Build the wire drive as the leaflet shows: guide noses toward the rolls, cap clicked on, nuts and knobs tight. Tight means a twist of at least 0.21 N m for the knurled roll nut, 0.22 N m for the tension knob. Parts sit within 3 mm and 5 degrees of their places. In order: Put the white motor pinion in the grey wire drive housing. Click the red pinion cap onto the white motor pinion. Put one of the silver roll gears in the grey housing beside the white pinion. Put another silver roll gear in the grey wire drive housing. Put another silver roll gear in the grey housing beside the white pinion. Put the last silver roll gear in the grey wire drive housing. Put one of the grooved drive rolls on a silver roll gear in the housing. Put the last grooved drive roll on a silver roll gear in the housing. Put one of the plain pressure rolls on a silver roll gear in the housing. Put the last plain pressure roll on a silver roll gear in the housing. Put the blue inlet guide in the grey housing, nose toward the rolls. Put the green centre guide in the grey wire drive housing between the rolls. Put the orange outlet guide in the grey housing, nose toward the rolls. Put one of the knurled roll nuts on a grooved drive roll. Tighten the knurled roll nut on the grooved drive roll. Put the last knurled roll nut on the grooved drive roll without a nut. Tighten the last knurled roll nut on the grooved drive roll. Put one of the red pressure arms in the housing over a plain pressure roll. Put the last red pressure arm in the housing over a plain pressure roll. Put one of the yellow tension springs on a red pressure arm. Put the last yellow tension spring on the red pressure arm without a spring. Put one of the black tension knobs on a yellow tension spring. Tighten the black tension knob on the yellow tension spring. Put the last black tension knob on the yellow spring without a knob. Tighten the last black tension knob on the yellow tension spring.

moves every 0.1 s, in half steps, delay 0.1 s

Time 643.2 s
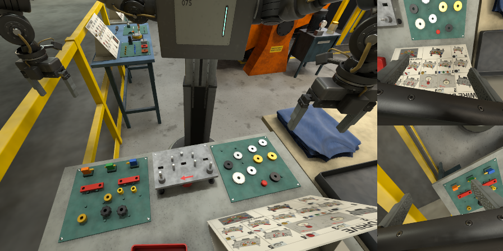C546 R386593375500600500600500493110e368498429 L581580323500600500600500493110e625504364

hold
R500494500 L500494500
R500480500e500482500 L500480500e500482500
R500464500e500464500 L500464500e500464500
R500454500e500452498 L500454502e500454500
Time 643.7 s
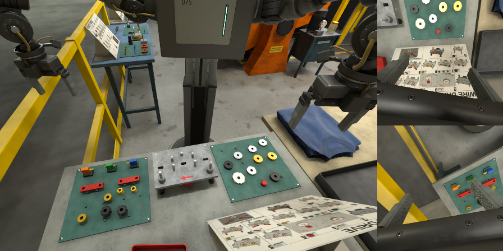C546 R386590375500600500600500493110e369497429 L581578323500600500600500493110e625503364

R500458502e500456498 L502458502e502456500
R500470502e500468498 L502470502e502468500
L500488500
R500498500
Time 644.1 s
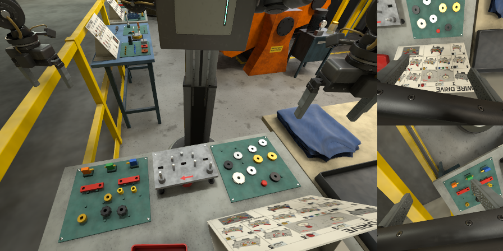C546 R386583376500600500600500493110e369489429 L581570324500600500600500494110e625494364

hold
hold
hold
hold
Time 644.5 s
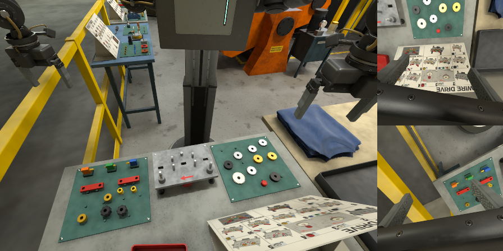C546 R386583375500600500600500493110e368488429 L581571323500600500600500494110e625494364

hold
hold
R496498500498498498500
R494498502
R492498506496498496500
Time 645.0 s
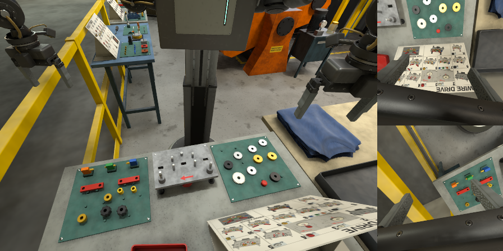C546 R386583375500600500600500494110e368488429 L581571323500600500600500494110e625494364

R490498508496496494500
R488500509496494494500e489512529
R488500509494494492500e491510528
R490502508494492492500
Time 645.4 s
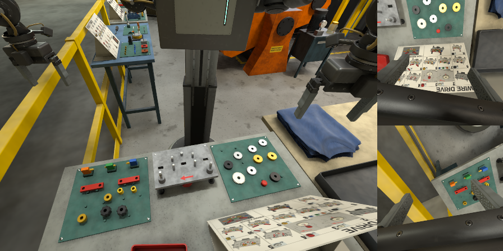C546 R384583376504600497600496497110e366491434 L581570323500600500600500494110e625494364

R492502506492490490500
R494506506491488488500
R496506506489488488500e484534541
R498510504487486487500
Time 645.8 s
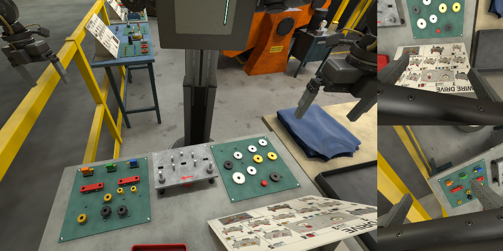C546 R382583378511599492599489503110e363496441 L581571323500600500600500494110e625494364

R504512502485482487500
R510514498485480485500
R516516491483476485500
R523518487481474483500e487560521
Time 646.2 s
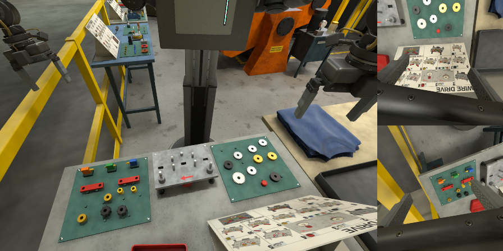C546 R383586378522596485597481516110e360505449 L581570323500600500600500494110e625494364

R533520482479472483500e489566515
R541520478479468483500e488574505
R549520474477464485500e492576492
R559520469477460485500e493572482
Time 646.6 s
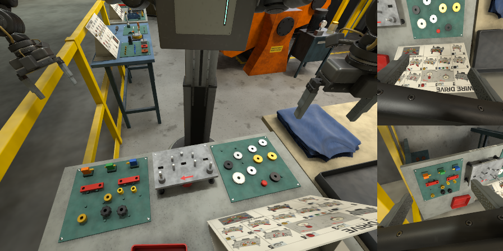C546 R389589375536590478589474538110e357517452 L581570323500600500600500494110e625494364

R568518465475458485500e497570470
R578516464475454483500e500568460 Le500504500
R586510460473452485500e504562452
R590504460473448487500e507550436
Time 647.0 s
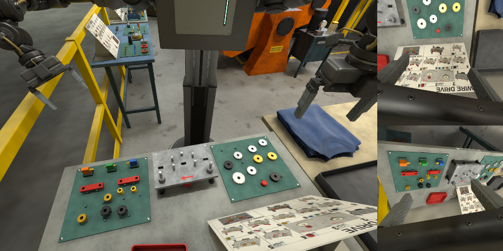C546 R402593369552582477571473565110e357532446 L581570323500600500600500494110e625494364

R594500461472446491500e511544427
R596492461470444493500e514532419
R598486463470442495500e520524413
R596480465470440497500e524506407
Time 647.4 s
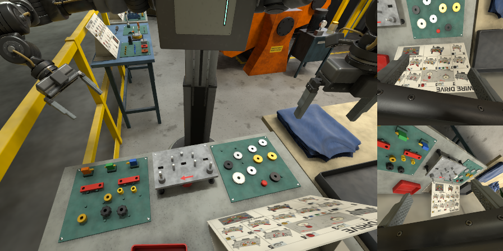C546 R420593361565574484540485590110e359541433 L581570323500600500600500494110e625495364

R593476468468440500500e528496407
R585472472466440502500e528478409
R577470476468440506500e534466410
R569466479468440508500e538456412
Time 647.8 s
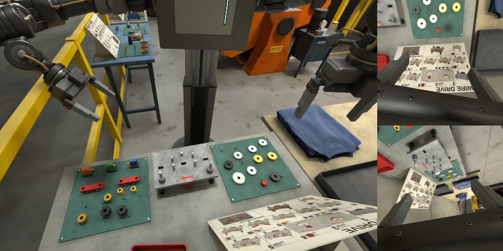C546 R438589354570571496499506600110e364540414 L581570323500600500600500494110e625494364

R563464481469442512500e540446414
R551466486469444514500e541436428
R541464488471446515500e543424436
R531464488473448517500e543416444
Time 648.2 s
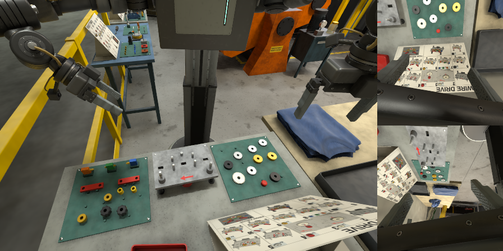C546 R451583351564576508459525588110e372530398 L581571323500600500600500494110e625494364

R519464487475450521500e548412450
R511462487475452521500e550408460
R503462488477456523500e547406472
R495462488477460523500e547408482
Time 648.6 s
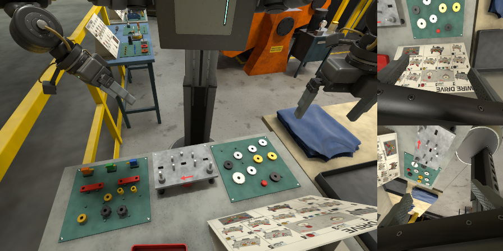C546 R455575348550586513429532563110e381513388 L581570323500600500600500494110e625494364

R489460488481464523500e548410490
R483458489483466523500e546414496
R479458489483470525500e544418502
R475458489485474525500e542422508
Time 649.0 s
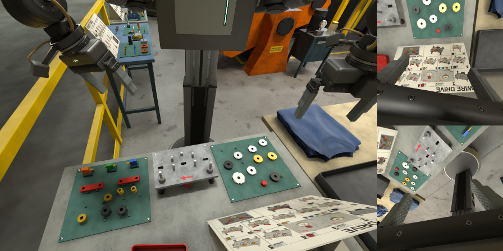C546 R454568346532594512411526538110e390495386 L581570323500600500600500494110e625495364

R474460491487476523500e541428512
R474460491489480521500e539432516
R476460493491482518500e535440516
R476462493491484518500e533446518
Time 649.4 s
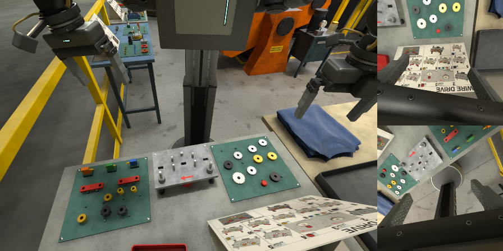C546 R449560344516598507403515520110e398481388 L581570323500600500600500494110e625495364

R476466495493488516500e529456517
R478470495493490514500e525462517
R484474497494492510500e519468515
R486480499496494508500e515476511
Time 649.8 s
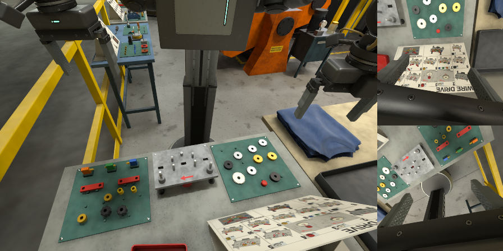C546 R444553342505600502401505510110e404472391 L581570323500600500600500494110e625495364

R490486500498496506500e512482507 L500500500
R494490500
R498496500500498502500
hold
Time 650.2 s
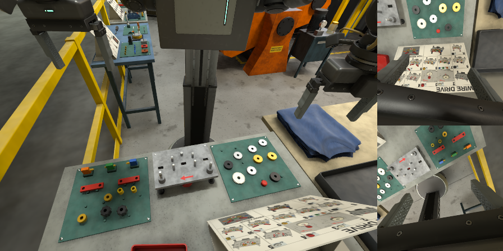C546 R442549342500600500400500507110e406468393 L581570323500600500600500493110e625494364

hold
B500500499
B500500494
B500500486
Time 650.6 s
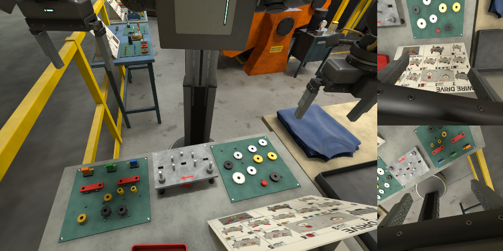C546 R442549342500600500400500506110e406468393 L581571323500600500600500493110e625494364

B500500477
R496500500 B500500469
R494500500 L494498500 B500500461
B500500454
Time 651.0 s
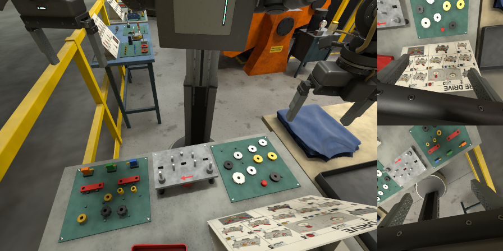C546 R436549347500600500401500512110e403468400 L573571320500600500599500488110e619494358

B500500447
R498500502 B500500440
L498500500 B500500435
B500500429
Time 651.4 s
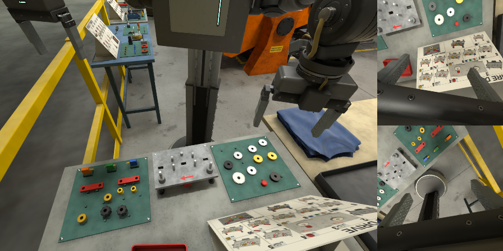C546 R419549360500600500404500527110e394468417 L551570313500600500596500473110e602494344

R498500504 B500500424
B500500420
B500500417
B500500416
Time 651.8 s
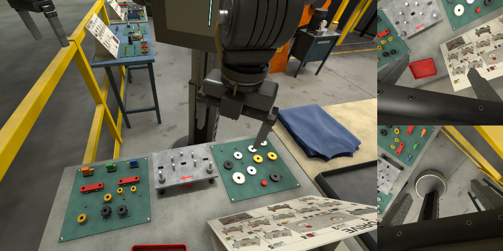C546 R399549384500600500412500547110e387468445 L518571309500600500588500453110e574494329

B500500414
B500500412
B500500413
B500500413
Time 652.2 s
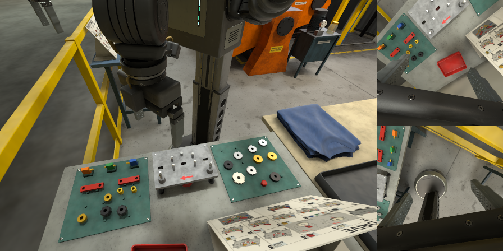C546 R383549416500600500426500567110e387468478 L480571314500600500574500433110e540494319

B500500416
B500500417
B500500420
B500500425
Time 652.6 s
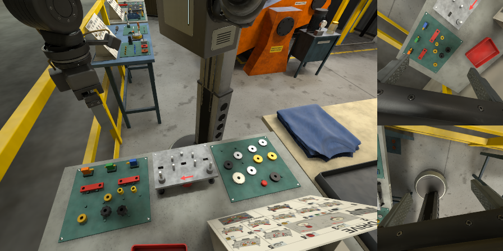C546 R376549450500600500444500583110e395468509 L445571328500600500555500417110e504494318

B500500431
B500500436
R502498498 B500500442
B500500449
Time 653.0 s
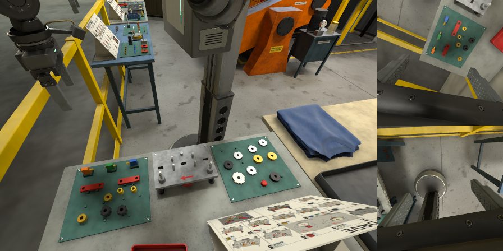C546 R376549479500600500463500593110e407468533 L419570346500600500537500407110e475494324

B500500456
R500500498 L502500498 B500500463
R500500496 B500500472
L502500496 B500500481
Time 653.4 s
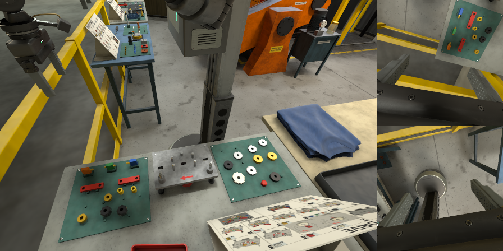C546 R380549498500600500475500597110e417468547 L404570360500600500525500403110e457494330

L502500496 B500500489
R502498496 L504500496 B502500495
B511500499
B526500501
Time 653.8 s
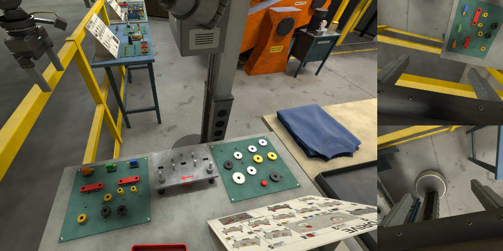C546 R381549503500600500479500598110e420468551 L400570364500600500521500402110e452494333

R492504498500500500500 B540500501
B551500501
B556500500
B558500500
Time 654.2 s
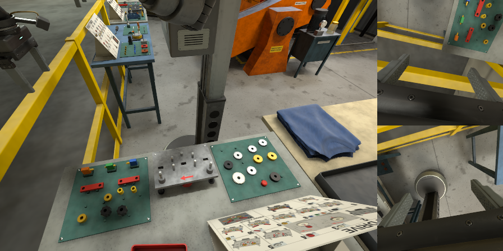C546 R368549500500600500479500598110e406468548 L387570361499600500521500402110e438494329

B554500500
B546500501
B533500501
B518500500
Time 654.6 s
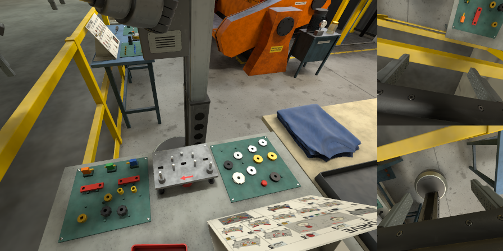C546 R344550495500600500479500598110e384468543 L364571356500600500521500402110e416495325

B506500501
B500500506
B499500514
B499500522
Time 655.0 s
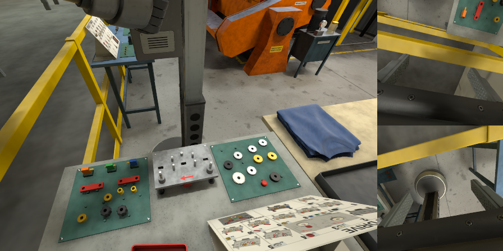C546 R339550493500600500478500598110e379468542 L360571354500600500522500402110e412495323

R496500494 B500500529
L496504494 B500500535
B500500541
L504500498 B500500547
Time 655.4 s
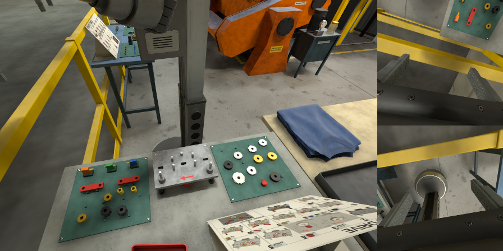C546 R337549482500600500471500596110e373468534 L369571346500600500529500404110e423494319

B500500553
R504498500 L504498500 B500500559
B500500563
B500500568
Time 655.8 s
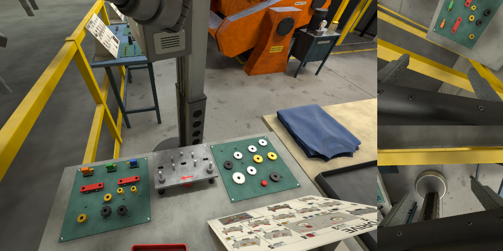C546 R335549461500600500457500590110e362468517 L387570331500600500543500410110e444495312

L500500498 B500500573
B500500578
R504498500 B500500581
B500500582
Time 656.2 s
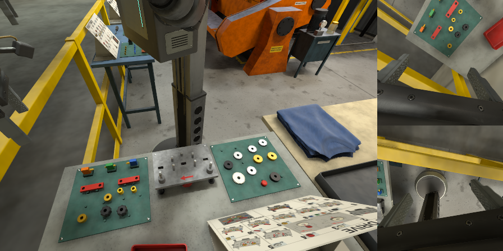C546 R336549431500600500439500579110e351468492 L414570314500600500561500421110e474495308

B500500585
B500500587
L500500502 B500500589
B500500588
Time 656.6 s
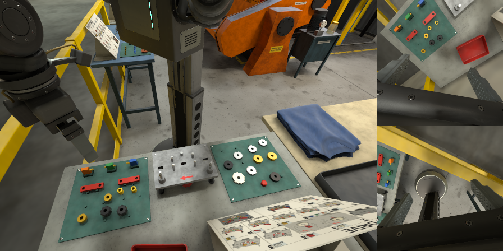C546 R346549397500600500422500562110e346468460 L450570303500600500578500438110e510495312

B500500588
B500500589
B500500587
B500500586
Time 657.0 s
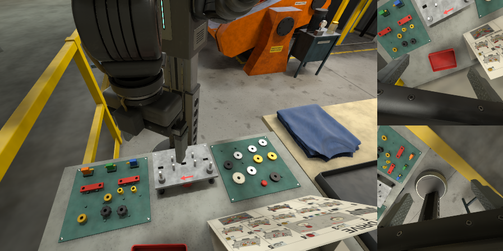C546 R365549366500600500408500540110e349468426 L489571301500600500592500460110e545495325

B500500584
B500500581
B500500576
B500500573
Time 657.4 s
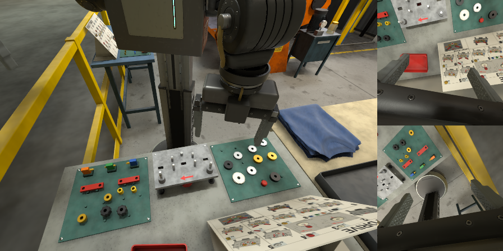C546 R389549342500600500401500517110e359468396 L526571309500600500599500483110e574495345

B500500568
B500500564
B500500560
B500500554
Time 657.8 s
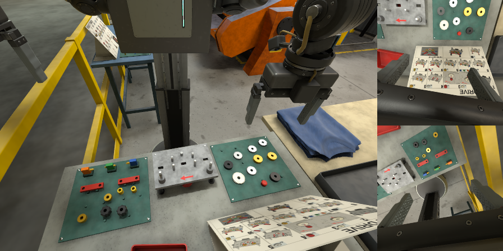C546 R414549327500600500400500497110e373468374 L554571322500600500600500503110e594495366

R498500502 L498500500 B500500547
B500500541
B500500535
B500500528
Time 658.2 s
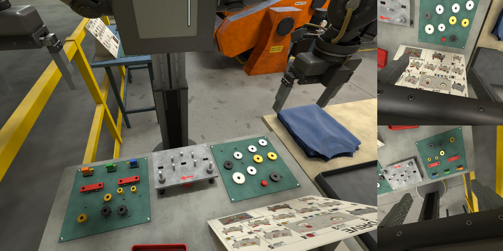C546 R432549319500600500402500483110e385468360 L572571334500600500599500517110e605495384

R496500500 L498498498 B500500521
B500500514
R496500500 L496500498
hold
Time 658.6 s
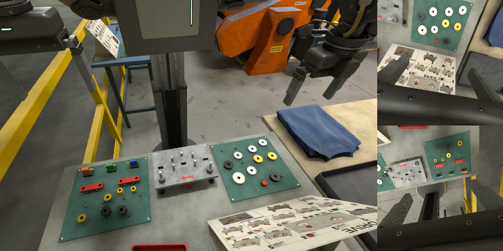C546 R441549316500600500403500476110e392468354 L580570340500600500597500523110e609495392

hold
L500498500
hold
hold
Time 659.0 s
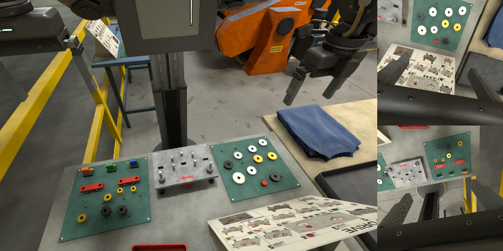C546 R441549316500600500403500476110e392468354 L579571340500600500597500524110e609495392

hold
hold
hold
hold
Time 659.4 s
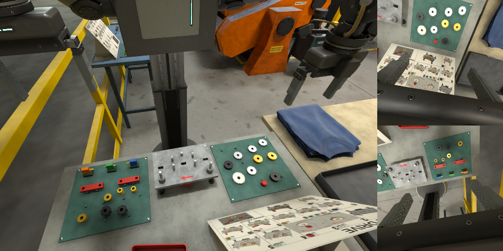C546 R441549316500600500403500476110e392468354 L579570340500600500597500524110e609495392

R500506500e500508500 L500506500e500508500
R500518500e500518500 L500518500e500518500
R500530500e500530500 L500530500e500530500
R500540500e500538500 L500540500e500538500
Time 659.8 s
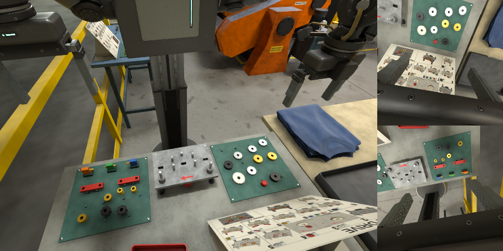C546 R441552316500600500403500476110e392469354 L579573340500600500597500524110e609496392

R500548500e498546498 L500550500e502546500
R500556500e498552496 L500556500e502552498
R500554500e498550496 L500552500e502552498
R500546500e500546500 L500546500e500546500
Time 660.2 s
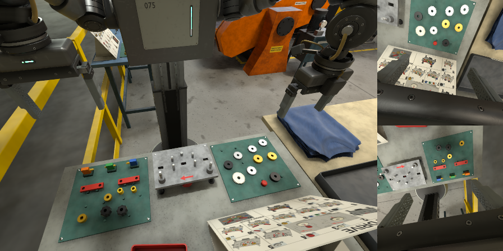C546 R441562316500600500403500476110e391478354 L579583340500600500597500524110e609505392

R500544500e500544500 L500544502e500544500
R500542502e500544500 L500542502e500544500
R500546502e500546500 L500544502e500546500
R500544500e500546500 L500546500e500546500
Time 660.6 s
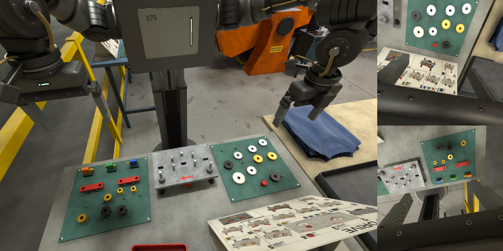C546 R441571316500600500403500476110e391487353 L579592340500600500597500524110e609514392

R500544500e500544500 L500546500e500544500
R500540500e500542500 L500542500e500542500
R500542500e500542500 L500542500e500542500
R500542500e500544502 L500542500e500544500
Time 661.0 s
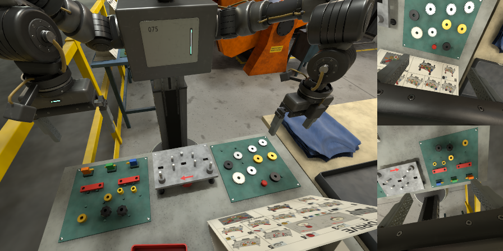C546 R441579316500600500403500476110e391496353 L579601340500600500597500524110e609523392

R500544500e500544502 L500542500e500544500
R500544500e500544502 L500542500e500544500
R500546500e500546500 L500546500e500544500
R498546500e500546500 L500546500e500546500
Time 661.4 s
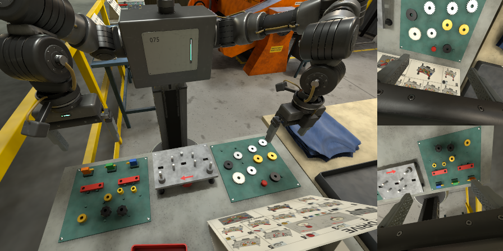C546 R441588316500600500403500476110e391505354 L580609340500600500597500524110e609532392

R498546500e500546500 L500546502e500546500
R500544500e500546500 L500544500e500546500
R500544502e500546500 L500544500e500544500
R500538502e500542504 L500538500e498540500
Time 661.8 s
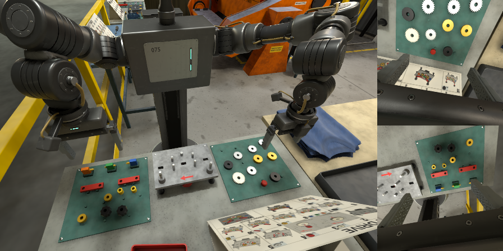C546 R441597316500600500403500476110e391514354 L580618340500600500597500524110e609541392

R500528500e502534506 L500528500e498532502
R500514500 L500514502e498520500
hold
hold
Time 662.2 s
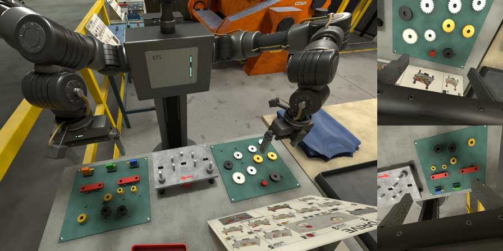C546 R441602316500600500403500476110e392520354 L580623340500600500597500524110e609547392

hold
hold
R486500499500528500500 L484500495500514500460e488488495
R468498496500556500500 L468498492500528500460e475474489
R444502493500572500500 L447504486500536500460e459466480
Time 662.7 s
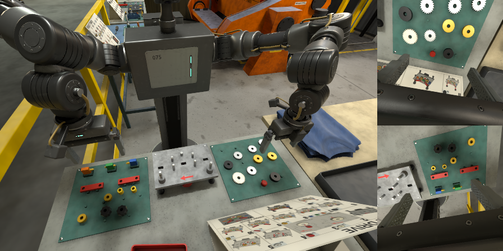C546 R440602316500600500402500482110e391521354 L579623340500600500598500521110e608547392

R428510491500574500500 L433514485500536500460
R426530492500574500500 L433536485500536500500
R434548491500574500500 L441556485500536500500
R446564493500572500500 L455572486500536500500
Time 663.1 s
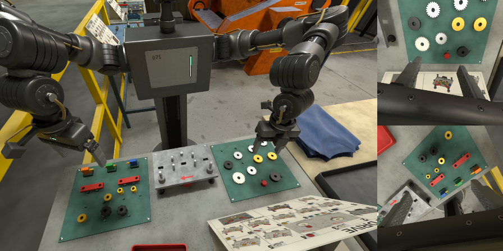C546 R428604315500600500405500531110e381525355 L567626337500600500600500497063e601543387

R454572494500572502500e459546490 L463580490500536502500
R460576496500572502500e467546488 L468580492500536502500
R462576496500574500500e469548487 L470580493498536500500
R466570496500574500500 L472576493498536500500
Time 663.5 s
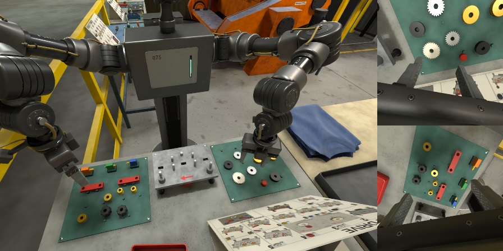C546 R418618313500600500432500573110e373534353 L559641335500600501596500472063e596552379

R470560495500570500500 L474568493498534500500
R480542497500552500500 L482554495500526500500
R488528499498532500500 L490540498500516500500
R494512500498516500500 L494522500
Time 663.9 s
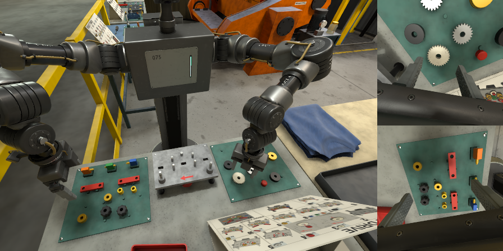C546 R412630312500600501472499596110e368543351 L554655333500600500587500451063e593560374

R498504502
hold
hold
L500500500500502500500
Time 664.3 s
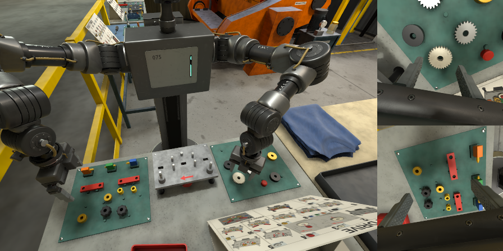C546 R411632312500600500479500598110e367544351 L553658333500600500586500448063e592562373

hold
L500500500500500500500
L500506500
L500518500
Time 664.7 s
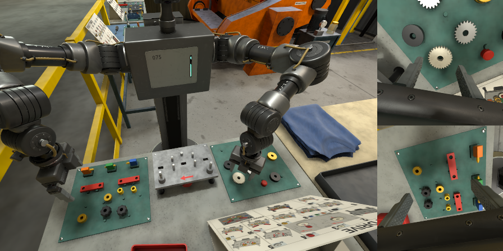C546 R411632312500600500478500598110e367544351 L553658333500600500585500448063e592562373

L500532502
L502542502
L502538500e496518494
L500528500e494512494
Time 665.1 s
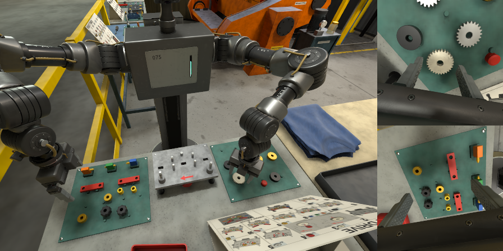C546 R411632312500600500478500598110e367544351 L554665333500600500585500448063e591567372

L498512500
hold
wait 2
L500500500500500500460
L500500500500500500460
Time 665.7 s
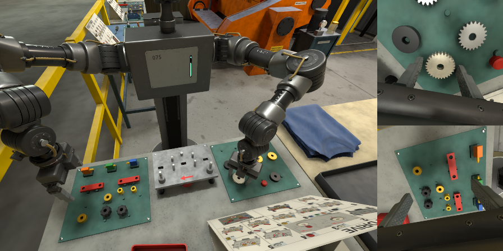C546 R411632312500600500478500598110e367544351 L553667333500600500585500448063e591567371

L500500500500500500460
L500500500500500500460
L500500500500500500490
L500500500500500500490
L500500500500500500490
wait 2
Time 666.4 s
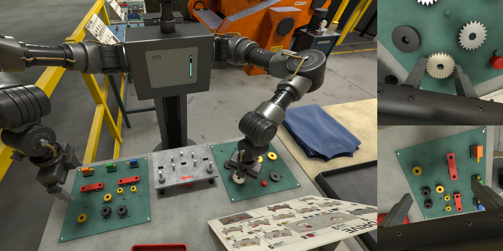C546 R411632312500600500478500598110e367544351 L553667333500600500585500448049e591567371

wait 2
L500486502
L498468502
L480446507500504500500
L457430514500506500500
L437418519500508500500
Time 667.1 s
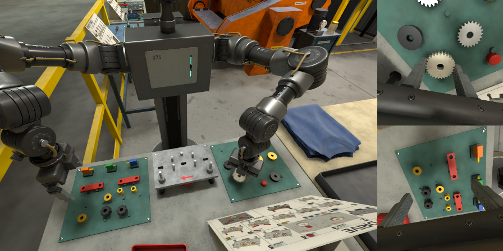C546 R411632312500600500478500598110e367544351 L552661334500600500585500447049e591564372

L427412524500510500500
L423410524500512500500e456434500
L421412526502512500500e448432500
L413422528502512500500
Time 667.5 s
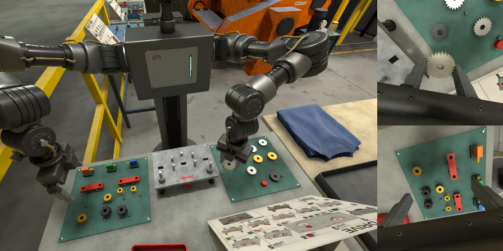C546 R411632312500600500478500598110e367544351 L539645338500600499581500442049e585553372

L405438531502510500500
L397470533500510500500
L391500533500512500500
L390528535500512502500
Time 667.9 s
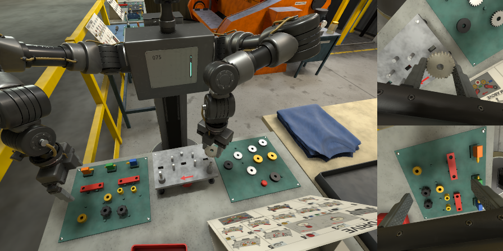C546 R411632312500600500478500598110e367544351 L520632343500600500577500436049e572543370

L395542533500512502500e413524472
L413544526500512502500
L433542521500510500500
L461532512500506500500
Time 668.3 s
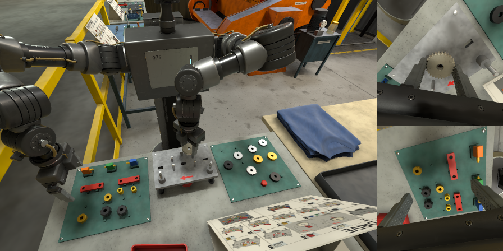C546 R411632312500600500478500598110e367544351 L500639350500600500571500430049e555547365

L482526507
L496514502500502502500
hold
hold
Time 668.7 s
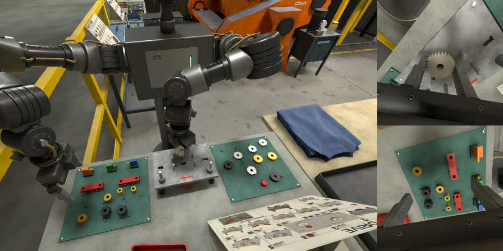C546 R411632312500600500478500598110e367544351 L494644351500600500569500428049e550551363

hold
hold
L500502500
L500506500
L500510500
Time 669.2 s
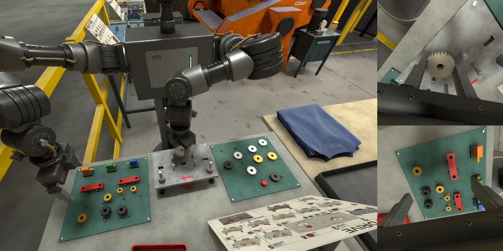C546 R411632312500600500478500598110e367544351 L494645351500600500569500428049e550552363

L500510500
L500510500
L500510500
L502512500
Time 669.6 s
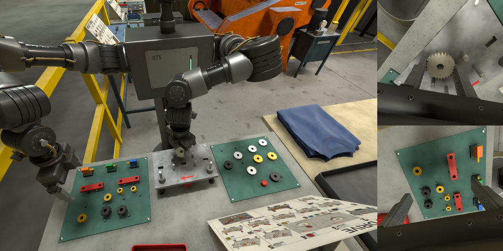C546 R411632312500600500478500598110e367544351 L494647351500600500569500428049e550553362

L502512500
L500510500
L500510500
L500512502
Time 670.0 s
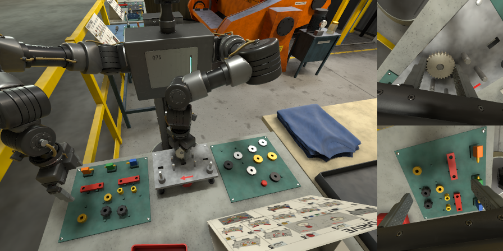C546 R411632312500600500478500598110e367544351 L494649351500600500569500428049e550555362

L500510502
L500506500
hold
hold
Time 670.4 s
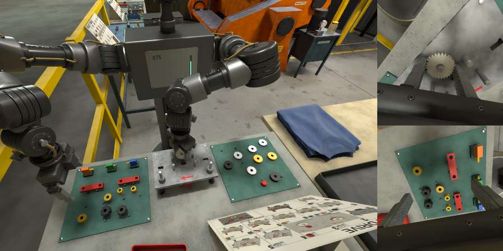C546 R411632312500600500478500598110e367544351 L494651351500600500569500428049e550556361

hold
L500500500500500500514
hold
hold
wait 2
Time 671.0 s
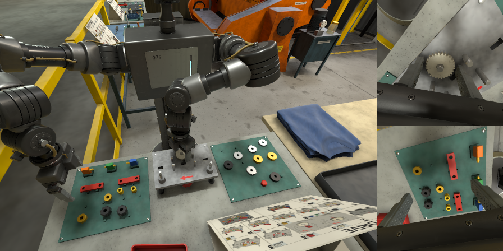C546 R411632312500600500478500598110e367544351 L494651351500600500569500428063e549556361

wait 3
L500490502
L500472502
L506446500
L518424495500498500500e519440521
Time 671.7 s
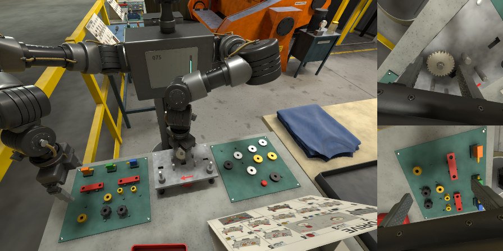C546 R411632312500600500478500598110e367544351 L494647351500600500569500428063e550555362

L539424488500494500500
L569440479500492500500
L595466473500490500500
L609484469500488500500
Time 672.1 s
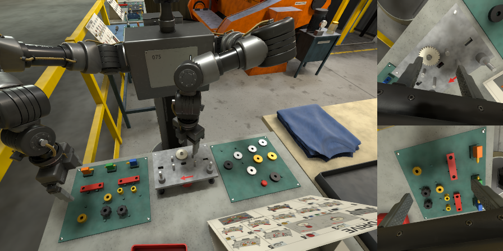C546 R411632313500600500478500598110e367544351 L504634349500600500572500430063e557545366

L611496469500488500500
L609500469500488500500e579500526
L609500469500490498500
L607500469500490498500
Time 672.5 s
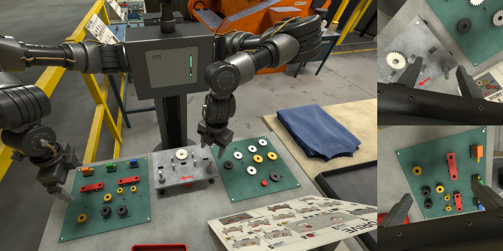C546 R411632312500600500478500598110e367544351 L526633342499600500577500436063e575544371

L607504471500490500500
L609512469500488500500
L609522471500488500500
L603534471500488498500e545522518
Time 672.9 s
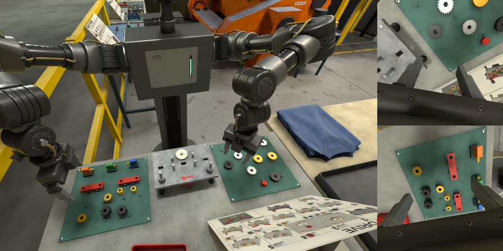C546 R411632312500600500478500598110e367544351 L547635336499600500582500442063e588546376

L597548473500488498500e539530512
L591560474500490500500e534536508
L583566476500490500500e532546504
L575562478498490500500e524544501
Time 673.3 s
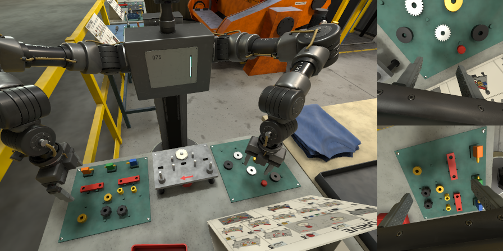C546 R411632312500600500478500598110e367544351 L568646331499600501586501449063e598554379

L561556481498492498500
L543544488
L524530493
L510514498500498500500
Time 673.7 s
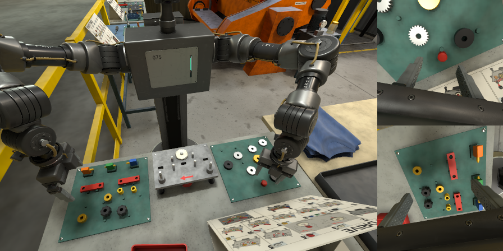C546 R411632312500600500478500598110e367544351 L577655328500600500588500452063e600560379

hold
hold
L498498500
hold
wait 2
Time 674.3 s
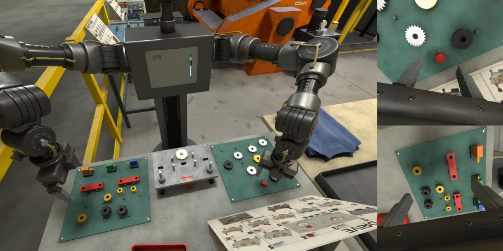C546 R411632312500600500478500598110e367544351 L578656328500600500588500453063e601561379

L498498500
hold
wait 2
L500514500500500500471
L502528500
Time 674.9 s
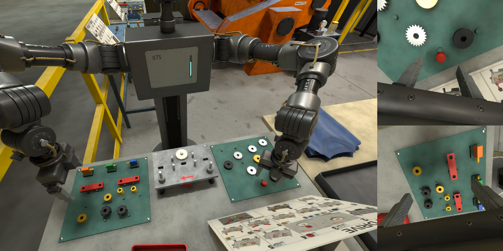C546 R411632312500600500478500598110e367544351 L577656328500600500588500453063e601561379

L502542500
L502544498
L500536500
L500522500
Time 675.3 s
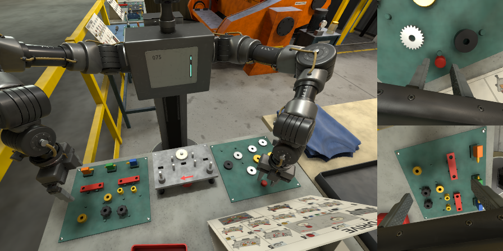C546 R411632312500600500478500598110e367544351 L578663328500600500588500453034e600566378

hold
hold
hold
hold
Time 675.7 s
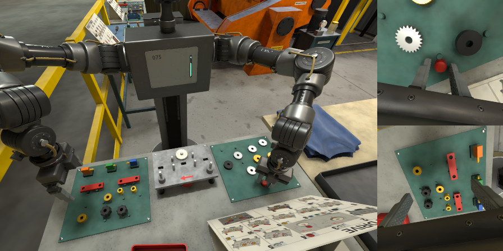C546 R411632312500600500478500598110e367544351 L578666328500600500588500453034e600568377

hold
hold
L502500500
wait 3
L500500500500500500466
hold
hold
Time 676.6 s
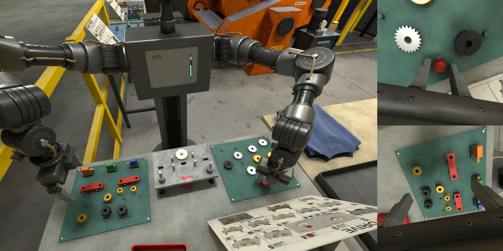C546 R411632312500600500478500598110e367544351 L578666327500600500588500453034e601568377

hold
hold
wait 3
L500486500
L494472502
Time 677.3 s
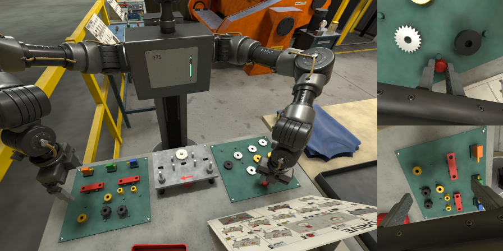C546 R411632312500600500478500598110e367544351 L578666327500600500588500453021e600568377

L472456509
L447450519e488462501
L423446524e478458495
L411446526e472460491
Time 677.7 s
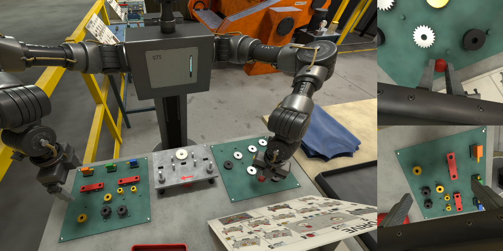C546 R411632312500600500478500598110e367544351 L571657329500600500588500453021e600563378

L405446527e467466488
L405448527e461464486
L407450528
L405452531
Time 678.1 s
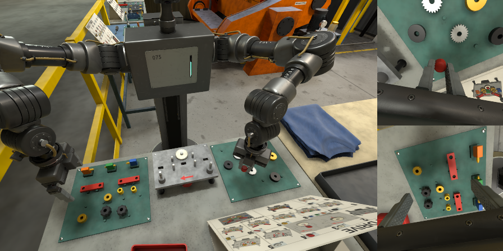C546 R411632312500600500478500598110e367544351 L553647335500600500588500453021e594556376

L401458531
L397466529
L397476531e433480477
L395486531e427482477
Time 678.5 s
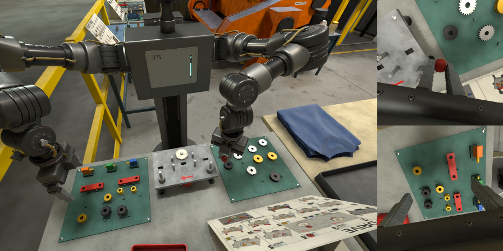C546 R411632312500600500478500598110e367544351 L533639340500600500588500453021e583550372

L395494531
L393500531
R500500500 L393506531
L397510531
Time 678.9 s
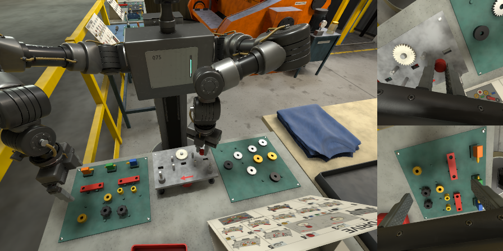C546 R411632312500600500478500598110e367544351 L512638346500600500588500453021e568548367

L411516526
L431520521
L461522512
L484520507
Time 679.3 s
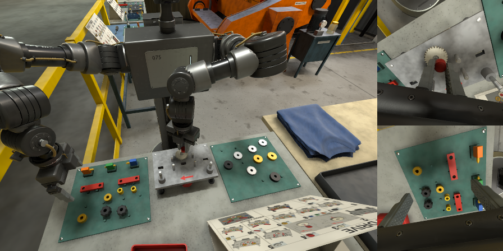C546 R411632312500600500478500598110e367544351 L495641351500600500588500453021e553551363

L498512500
hold
L500500500
hold
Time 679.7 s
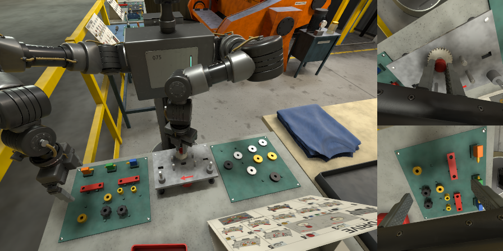C546 R411632312500600500478500598110e367544351 L495643351500600500588500453021e551553362

hold
L502502500
L502504500
L500508502
L498510502
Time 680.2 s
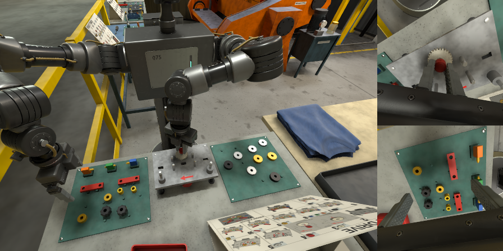C546 R411632312500600500478500598110e367544351 L495644351500600500588500453021e551553362

L500512502
L500512500
L500512500
L500512502e496504498
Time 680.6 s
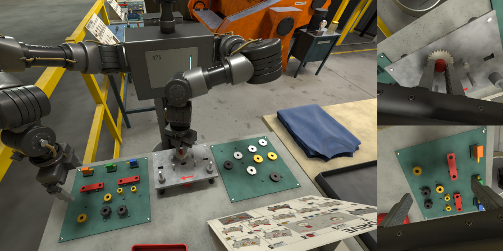C546 R411632312500600500478500598110e367544351 L494646352500600500588500453021e551555362

L500510502e496500500
L500512502
L500514502
L500500500500500500500
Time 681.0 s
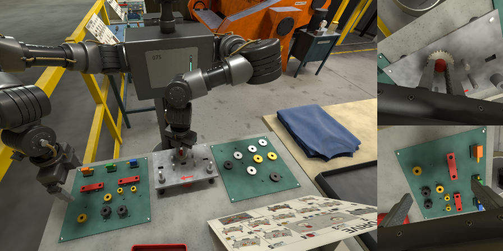C546 R411632313500600500478500598110e367545351 L494647351500600500588500453021e550555362

hold
hold
hold
hold
hold
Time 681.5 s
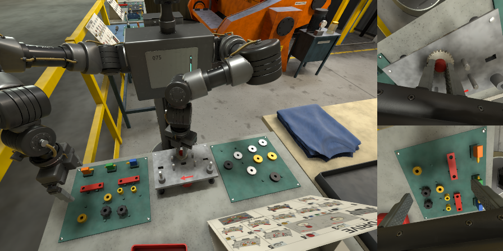C546 R411632312500600500478500598110e367545351 L494647351500600500588500453021e550555362

L500500502500500500531
hold
hold
hold
hold
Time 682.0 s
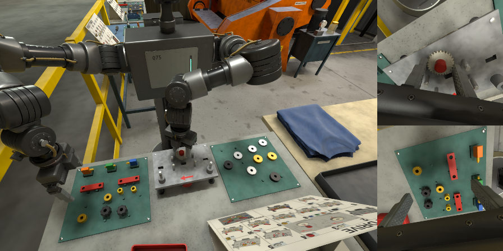C546 R411632312500600500478500598110e367545351 L494647352500600500588500453052e551555362

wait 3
L502498500
L502482502
L504462502
L530450505
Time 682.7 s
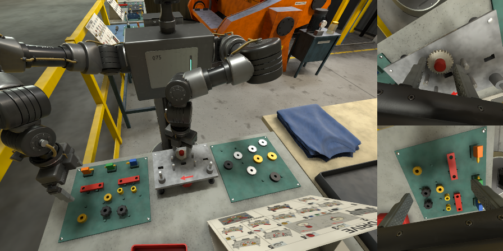C546 R411632312500600500478500598110e367545351 L495645352500600500588500453052e551554362

L564452509
L597466515
L613484517e604484529
R502500500 L621496518e608492535
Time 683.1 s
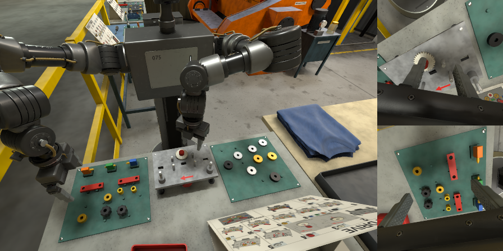C546 R411632312500600500478500598110e367545351 L508637354500600499588500453052e562548366

L621502518e608496541
L619510518e606504545
L617520516e592498550
L611538517e582510546
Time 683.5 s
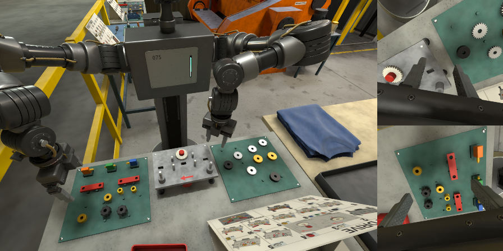C546 R411632312500600500478500598110e367545351 L532638357499600500588500453052e584547374

L603554515e578526540
L589566514
L577568512
L559560509500502498500
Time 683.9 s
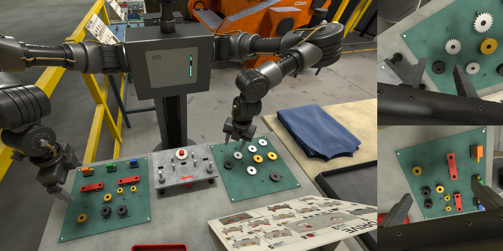C546 R411632312500600500478500598110e367544351 L551649360499600500588501453052e600552382

L540548506
L520528503
L506512502
hold
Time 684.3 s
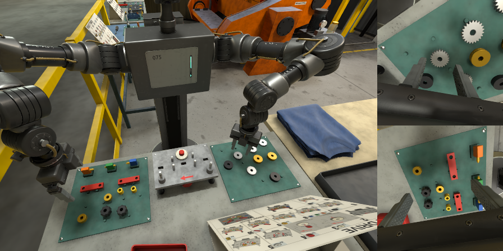C546 R411632312500600500478500598110e367545351 L558657361500600500588500452052e607560385

hold
hold
L500512498
L498526498
L498540500
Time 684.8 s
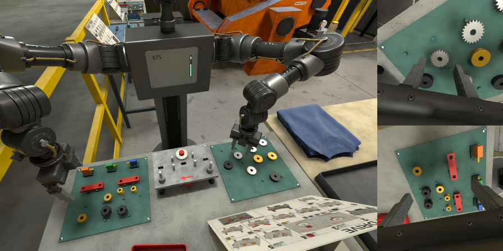C546 R411632312500600500478500598110e367544351 L558658361500600500588500452052e607561384

L498542500
L500534500
L500522500
hold
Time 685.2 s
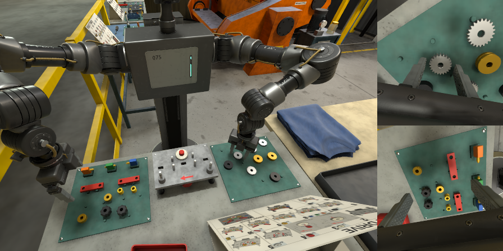C546 R411632312500600500478500598110e367545351 L558666361500600500588500452052e606567382

hold
L500500500
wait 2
L500500500500500500460
L500500500500500500460
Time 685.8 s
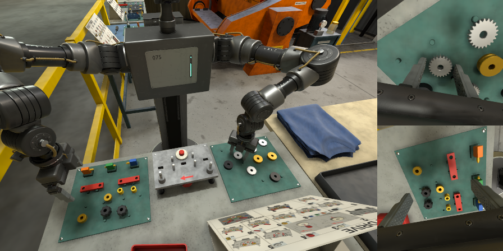C546 R411632312500600500478500598110e367545351 L558667361500600500588500452052e606568382

L500500500500500500460
L500498500500500500460
L500498500500500500490
L500500500500500500490
L500500500500500500490
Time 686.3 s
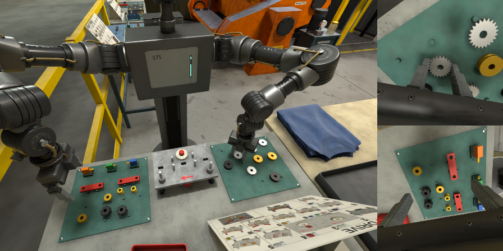C546 R411632312500600500478500598110e367545351 L558667361500600500588500452038e606568382

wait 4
L500486500
L496470500e498472504
L476454495e480460493
L449448490e459456478
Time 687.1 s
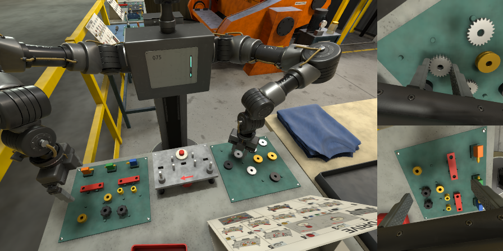C546 R411632312500600500478500598110e367545351 L557663361500600500588500452038e606566383

L425442484500502500500
L413440480500504500500
L409440480500504500500
L407442480500504500500
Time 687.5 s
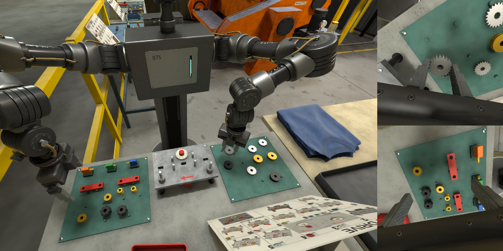C546 R411632312500600500478500598110e367545351 L543652357500600500587500451038e596557377

L407444478500504500500e417458472
L403450479500506502500e411462474
L399460477e411468476
L397470479500504500500
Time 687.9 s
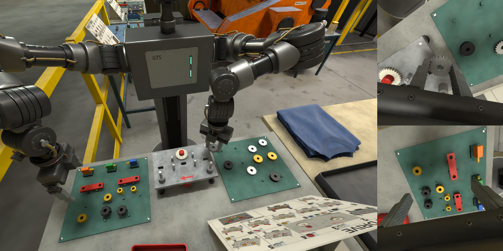C546 R411632312500600500478500598110e367545351 L524642353500600500586500448038e580549371

L395482477500504500500
L393490477500504500500
L393496475500504502500
L397500477500504500500
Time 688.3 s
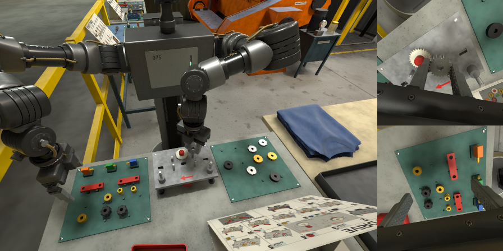C546 R411632312500600500478500598110e367545351 L503638349500600500584500446038e560547366

L411504480498504500500e412506492
L427508485498504500500e428506497
L457512490e458508498
L482516495
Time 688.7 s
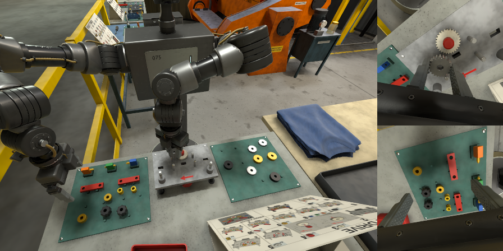C546 R411632312500600500478500598110e367545351 L486639345500600500583500444038e542548364

L498512498
hold
hold
hold
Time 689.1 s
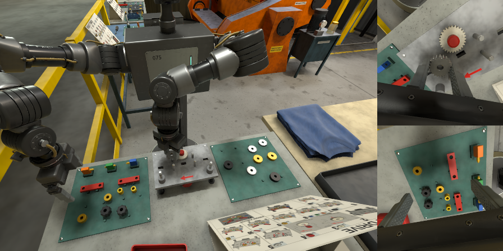C546 R411632312500600500478500598110e367545351 L485642344500600500583500444038e540550363

hold
L502502500
L502506500
L500510500
L500510502
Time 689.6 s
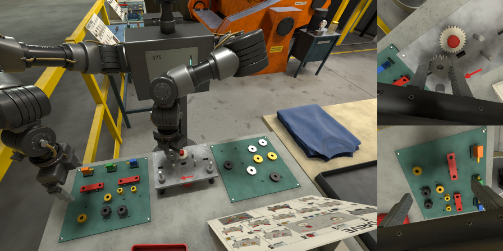C546 R411632312500600500478500598110e367545351 L485642344500600500583500444038e540550363

L500512502
L500512500
L500512500
L500510500
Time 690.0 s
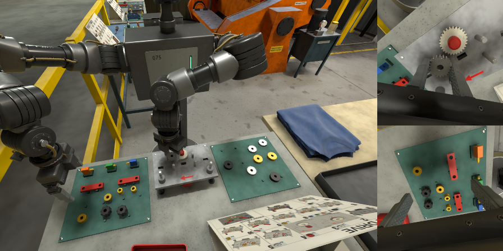C546 R411632312500600500478500598110e367545351 L485645344500600500583500444038e539552363

L500510500
L500512502
L500512502
L500512500
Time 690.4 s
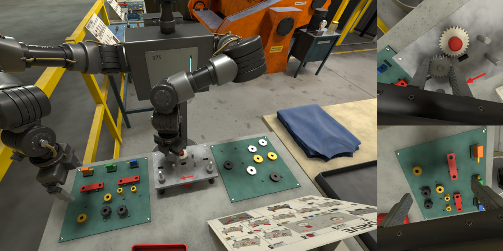C546 R411632312500600500478500598110e367545351 L485647344500600500583500444038e539554362

L500512500
L500512500
L500512502
L500510502
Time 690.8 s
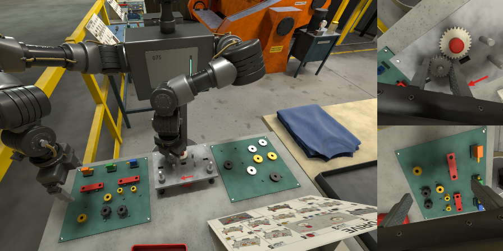C546 R411632312500600500478500598110e367545351 L485649344500600500583500444038e539556361

L500506500
L500502500
hold
hold
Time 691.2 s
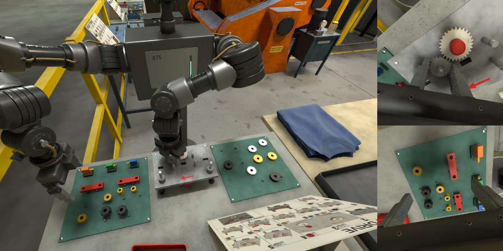C546 R411632312500600500478500598110e367545351 L485651344500600500583500444038e539557361

L502500500500500500515
L502500500500500500514
hold
hold
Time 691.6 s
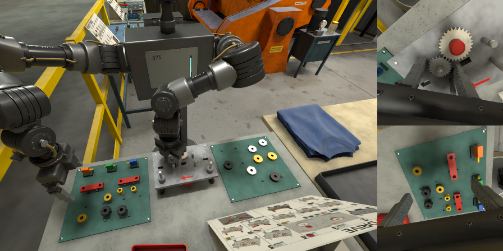C546 R411632312500600500478500598110e367545351 L485651344500600500583500444053e539557361

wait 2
L502490500
L504472502
L518450501500504500500
L540434500500508500500e543448516
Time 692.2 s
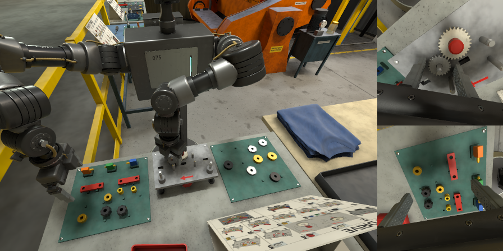C546 R411632312500600500478500598110e367545351 L486649344500600500583500444052e540555362

L566432497500516500500e565440521
L586442498500524500500e579446524
L600458497502532500500e587460526
L606474497502534500500e591472526
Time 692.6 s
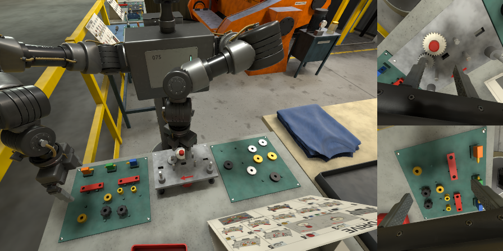C546 R411632312500600500478500598110e367544351 L497636344500600499577500436052e551545365

L610488497500534500500e591480528
L610496497500534500500
L610500497500534500500
L610500497500534500500
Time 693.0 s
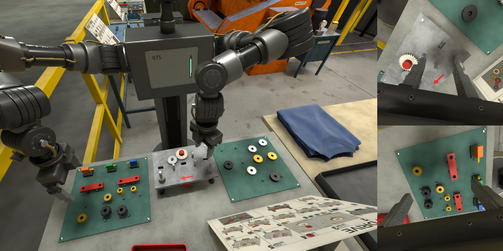C546 R411632312500600500478500598110e367545351 L518633344499600500559500419052e569540371

L612500497500536498500
L612500497500536498500e572494539
L610510497500536498500e568500539
L606524497500534500500e564510535
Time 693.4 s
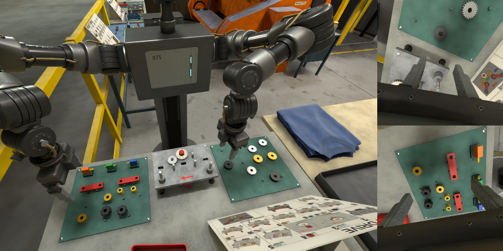C546 R411632312500600500478500598110e367545351 L540633343500600500538500408052e586540378

L596544495500534500500
L584562496500534500500
L568576499500534498500
L554580497500534498500e534562496
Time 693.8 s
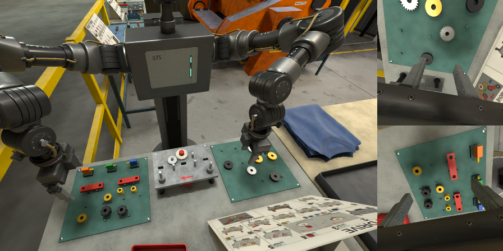C546 R411632312500600500478500598110e367545351 L559641342499600500515500401052e598545384

L540572498500526498500e528560495
L526560501e524552497
L516536499e514530499
L506516500498500500500e504510500
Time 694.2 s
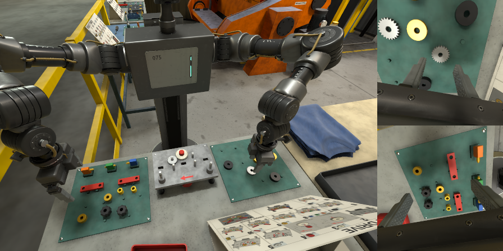C546 R411632312500600500478500598110e367545351 L568655342500600501498501400052e603556383

Le502500502
hold
hold
L498514500
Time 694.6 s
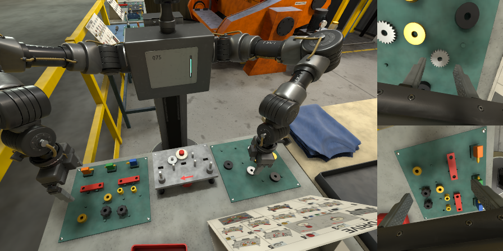C546 R411632312500600500478500598110e367545351 L569657342500600500498500400052e604557383

L498528500
L498540500
L498542500
L500534500
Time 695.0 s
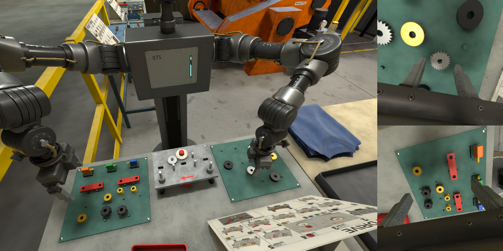C546 R411632312500600500478500598110e367545351 L569662342500600500498500400052e604560382

L500520500
L500508500
hold
hold
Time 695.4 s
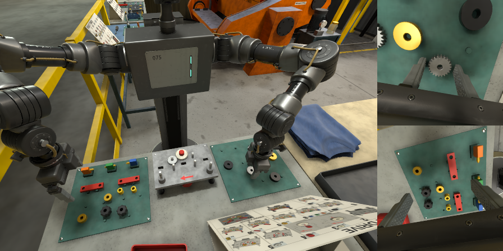C546 R411632312500600500478500598110e367545351 L569667342500600500498500400052e603564380

hold
L500500500500500500460
L500500500500500500460
L500500500500500500460
L500500502500500500460
L500500502500500500490
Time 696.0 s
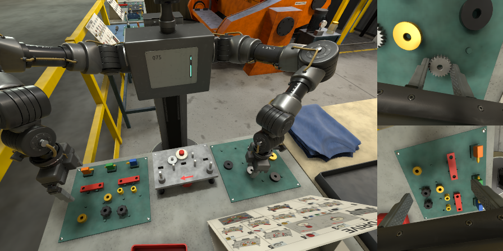C546 R411632312500600500478500598110e367545351 L569667342500600500498500400039e603564380

L500500500500500500490
L500500500500500500490
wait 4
L500486500
L496470500
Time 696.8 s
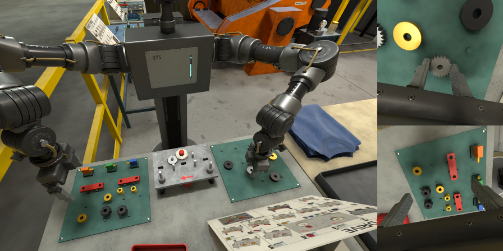C546 R411632312500600500478500598110e367545351 L569667342500600500498500400038e603564380

L476450497500504500500
L452438496500510500500
L430428493500520500500e455446484
L420426494502528500500e443440481
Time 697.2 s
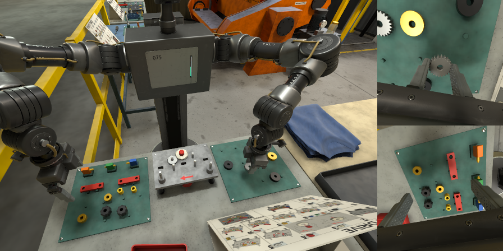C546 R411632312500600500478500598110e367545351 L563657341500600499493499400038e601559380

L416426494502532500500
L414426494500534500500
L414426492500534500500
L414428492500532500500
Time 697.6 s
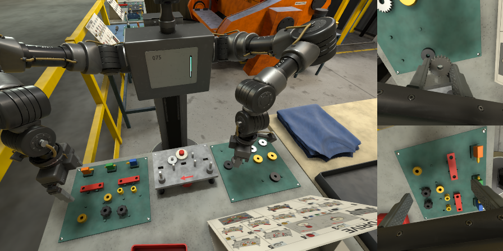C546 R411632312500600500478500598110e367545351 L546642340500600500471500404038e590548377

L408436492500532500500
L399448491500534502500e419460486
L395470491500534500500
L391486491500534500500
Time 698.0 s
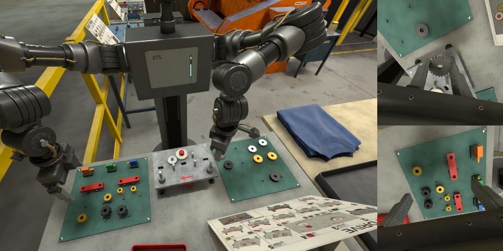C546 R411632312500600500478500598110e367545351 L527631338500600500451500413038e576539374

L389506491500532500500
L389516491500532502500
L391524491500532502500
L393526491500534500500
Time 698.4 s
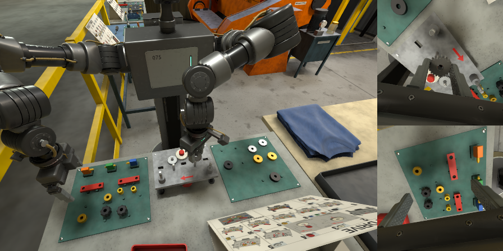C546 R411632312500600500478500598110e367545351 L506632336500600500432500426038e557539369

L408526492498532500500e407516490
L428526493498528500500e428514495
L460522496498518502500
L482520499
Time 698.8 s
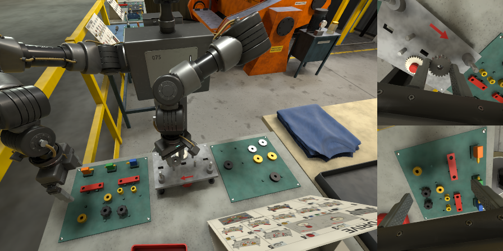C546 R411632312500600500478500598110e367544351 L488637335500600500419500442038e539543366

L498512500
hold
hold
hold
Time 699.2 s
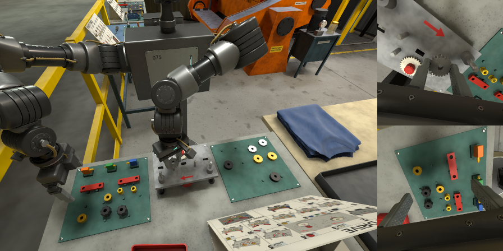C546 R411632312500600500478500598110e367544351 L487640334499600500418499443038e537545365

L502500500
L502504500
L502508500
L500510502
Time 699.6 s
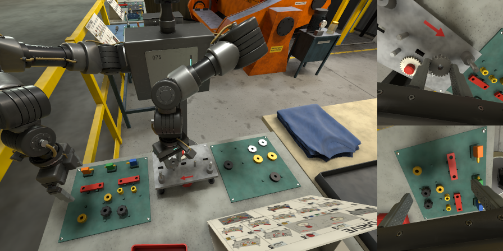C546 R411632312500600500478500598110e367544351 L488640334500600500418500443038e537545365

L500512502
L500512502
L500512500
L500512500
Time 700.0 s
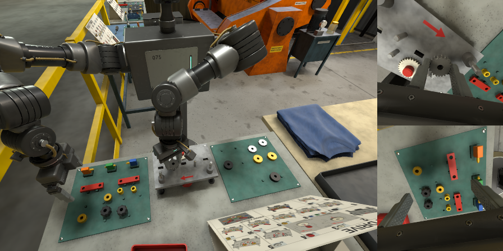C546 R411632312500600500478500598110e367544351 L487642335500600500418499443038e537546365

L500510500
L500510500
L500510500
L500512502
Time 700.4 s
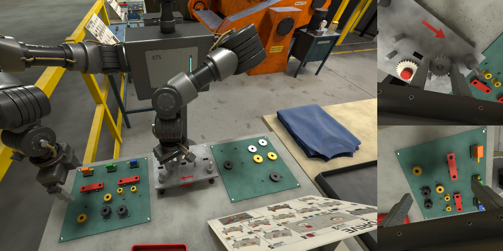C546 R411632312500600500478500598110e367544351 L487645335500600500418500443038e537548364

L500510500
L500510500
L500510500
L500512502
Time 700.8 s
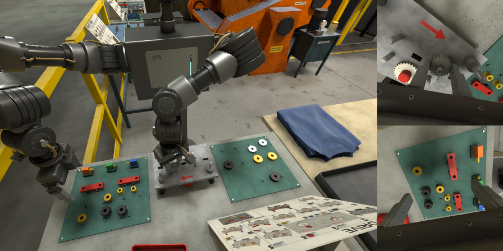C546 R411632312500600500478500598110e367544351 L487647334500600500418500443038e536550363

L500512502
L500512500
L500510500
L500510500
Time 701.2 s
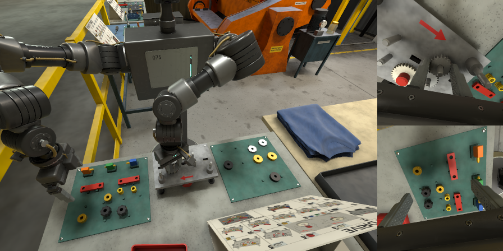C546 R411632312500600500478500598110e367544351 L487650335500600500418500443038e536551363

L502508502
hold
L500500500
L500500500
hold
L500500500500500500514
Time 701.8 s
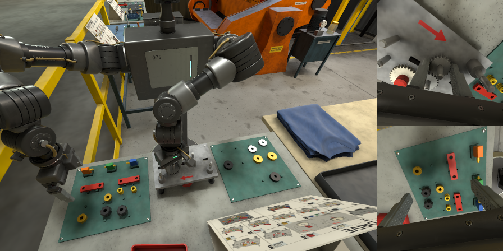C546 R411632312500600500478500598110e367544351 L487651335500600500418500443038e536553362

hold
hold
hold
hold
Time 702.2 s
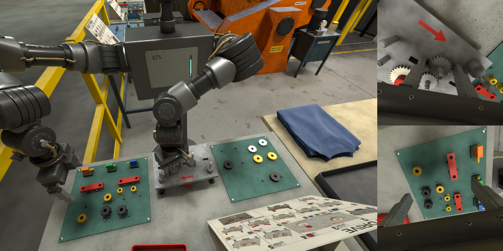C546 R411632312500600500478500598110e367544351 L487651335500600500418500443052e536553362

hold
L500496500
L500480500
L502460502
L512434505
L525420511500498500500e527438523
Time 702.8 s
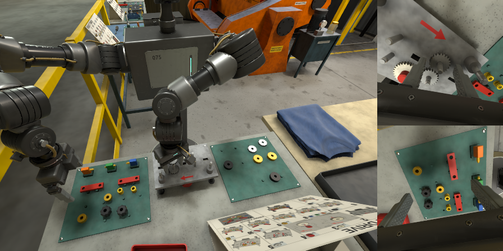C546 R411632312500600500478500598110e367544351 L488646335500600500418500443052e537550363

L553428519500494500500
L580452532502492500500
L598476539502490500500
L606490541500490500500
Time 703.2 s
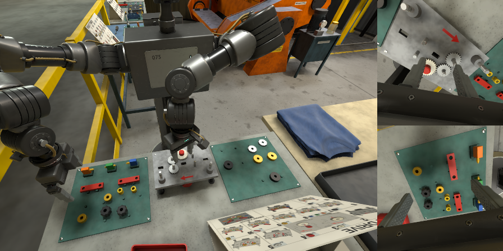C546 R411632312500600500478500598110e367544351 L499633339500600500420500440052e547540367

L606498543500490500500e603486525
L604500541502490500500e598488531
L604500543502490500500
L604500543502490498500
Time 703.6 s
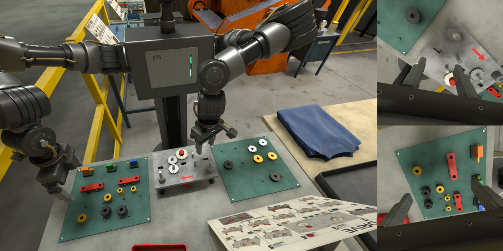C546 R411632312500600500478500598110e367545351 L520633347499600500424499435052e568537372

L606502541500490498500
L604504541500490500500
L604512541500490500500e593506552
L602522541502490500500e587512552
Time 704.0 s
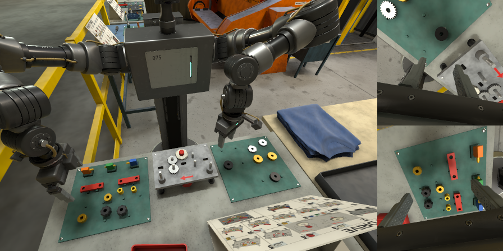C546 R411632312500600500478500598110e367545351 L540634356499600499429499429052e587537381

L598536539502490498500
L594548538502490498500
L588558534500490500500
L584566532500490500500
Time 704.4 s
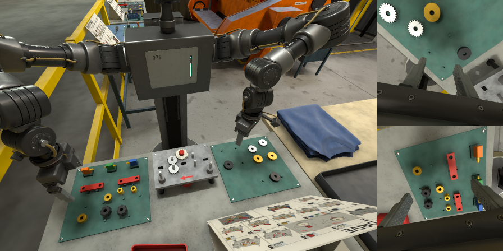C546 R411632312500600500478500598110e367545351 L559641363500600500434500425052e604541391

L576564532500490500500e568570539
L567560529500492498500e560566537
L551548520
L535538512500498498500
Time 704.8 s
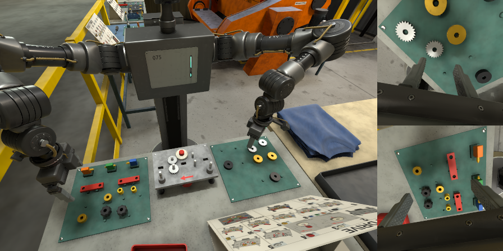C546 R411632312500600500478500598110e367545351 L574654369500600500439500421052e617554399

L516522507
hold
L500500500
hold
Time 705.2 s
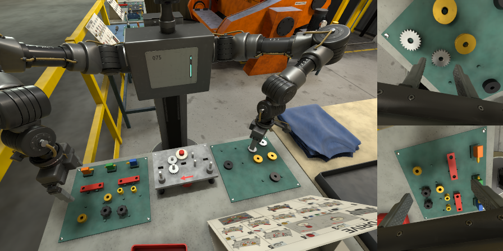C546 R411632312500600500478500598110e367545351 L577658371500600500439500421052e621559401

hold
L498512500
L498526498e506528494
L498540498e508546492
L500542498
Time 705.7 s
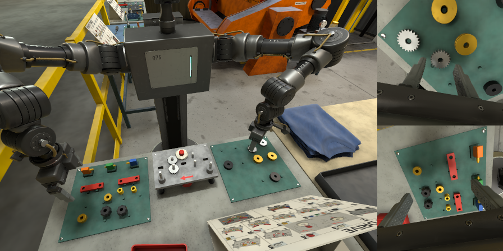C546 R411632312500600500478500598110e367545351 L577662370500600500439500421052e621563400

L500534500
L500520500
hold
hold
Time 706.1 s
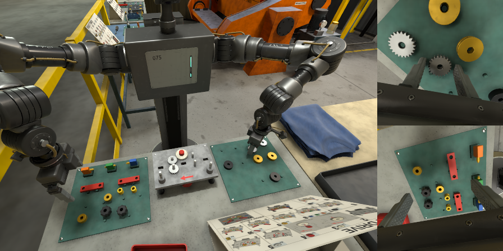C546 R411632312500600500478500598110e367545351 L577667370500600500439500421052e621567399

hold
L500500500500500500460
L500500500500500500460
L498500500500500500460
L498500502500500500461
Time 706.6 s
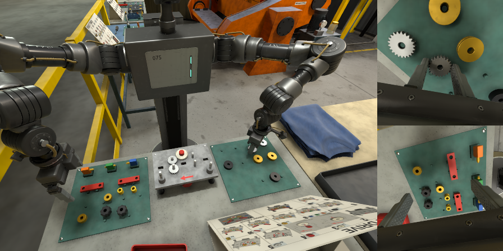C546 R411632312500600500478500598110e367545351 L577667370500600500439500421039e621567399

hold
L500500500
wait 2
L500486500
L498468500
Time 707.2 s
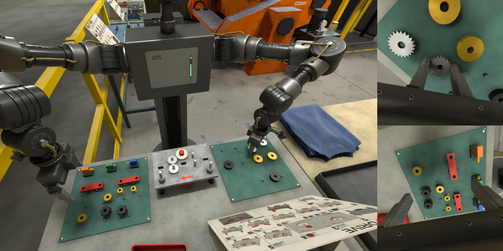C546 R411632312500600500478500598110e367545351 L577667370500600500439500421038e621568399

L488442497500498500500
L474424493
L457408488500498500500
L445406483500496500500e461426482
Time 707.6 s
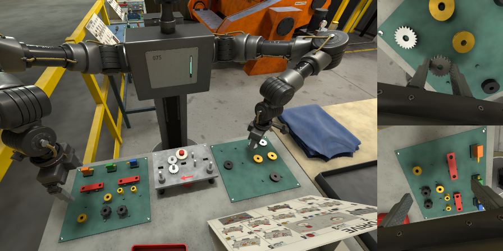C546 R411632312500600500478500598110e367545351 L574657370500600500440500420038e620561399

L427416477e446430467
L411436474500496500500e434444451
L396462471502496502500e419464436
L390482467502496502500e413476430
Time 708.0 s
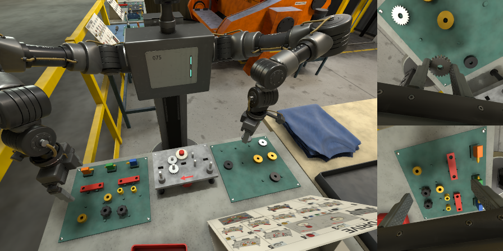C546 R411632312500600500478500598110e367545351 L561641366500600499442500419038e610548393

L386494465500496500500
L386498465498496500500
L386500467
L388500467500496502500
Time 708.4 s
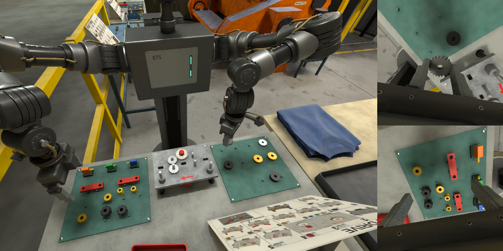C546 R411632312500600500478500598110e367545351 L539638359501600500444500417038e591545379

L386500467500496502500e394500453
L390500467500496500500e394500461
L405504473498496500500e406504470
L423508480e427510477
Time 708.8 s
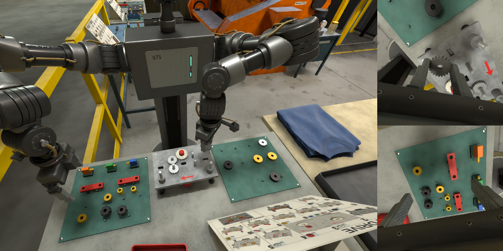C546 R411632312500600500478500598110e367544351 L517638352500600500446500416038e571545369

L455512488
L480514495500498502500
L496512498
L500504498500500500500
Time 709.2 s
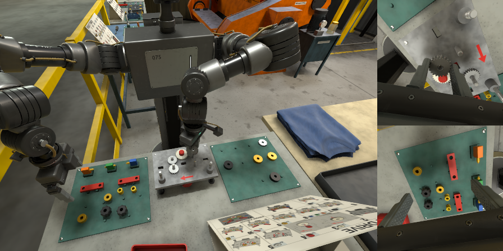C546 R411632312500600500478500598110e367544351 L506641349500600500448500415038e560547366

L500500500
hold
hold
hold
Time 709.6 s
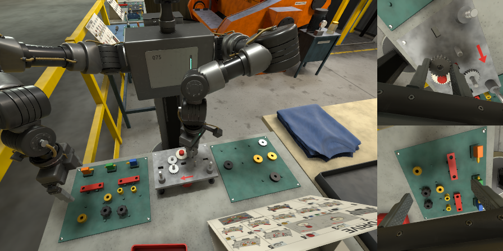C546 R411632312500600500478500598110e367544351 L506641349500600500448500415038e560548365

L502504500
L500508500
L500510500
L500512500
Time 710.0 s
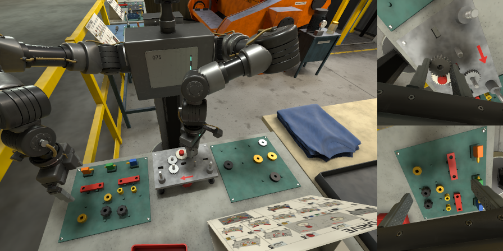C546 R411632312500600500478500598110e367544351 L506642349500600500448500415038e560548365

L500512500
L500512502
L500510502
L500512502
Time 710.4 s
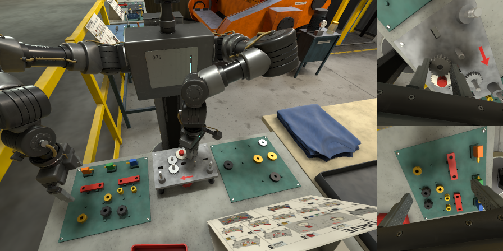C546 R411632312500600500478500598110e367544351 L506645349500600500448500415038e560550364

L500512500
L500512500
L500510500
L500510500
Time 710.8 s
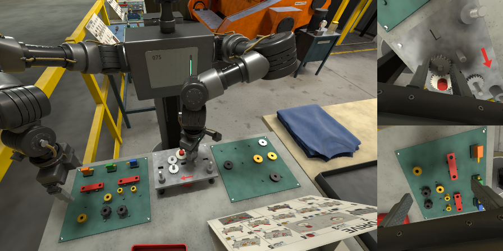C546 R411632312500600500478500598110e367544351 L506647349500600500448500415038e560552364

L500512500
L500512500
L500512502
L500508502
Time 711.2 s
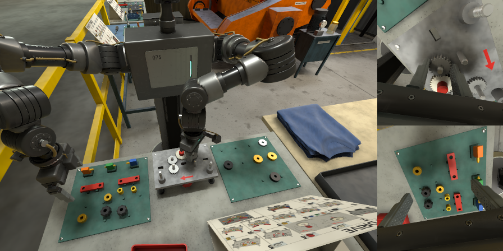C546 R411632312500600500478500598110e367544351 L506650349500600500448500415038e559554363

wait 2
L500500500
hold
L500500500500500500514
hold
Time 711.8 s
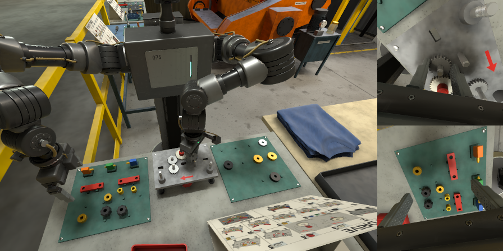C546 R411632312500600500478500598110e367544351 L506651349500600500448500415038e559555363

hold
hold
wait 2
L502496502
L502480502
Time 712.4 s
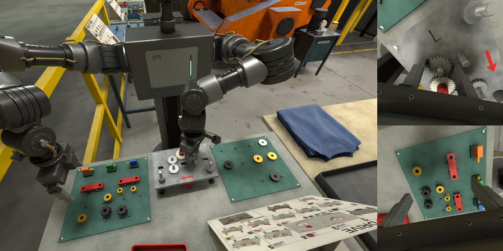C546 R411632312500600500478500598110e367544351 L506651349500600500448500415052e559555363

L502458502
L512432503
L529418511e534436532
L561430521
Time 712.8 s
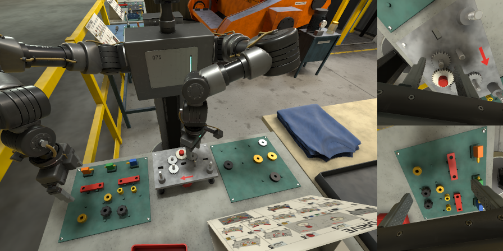C546 R411632312500600500478500598110e367544351 L507641349500600500448500415052e561550365

L590454534
L610478539
L614494539
L612500541e605498553
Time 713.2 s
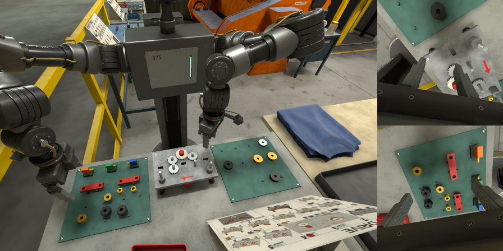C546 R411632312500600500478500598110e367545351 L525633356500600499448499415052e577542373

L610500541e601498561
L610500541e599502567
L612502541e598508573
L614508541e596516578
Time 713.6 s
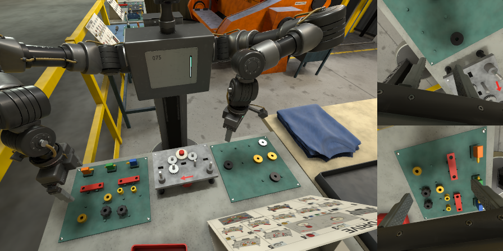C546 R411632312500600500478500598110e367545351 L547633364500600500448499415052e597542385

L612516539e590524580
L606530537e584536576
L602544537e576546572
L596560535e567556567
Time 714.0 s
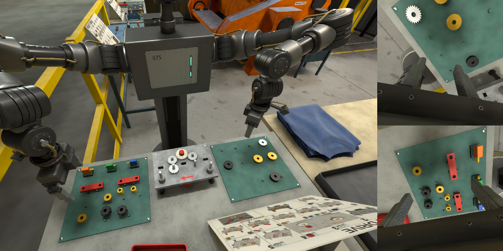C546 R411632312500600500478500598110e367545351 L568637372499600500448500415052e615547401

L590568532e557560561
L581570528e551560558
L571562525e541552552
L553552521e528542539
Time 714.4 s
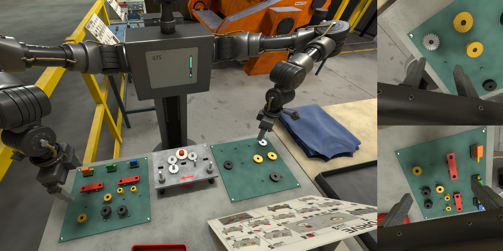C546 R411632312500600500478500598110e367545351 L586650378499600500448500415052e627558413

L537540514e517532525
L518524507e509514514
Le502504504
hold
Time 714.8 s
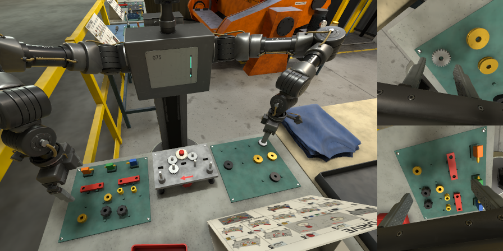C546 R411632312500600500478500598110e367545351 L592658381500600500448500415052e632565420

hold
hold
L498514498
L498526498
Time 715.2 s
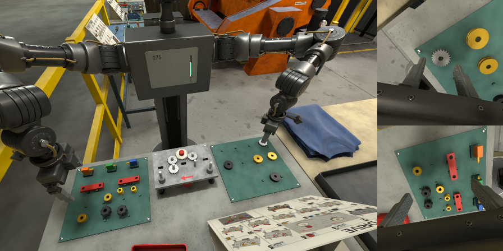C546 R411632312500600500478500598110e367545351 L592657380500600500448500415052e632565420

L498540498
L500542500
L500534500
L500520500
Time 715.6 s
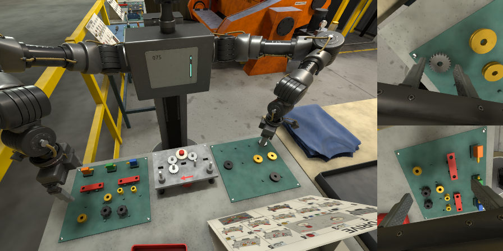C546 R411632312500600500478500598110e367545351 L592665380500600500448500415052e631569417

L500508500
hold
hold
L500500500500500500460
L500500500500500500460
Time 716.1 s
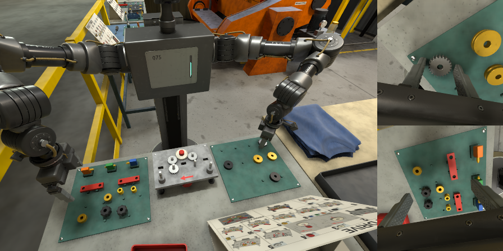C546 R411632312500600500478500598110e367545351 L592667380500600500448500415052e631570417

L500500500500500500460
L500500500500500500460
L500500500500500500490
L500500500500500500490
L500500500500500500490
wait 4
L500486500
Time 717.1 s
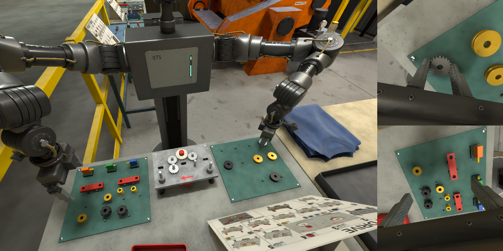C546 R411632312500600500478500598110e367545351 L592667380500600500448500415038e631570417

L494470498
L471454487500502500500
L445446475500504500500
L420442462500508500500e455446430
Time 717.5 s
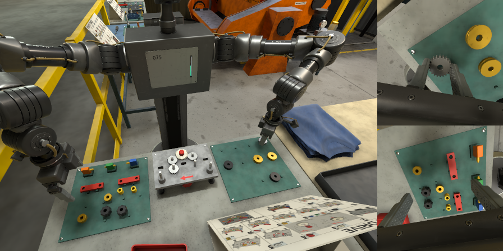C546 R411632313500600500478500598110e367545351 L589661378500600500447500415038e631568416

L410440456500512500500
L406440454500516500500
L406442456500516500500
L406444454500514502500
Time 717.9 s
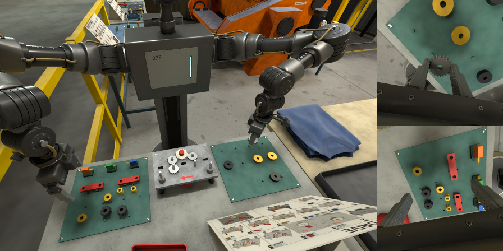C546 R411632312500600500478500598110e367545351 L571649370500600500440500420038e620557401

L404448455500514502500
L402454453500514500500e415456436
L398462451500516500500e409460436
L395472449500514500500e405472438
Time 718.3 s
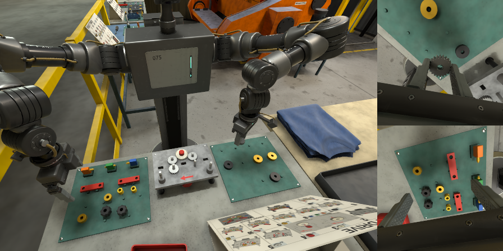C546 R411632312500600500478500598110e367545351 L552639361500600500433500426038e605549388

L393482449500514502500e403486441
L393492449500514500500
L393496449498516500500
L393500449498516500500
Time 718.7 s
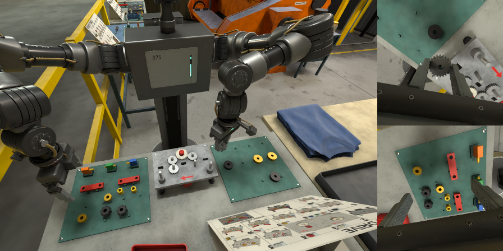C546 R411632312500600500478500598110e367544351 L531636350500600501426501433038e586545376

L396500451498514502500
L410504456500514502500
L430508467500512500500e425506480
L459514480498508500500e451506488
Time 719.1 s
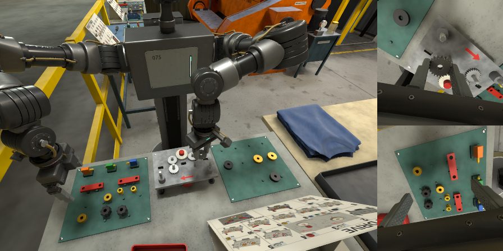C546 R411632312500600500478500598110e367544351 L512637341500600501419500441038e566546367

L482516491
hold
L502504500
hold
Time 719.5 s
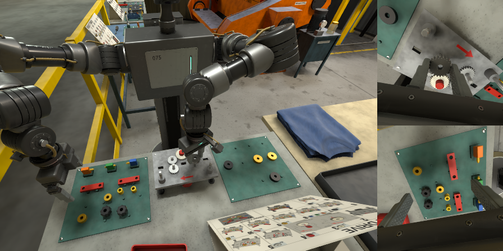C546 R411632312500600500478500598110e367545351 L508639339500600500418500443038e559548365

hold
hold
L500500500
L500504500
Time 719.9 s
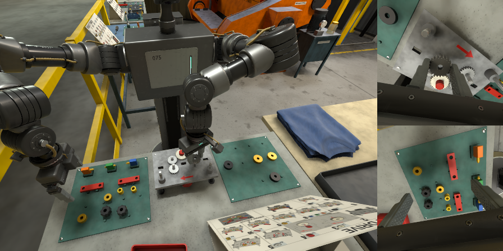C546 R411632312500600500478500598110e367545351 L508639339500600500418500443038e560548365

L500508500
L500510500
L500510500
L500512500
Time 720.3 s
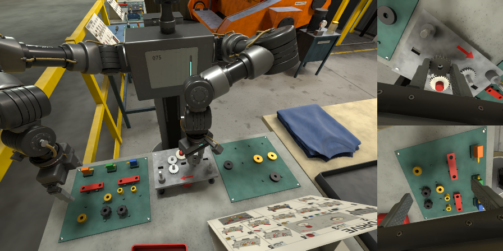C546 R411632312500600500478500598110e367545351 L508641339500600500418500443038e559549365

L500512502
L500512502
L500510500
L500510500
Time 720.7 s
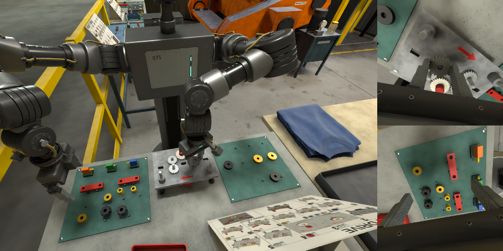C546 R411632312500600500478500598110e367545351 L508644339500600500418500443038e559550364

L500510500
L500512500
L500512500
L500512500
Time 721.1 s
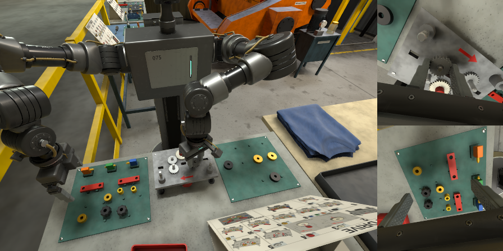C546 R411632312500600500478500598110e367545351 L508646339500600500418500443038e559552364

L500510502
L500510502
L500510500
L500512500
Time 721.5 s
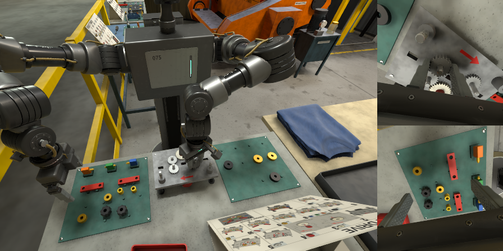C546 R411632312500600500478500598110e367545351 L508648339500600500418500443038e559554363

L500512500
L500512500
L500508500
hold
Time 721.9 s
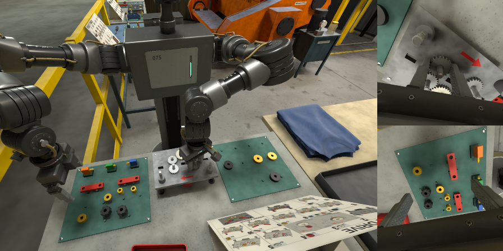C546 R411632312500600500478500598110e367545351 L508651339500600500418500443038e559556363

hold
L500500500500500500515
L500500500500500500514
hold
hold
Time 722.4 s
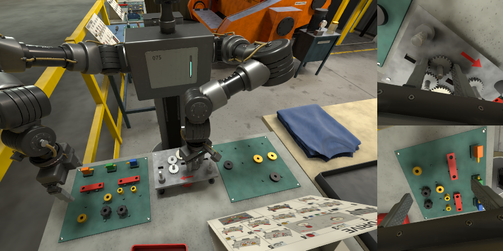C546 R411632312500600500478500598110e367545351 L508651339500600500418500443052e559556362

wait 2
L500496502
L500480502
L502460500
L510434502500496500500
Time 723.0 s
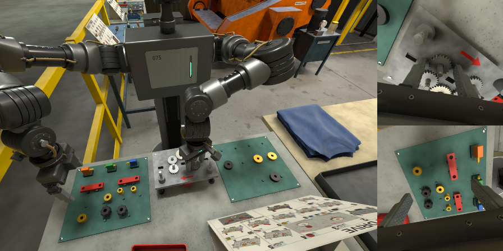C546 R411632312500600500478500598110e367545351 L508649339500600500418500443052e559555363

L524420507500490500500
L555428513500484500500e554446531
L583452520502478500500e578460536
L603476525502476500500
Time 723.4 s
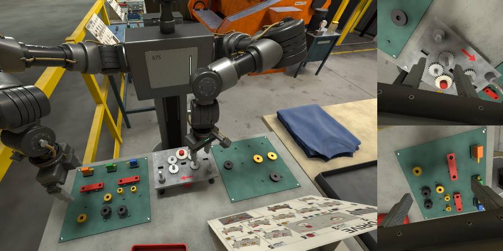C546 R411632312500600500478500598110e367545351 L515635341500600499422499437052e565546367

L609492527502476500500
L611498527500476500500
L609500527500476500500
L609504525500476500500
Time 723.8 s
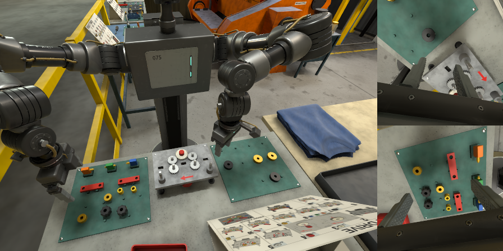C546 R411632312500600500478500598110e367545351 L536633346500600500434499425052e584544375

L607512525502476500500e583510552
L605526525502476500500
L599540523500476498500
L593556522500476498500
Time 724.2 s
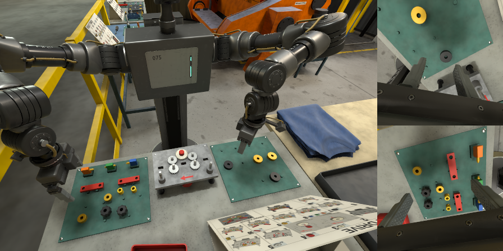C546 R411632312500600500478500598110e367545351 L557636351499600500447500415052e601546386

L585566522500474500500
L575568518500476500500
L565566515500478498500
L549556512500486498500e525532517
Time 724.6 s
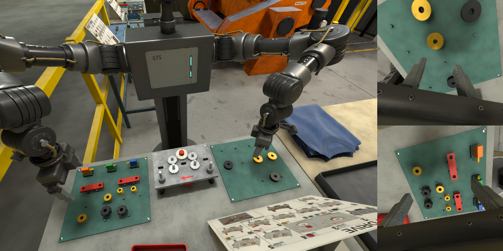C546 R411632312500600500478500598110e367545351 L573649355499600500462500407052e614556393

L530540509
L514522503500498500500
hold
hold
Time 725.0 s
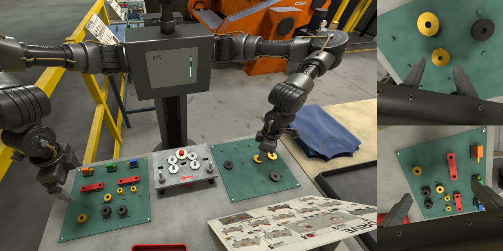C546 R411632312500600500478500598110e367545351 L579656356500600500467500406052e618561396

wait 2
L500512500
L500526500
L500540500
L500542500
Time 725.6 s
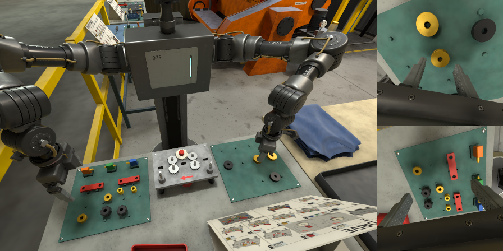C546 R411632312500600500478500598110e367545351 L579659356500600500467500406052e617563395

L500532500
L500520500
hold
hold
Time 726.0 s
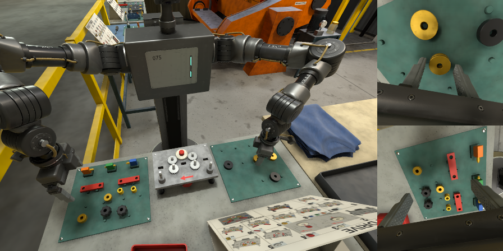C546 R411632312500600500478500598110e367545351 L579665356500600500467500406052e617567394

hold
L500500500500500500460
L500500500500500500460
L500500500500500500460
L500500502500500500460
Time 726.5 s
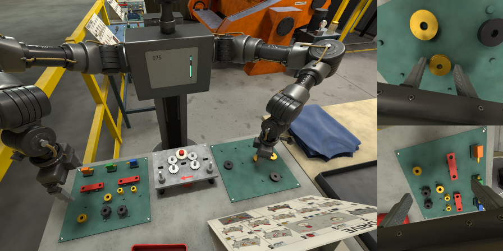C546 R411632312500600500478500598110e367545351 L579666356500600500467500406044e617568394

L500500500500500500490
L500500500500500500490
L500500500500500500490
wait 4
L500484500
L494470500
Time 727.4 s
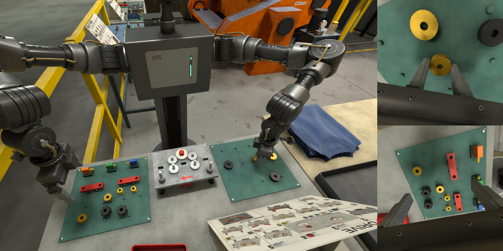C546 R411632312500600500478500598110e367545351 L579665356500600500467500406039e617567394

L468454496
L438450493
L411444490e448456456
L397444489e435454449
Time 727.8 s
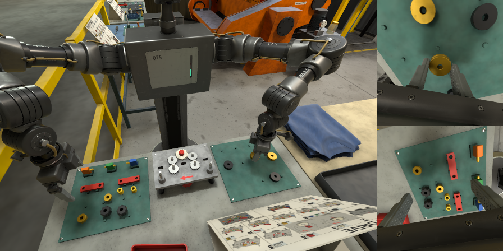C546 R411632312500600500478500598110e367545351 L571657355500600500467500406039e615563392

L393444487e432456449
L393448489e428462451
L395450487e422464454
L391450487e418460458
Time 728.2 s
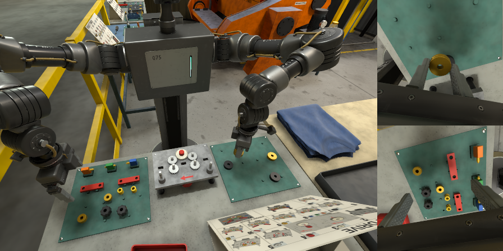C546 R411632312500600500478500598110e367545351 L550646353500600500467500406039e601555382

L389456487
L385464487
L385476487
L383484486
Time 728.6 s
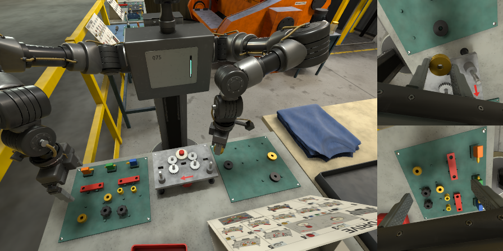C546 R411632312500600500478500598110e367545351 L528638350500600500467501406039e584548373

L383492488e392496467
L381496486e391498473
L383498486e391500479
L385500487e391506483
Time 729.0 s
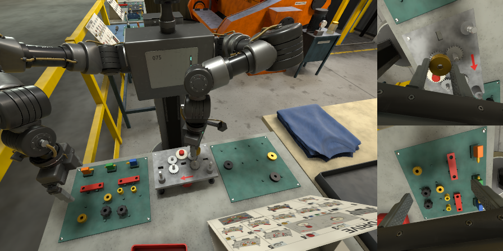C546 R411632312500600500478500598110e367545351 L505637347500600501467501406039e563547366

L399504489e403510489
L420510492e424512494
L452514494
L480516497
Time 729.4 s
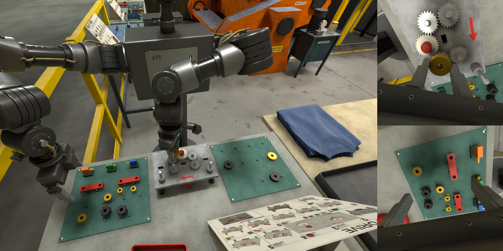C546 R411632312500600500478500598110e367545351 L486638345500600501467501406039e543549364

L496512500
hold
hold
hold
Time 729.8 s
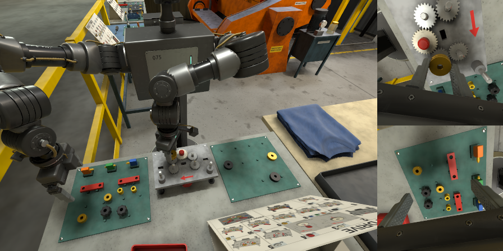C546 R411632312500600500478500598110e367545351 L485640345500600500467500406039e540551363

hold
L502502500
L502506498
L502510500
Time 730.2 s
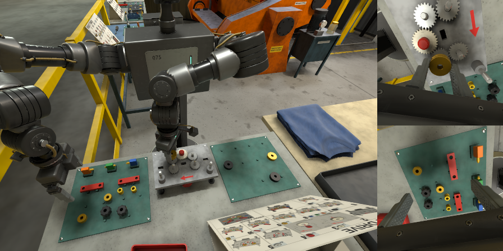C546 R411632312500600500478500598110e367545351 L485641344500600500467500406039e540551363

L500510500
L500512500
L500512500
L500512502
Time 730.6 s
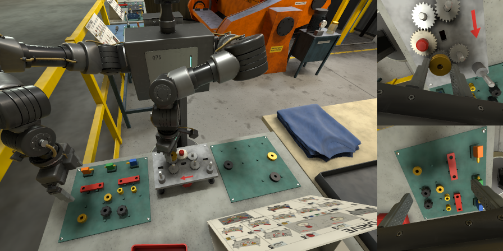C546 R411632312500600500478500598110e367545351 L485643344500600500467500406039e540552362

L500510502
L500510500
L500510500
L500512500
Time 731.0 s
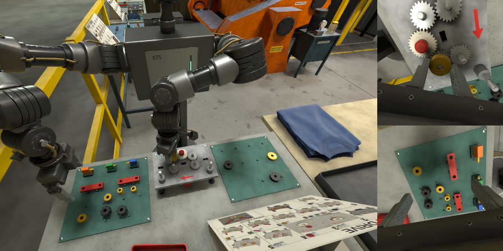C546 R411632312500600500478500598110e367545351 L485645344500600500467500406039e540554362

L500510500
L500506500
hold
hold
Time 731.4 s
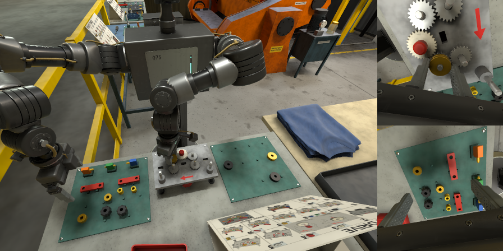C546 R411632312500600500478500598110e367545351 L485647344500600500467500406039e540556361

L500500500500500500514
L500500500500500500513
hold
hold
hold
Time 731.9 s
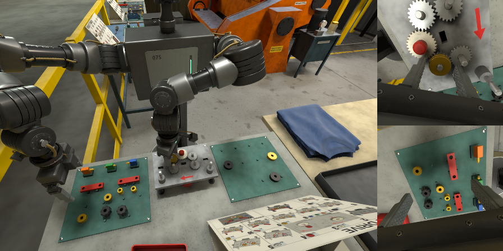C546 R411632312500600500478500598110e367545351 L485647344500600500467500406052e540556361

L502500502
L502496502
L500480500
L502458500
L512434501
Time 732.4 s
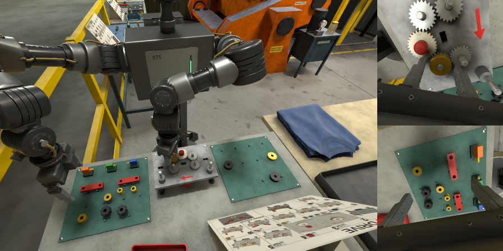C546 R411632312500600500478500598110e367545351 L485646344500600500467500406052e540555362

L530420505e531428527
L563430509e558424531
L593452514e586442530
L611478517e603472523
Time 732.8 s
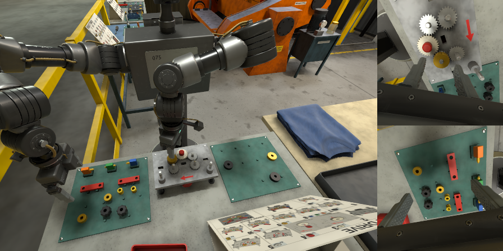C546 R411632312500600500478500598110e367545351 L491632345500600500467500406052e546543366

L617492514
L617500514500500500500
L615502517
L615500517
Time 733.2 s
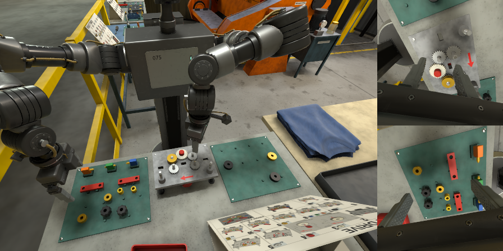C546 R411632312500600500478500598110e367545351 L513629348500600500467500406052e567539371

L615498517e600496545
L617500516e595496552
L617500516
L615504515
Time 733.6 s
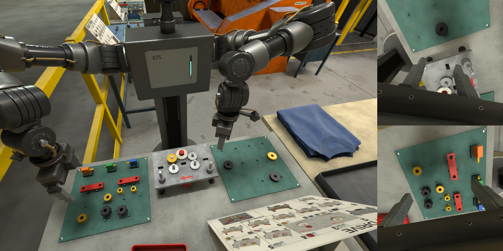C546 R411632312500600500478500598110e367545351 L536629352500600499467499406052e587539380

L613506515
L613518517
L611530515e573526555
L605546515e564534547
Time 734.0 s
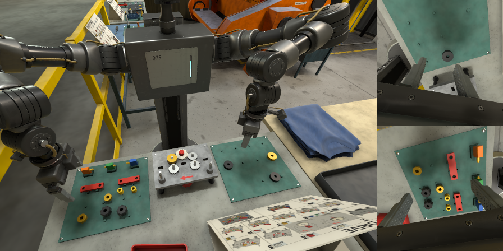C546 R411632312500600500478500598110e367545351 L558631355499600500467500406052e605542391

L601556513e558540543
L597564513e554548539
L593568512e550554538
L585566512e546556536
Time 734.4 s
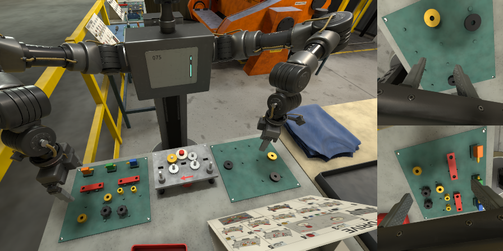C546 R411632312500600500478500598110e367545351 L579642358499600500467500406052e617550400

L577560510
L558548507
L536538504
L516522503
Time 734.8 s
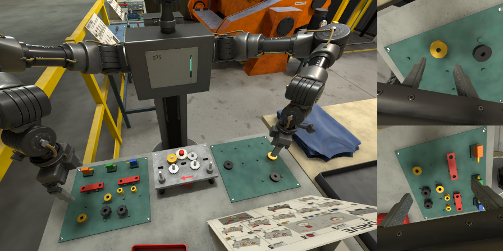C546 R411632312500600500478500598110e367545351 L594654360499600500467500406052e624560407

L506508502
hold
hold
hold
L500512500
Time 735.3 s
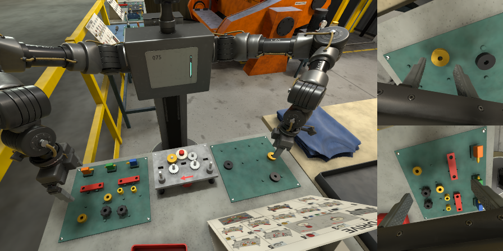C546 R411632312500600500478500598110e367545351 L596656360500600500467500406052e625562407

L500526500
L500538500
L500540500
L500532500
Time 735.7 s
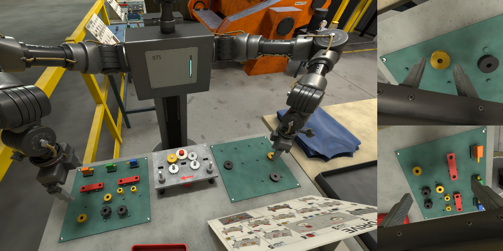C546 R411632312500600500478500598110e367545351 L596661360500600500467500406052e625564406

L500520500
L500508500
hold
hold
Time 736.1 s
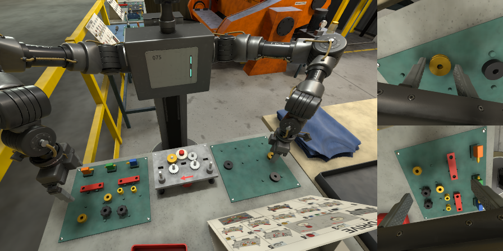C546 R411632312500600500478500598110e367545351 L596665360500600500467500406052e625567405

L500500500500500500460
L500500500500500500460
L498500500500500500460
L498500500500500500460
L500500500500500500490
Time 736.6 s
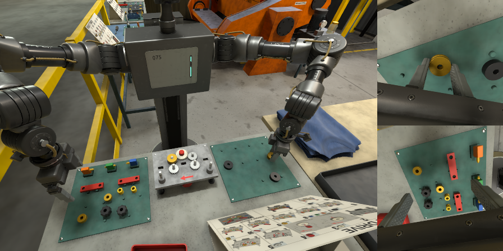C546 R411632312500600500478500598110e367545351 L596666360500600500467500406039e625567405

L500500500500500500490
L500500500500500500490
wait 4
L500486500
L496470500
L470454497
L440448495e477460477
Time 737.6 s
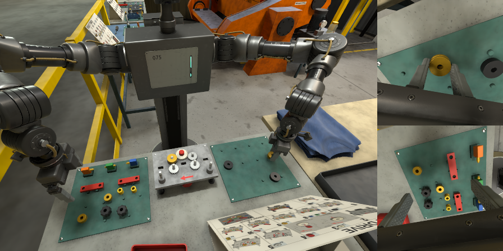C546 R411632312500600500478500598110e367545351 L596663360500600500467500406039e625566406

L415444490500502500500
L403444487
L397446487
L397448489502502500500
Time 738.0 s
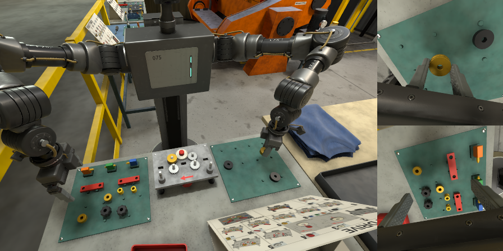C546 R411632312500600500478500598110e367545351 L582653358500600499466499406039e619559399

L397448491e437456447
L395450489500502500500e432456449
L393456489500502500500e428462449
L391466487500502502500e424470450
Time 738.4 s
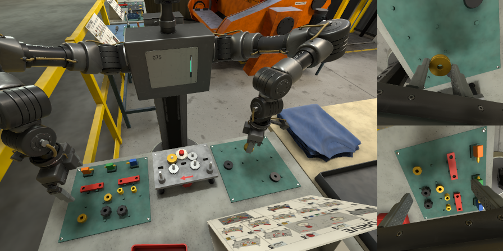C546 R411632312500600500478500598110e367544351 L561643356500600500465500406039e607550389

L389474487500502502500
L387484487
L385492487500502500500
L385496487
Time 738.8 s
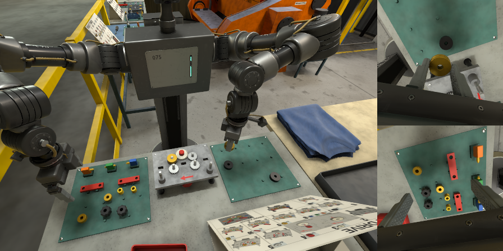C546 R411632312500600500478500598110e367544351 L539637353500600500464500407039e591546378

L387498487500502500500e400498459
L389500487500502502500e400500465
L403504489e413502472
L424508492498502502500
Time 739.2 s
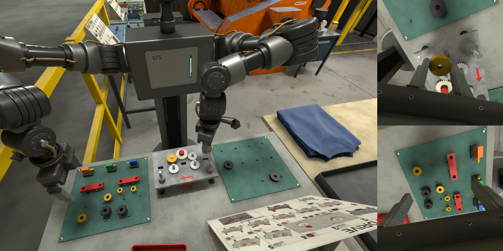C546 R411632312500600500478500598110e367544351 L514637350500600500463500407039e566545368

L456514496498502500500
L480516499
L496512498
hold
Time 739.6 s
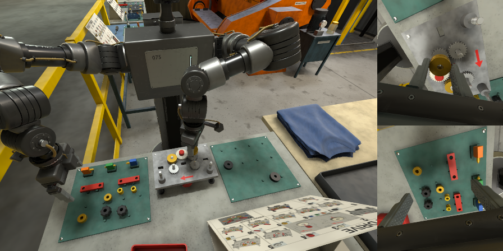C546 R411632312500600500478500598110e367544351 L506639349500600500462500407039e561547366

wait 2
L500500502
L502504502
L502508502
L502510500
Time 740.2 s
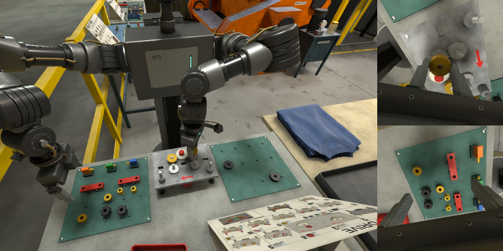C546 R411632312500600500478500598110e367544351 L506640349500600500462500407039e560548365

L500512500
L500512500
L500510500
L500510500
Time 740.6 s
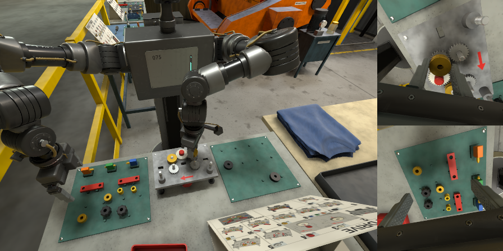C546 R411632312500600500478500598110e367544351 L506643349500600500462500407039e560550364

L500510502
L500512502
L500512500
L500512500
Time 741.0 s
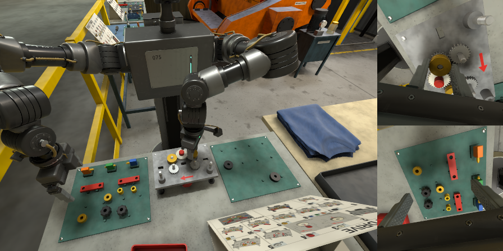C546 R411632312500600500478500598110e367544351 L506645349500600499462499407039e560551364

L500508500
hold
hold
hold
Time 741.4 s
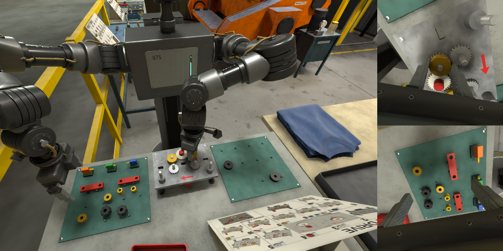C546 R411632312500600500478500598110e367544351 L506647349500600500462500407039e560553363

L502500502500500500515
L502500502500500500513
L500500500
hold
L500500500
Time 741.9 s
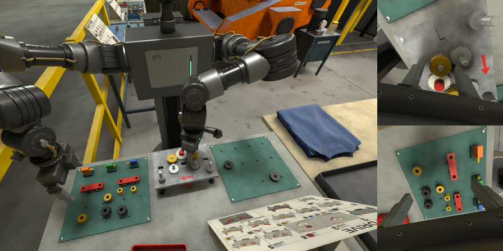C546 R411632312500600500478500598110e367544351 L506647349500600500462500407053e560553363

hold
L500488500
L500468500
L508442500
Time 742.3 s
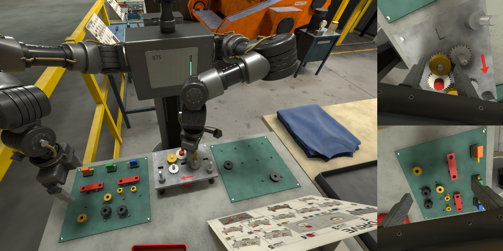C546 R411632312500600500478500598110e367544351 L506646349500600500462500407052e560553364

L520422501
L548422502e546442536
L582444500e574456541
L608478499e592482538
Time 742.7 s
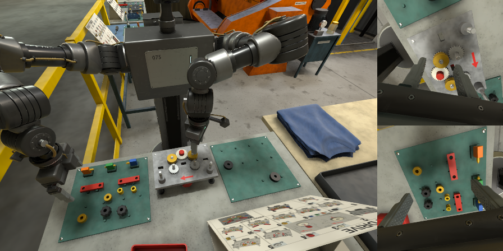C546 R411632312500600500478500598110e367545351 L512632349500600499462499408052e565543368

L616512498e596510531
L606544499502500500500e585532522
L590572498e571550511
L570586499e552560502
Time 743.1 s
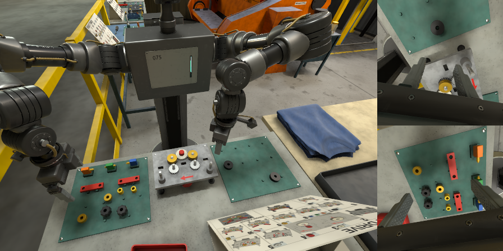C546 R411632312500600500478500598110e367545351 L533635349499600500462500408052e583543375

L554592499e540564496
L538582500e528558495
L526564501e514544493
L514540499
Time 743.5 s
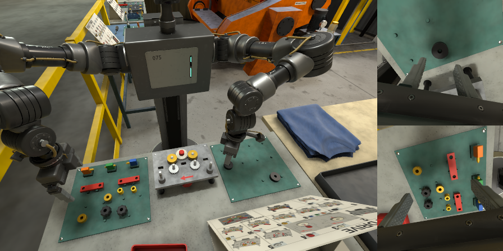C546 R411632312500600500478500598110e367545351 L543652349500600500462500408052e592555375

L506520502
hold
hold
hold
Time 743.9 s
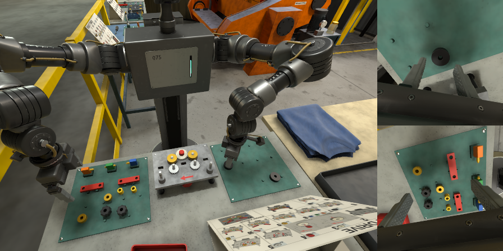C546 R411632312500600500478500598110e367545351 L545656349500600500462500408052e593559374

L500512498
L502526498
L502540500
L502540500
L500534500
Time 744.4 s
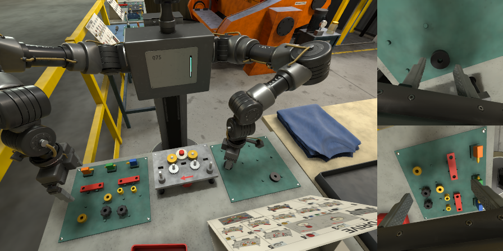C546 R411632312500600500478500598110e367545351 L545660349500600500462500407052e593562373

L500520500
hold
L500502500
hold
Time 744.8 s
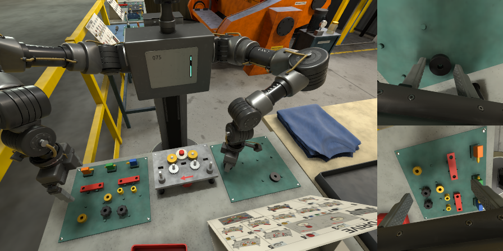C546 R411632312500600500478500598110e367545351 L545665349500600500462500408052e593566372

hold
L500500500500500500460
L500500500500500500460
L500500500500500500460
L500500500500500500460
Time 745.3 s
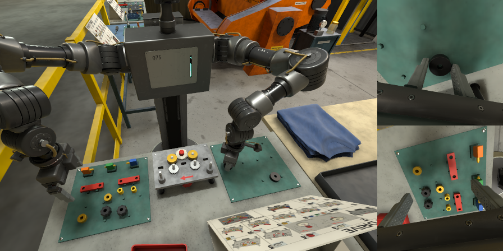C546 R411632312500600500478500598110e367545351 L545666349500600500462500408039e593566372

L500500500500500500490
L500500500500500500490
L500500500500500500490
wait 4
L500484500
L498466500
L484440497500506500500
L468424496500512500500
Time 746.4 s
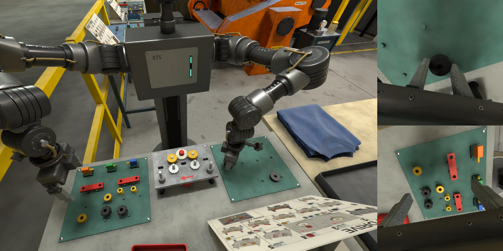C546 R411632312500600500478500598110e367545351 L545663348500600500462500407039e593564373

L451406490500520500500e460428500
L443400487500522500500e450422500
L435398483500524500500
L429406483500526500500
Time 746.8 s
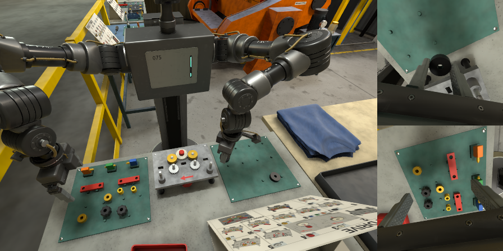C546 R411632312500600500478500598110e367545351 L537646347500600500452500412039e586551373

L415424480500526500500
L399446477500526500500
L389474475500524500500
L385496473500524500500e389496475
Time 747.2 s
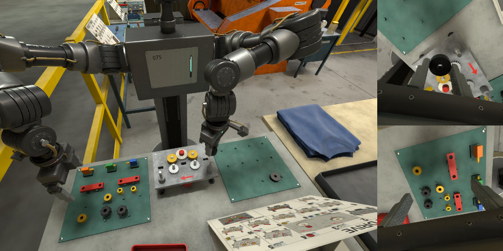C546 R411632312500600500478500598110e367545351 L520630343500600500437500422039e571541371

L385514471500524500500e385508477
L389522473498524500500e387516481
L405528479498524502500e403524485
L427530483498524502500
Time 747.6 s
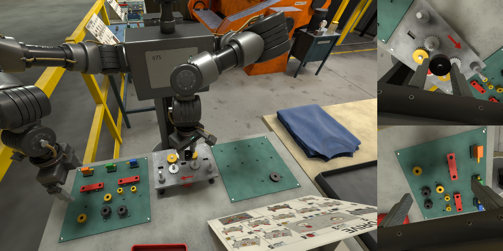C546 R411632312500600500478500598110e367545351 L498632337500600500425501434039e549542366

L459530488500516502500
L484524495500508500500
L498514498
hold
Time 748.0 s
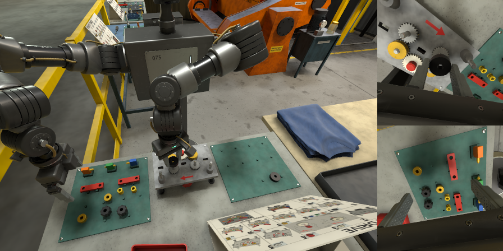C546 R411632312500600500478500598110e367545351 L487637335500600501418500443039e538547365

hold
hold
L502500500
L502504500
L502508502
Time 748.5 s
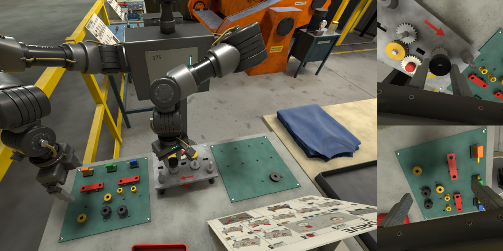C546 R411632312500600500478500598110e367545351 L487638334500600500418500443039e538547364

L500510502
L500510502
L500510500
L500510500
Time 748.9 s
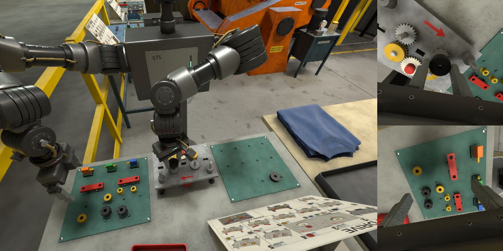C546 R411632312500600500478500598110e367545351 L487640335500600500418500443039e538548364

L500512500
L500512500
L500510500
L500510500
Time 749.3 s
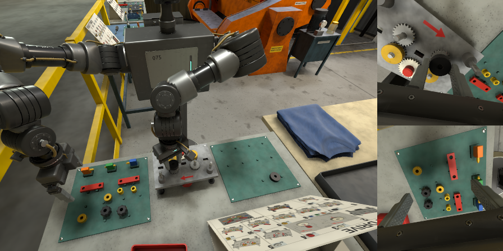C546 R411632312500600500478500598110e367545351 L487642335500600500418500443039e538550363

L500510502
L500512502
L500510500
L500510500
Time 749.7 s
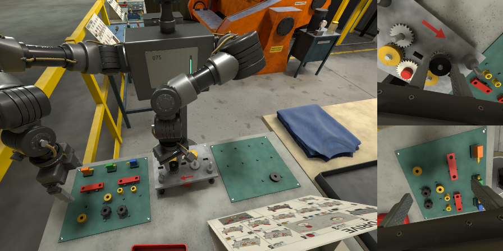C546 R411632312500600500478500598110e367545351 L487645335500600500418500443039e538552363

L500510500
L502508502
L502504500
hold
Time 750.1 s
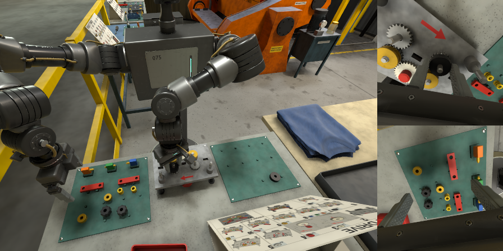C546 R411632312500600500478500598110e367545351 L487647335500600500418500443039e538553362

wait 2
L500500502500500500514
L500500502500500500513
hold
L500500500
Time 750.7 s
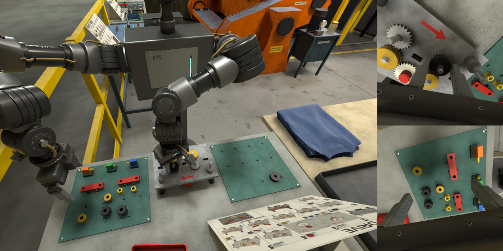C546 R411632312500600500478500598110e367545351 L488647335500600500418500443047e538553362

hold
hold
L504490500
L508472502
L526450501
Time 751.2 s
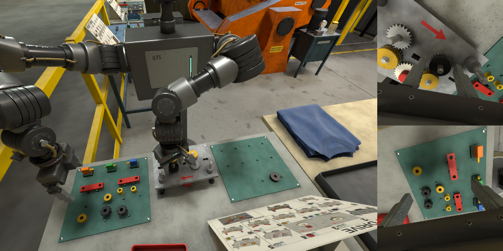C546 R411632312500600500478500598110e367545351 L488647335500600500418500443052e538553362

L552436500
L580434500500496500500
L598442501500492500500e587452524
L608458501500488500500e593462526
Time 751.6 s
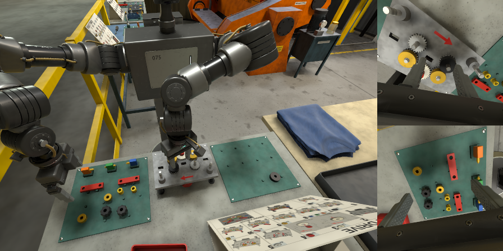C546 R411632312500600500478500598110e367545351 L497636335500600500418500442052e547545365

L614476501500488500500e597476525
L616488500500488500500e597490525
L620496500502488500500e595498527
L620500500502488500500e590500532
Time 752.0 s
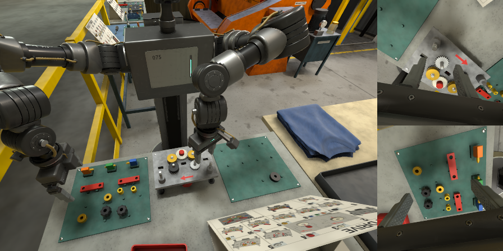C546 R411632312500600500478500598110e367544351 L518630335500600499423499436052e566540370

L620500500500488500500
L618500500500488498500
L618498500500488498500
L618502500500488500500
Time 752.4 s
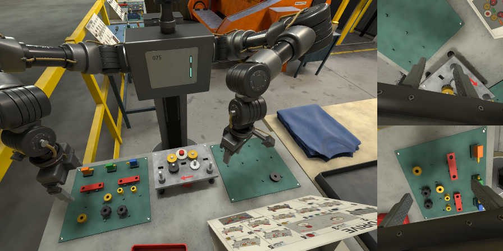C546 R411632312500600500478500598110e367545351 L542630335500600500429499430052e584540377

L618504500500488500500e566504541
L618514500500488500500
L610528501500490498500
L600550499500488498500
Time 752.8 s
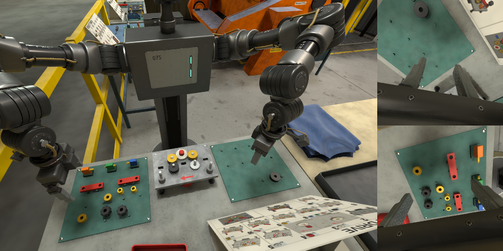C546 R411632312500600500478500598110e367545351 L566631335499600500435500424052e597542385

L590572500500488500500
L574586500500488500500
L560588501500490500500e534568500
L546576500500492498500e526562499
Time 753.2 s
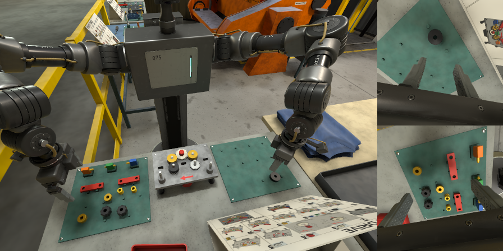C546 R411632312500600500478500598110e367545351 L584643335499600500441500419052e607551388

L532560500e516548497
L518538499e508526500
L506518500
hold
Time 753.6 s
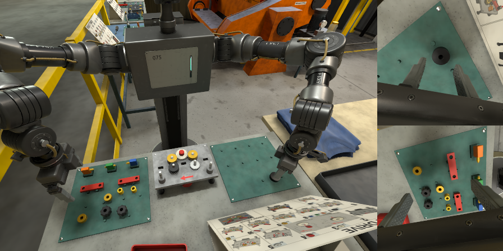C546 R411632312500600500478500598110e367545351 L591656335500600500444500417052e610561388

hold
L498512500
L498524498
L498538498
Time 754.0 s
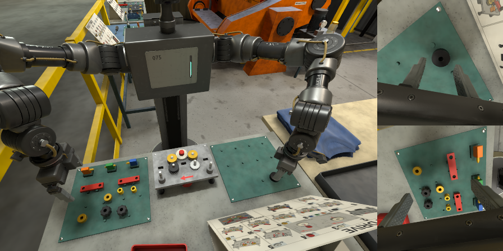C546 R411632312500600500478500598110e367545351 L591658335500600500444500417052e610561387

L500540498
L500534500
L500520500
L500508500
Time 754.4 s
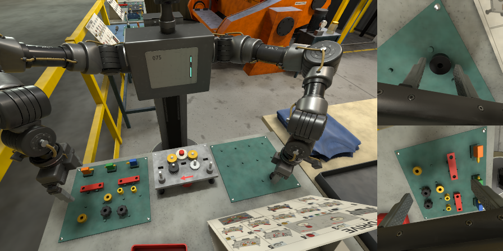C546 R411632312500600500478500598110e367545351 L591665335500600500444500417052e610566386

hold
hold
L500500500500500500460
L500500500500500500460
L500500500500500500460
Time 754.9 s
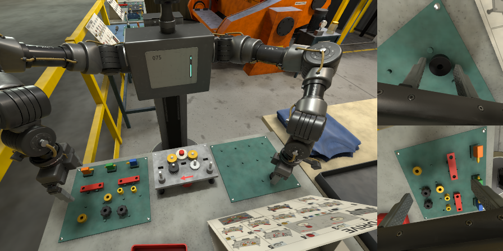C546 R411632312500600500478500598110e367545351 L591666335500600500444500417052e610567386

L500498500500500500460
L500498500500500500490
L500498500500500500490
L500500500500500500490
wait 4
L498484500
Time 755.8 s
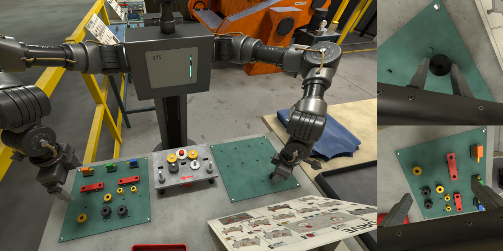C546 R411632312500600500478500598110e367545351 L591666335500600500444500417039e610567385

L494468502
L474448501498502500500
L450438504500504500500
L426428504500508500500e474448491
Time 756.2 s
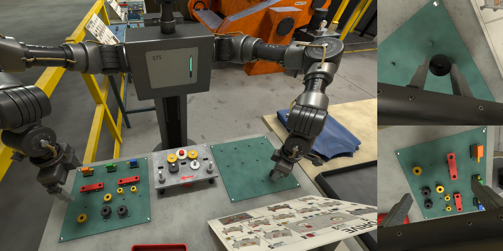C546 R411632312500600500478500598110e367545351 L588659335500600499443500418039e610564386

L416424506502510500500
L410422506500512500500
L410424506500514500500
L408424506500514502500
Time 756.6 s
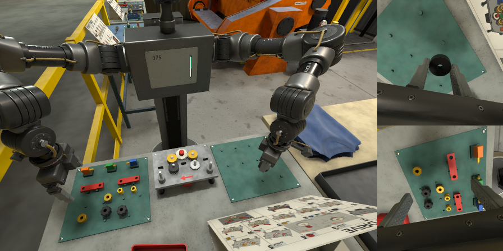C546 R411632312500600500478500598110e367545351 L572644336500600499437500422039e604554384

L408426506502514502500
L404434507502512500500e441450483
L398444505500512500500
L392460505500512500500e425456478
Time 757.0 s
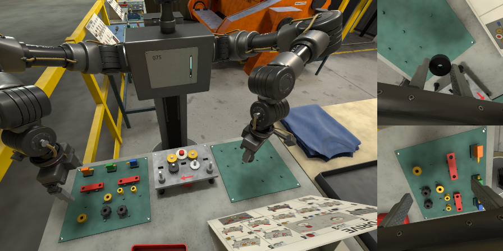C546 R411632312500600500478500598110e367545351 L553630337500600500431500428039e594544381

L388474507500514500500e417460476
L386492507500514500500e413474472
L384506508500514502500e418496468
L386524507500512502500e418516462
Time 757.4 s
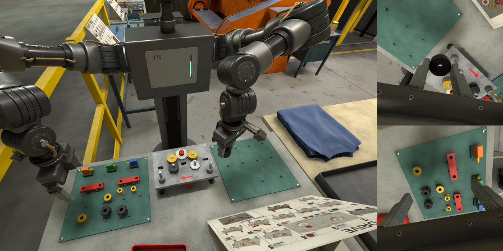C546 R411632312500600500478500598110e367544351 L531626338500600500424500435039e578537376

L394538507500512500500e418524462
L412544506500512500500e428528467
L434542503500512502500
L462534502
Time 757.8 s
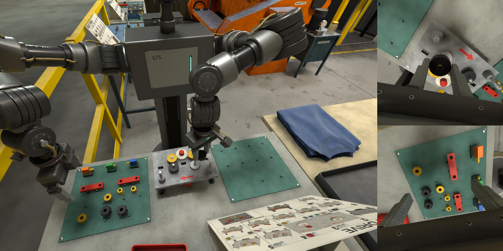C546 R411632312500600500478500598110e367545351 L511634339501600500419500441039e562541369

L484526501
L498514500
hold
hold
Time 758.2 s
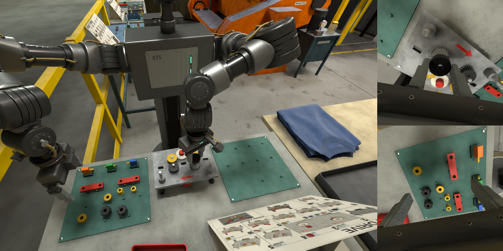C546 R411632312500600500478500598110e367545351 L508638339499600500418500443039e559545366

hold
L502500502
L502504500
L502508500
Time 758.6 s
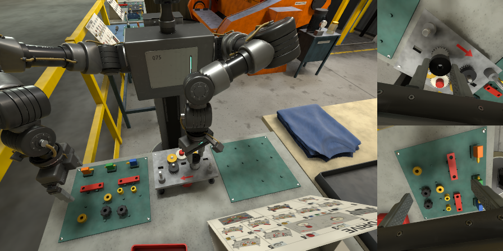C546 R411632312500600500478500598110e367545351 L508638339500600500418500443039e559545366

L500510500
L500510500
L500510500
L500510500
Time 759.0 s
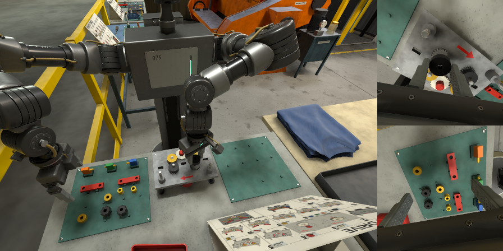C546 R411632312500600500478500598110e367545351 L508641339500600500418500443039e559546366

L500512502
L500512502
L500510502
L500510500
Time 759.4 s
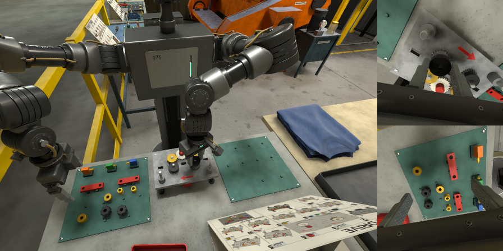C546 R411632312500600500478500598110e367545351 L508643339500600500418500443039e559548365

L500510500
L500510500
L500510500
L500512502
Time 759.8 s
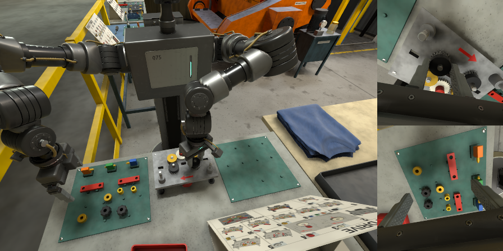C546 R411632312500600500478500598110e367545351 L508645339500600500418500443039e558550364

L500512502
L502508502
hold
L500500500
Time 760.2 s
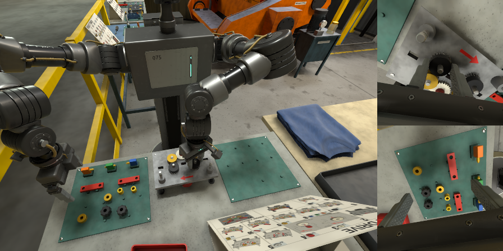C546 R411632312500600500478500598110e367545351 L508647339500600500418500443039e558551364

hold
hold
L500502500500500500514
L500502500500500500513
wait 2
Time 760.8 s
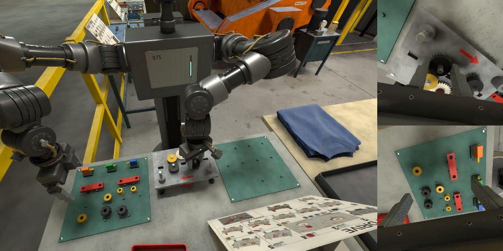C546 R411632312500600500478500598110e367545351 L508647339500600500418500443052e558551364

hold
hold
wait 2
R513498515500500500460 L500480500
R530498533500500500460 L504460502
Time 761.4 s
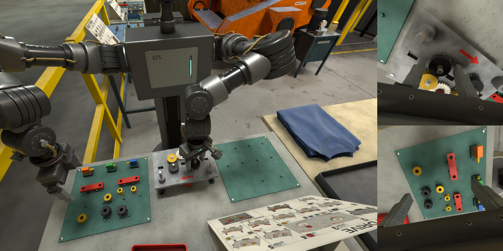C546 R411632312500600500478500598110e367545351 L508647339500600500418500443052e558551364

R549498556500500500460 L520438503
R563500571500500500460 L540434508e535448528
R572510581500500500460 L571448511
R576522584500500500465 L595470514
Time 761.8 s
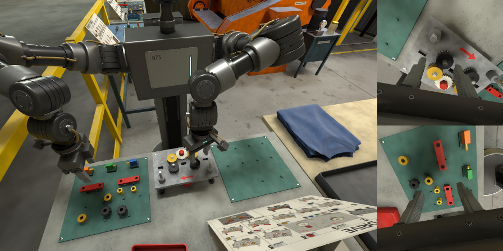C546 R421632324500600499478501598054e368543351 L513636340500600500418500443052e562544367

R574538583502500500500e555500467 L607488515
R574550579e566506461 L609496515
R563556569e570516459 L609502515
R555556563 L609504515
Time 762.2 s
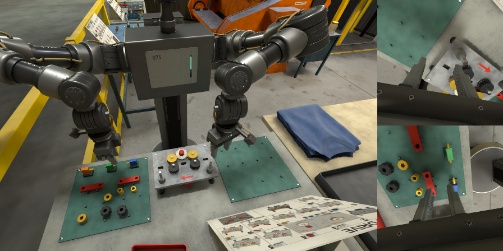C546 R435640340500600500478500598026e378543345 L533633343499600500418499443052e579540374

R540548546 L607506515
R525538531 L605514515
R513522515 L603524515e568514543
L599532515e564518541
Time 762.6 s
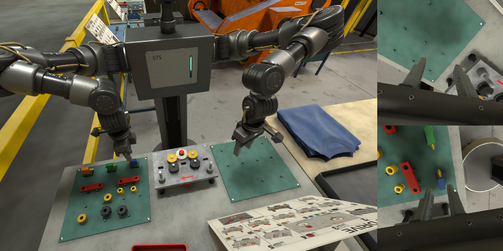C546 R442649348500600500478500598026e390548338 L555635346499600500418500443052e596542383

L589536514e554524533
L573534511e543526526
L552528508e529518519
L536518504e519512513
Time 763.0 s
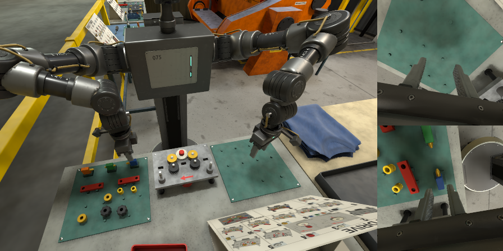C546 R443649348500600500478500598026e391549337 L571642348499600500418500443052e607547391

L518508501
hold
hold
hold
R500516500
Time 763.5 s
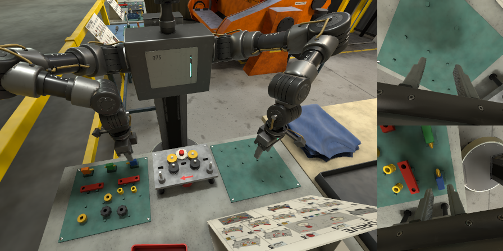C546 R443649348500600500478500598026e391549337 L575644349500600500418500443052e609548392

R500534502
R500550502500498500500
R500554500
R500544500
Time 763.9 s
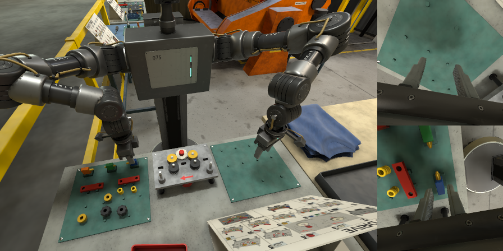C546 R443656348500600500478500597026e392554335 L575644349500600500418500443052e609548392

R500526502
R500510502
L500500502
hold
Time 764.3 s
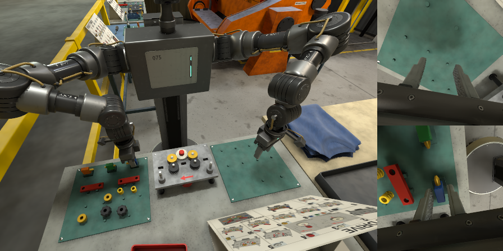C546 R443661349500600500477500597026e394559333 L575644349500600500418500443052e609548392

hold
hold
R500500500500500500474
hold
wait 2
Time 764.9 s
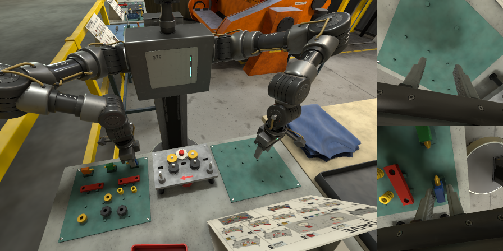C546 R443661348500600500478500597017e394559333 L575644349500600500418500443052e609548392

hold
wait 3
R500486500
R502470500e498470508
R518448499e513450511
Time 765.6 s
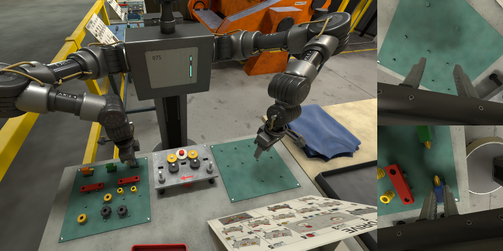C546 R443660348500600500478500597013e393559333 L575644349500600500418500443052e609548392

R536434500e529440513
R558424499e547432514
R572422499
R582426498
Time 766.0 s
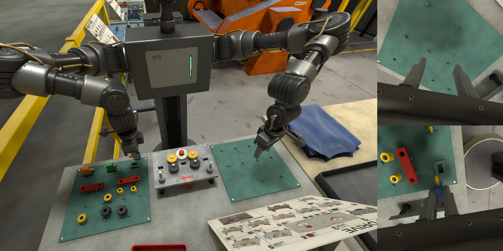C546 R453644348500600500478500597013e401544336 L575644349500600500418500443052e609548392

R588434498
R594448498
R602460497
R608476497e597482509
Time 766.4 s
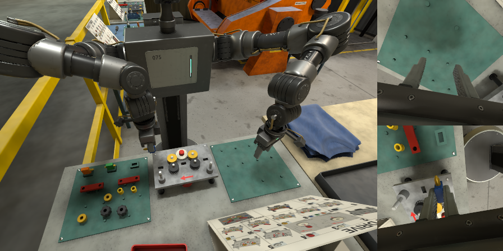C546 R469634348500600500478500597013e412537338 L574644349500600500418500443052e609548392

R612488497e603492511
R612496497e603500513
R610500499
R612500497
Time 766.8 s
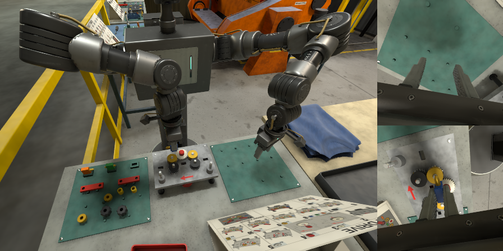C546 R491632347500600500478500597013e432535340 L575644349500600500418500443052e609548392

R612502497
R608514497
R598530497498502498500
R566548499e571538515
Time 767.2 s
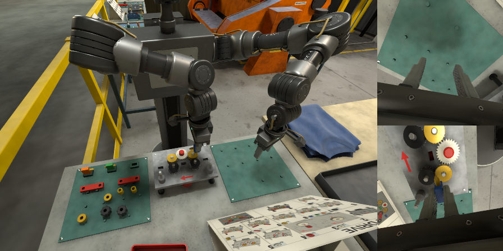C546 R515634347500600500478499598013e457541345 L575644349500600500418500443052e609548392

R534556498
R508548498
R500532498
R498514500500500500500
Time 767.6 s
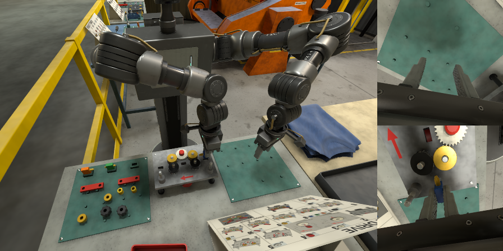C546 R519643347500600500478500598013e462546346 L575644349500600500418500443052e609548392

hold
R500500500
hold
hold
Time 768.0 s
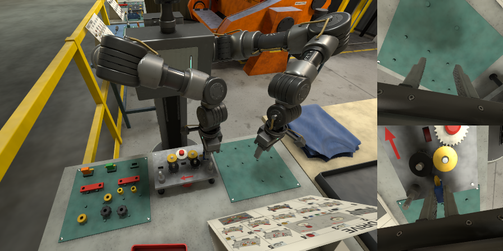C546 R519644347500600500478500598013e463548345 L575644349500600500418500443052e609548392

R498500500
hold
R500502500
R500506500
R498510500
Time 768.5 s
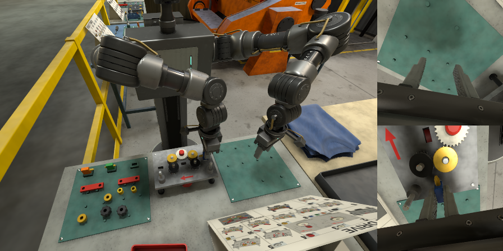C546 R519644347500600500478500598013e463548345 L575644349500600500418500443052e609548392

R498510500
R500510500
R500510500
R500510500
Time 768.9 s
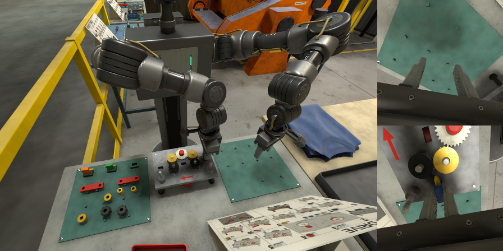C546 R519646347500600500478500598013e463549345 L575644349500600500418500443052e609548392

R500508500
R500506500
hold
hold
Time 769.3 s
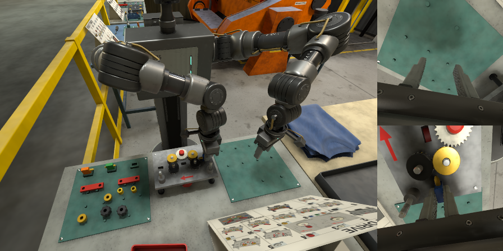C546 R519648347500600500478500598013e463550345 L575644349500600500418500443052e609548392

R500502500500500500515
R500502500500500500513
hold
hold
hold
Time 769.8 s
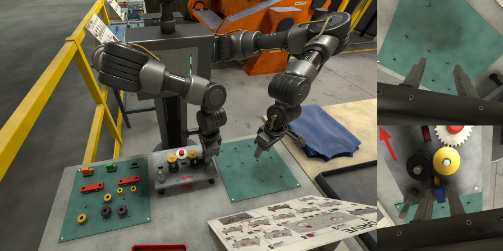C546 R519648347500600500478500598026e463551344 L575644349500600500418500443052e609548392

hold
R498488500
R498470500
R480452501
R450446500
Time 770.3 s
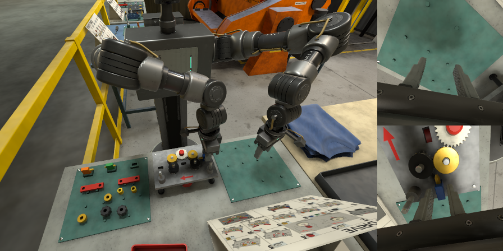C546 R519645347500600500478500598026e463549345 L575644349500600500418500443052e609548392

R418454498e419452484
R398466495e407460480
R388478495e397470479
R384484498e393478481
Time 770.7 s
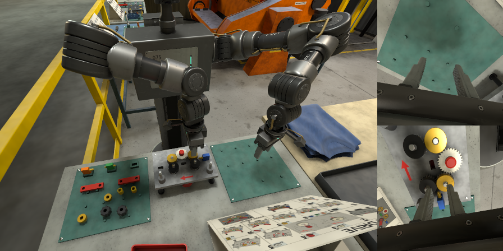C546 R500636346500600500478501598026e444539341 L574644349500600500418500443052e609548392

R384486498e391480485
R382488498e389484491
R382492496e390490495
R384500496e390498499
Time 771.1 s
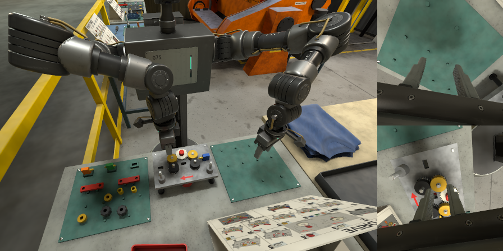C546 R480634345501600499478501598026e427536339 L575644349500600500418500443052e609548392

R386510495e392506501
R388520497e392514503
R388526497e394522507
R388530497e394528511
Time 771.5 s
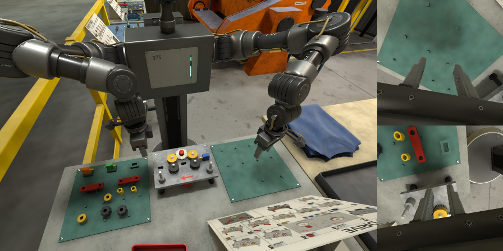C546 R457636344501600500478500598026e405537339 L575644349500600500418500443052e609548392

R388532497e395532517
R388534497e391536523
R392534497e395540529
R402530497e403538533
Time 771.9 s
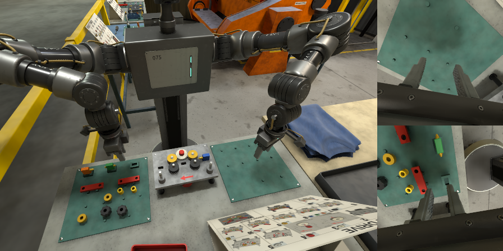C546 R435643344501600500478500598026e383544342 L575644349500600500418500443052e609548392

R420528498e423536530
R444526499e447530523
R466520500e471520513
R486510499
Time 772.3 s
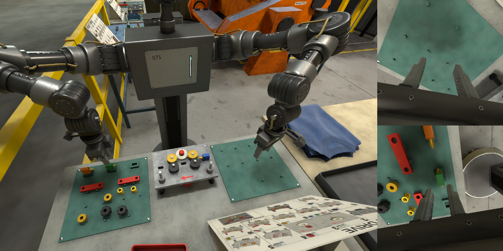C546 R420648343500600500478500598026e367551348 L574644349500600500418500443052e609548392

hold
hold
hold
R500516502
R500534502e501532486
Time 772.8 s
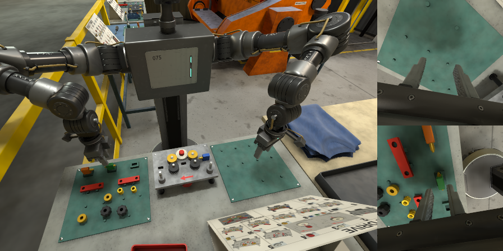C546 R419649343500600500478500598026e365552349 L575644349500600500418500443052e609548392

R500550502e497552482
R500554500500498500500e501554482
R500542500
R500526500
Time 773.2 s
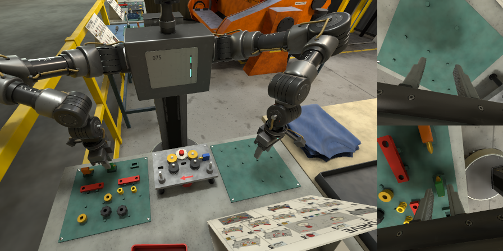C546 R419657343500600500478500598026e366560346 L575644349500600500418500443052e609548392

hold
R500504502
hold
hold
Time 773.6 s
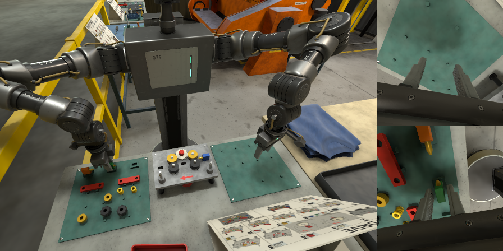C546 R419661343500600500477500597026e366563344 L575644349500600500418500443052e609548392

R500500500500500500474
hold
hold
hold
hold
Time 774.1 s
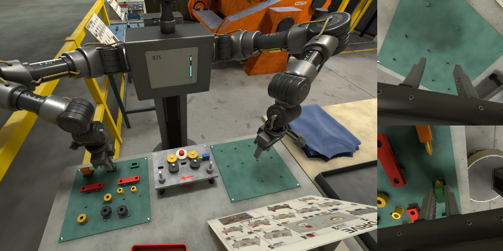C546 R419661343500600500477500597013e366563344 L575644349500600500418500443052e609548392

hold
hold
hold
R500484500
R504468500
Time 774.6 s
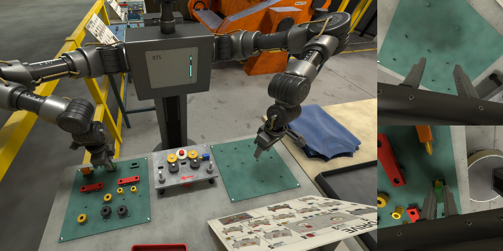C546 R419661343500600500477500597013e366563344 L575644349500600500418500443052e609548392

R518448501
R538436500
R560424499
R574422498e565432487
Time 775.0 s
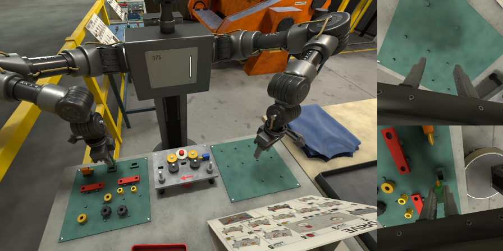C546 R424650343500600500477500597013e368557345 L574644349500600500418500443052e609548392

R582426498e576430488
R588432498e582436488
R596446497e589450486
R604460497e597462483
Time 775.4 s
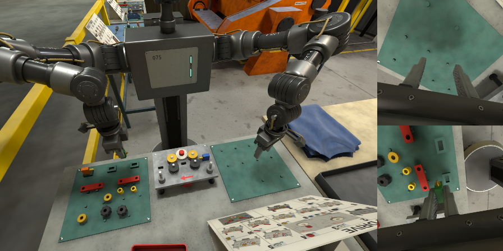C546 R441636343500600500477500597013e383543342 L575644349500600500418500443052e609548392

R610476497e605476481
R612488497e609486481
R612496497500502498500e609494485
R612500497
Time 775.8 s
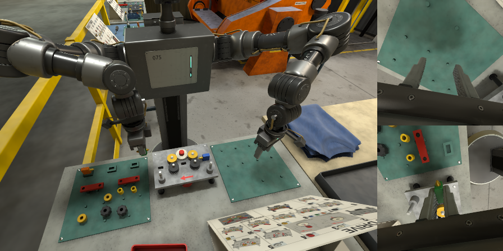C546 R462632342499600500477500597013e403538339 L575644349500600500418500443052e609548392

R612500497
R612504497
R610514497
R600528499e600522505
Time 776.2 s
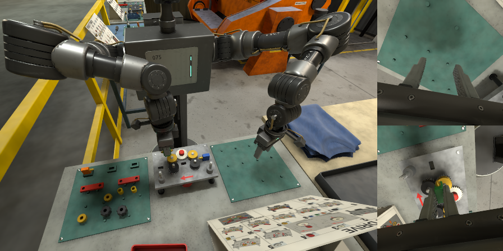C546 R485632342500600500478500598013e425538338 L575644349500600500418500443052e609548392

R568546499
R534556498
R508548498
R498532498
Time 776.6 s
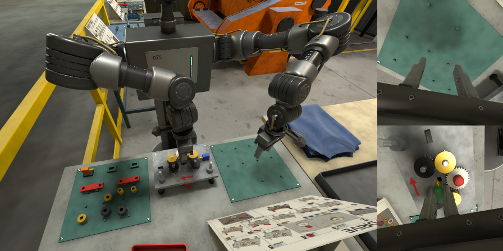C546 R497641342500600500478500598013e440544337 L575644349500600500418500443052e609548392

R498516500
hold
hold
hold
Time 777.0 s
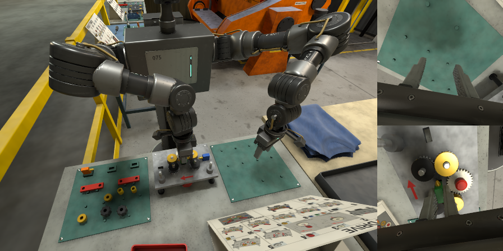C546 R497644342500600500478500598013e441548336 L575644349500600500418500443052e609548392

hold
R498500500
R498504500
R498506500
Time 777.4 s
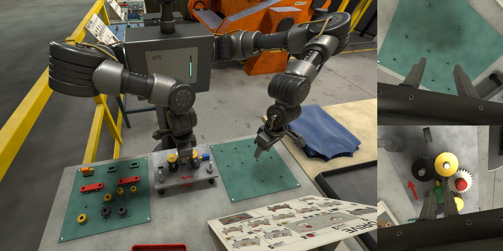C546 R497644342500600500478500598013e441548336 L575644349500600500418500443052e609548392

R498508500
R500510500
R500510500
R500510500
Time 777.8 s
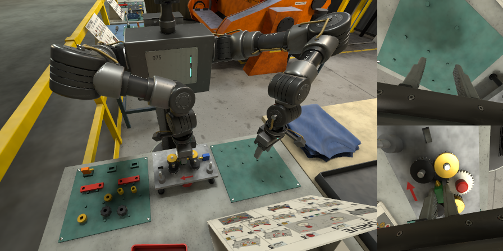C546 R497646342500600500478500598013e441549336 L575644349500600500418500443052e609548392

R500510500
R500510500
hold
hold
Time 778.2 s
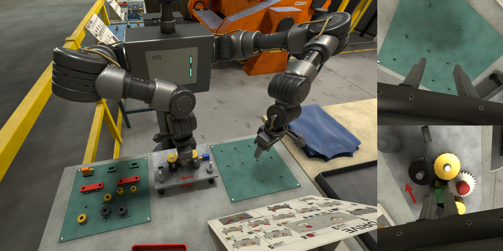C546 R497648342500600500478500598013e442551335 L575644349500600500418500443052e609548392

hold
R500500500500500500515
R500500500500500500513
hold
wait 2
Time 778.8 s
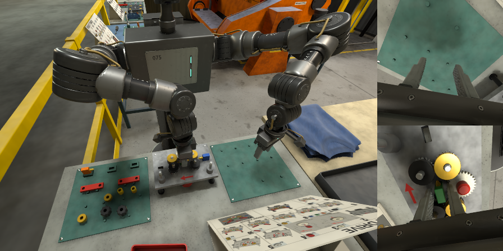C546 R497648342500600500478500598026e442551335 L575644349500600500418500443052e609548392

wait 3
R498488500
R498470500
R486450499
R460438500e454450510
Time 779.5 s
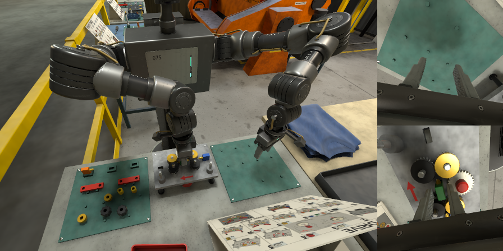C546 R496645342500600500478500598026e441549336 L575644349500600500418500443052e609548392

R428446497e424452506
R400466497e404468501
R384488496e390486497
R380496496
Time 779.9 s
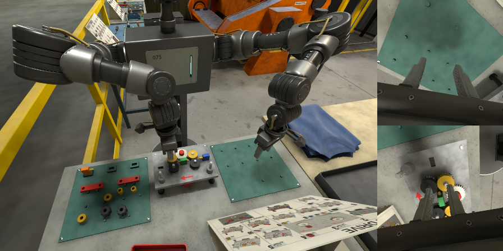C546 R481635341501600500478500598026e428541337 L575644349500600500418500443052e609548392

R382500498
R384500498
R382500498
R380500496e383504530
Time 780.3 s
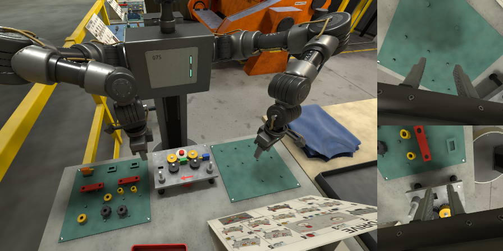C546 R458635340501600500478500598026e404541337 L575644349500600500418500443052e609548392

R382502498
R382504498
R382508498
R384516498
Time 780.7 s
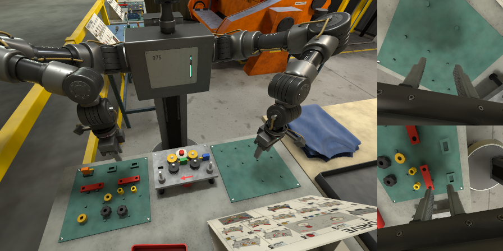C546 R434636339501600500478500598026e380543344 L575644349500600500418500443052e609548392

R386526497e400536553
R386534495
R394536497
R402538497
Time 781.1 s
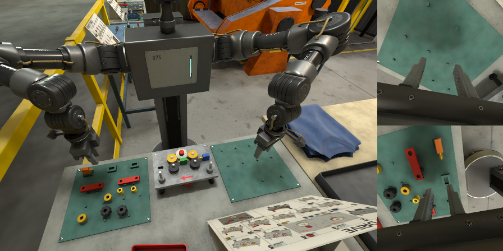C546 R412641339501600500478500598026e359551354 L575644349500600500418500443052e609548392

R418536498
R442532499
R466522500
hold
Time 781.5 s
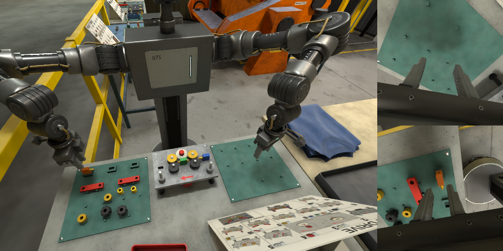C546 R397648338501600500478500598026e346561364 L574644349500600500418500443052e609548392

R498502498
hold
hold
R500516500
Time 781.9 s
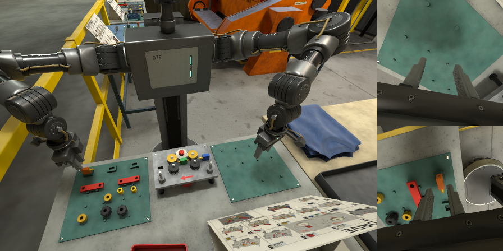C546 R396649338500600500478500598026e345562365 L575644349500600500418500443052e609548392

R500534500
R500550502e509516486
R500552500
R500542500
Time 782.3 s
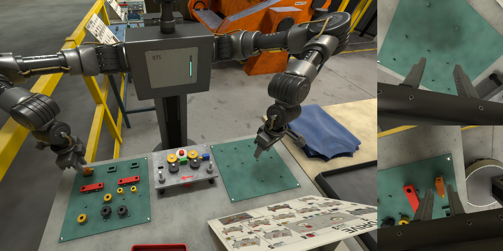C546 R396656338500600500478500598026e346564363 L574644349500600500418500443052e609548392

R500526500
R500512502
hold
hold
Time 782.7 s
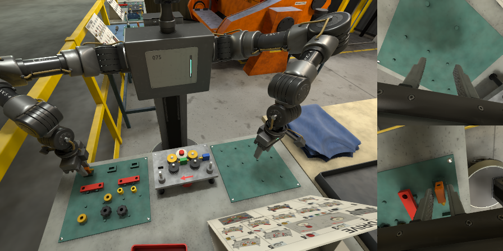C546 R396661338500600500478500598026e346566361 L574644349500600500418500443052e609548392

hold
R500498500500500500474
hold
hold
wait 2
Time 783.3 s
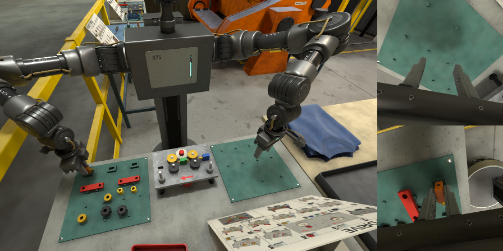C546 R396661338500600500478500598013e346566362 L575644349500600500418500443052e609548392

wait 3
R500486500
R506472500
R528458499
R552452500
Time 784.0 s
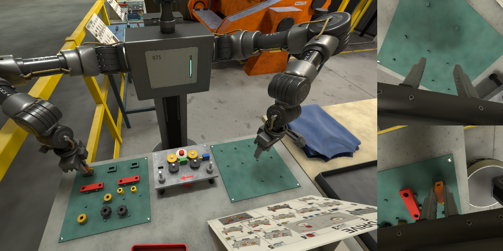C546 R396658338500600500478500598013e346565362 L574644349500600500418500443052e609548392

R580452498
R596458497e579446442
R604464497
R606466497
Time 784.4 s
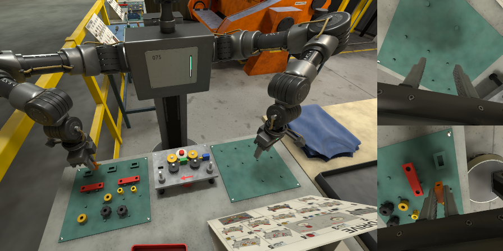C546 R410650338500600500478500598013e356557354 L574644349500600500418500443052e609548392

R606468499
R606472499
R610478497e606466459
R610484497
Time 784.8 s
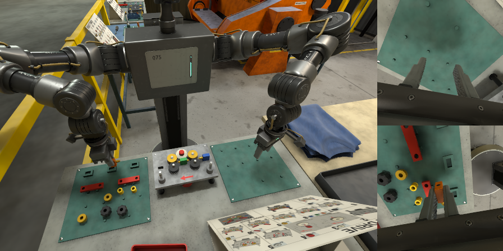C546 R431643337500600500478500598013e376549343 L574644349500600500418500443052e609548392

R610490497
R610496499
R610500497
R606500497e605496485
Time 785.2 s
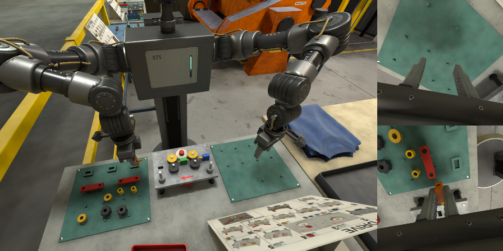C546 R453641337500600500478500598013e398545336 L575644349500600500418500443052e609548392

R592504498e592498492
R574508498
R544514500
R518516499
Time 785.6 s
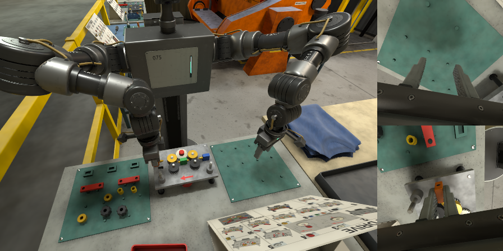C546 R472642337500600500478500598013e416545334 L575644349500600500418500443052e609548392

R502512500
hold
hold
hold
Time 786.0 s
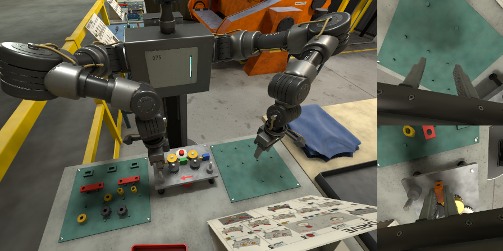C546 R474644337500600500478500598013e419547333 L574644349500600500418500443052e609548392

hold
R500502500
R500506500
R502510500
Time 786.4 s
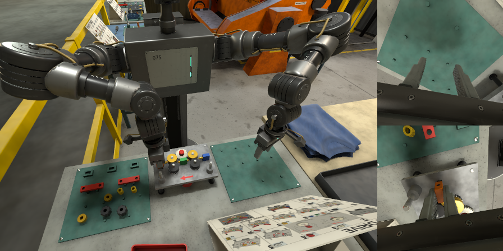C546 R474644337500600500478500598013e419547333 L575644349500600500418500443052e609548392

R502510500
R500510500
R500512500
R500498500
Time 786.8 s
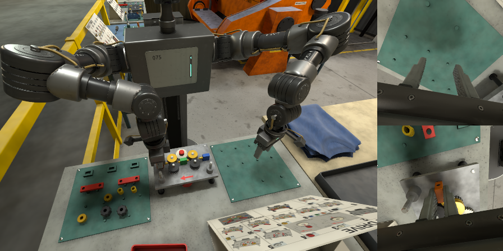C546 R474646337500600500478500598013e420548333 L575644349500600500418500443052e609548392

hold
hold
hold
hold
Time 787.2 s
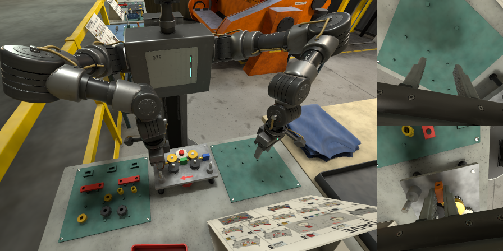C546 R474646337500600500478500598013e419548333 L575644349500600500418500443052e609548392

hold
R500496500
R500492500
hold
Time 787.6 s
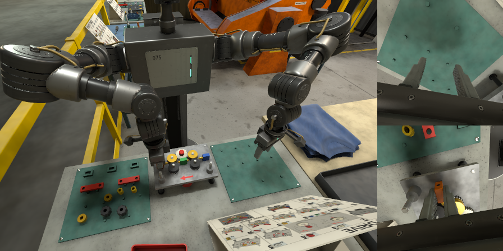C546 R474645337500600500478500598013e419548333 L575644349500600500418500443052e609548392

hold
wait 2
R500502502
R500504502
R500506502
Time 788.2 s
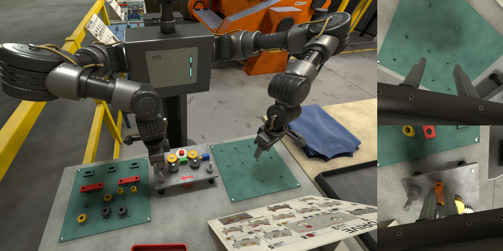C546 R474645337500600500478500598013e419548333 L575644349500600500418500443052e609548392

R500508500
R500510500
R500512500
R500512500
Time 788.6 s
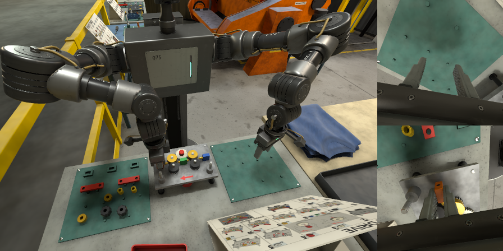C546 R474646337500600500478500598013e420549333 L574644349500600500418500443052e609548392

R500510500
hold
hold
R500500500
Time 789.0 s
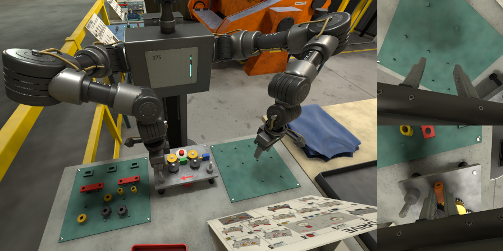C546 R474648337500600500478500598013e420550332 L575644349500600500418500443052e609548392

hold
hold
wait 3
R500500500500500500527
hold
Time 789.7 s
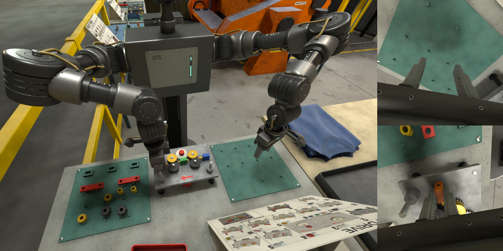C546 R474648337500600500478500598013e420550332 L575644349500600500418500443052e609548392

hold
hold
hold
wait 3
R500494500
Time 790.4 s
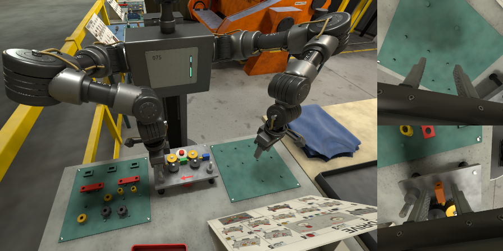C546 R474648337500600500478500598040e420550332 L575644349500600500418500443052e609548392

R500482500
R492472496500498500500
R473470487500490500500
R455476478500480500500
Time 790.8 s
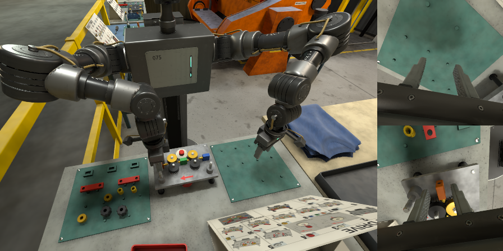C546 R473644336500600500477500597040e419548333 L575644349500600500418500443052e609548392

R443484471500470500500
R436492467500466500500
R434500467500464500500
R436504467500462500500e444498511
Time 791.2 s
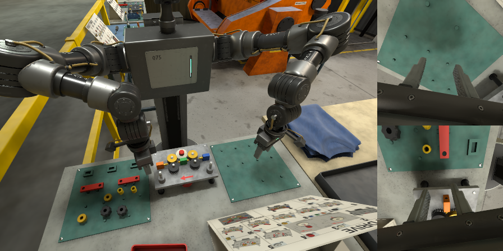C546 R462641330500600500458500591040e408546334 L574644349500600500418500443052e609548392

R436508467500462500500
R438510469500462500500
R436514469500462502500
R438518469500462502500
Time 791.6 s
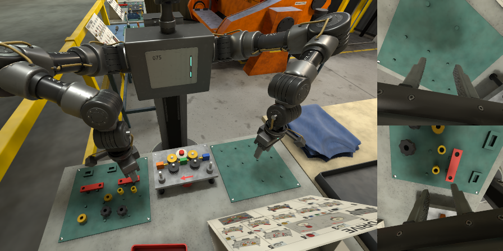C546 R450643324500600500436500577040e397547336 L575644349500600500418500443052e609548392

R438522469498462500500
R440524469498462500500e450532504
R440526469500462500500
R443528471500462500500
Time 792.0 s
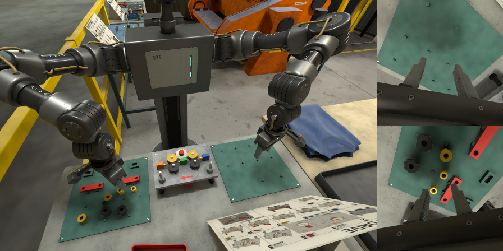C546 R438647318500600500418500558040e387551338 L575644349500600500418500443052e609548392

R447528473500462500500
R457524478498468500500
R471520485
R484516493e486520501
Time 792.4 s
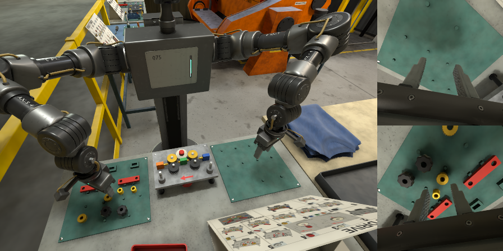C546 R427653312500600500407500537040e379556339 L575644349500600500418500443052e609548392

hold
R498502498500500500500
hold
R500500500
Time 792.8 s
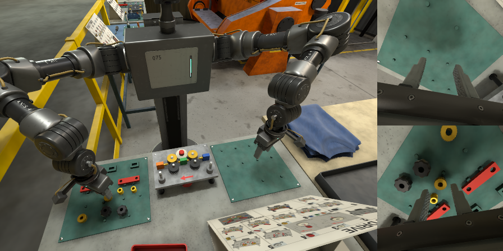C546 R426654312500600500407500536040e378558339 L574644349500600500418500443052e609548392

hold
R500512502
R500526502
R500540502
R502544500
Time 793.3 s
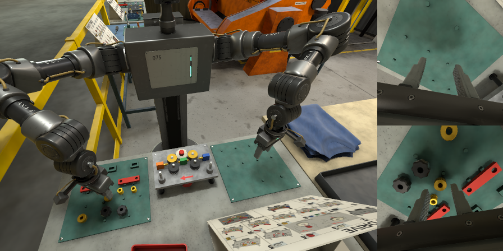C546 R426657312500600500407500536040e379559338 L575644349500600500418500443052e609548392

R500538502
R500524502
R500510500
R500502500
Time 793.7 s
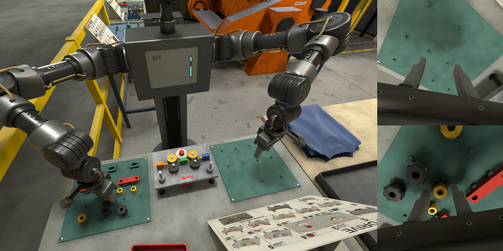C546 R427664312500600500407500536040e379564337 L575644349500600500418500443052e609548392

R500500500
hold
hold
R500500500500500500460
hold
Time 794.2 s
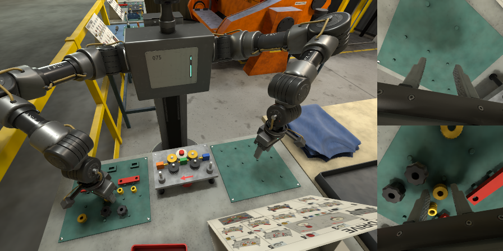C546 R427664312500600500407500536040e379564337 L575644349500600500418500443052e609548392

hold
hold
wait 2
R500486500
R504470502500498500500
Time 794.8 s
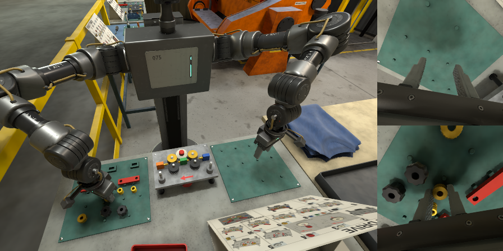C546 R427664312500600500407500536027e379564337 L575644349500600500418500443052e609548392

R523450511500488500500
R543438522500474500500
R563428529500448500500e544444498
R574426533500428502500e554438497
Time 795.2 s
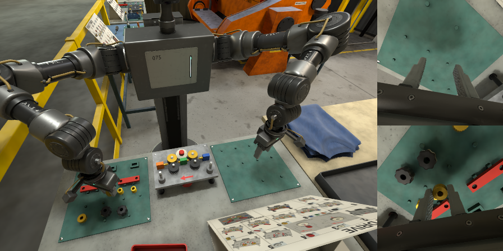C546 R432654315500600500403501525027e381559337 L574644349500600500418500443052e609548392

R580428536500416502500e562436499
R584434540502412500500e564442501
R590446542502412500500
R596460545502412500500
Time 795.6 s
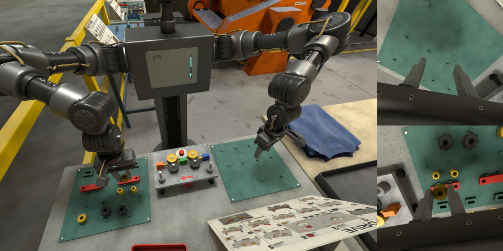C546 R448641322500600500405500468027e392547337 L575644349500600500418500443052e609548392

R600474545500412500500
R602488547500412498500
R604496547500412498500e598482501
R602500549502414500500
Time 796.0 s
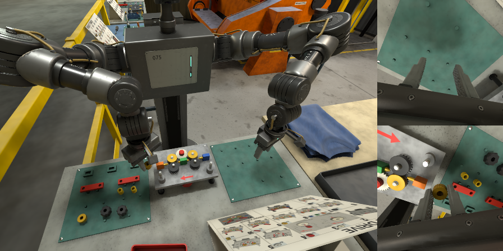C546 R468636331500600500441500420027e410541337 L575644349500600500418500443052e609548392

R604498547500414500500
R604498547500414500500
R604500547500412498500
R600502547502412498500
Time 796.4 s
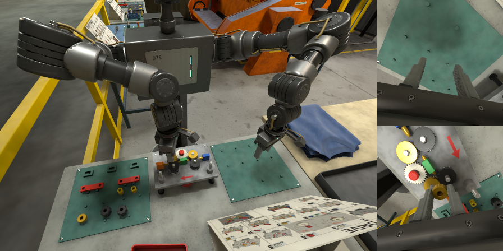C546 R488636341499600500496500400027e431538338 L575644349500600500418500443052e609548392

R586504540500416498500e587492528
R570506533500424500500
R541512520500452500500
R520514509
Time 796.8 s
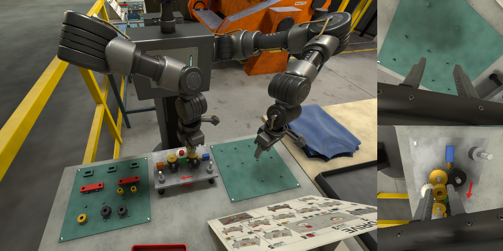C546 R505637348499600500549500413027e448537344 L575644349500600500418500443052e609548392

R504512502500496498500
hold
hold
hold
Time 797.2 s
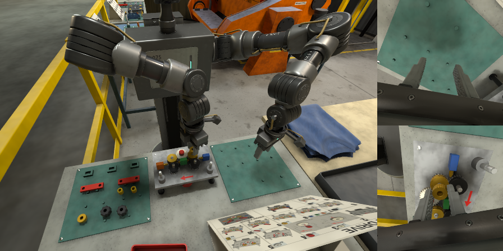C546 R506639349500600500553500415027e451539344 L574644349500600500418500443052e609548392

hold
R500500500
R500504500
R500506500
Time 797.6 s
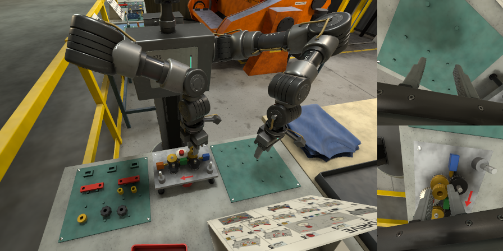C546 R506639349500600500553500415027e451539344 L575644349500600500418500443052e609548392

R500508500
R500506500
R500506500
R500504500
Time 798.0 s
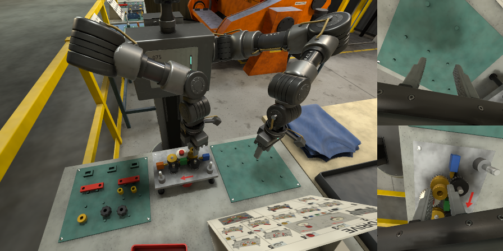C546 R506641349500600500553500415027e452540344 L575644349500600500418500443052e609548392

hold
hold
R500502500500506500500
R500502500500528500500
R500502500500556500500
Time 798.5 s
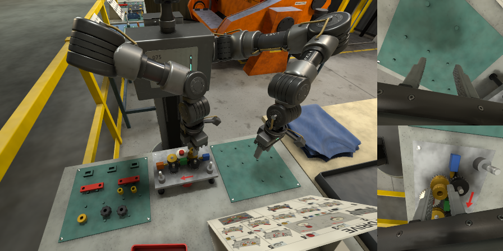C546 R506641349500600500552500414027e452540344 L575644349500600500418500443052e609548392

R500500500500584500500
R500500500500600500500
R500500500500608500500
R500502500500608500500
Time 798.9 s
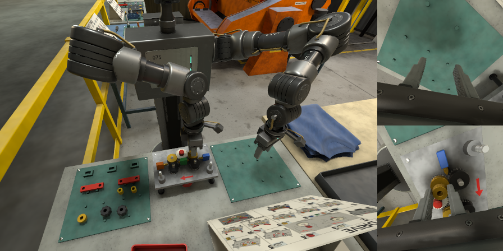C546 R506641349500600500504500400027e451543342 L575644349500600500418500443052e609548392

R500500500500610500500
R500500500500608500500
R500502500500608500500
R500502500500610500500
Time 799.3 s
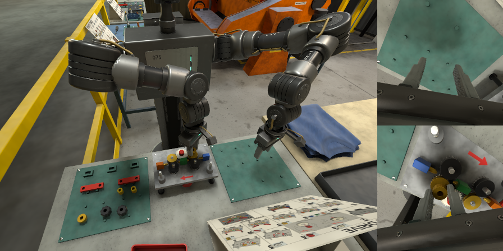C546 R506641349500600500435500424027e450548339 L575644349500600500418500443052e609548392

R500500500500610500500
R502500500500610500500
R502502500500608500500
R502502500500610500500
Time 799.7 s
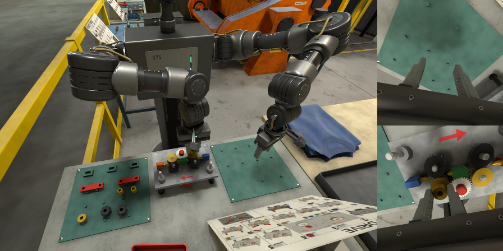C546 R506641349500600500401500487027e449552337 L575644349500600500418500443052e609548392

R502500500500610500500
R500500500500608500500
R502502500500608500500
R502502500500608500500
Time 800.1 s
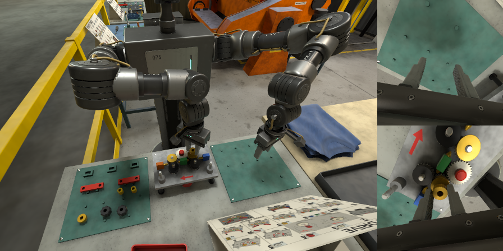C546 R506641349500600500419500559027e449557336 L575644349500600500418500443052e609548392

R502500500500610500500
R502500500500610500500
R502502500500608500500
R502502500500608500500
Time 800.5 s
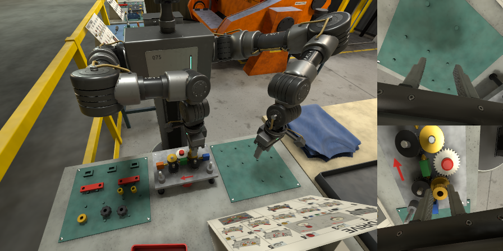C546 R506641349500600500480500598027e449561335 L574644349500600500418500443052e609548392

R502502500500606498500
R502500500500598498500
R502500500500578498500
R502500500500548500500
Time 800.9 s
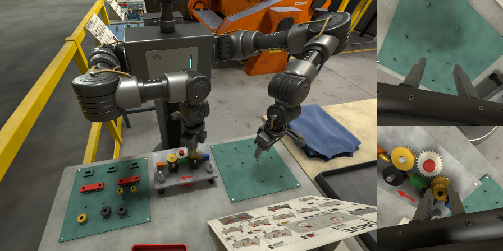C546 R506641349500600500549500587027e449563334 L574644349500600500418500443052e609548392

hold
hold
hold
R500500500500500500514
R500500500500500500510
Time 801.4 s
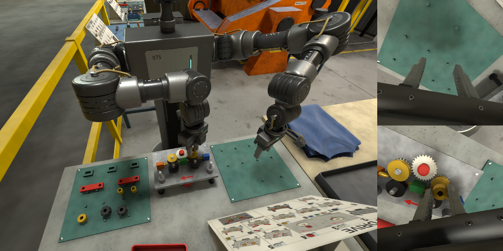C546 R506641349500600500567500574027e449563334 L574644349500600500418500443052e609548392

hold
hold
hold
hold
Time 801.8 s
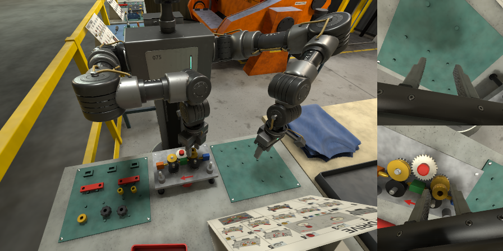C546 R506641349500600500567500574037e449563334 L575644349500600500418500443052e609548392

R500500500500482500500e498486502
R502500500500454498500e498456510
R502500500500424498500e501424522
R498498500500400500500e503428524
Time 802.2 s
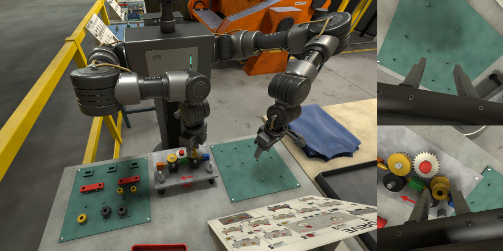C546 R506641349500600500544500590037e449556336 L575644349500600500418500443052e609548392

R498498500500384500500
R500498500500380500500
R500500500500380500500e504478510
R500500500500378500500
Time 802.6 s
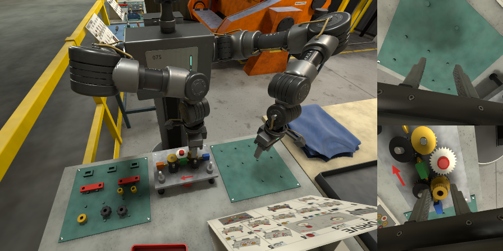C546 R506641349500600500477500597037e449550338 L575644349500600500418500443052e609548392

R498500502500378500500
R498498502500380500500
R500498500500378500500
R500500498500378500500
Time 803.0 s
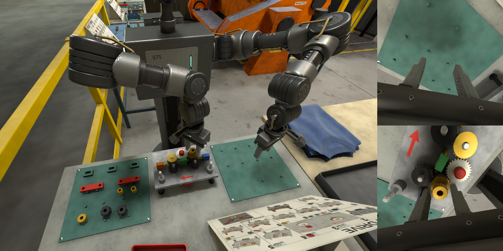C546 R506641349500600500413500548037e450546340 L575644349500600500418500443052e609548392

R500500500500380500500
R500500502500380500500
R500500500500380500500
R500500500500380500500e507476516
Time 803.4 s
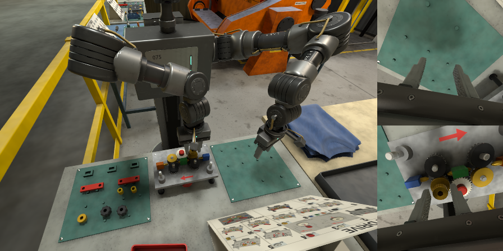C546 R506641349500600500405500468037e451542342 L575644349500600500418500443052e609548392

R500500500500380500500
R500498500500378498500
R500498500500380498500e507476518
R498500500500380500500
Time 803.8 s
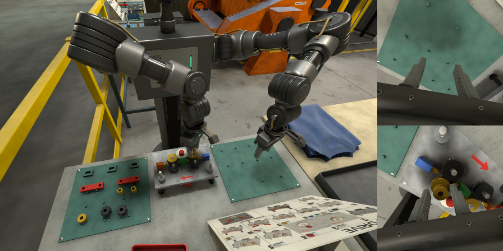C546 R506641349500600500459500409037e453538345 L575644349500600500418500443052e609548392

R498500500500380500500
R500500500500380500500
R500500500500378500500
R500500500500378500500
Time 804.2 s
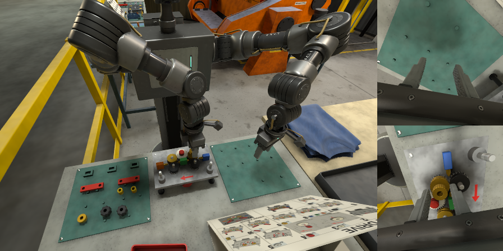C546 R506641349500600500539500408037e454534348 L575644349500600500418500443052e609548392

R500498500500380500500e504492508
R500498500500380500500
R500500500500388500500e498504496
R498500500500404500500
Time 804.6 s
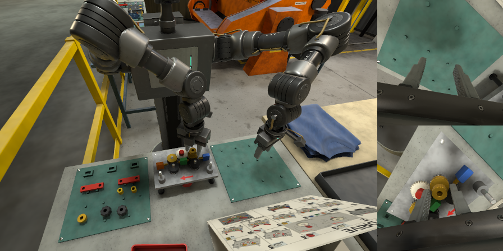C546 R506641349500600500594500466037e456532351 L575644349500600500418500443052e609548392

R500500500500432500500
R498498500500466500500
hold
hold
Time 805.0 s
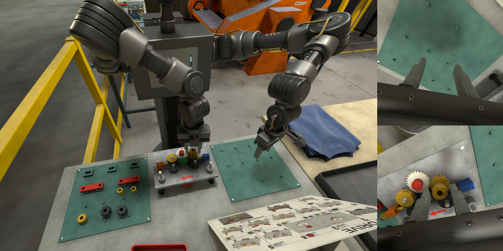C546 R506641349500600500600500506037e456531351 L575644349500600500418500443052e609548392

R500500500500500500500
hold
R500500500500500500463
hold
R500500500
hold
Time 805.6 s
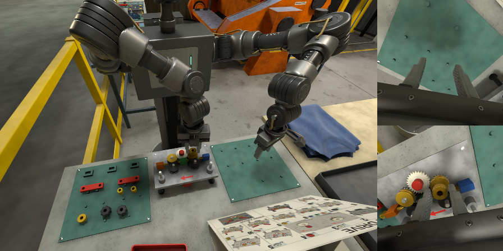C546 R506641349500600500600500506027e456531351 L575644349500600500418500443052e609548392

hold
R500502500
hold
R500504500
R500504500500504500500
R500502500500530500500
R500502500500560500500
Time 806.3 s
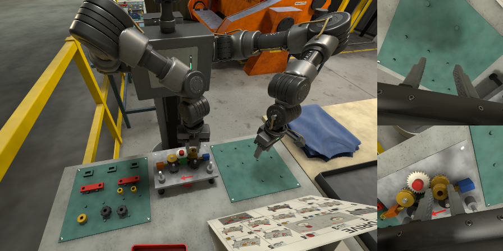C546 R506641349500600500600500504027e456531351 L575644349500600500418500443052e609548392

R500502500500588500500
R500502500500602500500
R500502500500610500500
R500502500500612500500
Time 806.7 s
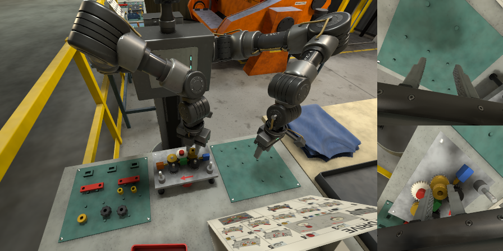C546 R506641349500600500585500447027e454534348 L575644349500600500418500443052e609548392

R500502500500612500500
R500502500500610500500
R502502500500610500500
R502502500500610500500
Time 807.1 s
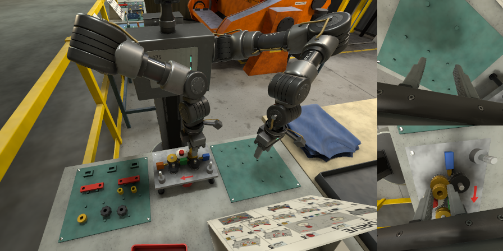C546 R506641349500600500526500403027e452539345 L575644349500600500418500443052e609548392

R502500500500610498500
R500502500500612498500
R500502500500612500500
R500502500500612500500
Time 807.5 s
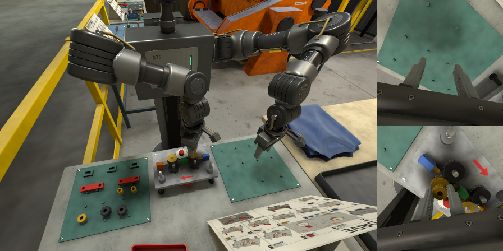C546 R506641349500600500453500412026e451543341 L575644349500600500418500443052e609548392

R500500500500610500500
R500500500500610500500
R500502502500610500500
R500502502500610500500
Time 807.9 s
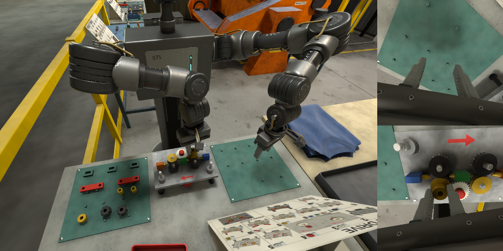C546 R506641349500600500405500468026e450548339 L575644349500600500418500443052e609548392

R500500502500610500500
R500500502500608500500
R502502502500610500500
R502502502500610500500
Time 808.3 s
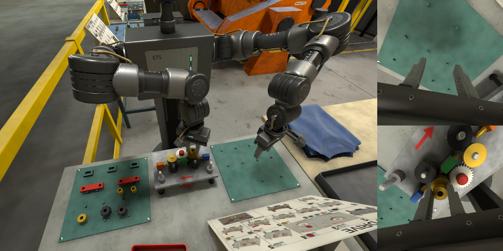C546 R506641349500600500409500541026e449553337 L575644349500600500418500443052e609548392

R502502502500610500500
R502500500500608500500
R502500500500610498500
R502502500500612498500
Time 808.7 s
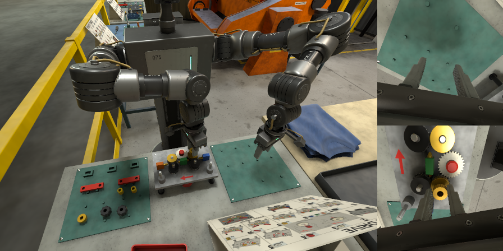C546 R506641349499600500461500592026e449557335 L574644349500600500418500443052e609548392

R502502500500610498500
R502502500500610500500
R502502500500604500500
R502502500500590500500
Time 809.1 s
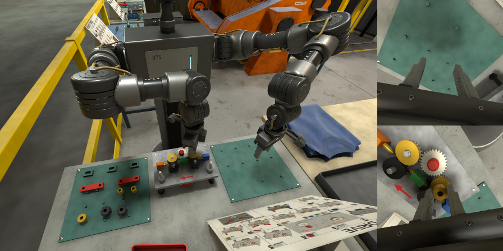C546 R506641349499600500535500594026e449562334 L574644349500600500418500443052e609548392

R502502500500562498500
R502502498500532498500
hold
hold
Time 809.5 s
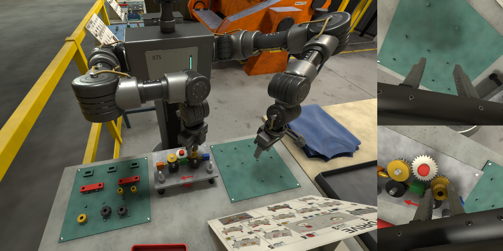C546 R506641349500600500567500574026e449564334 L574644349500600500418500443052e609548392

R500500500500500500515
R500500500500500500511
hold
R500500500
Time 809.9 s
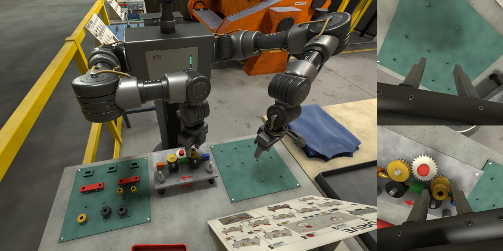C546 R506641349500600500567500574040e449563334 L575644349500600500418500443052e609548392

hold
R500500500500480500500e500482504
R502500500500450500500e503454512
R502498500500418500500e503432520
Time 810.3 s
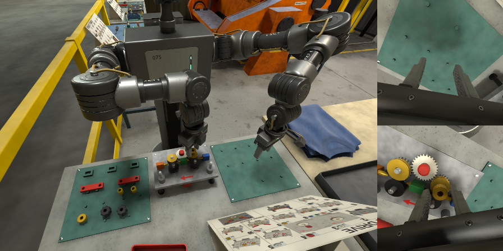C546 R506641349500600500561500579037e449563334 L575644349500600500418500443052e609548392

R500498500500396500500
R498498500500384500500e501462512
R500500500500380498500
R500500498500378500500
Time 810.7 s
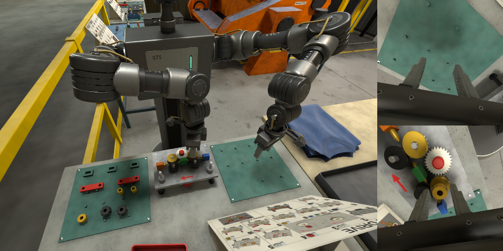C546 R506641349500600500494500600037e449553337 L575644349500600500418500443052e609548392

R500500500500380500500e502478510
R500498500500380500500
R500498500500378500500
R500500502500380500500
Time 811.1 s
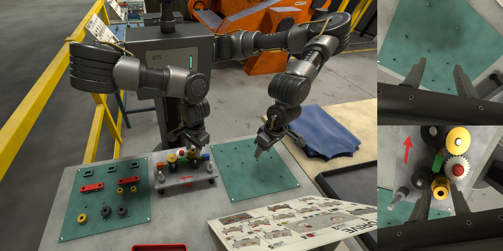C546 R506641349500600500423500563037e450548339 L575644349500600500418500443052e609548392

R498500500500380500500e507476514
R500500500500380500500
R500498500500378500500
R500500502500380500500e507478514
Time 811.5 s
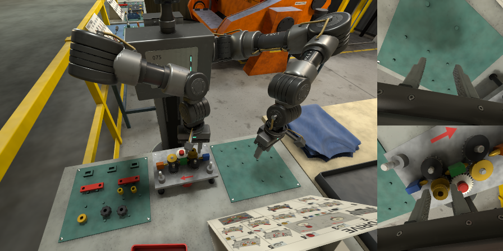C546 R506641349500600500403500476037e451543342 L575644349500600500418500443052e609548392

R498500500500380500500
R498500500500380500500
R500498500502380500500e507476516
R500500500502380500500
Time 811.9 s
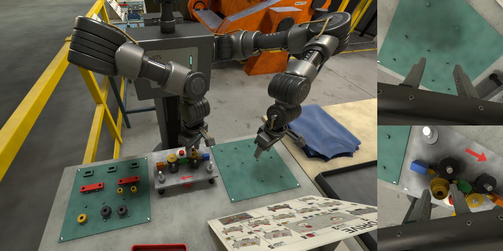C546 R506641349500600500443500418037e452540344 L575644349500600500418500443052e609548392

R500500500500380500500
R500500500500378498500
R500498500500380498500e509476520
R500500500500380500500
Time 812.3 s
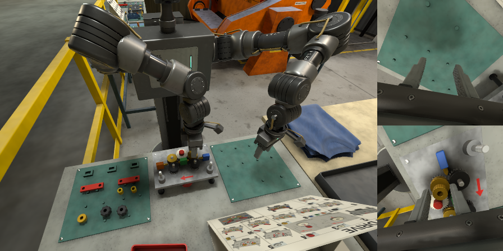C546 R506641349500600500522500402037e454535347 L575644349500600500418500443052e609548392

R500500500500378500500
R500500500500378500500e502496504
R498498500500380500500
R498500500500390500500e498502498
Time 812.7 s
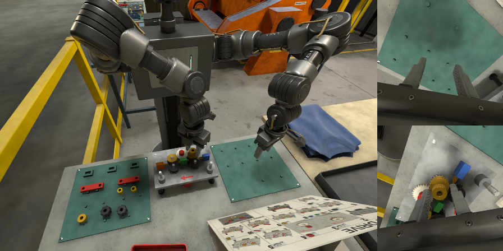C546 R506641349500600500587500450037e456532350 L575644349500600500418500443052e609548392

R500500500500406500500e498504496
R502500502502434500500
R500498500500468500500
hold
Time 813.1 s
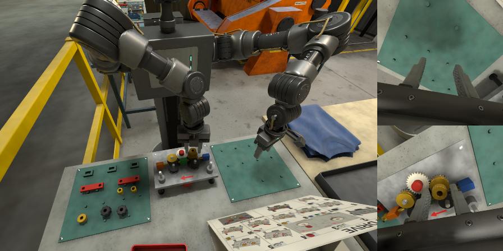C546 R506641349500600500600500505037e456532350 L575644349500600500418500443052e609548392

hold
hold
R500500500500502500463
hold
hold
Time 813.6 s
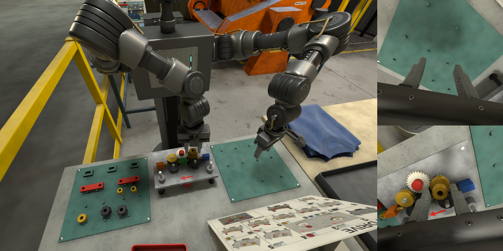C546 R506641349500600500600500506035e456532350 L575644349500600500418500443052e609548392

hold
hold
R500502500
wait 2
R500504500500506500500
R500502500500532500500
R500502500500562500500
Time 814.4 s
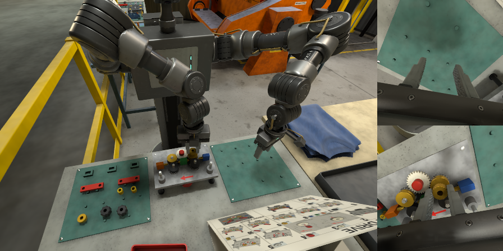C546 R506641349500600500600500504026e455532350 L575644349500600500418500443052e609548392

R500502500500590500500
R500502500500602500500
R502502500500608500500
R502502500500610500500
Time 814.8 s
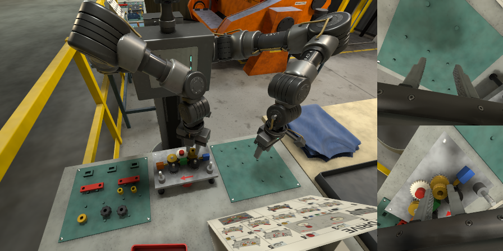C546 R506641349500600500588500453026e454535347 L575644349500600500418500443052e609548392

R502502500500612500500
R502502500500612498500
R502502500500610498500
R502502500500612498500
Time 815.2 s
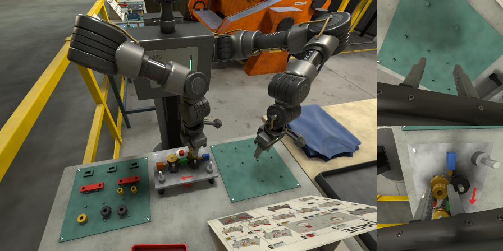C546 R506641349500600500533500406026e452539344 L575644349500600500418500443052e609548392

R502502500500610500500
R502500500500610500500
R502502500500610500500
R502502500500610500500
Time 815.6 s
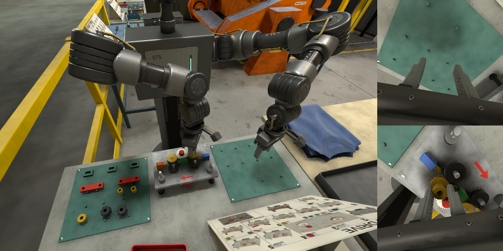C546 R506641349500600500459500409026e451544341 L575644349500600500418500443052e609548392

R502502500500612500500
R502500500500610500500
R502502500500610500500
R500502500500612500500
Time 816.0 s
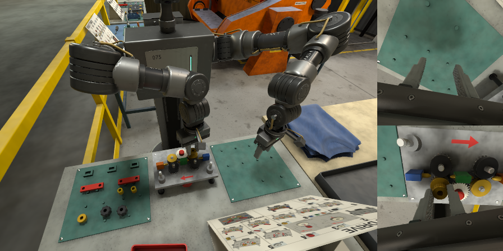C546 R506641349500600500408500461026e450549338 L574644349500600500418500443052e609548392

R500502500500610500500
R500500500500610500500
R500502500500610500500
R500502500500610500500
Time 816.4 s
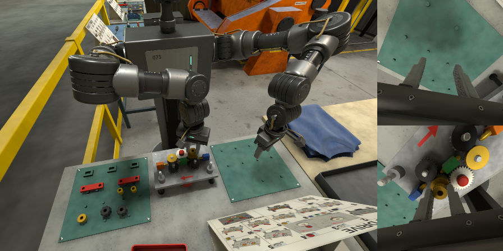C546 R506641349500600500406500534026e449554336 L575644349500600500418500443052e609548392

R500502500500610500500
R500500500500610500500
R500502500500612500500
R500502500500610500500
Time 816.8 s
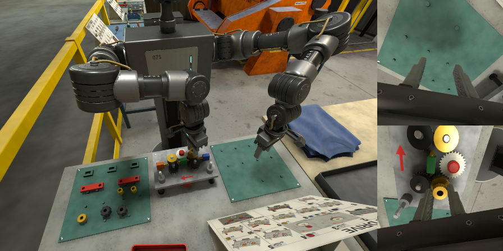C546 R506641349500600500455500589026e449558335 L575644349500600500418500443052e609548392

R500502500500610500500
R500500500500610500500
R500500500500602500500
R500502500500590500500
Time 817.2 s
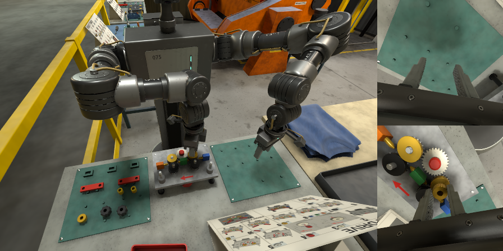C546 R506642349500600500528500596026e449562334 L575644349500600500418500443052e609548392

R500502500500560500500
R500502500500528500500
hold
hold
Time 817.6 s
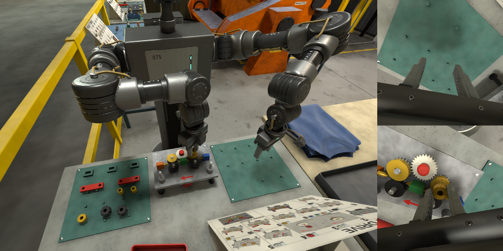C546 R506642349500600500567500575026e449564334 L575644349500600500418500443052e609548392

R500500500500500500514
R500500500500500500511
hold
hold
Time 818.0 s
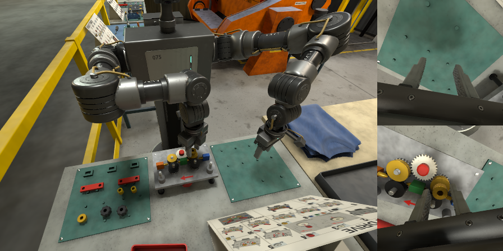C546 R506642349500600500567500574038e449564334 L575644349500600500418500443052e609548392

R500500500500498500500
R500500500500478500500e502478506
R500500500500448500500e503448514
R500498500500418500500e503432520
R500498502500396500500
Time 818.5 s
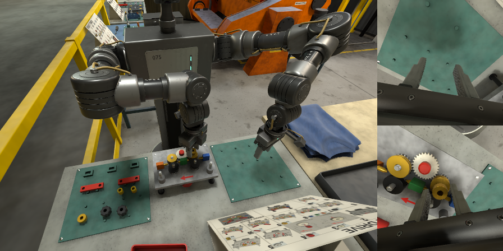C546 R506642349500600500555500584037e449559335 L575644349500600500418500443052e609548392

R498498502500382500500e503466512
R500500500500378500500
R500500498500378500500
R500500500500380500500e502478510
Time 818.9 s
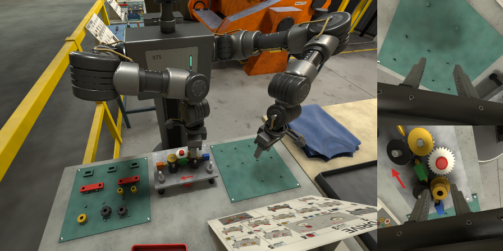C546 R506642349500600500482500598037e450551338 L575644349500600500418500443052e609548392

R500498500500380500500
R500498500500380500500
R500500502500378500500e505476512
R498500500500380500500
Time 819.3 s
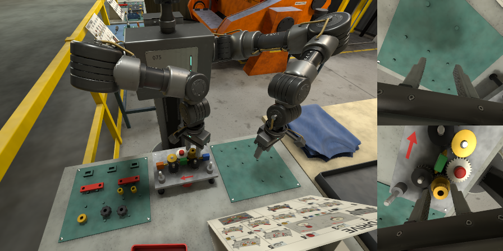C546 R506642349500600500415500553037e450547340 L575644349500600500418500443052e609548392

R500500500500378500500
R500498500500380500500e505476512
R500500500500378500500
R500498500500380500500
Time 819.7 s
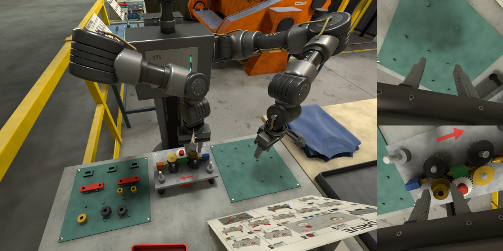C546 R506642349500600500403500474037e452543342 L575644349500600500418500443052e609548392

R500500502502380500500e507478516
R498500500502378500500
R500500500500378498500
R500498500500380498500
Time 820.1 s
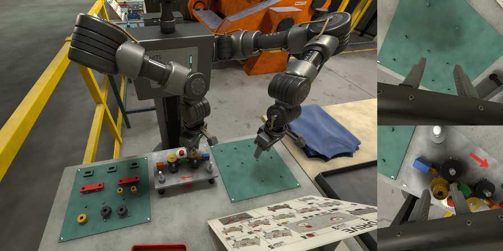C546 R506642349499600500454500411037e453538345 L575644349500600500418500443052e609548392

R500500500500380500500e511476520
R498500500500380500500
R500500500500380500500
R500498500500378500500e504490510
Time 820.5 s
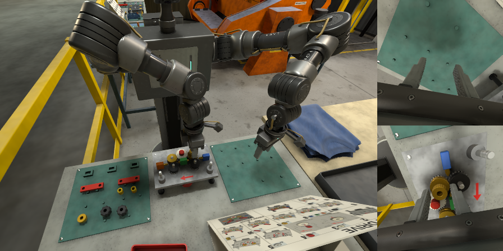C546 R506642349500600500533500406037e455534348 L575644349500600500418500443052e609548392

R500500500500380500500
R498500500500380500500e500496502
R498500500500390500500e498502496
R500498500500406500500
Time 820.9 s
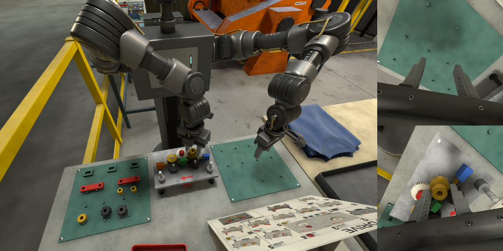C546 R506642349500600500592500461037e456532350 L575644349500600500418500443052e609548392

R500500500500440500500
R500500500500472500500
hold
hold
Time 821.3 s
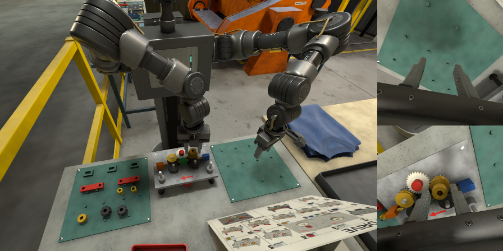C546 R506642349500600500600500505037e456532350 L575644349500600500418500443052e609548392

R500500500500500500463
hold
hold
hold
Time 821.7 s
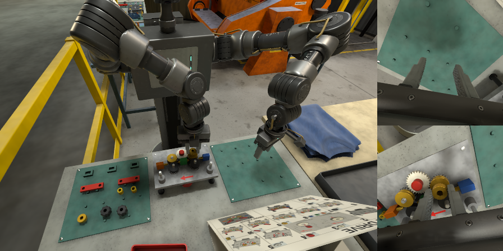C546 R506642349500600500600500506028e456532350 L575644349500600500418500443052e609548392

hold
hold
R500502500
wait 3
R500504500500502500500
R500502500500522500500
R500502500500552500500
R500502500500580500500
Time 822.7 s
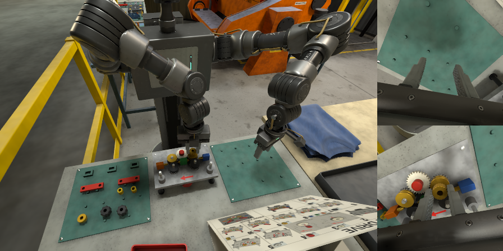C546 R506642349500600500600500501027e456532350 L575644349500600500418500443052e609548392

R500502500500598500500
R502502500500606500500
R502502500500610500500
R502502500500612500500
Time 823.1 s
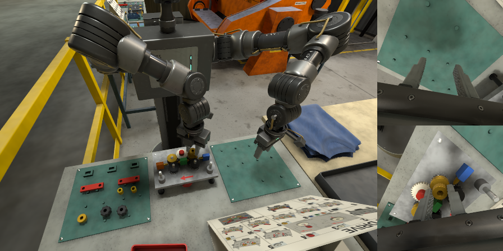C546 R506642349500600500583500444027e454536347 L575644349500600500418500443052e609548392

R502502500500610500500
R502502500500612498500
R502502500500612498500
R502500500500612500500
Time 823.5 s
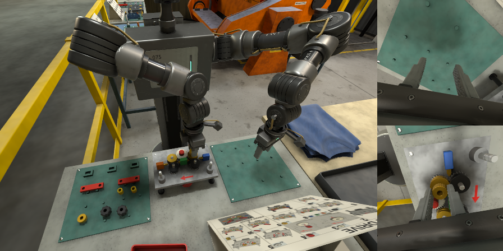C546 R506642349499600500522500403027e452540344 L575644349500600500418500443052e609548392

R502500500500612500500
R502502500500610500500
R502502500500612500500
R502502500500612500500
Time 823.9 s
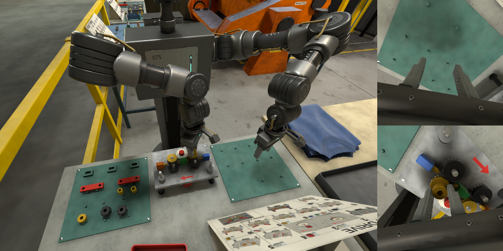C546 R506642349500600500450500414027e451545341 L575644349500600500418500443052e609548392

R502502500500610500500
R502502498500612500500
R502502498498612500500
R502502498498610500500
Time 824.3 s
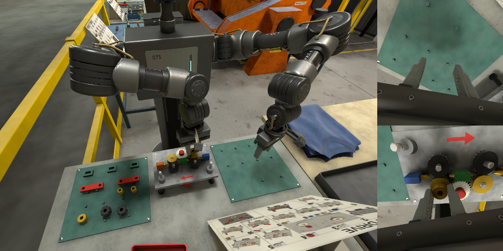C546 R506642349500600501404500472027e450550338 L575644349500600500418500443052e609548392

R502500498500610500500
R500502498500612500500
R500502498500612500500
R500502498500612500500
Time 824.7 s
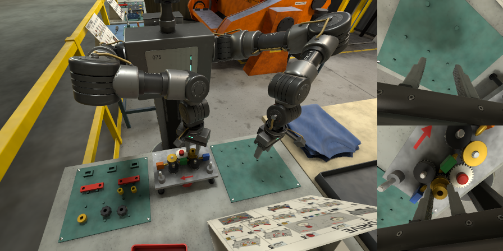C546 R506642349500600500410500544027e449555336 L575644349500600500418500443052e609548392

R500502498500612500500
R500500500500612500500
R500502500500610500500
R500502500500610500500
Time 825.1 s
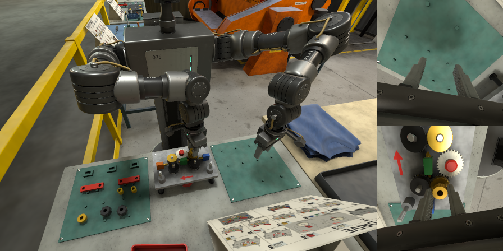C546 R506642349500600500466500594027e449559335 L575644349500600500418500443052e609548392

R500502500500610500500
R500502500500606500500
R500500500500594500500
R500500500500574500500
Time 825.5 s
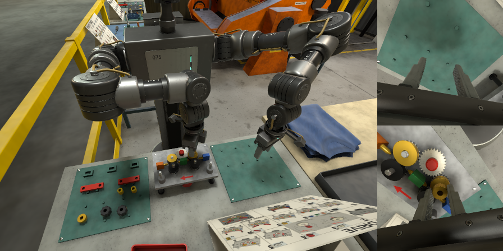C546 R506642349500600500538500592027e449563334 L575644349500600500418500443052e609548392

R500500500500540500500
hold
R500500500500502500500
hold
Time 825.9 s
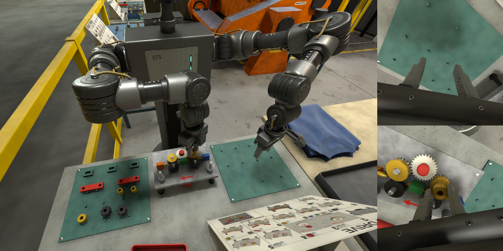C546 R506642349500600500566500575027e449564334 L575644349500600500418500443052e609548392

hold
R500500500500500500514
R500500500500500500510
hold
hold
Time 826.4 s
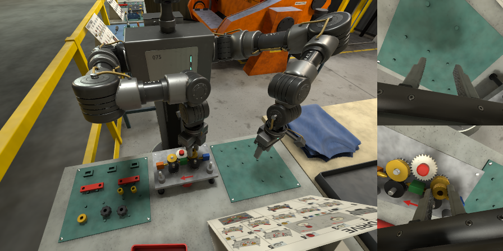C546 R506642349500600500567500575034e449564334 L575644349500600500418500443052e609548392

R500500500500498500500
R500500500500476500500e500474506
R500500502500446500500e503446514
R498498502500414500500e505422524
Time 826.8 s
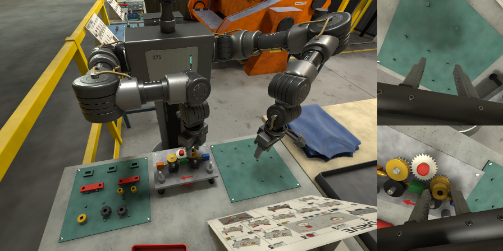C546 R506642349500600500563500578037e449563334 L575644349500600500418500443052e609548392

R498498502500392500500e505434522
R498498500500382500500
R500498500500378500500
R500500498500380500500e502478510
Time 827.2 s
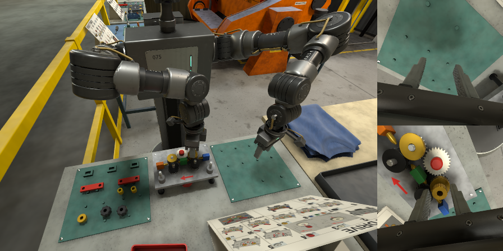C546 R506642349500600500500500600037e450551338 L575644349500600500418500443052e609548392

R500500500500378500500
R500500500500380500500
R500498500500380500500
R500498500500380500500
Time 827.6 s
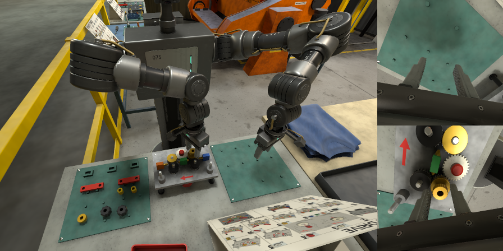C546 R506642349500600500426500568037e450547340 L575644349500600500418500443052e609548392

R498500500500380500500
R498500500500380500500
R500500500500380500500
R500500500500380500500
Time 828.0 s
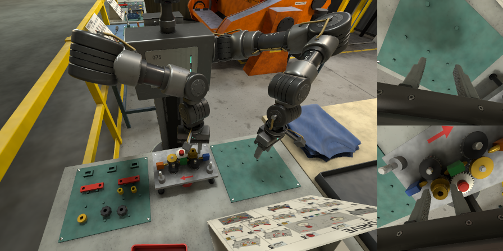C546 R506642349500600500400500492037e451543341 L575644349500600500418500443052e609548392

R500500500500380500500e507476516
R500500502500380500500
R500498500500378500500
R500498500502380500500e507478516
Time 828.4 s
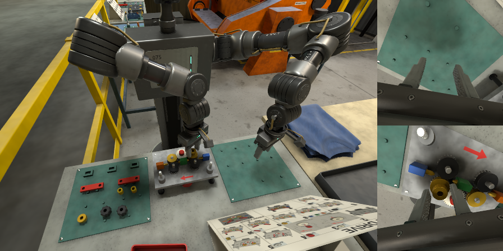C546 R506642349500600500447500415037e453538345 L575644349500600500418500443052e609548392

R500500500502380500500
R500500500500380500500
R500500500500380498500
R500498500500380498500
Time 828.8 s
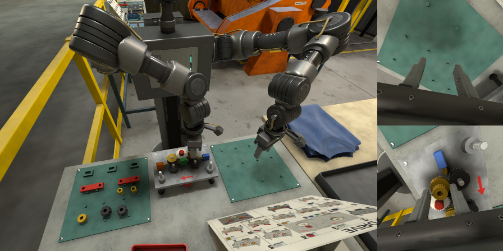C546 R506642349499600500516500401037e455535348 L575644349500600500418500443052e609548392

R498500500500380500500e504490508
R498500500500378500500
R498500500500378500500e500500500
R500500500500392500500
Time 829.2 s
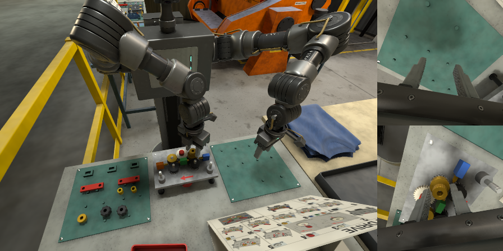C546 R506642349500600500583500444037e456533350 L575644349500600500418500443052e609548392

R500500500500410500500
R500500500500442500500
R500498500500474500500
hold
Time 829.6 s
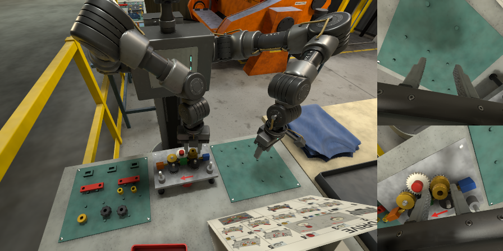C546 R506642349500600500600500505037e456532351 L575644349500600500418500443052e609548392

R500500500
hold
R500500500500500500463
hold
hold
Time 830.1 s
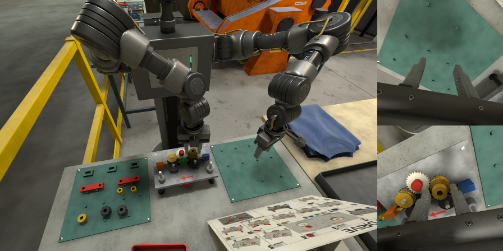C546 R506642349500600500600500506037e456532351 L575644349500600500418500443052e609548392

hold
hold
R500502502
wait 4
R500502502500510500500
R500502502500536500500
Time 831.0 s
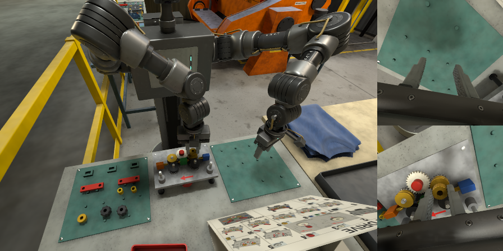C546 R506642349500600500600500505027e456532351 L575644349500600500418500443052e609548392

R500502502500564500500
R500502502502588500500
R500502502502602500500
R500502502500608500500
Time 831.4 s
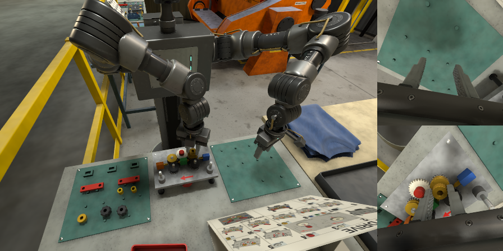C546 R506642349500600500592500461027e455534349 L575644349500600500418500443052e609548392

R500502500500608500500
R502502500500608500500
R502502500500608500500
R502502500500608500500
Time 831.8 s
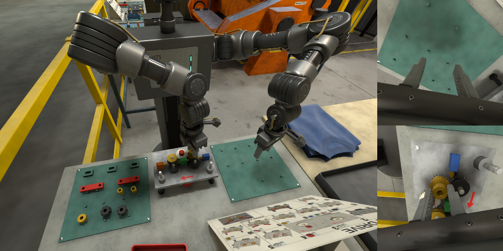C546 R506642349500600500542500409027e453538345 L575644349500600500418500443052e609548392

R502500500500608500500
R502502500500608500500
R502500500500610500500
R502500500500610498500
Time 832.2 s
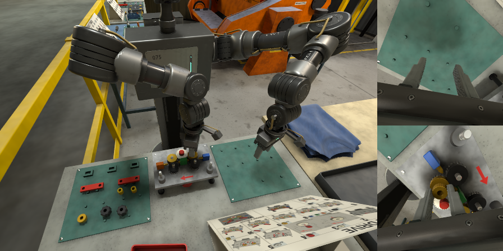C546 R506642349499600500471500404027e452543342 L574644349500600500418500443052e609548392

R502502500500610498500
R502502500500608500500
R502500500500608500500
R502500500500606500500
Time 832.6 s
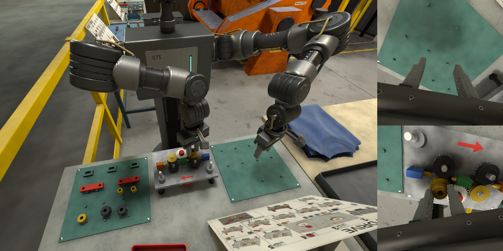C546 R506642349500600500414500449027e450547339 L574644349500600500418500443052e609548392

R502502498500608500500
R500502498500608500500
R500502498500608500500
R500500498500602500500
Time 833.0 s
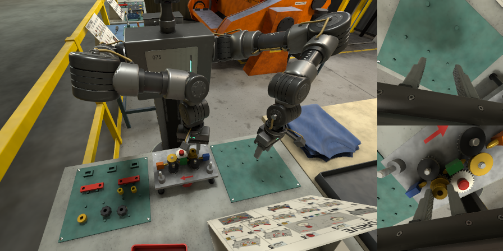C546 R506642349500600500402500519027e449552337 L575644349500600500418500443052e609548392

R500502498500590500500
R500502498500572500500
R500502498500554500500
R500502498500542500500
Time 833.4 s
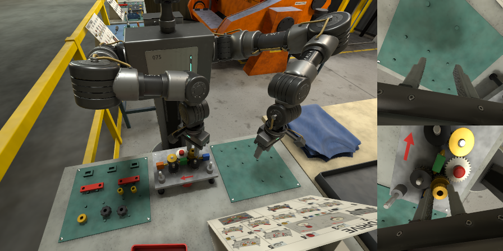C546 R506642349500600500428500569027e449556336 L575644349500600500418500443052e609548392

R500502500500536500500
R500502500500534500500
R500502500500534502500
R500502500500534502500
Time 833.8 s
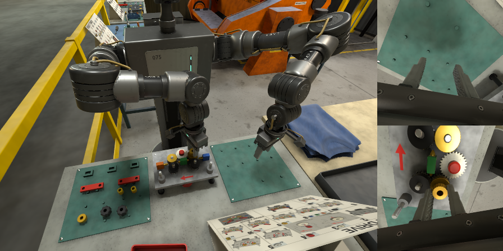C546 R506642349500600500447500585027e449558335 L575644349500600500418500443052e609548392

R500502500500534500500
R500500500500534500500
R498502498500534500500
R500502500500530500500
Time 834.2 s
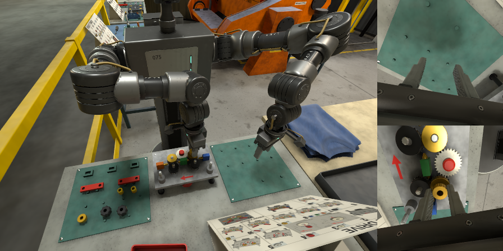C546 R506642349500600500468500595026e449559335 L575644349500600500418500443052e609548392

R500502500500522500500
R500502500500516500500
R500502500500512500500
R500502500500512500500
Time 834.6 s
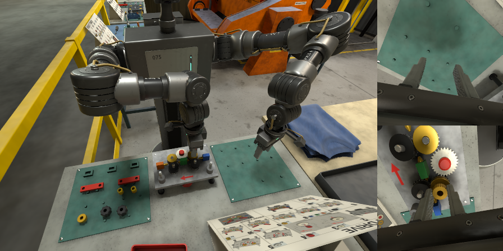C546 R506642349500600500482500598026e449560335 L575644349500600500418500443052e609548392

R500502500500512500500
R500502500500512500500
R500500500500512500500
R500500500500500500500
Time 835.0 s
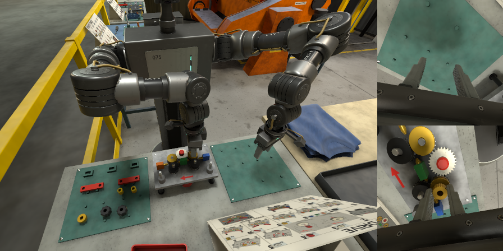C546 R506642349500600500490500600026e449560335 L575644349500600500418500443052e609548392

hold
hold
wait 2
R500500500500504500500
R500500500500510500500e502488504
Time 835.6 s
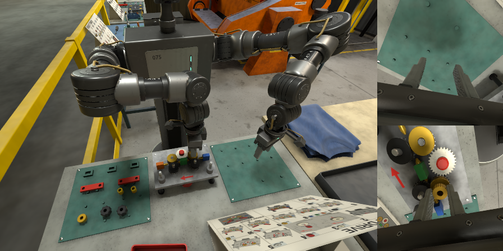C546 R506642349500600500490500599026e449560335 L575644349500600500418500443052e609548392

R500500500500518500500e500476506
R500500500500524500500e500472508
R500500500500524500500e500480506
R500500500500520500500e502484506
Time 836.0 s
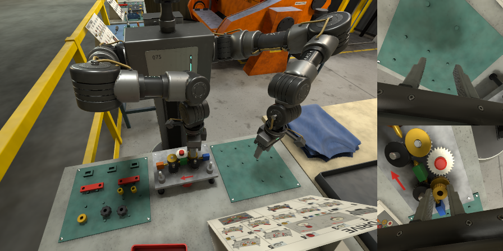C546 R506642349500600500499500600026e449557336 L575644349500600500418500443052e609548392

hold
hold
hold
R500500500500502500514
hold
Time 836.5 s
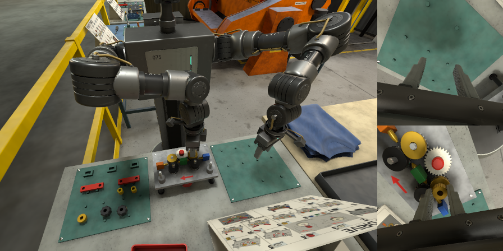C546 R506642349500600500507500600026e449555336 L575644349500600500418500443052e609548392

hold
hold
hold
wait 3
R496490498e496484504
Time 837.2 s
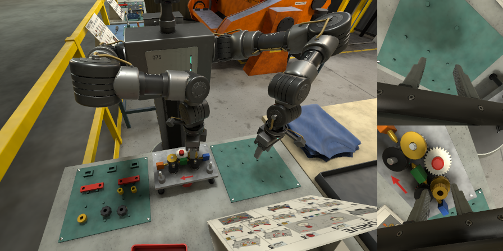C546 R506642349500600500508500600040e449555336 L575644349500600500418500443052e609548392

R492474496e490460510
R471462485e468450508
R444464469500496500500e440456499
R418470454500490500500e416454496
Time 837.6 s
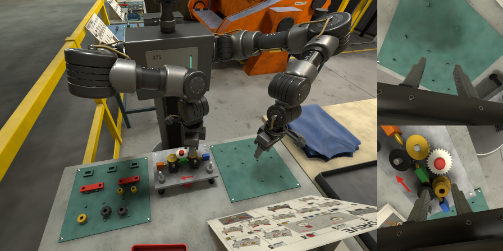C546 R504638348500600500508500600040e447549337 L575644349500600500418500443052e609548392

R405478446500480500500e406460496
R401480443500472500500e402468499
R401484445500468500500e402482499
R403484445500468500500e404484503
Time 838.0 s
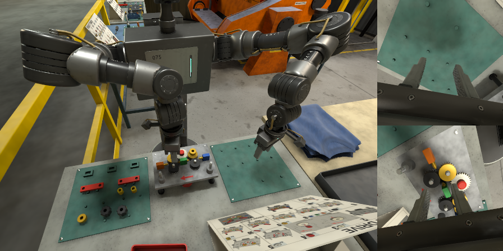C546 R487633338500600500496500600040e429541337 L574644349500600500418500443052e609548392

R401484445500468502500
R401488443500470502500
R399498443500470500500
R401510445500470500500
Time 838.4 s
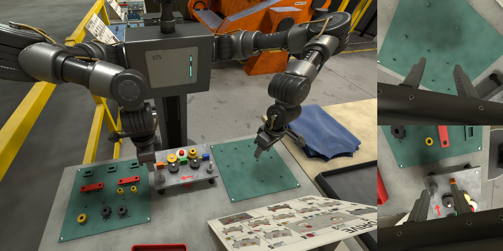C546 R467630327500600500474500597040e410539337 L575644349500600500418500443052e609548392

R403520445500468500500
R405530446500468502500
R407540446498468502500
R407546448498468502500
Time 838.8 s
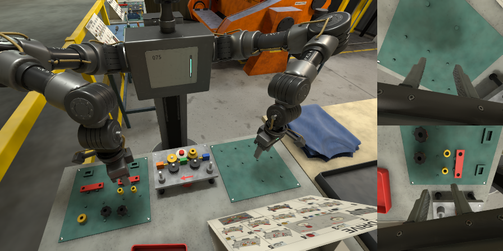C546 R448634315501600501454500589040e395543338 L574644349500600500418500443052e609548392

R407546448498470500500
R407546446500470500500
R409544446500468500500e454546502
R414544450500470500500
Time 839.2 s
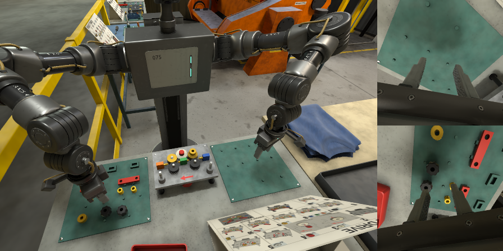C546 R430643305500600500436500577040e384550339 L575644349500600500418500443052e609548392

R420544454498472500500
R434538463498478500500e474536501
R453532472e480538499
R473522485e484534499
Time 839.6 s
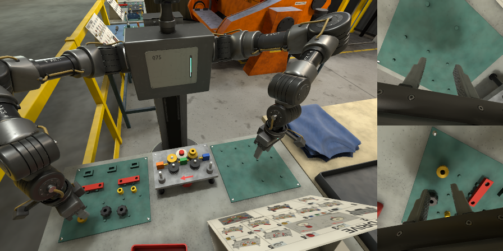C546 R414651296500600501423500564040e378558339 L574644349500600500418500443052e609548392

R490512494
hold
hold
R500498500
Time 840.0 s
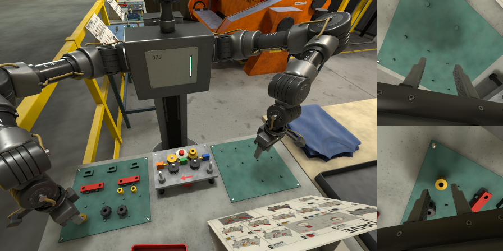C546 R410655294500600500422500563040e376562339 L574644349500600500418500443052e609548392

R500502500
R500512500
R500526502
R500538504
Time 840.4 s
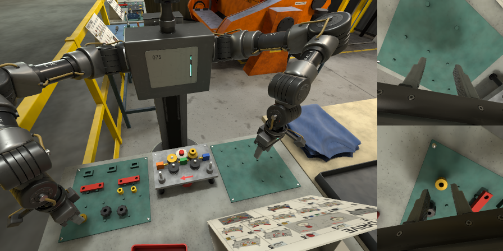C546 R410655294500600500422500563040e376563339 L575644349500600500418500443052e609548392

R498544504500502500500
R498536502
R500522500
R500508500
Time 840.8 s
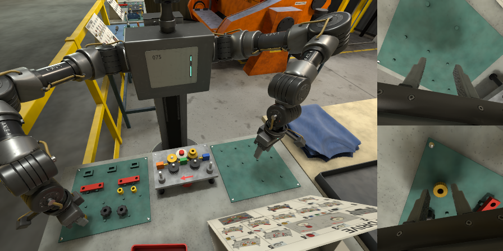C546 R410663294500600500423500563040e376567338 L575644349500600500418500443052e609548392

hold
R500500500
hold
hold
R500500500500500500460
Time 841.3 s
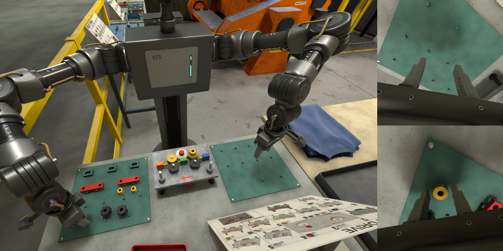C546 R410664294500600500423500563040e376568338 L575644349500600500418500443052e609548392

hold
hold
hold
hold
hold
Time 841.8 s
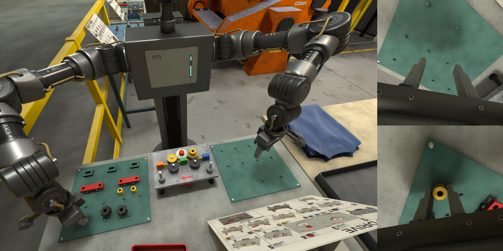C546 R410664294500600500423500563026e376568338 L575644349500600500418500443052e609548392

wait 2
R500486500
R504470504500498500500
R525454517500486500500
R550448534500470500500
R570446547500442502500e522450501
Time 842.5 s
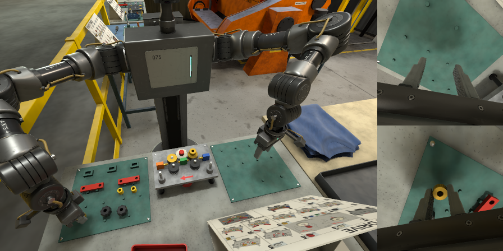C546 R412660295500600500421500561026e376565338 L574644349500600500418500443052e609548392

R581446554500418502500
R587446556502404500500
R587446558502400500500
R585448556502402500500
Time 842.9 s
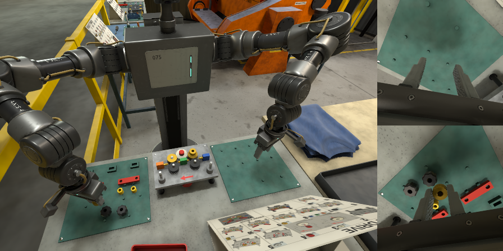C546 R427649305499600499401500516026e381556338 L575644349500600500418500443052e609548392

R585450558500402500500e552450500
R589456560502400500500e560454497
R591464562502402500500e566458497
R595476562502402500500e574466494
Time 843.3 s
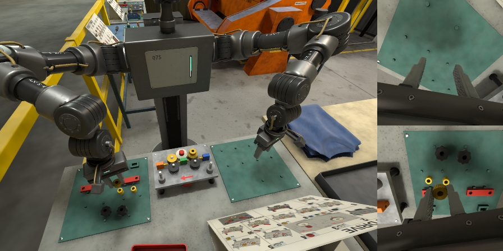C546 R443639316499600499413499450026e391546338 L574644349500600500418500443052e609548392

R593486562500402498500e578468498
R597492563502400498500e584478496
R595496564502402500500e590482498
R597498563500402500500e598486501
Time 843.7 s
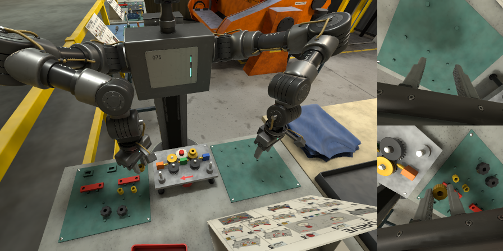C546 R462636329500600500464499407026e407540337 L575644349500600500418500443052e609548392

R593500562500402500500e596488505
R581504554500406500500e582492508
R562510543502414500500e568498507
R537514526502446498500e542504504
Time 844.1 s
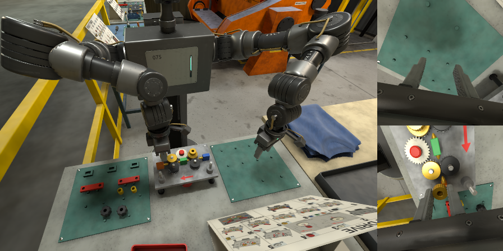C546 R480636341499600499531500405026e426538338 L575644349500600500418500443052e609548392

R517516511502476498500
R504512502
hold
hold
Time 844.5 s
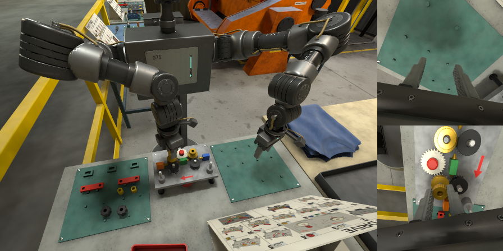C546 R485639344500600500553500415026e431539338 L575644349500600500418500443052e609548392

hold
R500502502
R498504502
R498508502498500500500
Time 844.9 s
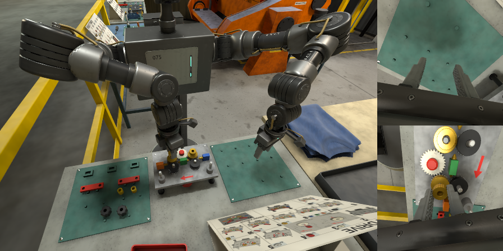C546 R486639345500600500553500415026e431539338 L575644349500600500418500443052e609548392

R500506500
R500506500
R500506500
hold
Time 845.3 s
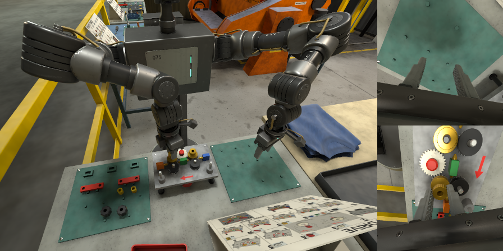C546 R485640345500600499553500415026e432540338 L575644349500600500418500443052e609548392

hold
hold
R500502502500504500500
R500502500500528500500
R500502500500558500500
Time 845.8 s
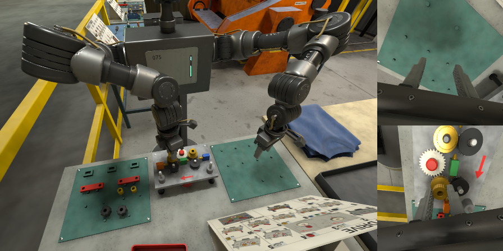C546 R485641344500600499552499415026e432540338 L575644349500600500418500443052e609548392

R500500500500586500500
R500500500500602500500
R500500500500610500500
R500500500500610500500
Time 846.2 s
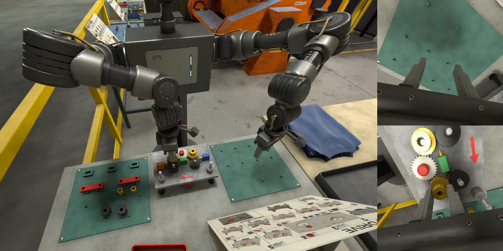C546 R485641344500600500503500400026e431542336 L575644349500600500418500443052e609548392

R500502500500610500500
R500500500500610498500
R500500500500610498500
R500502500500612500500
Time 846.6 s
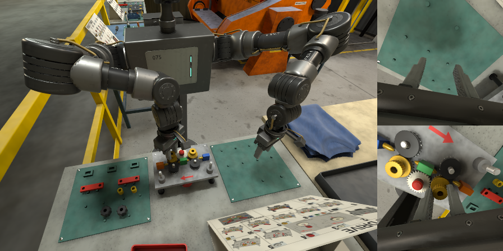C546 R485641344500600500435500424026e430546335 L575644349500600500418500443052e609548392

R500502500500612500500
R500500500500610500500
R500500500500608500500
R500500500500610500500
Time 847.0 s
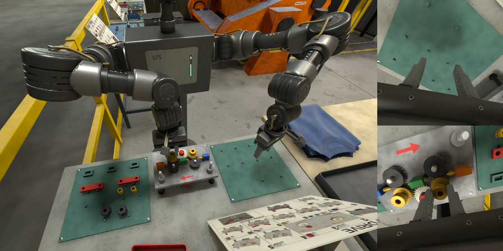C546 R485641344500600500400500490026e430549333 L575644349500600500418500443052e609548392

R500502500500612500500
R500500500500612500500
R500502500498610500500
R500502502500610500500
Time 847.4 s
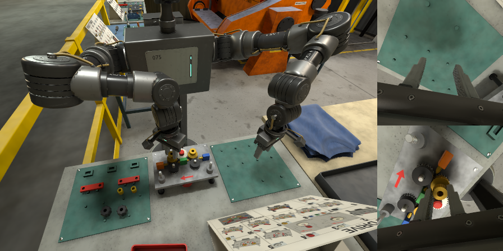C546 R485641344500600500420500561026e429553332 L575644349500600500418500443052e609548392

R500500502500610500500
R500500502500612498500
R500502502500610498500
R500502502500610500500
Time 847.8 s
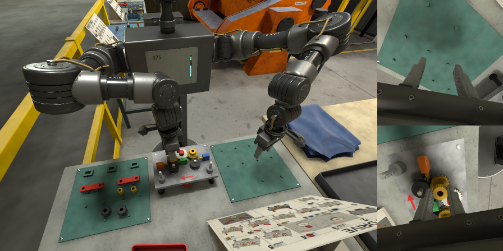C546 R485641344500600500484500599026e429556331 L575644349500600500418500443052e609548392

R500500502500606500500
R500502502500596500500
R500502502500580500500
R500500502500550500500
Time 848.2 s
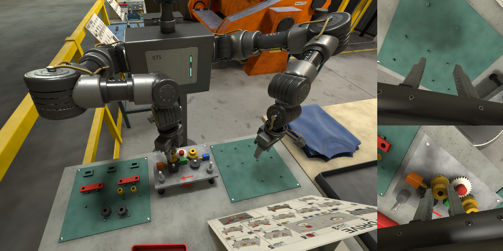C546 R485641344500600500553500585026e428559330 L575644349500600500418500443052e609548392

hold
hold
hold
R500500500500500500515
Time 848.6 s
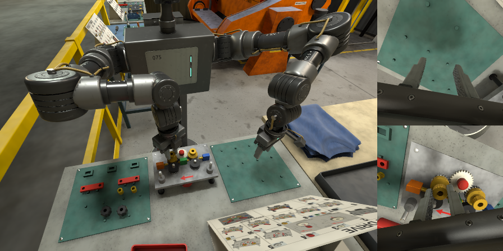C546 R485641345500600500570500571026e428559330 L575644349500600500418500443052e609548392

R500500500500500500511
hold
hold
R500500500500484500500e500484504
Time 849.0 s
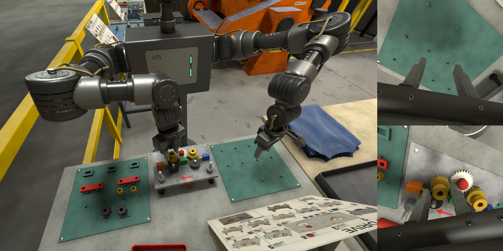C546 R485641345500600500570500571037e428559330 L575644349500600500418500443052e609548392

R500500500500454500500e507456514
R500500502500422500500e509428524
R500498502500398500500e509434524
R500498500500384500500
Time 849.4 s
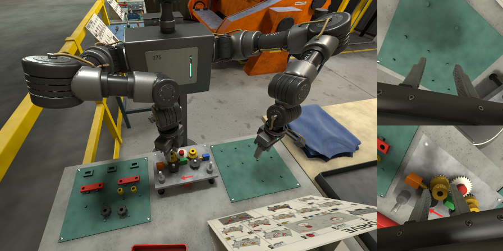C546 R485641345500600500540500591037e429552332 L575644349500600500418500443052e609548392

R498498498500380500500
R498500498500380500500e502484506
R498500500500380500500
R500500502500380500500
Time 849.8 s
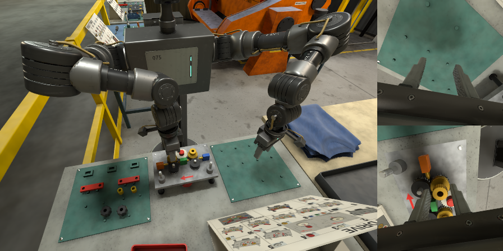C546 R485641344500600500460500592037e430546335 L574644349500600500418500443052e609548392

R500500502500380500500
R502498500500378500500
R500498498500380500500
R500500498500380500500
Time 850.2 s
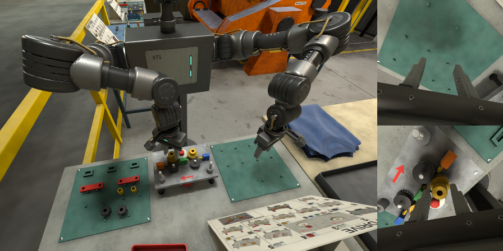C546 R485641345500600500406500533037e431544335 L575644349500600500418500443052e609548392

R500500500500380500500
R500500502500378500500
R500500502500378500500e504484508
R500500500500380500500
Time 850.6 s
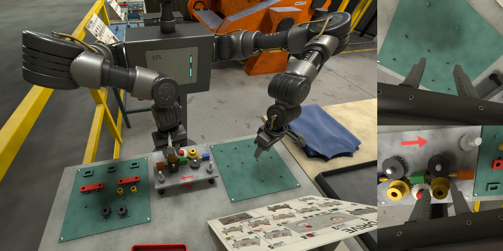C546 R485641345500600500411500454037e431543336 L575644349500600500418500443052e609548392

R500498500500378500500
R500500500500380500500e504484508
R498500500500380500500
R498500500500380500500
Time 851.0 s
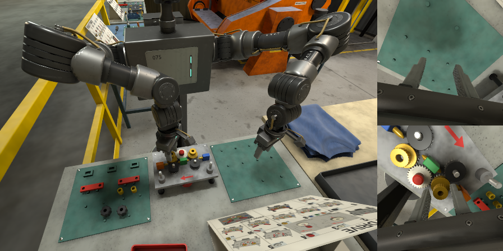C546 R485641344500600500474500403037e432540338 L575644349500600500418500443052e609548392

R500500500500380500500
R500500500500380500500e506484510
R500498500500380500500
R500498500500380500500
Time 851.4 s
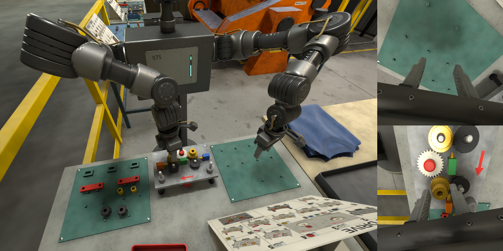C546 R485641344500600499553500415037e433537339 L575644349500600500418500443052e609548392

R500500502500378500500
R498500500500388500500e509486512
R498500500500404500500
R500498500500432502500
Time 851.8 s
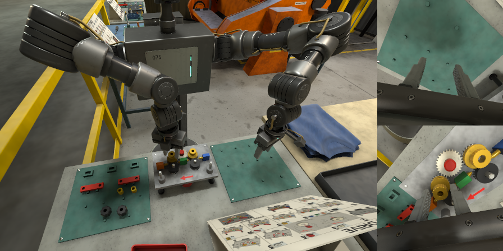C546 R485641344500600500598500478037e434535341 L575644349500600500418500443052e609548392

R500500500500466502500
R500500500500490500500
R500500500
hold
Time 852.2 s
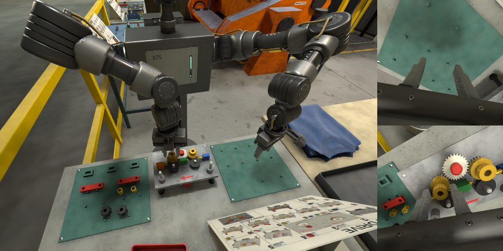C546 R485641345500600500600500501037e435533342 L575644349500600500418500443052e609548392

R500500500500500500463
hold
hold
hold
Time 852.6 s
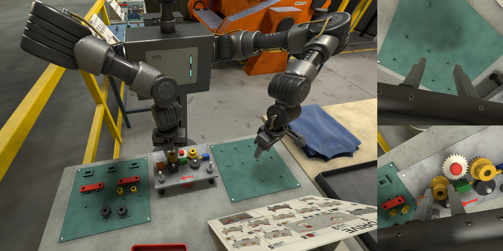C546 R485641345500600500600500501027e435533342 L575644349500600500418500443052e609548392

hold
hold
R500502500
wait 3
R500504500500506500500
R500502500500530500500
R500502500500560500500
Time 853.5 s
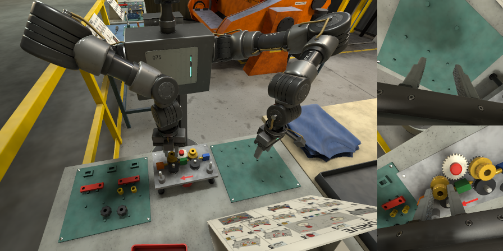C546 R485641345500600500600500498027e435533342 L575644349500600500418500443052e609548392

R500502500500588500500
R500502500500602500500
R500502500500608500500
R498502500500610500500
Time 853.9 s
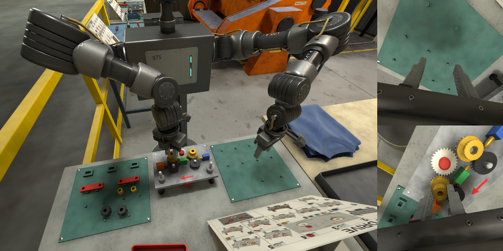C546 R485641344500600500582500443027e434536340 L575644349500600500418500443052e609548392

R498502500500612500500
R498502500500612500500
R498500500500612500500
R498502500500610500500
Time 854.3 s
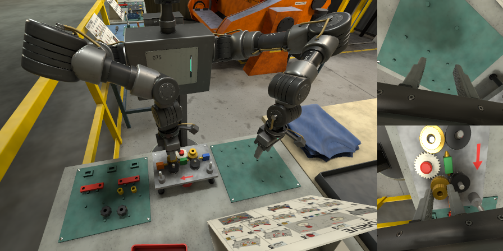C546 R485641344500600500521500402027e433539338 L575644349500600500418500443052e609548392

R498502500500610500500
R498502502500610500500
R498500502500610500500
R498502502500610500500
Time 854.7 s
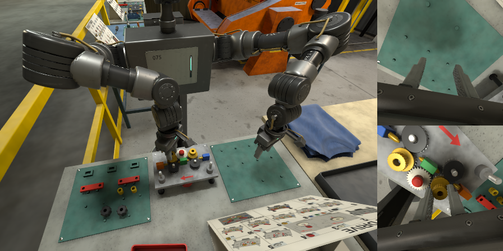C546 R485641344500600500449500414027e431543336 L575644349500600500418500443052e609548392

R498502502500610500500
R498502502500610500500
R498500502500610500500
R500500502500612500500
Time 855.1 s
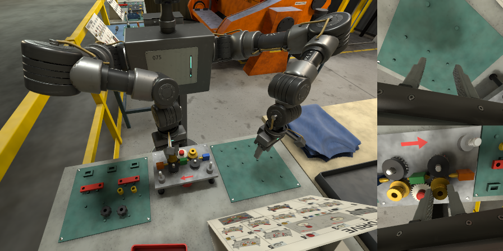C546 R485641344500600500404500473027e430546335 L575644349500600500418500443052e609548392

R500502502500610500500
R500502502500610500500
R500500502500610500500
R500500502500610500500
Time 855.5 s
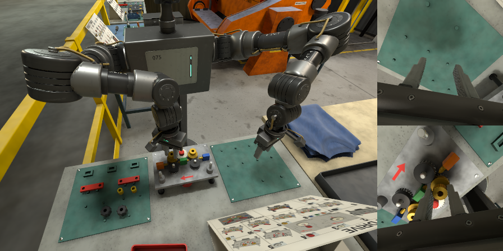C546 R485641344500600500411500545027e430549333 L575644349500600500418500443052e609548392

R500502502500610500500
R500502502500610498500
R500502502500610498500
R500502502500610500500
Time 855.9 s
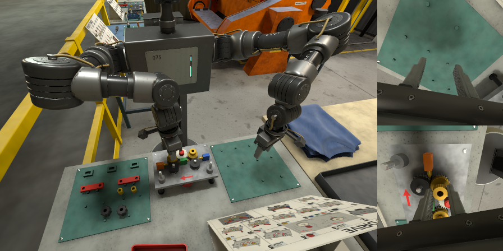C546 R485641344500600500467500594027e429553332 L575644349500600500418500443052e609548392

R500502502500610500500
R500500502500610500500
R500502502500604500500
R500502500500590500500
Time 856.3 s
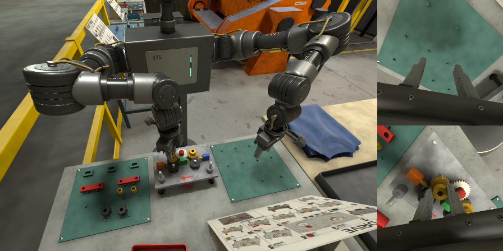C546 R485641344500600500540500592027e429556331 L575644349500600500418500443052e609548392

R500502500500564500500
hold
R500502500500508500500
hold
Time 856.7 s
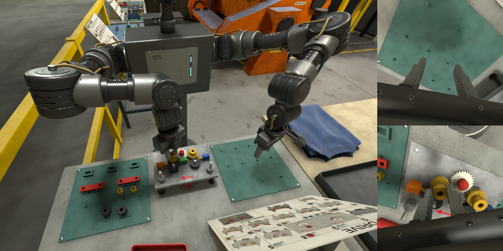C546 R485641344500600500570500571027e429558330 L575644349500600500418500443052e609548392

hold
R500500500500500500514
R500500500500500500510
hold
hold
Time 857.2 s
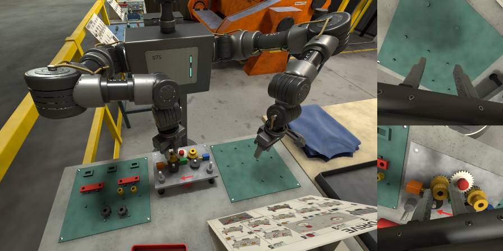C546 R485641344500600500570500571039e429558330 L575644349500600500418500443052e609548392

R500500500500492500500
R500500500500466500500e502466510
R500500500500436500500e507444518
R500498500500406500500
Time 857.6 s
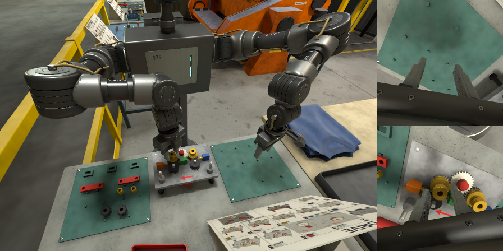C546 R485642344500600500564500577037e429556331 L575644349500600500418500443052e609548392

R500498502500390500500e502472510
R500498500500380500500
R500498500500378500500
R500500500500380500500e502486506
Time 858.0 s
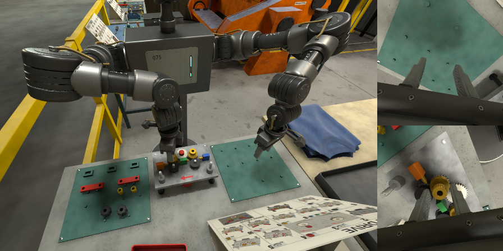C546 R485641344500600500499500600037e430549334 L575644349500600500418500443052e609548392

R500500500500380500500
R498500500500380500500
R500500500500378500500e504486506
R500500500500380500500e502492504
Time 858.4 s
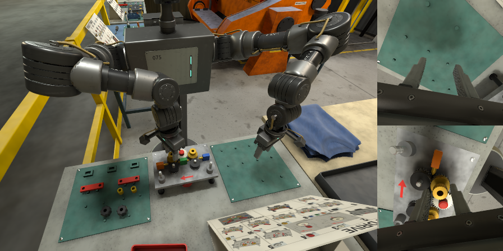C546 R485641344500600500426500567037e430546335 L575644349500600500418500443052e609548392

R500500500500380500500
R500500502500378500500
R500498500500378500500
R500498500500378500500
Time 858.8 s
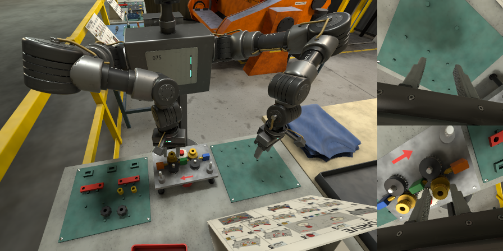C546 R485641344500600500400500491037e431545335 L575644349500600500418500443052e609548392

R500500500500378500500
R500500500500380500500e506484508
R500500500500380500500
R500498500500380500500
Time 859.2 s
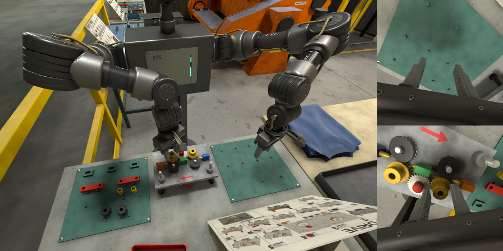C546 R485641345500600500439500421037e431543336 L575644349500600500418500443052e609548392

R498500500500378500500e504486508
R498500500500380500500
R498500500500378500500
R500500502500378500500e506484510
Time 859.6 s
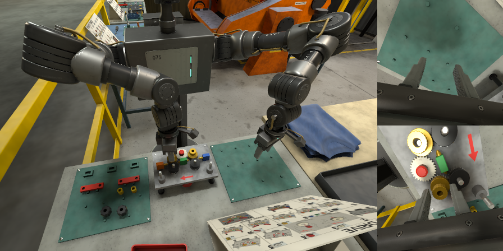C546 R485641344500600500517500401037e432540338 L575644349500600500418500443052e609548392

R500500500500378500500
R500500500500380500500
R500498500500382500500
R500500500500396500500e506486510
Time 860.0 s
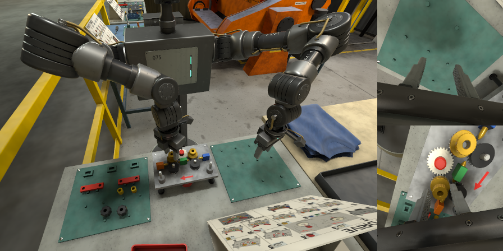C546 R485641344500600499584500446037e433537340 L575644349500600500418500443052e609548392

R500500500500418500500
R500500500500452500500
hold
hold
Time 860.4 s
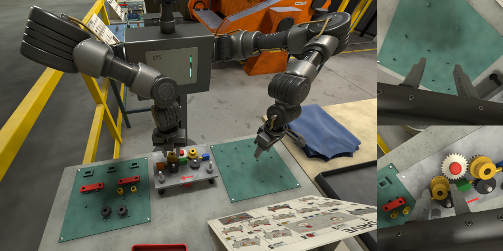C546 R485641344500600500600500500037e434535341 L575644349500600500418500443052e609548392

R498500500500500500463
hold
hold
hold
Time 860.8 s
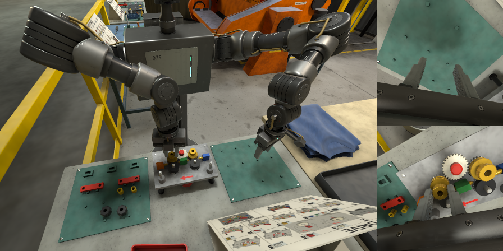C546 R485641344500600500600500502027e434535341 L575644349500600500418500443052e609548392

R500500500
R500502500
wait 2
R500504500500502500500
R500502500500520500500
R500502500500548500500
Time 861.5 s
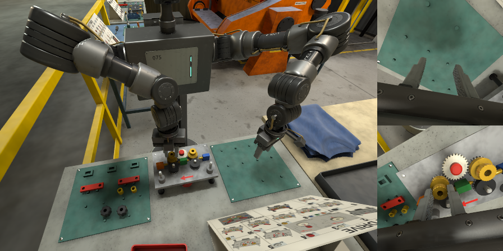C546 R485641344500600500600500500027e434535341 L575644349500600500418500443052e609548392

R500502500500576500500
R500502500500598500500
R500502500500608500500
R500502500500612500500
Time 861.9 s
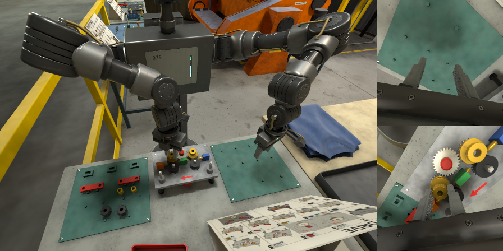C546 R485641344500600500586500449027e434537340 L575644349500600500418500443052e609548392

R500502500500612500500
R500500500500610500500
R500502500500610500500
R500502500500612500500
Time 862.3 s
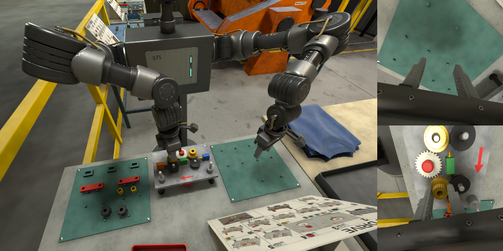C546 R485641344500600500528500404027e432540338 L575644349500600500418500443052e609548392

R500502500500610500500
R500502500500610500500
R500500500500610500500
R500500500500612500500
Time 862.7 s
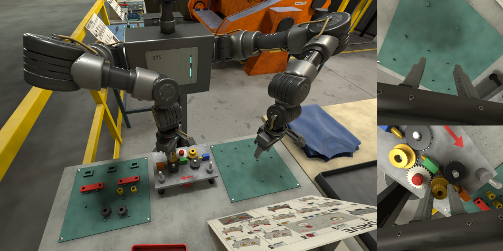C546 R485641344500600500455500411027e431544336 L575644349500600500418500443052e609548392

R500502500500612500500
R500502500500608500500
R500502500498610500500
R500502500498610500500
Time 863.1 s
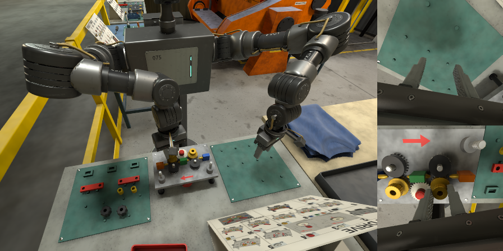C546 R485641344500600500406500465027e430547334 L575644349500600500418500443052e609548392

R500500500500610500500
R500502500500610500500
R500502500500610500500
R500502500500610500500
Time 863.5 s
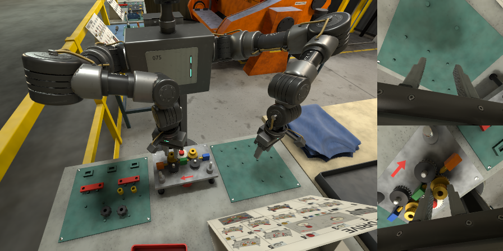C546 R485642344500600500408500539027e429551333 L575644349500600500418500443052e609548392

R500500500500610500500
R500502500500610500500
R500502500500610500500
R500502500498610500500
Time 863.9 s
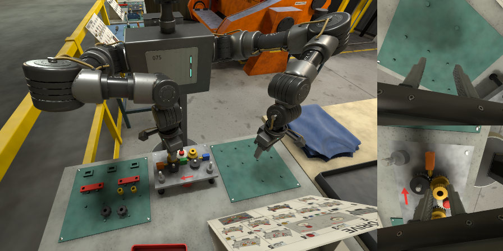C546 R485642344500600500459500591027e429554332 L575644349500600500418500443052e609548392

R500500500500610500500
R500502500500608500500
R500502500500608500500
R500502500500596500500
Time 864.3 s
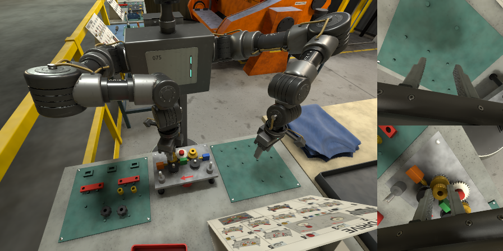C546 R485642344500600500532500595027e429557331 L575644349500600500418500443052e609548392

R500500500500578500500
R500500500500544500500
hold
hold
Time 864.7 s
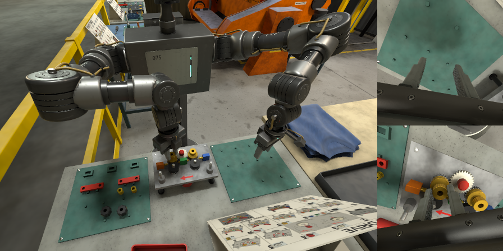C546 R485642344500600500570500572027e428559330 L575644349500600500418500443052e609548392

R500500500500500500514
R500500500500500500510
hold
hold
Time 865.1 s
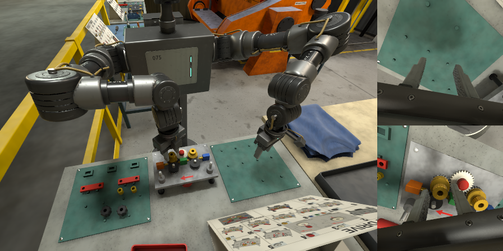C546 R485642344500600500570500571039e428559330 L575644349500600500418500443052e609548392

hold
R500500500500478500500e502478506
R500500500500448500500e505458512
R500498500498416500500
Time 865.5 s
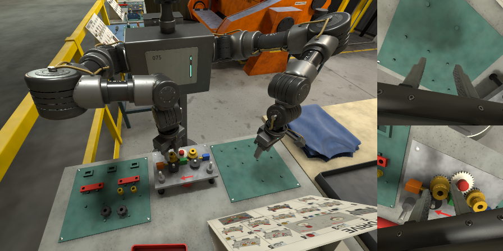C546 R485642344500600500563500578037e429558330 L575644349500600500418500443052e609548392

R500498502500396500500e502474508
R498500502500384500500
R498500500500380500500
R500500500500380500500
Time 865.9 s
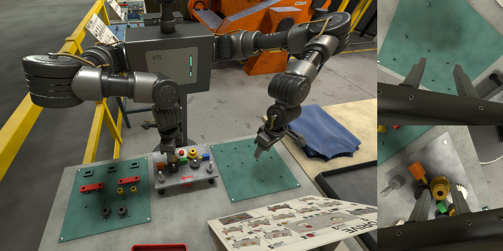C546 R485642344500600500497500600037e429552332 L575644349500600500418500443052e609548392

R500500500500380500500e502484506
R500500500500380500500
R500498500500378500500
R500498500500378500500
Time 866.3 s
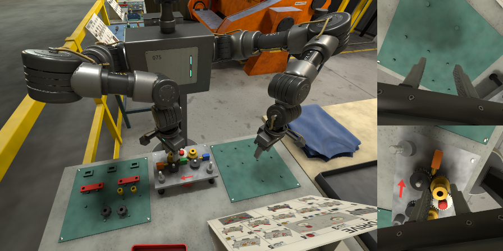C546 R485642344500600500425500566037e430550333 L575644349500600500418500443052e609548392

R500500500500380500500e504484508
R500500500500380500500
R500500500500380500500
R500498502500380500500
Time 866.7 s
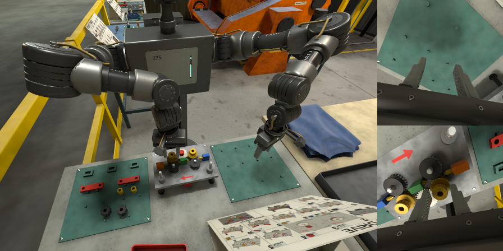C546 R485642344500600500401500489037e430547334 L575644349500600500418500443052e609548392

R498500500500378500500e504484508
R498500500500378500500
R500500500500378500500
R500500502500380500500
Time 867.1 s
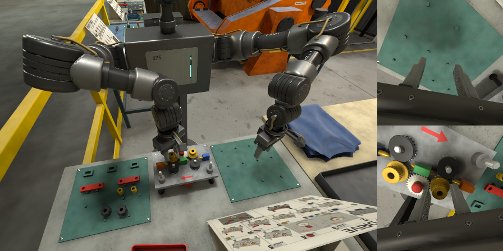C546 R485642344500600500441500419037e431544336 L575644349500600500418500443052e609548392

R500500500500380500500e506484508
R500498500500380500500
R500498500500378500500
R500500500500378500500
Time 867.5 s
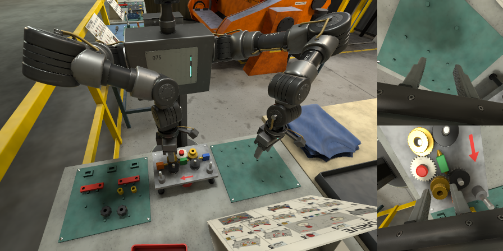C546 R485642344500600500519500402037e432542337 L575644349500600500418500443052e609548392

R500500500500378500500e506484510
R500500500500380500500
R500498500500380500500
R500500500500392500500
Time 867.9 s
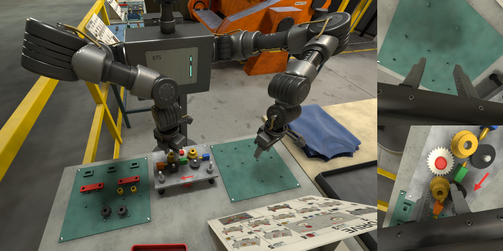C546 R485642344500600499585500448037e433539339 L575644349500600500418500443052e609548392

R500500500500408500500
R498500500500438502500
hold
R500500500500494500500
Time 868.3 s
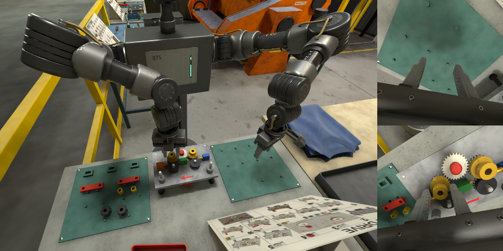C546 R485642344500600499600500500037e433537339 L575644349500600500418500443052e609548392

hold
hold
R500500502500500500463
hold
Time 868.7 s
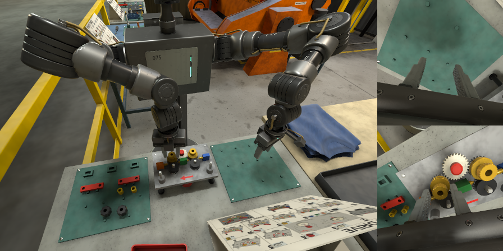C546 R485642344500600499600500501037e433537339 L575644349500600500418500443052e609548392

hold
hold
hold
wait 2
R500502500
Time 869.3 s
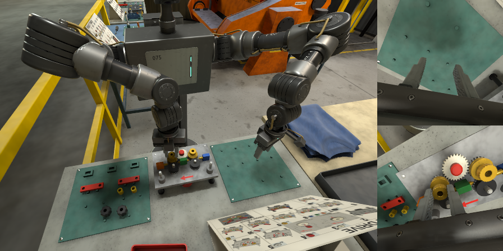C546 R485642345500600499600500501027e434537339 L575644349500600500418500443052e609548392

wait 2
R500504500500508500500
R500502500500536500500
R500502500500566500500
R500502500500590500500
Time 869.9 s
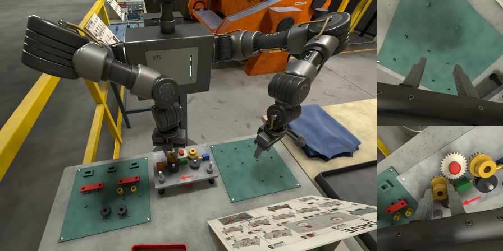C546 R485642345500600499599500486027e434538339 L575644349500600500418500443052e609548392

R500502500500604500500
R500502500500612500500
R498502500500610500500
R498502500500612500500
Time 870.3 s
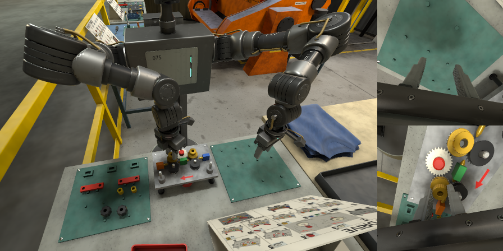C546 R485642344500600500567500426027e433541338 L575644349500600500418500443052e609548392

R498502500500610500500
R498502500500612500500
R498500500500610500500
R498500500500610500500
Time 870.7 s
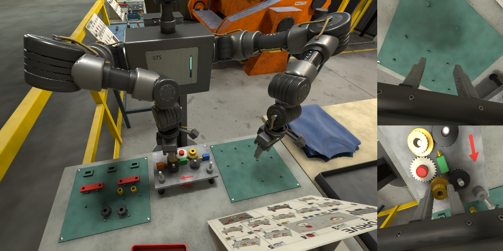C546 R485642344500600500498500400027e431544336 L575644349500600500418500443052e609548392

R498502500500610500500
R498502500500610500500
R498502500500610500500
R498502500500610500500
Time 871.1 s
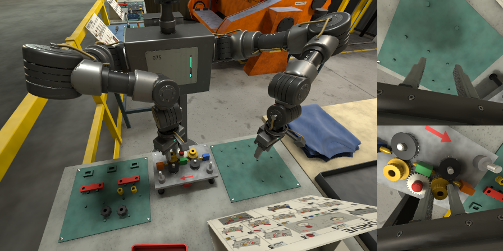C546 R485642344500600500430500428027e430548334 L575644349500600500418500443052e609548392

R498500500500610500500
R498502502500610500500
R500502502500610500500
R500502502500608500500
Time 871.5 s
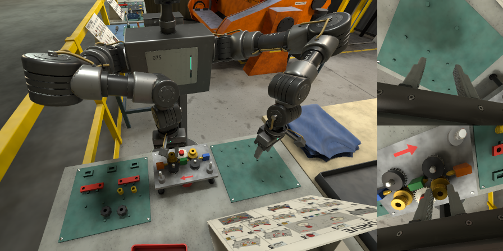C546 R485642344500600500400500496027e429551333 L575644349500600500418500443052e609548392

R500502502500608500500
R500502502500612500500
R500502502500612500500
R500500500500610500500
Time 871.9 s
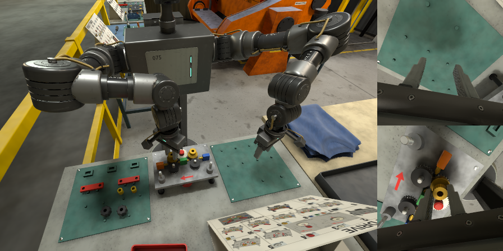C546 R485642344500600500424500565027e429554332 L575644349500600500418500443052e609548392

R500502500500610500500
R500502500500610500500
R500500500500610500500
R500500500500610500500
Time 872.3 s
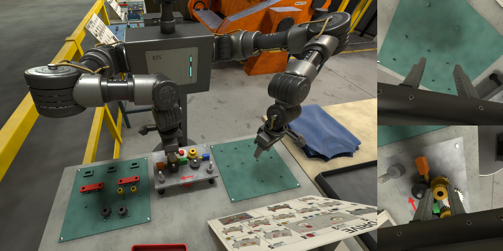C546 R485642344500600500488500599027e429557331 L575644349500600500418500443052e609548392

R500502500500608500500
R500502500500600500500
R500502500500586500500
R500502500500558500500
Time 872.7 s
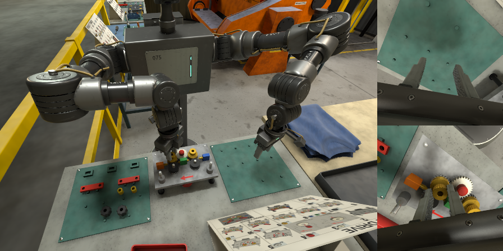C546 R485642344500600500555500583027e428560330 L575644349500600500418500443052e609548392

hold
R500502500500506500500
hold
hold
R500500500500500500514
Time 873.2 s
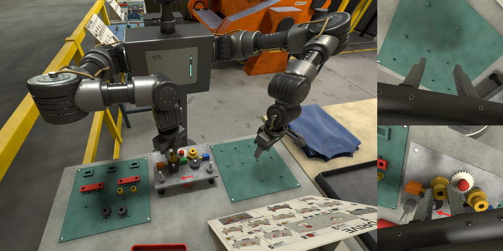C546 R485642345500600500570500571027e428561330 L575644349500600500418500443052e609548392

R500500500500500500510
hold
hold
R500500500500488500500e500490502
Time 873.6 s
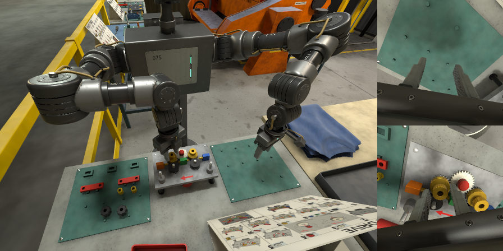C546 R485642344500600500570500571037e428561330 L575644349500600500418500443052e609548392

R500500500500460500500e502462510
R500500500500430500500e507432520
R500500500500402500500e511430523
R500498502500386500500
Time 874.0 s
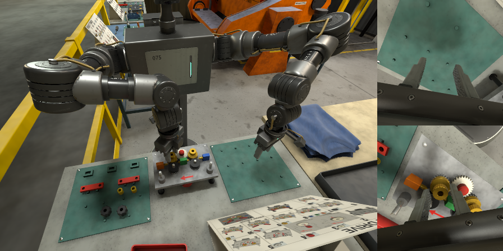C546 R485642344499600500544500590037e429555331 L575644349500600500418500443052e609548392

R500498502500380500500
R498498500500378500500e500484506
R498500498502380500500
R500500500500378500500
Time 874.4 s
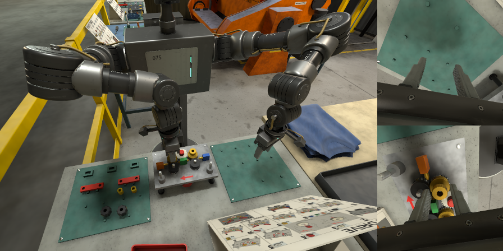C546 R485642344500600500464500593037e430548334 L575644349500600500418500443052e609548392

R502500500500380500500e502484506
R500500500500380500500e502492504
R500498500500380500500
R500500500500380500500
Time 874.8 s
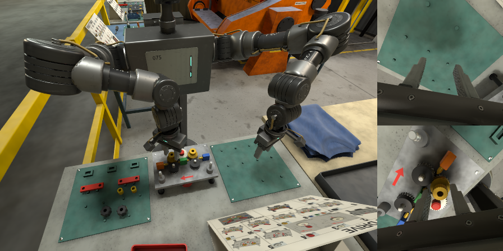C546 R485642344500600500407500538037e431546335 L575644349500600500418500443052e609548392

R500500500500378500500
R500500500500378500500e504486506
R500498500500378500500
R500500502500380500500
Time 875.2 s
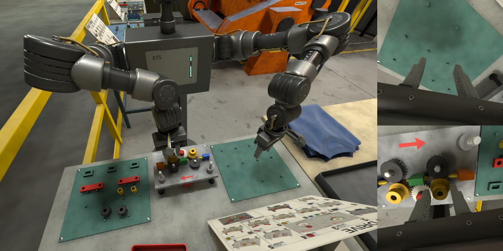C546 R485642344500600500410500457037e431544336 L575644349500600500418500443052e609548392

R498500500500380500500e504486508
R498500500500380500500
R500498500500380500500
R500500502502380500500e506486508
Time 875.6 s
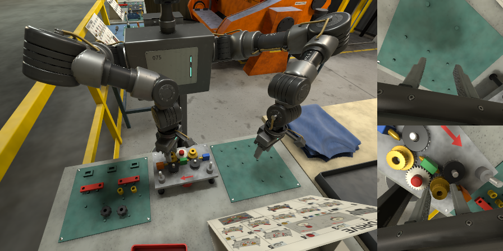C546 R485642344500600500470500405037e432541337 L575644349500600500418500443052e609548392

R500500500500380500500
R500500500500378500500
R500500500500380500500
R500498500500380500500e504484510
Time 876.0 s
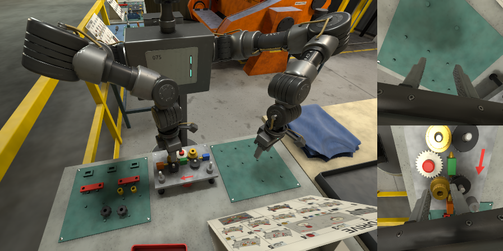C546 R485642345500600500550500413037e433539338 L575644349500600500418500443052e609548392

R500500500500378500500
R500500500500384500500
R498500500500400500500
R498498500500426500500e506488510
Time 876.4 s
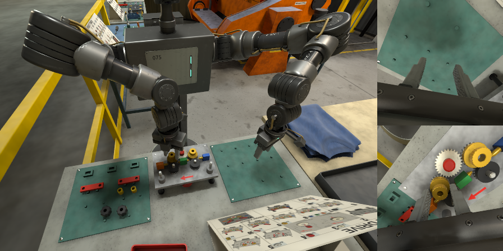C546 R485642344500600500597500476037e434536340 L575644349500600500418500443052e609548392

R500500500500460500500
hold
R500500502
hold
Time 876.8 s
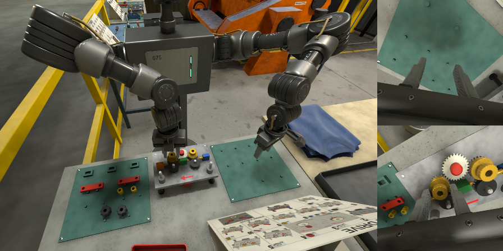C546 R485642344500600500600500501037e435535341 L575644349500600500418500443052e609548392

R500500500500500500463
R500500500
hold
hold
hold
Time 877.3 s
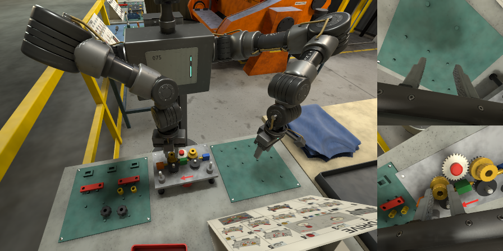C546 R485642344500600500600500501026e435535341 L575644349500600500418500443052e609548392

hold
R500502500
hold
R500504500
hold
R500502500
R500502500500522500500
R500502500500550500500
R500502500500580500500
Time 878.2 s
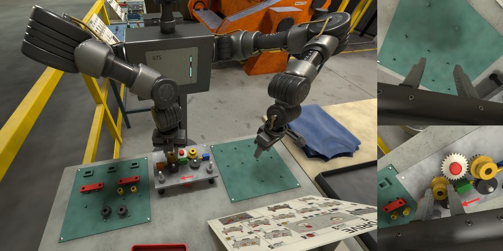C546 R485642344500600500600500492026e435535341 L575644349500600500418500443052e609548392

R500502500500598500500
R500502500500610500500
R500502500500612500500
R500500500500610500500
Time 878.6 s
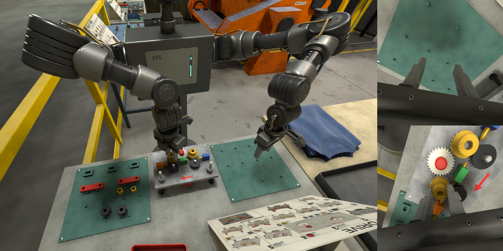C546 R485642344500600500574500432026e434538339 L575644349500600500418500443052e609548392

R500500500500612500500
R500500500500612500500
R500500500500612500500
R500502500500612500500
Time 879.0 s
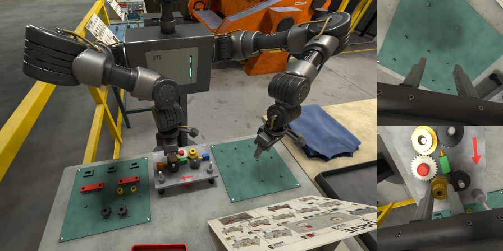C546 R485642344500600500506500400026e432541337 L575644349500600500418500443052e609548392

R500502500500610500500
R500500500500610500500
R500500500500610500500
R500502500500610500500
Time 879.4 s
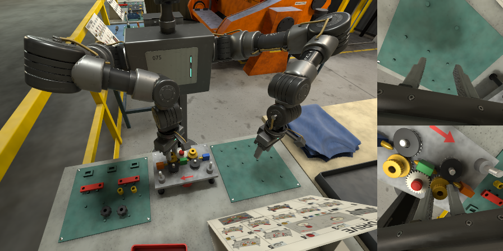C546 R485642344500600500436500423026e431545335 L575644349500600500418500443052e609548392

R500502500500610500500
R500502500500612500500
R500502500500612500500
R500502500498612500500
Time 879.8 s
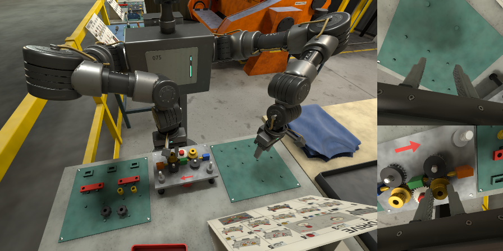C546 R485642344500600500400500497026e430549333 L575644349500600500418500443052e609548392

R500502500498610500500
R500500500500600500500
R500502500500584500500
R500502500500562500500
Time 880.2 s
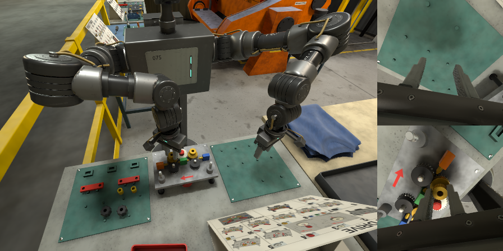C546 R485642344500600500417500556026e429552333 L575644349500600500418500443052e609548392

R500502500500546500500
R500502500500536500500
R500502500500534500500
R500502500500532500500
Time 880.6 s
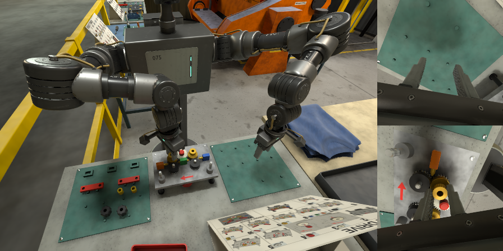C546 R485642344500600500439500579026e429553332 L575644349500600500418500443052e609548392

R500502500500532500500
R500500500500532500500
R500502500500534500500
R500502500500526500500
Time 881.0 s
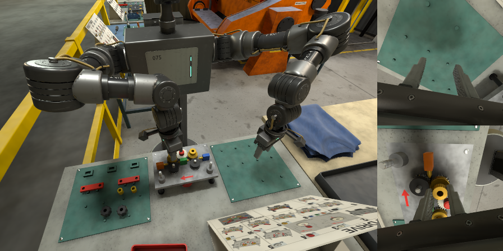C546 R485642344500600500457500591026e429554332 L575644349500600500418500443052e609548392

R500502500500518500500
R500500500500492500500
hold
hold
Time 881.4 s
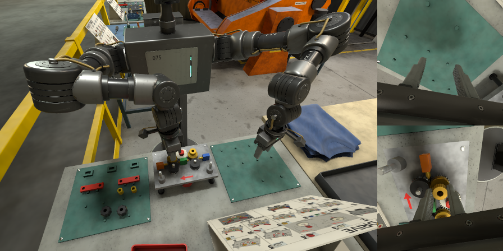C546 R485642344500600500462500593026e429555331 L575644349500600500418500443052e609548392

hold
hold
R500500500500504500500e500492502
R500500500500512500500e500486504
R500500500500520500500e502480506
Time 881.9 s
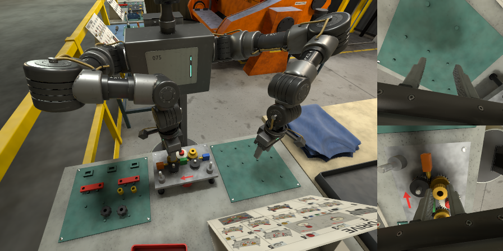C546 R485642344500600500462500593026e429554332 L575644349500600500418500443052e609548392

R500500500500524500500
R500500500500522500500e502488504
R500500500500518500500
Re502490504
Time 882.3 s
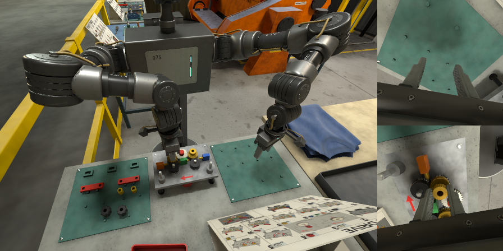C546 R485642344500600500476500597026e430551333 L575644349500600500418500443052e609548392

R500500500500506500500
hold
hold
R500500500500502500514
hold
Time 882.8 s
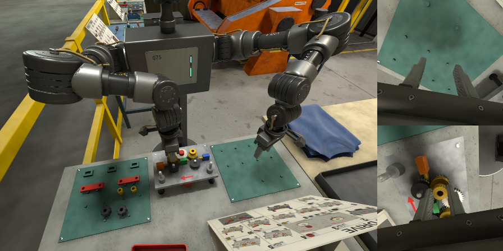C546 R485642344500600500478500598026e430550333 L575644349500600500418500443052e609548392

hold
hold
hold
hold
R498496500
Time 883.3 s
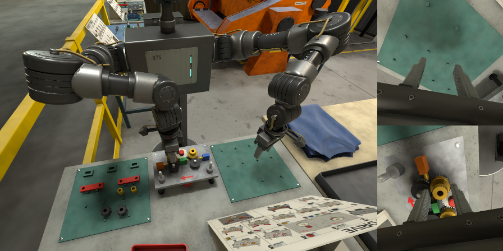C546 R485642344500600500479500598040e430550333 L575644349500600500418500443052e609548392

R496484498
R488470497
R461466488
R433472479
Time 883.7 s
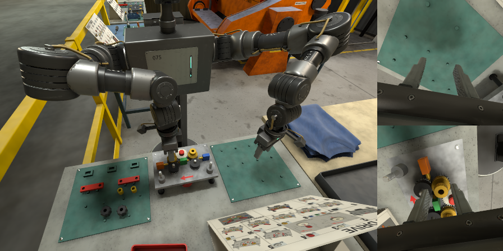C546 R484639344500600500479500598040e428548334 L575644349500600500418500443052e609548392

R412486470
R404502467e402502503
R404520467e408512504
R410532468
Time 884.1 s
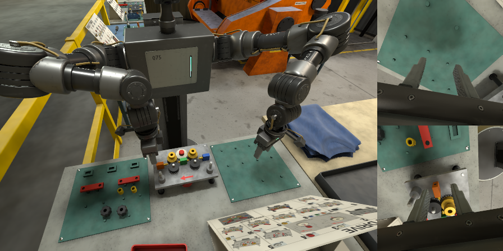C546 R467637338500600500479500598040e412547334 L574644349500600500418500443052e609548392

R415546472
R421554474500498500500
R427556475
R435554477
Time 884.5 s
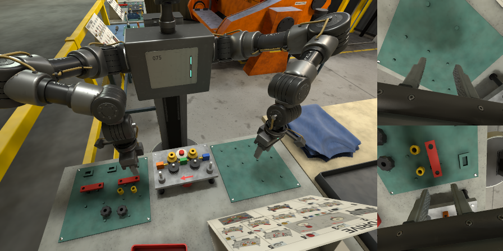C546 R451646332500600500478500598040e395553334 L575644349500600500418500443052e609548393

R453546484
R472536491
R488520495
hold
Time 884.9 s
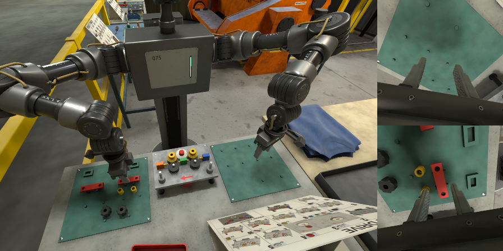C546 R442655329500600500478500597040e387561335 L574644349500600500418500443052e609548393

hold
hold
R498512502500500500494e506502498
R498526504
R498538504
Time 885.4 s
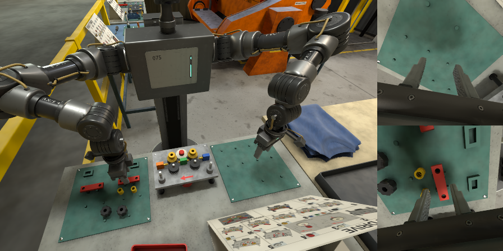C546 R442656329500600500478500598034e386562335 L575644349500600500418500443052e609548392

R500542502
R500534500
R500520500
R500508500
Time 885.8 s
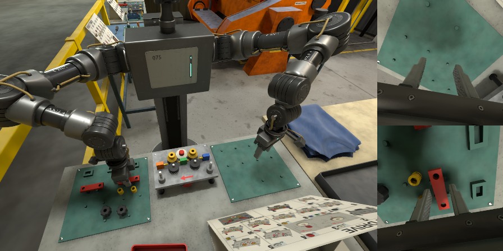C546 R442664330500600500478500598034e387566333 L575644349500600500418500443052e609548392

hold
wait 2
R500500500500502502466
hold
R500500500500500500500
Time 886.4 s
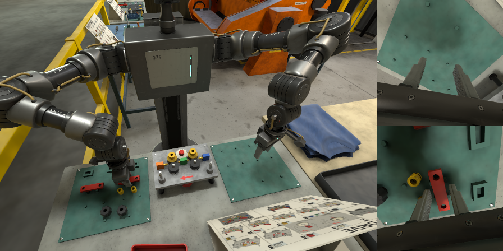C546 R442664329500600500478500598034e388567333 L575644349500600500418500443052e609548392

hold
hold
hold
hold
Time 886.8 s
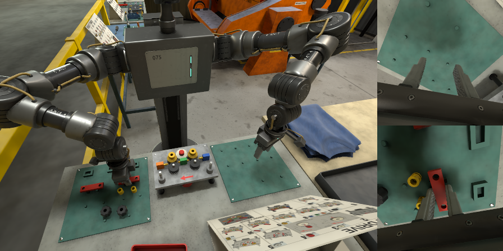C546 R442664329500600500478500598021e388567333 L575644349500600500418500443052e609548392

hold
R500484502
R504468502
R520446501500504500500
R540430502500510500500
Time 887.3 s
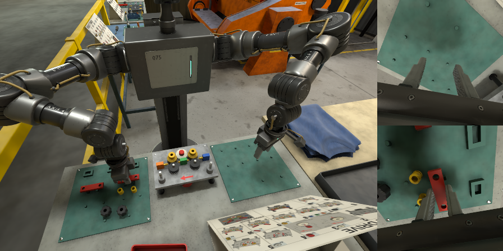C546 R442660330500600500478500598021e387565333 L574644349500600500418500443052e609548392

R558416505500516500500e548436502
R568410507500520502500
R576412508500522500500e566424509
R580418508500524500500e575422514
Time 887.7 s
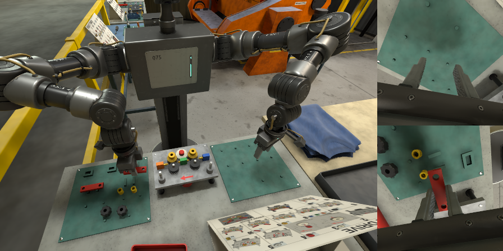C546 R454644331500600500489500599021e395554334 L575644349500600500418500443052e609548392

R590432508500524500500e585436512
R601450509500524500500e594460508
R611472509500524500500e604482503
R615486509500522500500
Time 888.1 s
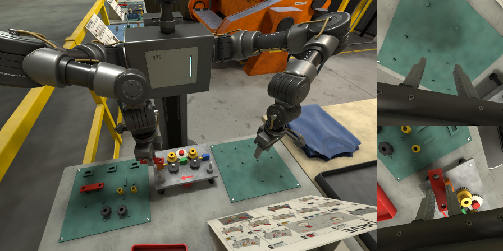C546 R475631333499600500509500600021e417541336 L575644349500600500418500443052e609548392

R617494510500522498500
R615500511500522498500
R615502511500524498500
R613502511500524500500
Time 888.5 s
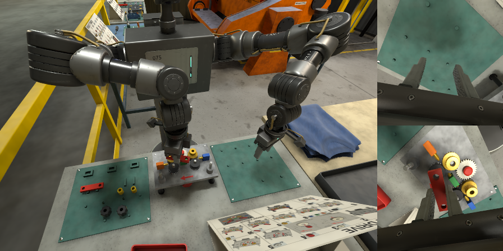C546 R495631334499600500522500598021e434542337 L575644349500600500418500443052e609548392

R601504509498524500500e597510527
R578508506498522500500
R546512504
R520516501500506498500
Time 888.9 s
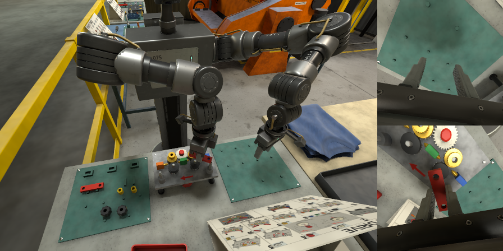C546 R514632336499600500537500593021e453545342 L575644349500600500418500443052e609548392

hold
hold
hold
R500500502
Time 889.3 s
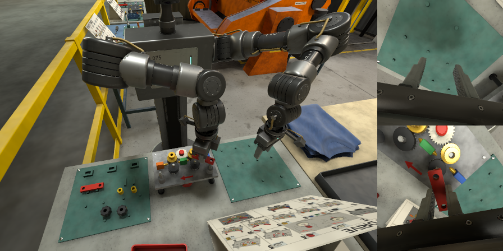C546 R515634336500600500538500592021e456547342 L574644349500600500418500443052e609548392

hold
R500502500
R500504500
R500508500
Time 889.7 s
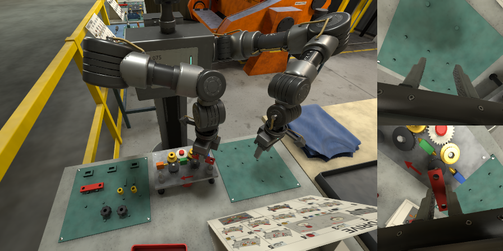C546 R515634336500600500538500592021e456547342 L575644349500600500418500443052e609548392

R500510500
R500512500
R500510500
R500510500
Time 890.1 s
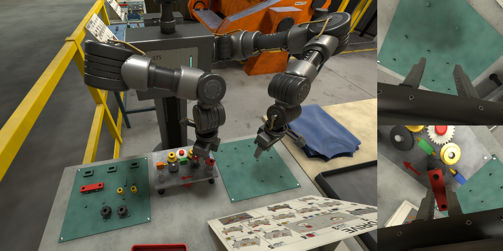C546 R515636336500600500538500592021e456548342 L575644349500600500418500443052e609548392

R500510500
R500512500
R500512500
R498512500
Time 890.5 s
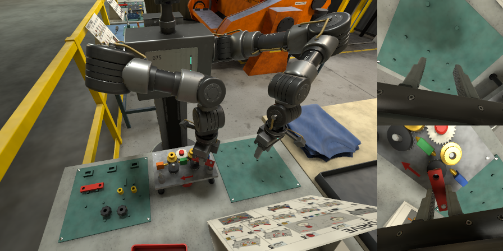C546 R515638336500600500538500592021e456550341 L575644349500600500418500443052e609548392

R498510500
R500510500
R500510500
R500512502
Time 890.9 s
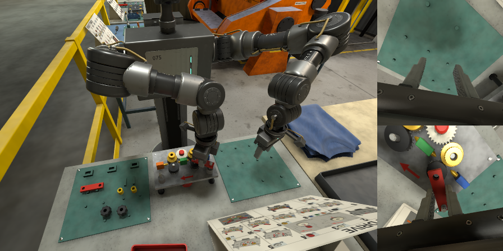C546 R515641336500600500538500592021e457552341 L575644349500600500418500443052e609548392

R500512502
R500512500
R500510500
R500510500
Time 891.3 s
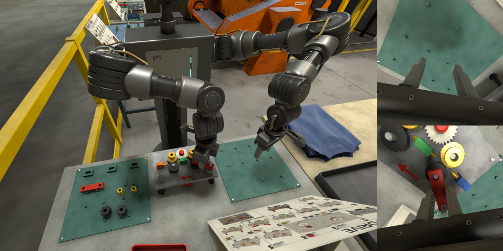C546 R515643336500600500538500592021e457553340 L575644349500600500418500443052e609548392

R500510500
R498508500
R498504500
hold
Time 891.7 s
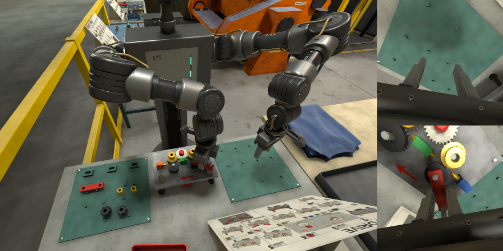C546 R515645336500600500538500592021e457555340 L575644349500600500418500443052e609548392

hold
R500502500500500500514
R500502500500500500513
hold
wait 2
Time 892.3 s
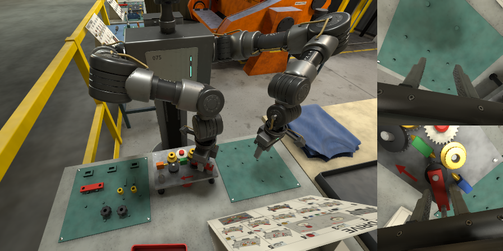C546 R515645336500600500538500592034e457555340 L575644349500600500418500443052e609548392

hold
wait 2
R496490500
R490472498
R468458496500498500500e466460500
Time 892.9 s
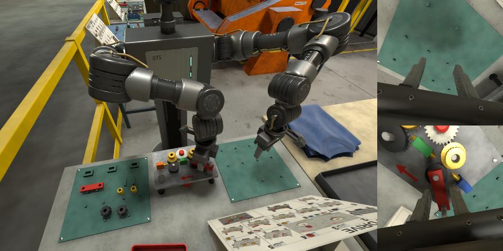C546 R515644336500600500538500592034e457555340 L575644349500600500418500443052e609548392

R438450493e437456491
R411452490500494500500e411458484
R395454487500488500500e397462485
R389458485500482500500e393462491
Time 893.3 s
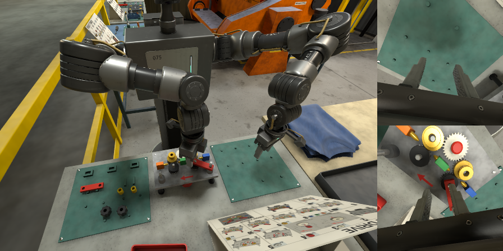C546 R502635335500600500535500594034e446547338 L575644349500600500418500443052e609548392

R387464485502480500500
R387472485502480502500
R383480486500480502500
R381488486500480502500
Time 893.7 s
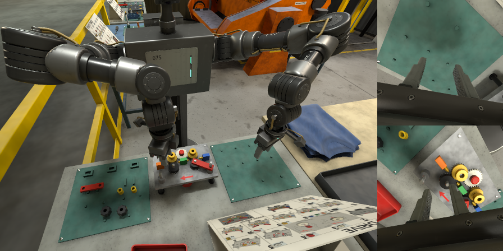C546 R480628331500600500522500597034e424541336 L575644349500600500418500443052e609548392

R381494484500480500500e389488515
R381500486502480500500e395478527
R383502486500480500500e399482533
R385510487500482502500e401500529
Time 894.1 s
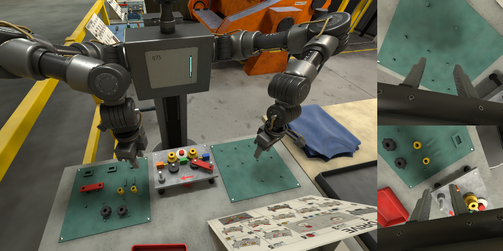C546 R456627328500600500509500600034e401538339 L574644349500600500418500443052e609548392

R387522485500482502500e403520523
R391538485500482502500e409534518
R395554485500480500500e415546516
R401566489500480500500e423560514
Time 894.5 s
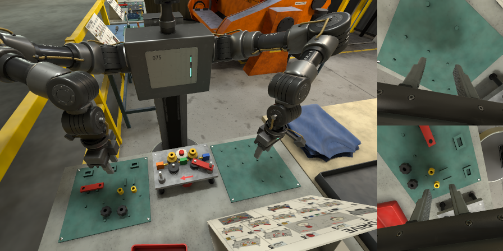C546 R434632325500600500496500600034e382541344 L575644349500600500418500443052e609548392

R405570488500480500500
R411570488500482502500
R417566490500484502500
R436558491498488500500
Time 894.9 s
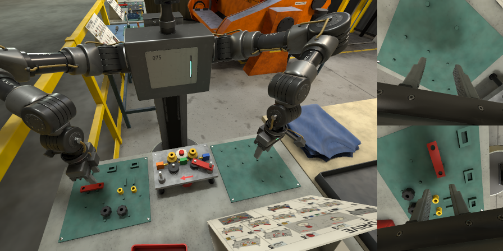C546 R416646323500600501483499598034e367553347 L574644349500600500418500443052e609548392

R454548494
R474532497
R488514501500500502500
hold
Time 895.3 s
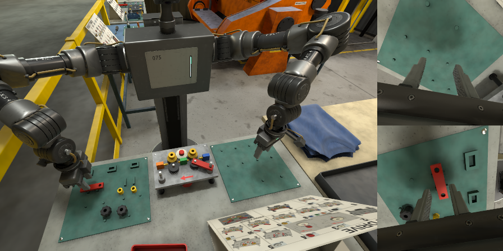C546 R407655322500600500479500598034e360560350 L574644349500600500418500443052e609548392

hold
hold
R502512500
R502528500
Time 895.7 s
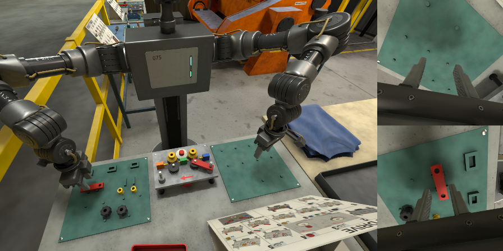C546 R407655322499600500479500598034e360560350 L575644349500600500418500443052e609548392

R500540500e498534492
R500544500
R498534502
R500522502
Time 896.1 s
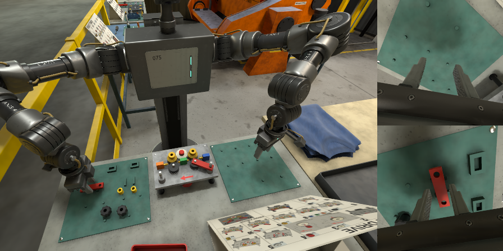C546 R408663322499600500479500598034e360565348 L575644349500600500418500443052e609548392

hold
hold
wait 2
R500500500500500500466
hold
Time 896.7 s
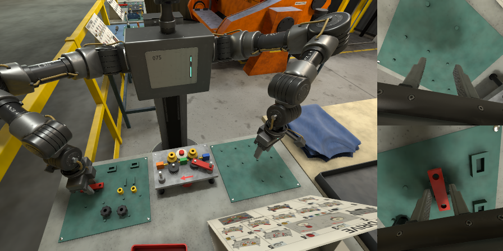C546 R408664322499600500479500598034e361567348 L575644349500600500418500443052e609548392

hold
hold
hold
hold
R500486500
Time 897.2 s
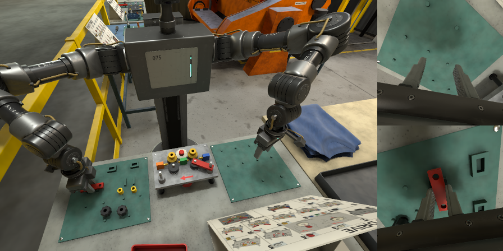C546 R408664322499600500479500598021e361567348 L575644349500600500418500443052e609548392

R504470500
R526452503500494500500
R550442506500490500500
R574432506500484500500
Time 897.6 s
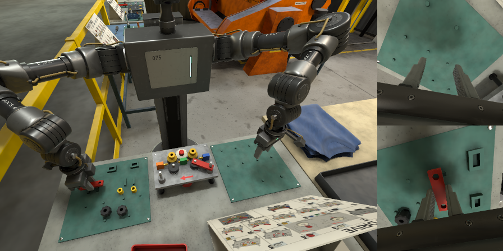C546 R410658322500600500476500597021e361564348 L574644349500600500418500443052e609548392

R584430508500480500500
R592430508500476500500e569442475
R591432510502476500500e573442478
R595434510502476500500e579444480
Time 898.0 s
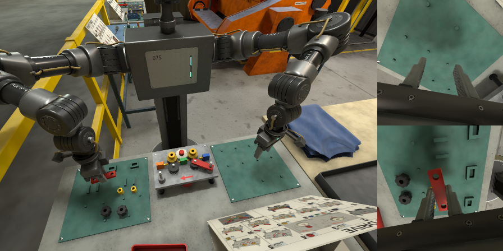C546 R427644324500600499463500593021e372555343 L575644349500600500418500443052e609548392

R597440509500478500500e579452482
R602448507500476500500e587458482
R607460509500476498500e593466484
R611476511500476498500
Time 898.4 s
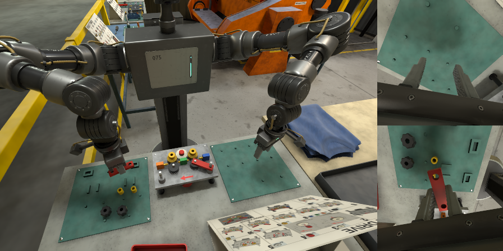C546 R447633326499600500449500586021e388545340 L574644349500600500418500443052e609548392

R613488511500478500500
R615496511500476500500
R611500511500476500500
R597504509500476498500
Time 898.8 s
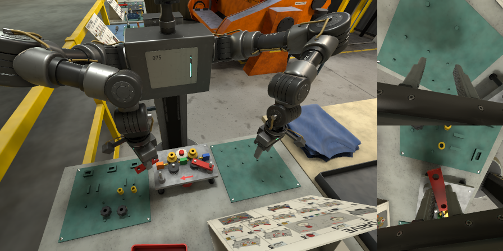C546 R469631328499600500435500576021e409542336 L575644349500600500418500443052e609548392

R576508506500478498500e572500501
R544514504
R518516501
R504512500
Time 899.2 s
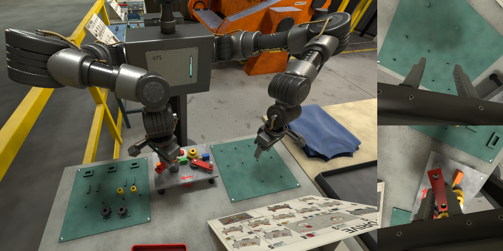C546 R482633329500600500427500568021e424542336 L575644349500600500418500443052e609548392

hold
hold
hold
R500500502
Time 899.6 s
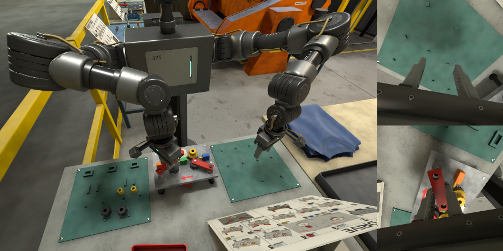C546 R483634329500600500427500568021e425543335 L575644349500600500418500443052e609548392

R498504500
R498508500
R498510500
R500510500
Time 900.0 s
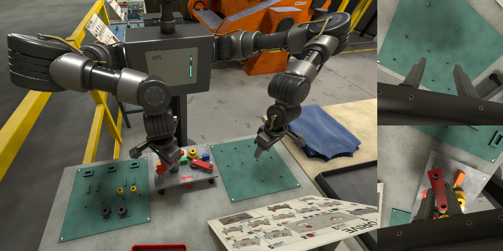C546 R482635329500600500427500568021e425544335 L575644349500600500418500443052e609548392

R500512500
R500512500
R500512502
R500510500
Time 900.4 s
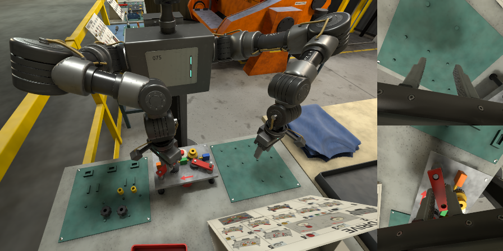C546 R482637329500600500427500568021e425545335 L575644349500600500418500443052e609548392

R500510500
R500510500
R500512502
R500512500
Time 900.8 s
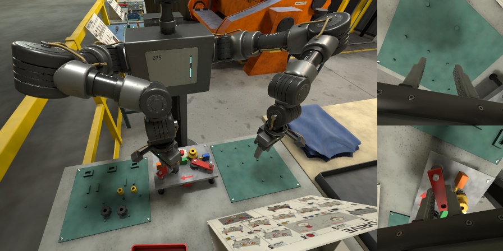C546 R482640329500600500427500568021e425547334 L575644349500600500418500443052e609548392

R500510500
R500510500
R500510500
R500512500
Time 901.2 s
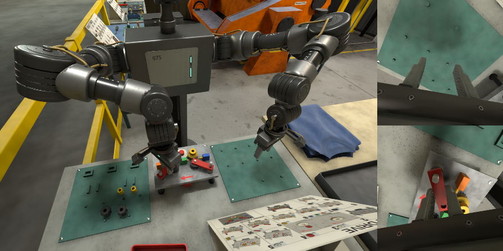C546 R482642329500600500427500568021e426548333 L575644349500600500418500443052e609548392

R500510500
R500510502
R500510502
R498510500
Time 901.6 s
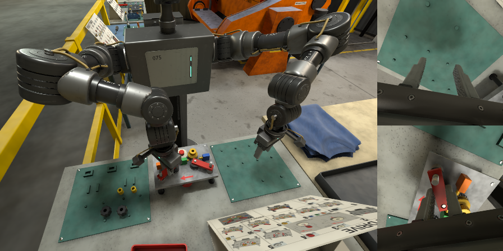C546 R482644329500600500427500568021e426550333 L575644349500600500418500443052e609548392

hold
R500502500
R500500500
hold
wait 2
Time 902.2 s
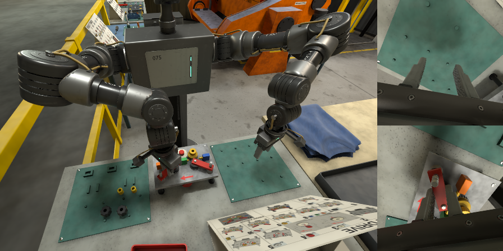C546 R482645329500600500427500568021e426551333 L575644349500600500418500443052e609548392

hold
hold
R500500500500498500515
R500500500500498500513
R500500500500500500500
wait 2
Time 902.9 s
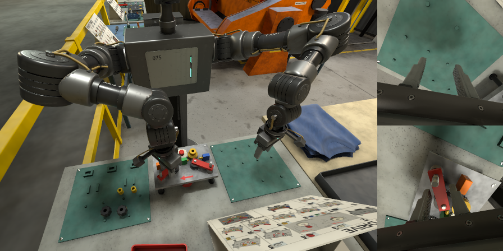C546 R482645329500600500427500568034e426551333 L575644349500600500418500443052e609548392

hold
R500488500
R500470500
R494444500
R484422499
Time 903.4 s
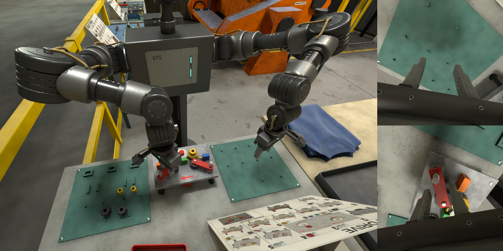C546 R482641329500600500427500568034e426549333 L575644349500600500418500443052e609548392

R458420492500502500500
R427440483
R401468479e407478514
R389490475500502500500e401490515
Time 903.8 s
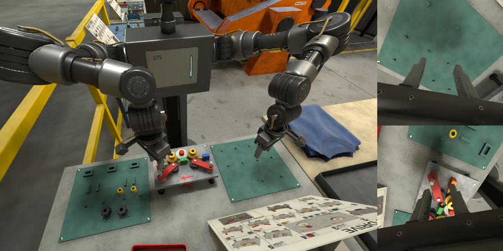C546 R473628327500600500427500569034e416541336 L575644349500600500418500443052e609548392

R389512475
R395532477500502500500
R407556480502502502500
R419576482
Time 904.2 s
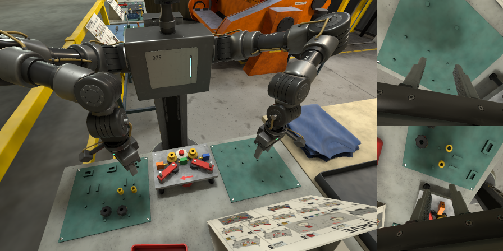C546 R451631322501600500428501569034e397542339 L575644349500600500418500443052e609548392

R435586485500502502500
R445588489e462552494
R460576492498502500500
R472560495
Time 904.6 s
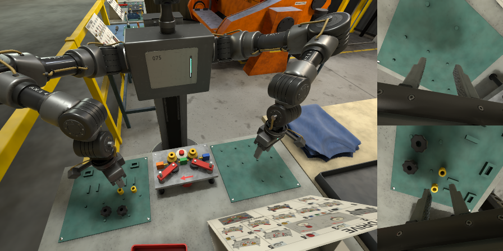C546 R438648319500600500429499570034e387553337 L575644349500600500418500443052e609548392

R486536499
R494518498
hold
hold
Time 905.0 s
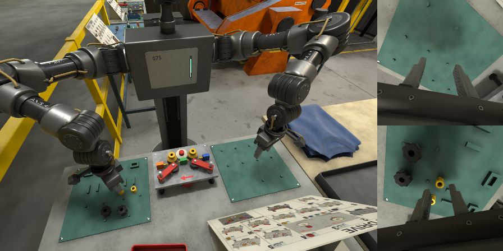C546 R436655319500600500429500571034e384558336 L575644349500600500418500443052e609548393

hold
R502512500
R502528500
R502544502
R500548502
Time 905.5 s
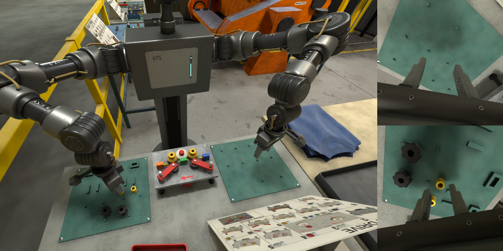C546 R436657318500600500429500571034e385560336 L575644349500600500418500443052e609548393

R500538500
R500522500
R500508500
hold
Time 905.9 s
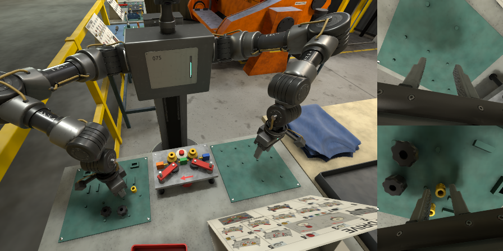C546 R436664318500600500429500571034e386565334 L574644349500600500418500443052e609548393

hold
R500500500500502500466
hold
hold
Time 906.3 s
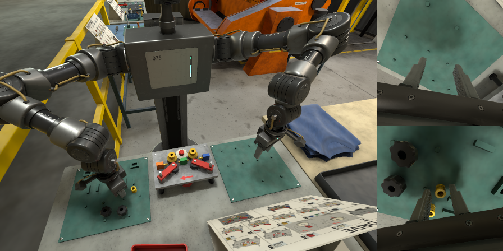C546 R436665319500600500430500571034e385565334 L575644349500600500418500443052e609548393

hold
hold
hold
hold
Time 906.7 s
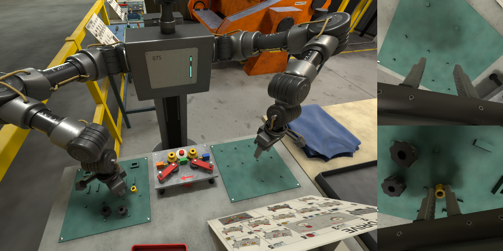C546 R436665319500600500430500571018e386565334 L575644349500600500418500443052e609548393

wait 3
R500486500
R504468502
R526448505e514458503
R551438510
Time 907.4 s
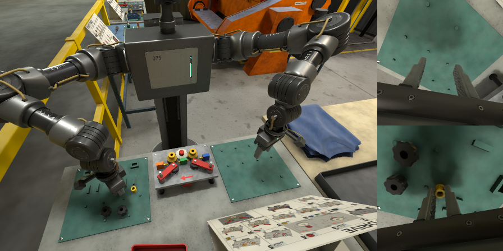C546 R436662318500600500430500571017e385564335 L575644349500600500418500443052e609548393

R575426512
R585424514
R591420516
R591422516
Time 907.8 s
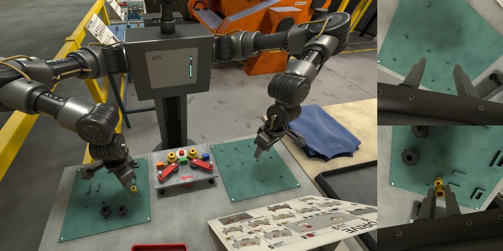C546 R449648321500600499430500571017e395554334 L575644349500600500418500443052e609548392

R591422516e576444508
R593424516
R597432517
R601444517e589462516
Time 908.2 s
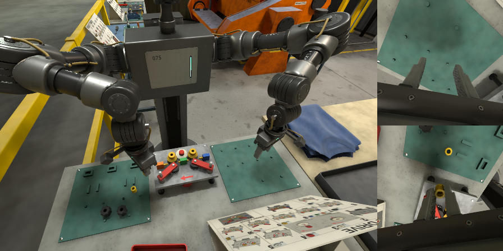C546 R467633324499600500430500571017e410543335 L574644349500600500418500443052e609548392

R609460519e601460523
R613478519e609472525
R617496520e613494521
R617510520e609512519
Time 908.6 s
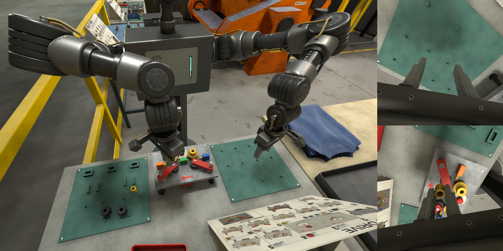C546 R491624328499600500430499571017e436536341 L575644349500600500418500443052e609548392

R619516518e611520523
R615518519e609524529
R597518515e594524530
R577520514
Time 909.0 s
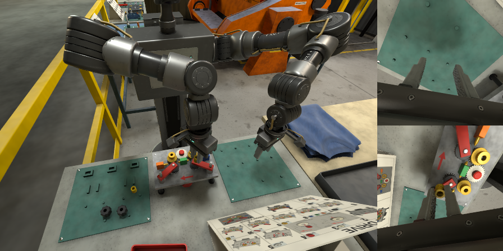C546 R511627331499600500430499571017e453539344 L575644349500600500418500443052e609548392

R546520508
R520518503
R504514500
R498506500
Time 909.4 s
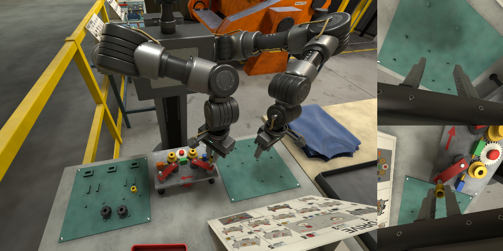C546 R522631333499600500430500571017e464544348 L575644349500600500418500443052e609548392

hold
R500498500
hold
R500502500
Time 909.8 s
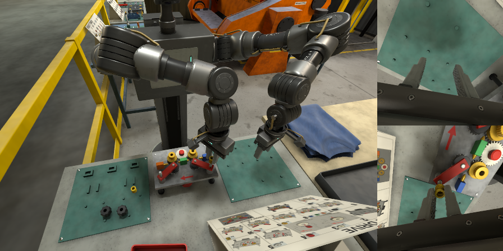C546 R522632333500600500430500571017e464544348 L575644349500600500418500443052e609548392

R500504498
R500508500
R500510500
R500512500
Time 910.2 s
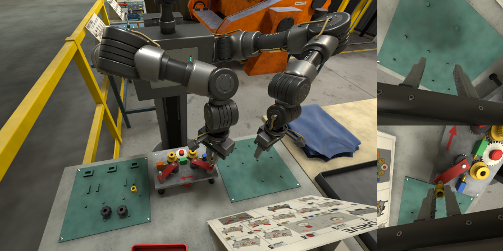C546 R522632333500600500430500571017e464545348 L575644349500600500418500443052e609548392

R498510500
R500512500
R500512500
R500512500
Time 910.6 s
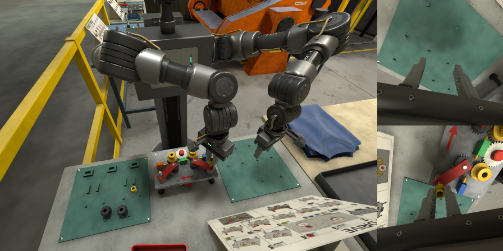C546 R522635333500600500430500571017e464546347 L575644349500600500418500443052e609548392

R500510500
R500510500
R500510500
R500510500
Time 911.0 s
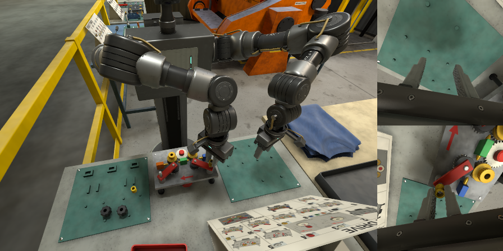C546 R522637333499600500430500571017e464548346 L575644349500600500418500443052e609548392

R500512500
R500512500
R500512500
R500508500
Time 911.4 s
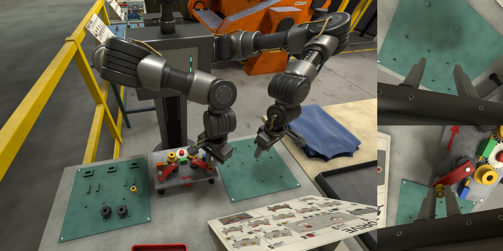C546 R522639333499600500430500571017e465550346 L575644349500600500418500443052e609548392

hold
hold
R500502500500500500514
hold
hold
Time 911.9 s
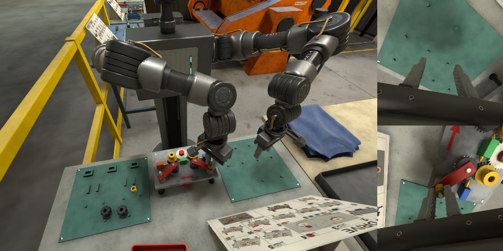C546 R522640333500600500430500571017e465550346 L575644349500600500418500443052e609548392

hold
hold
hold
R500494500
R498478500
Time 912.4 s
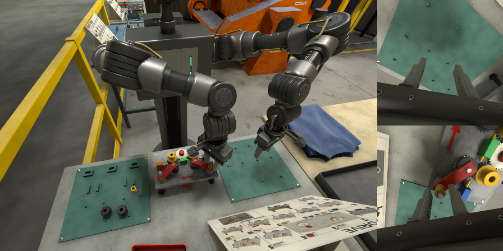C546 R522640333500600500430500571031e465550346 L575644349500600500418500443052e609548392

R494462500
R470450495500496500500
R439450491500492500500
R411464484500488500500
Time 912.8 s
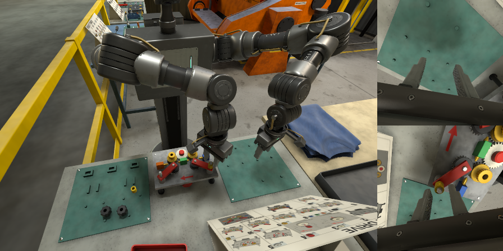C546 R521634333499600500429500571031e462546346 L575644349500600500418500443052e609548392

R395482481502484500500e401468473
R389496479502482500500e397476475
R389498481500482500500e395480481
R391500483500482500500e397488485
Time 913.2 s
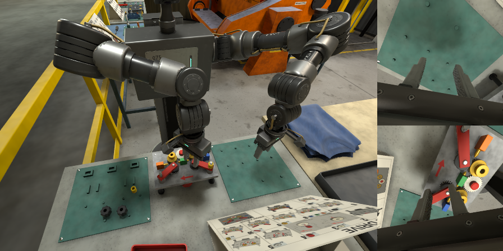C546 R501629329500600500422500563031e443539341 L574644349500600500418500443052e609548392

R389498483500482500500e397488489
R389500481500482500500e400490495
R387504479500482502500
R391516481502482502500
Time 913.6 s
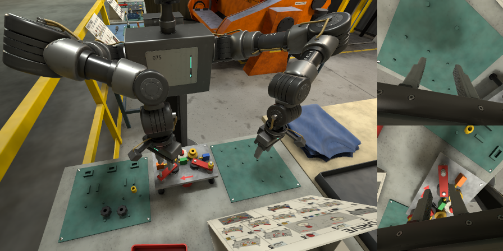C546 R480629326501600499415501553031e422537338 L575644349500600500418500443052e609548392

R395530483502482502500
R409554486500482500500
R425572488500482500500
R443584489500482500500e463548486
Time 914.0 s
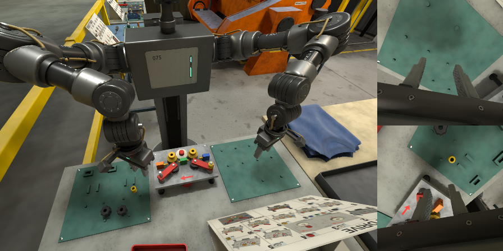C546 R459635322500600500409500542031e405540338 L575644349500600500418500443052e609548392

R456582492500482502500
R472568495
R482548499e485542487
R492526498
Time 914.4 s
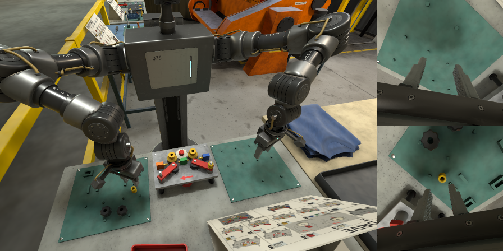C546 R449652320499600500405499531031e398552334 L575644349500600500418500443052e609548393

hold
hold
hold
hold
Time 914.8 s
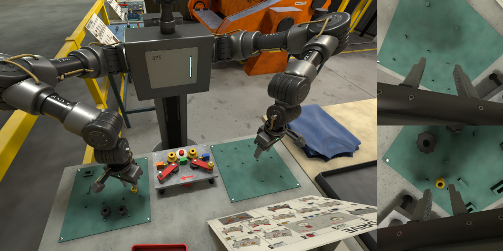C546 R449654320500600500405499532031e398553334 L574644349500600500418500443052e609548392

hold
R498514500
R498530502
R500546502
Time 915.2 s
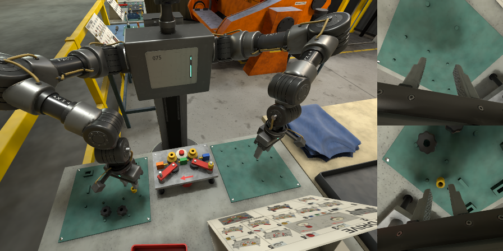C546 R449655320500600500405500532031e398554333 L575644349500600500418500443052e609548392

R500548500
R500538500
R500524500
hold
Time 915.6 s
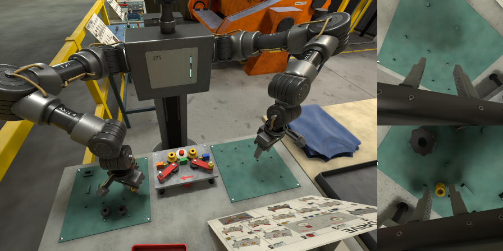C546 R448664320499600500405499532031e399560331 L575644349500600500418500443052e609548392

hold
hold
R500500500500498498469
hold
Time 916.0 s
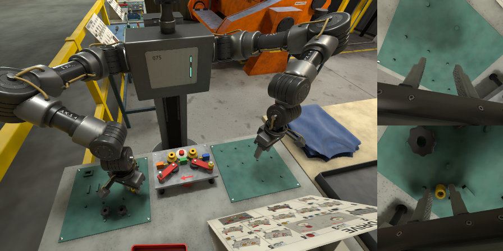C546 R449665320499600500405499532031e399561331 L575644349500600500418500443052e609548392

R500500500500500500500
hold
hold
hold
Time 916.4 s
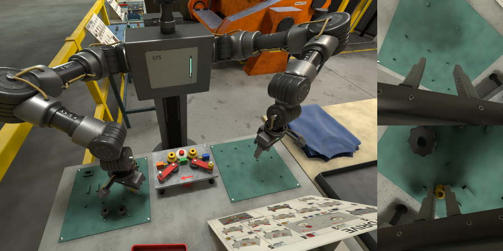C546 R449665320500600500405500531017e399561331 L575644349500600500418500443052e609548392

R498486502
R500468502
R512446501
R524430503e515450511
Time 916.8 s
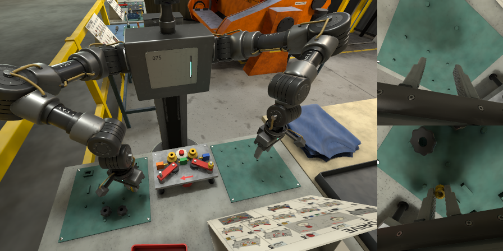C546 R449661320500600500405500531017e398559332 L574644349500600500418500443052e609548392

R536412504e523438515
R542404504e527432519
R548404506e533436520
R554406505e541440520
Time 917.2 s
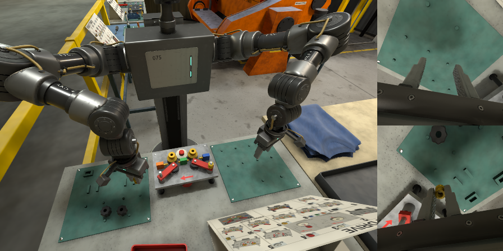C546 R456644321500600500405500531017e402548335 L575644349500600500418500443052e609548392

R568420507e555452515
R580440506e569464511
R582470508e572482505
R568496507
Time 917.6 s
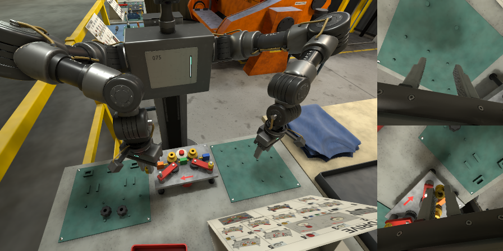C546 R470629322500600500405500531017e412538338 L574644349500600500418500443052e609548392

R542514504
R516520501
R502514500
hold
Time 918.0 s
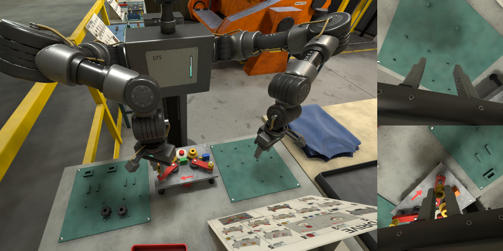C546 R477632323500600500405499531017e421539337 L575644349500600500418500443052e609548392

hold
hold
R500502500
R498506500
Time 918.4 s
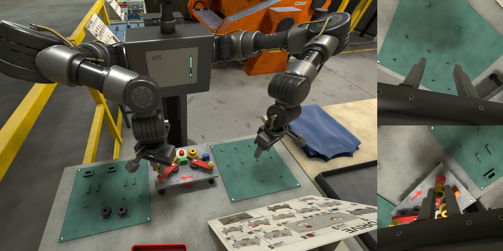C546 R477632323500600500405500531017e421539337 L575644349500600500418500443052e609548392

R498508502
R500510502
R500510500
R500512500
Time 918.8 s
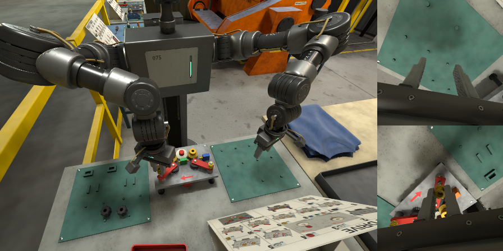C546 R477634323500600500405500531017e421540337 L575644349500600500418500443052e609548392

R500512500
R500510500
R500510500
R500510500
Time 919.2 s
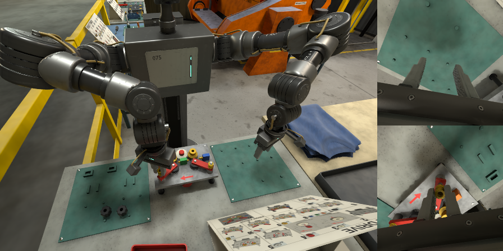C546 R477636323500600500405500531017e421542336 L575644349500600500418500443052e609548392

R500512500
R500512500
R500512500
R500510500
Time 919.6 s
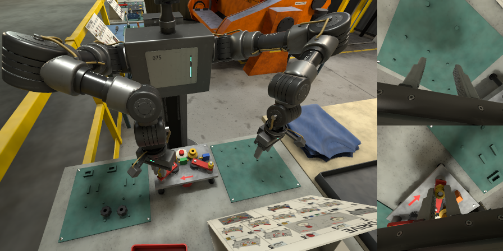C546 R477638323500600500405500531017e422543335 L575644349500600500418500443052e609548392

R500510500
R500510502
R500508502
hold
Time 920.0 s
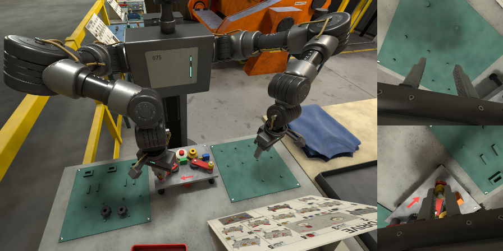C546 R477640323500600500405500531017e422545335 L575644349500600500418500443052e609548392

R500502500
hold
hold
R500502500500500500529
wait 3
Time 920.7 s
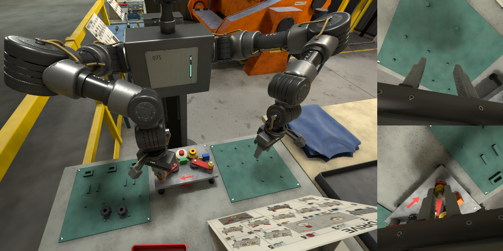C546 R477640323500600500405500531024e422545334 L575644349500600500418500443052e609548392

hold
hold
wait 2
R500494500
R500484500
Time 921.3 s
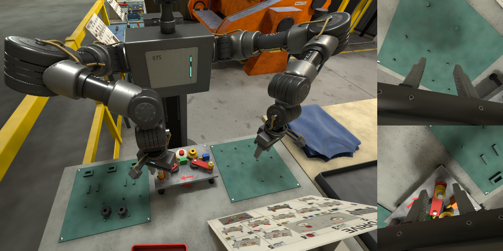C546 R477641323500600500405500531046e422545334 L575644349500600500418500443052e609548392

R494470496500496500500
R481462489500488500500
R467462480500478500500
R457472472500468500500e465474514
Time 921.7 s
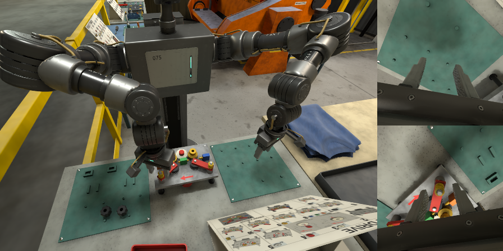C546 R476636322500600500404500528046e420542336 L575644349500600500418500443052e609548392

R450482466500462500500e463478512
R446492465500460500500
R446500467500460500500
R448510466500460500500
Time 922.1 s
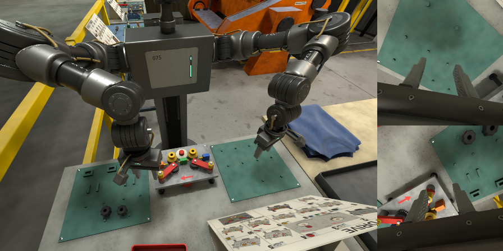C546 R467632316500600500400500504046e413538338 L575644349500600500418500443052e609548392

R450520466500460500500
R452530468500460500500e465530490
R455536472500460500500e467536488
R457542474500460500500e467544486
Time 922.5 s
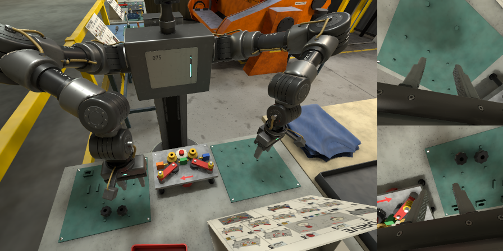C546 R457635310500600500403500477046e406541337 L575644349500600500418500443052e609548392

R461544474498460500500e473542487
R463546476498458500500e475544487
R465544478500460500500e477540489
R467542480500460500500e480538491
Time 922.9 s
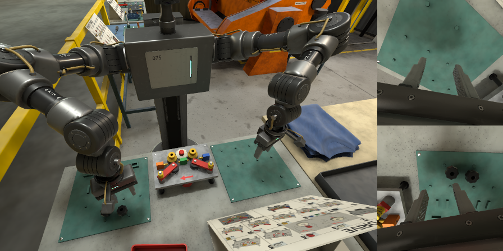C546 R449644304500600500413500451046e401549334 L575644349500600500418500443052e609548392

R473536483500468500500
R483530489498482500500
R492520494
hold
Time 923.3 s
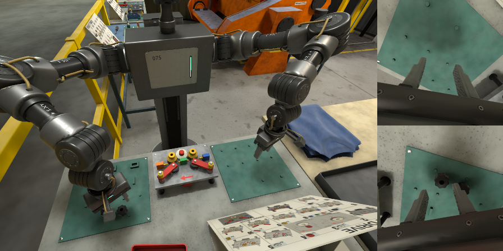C546 R444651301500600500425500433046e398555333 L574644349500600500418500443052e609548392

hold
hold
R500514500
R500530498
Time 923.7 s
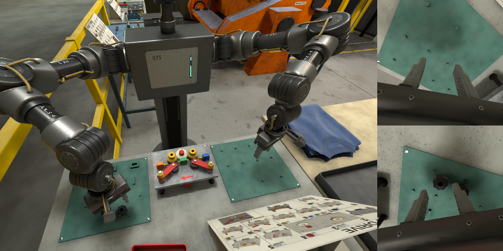C546 R443653301500600500425500433046e397556333 L575644349500600500418500443052e609548392

R500546500
R500550500
R500540500e498536492
R500526500e496532494
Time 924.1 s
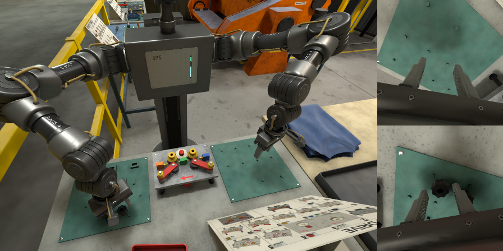C546 R443661301500600500425500433046e398561331 L575644349500600500418500443052e609548392

R500510500500500500500e498522496
hold
hold
hold
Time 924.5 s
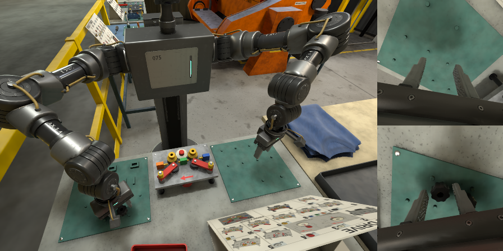C546 R443663300500600500425500433046e398565330 L575644349500600500418500443052e609548392

R500500500500500500460
R500500500500500500460
R500500500500500500460
R500500500500500500466
hold
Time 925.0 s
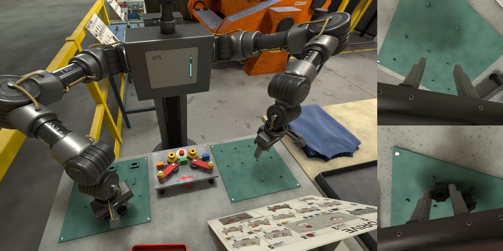C546 R443663300500600500425500433033e398565330 L575644349500600500418500443052e609548392

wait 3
R500486500
R504470502
R525452511500494500500
R547442522500484500500
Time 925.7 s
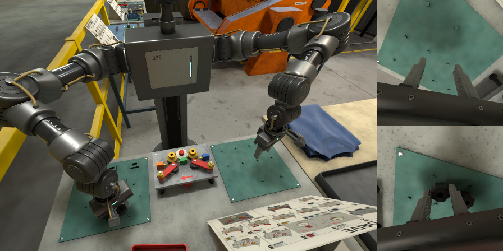C546 R445659301500600500426500433033e398562331 L574644349500600500418500443052e609548392

R569434529500470500500
R582432532500460500500
R586432536502452500500
R586432536502450500500
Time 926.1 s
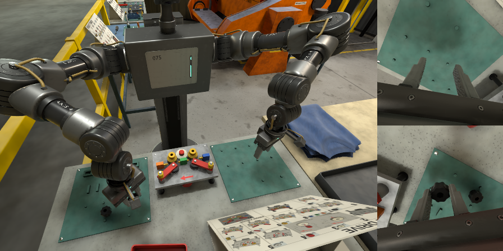C546 R457647306500600499442500419033e405556332 L575644349500600500418500443052e609548392

R586434536500450500500e571444515
R588436536500452500500
R590442538500452500500
R594450540500452500500
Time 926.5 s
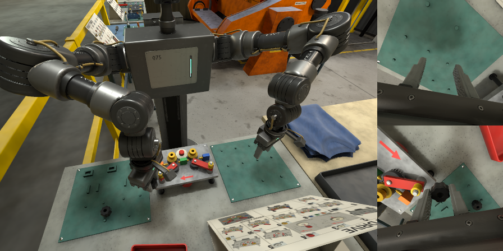C546 R474634313500600500472500404033e418545334 L575644349500600500418500443052e609548392

R598464541500450500500
R602476543500450500500
R604488543500452500500
R606494543500452500500
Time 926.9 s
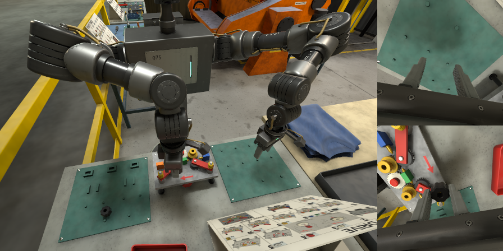C546 R494628322499600500506500400033e435539339 L575644349500600500418500443052e609548392

R606498543500452498500
R604500543500450498500
R588504538500452500500
R569508529500458500500
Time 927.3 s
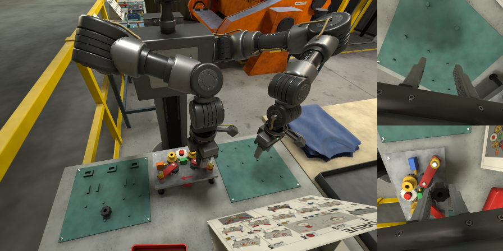C546 R515627330500600500538500408033e454539345 L575644349500600500418500443052e609548392

R543514516500474498500
R518516507
R502512500500498500500
hold
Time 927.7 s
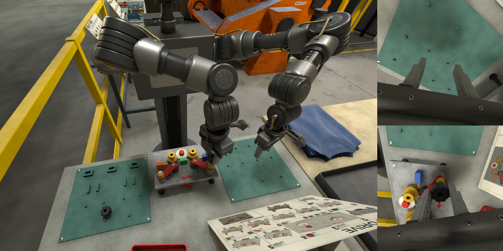C546 R522630333500600500552500415033e463541349 L575644349500600500418500443052e609548392

R498500500500500500500
R500500502
hold
R500502500
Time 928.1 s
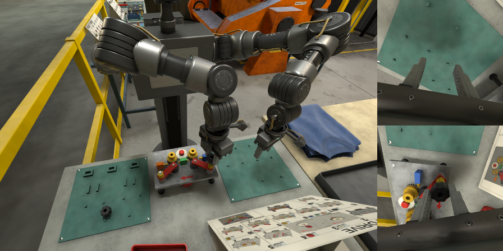C546 R522630333500600500553500415033e464541349 L575644349500600500418500443052e609548392

R500504500
R500508500
R500510500
hold
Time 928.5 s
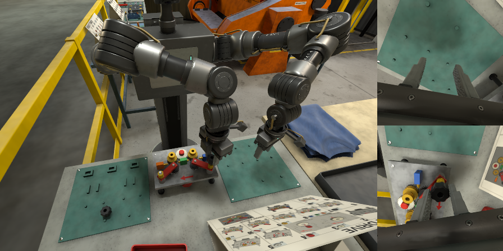C546 R522632333500600500553500415033e464542349 L575644349500600500418500443052e609548392

hold
hold
R500502502500504500500
R500502500500530500500
R500502500500560500500
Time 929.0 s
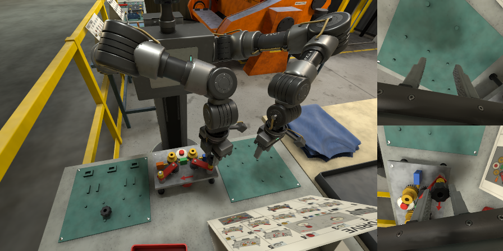C546 R522632333500600500552500414033e464542349 L575644349500600500418500443052e609548392

R500502500500588500500
R500502500500602500500
R500502500500610500500
R500500500500612500500
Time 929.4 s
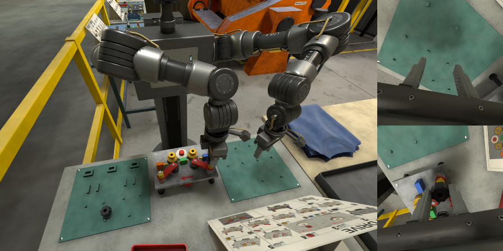C546 R522632333500600500494500400033e463547346 L575644349500600500418500443052e609548392

R500500500500614500500
R500500500500612500500
R500502500500612500500
R500502500500612500500
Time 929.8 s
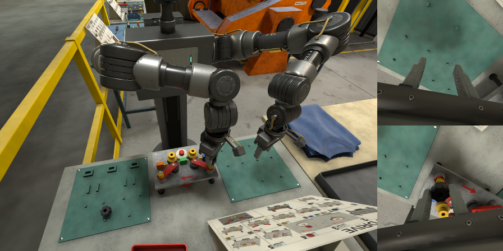C546 R522632333500600500433500426033e463551344 L575644349500600500418500443052e609548392

R500500500500610500500
R500500500500610500500
R500502502500612500500
R500502502500612500500
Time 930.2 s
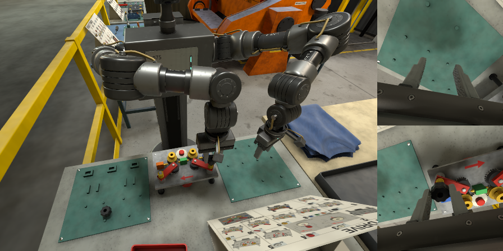C546 R522632333500600500400500492033e463556342 L575644349500600500418500443052e609548392

R500502502500610500500
R500502502500610500500
R500502502500610500500
R500502502500610500500
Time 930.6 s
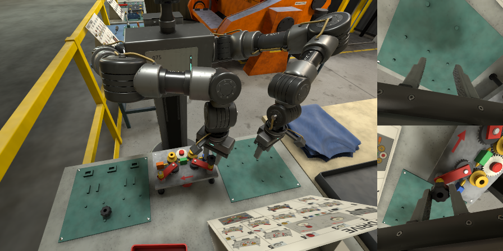C546 R522632333500600500429500570033e463556342 L575644349500600500418500443052e609548392

R500502502500610500500
R500502502500610500500
R500500502500610500500
R500502502500612500500
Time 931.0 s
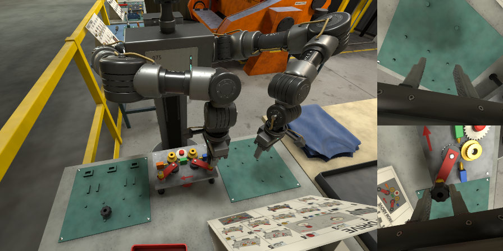C546 R522632333500600500486500599033e463556342 L575644349500600500418500443052e609548392

R500502502500612500500
R500502502500608500500
R500502502500598500500
R500502502500584500500
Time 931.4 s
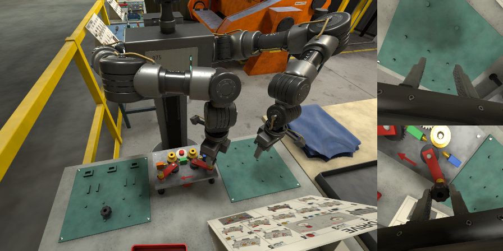C546 R522632333500600500558500581033e463556342 L575644349500600500418500443052e609548392

R500502502500550500500
R500500500500520500500
hold
hold
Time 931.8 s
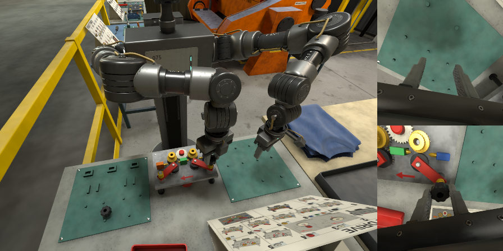C546 R522632333500600500585500553033e463556342 L575644349500600500418500443052e609548392

R500500500500500500514
R500500500500500500510
hold
hold
hold
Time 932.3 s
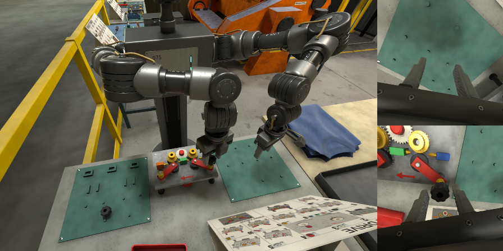C546 R522632333500600500585500553046e463556342 L575644349500600500418500443052e609548392

hold
R500500502500484500500e500488504
R500500502500456500500e501464512
R500500500500424500500e501440524
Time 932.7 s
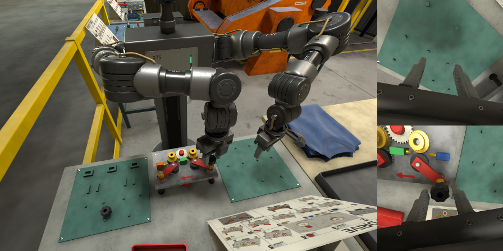C546 R522632333500600500583500555043e463556342 L575644349500600500418500443052e609548392

R498498500500398500500
R498498500500384500500e503458520
R500498500500380500500
R500500500500380500500
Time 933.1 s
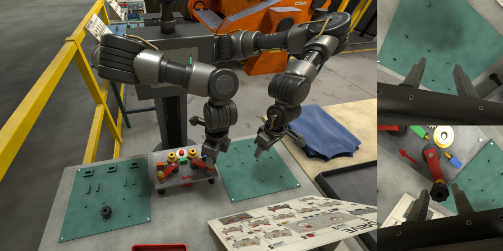C546 R522632334500600500534500594043e463546346 L575644349500600500418500443052e609548392

R500500500500380500500
R500498500500378500500
R500498500500380500500
R500500500500378500500
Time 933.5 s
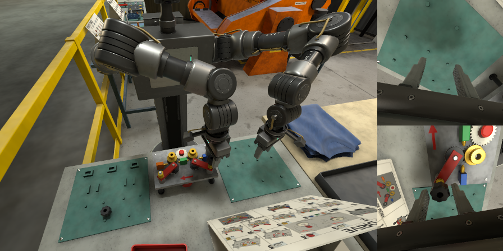C546 R522632333500600500455500589043e464541349 L575644349500600500418500443052e609548392

R500500500500380500500
R498500500500380500500e502488510
R498498500500380500500e500496504
R500500500500380500500e498502498
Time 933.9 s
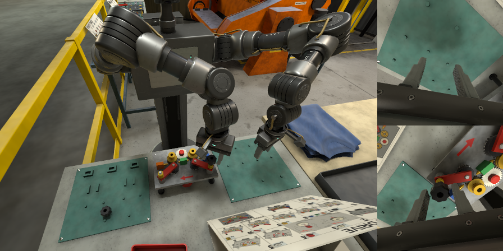C546 R522632333500600500404500526043e465537353 L575644349500600500418500443052e609548392

R500500500500380500500e500500500
R500500500500380500500e500500500
R500500500500380500500e498502498
R500500500500378500500e500500500
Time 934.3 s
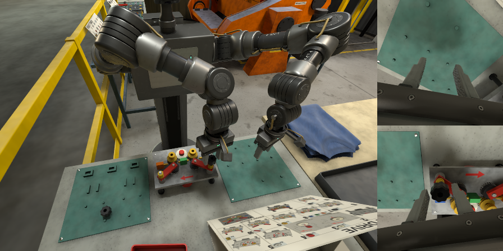C546 R522632333500600500415500448043e465537353 L575644349500600500418500443052e609548392

R500500500500378500500e500498500
R500500500500378500500e500500500
R498500500500380500500e498502498
R498500500500380500500e498502498
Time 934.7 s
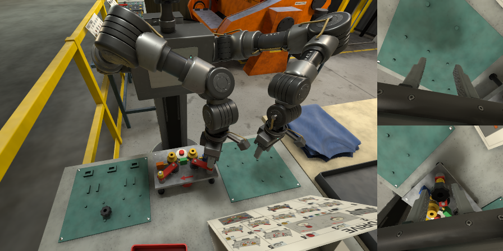C546 R522632333500600500481500402043e465537353 L575644349500600500418500443052e609548392

R500498500500380500500e500498502
R500498502500378500500e500498500
R500500502500378500500e500502498
R500500500500388500500
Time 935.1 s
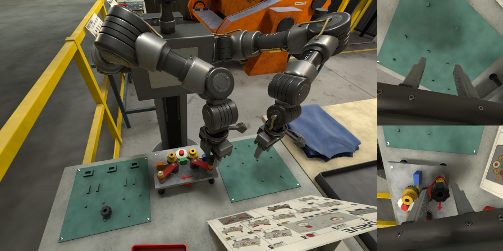C546 R522632333500600500559500419043e465537353 L575644349500600500418500443052e609548392

R500500500500404500500
R500498500500432500500
R500500502500466500500
R498500500
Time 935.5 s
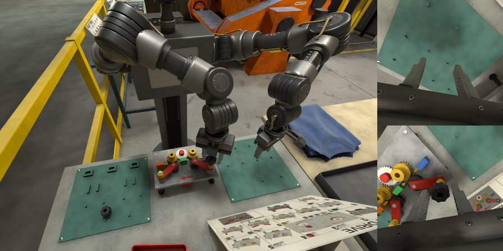C546 R522632333500600500596500473043e466535354 L575644349500600500418500443052e609548392

hold
hold
R500500500500500500460
R500500502500500500460
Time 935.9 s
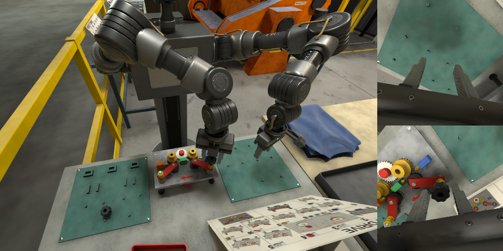C546 R522632333500600500597500477043e465535354 L575644349500600500418500443052e609548392

R500500502500500500460
R500500500500500500467
hold
hold
R500502500
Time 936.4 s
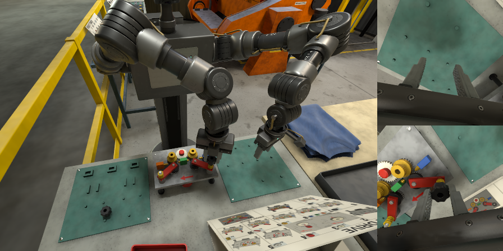C546 R522632333500600500597500477032e466535354 L575644349500600500418500443052e609548392

hold
R500504500
hold
R500502500500504500500
R500502500500530500500
R500502500500560500500
R500502500500588500500
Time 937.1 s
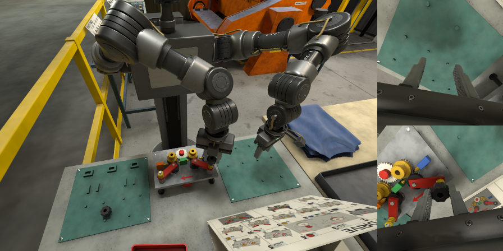C546 R522632333500600500596500471032e466536354 L575644349500600500418500443052e609548392

R500502500500602500500
R500502500500610500500
R500502500500610500500
R500502500500610500500
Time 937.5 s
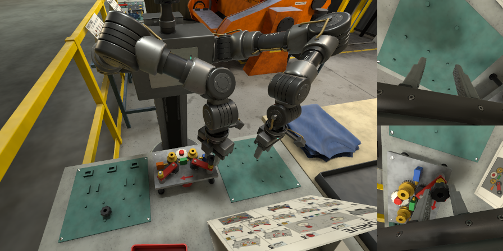C546 R522632333500600500559500419032e464540351 L575644349500600500418500443052e609548392

R500502500500610500500
R500500500500612500500
R500500502500612500500
R500500502500612500500
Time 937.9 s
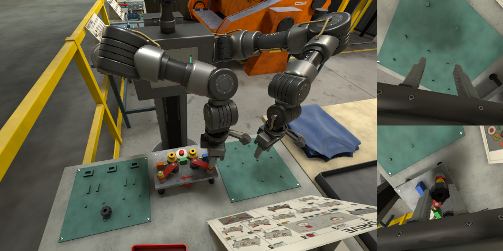C546 R522632333500600500488500401032e464545347 L575644349500600500418500443052e609548392

R500502502500610500500
R500502502500610500500
R500500502500610500500
R500500502500610500500
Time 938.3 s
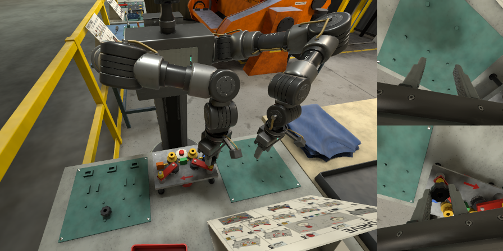C546 R522632333500600500423500436032e463550345 L575644349500600500418500443052e609548392

R500502502500610500500
R500502502500610500500
R500500502500610500500
R500502502500610500500
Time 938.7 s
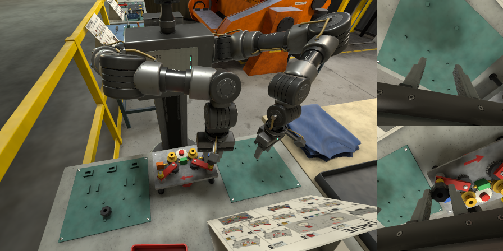C546 R522632333500600500400500506032e463555343 L575644349500600500418500443052e609548392

R500502502500610500500
R500500502500610500500
R500502502500610500500
R500502502500610500500
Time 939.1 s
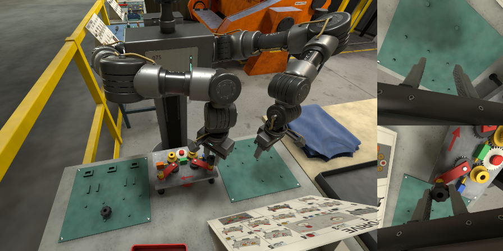C546 R522632333500600500431500572032e463557342 L575644349500600500418500443052e609548392

R500502502500610500500
R500502502500610500500
R500502502500610500500
R500502502500608500500
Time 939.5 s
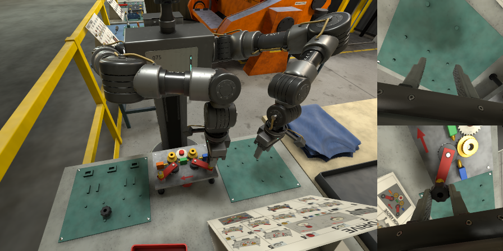C546 R522632333500600500499500600032e463557342 L575644349500600500418500443052e609548392

R500502500500608500500
R500502500500602500500
R500502500500592500500
R500502500500564500500
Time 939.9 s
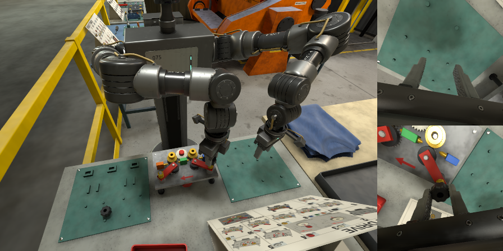C546 R522633333500600500566500575032e463557342 L575644349500600500418500443052e609548392

R500502500500532500500
hold
hold
R500500500500500500514
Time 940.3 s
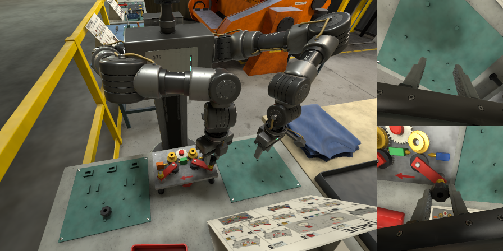C546 R522633333500600500585500552032e463557342 L575644349500600500418500443052e609548392

R500500500500500500511
hold
hold
hold
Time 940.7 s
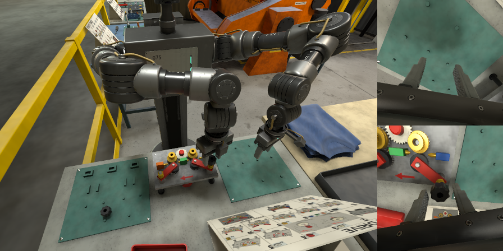C546 R522633333500600500585500552043e463557342 L575644349500600500418500443052e609548392

R500500500500480500500e500488504
R500500500500450500500e501462514
R500500500500420500500e503436526
R498498502500396500500
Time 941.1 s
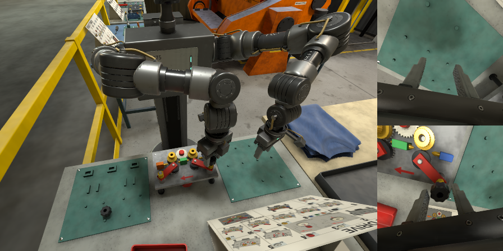C546 R522633333500600500572500569043e463554343 L575644349500600500418500443052e609548392

R498496502500384500500
R500498500500380500500
R500500498500382500500
R500500500500380500500
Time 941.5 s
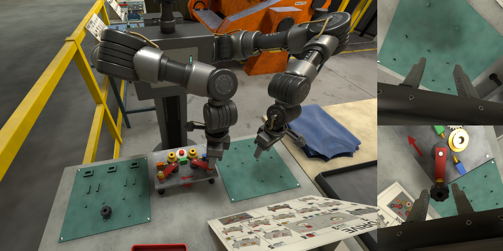C546 R522633333500600500502500600043e463545347 L575644349500600500418500443052e609548392

R500498500500380500500e505470520
R498498500500380500500
R498500500500380500500
R500500500500380500500
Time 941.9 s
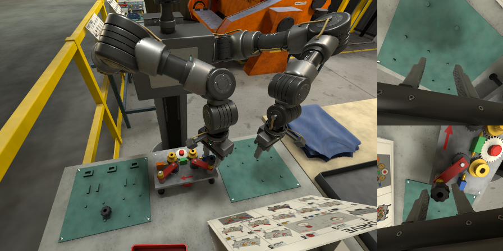C546 R522632333500600500421500562043e465539351 L575644349500600500418500443052e609548392

R500500500500378500500e502490508
R500498500500378500500e500498500
R500500500500380500500e498504496
R500500500500380500500e498500500
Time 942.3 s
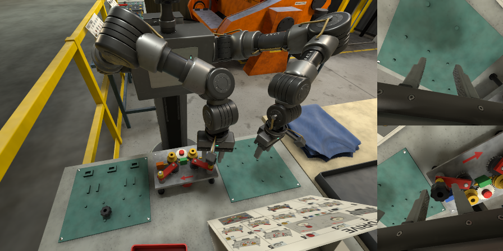C546 R522632333499600500400499494043e465538352 L575644349500600500418500443052e609548392

R500500500500380500500e498500500
R500498500500378500500e498500500
R500500500500380500500e498500498
R500500500500378500500e498498500
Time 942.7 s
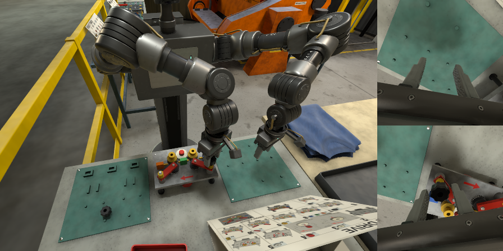C546 R522632333500600500436500423043e465538352 L575644349500600500418500443052e609548392

R500500500500378500500e500498500
R500500500500380500500e498500500
R500500500502380500500e498502498
R500500500502380500500e500500500
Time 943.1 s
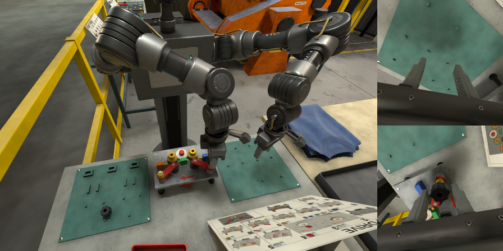C546 R522633333500600500514500401043e465538352 L575644349500600500418500443052e609548392

R498500500500380500500e500498500
R498500502500380500500e500500500
R500500502500390500500
R500500500500404500500
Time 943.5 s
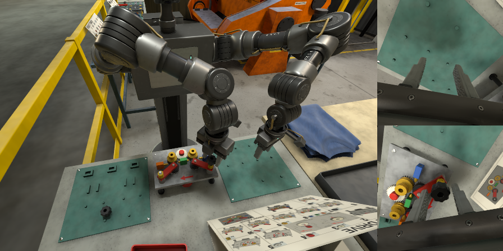C546 R522633333500600500582500442043e465537352 L575644349500600500418500443052e609548392

R500498500500434500500
R500498500500468500500
hold
hold
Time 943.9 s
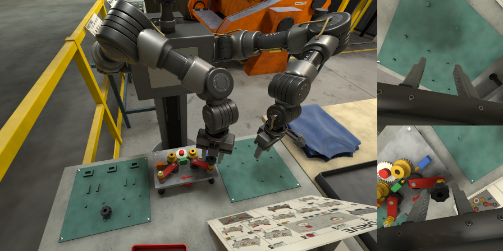C546 R522632333500600500597500478043e466535354 L575644349500600500418500443052e609548392

R498500500500500500460
R498500500500500500460
R500500500500500500460
R500500500500500500461
hold
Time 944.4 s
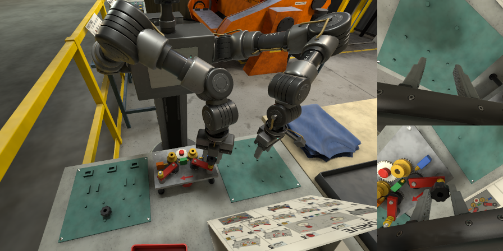C546 R522632333500600500597500478033e466535354 L575644349500600500418500443052e609548392

hold
R500502500
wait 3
R500502500500508500500
R500502500500534500500
R500504500500562500500
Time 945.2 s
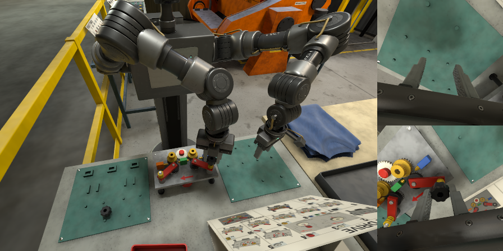C546 R522632333500600500597500476033e466536354 L575644349500600500418500443052e609548392

R500502500500588500500
R500502500500604500500
R500502500500610500500
R500502500500610500500
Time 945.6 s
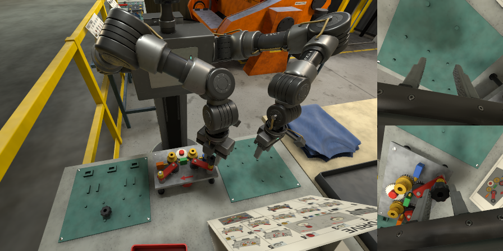C546 R522633333500600500572500430033e465539351 L575644349500600500418500443052e609548392

R500502500500612500500
R500500500500612500500
R500500500500610500500
R500502500500610500500
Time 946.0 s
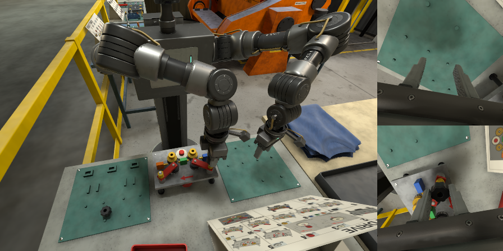C546 R522633333500600500505500400033e464544348 L575644349500600500418500443052e609548392

R500502500500610500500
R500502500500612500500
R500502500500610500500
R500502500500610500500
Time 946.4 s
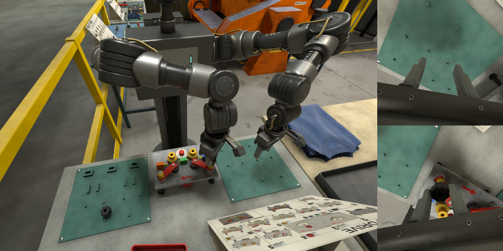C546 R522633333500600500435500424033e463549345 L575644349500600500418500443052e609548392

R500502500500608500500
R500502500500610500500
R500502500500610500500
R500502500500610500500
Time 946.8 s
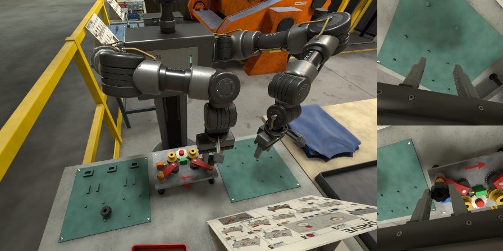C546 R522633333500600500401500489033e463554343 L575644349500600500418500443052e609548392

R500500500500610500500
R500502500500608500500
R500502500500610500500
R500502500500610500500
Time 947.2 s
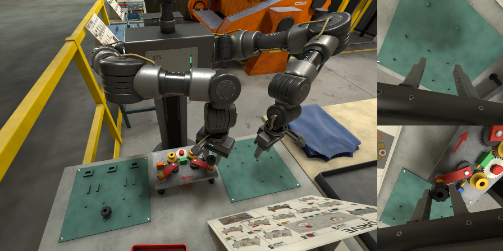C546 R522633333500600500420500560033e463557342 L575644349500600500418500443052e609548392

R500502500500610500500
R500502500500610500500
R500502500500610500500
R500502500500608500500
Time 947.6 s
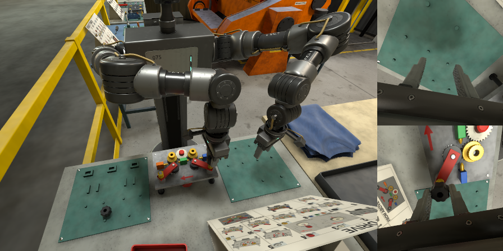C546 R522633333500600500483500598033e463557342 L575644349500600500418500443052e609548392

R500502500500610500500
R500502500500610500500
R500502500500602500500
R500502500500588500500
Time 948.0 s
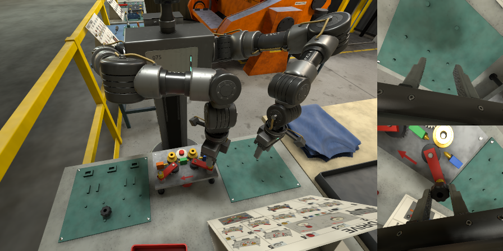C546 R522633333500600500554500584033e463557342 L575644349500600500418500443052e609548392

R500502500500560500500
hold
hold
R500502500500500500500
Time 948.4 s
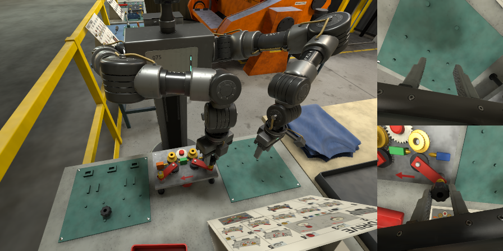C546 R522633333500600500585500553033e463557342 L575644349500600500418500443052e609548392

hold
hold
R500500500500500500515
R500500500500500500510
hold
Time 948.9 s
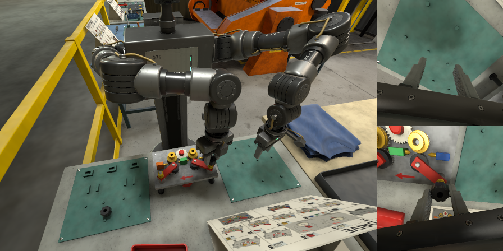C546 R522633333500600500585500552040e463557342 L575644349500600500418500443052e609548392

hold
R500500500500490500500
R500500500500464500500e498474508
R500500502500432500500e499444520
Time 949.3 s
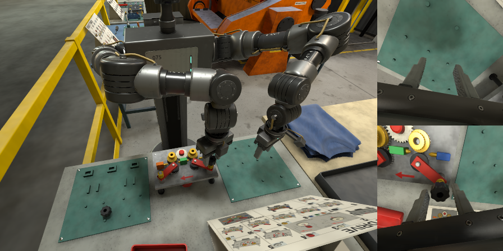C546 R522633333500600500583500556043e463557342 L575644349500600500418500443052e609548392

R498498502500404500500e501434526
R498498502500388500500
R498498500502380500500
R500500498502380500500
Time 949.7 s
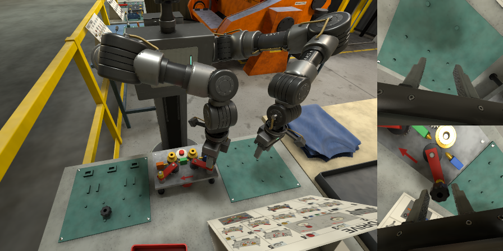C546 R522633334500600500531500595043e463547346 L575644349500600500418500443052e609548392

R500500498500380500500
R500500500500380500500
R500498502500380500500
R500498500500378500500e505470522
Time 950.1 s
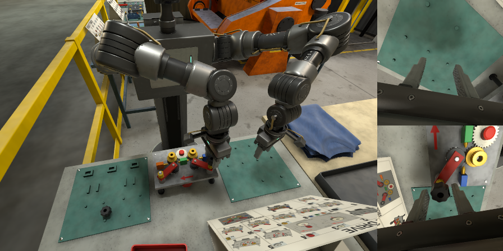C546 R522633333499600500451499587043e464542349 L575644349500600500418500443052e609548392

R498500500500380498500e503476516
R498500500500380498500e500488508
R500500500500380500500e500496502
R500498500500380500500e502496504
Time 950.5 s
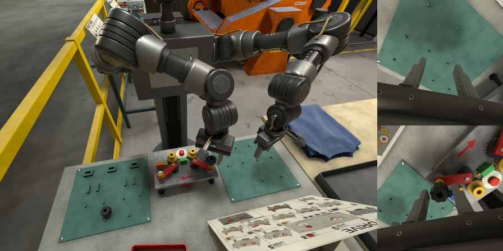C546 R522633333500600500403500523043e465538352 L575644349500600500418500443052e609548392

R500498500500380500500e500498502
R500500500500378500500e498502498
R500500500500380500500e498500498
R500500500500380500500e500500500
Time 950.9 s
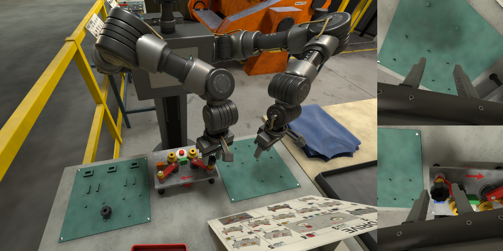C546 R522633333500600500417500444043e465538352 L575644349500600500418500443052e609548392

R500500500500378500500e498500500
R500500500500378500500e498500500
R500500500500380500500e498498500
R500500500500380500500e500500500
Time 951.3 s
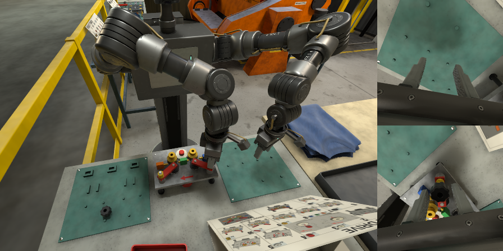C546 R522633333500600500495500400043e465538352 L575644349500600500418500443052e609548392

R500500500500378500500e498500500
R500500500500380500500e498502498
R498498500500380500500e498500498
R498498500502384500500
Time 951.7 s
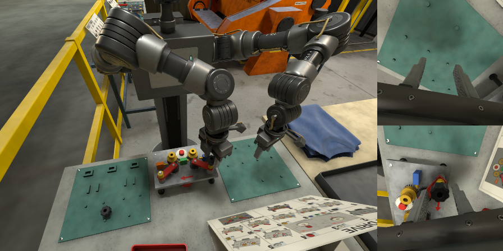C546 R522633333500600499563500422043e465538352 L575644349500600500418500443052e609548392

R500500502502398500500e504492508
R500500500500422500500
R500500502500456500500
hold
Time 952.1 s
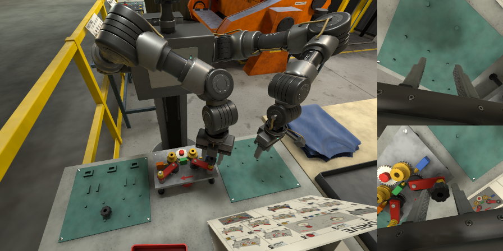C546 R522633333500600500597500474043e465537353 L575644349500600500418500443052e609548392

hold
R500500500500502500460
R500500500500500500460
R500500500500500500460
hold
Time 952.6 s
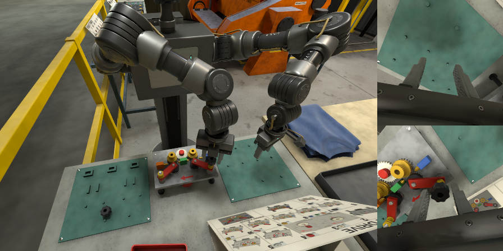C546 R522633333500600500597500478034e466536354 L575644349500600500418500443052e609548392

R500500500500500500490
R500500500500500500490
R500500500500500500490
R500502500
hold
R500504500
R500504500500502500500
R500502500500522500500
R500502500500550500500
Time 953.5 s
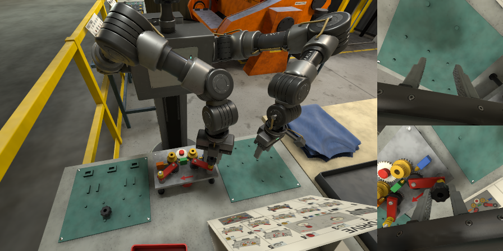C546 R522633333500600500597500477032e466536354 L575644349500600500418500443052e609548392

R500502500500580500500
R500502500500600500500
R500502500500608500500
R500502500500610500500
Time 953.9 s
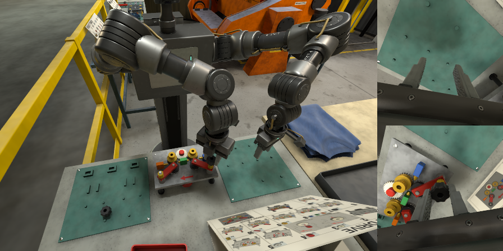C546 R522633333500600500576500435032e465539351 L575644349500600500418500443052e609548392

R500502500500610500500
R498502500500610500500
R498502500500610500500
R498502500500610500500
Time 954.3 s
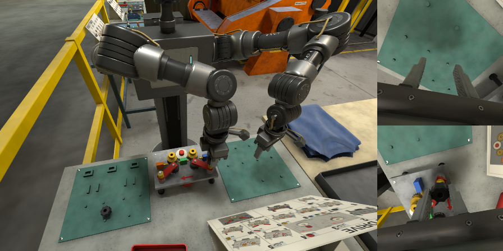C546 R522633333500600500512500401032e463544347 L575644349500600500418500443052e609548392

R498502500500610500500
R498502500500610500500
R500502500500610500500
R500500500500608500500
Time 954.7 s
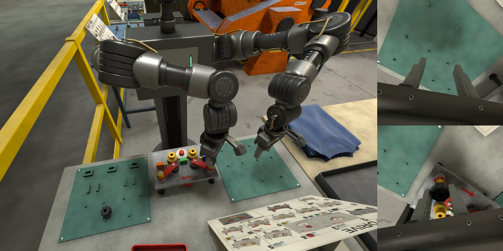C546 R522633333500600500441500420032e463550344 L575644349500600500418500443052e609548392

R500502500500608500500
R500502500500610500500
R500500500500610500500
R500500500500610500500
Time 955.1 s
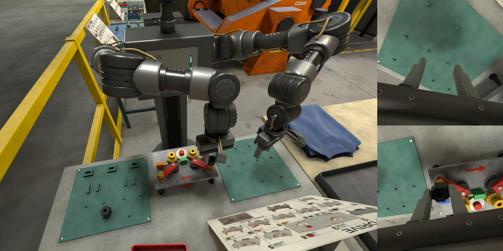C546 R522633333500600500402500482032e463555343 L575644349500600500418500443052e609548392

R500502500500610500500
R500502500500610500500
R500502500500610500500
R500502500500610500500
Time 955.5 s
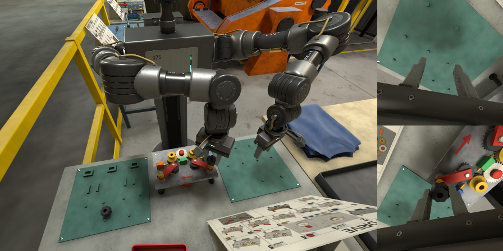C546 R522633333500600500416500554032e463557342 L575644349500600500418500443052e609548392

R500502500500610500500
R500502500500610500500
R500502500500608500500
R500502500500608500500
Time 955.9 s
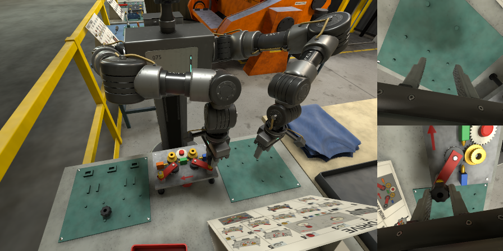C546 R522633333500600500475500597032e463557342 L575644349500600500418500443052e609548392

R500502500500610500500
R500502500500610500500
R500502500500606500500
R500502500500596500500
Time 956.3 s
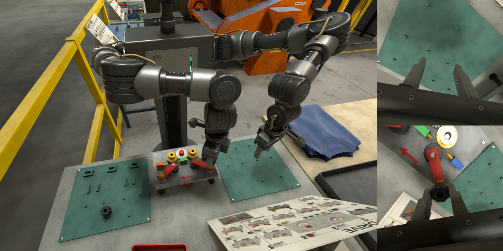C546 R522633333500600500547500588032e463557342 L575644349500600500418500443052e609548392

R500504500500574500500
R500502500500542500500
hold
hold
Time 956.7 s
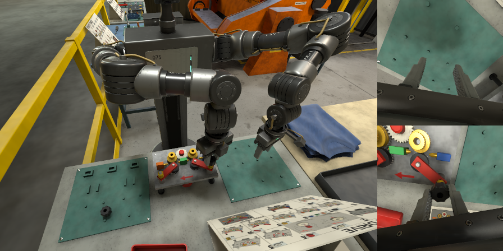C546 R522633333500600500585500553032e463557342 L575644349500600500418500443052e609548392

R500500500500500500514
R500500500500500500511
hold
hold
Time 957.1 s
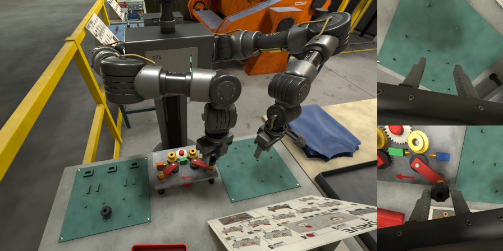C546 R522633333500600500585500552043e463557342 L575644349500600500418500443052e609548392

R500500500500498500500
R500500500500474500500e498482506
R500502500500444500500e499458514
R500500500500414500500e499438524
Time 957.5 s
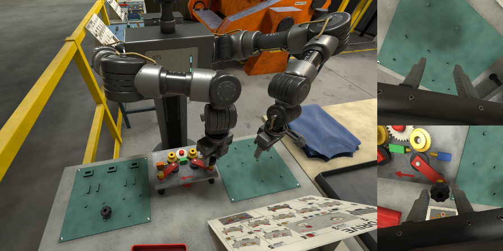C546 R522634333500600500579500561043e463556342 L575644349500600500418500443052e609548392

R498498502500394500500
R498498502500382500500
R498498500500380500500
R500498498500380500500
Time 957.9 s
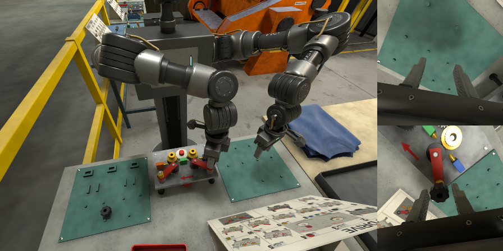C546 R522634334500600500518500598043e463547346 L575644349500600500418500443052e609548392

R500498500500382500500
R500500500500380500500e505472518
R500500500500380500500
R500500500500378500500
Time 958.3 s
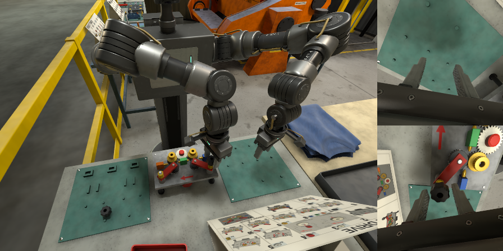C546 R522634333500600500440500580043e464542349 L575644349500600500418500443052e609548392

R500500500502380500500e503484512
R498500500500380500500e500494504
R500498500500380500500e498498500
R500498500500380500500e498502498
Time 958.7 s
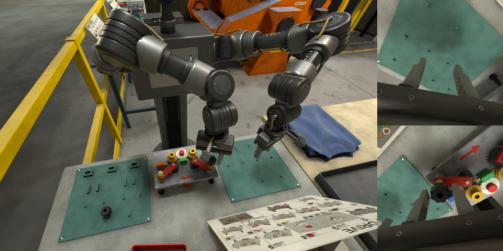C546 R522634333500600500401500511043e465539352 L575644349500600500418500443052e609548392

R500500500500378500500
R500502500500378500500e500498502
R500500500500380500500e498498500
R500498500502380500500e498504496
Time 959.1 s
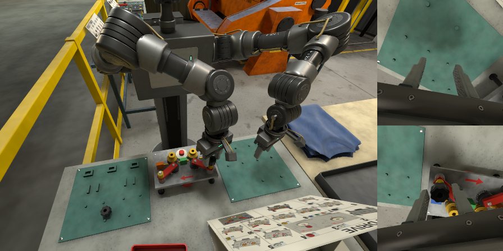C546 R522634333500600500425500434043e465538352 L575644349500600500418500443052e609548392

R498498500500378500500e498500498
R500500500500378500500e498500500
R500500502500380500500e500500500
R500500502500380500500e500502498
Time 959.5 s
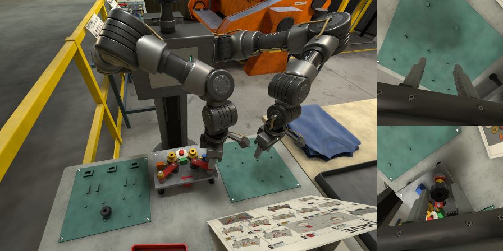C546 R522634333500600500498500400043e465538352 L575644349500600500418500443052e609548392

R500500500500380500500e498500498
R500500500502380500500e500498502
R500500500502380500500e500498502
R500500500500392500500
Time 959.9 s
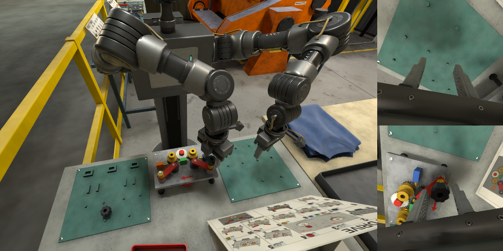C546 R522633333500600500572500430043e465538352 L575644349500600500418500443052e609548392

R498500500500410500500
R500498500500444500500
R500498500500474500500
hold
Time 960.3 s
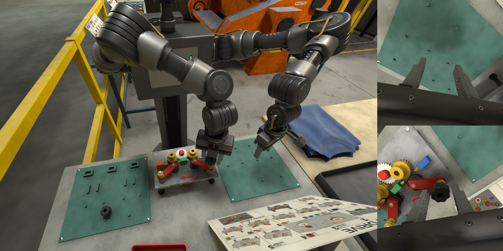C546 R522633333500600500597500477043e466536354 L575644349500600500418500443052e609548392

hold
R498500500500502500460
R498500500500502500460
R500500500500500500460
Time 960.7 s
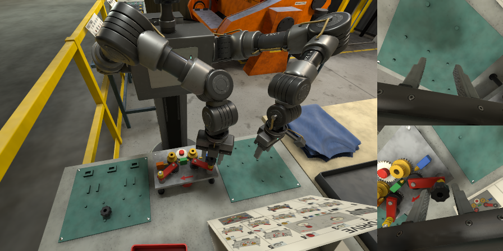C546 R522633333500600500597500477043e466536354 L575644349500600500418500443052e609548392

R500500500500500500500
R500500500500500500490
R500500500500500500490
R500502500500500500490
hold
R500504500
hold
R500502500500502500500
R500502500500524500500
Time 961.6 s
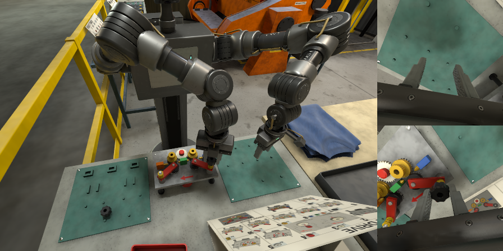C546 R522633333500600500597500477033e466536354 L575644349500600500418500443052e609548392

R500502500500552500500
R500502500500580500500
R500502500500598500500
R500502500500608500500
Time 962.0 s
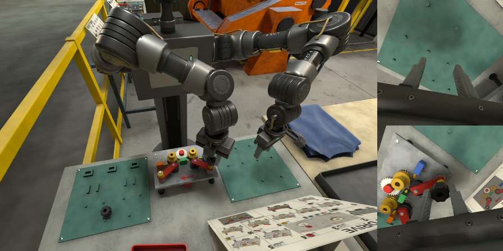C546 R522633333500600500582500442033e465538352 L575644349500600500418500443052e609548392

R500502500500610500500
R500502500500610500500
R500502500500612500500
R500502500500610500500
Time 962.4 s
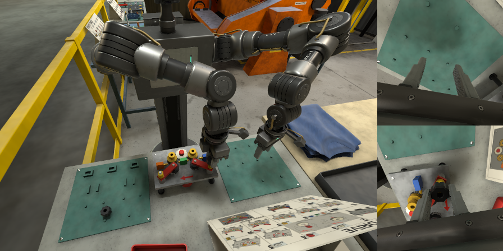C546 R522633333500600500520500402033e464543348 L575644349500600500418500443052e609548392

R500502500500610500500
R500502500500610500500
R500502500500610500500
R500502500500610500500
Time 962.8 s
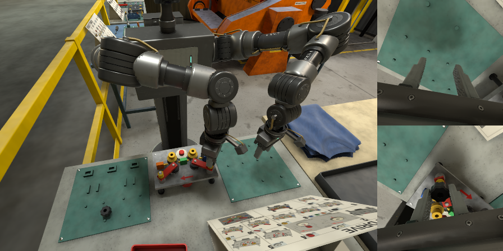C546 R522634333500600500449500414033e463548345 L575644349500600500418500443052e609548392

R500502500500610500500
R500502500500610500500
R500502500500610500500
R500502500500610500500
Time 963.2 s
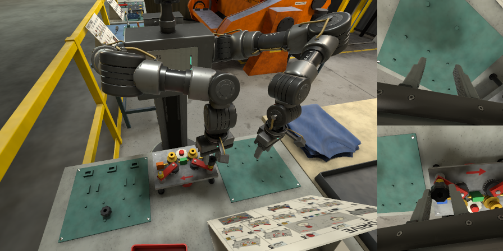C546 R522634333500600500404500473033e463553343 L575644349500600500418500443052e609548392

R500502500500610500500
R500502500500608500500
R500500500500596500500
R500502500500582500500
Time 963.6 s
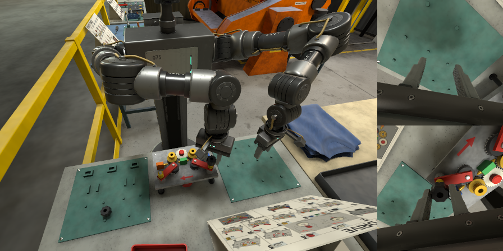C546 R522634333500600500411500545033e463558342 L575644349500600500418500443052e609548392

R498502500500562500500
R498502500500546500500
R498502500500538500500
R498502500500536500500
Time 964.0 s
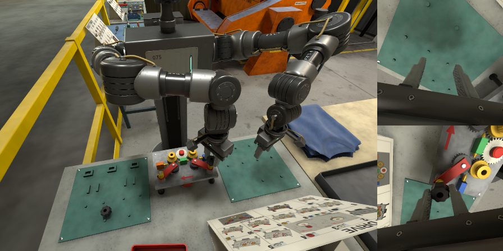C546 R522634333500600500436500577033e463558342 L575644349500600500418500443052e609548392

R498502500500534500500
R498502500500532500500
R498502500500526500500
R498502500500518500500
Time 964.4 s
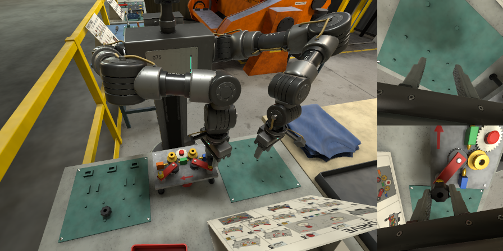C546 R522634333500600500455500589033e463558342 L575644349500600500418500443052e609548392

R498502500500514500500
R500500500500494500500
R500500500500490500500
hold
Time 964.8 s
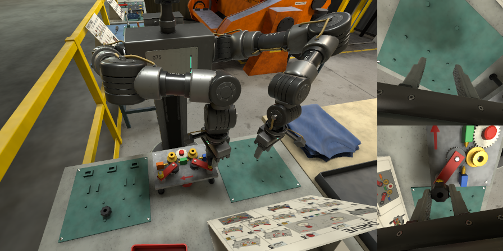C546 R522634333500600500458500591033e463558342 L575644349500600500418500443052e609548392

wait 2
R498500500500504500500
R498500500500512500500
R498500500500520500500e500486504
R498500500500524500500
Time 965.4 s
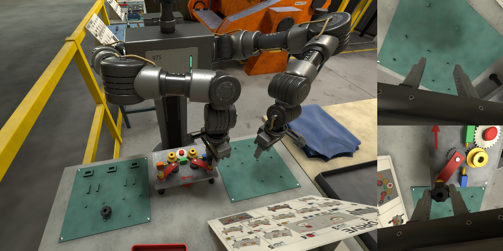C546 R522634333500600500460500592033e463558342 L575644349500600500418500443052e609548392

R498500500500522500500e500482506
R498500500500518500500
R498500500500512500500
hold
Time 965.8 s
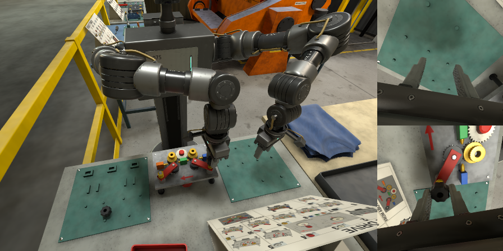C546 R522634333500600500472500596033e463555343 L575644349500600500418500443052e609548392

hold
R500500500500502500514
R500500500500502500513
hold
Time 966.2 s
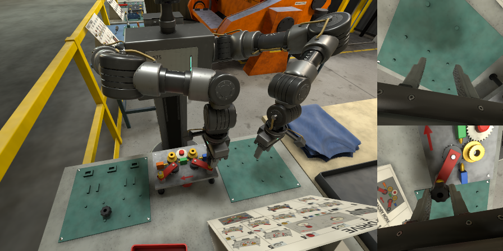C546 R522634333500600500474500596033e462555342 L575644349500600500418500443052e609548392

hold
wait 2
R500496500
R496480500e498474508
R490462496e491450512
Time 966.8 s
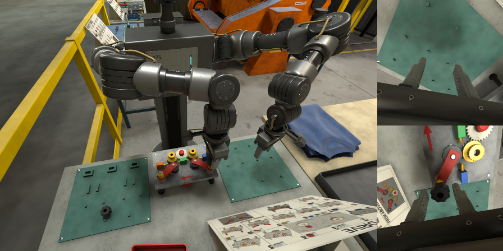C546 R522634333500600500475500597046e463555343 L575644349500600500418500443052e609548392

R461456486500496500500e462434508
R429464475500490500500e432432497
R400480465500480500500e409448484
R390490461500472500500e399466477
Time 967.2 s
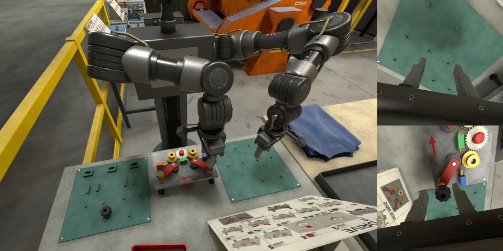C546 R516627331500600500472500596046e456544344 L575644349500600500418500443052e609548392

R388498459502468500500e399482477
R390498461500466500500
R390502461500466502500
R390506463500468500500
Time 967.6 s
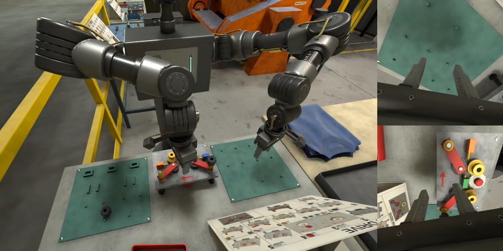C546 R494625323500600500453500588046e436538339 L575644349500600500418500443052e609548392

R390516461500468500500
R392526461500466500500
R396538463500466502500
R400544463500468502500
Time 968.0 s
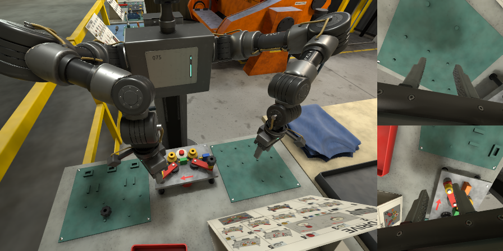C546 R472628315501600500434500575046e417539337 L574644349500600500418500443052e609548392

R400550465500468502500
R400554465500466500500
R402554467500466500500
R404552465500466500500e430546497
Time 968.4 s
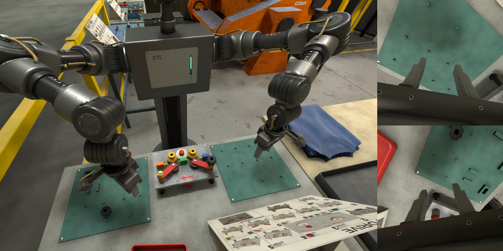C546 R452638308500600500418500558046e402545336 L575644349500600500418500443052e609548392

R410550468498468500500e436548499
R419548472498472500500e442554499
R439540479498482500500e458542500
R459532484
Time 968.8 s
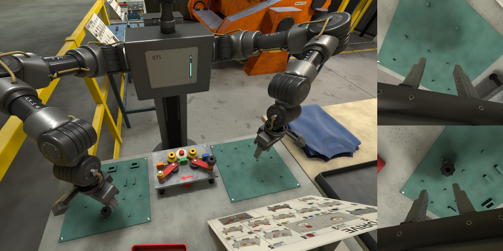C546 R435648301500600500408500539046e389554336 L574644349500600500418500443052e609548392

R480518493
hold
hold
hold
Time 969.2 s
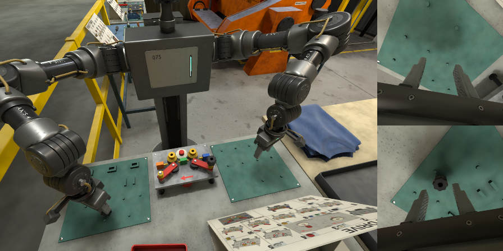C546 R429652299500600500407500536046e386558336 L575644349500600500418500443052e609548392

R500500500
R500508500
R500522500
R500538502
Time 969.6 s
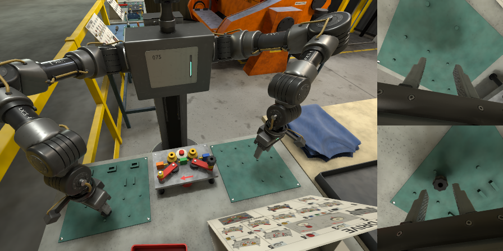C546 R429653299500600500407500536046e386558336 L575644349500600500418500443052e609548392

R500550502502500500500
R502546500e502536492
R500532500e500532494
R500516500e494522498
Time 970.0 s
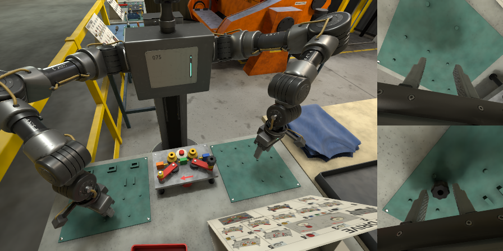C546 R429662299500600501407500536046e387564334 L575644349500600500418500443052e609548392

hold
R500502502
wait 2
R500500500500500500460
R500500500500500500460
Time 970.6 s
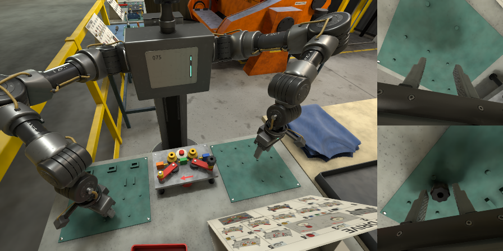C546 R429663300500600500407500536046e386567334 L575644349500600500418500443052e609548392

R500500500500500500460
hold
R500498500500500500467
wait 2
R500500502
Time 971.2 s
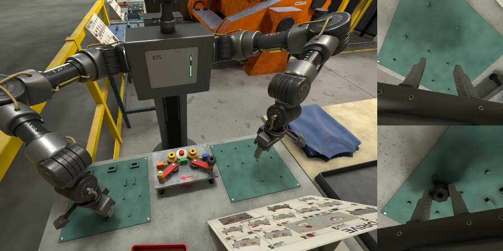C546 R429663300500600500407500536033e386567334 L575644349500600500418500443052e609548392

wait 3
R500488500
R502474502500498500500
R514456505500482500500
R527446513500462500500
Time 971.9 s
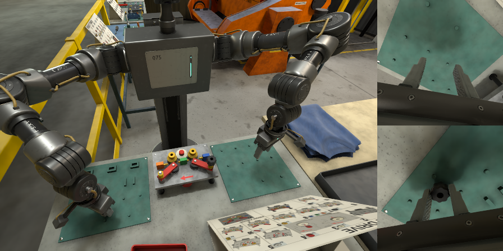C546 R429661300500600500407500536033e386565334 L575644349500600500418500443052e609548392

R541434518500436500500
R549430524500416500500
R553428527500404500500
R555430527500402500500e539434510
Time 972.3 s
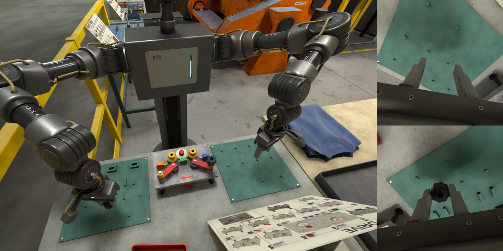C546 R436649303500600500400500497033e389557335 L575644349500600500418500443052e609548392

R557432527500404500500e543434512
R559434529500404500500e545440512
R564440533500402500500
R568450533500404500500
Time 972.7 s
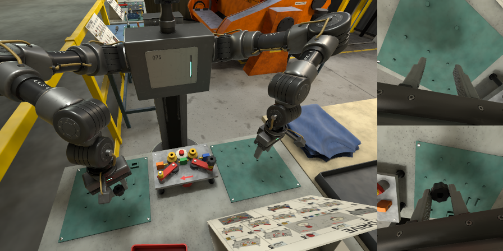C546 R447636308500600500423500436033e397544337 L575644349500600500418500443052e609548392

R574464537502404500500
R580474538502402500500
R582486540500402500500
R580496540500404500500e570478509
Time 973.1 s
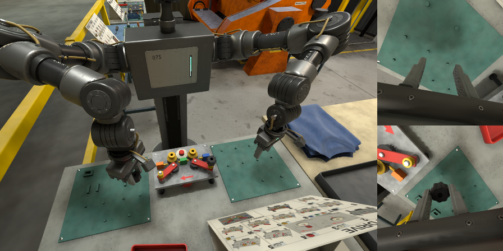C546 R462628316500600500479500402033e408537339 L574644349500600500418500443052e609548392

R570506535500404500500e562484507
R555510527502410498500e552490506
R531514515502442498500
R512516505500474498500
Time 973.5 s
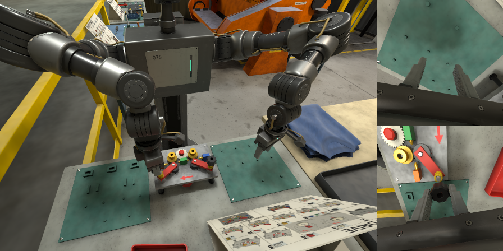C546 R476628323499600500543500410033e421534340 L575644349500600500418500443052e609548392

hold
R498504500500500500500
hold
hold
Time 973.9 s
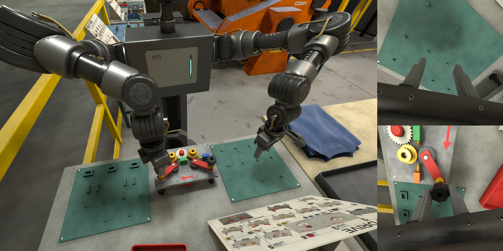C546 R477630323500600500553500415033e422534340 L574644349500600500418500443052e609548392

hold
R500500500
R502504500
R502508502
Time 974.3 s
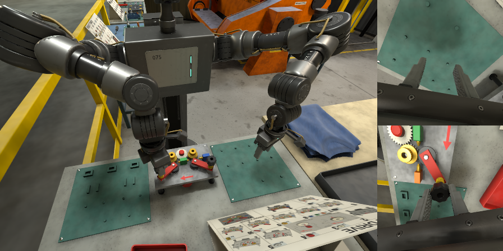C546 R477631323500600500553500415033e422534340 L575644349500600500418500443052e609548392

R502510502
R500508500
hold
hold
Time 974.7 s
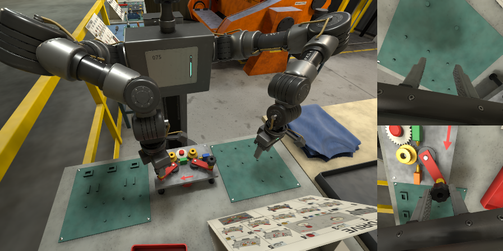C546 R477632323500600500553500415033e423535339 L574644349500600500418500443052e609548392

hold
R500502500500516498500
R502502500500542498500
R502500500500570500500
R502500500500592500500
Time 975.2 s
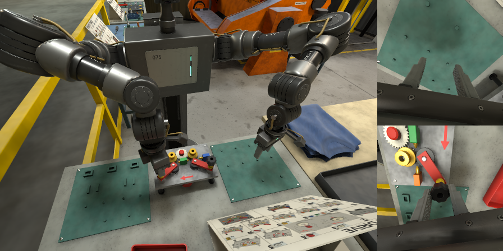C546 R477632323500600500537500407033e422537338 L575644349500600500418500443052e609548392

R502502500500604500500
R502500500500610500500
R500500500500610500500
R500500500500610500500
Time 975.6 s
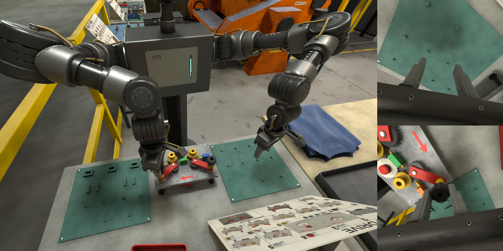C546 R477632323500600500478500402033e421540337 L574644349500600500418500443052e609548392

R500502500500610500500
R500500500500608500500
R500502500500608500500
R500500500500608500500
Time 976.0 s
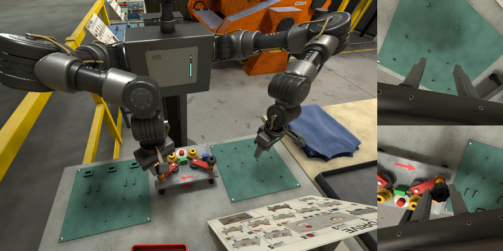C546 R477632323500600500418500443033e420544335 L575644349500600500418500443052e609548392

R500502500500608500500
R500502500500608500500
R500502500500608500500
R500500500500608500500
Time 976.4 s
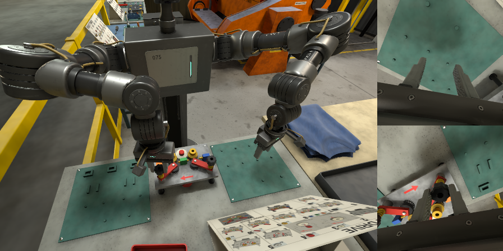C546 R477632323500600500401500514033e419548333 L575644349500600500418500443052e609548392

R500500500500610500500
R500502500500608500500
R500502500500608500500
R500502500500608500500
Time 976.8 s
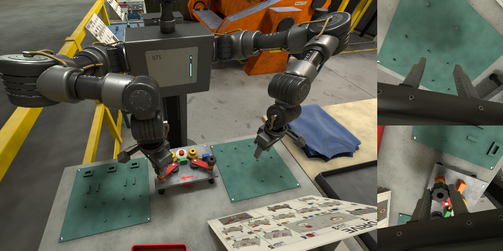C546 R477632323500600500443500582033e418553331 L575644349500600500418500443052e609548392

R500502502502610500500
R500500502502610500500
R500502502500608500500
R500502502500608500500
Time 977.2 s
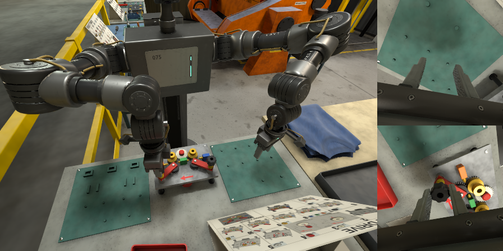C546 R477632323500600500505500600033e418555331 L575644349500600500418500443052e609548392

R500502502502608500500
R502502502502602500500
R502502502500590500500
R502502500500566500500
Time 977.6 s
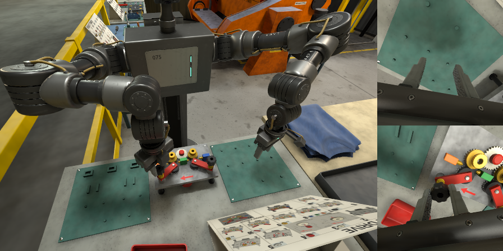C546 R477632323500600500570500571033e418556330 L575644349500600500418500443052e609548392

R500502500500536500500
hold
hold
hold
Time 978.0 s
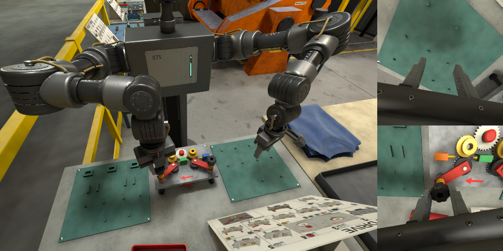C546 R477632323500600500589500546033e418556330 L575644349500600500418500443052e609548392

R500500500500500500515
R500500500500500500510
hold
hold
R500500500500486500500e500488504
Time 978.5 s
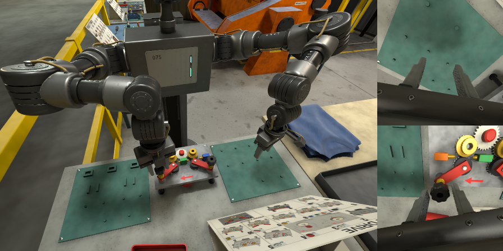C546 R477632323500600500589500546043e418555330 L575644349500600500418500443052e609548392

R500500500500456500500e503464512
R502498500500424500500e505442520
R500498500500400500500e505448518
R500498500500386500500
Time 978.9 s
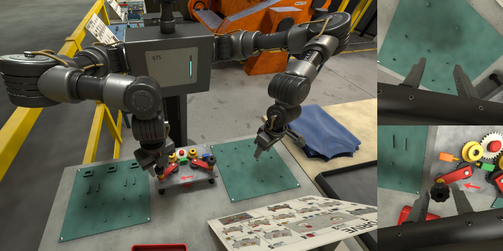C546 R477632323500600500574500568043e419550332 L575644349500600500418500443052e609548392

R500498500502380500500e502476510
R500500500502378500500
R500498498500380500500
R500500502500378500500
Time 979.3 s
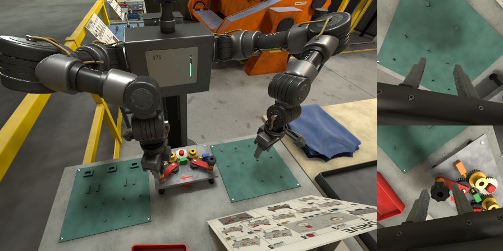C546 R477632323500600500504500600043e420544335 L575644349500600500418500443052e609548392

R500498500500380498500e504478510
R498500500500378498500
R498500500500382500500
R500500500500380500500
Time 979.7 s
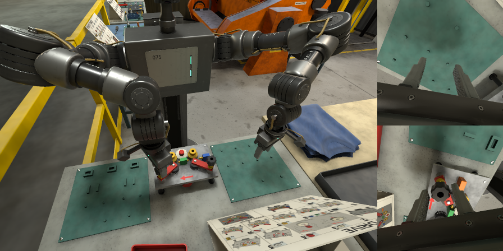C546 R477632323500600500429500570043e421540336 L575644349500600500418500443052e609548392

R502500500500380500500e509478512
R500498500500378500500
R500498500500378500500
R500500500500380498500
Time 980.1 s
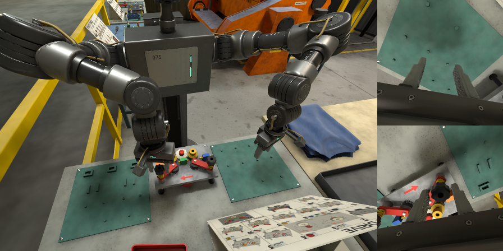C546 R477632323500600500400500495043e423536338 L575644349500600500418500443052e609548392

R500500500500380498500e507478514
R498500500500380500500
R500498502500380500500
R500500502500378500500e500498502
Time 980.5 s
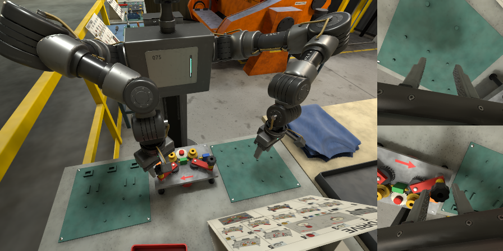C546 R477632323500600500436500424043e424533341 L574644349500600500418500443052e609548392

R500500500500378500500
R498500498500380500500e496506496
R500498498500380498500
R500500502500380500500
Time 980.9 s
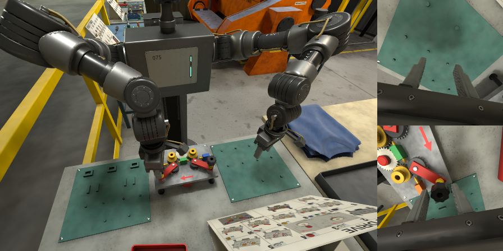C546 R477632323500600500523500403043e424532341 L575644349500600500418500443052e609548392

R500500502500380500500e504494504
R500500502500386500500e496508494
R500500500500402500500
R498500498500428500500
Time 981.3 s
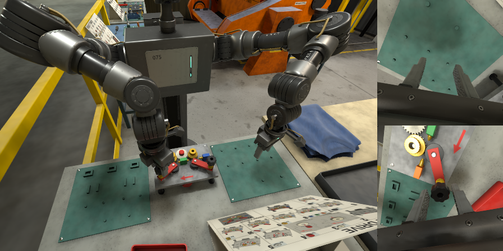C546 R477632324500600500581500441043e425532341 L575644349500600500418500443052e609548392

R500500498500462500500
hold
R500500502500498500500
hold
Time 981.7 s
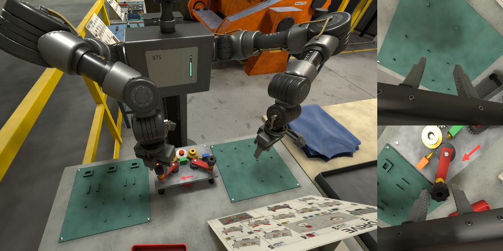C546 R477632323500600500596500470043e425532341 L575644349500600500418500443052e609548392

R498500500500500500460
R500498498500500500460
R500498500500500500460
hold
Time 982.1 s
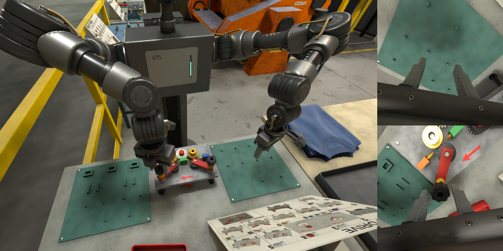C546 R477632323500600500596500471042e425531342 L574644349500600500418500443052e609548392

R500500500500500500490
R500500500500500500490
R500502500500500500490
hold
R500504500
hold
R500504500500504500500
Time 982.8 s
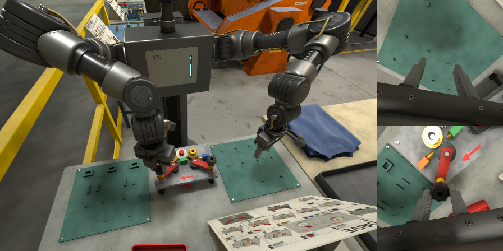C546 R477632323500600500596500471032e425531341 L575644349500600500418500443052e609548392

R500502500500528500500
R500502502500558500500
R500502500500584500500
R502502500500600500500
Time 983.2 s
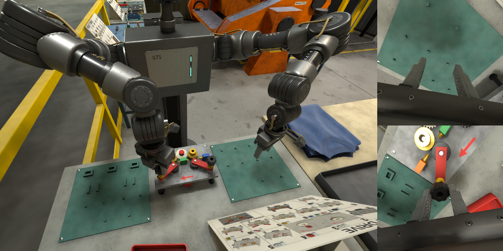C546 R477632323500600500585500448032e424532341 L575644349500600500418500443052e609548392

R502502500500608500500
R502502500500610500500
R502502500500612500500
R502502500500610500500
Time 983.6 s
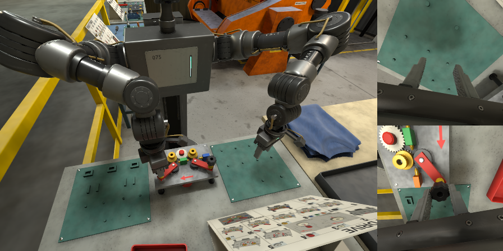C546 R477632323500600500530500404032e422536339 L574644349500600500418500443052e609548392

R502502500500612500500
R502502500500610500500
R502502500500612500500
R502500500500612500500
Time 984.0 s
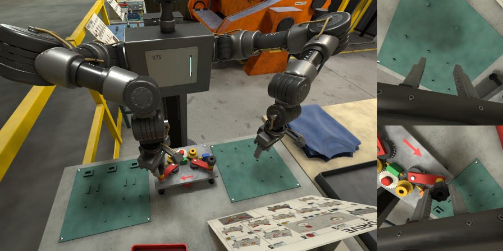C546 R477632323500600500457500410032e421540336 L574644349500600500418500443052e609548392

R502500500500612500500
R502502500500610500500
R502502498500610500500
R502502498500610500500
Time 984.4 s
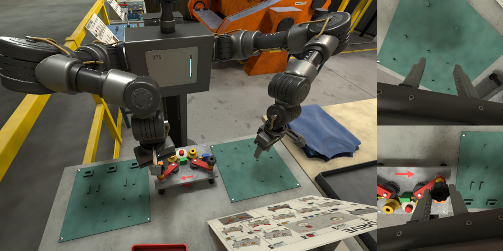C546 R477632323500600500407500464032e420545334 L574644349500600500418500443052e609548392

R500502498500612500500
R500502498500612500500
R500502498500612500500
R500502498500610500500
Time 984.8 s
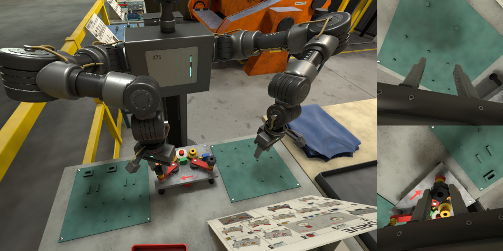C546 R477632323500600500407500538032e419549333 L575644349500600500418500443052e609548392

R500502498500610500500
R500502498500610500500
R500502500500612500500
R500502500500612500500
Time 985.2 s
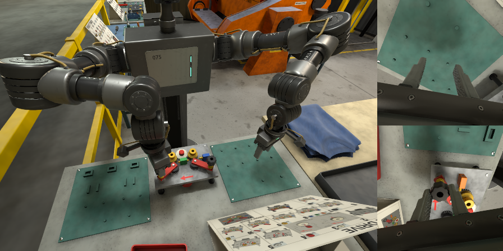C546 R477632323500600500458500591032e418553331 L575644349500600500418500443052e609548392

R500502500500612500500
R500502500500610500500
R500502500500610500500
R500500500500610500500
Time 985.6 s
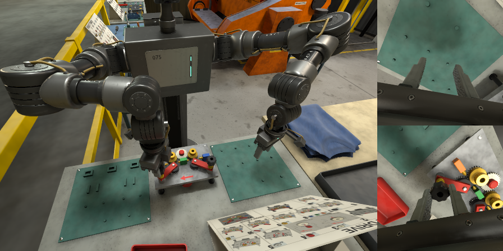C546 R477632323500600500532500595032e418556330 L575644349500600500418500443052e609548392

R500502500500604500500
R500502500500592500500
R500502500500566500500
R500502500502534500500
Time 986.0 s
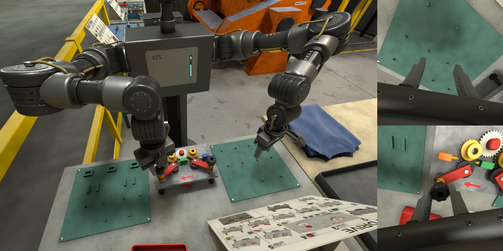C546 R477632323500600500584500554032e418556330 L575644349500600500418500443052e609548392

hold
hold
R500500500500500500515
R500500500500500500511
hold
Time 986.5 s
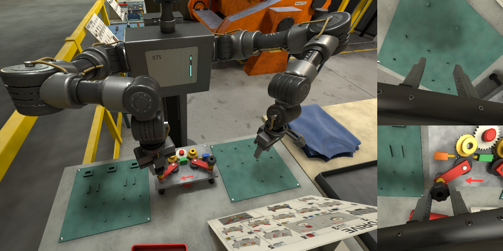C546 R477632323500600500589500546032e418556330 L575644349500600500418500443052e609548392

hold
R500500500500494500500
R500500500500470500500e502474508
R500500502500438500500e505446518
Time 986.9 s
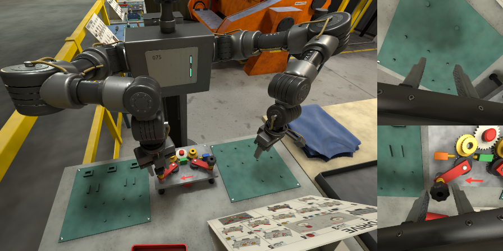C546 R477632323500600500588500547043e418556330 L575644349500600500418500443052e609548392

R498498502500408500500e507438522
R498498502500392500500
R500498500500382500500
R500500500500380500500e504482508
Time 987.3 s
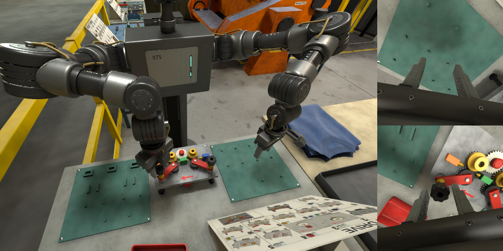C546 R477632323500600500550500586043e419546334 L575644349500600500418500443052e609548392

R500500500500380500500
R500500500500380500500
R500498502500378500500e504480510
R500498500500378500500
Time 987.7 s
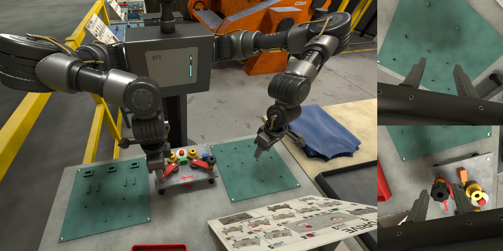C546 R477633323500600500471500596043e420543335 L575644349500600500418500443052e609548392

R498500500500380500500
R500500498500380500500e506480510
R500500500500378500500
R500498500500380500500
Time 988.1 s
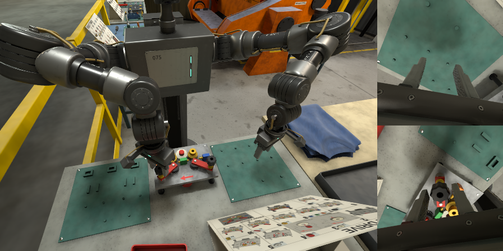C546 R477633323500600500410500543043e421539337 L575644349500600500418500443052e609548392

R500500502500380500500e507478512
R500500500500380500500
R500500500500378500500
R500498500500380500500
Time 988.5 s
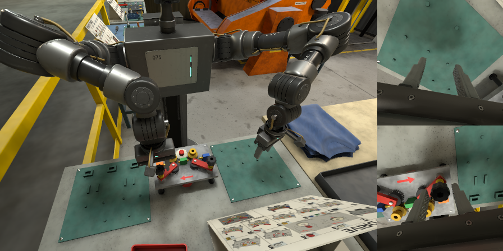C546 R477633323500600500407500463043e423535339 L575644349500600500418500443052e609548392

R500500502502378500500e509478514
R498500500502378500500e502490506
R498500500500378500500
R500500500500380498500e498498500
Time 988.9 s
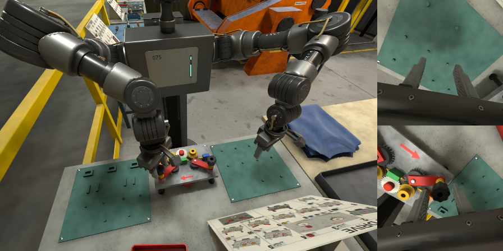C546 R477632323500600500465500406043e425532341 L575644349500600500418500443052e609548392

R500500500500380498500e498502498
R500498500500380500500
R500500500500380500500e502498502
R500500500500382500500
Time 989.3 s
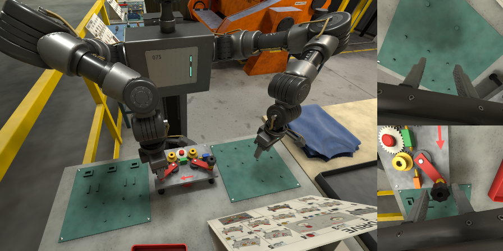C546 R477633323500600500545500411043e424532341 L575644349500600500418500443052e609548392

R500500500500394500500
R500498500500416500500
R500498500500450500500
R500500500500480500500
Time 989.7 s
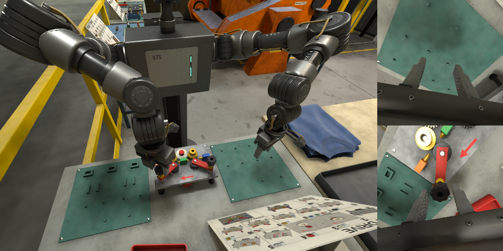C546 R477632323500600500593500462043e426530342 L575644349500600500418500443052e609548392

hold
hold
R500500500500500500460
R500500502500500500460
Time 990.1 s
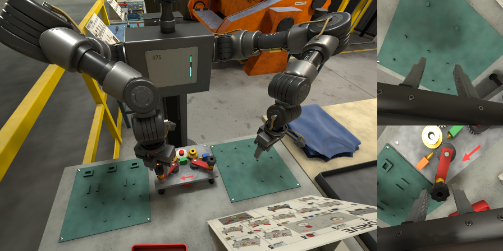C546 R477632323500600500596500471043e426530343 L575644349500600500418500443052e609548392

R500500502500500500460
R500500500500500500467
hold
hold
R500502500
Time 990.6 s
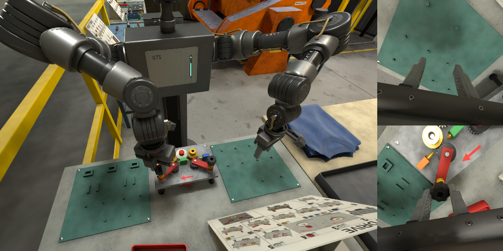C546 R477632323500600500596500471033e426530343 L575644349500600500418500443052e609548392

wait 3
R500504500500506500500
R500502500500530500500
R500502500500560500500
R500502500500588500500
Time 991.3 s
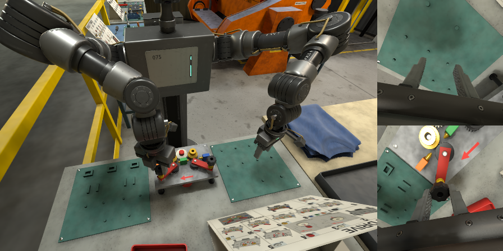C546 R477632323500600500591500459033e426530342 L575644349500600500418500443052e609548392

R500502500500602500500
R500502500500608500500
R500502500500612500500
R500502500500612500500
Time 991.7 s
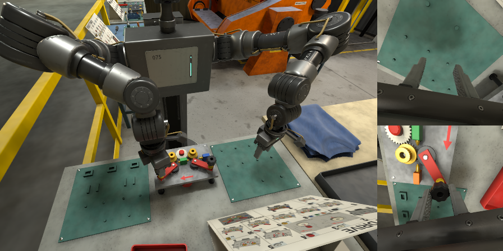C546 R477632323500600500545500411033e424534340 L575644349500600500418500443052e609548392

R500502500500612500500
R500500500500610500500
R500502500500612500500
R500502500500610500500
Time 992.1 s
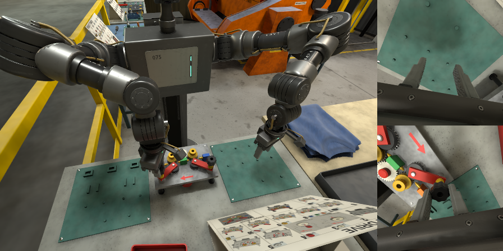C546 R477633323500600500471500404033e422538338 L575644349500600500418500443052e609548392

R500502500500610500500
R500502500500610500500
R500502500500610500500
R500500500500610500500
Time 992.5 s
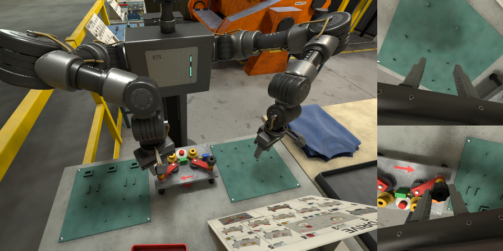C546 R477633323500600500414500450033e420542335 L575644349500600500418500443052e609548392

R500502500500610500500
R500502500500610500500
R500502500500610500500
R500500500500610500500
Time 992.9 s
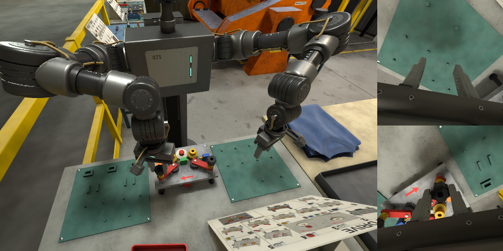C546 R477633323500600500402500522033e419546334 L575644349500600500418500443052e609548392

R500502500500610500500
R500502500500612500500
R500502500500610500500
R500502500500610500500
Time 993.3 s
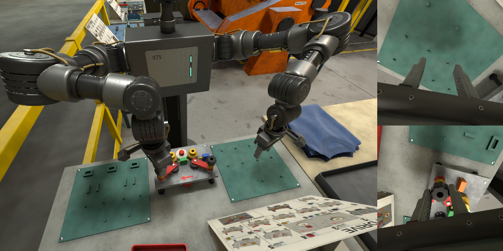C546 R477633323500600500444500583033e418550332 L575644349500600500418500443052e609548392

R500502500500610500500
R500502500500612500500
R500500500500612500500
R500500500500610500500
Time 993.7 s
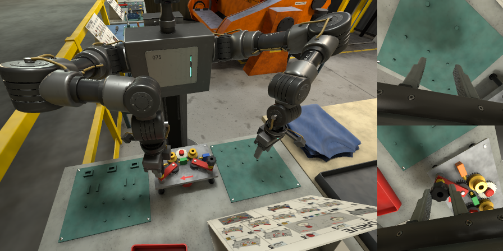C546 R477633323500600500515500599033e418554331 L575644349500600500418500443052e609548392

R500502500500610500500
R500502500500602500500
R500502500500590500500
R500502500500562500500
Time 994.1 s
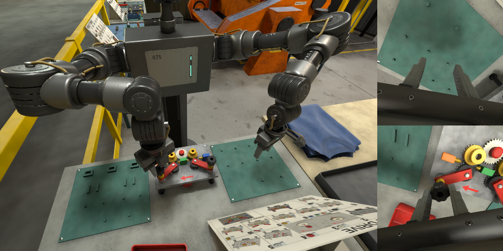C546 R477633323500600500577500564033e418556330 L575644349500600500418500443052e609548392

R500502500500530500500
hold
hold
R500500500500500500514
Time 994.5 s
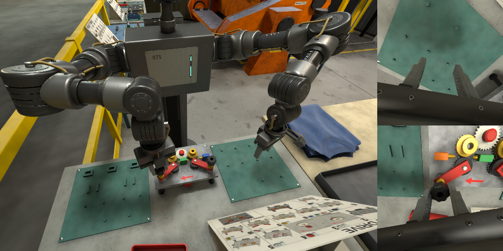C546 R477633323500600500588500547033e418556330 L575644349500600500418500443052e609548392

R500500500500500500510
hold
hold
R500500500500492500500
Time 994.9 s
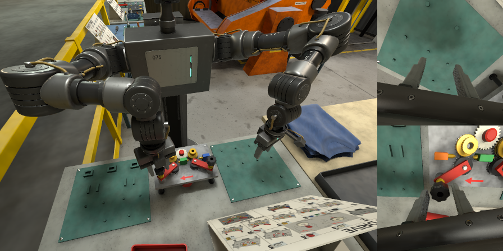C546 R477633323500600500589500546043e418556330 L575644349500600500418500443052e609548392

R500500500500466500500e500472508
R500500502500436500500e505444518
R498498502500408500500e507438522
R498498502500390500500
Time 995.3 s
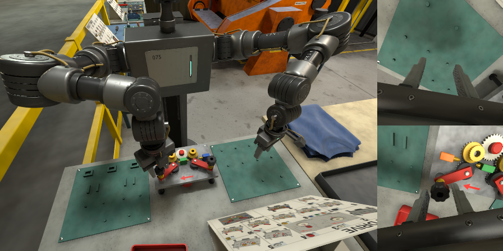C546 R477633323500600500572500570043e419551332 L575644349500600500418500443052e609548392

R500498500500380500500
R500500500500380500500
R500500498500380500500e504482508
R500498500500378500500
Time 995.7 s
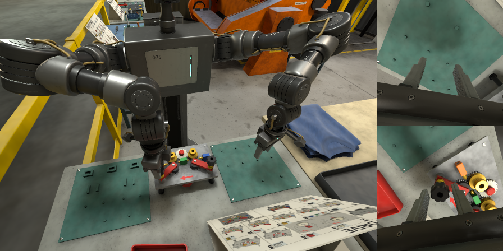C546 R477633323500600500499500600043e419545334 L575644349500600500418500443052e609548392

R500498500500378500500e507476512
R500498502500380500500
R500500500500380500500
R500500500500380500500
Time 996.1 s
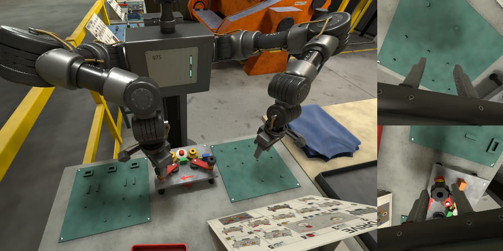C546 R477633323500600500426500567043e421541336 L575644349500600500418500443052e609548392

R500500500500380500500e506478510
R500500500500380500500
R500498500500378500500
R500500500500380500500e507480512
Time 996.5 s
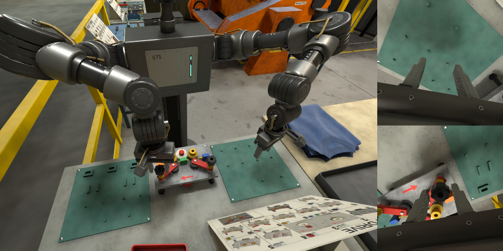C546 R477633323500600500400500491043e422537338 L575644349500600500418500443052e609548392

R498500500500380500500
R500500500500380500500
R500500502500380500500
R500498500500378500500e502492504
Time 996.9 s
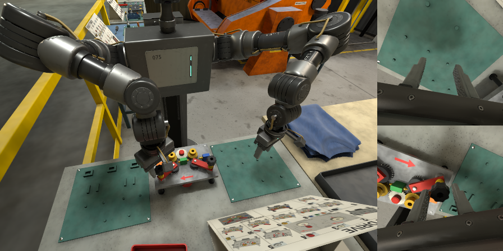C546 R477633323500600500439500421043e424534340 L575644349500600500418500443052e609548392

R500498500502378500500
R500500500502380500500
R500500500500380500500e498502500
R500500500500380498500
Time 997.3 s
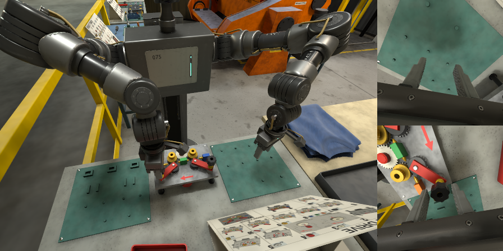C546 R477633323500600500517500402043e425532341 L575644349500600500418500443052e609548392

R498500500500380500500
R498500500500382500500
R500500502500396500500
R502498500500418500500
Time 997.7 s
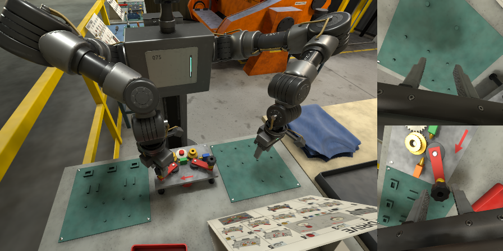C546 R477633323500600500583500444043e425531342 L574644349500600500418500443052e609548392

R500500500500454500500
R498500500500482500500
hold
hold
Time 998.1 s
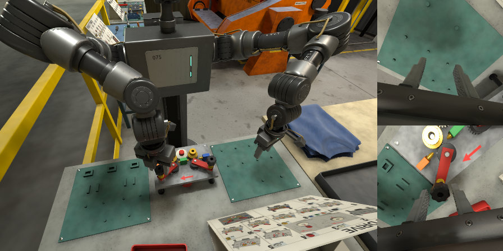C546 R477633323500600500596500471043e426530343 L575644349500600500418500443052e609548392

R502498500500500500460
R502500500500500500460
R500500500500500500460
R500500500500500500490
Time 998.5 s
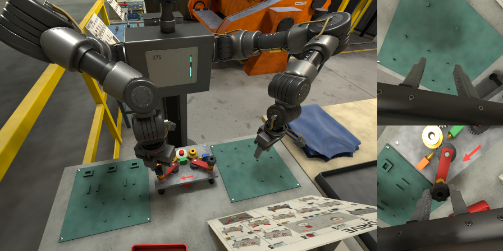C546 R477633323500600500596500471033e426530343 L575644349500600500418500443052e609548392

R500502500500500500490
R500502500500500500490
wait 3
R500502500500518500500
R500502500500548500500
R500502500500578500500
R500502500500598500500
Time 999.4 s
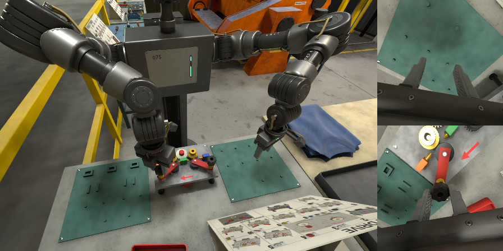C546 R477633323500600500591500458033e426530342 L575644349500600500418500443052e609548392

R500502500500608500500
R500502500500610500500
R500502500500610500500
R500502500500610500500
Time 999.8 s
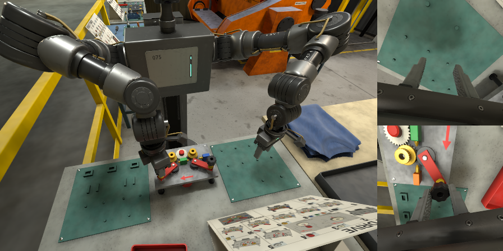C546 R477633323500600500543500410033e424534340 L575644349500600500418500443052e609548392

R500502500500612500500
R500502500500612500500
R500502500500612500500
R500500500500612500500
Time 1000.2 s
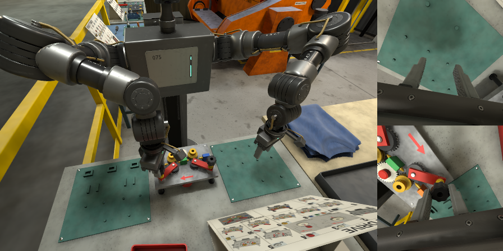C546 R477633323500600500470500405033e422538337 L575644349500600500418500443052e609548392

R500502500500610500500
R500502500500610500500
R500502500500608500500
R500500500500612500500
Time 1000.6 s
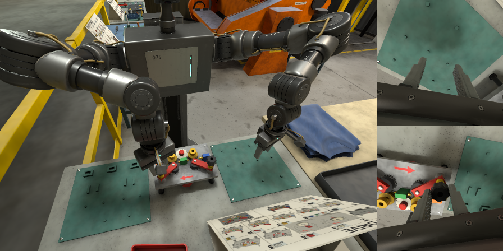C546 R477633323500600500413500451033e420543335 L575644349500600500418500443052e609548392

R500500500500612500500
R500502500500610500500
R500502500500608500500
R500502500500608500500
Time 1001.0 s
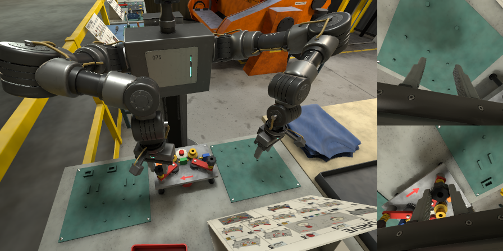C546 R477633323500600500403500524033e419547333 L575644349500600500418500443052e609548392

R500502500500610500500
R500502500500610500500
R500502500500610500500
R500500500500610500500
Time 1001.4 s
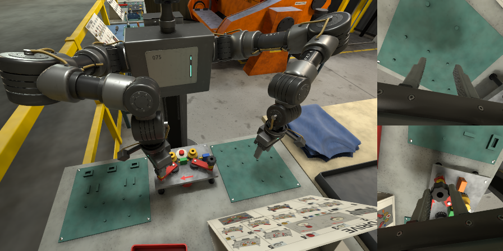C546 R477633323500600500445500584033e418551332 L575644349500600500418500443052e609548392

R500502500500610500500
R500502500500610500500
R500502500500610500500
R500500500500610500500
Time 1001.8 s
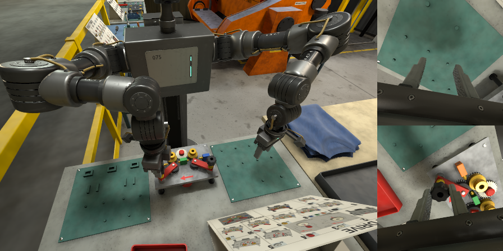C546 R477633323500600500517500598033e418555331 L575644349500600500418500443052e609548392

R500502500500606500500
R500502500500596500500
R500502500500576500500
R500502500500544500500
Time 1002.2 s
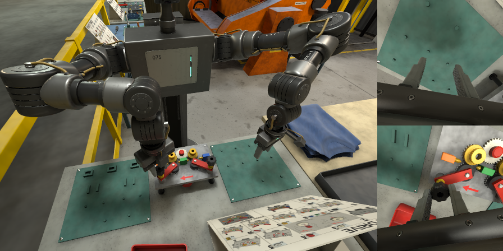C546 R477633323500600500578500563033e418556330 L575644349500600500418500443052e609548392

hold
hold
R500500500500500500514
R500500500500500500510
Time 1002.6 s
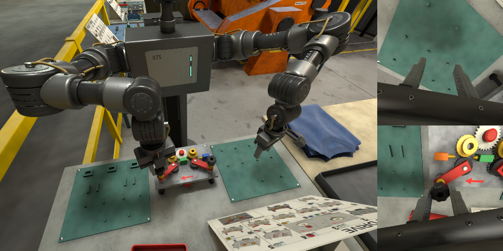C546 R477633323500600500589500546033e418556330 L575644349500600500418500443052e609548392

hold
hold
R500500500500498500500
R500500500500478500500e502480506
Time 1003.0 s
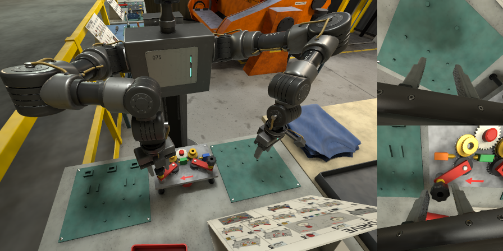C546 R477633323500600500589500546043e418556330 L575644349500600500418500443052e609548392

R500500500500448500500e503456514
R500498500500416500500e505440520
R500498502500394500500
R500498500500382500500e505468512
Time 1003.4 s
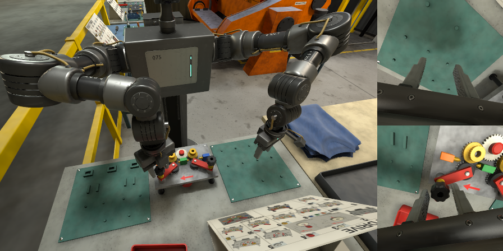C546 R477633323500600500570500571043e419550332 L575644349500600500418500443052e609548392

R500500500500378500500
R500500500502378500500
R500498500500376500500e504480510
R500498500500378500500
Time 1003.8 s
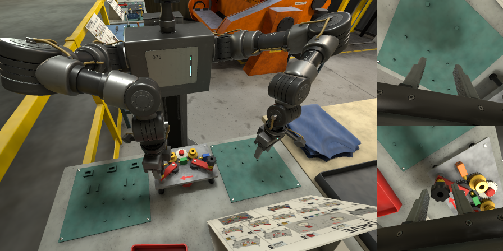C546 R477633323500600500496500600043e420545334 L575644349500600500418500443052e609548392

R498498502500378500500
R500500500500378500500e504480510
R500500500500378500500
R500500500500378500500
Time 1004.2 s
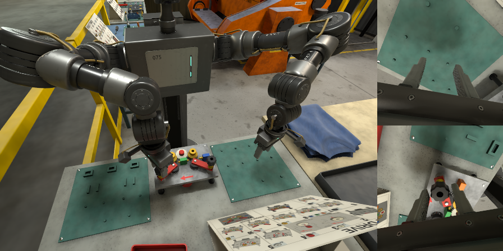C546 R477633323500600500423500564043e421541336 L575644349500600500418500443052e609548392

R500500500500378500500e506480510
R500500500500378498500
R498498500500380500500
R498500500500378500500e509478512
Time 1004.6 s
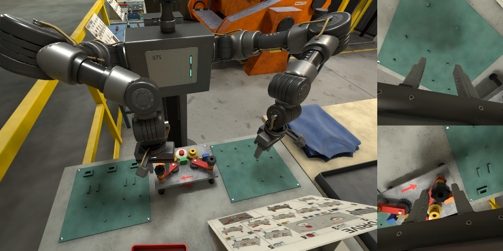C546 R477633323500600500401500487043e422537338 L575644349500600500418500443052e609548392

R500498500500378500500
R500500500500378500500
R500500502500378500500
R500500500500378500500e500498502
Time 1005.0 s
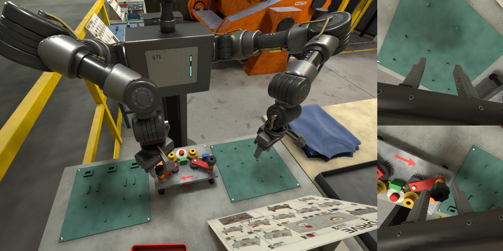C546 R477633323500600500443500418043e424533340 L575644349500600500418500443052e609548392

R500500500500380498500
R500500500500390500500e494508496
R498498500500406500500
R500500500502438500500
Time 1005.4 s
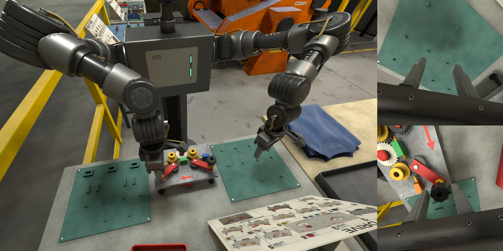C546 R477633323500600500521500402043e424533341 L575644349500600500418500443052e609548392

R500500500500470500500
hold
R500500500500500500500
hold
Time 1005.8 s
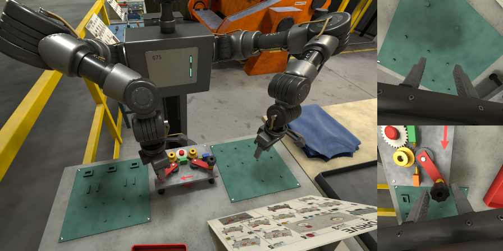C546 R477633323500600500547500412043e424533341 L575644349500600500418500443052e609548392

hold
R500500500500500500460
R500500500500500500460
R500498500500500500460
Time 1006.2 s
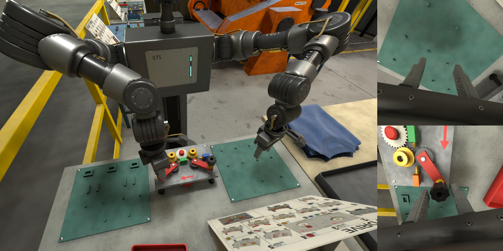C546 R477633323500600500547500412042e424533341 L575644349500600500418500443052e609548392

R500498500500500500490
R500500500500500500490
R500500500500500500490
R500502500
hold
R500504500
hold
R500504500500510500500
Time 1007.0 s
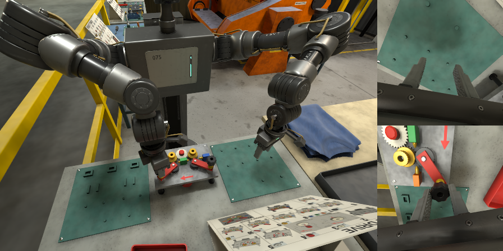C546 R477633323500600500547500412033e424533341 L575644349500600500418500443052e609548392

R500502500500534500500
R500502500500562500500
R500502500500586500500
R500502500500602500500
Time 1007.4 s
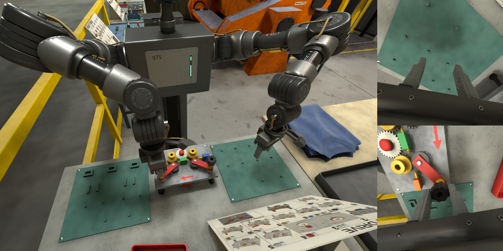C546 R477633323500600500521500402033e424534340 L575644349500600500418500443052e609548392

R500502500500608500500
R500502500500610500500
R500502500500608500500
R500502500500610500500
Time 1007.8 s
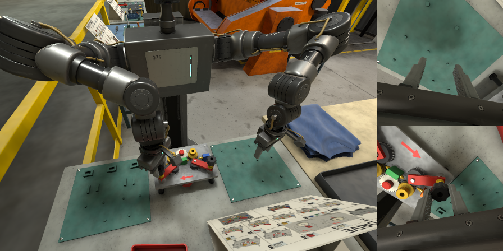C546 R477633323500600500451500413033e422538338 L575644349500600500418500443052e609548392

R500502500500610500500
R500502500500608502500
R500502500500610502500
R500500500500610500500
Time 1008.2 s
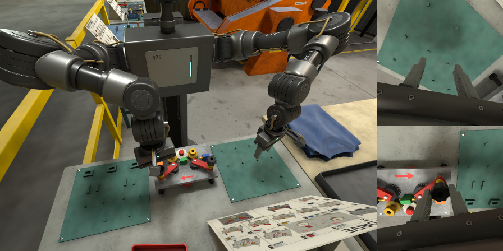C546 R477633323500600500405500468033e420542336 L575644349500600500418500443052e609548392

R500502500500608500500
R500502500500608500500
R500502500500608500500
R500500500500608500500
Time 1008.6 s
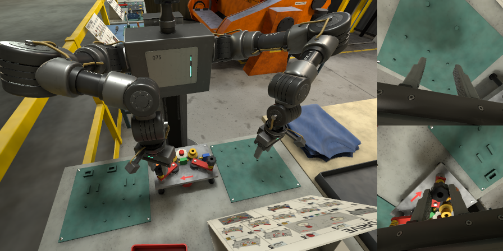C546 R477633323500600500409500541033e419546334 L575644349500600500418500443052e609548392

R500502500500608500500
R500502500500608500500
R500502500500602500500
R500500500500590500500
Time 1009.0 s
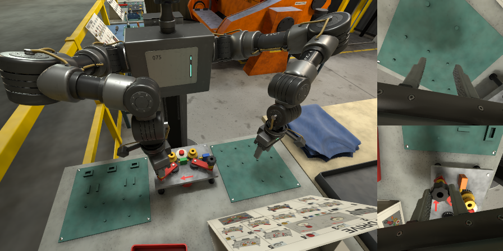C546 R477633323500600500459500591033e418550332 L575644349500600500418500443052e609548392

R500502500500572500500
R500502500500552500500
R500502500500538500500
R500502500500532500500
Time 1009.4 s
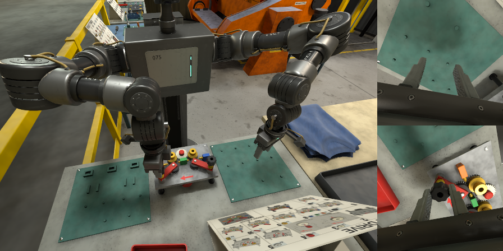C546 R477633323500600500504500600033e418553331 L575644349500600500418500443052e609548392

R500502500500532500500
R500502500500532500500
R500502500500534500500
R500502500500534500500
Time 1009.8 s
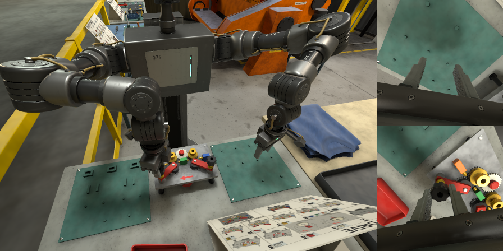C546 R477633323500600500526500597033e418554331 L575644349500600500418500443052e609548392

R500502500500530500500
R500502500500520500500
R500500500500490500500
hold
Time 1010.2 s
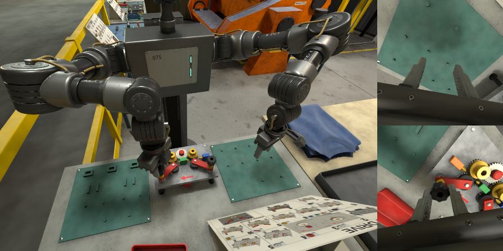C546 R477633323500600500541500591032e418555331 L575644349500600500418500443052e609548392

hold
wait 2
R500500500500504500500
R500500500500512500500e500488504
R500500500500520500500e500480506
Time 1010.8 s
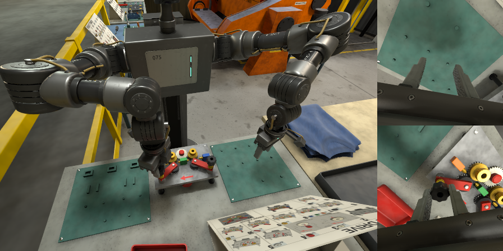C546 R477633323500600500536500593032e418555331 L575644349500600500418500443052e609548392

R500500500500522500500e502474508
R500500500500522500500
R500500500500518500500e502484506
R500500500502512500500
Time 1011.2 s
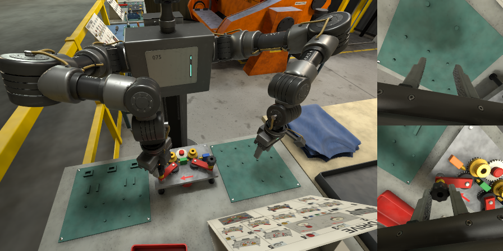C546 R477633323500600500547500588032e419551332 L575644349500600500418500443052e609548392

hold
R500500500500504500500
hold
hold
hold
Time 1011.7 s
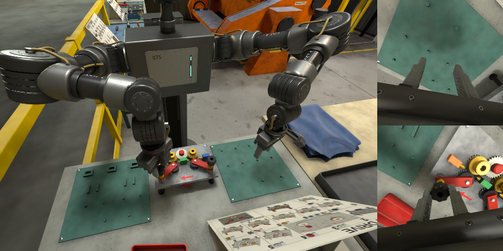C546 R477633323500600500551500586032e419550332 L575644349500600500418500443052e609548392

R500500500500502500540
R500500500500502500540
R500500500500502500540
R500500500500502500540
R500500500500500500529
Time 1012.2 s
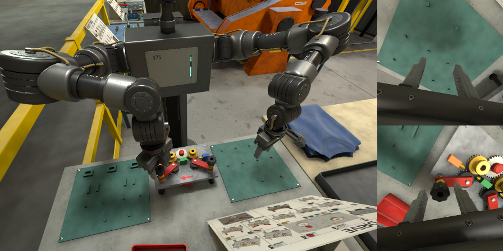C546 R477633323500600500552500585058e419550332 L575644349500600500418500443052e609548392

hold
hold
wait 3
R496490500e496484506
R488474499e489468513
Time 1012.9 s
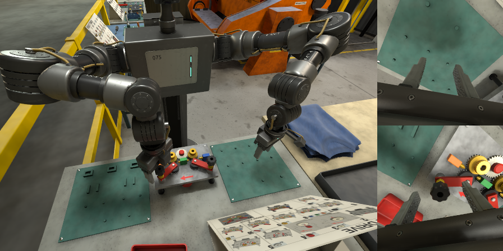C546 R477633323500600500552500586079e419550332 L575644349500600500418500443052e609548392

R464468496500498500500e469448522
R432474491500492500500e441450525
R403488487500488500500e415468522
R389500483500486500500e403494517
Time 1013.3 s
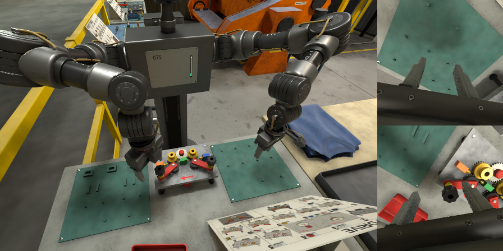C546 R468628322500600500549500587079e413541336 L575644349500600500418500443052e609548392

R385514483500486500500e401508515
R387526483500484500500e403518515
R391538485500484500500e411528514
R395548485500486500500e415534516
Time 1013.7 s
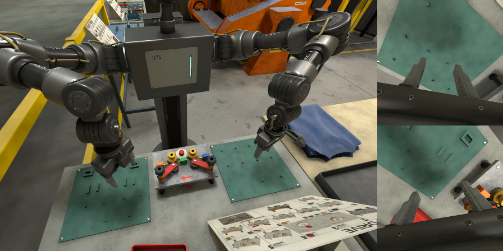C546 R446632318500600500540500592079e394542339 L574644349500600500418500443052e609548392

R405550486500486500500
R417546488500486502500
R435536489500488502500
R454526494500492502500
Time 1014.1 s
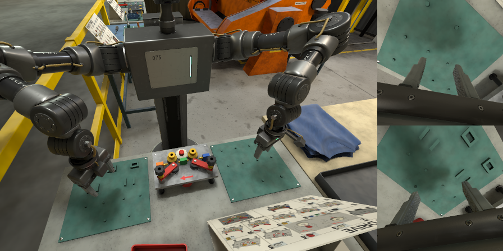C546 R428641316500600500530500595079e378549342 L574644349500600500418500443052e609548392

R474516497e476520505
R488508499500498500500
hold
hold
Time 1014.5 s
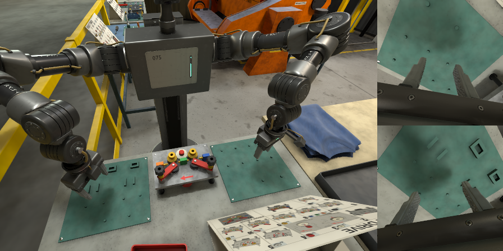C546 R423644315500600500527500596079e373553343 L575644349500600500418500443052e609548392

hold
hold
hold
hold
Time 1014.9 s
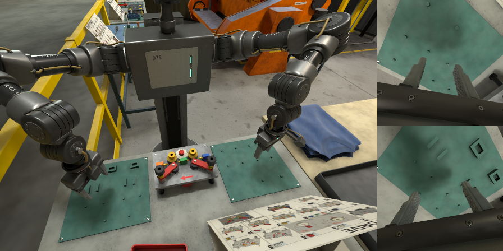C546 R423644315500600500528500596079e373553343 L575644349500600500418500443052e609548392

hold
hold
hold
hold
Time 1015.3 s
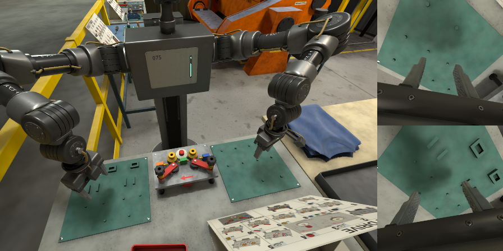C546 R423644315500600500528500596079e373553343 L575644349500600500418500443052e609548392

hold
hold
hold
hold
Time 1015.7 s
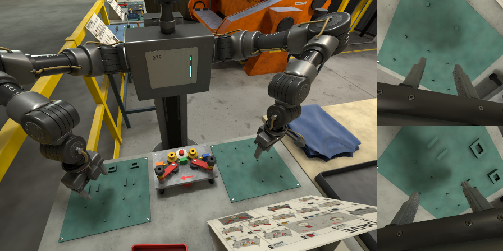C546 R423644315500600500528500596079e373553343 L575644349500600500418500443052e609548392

done
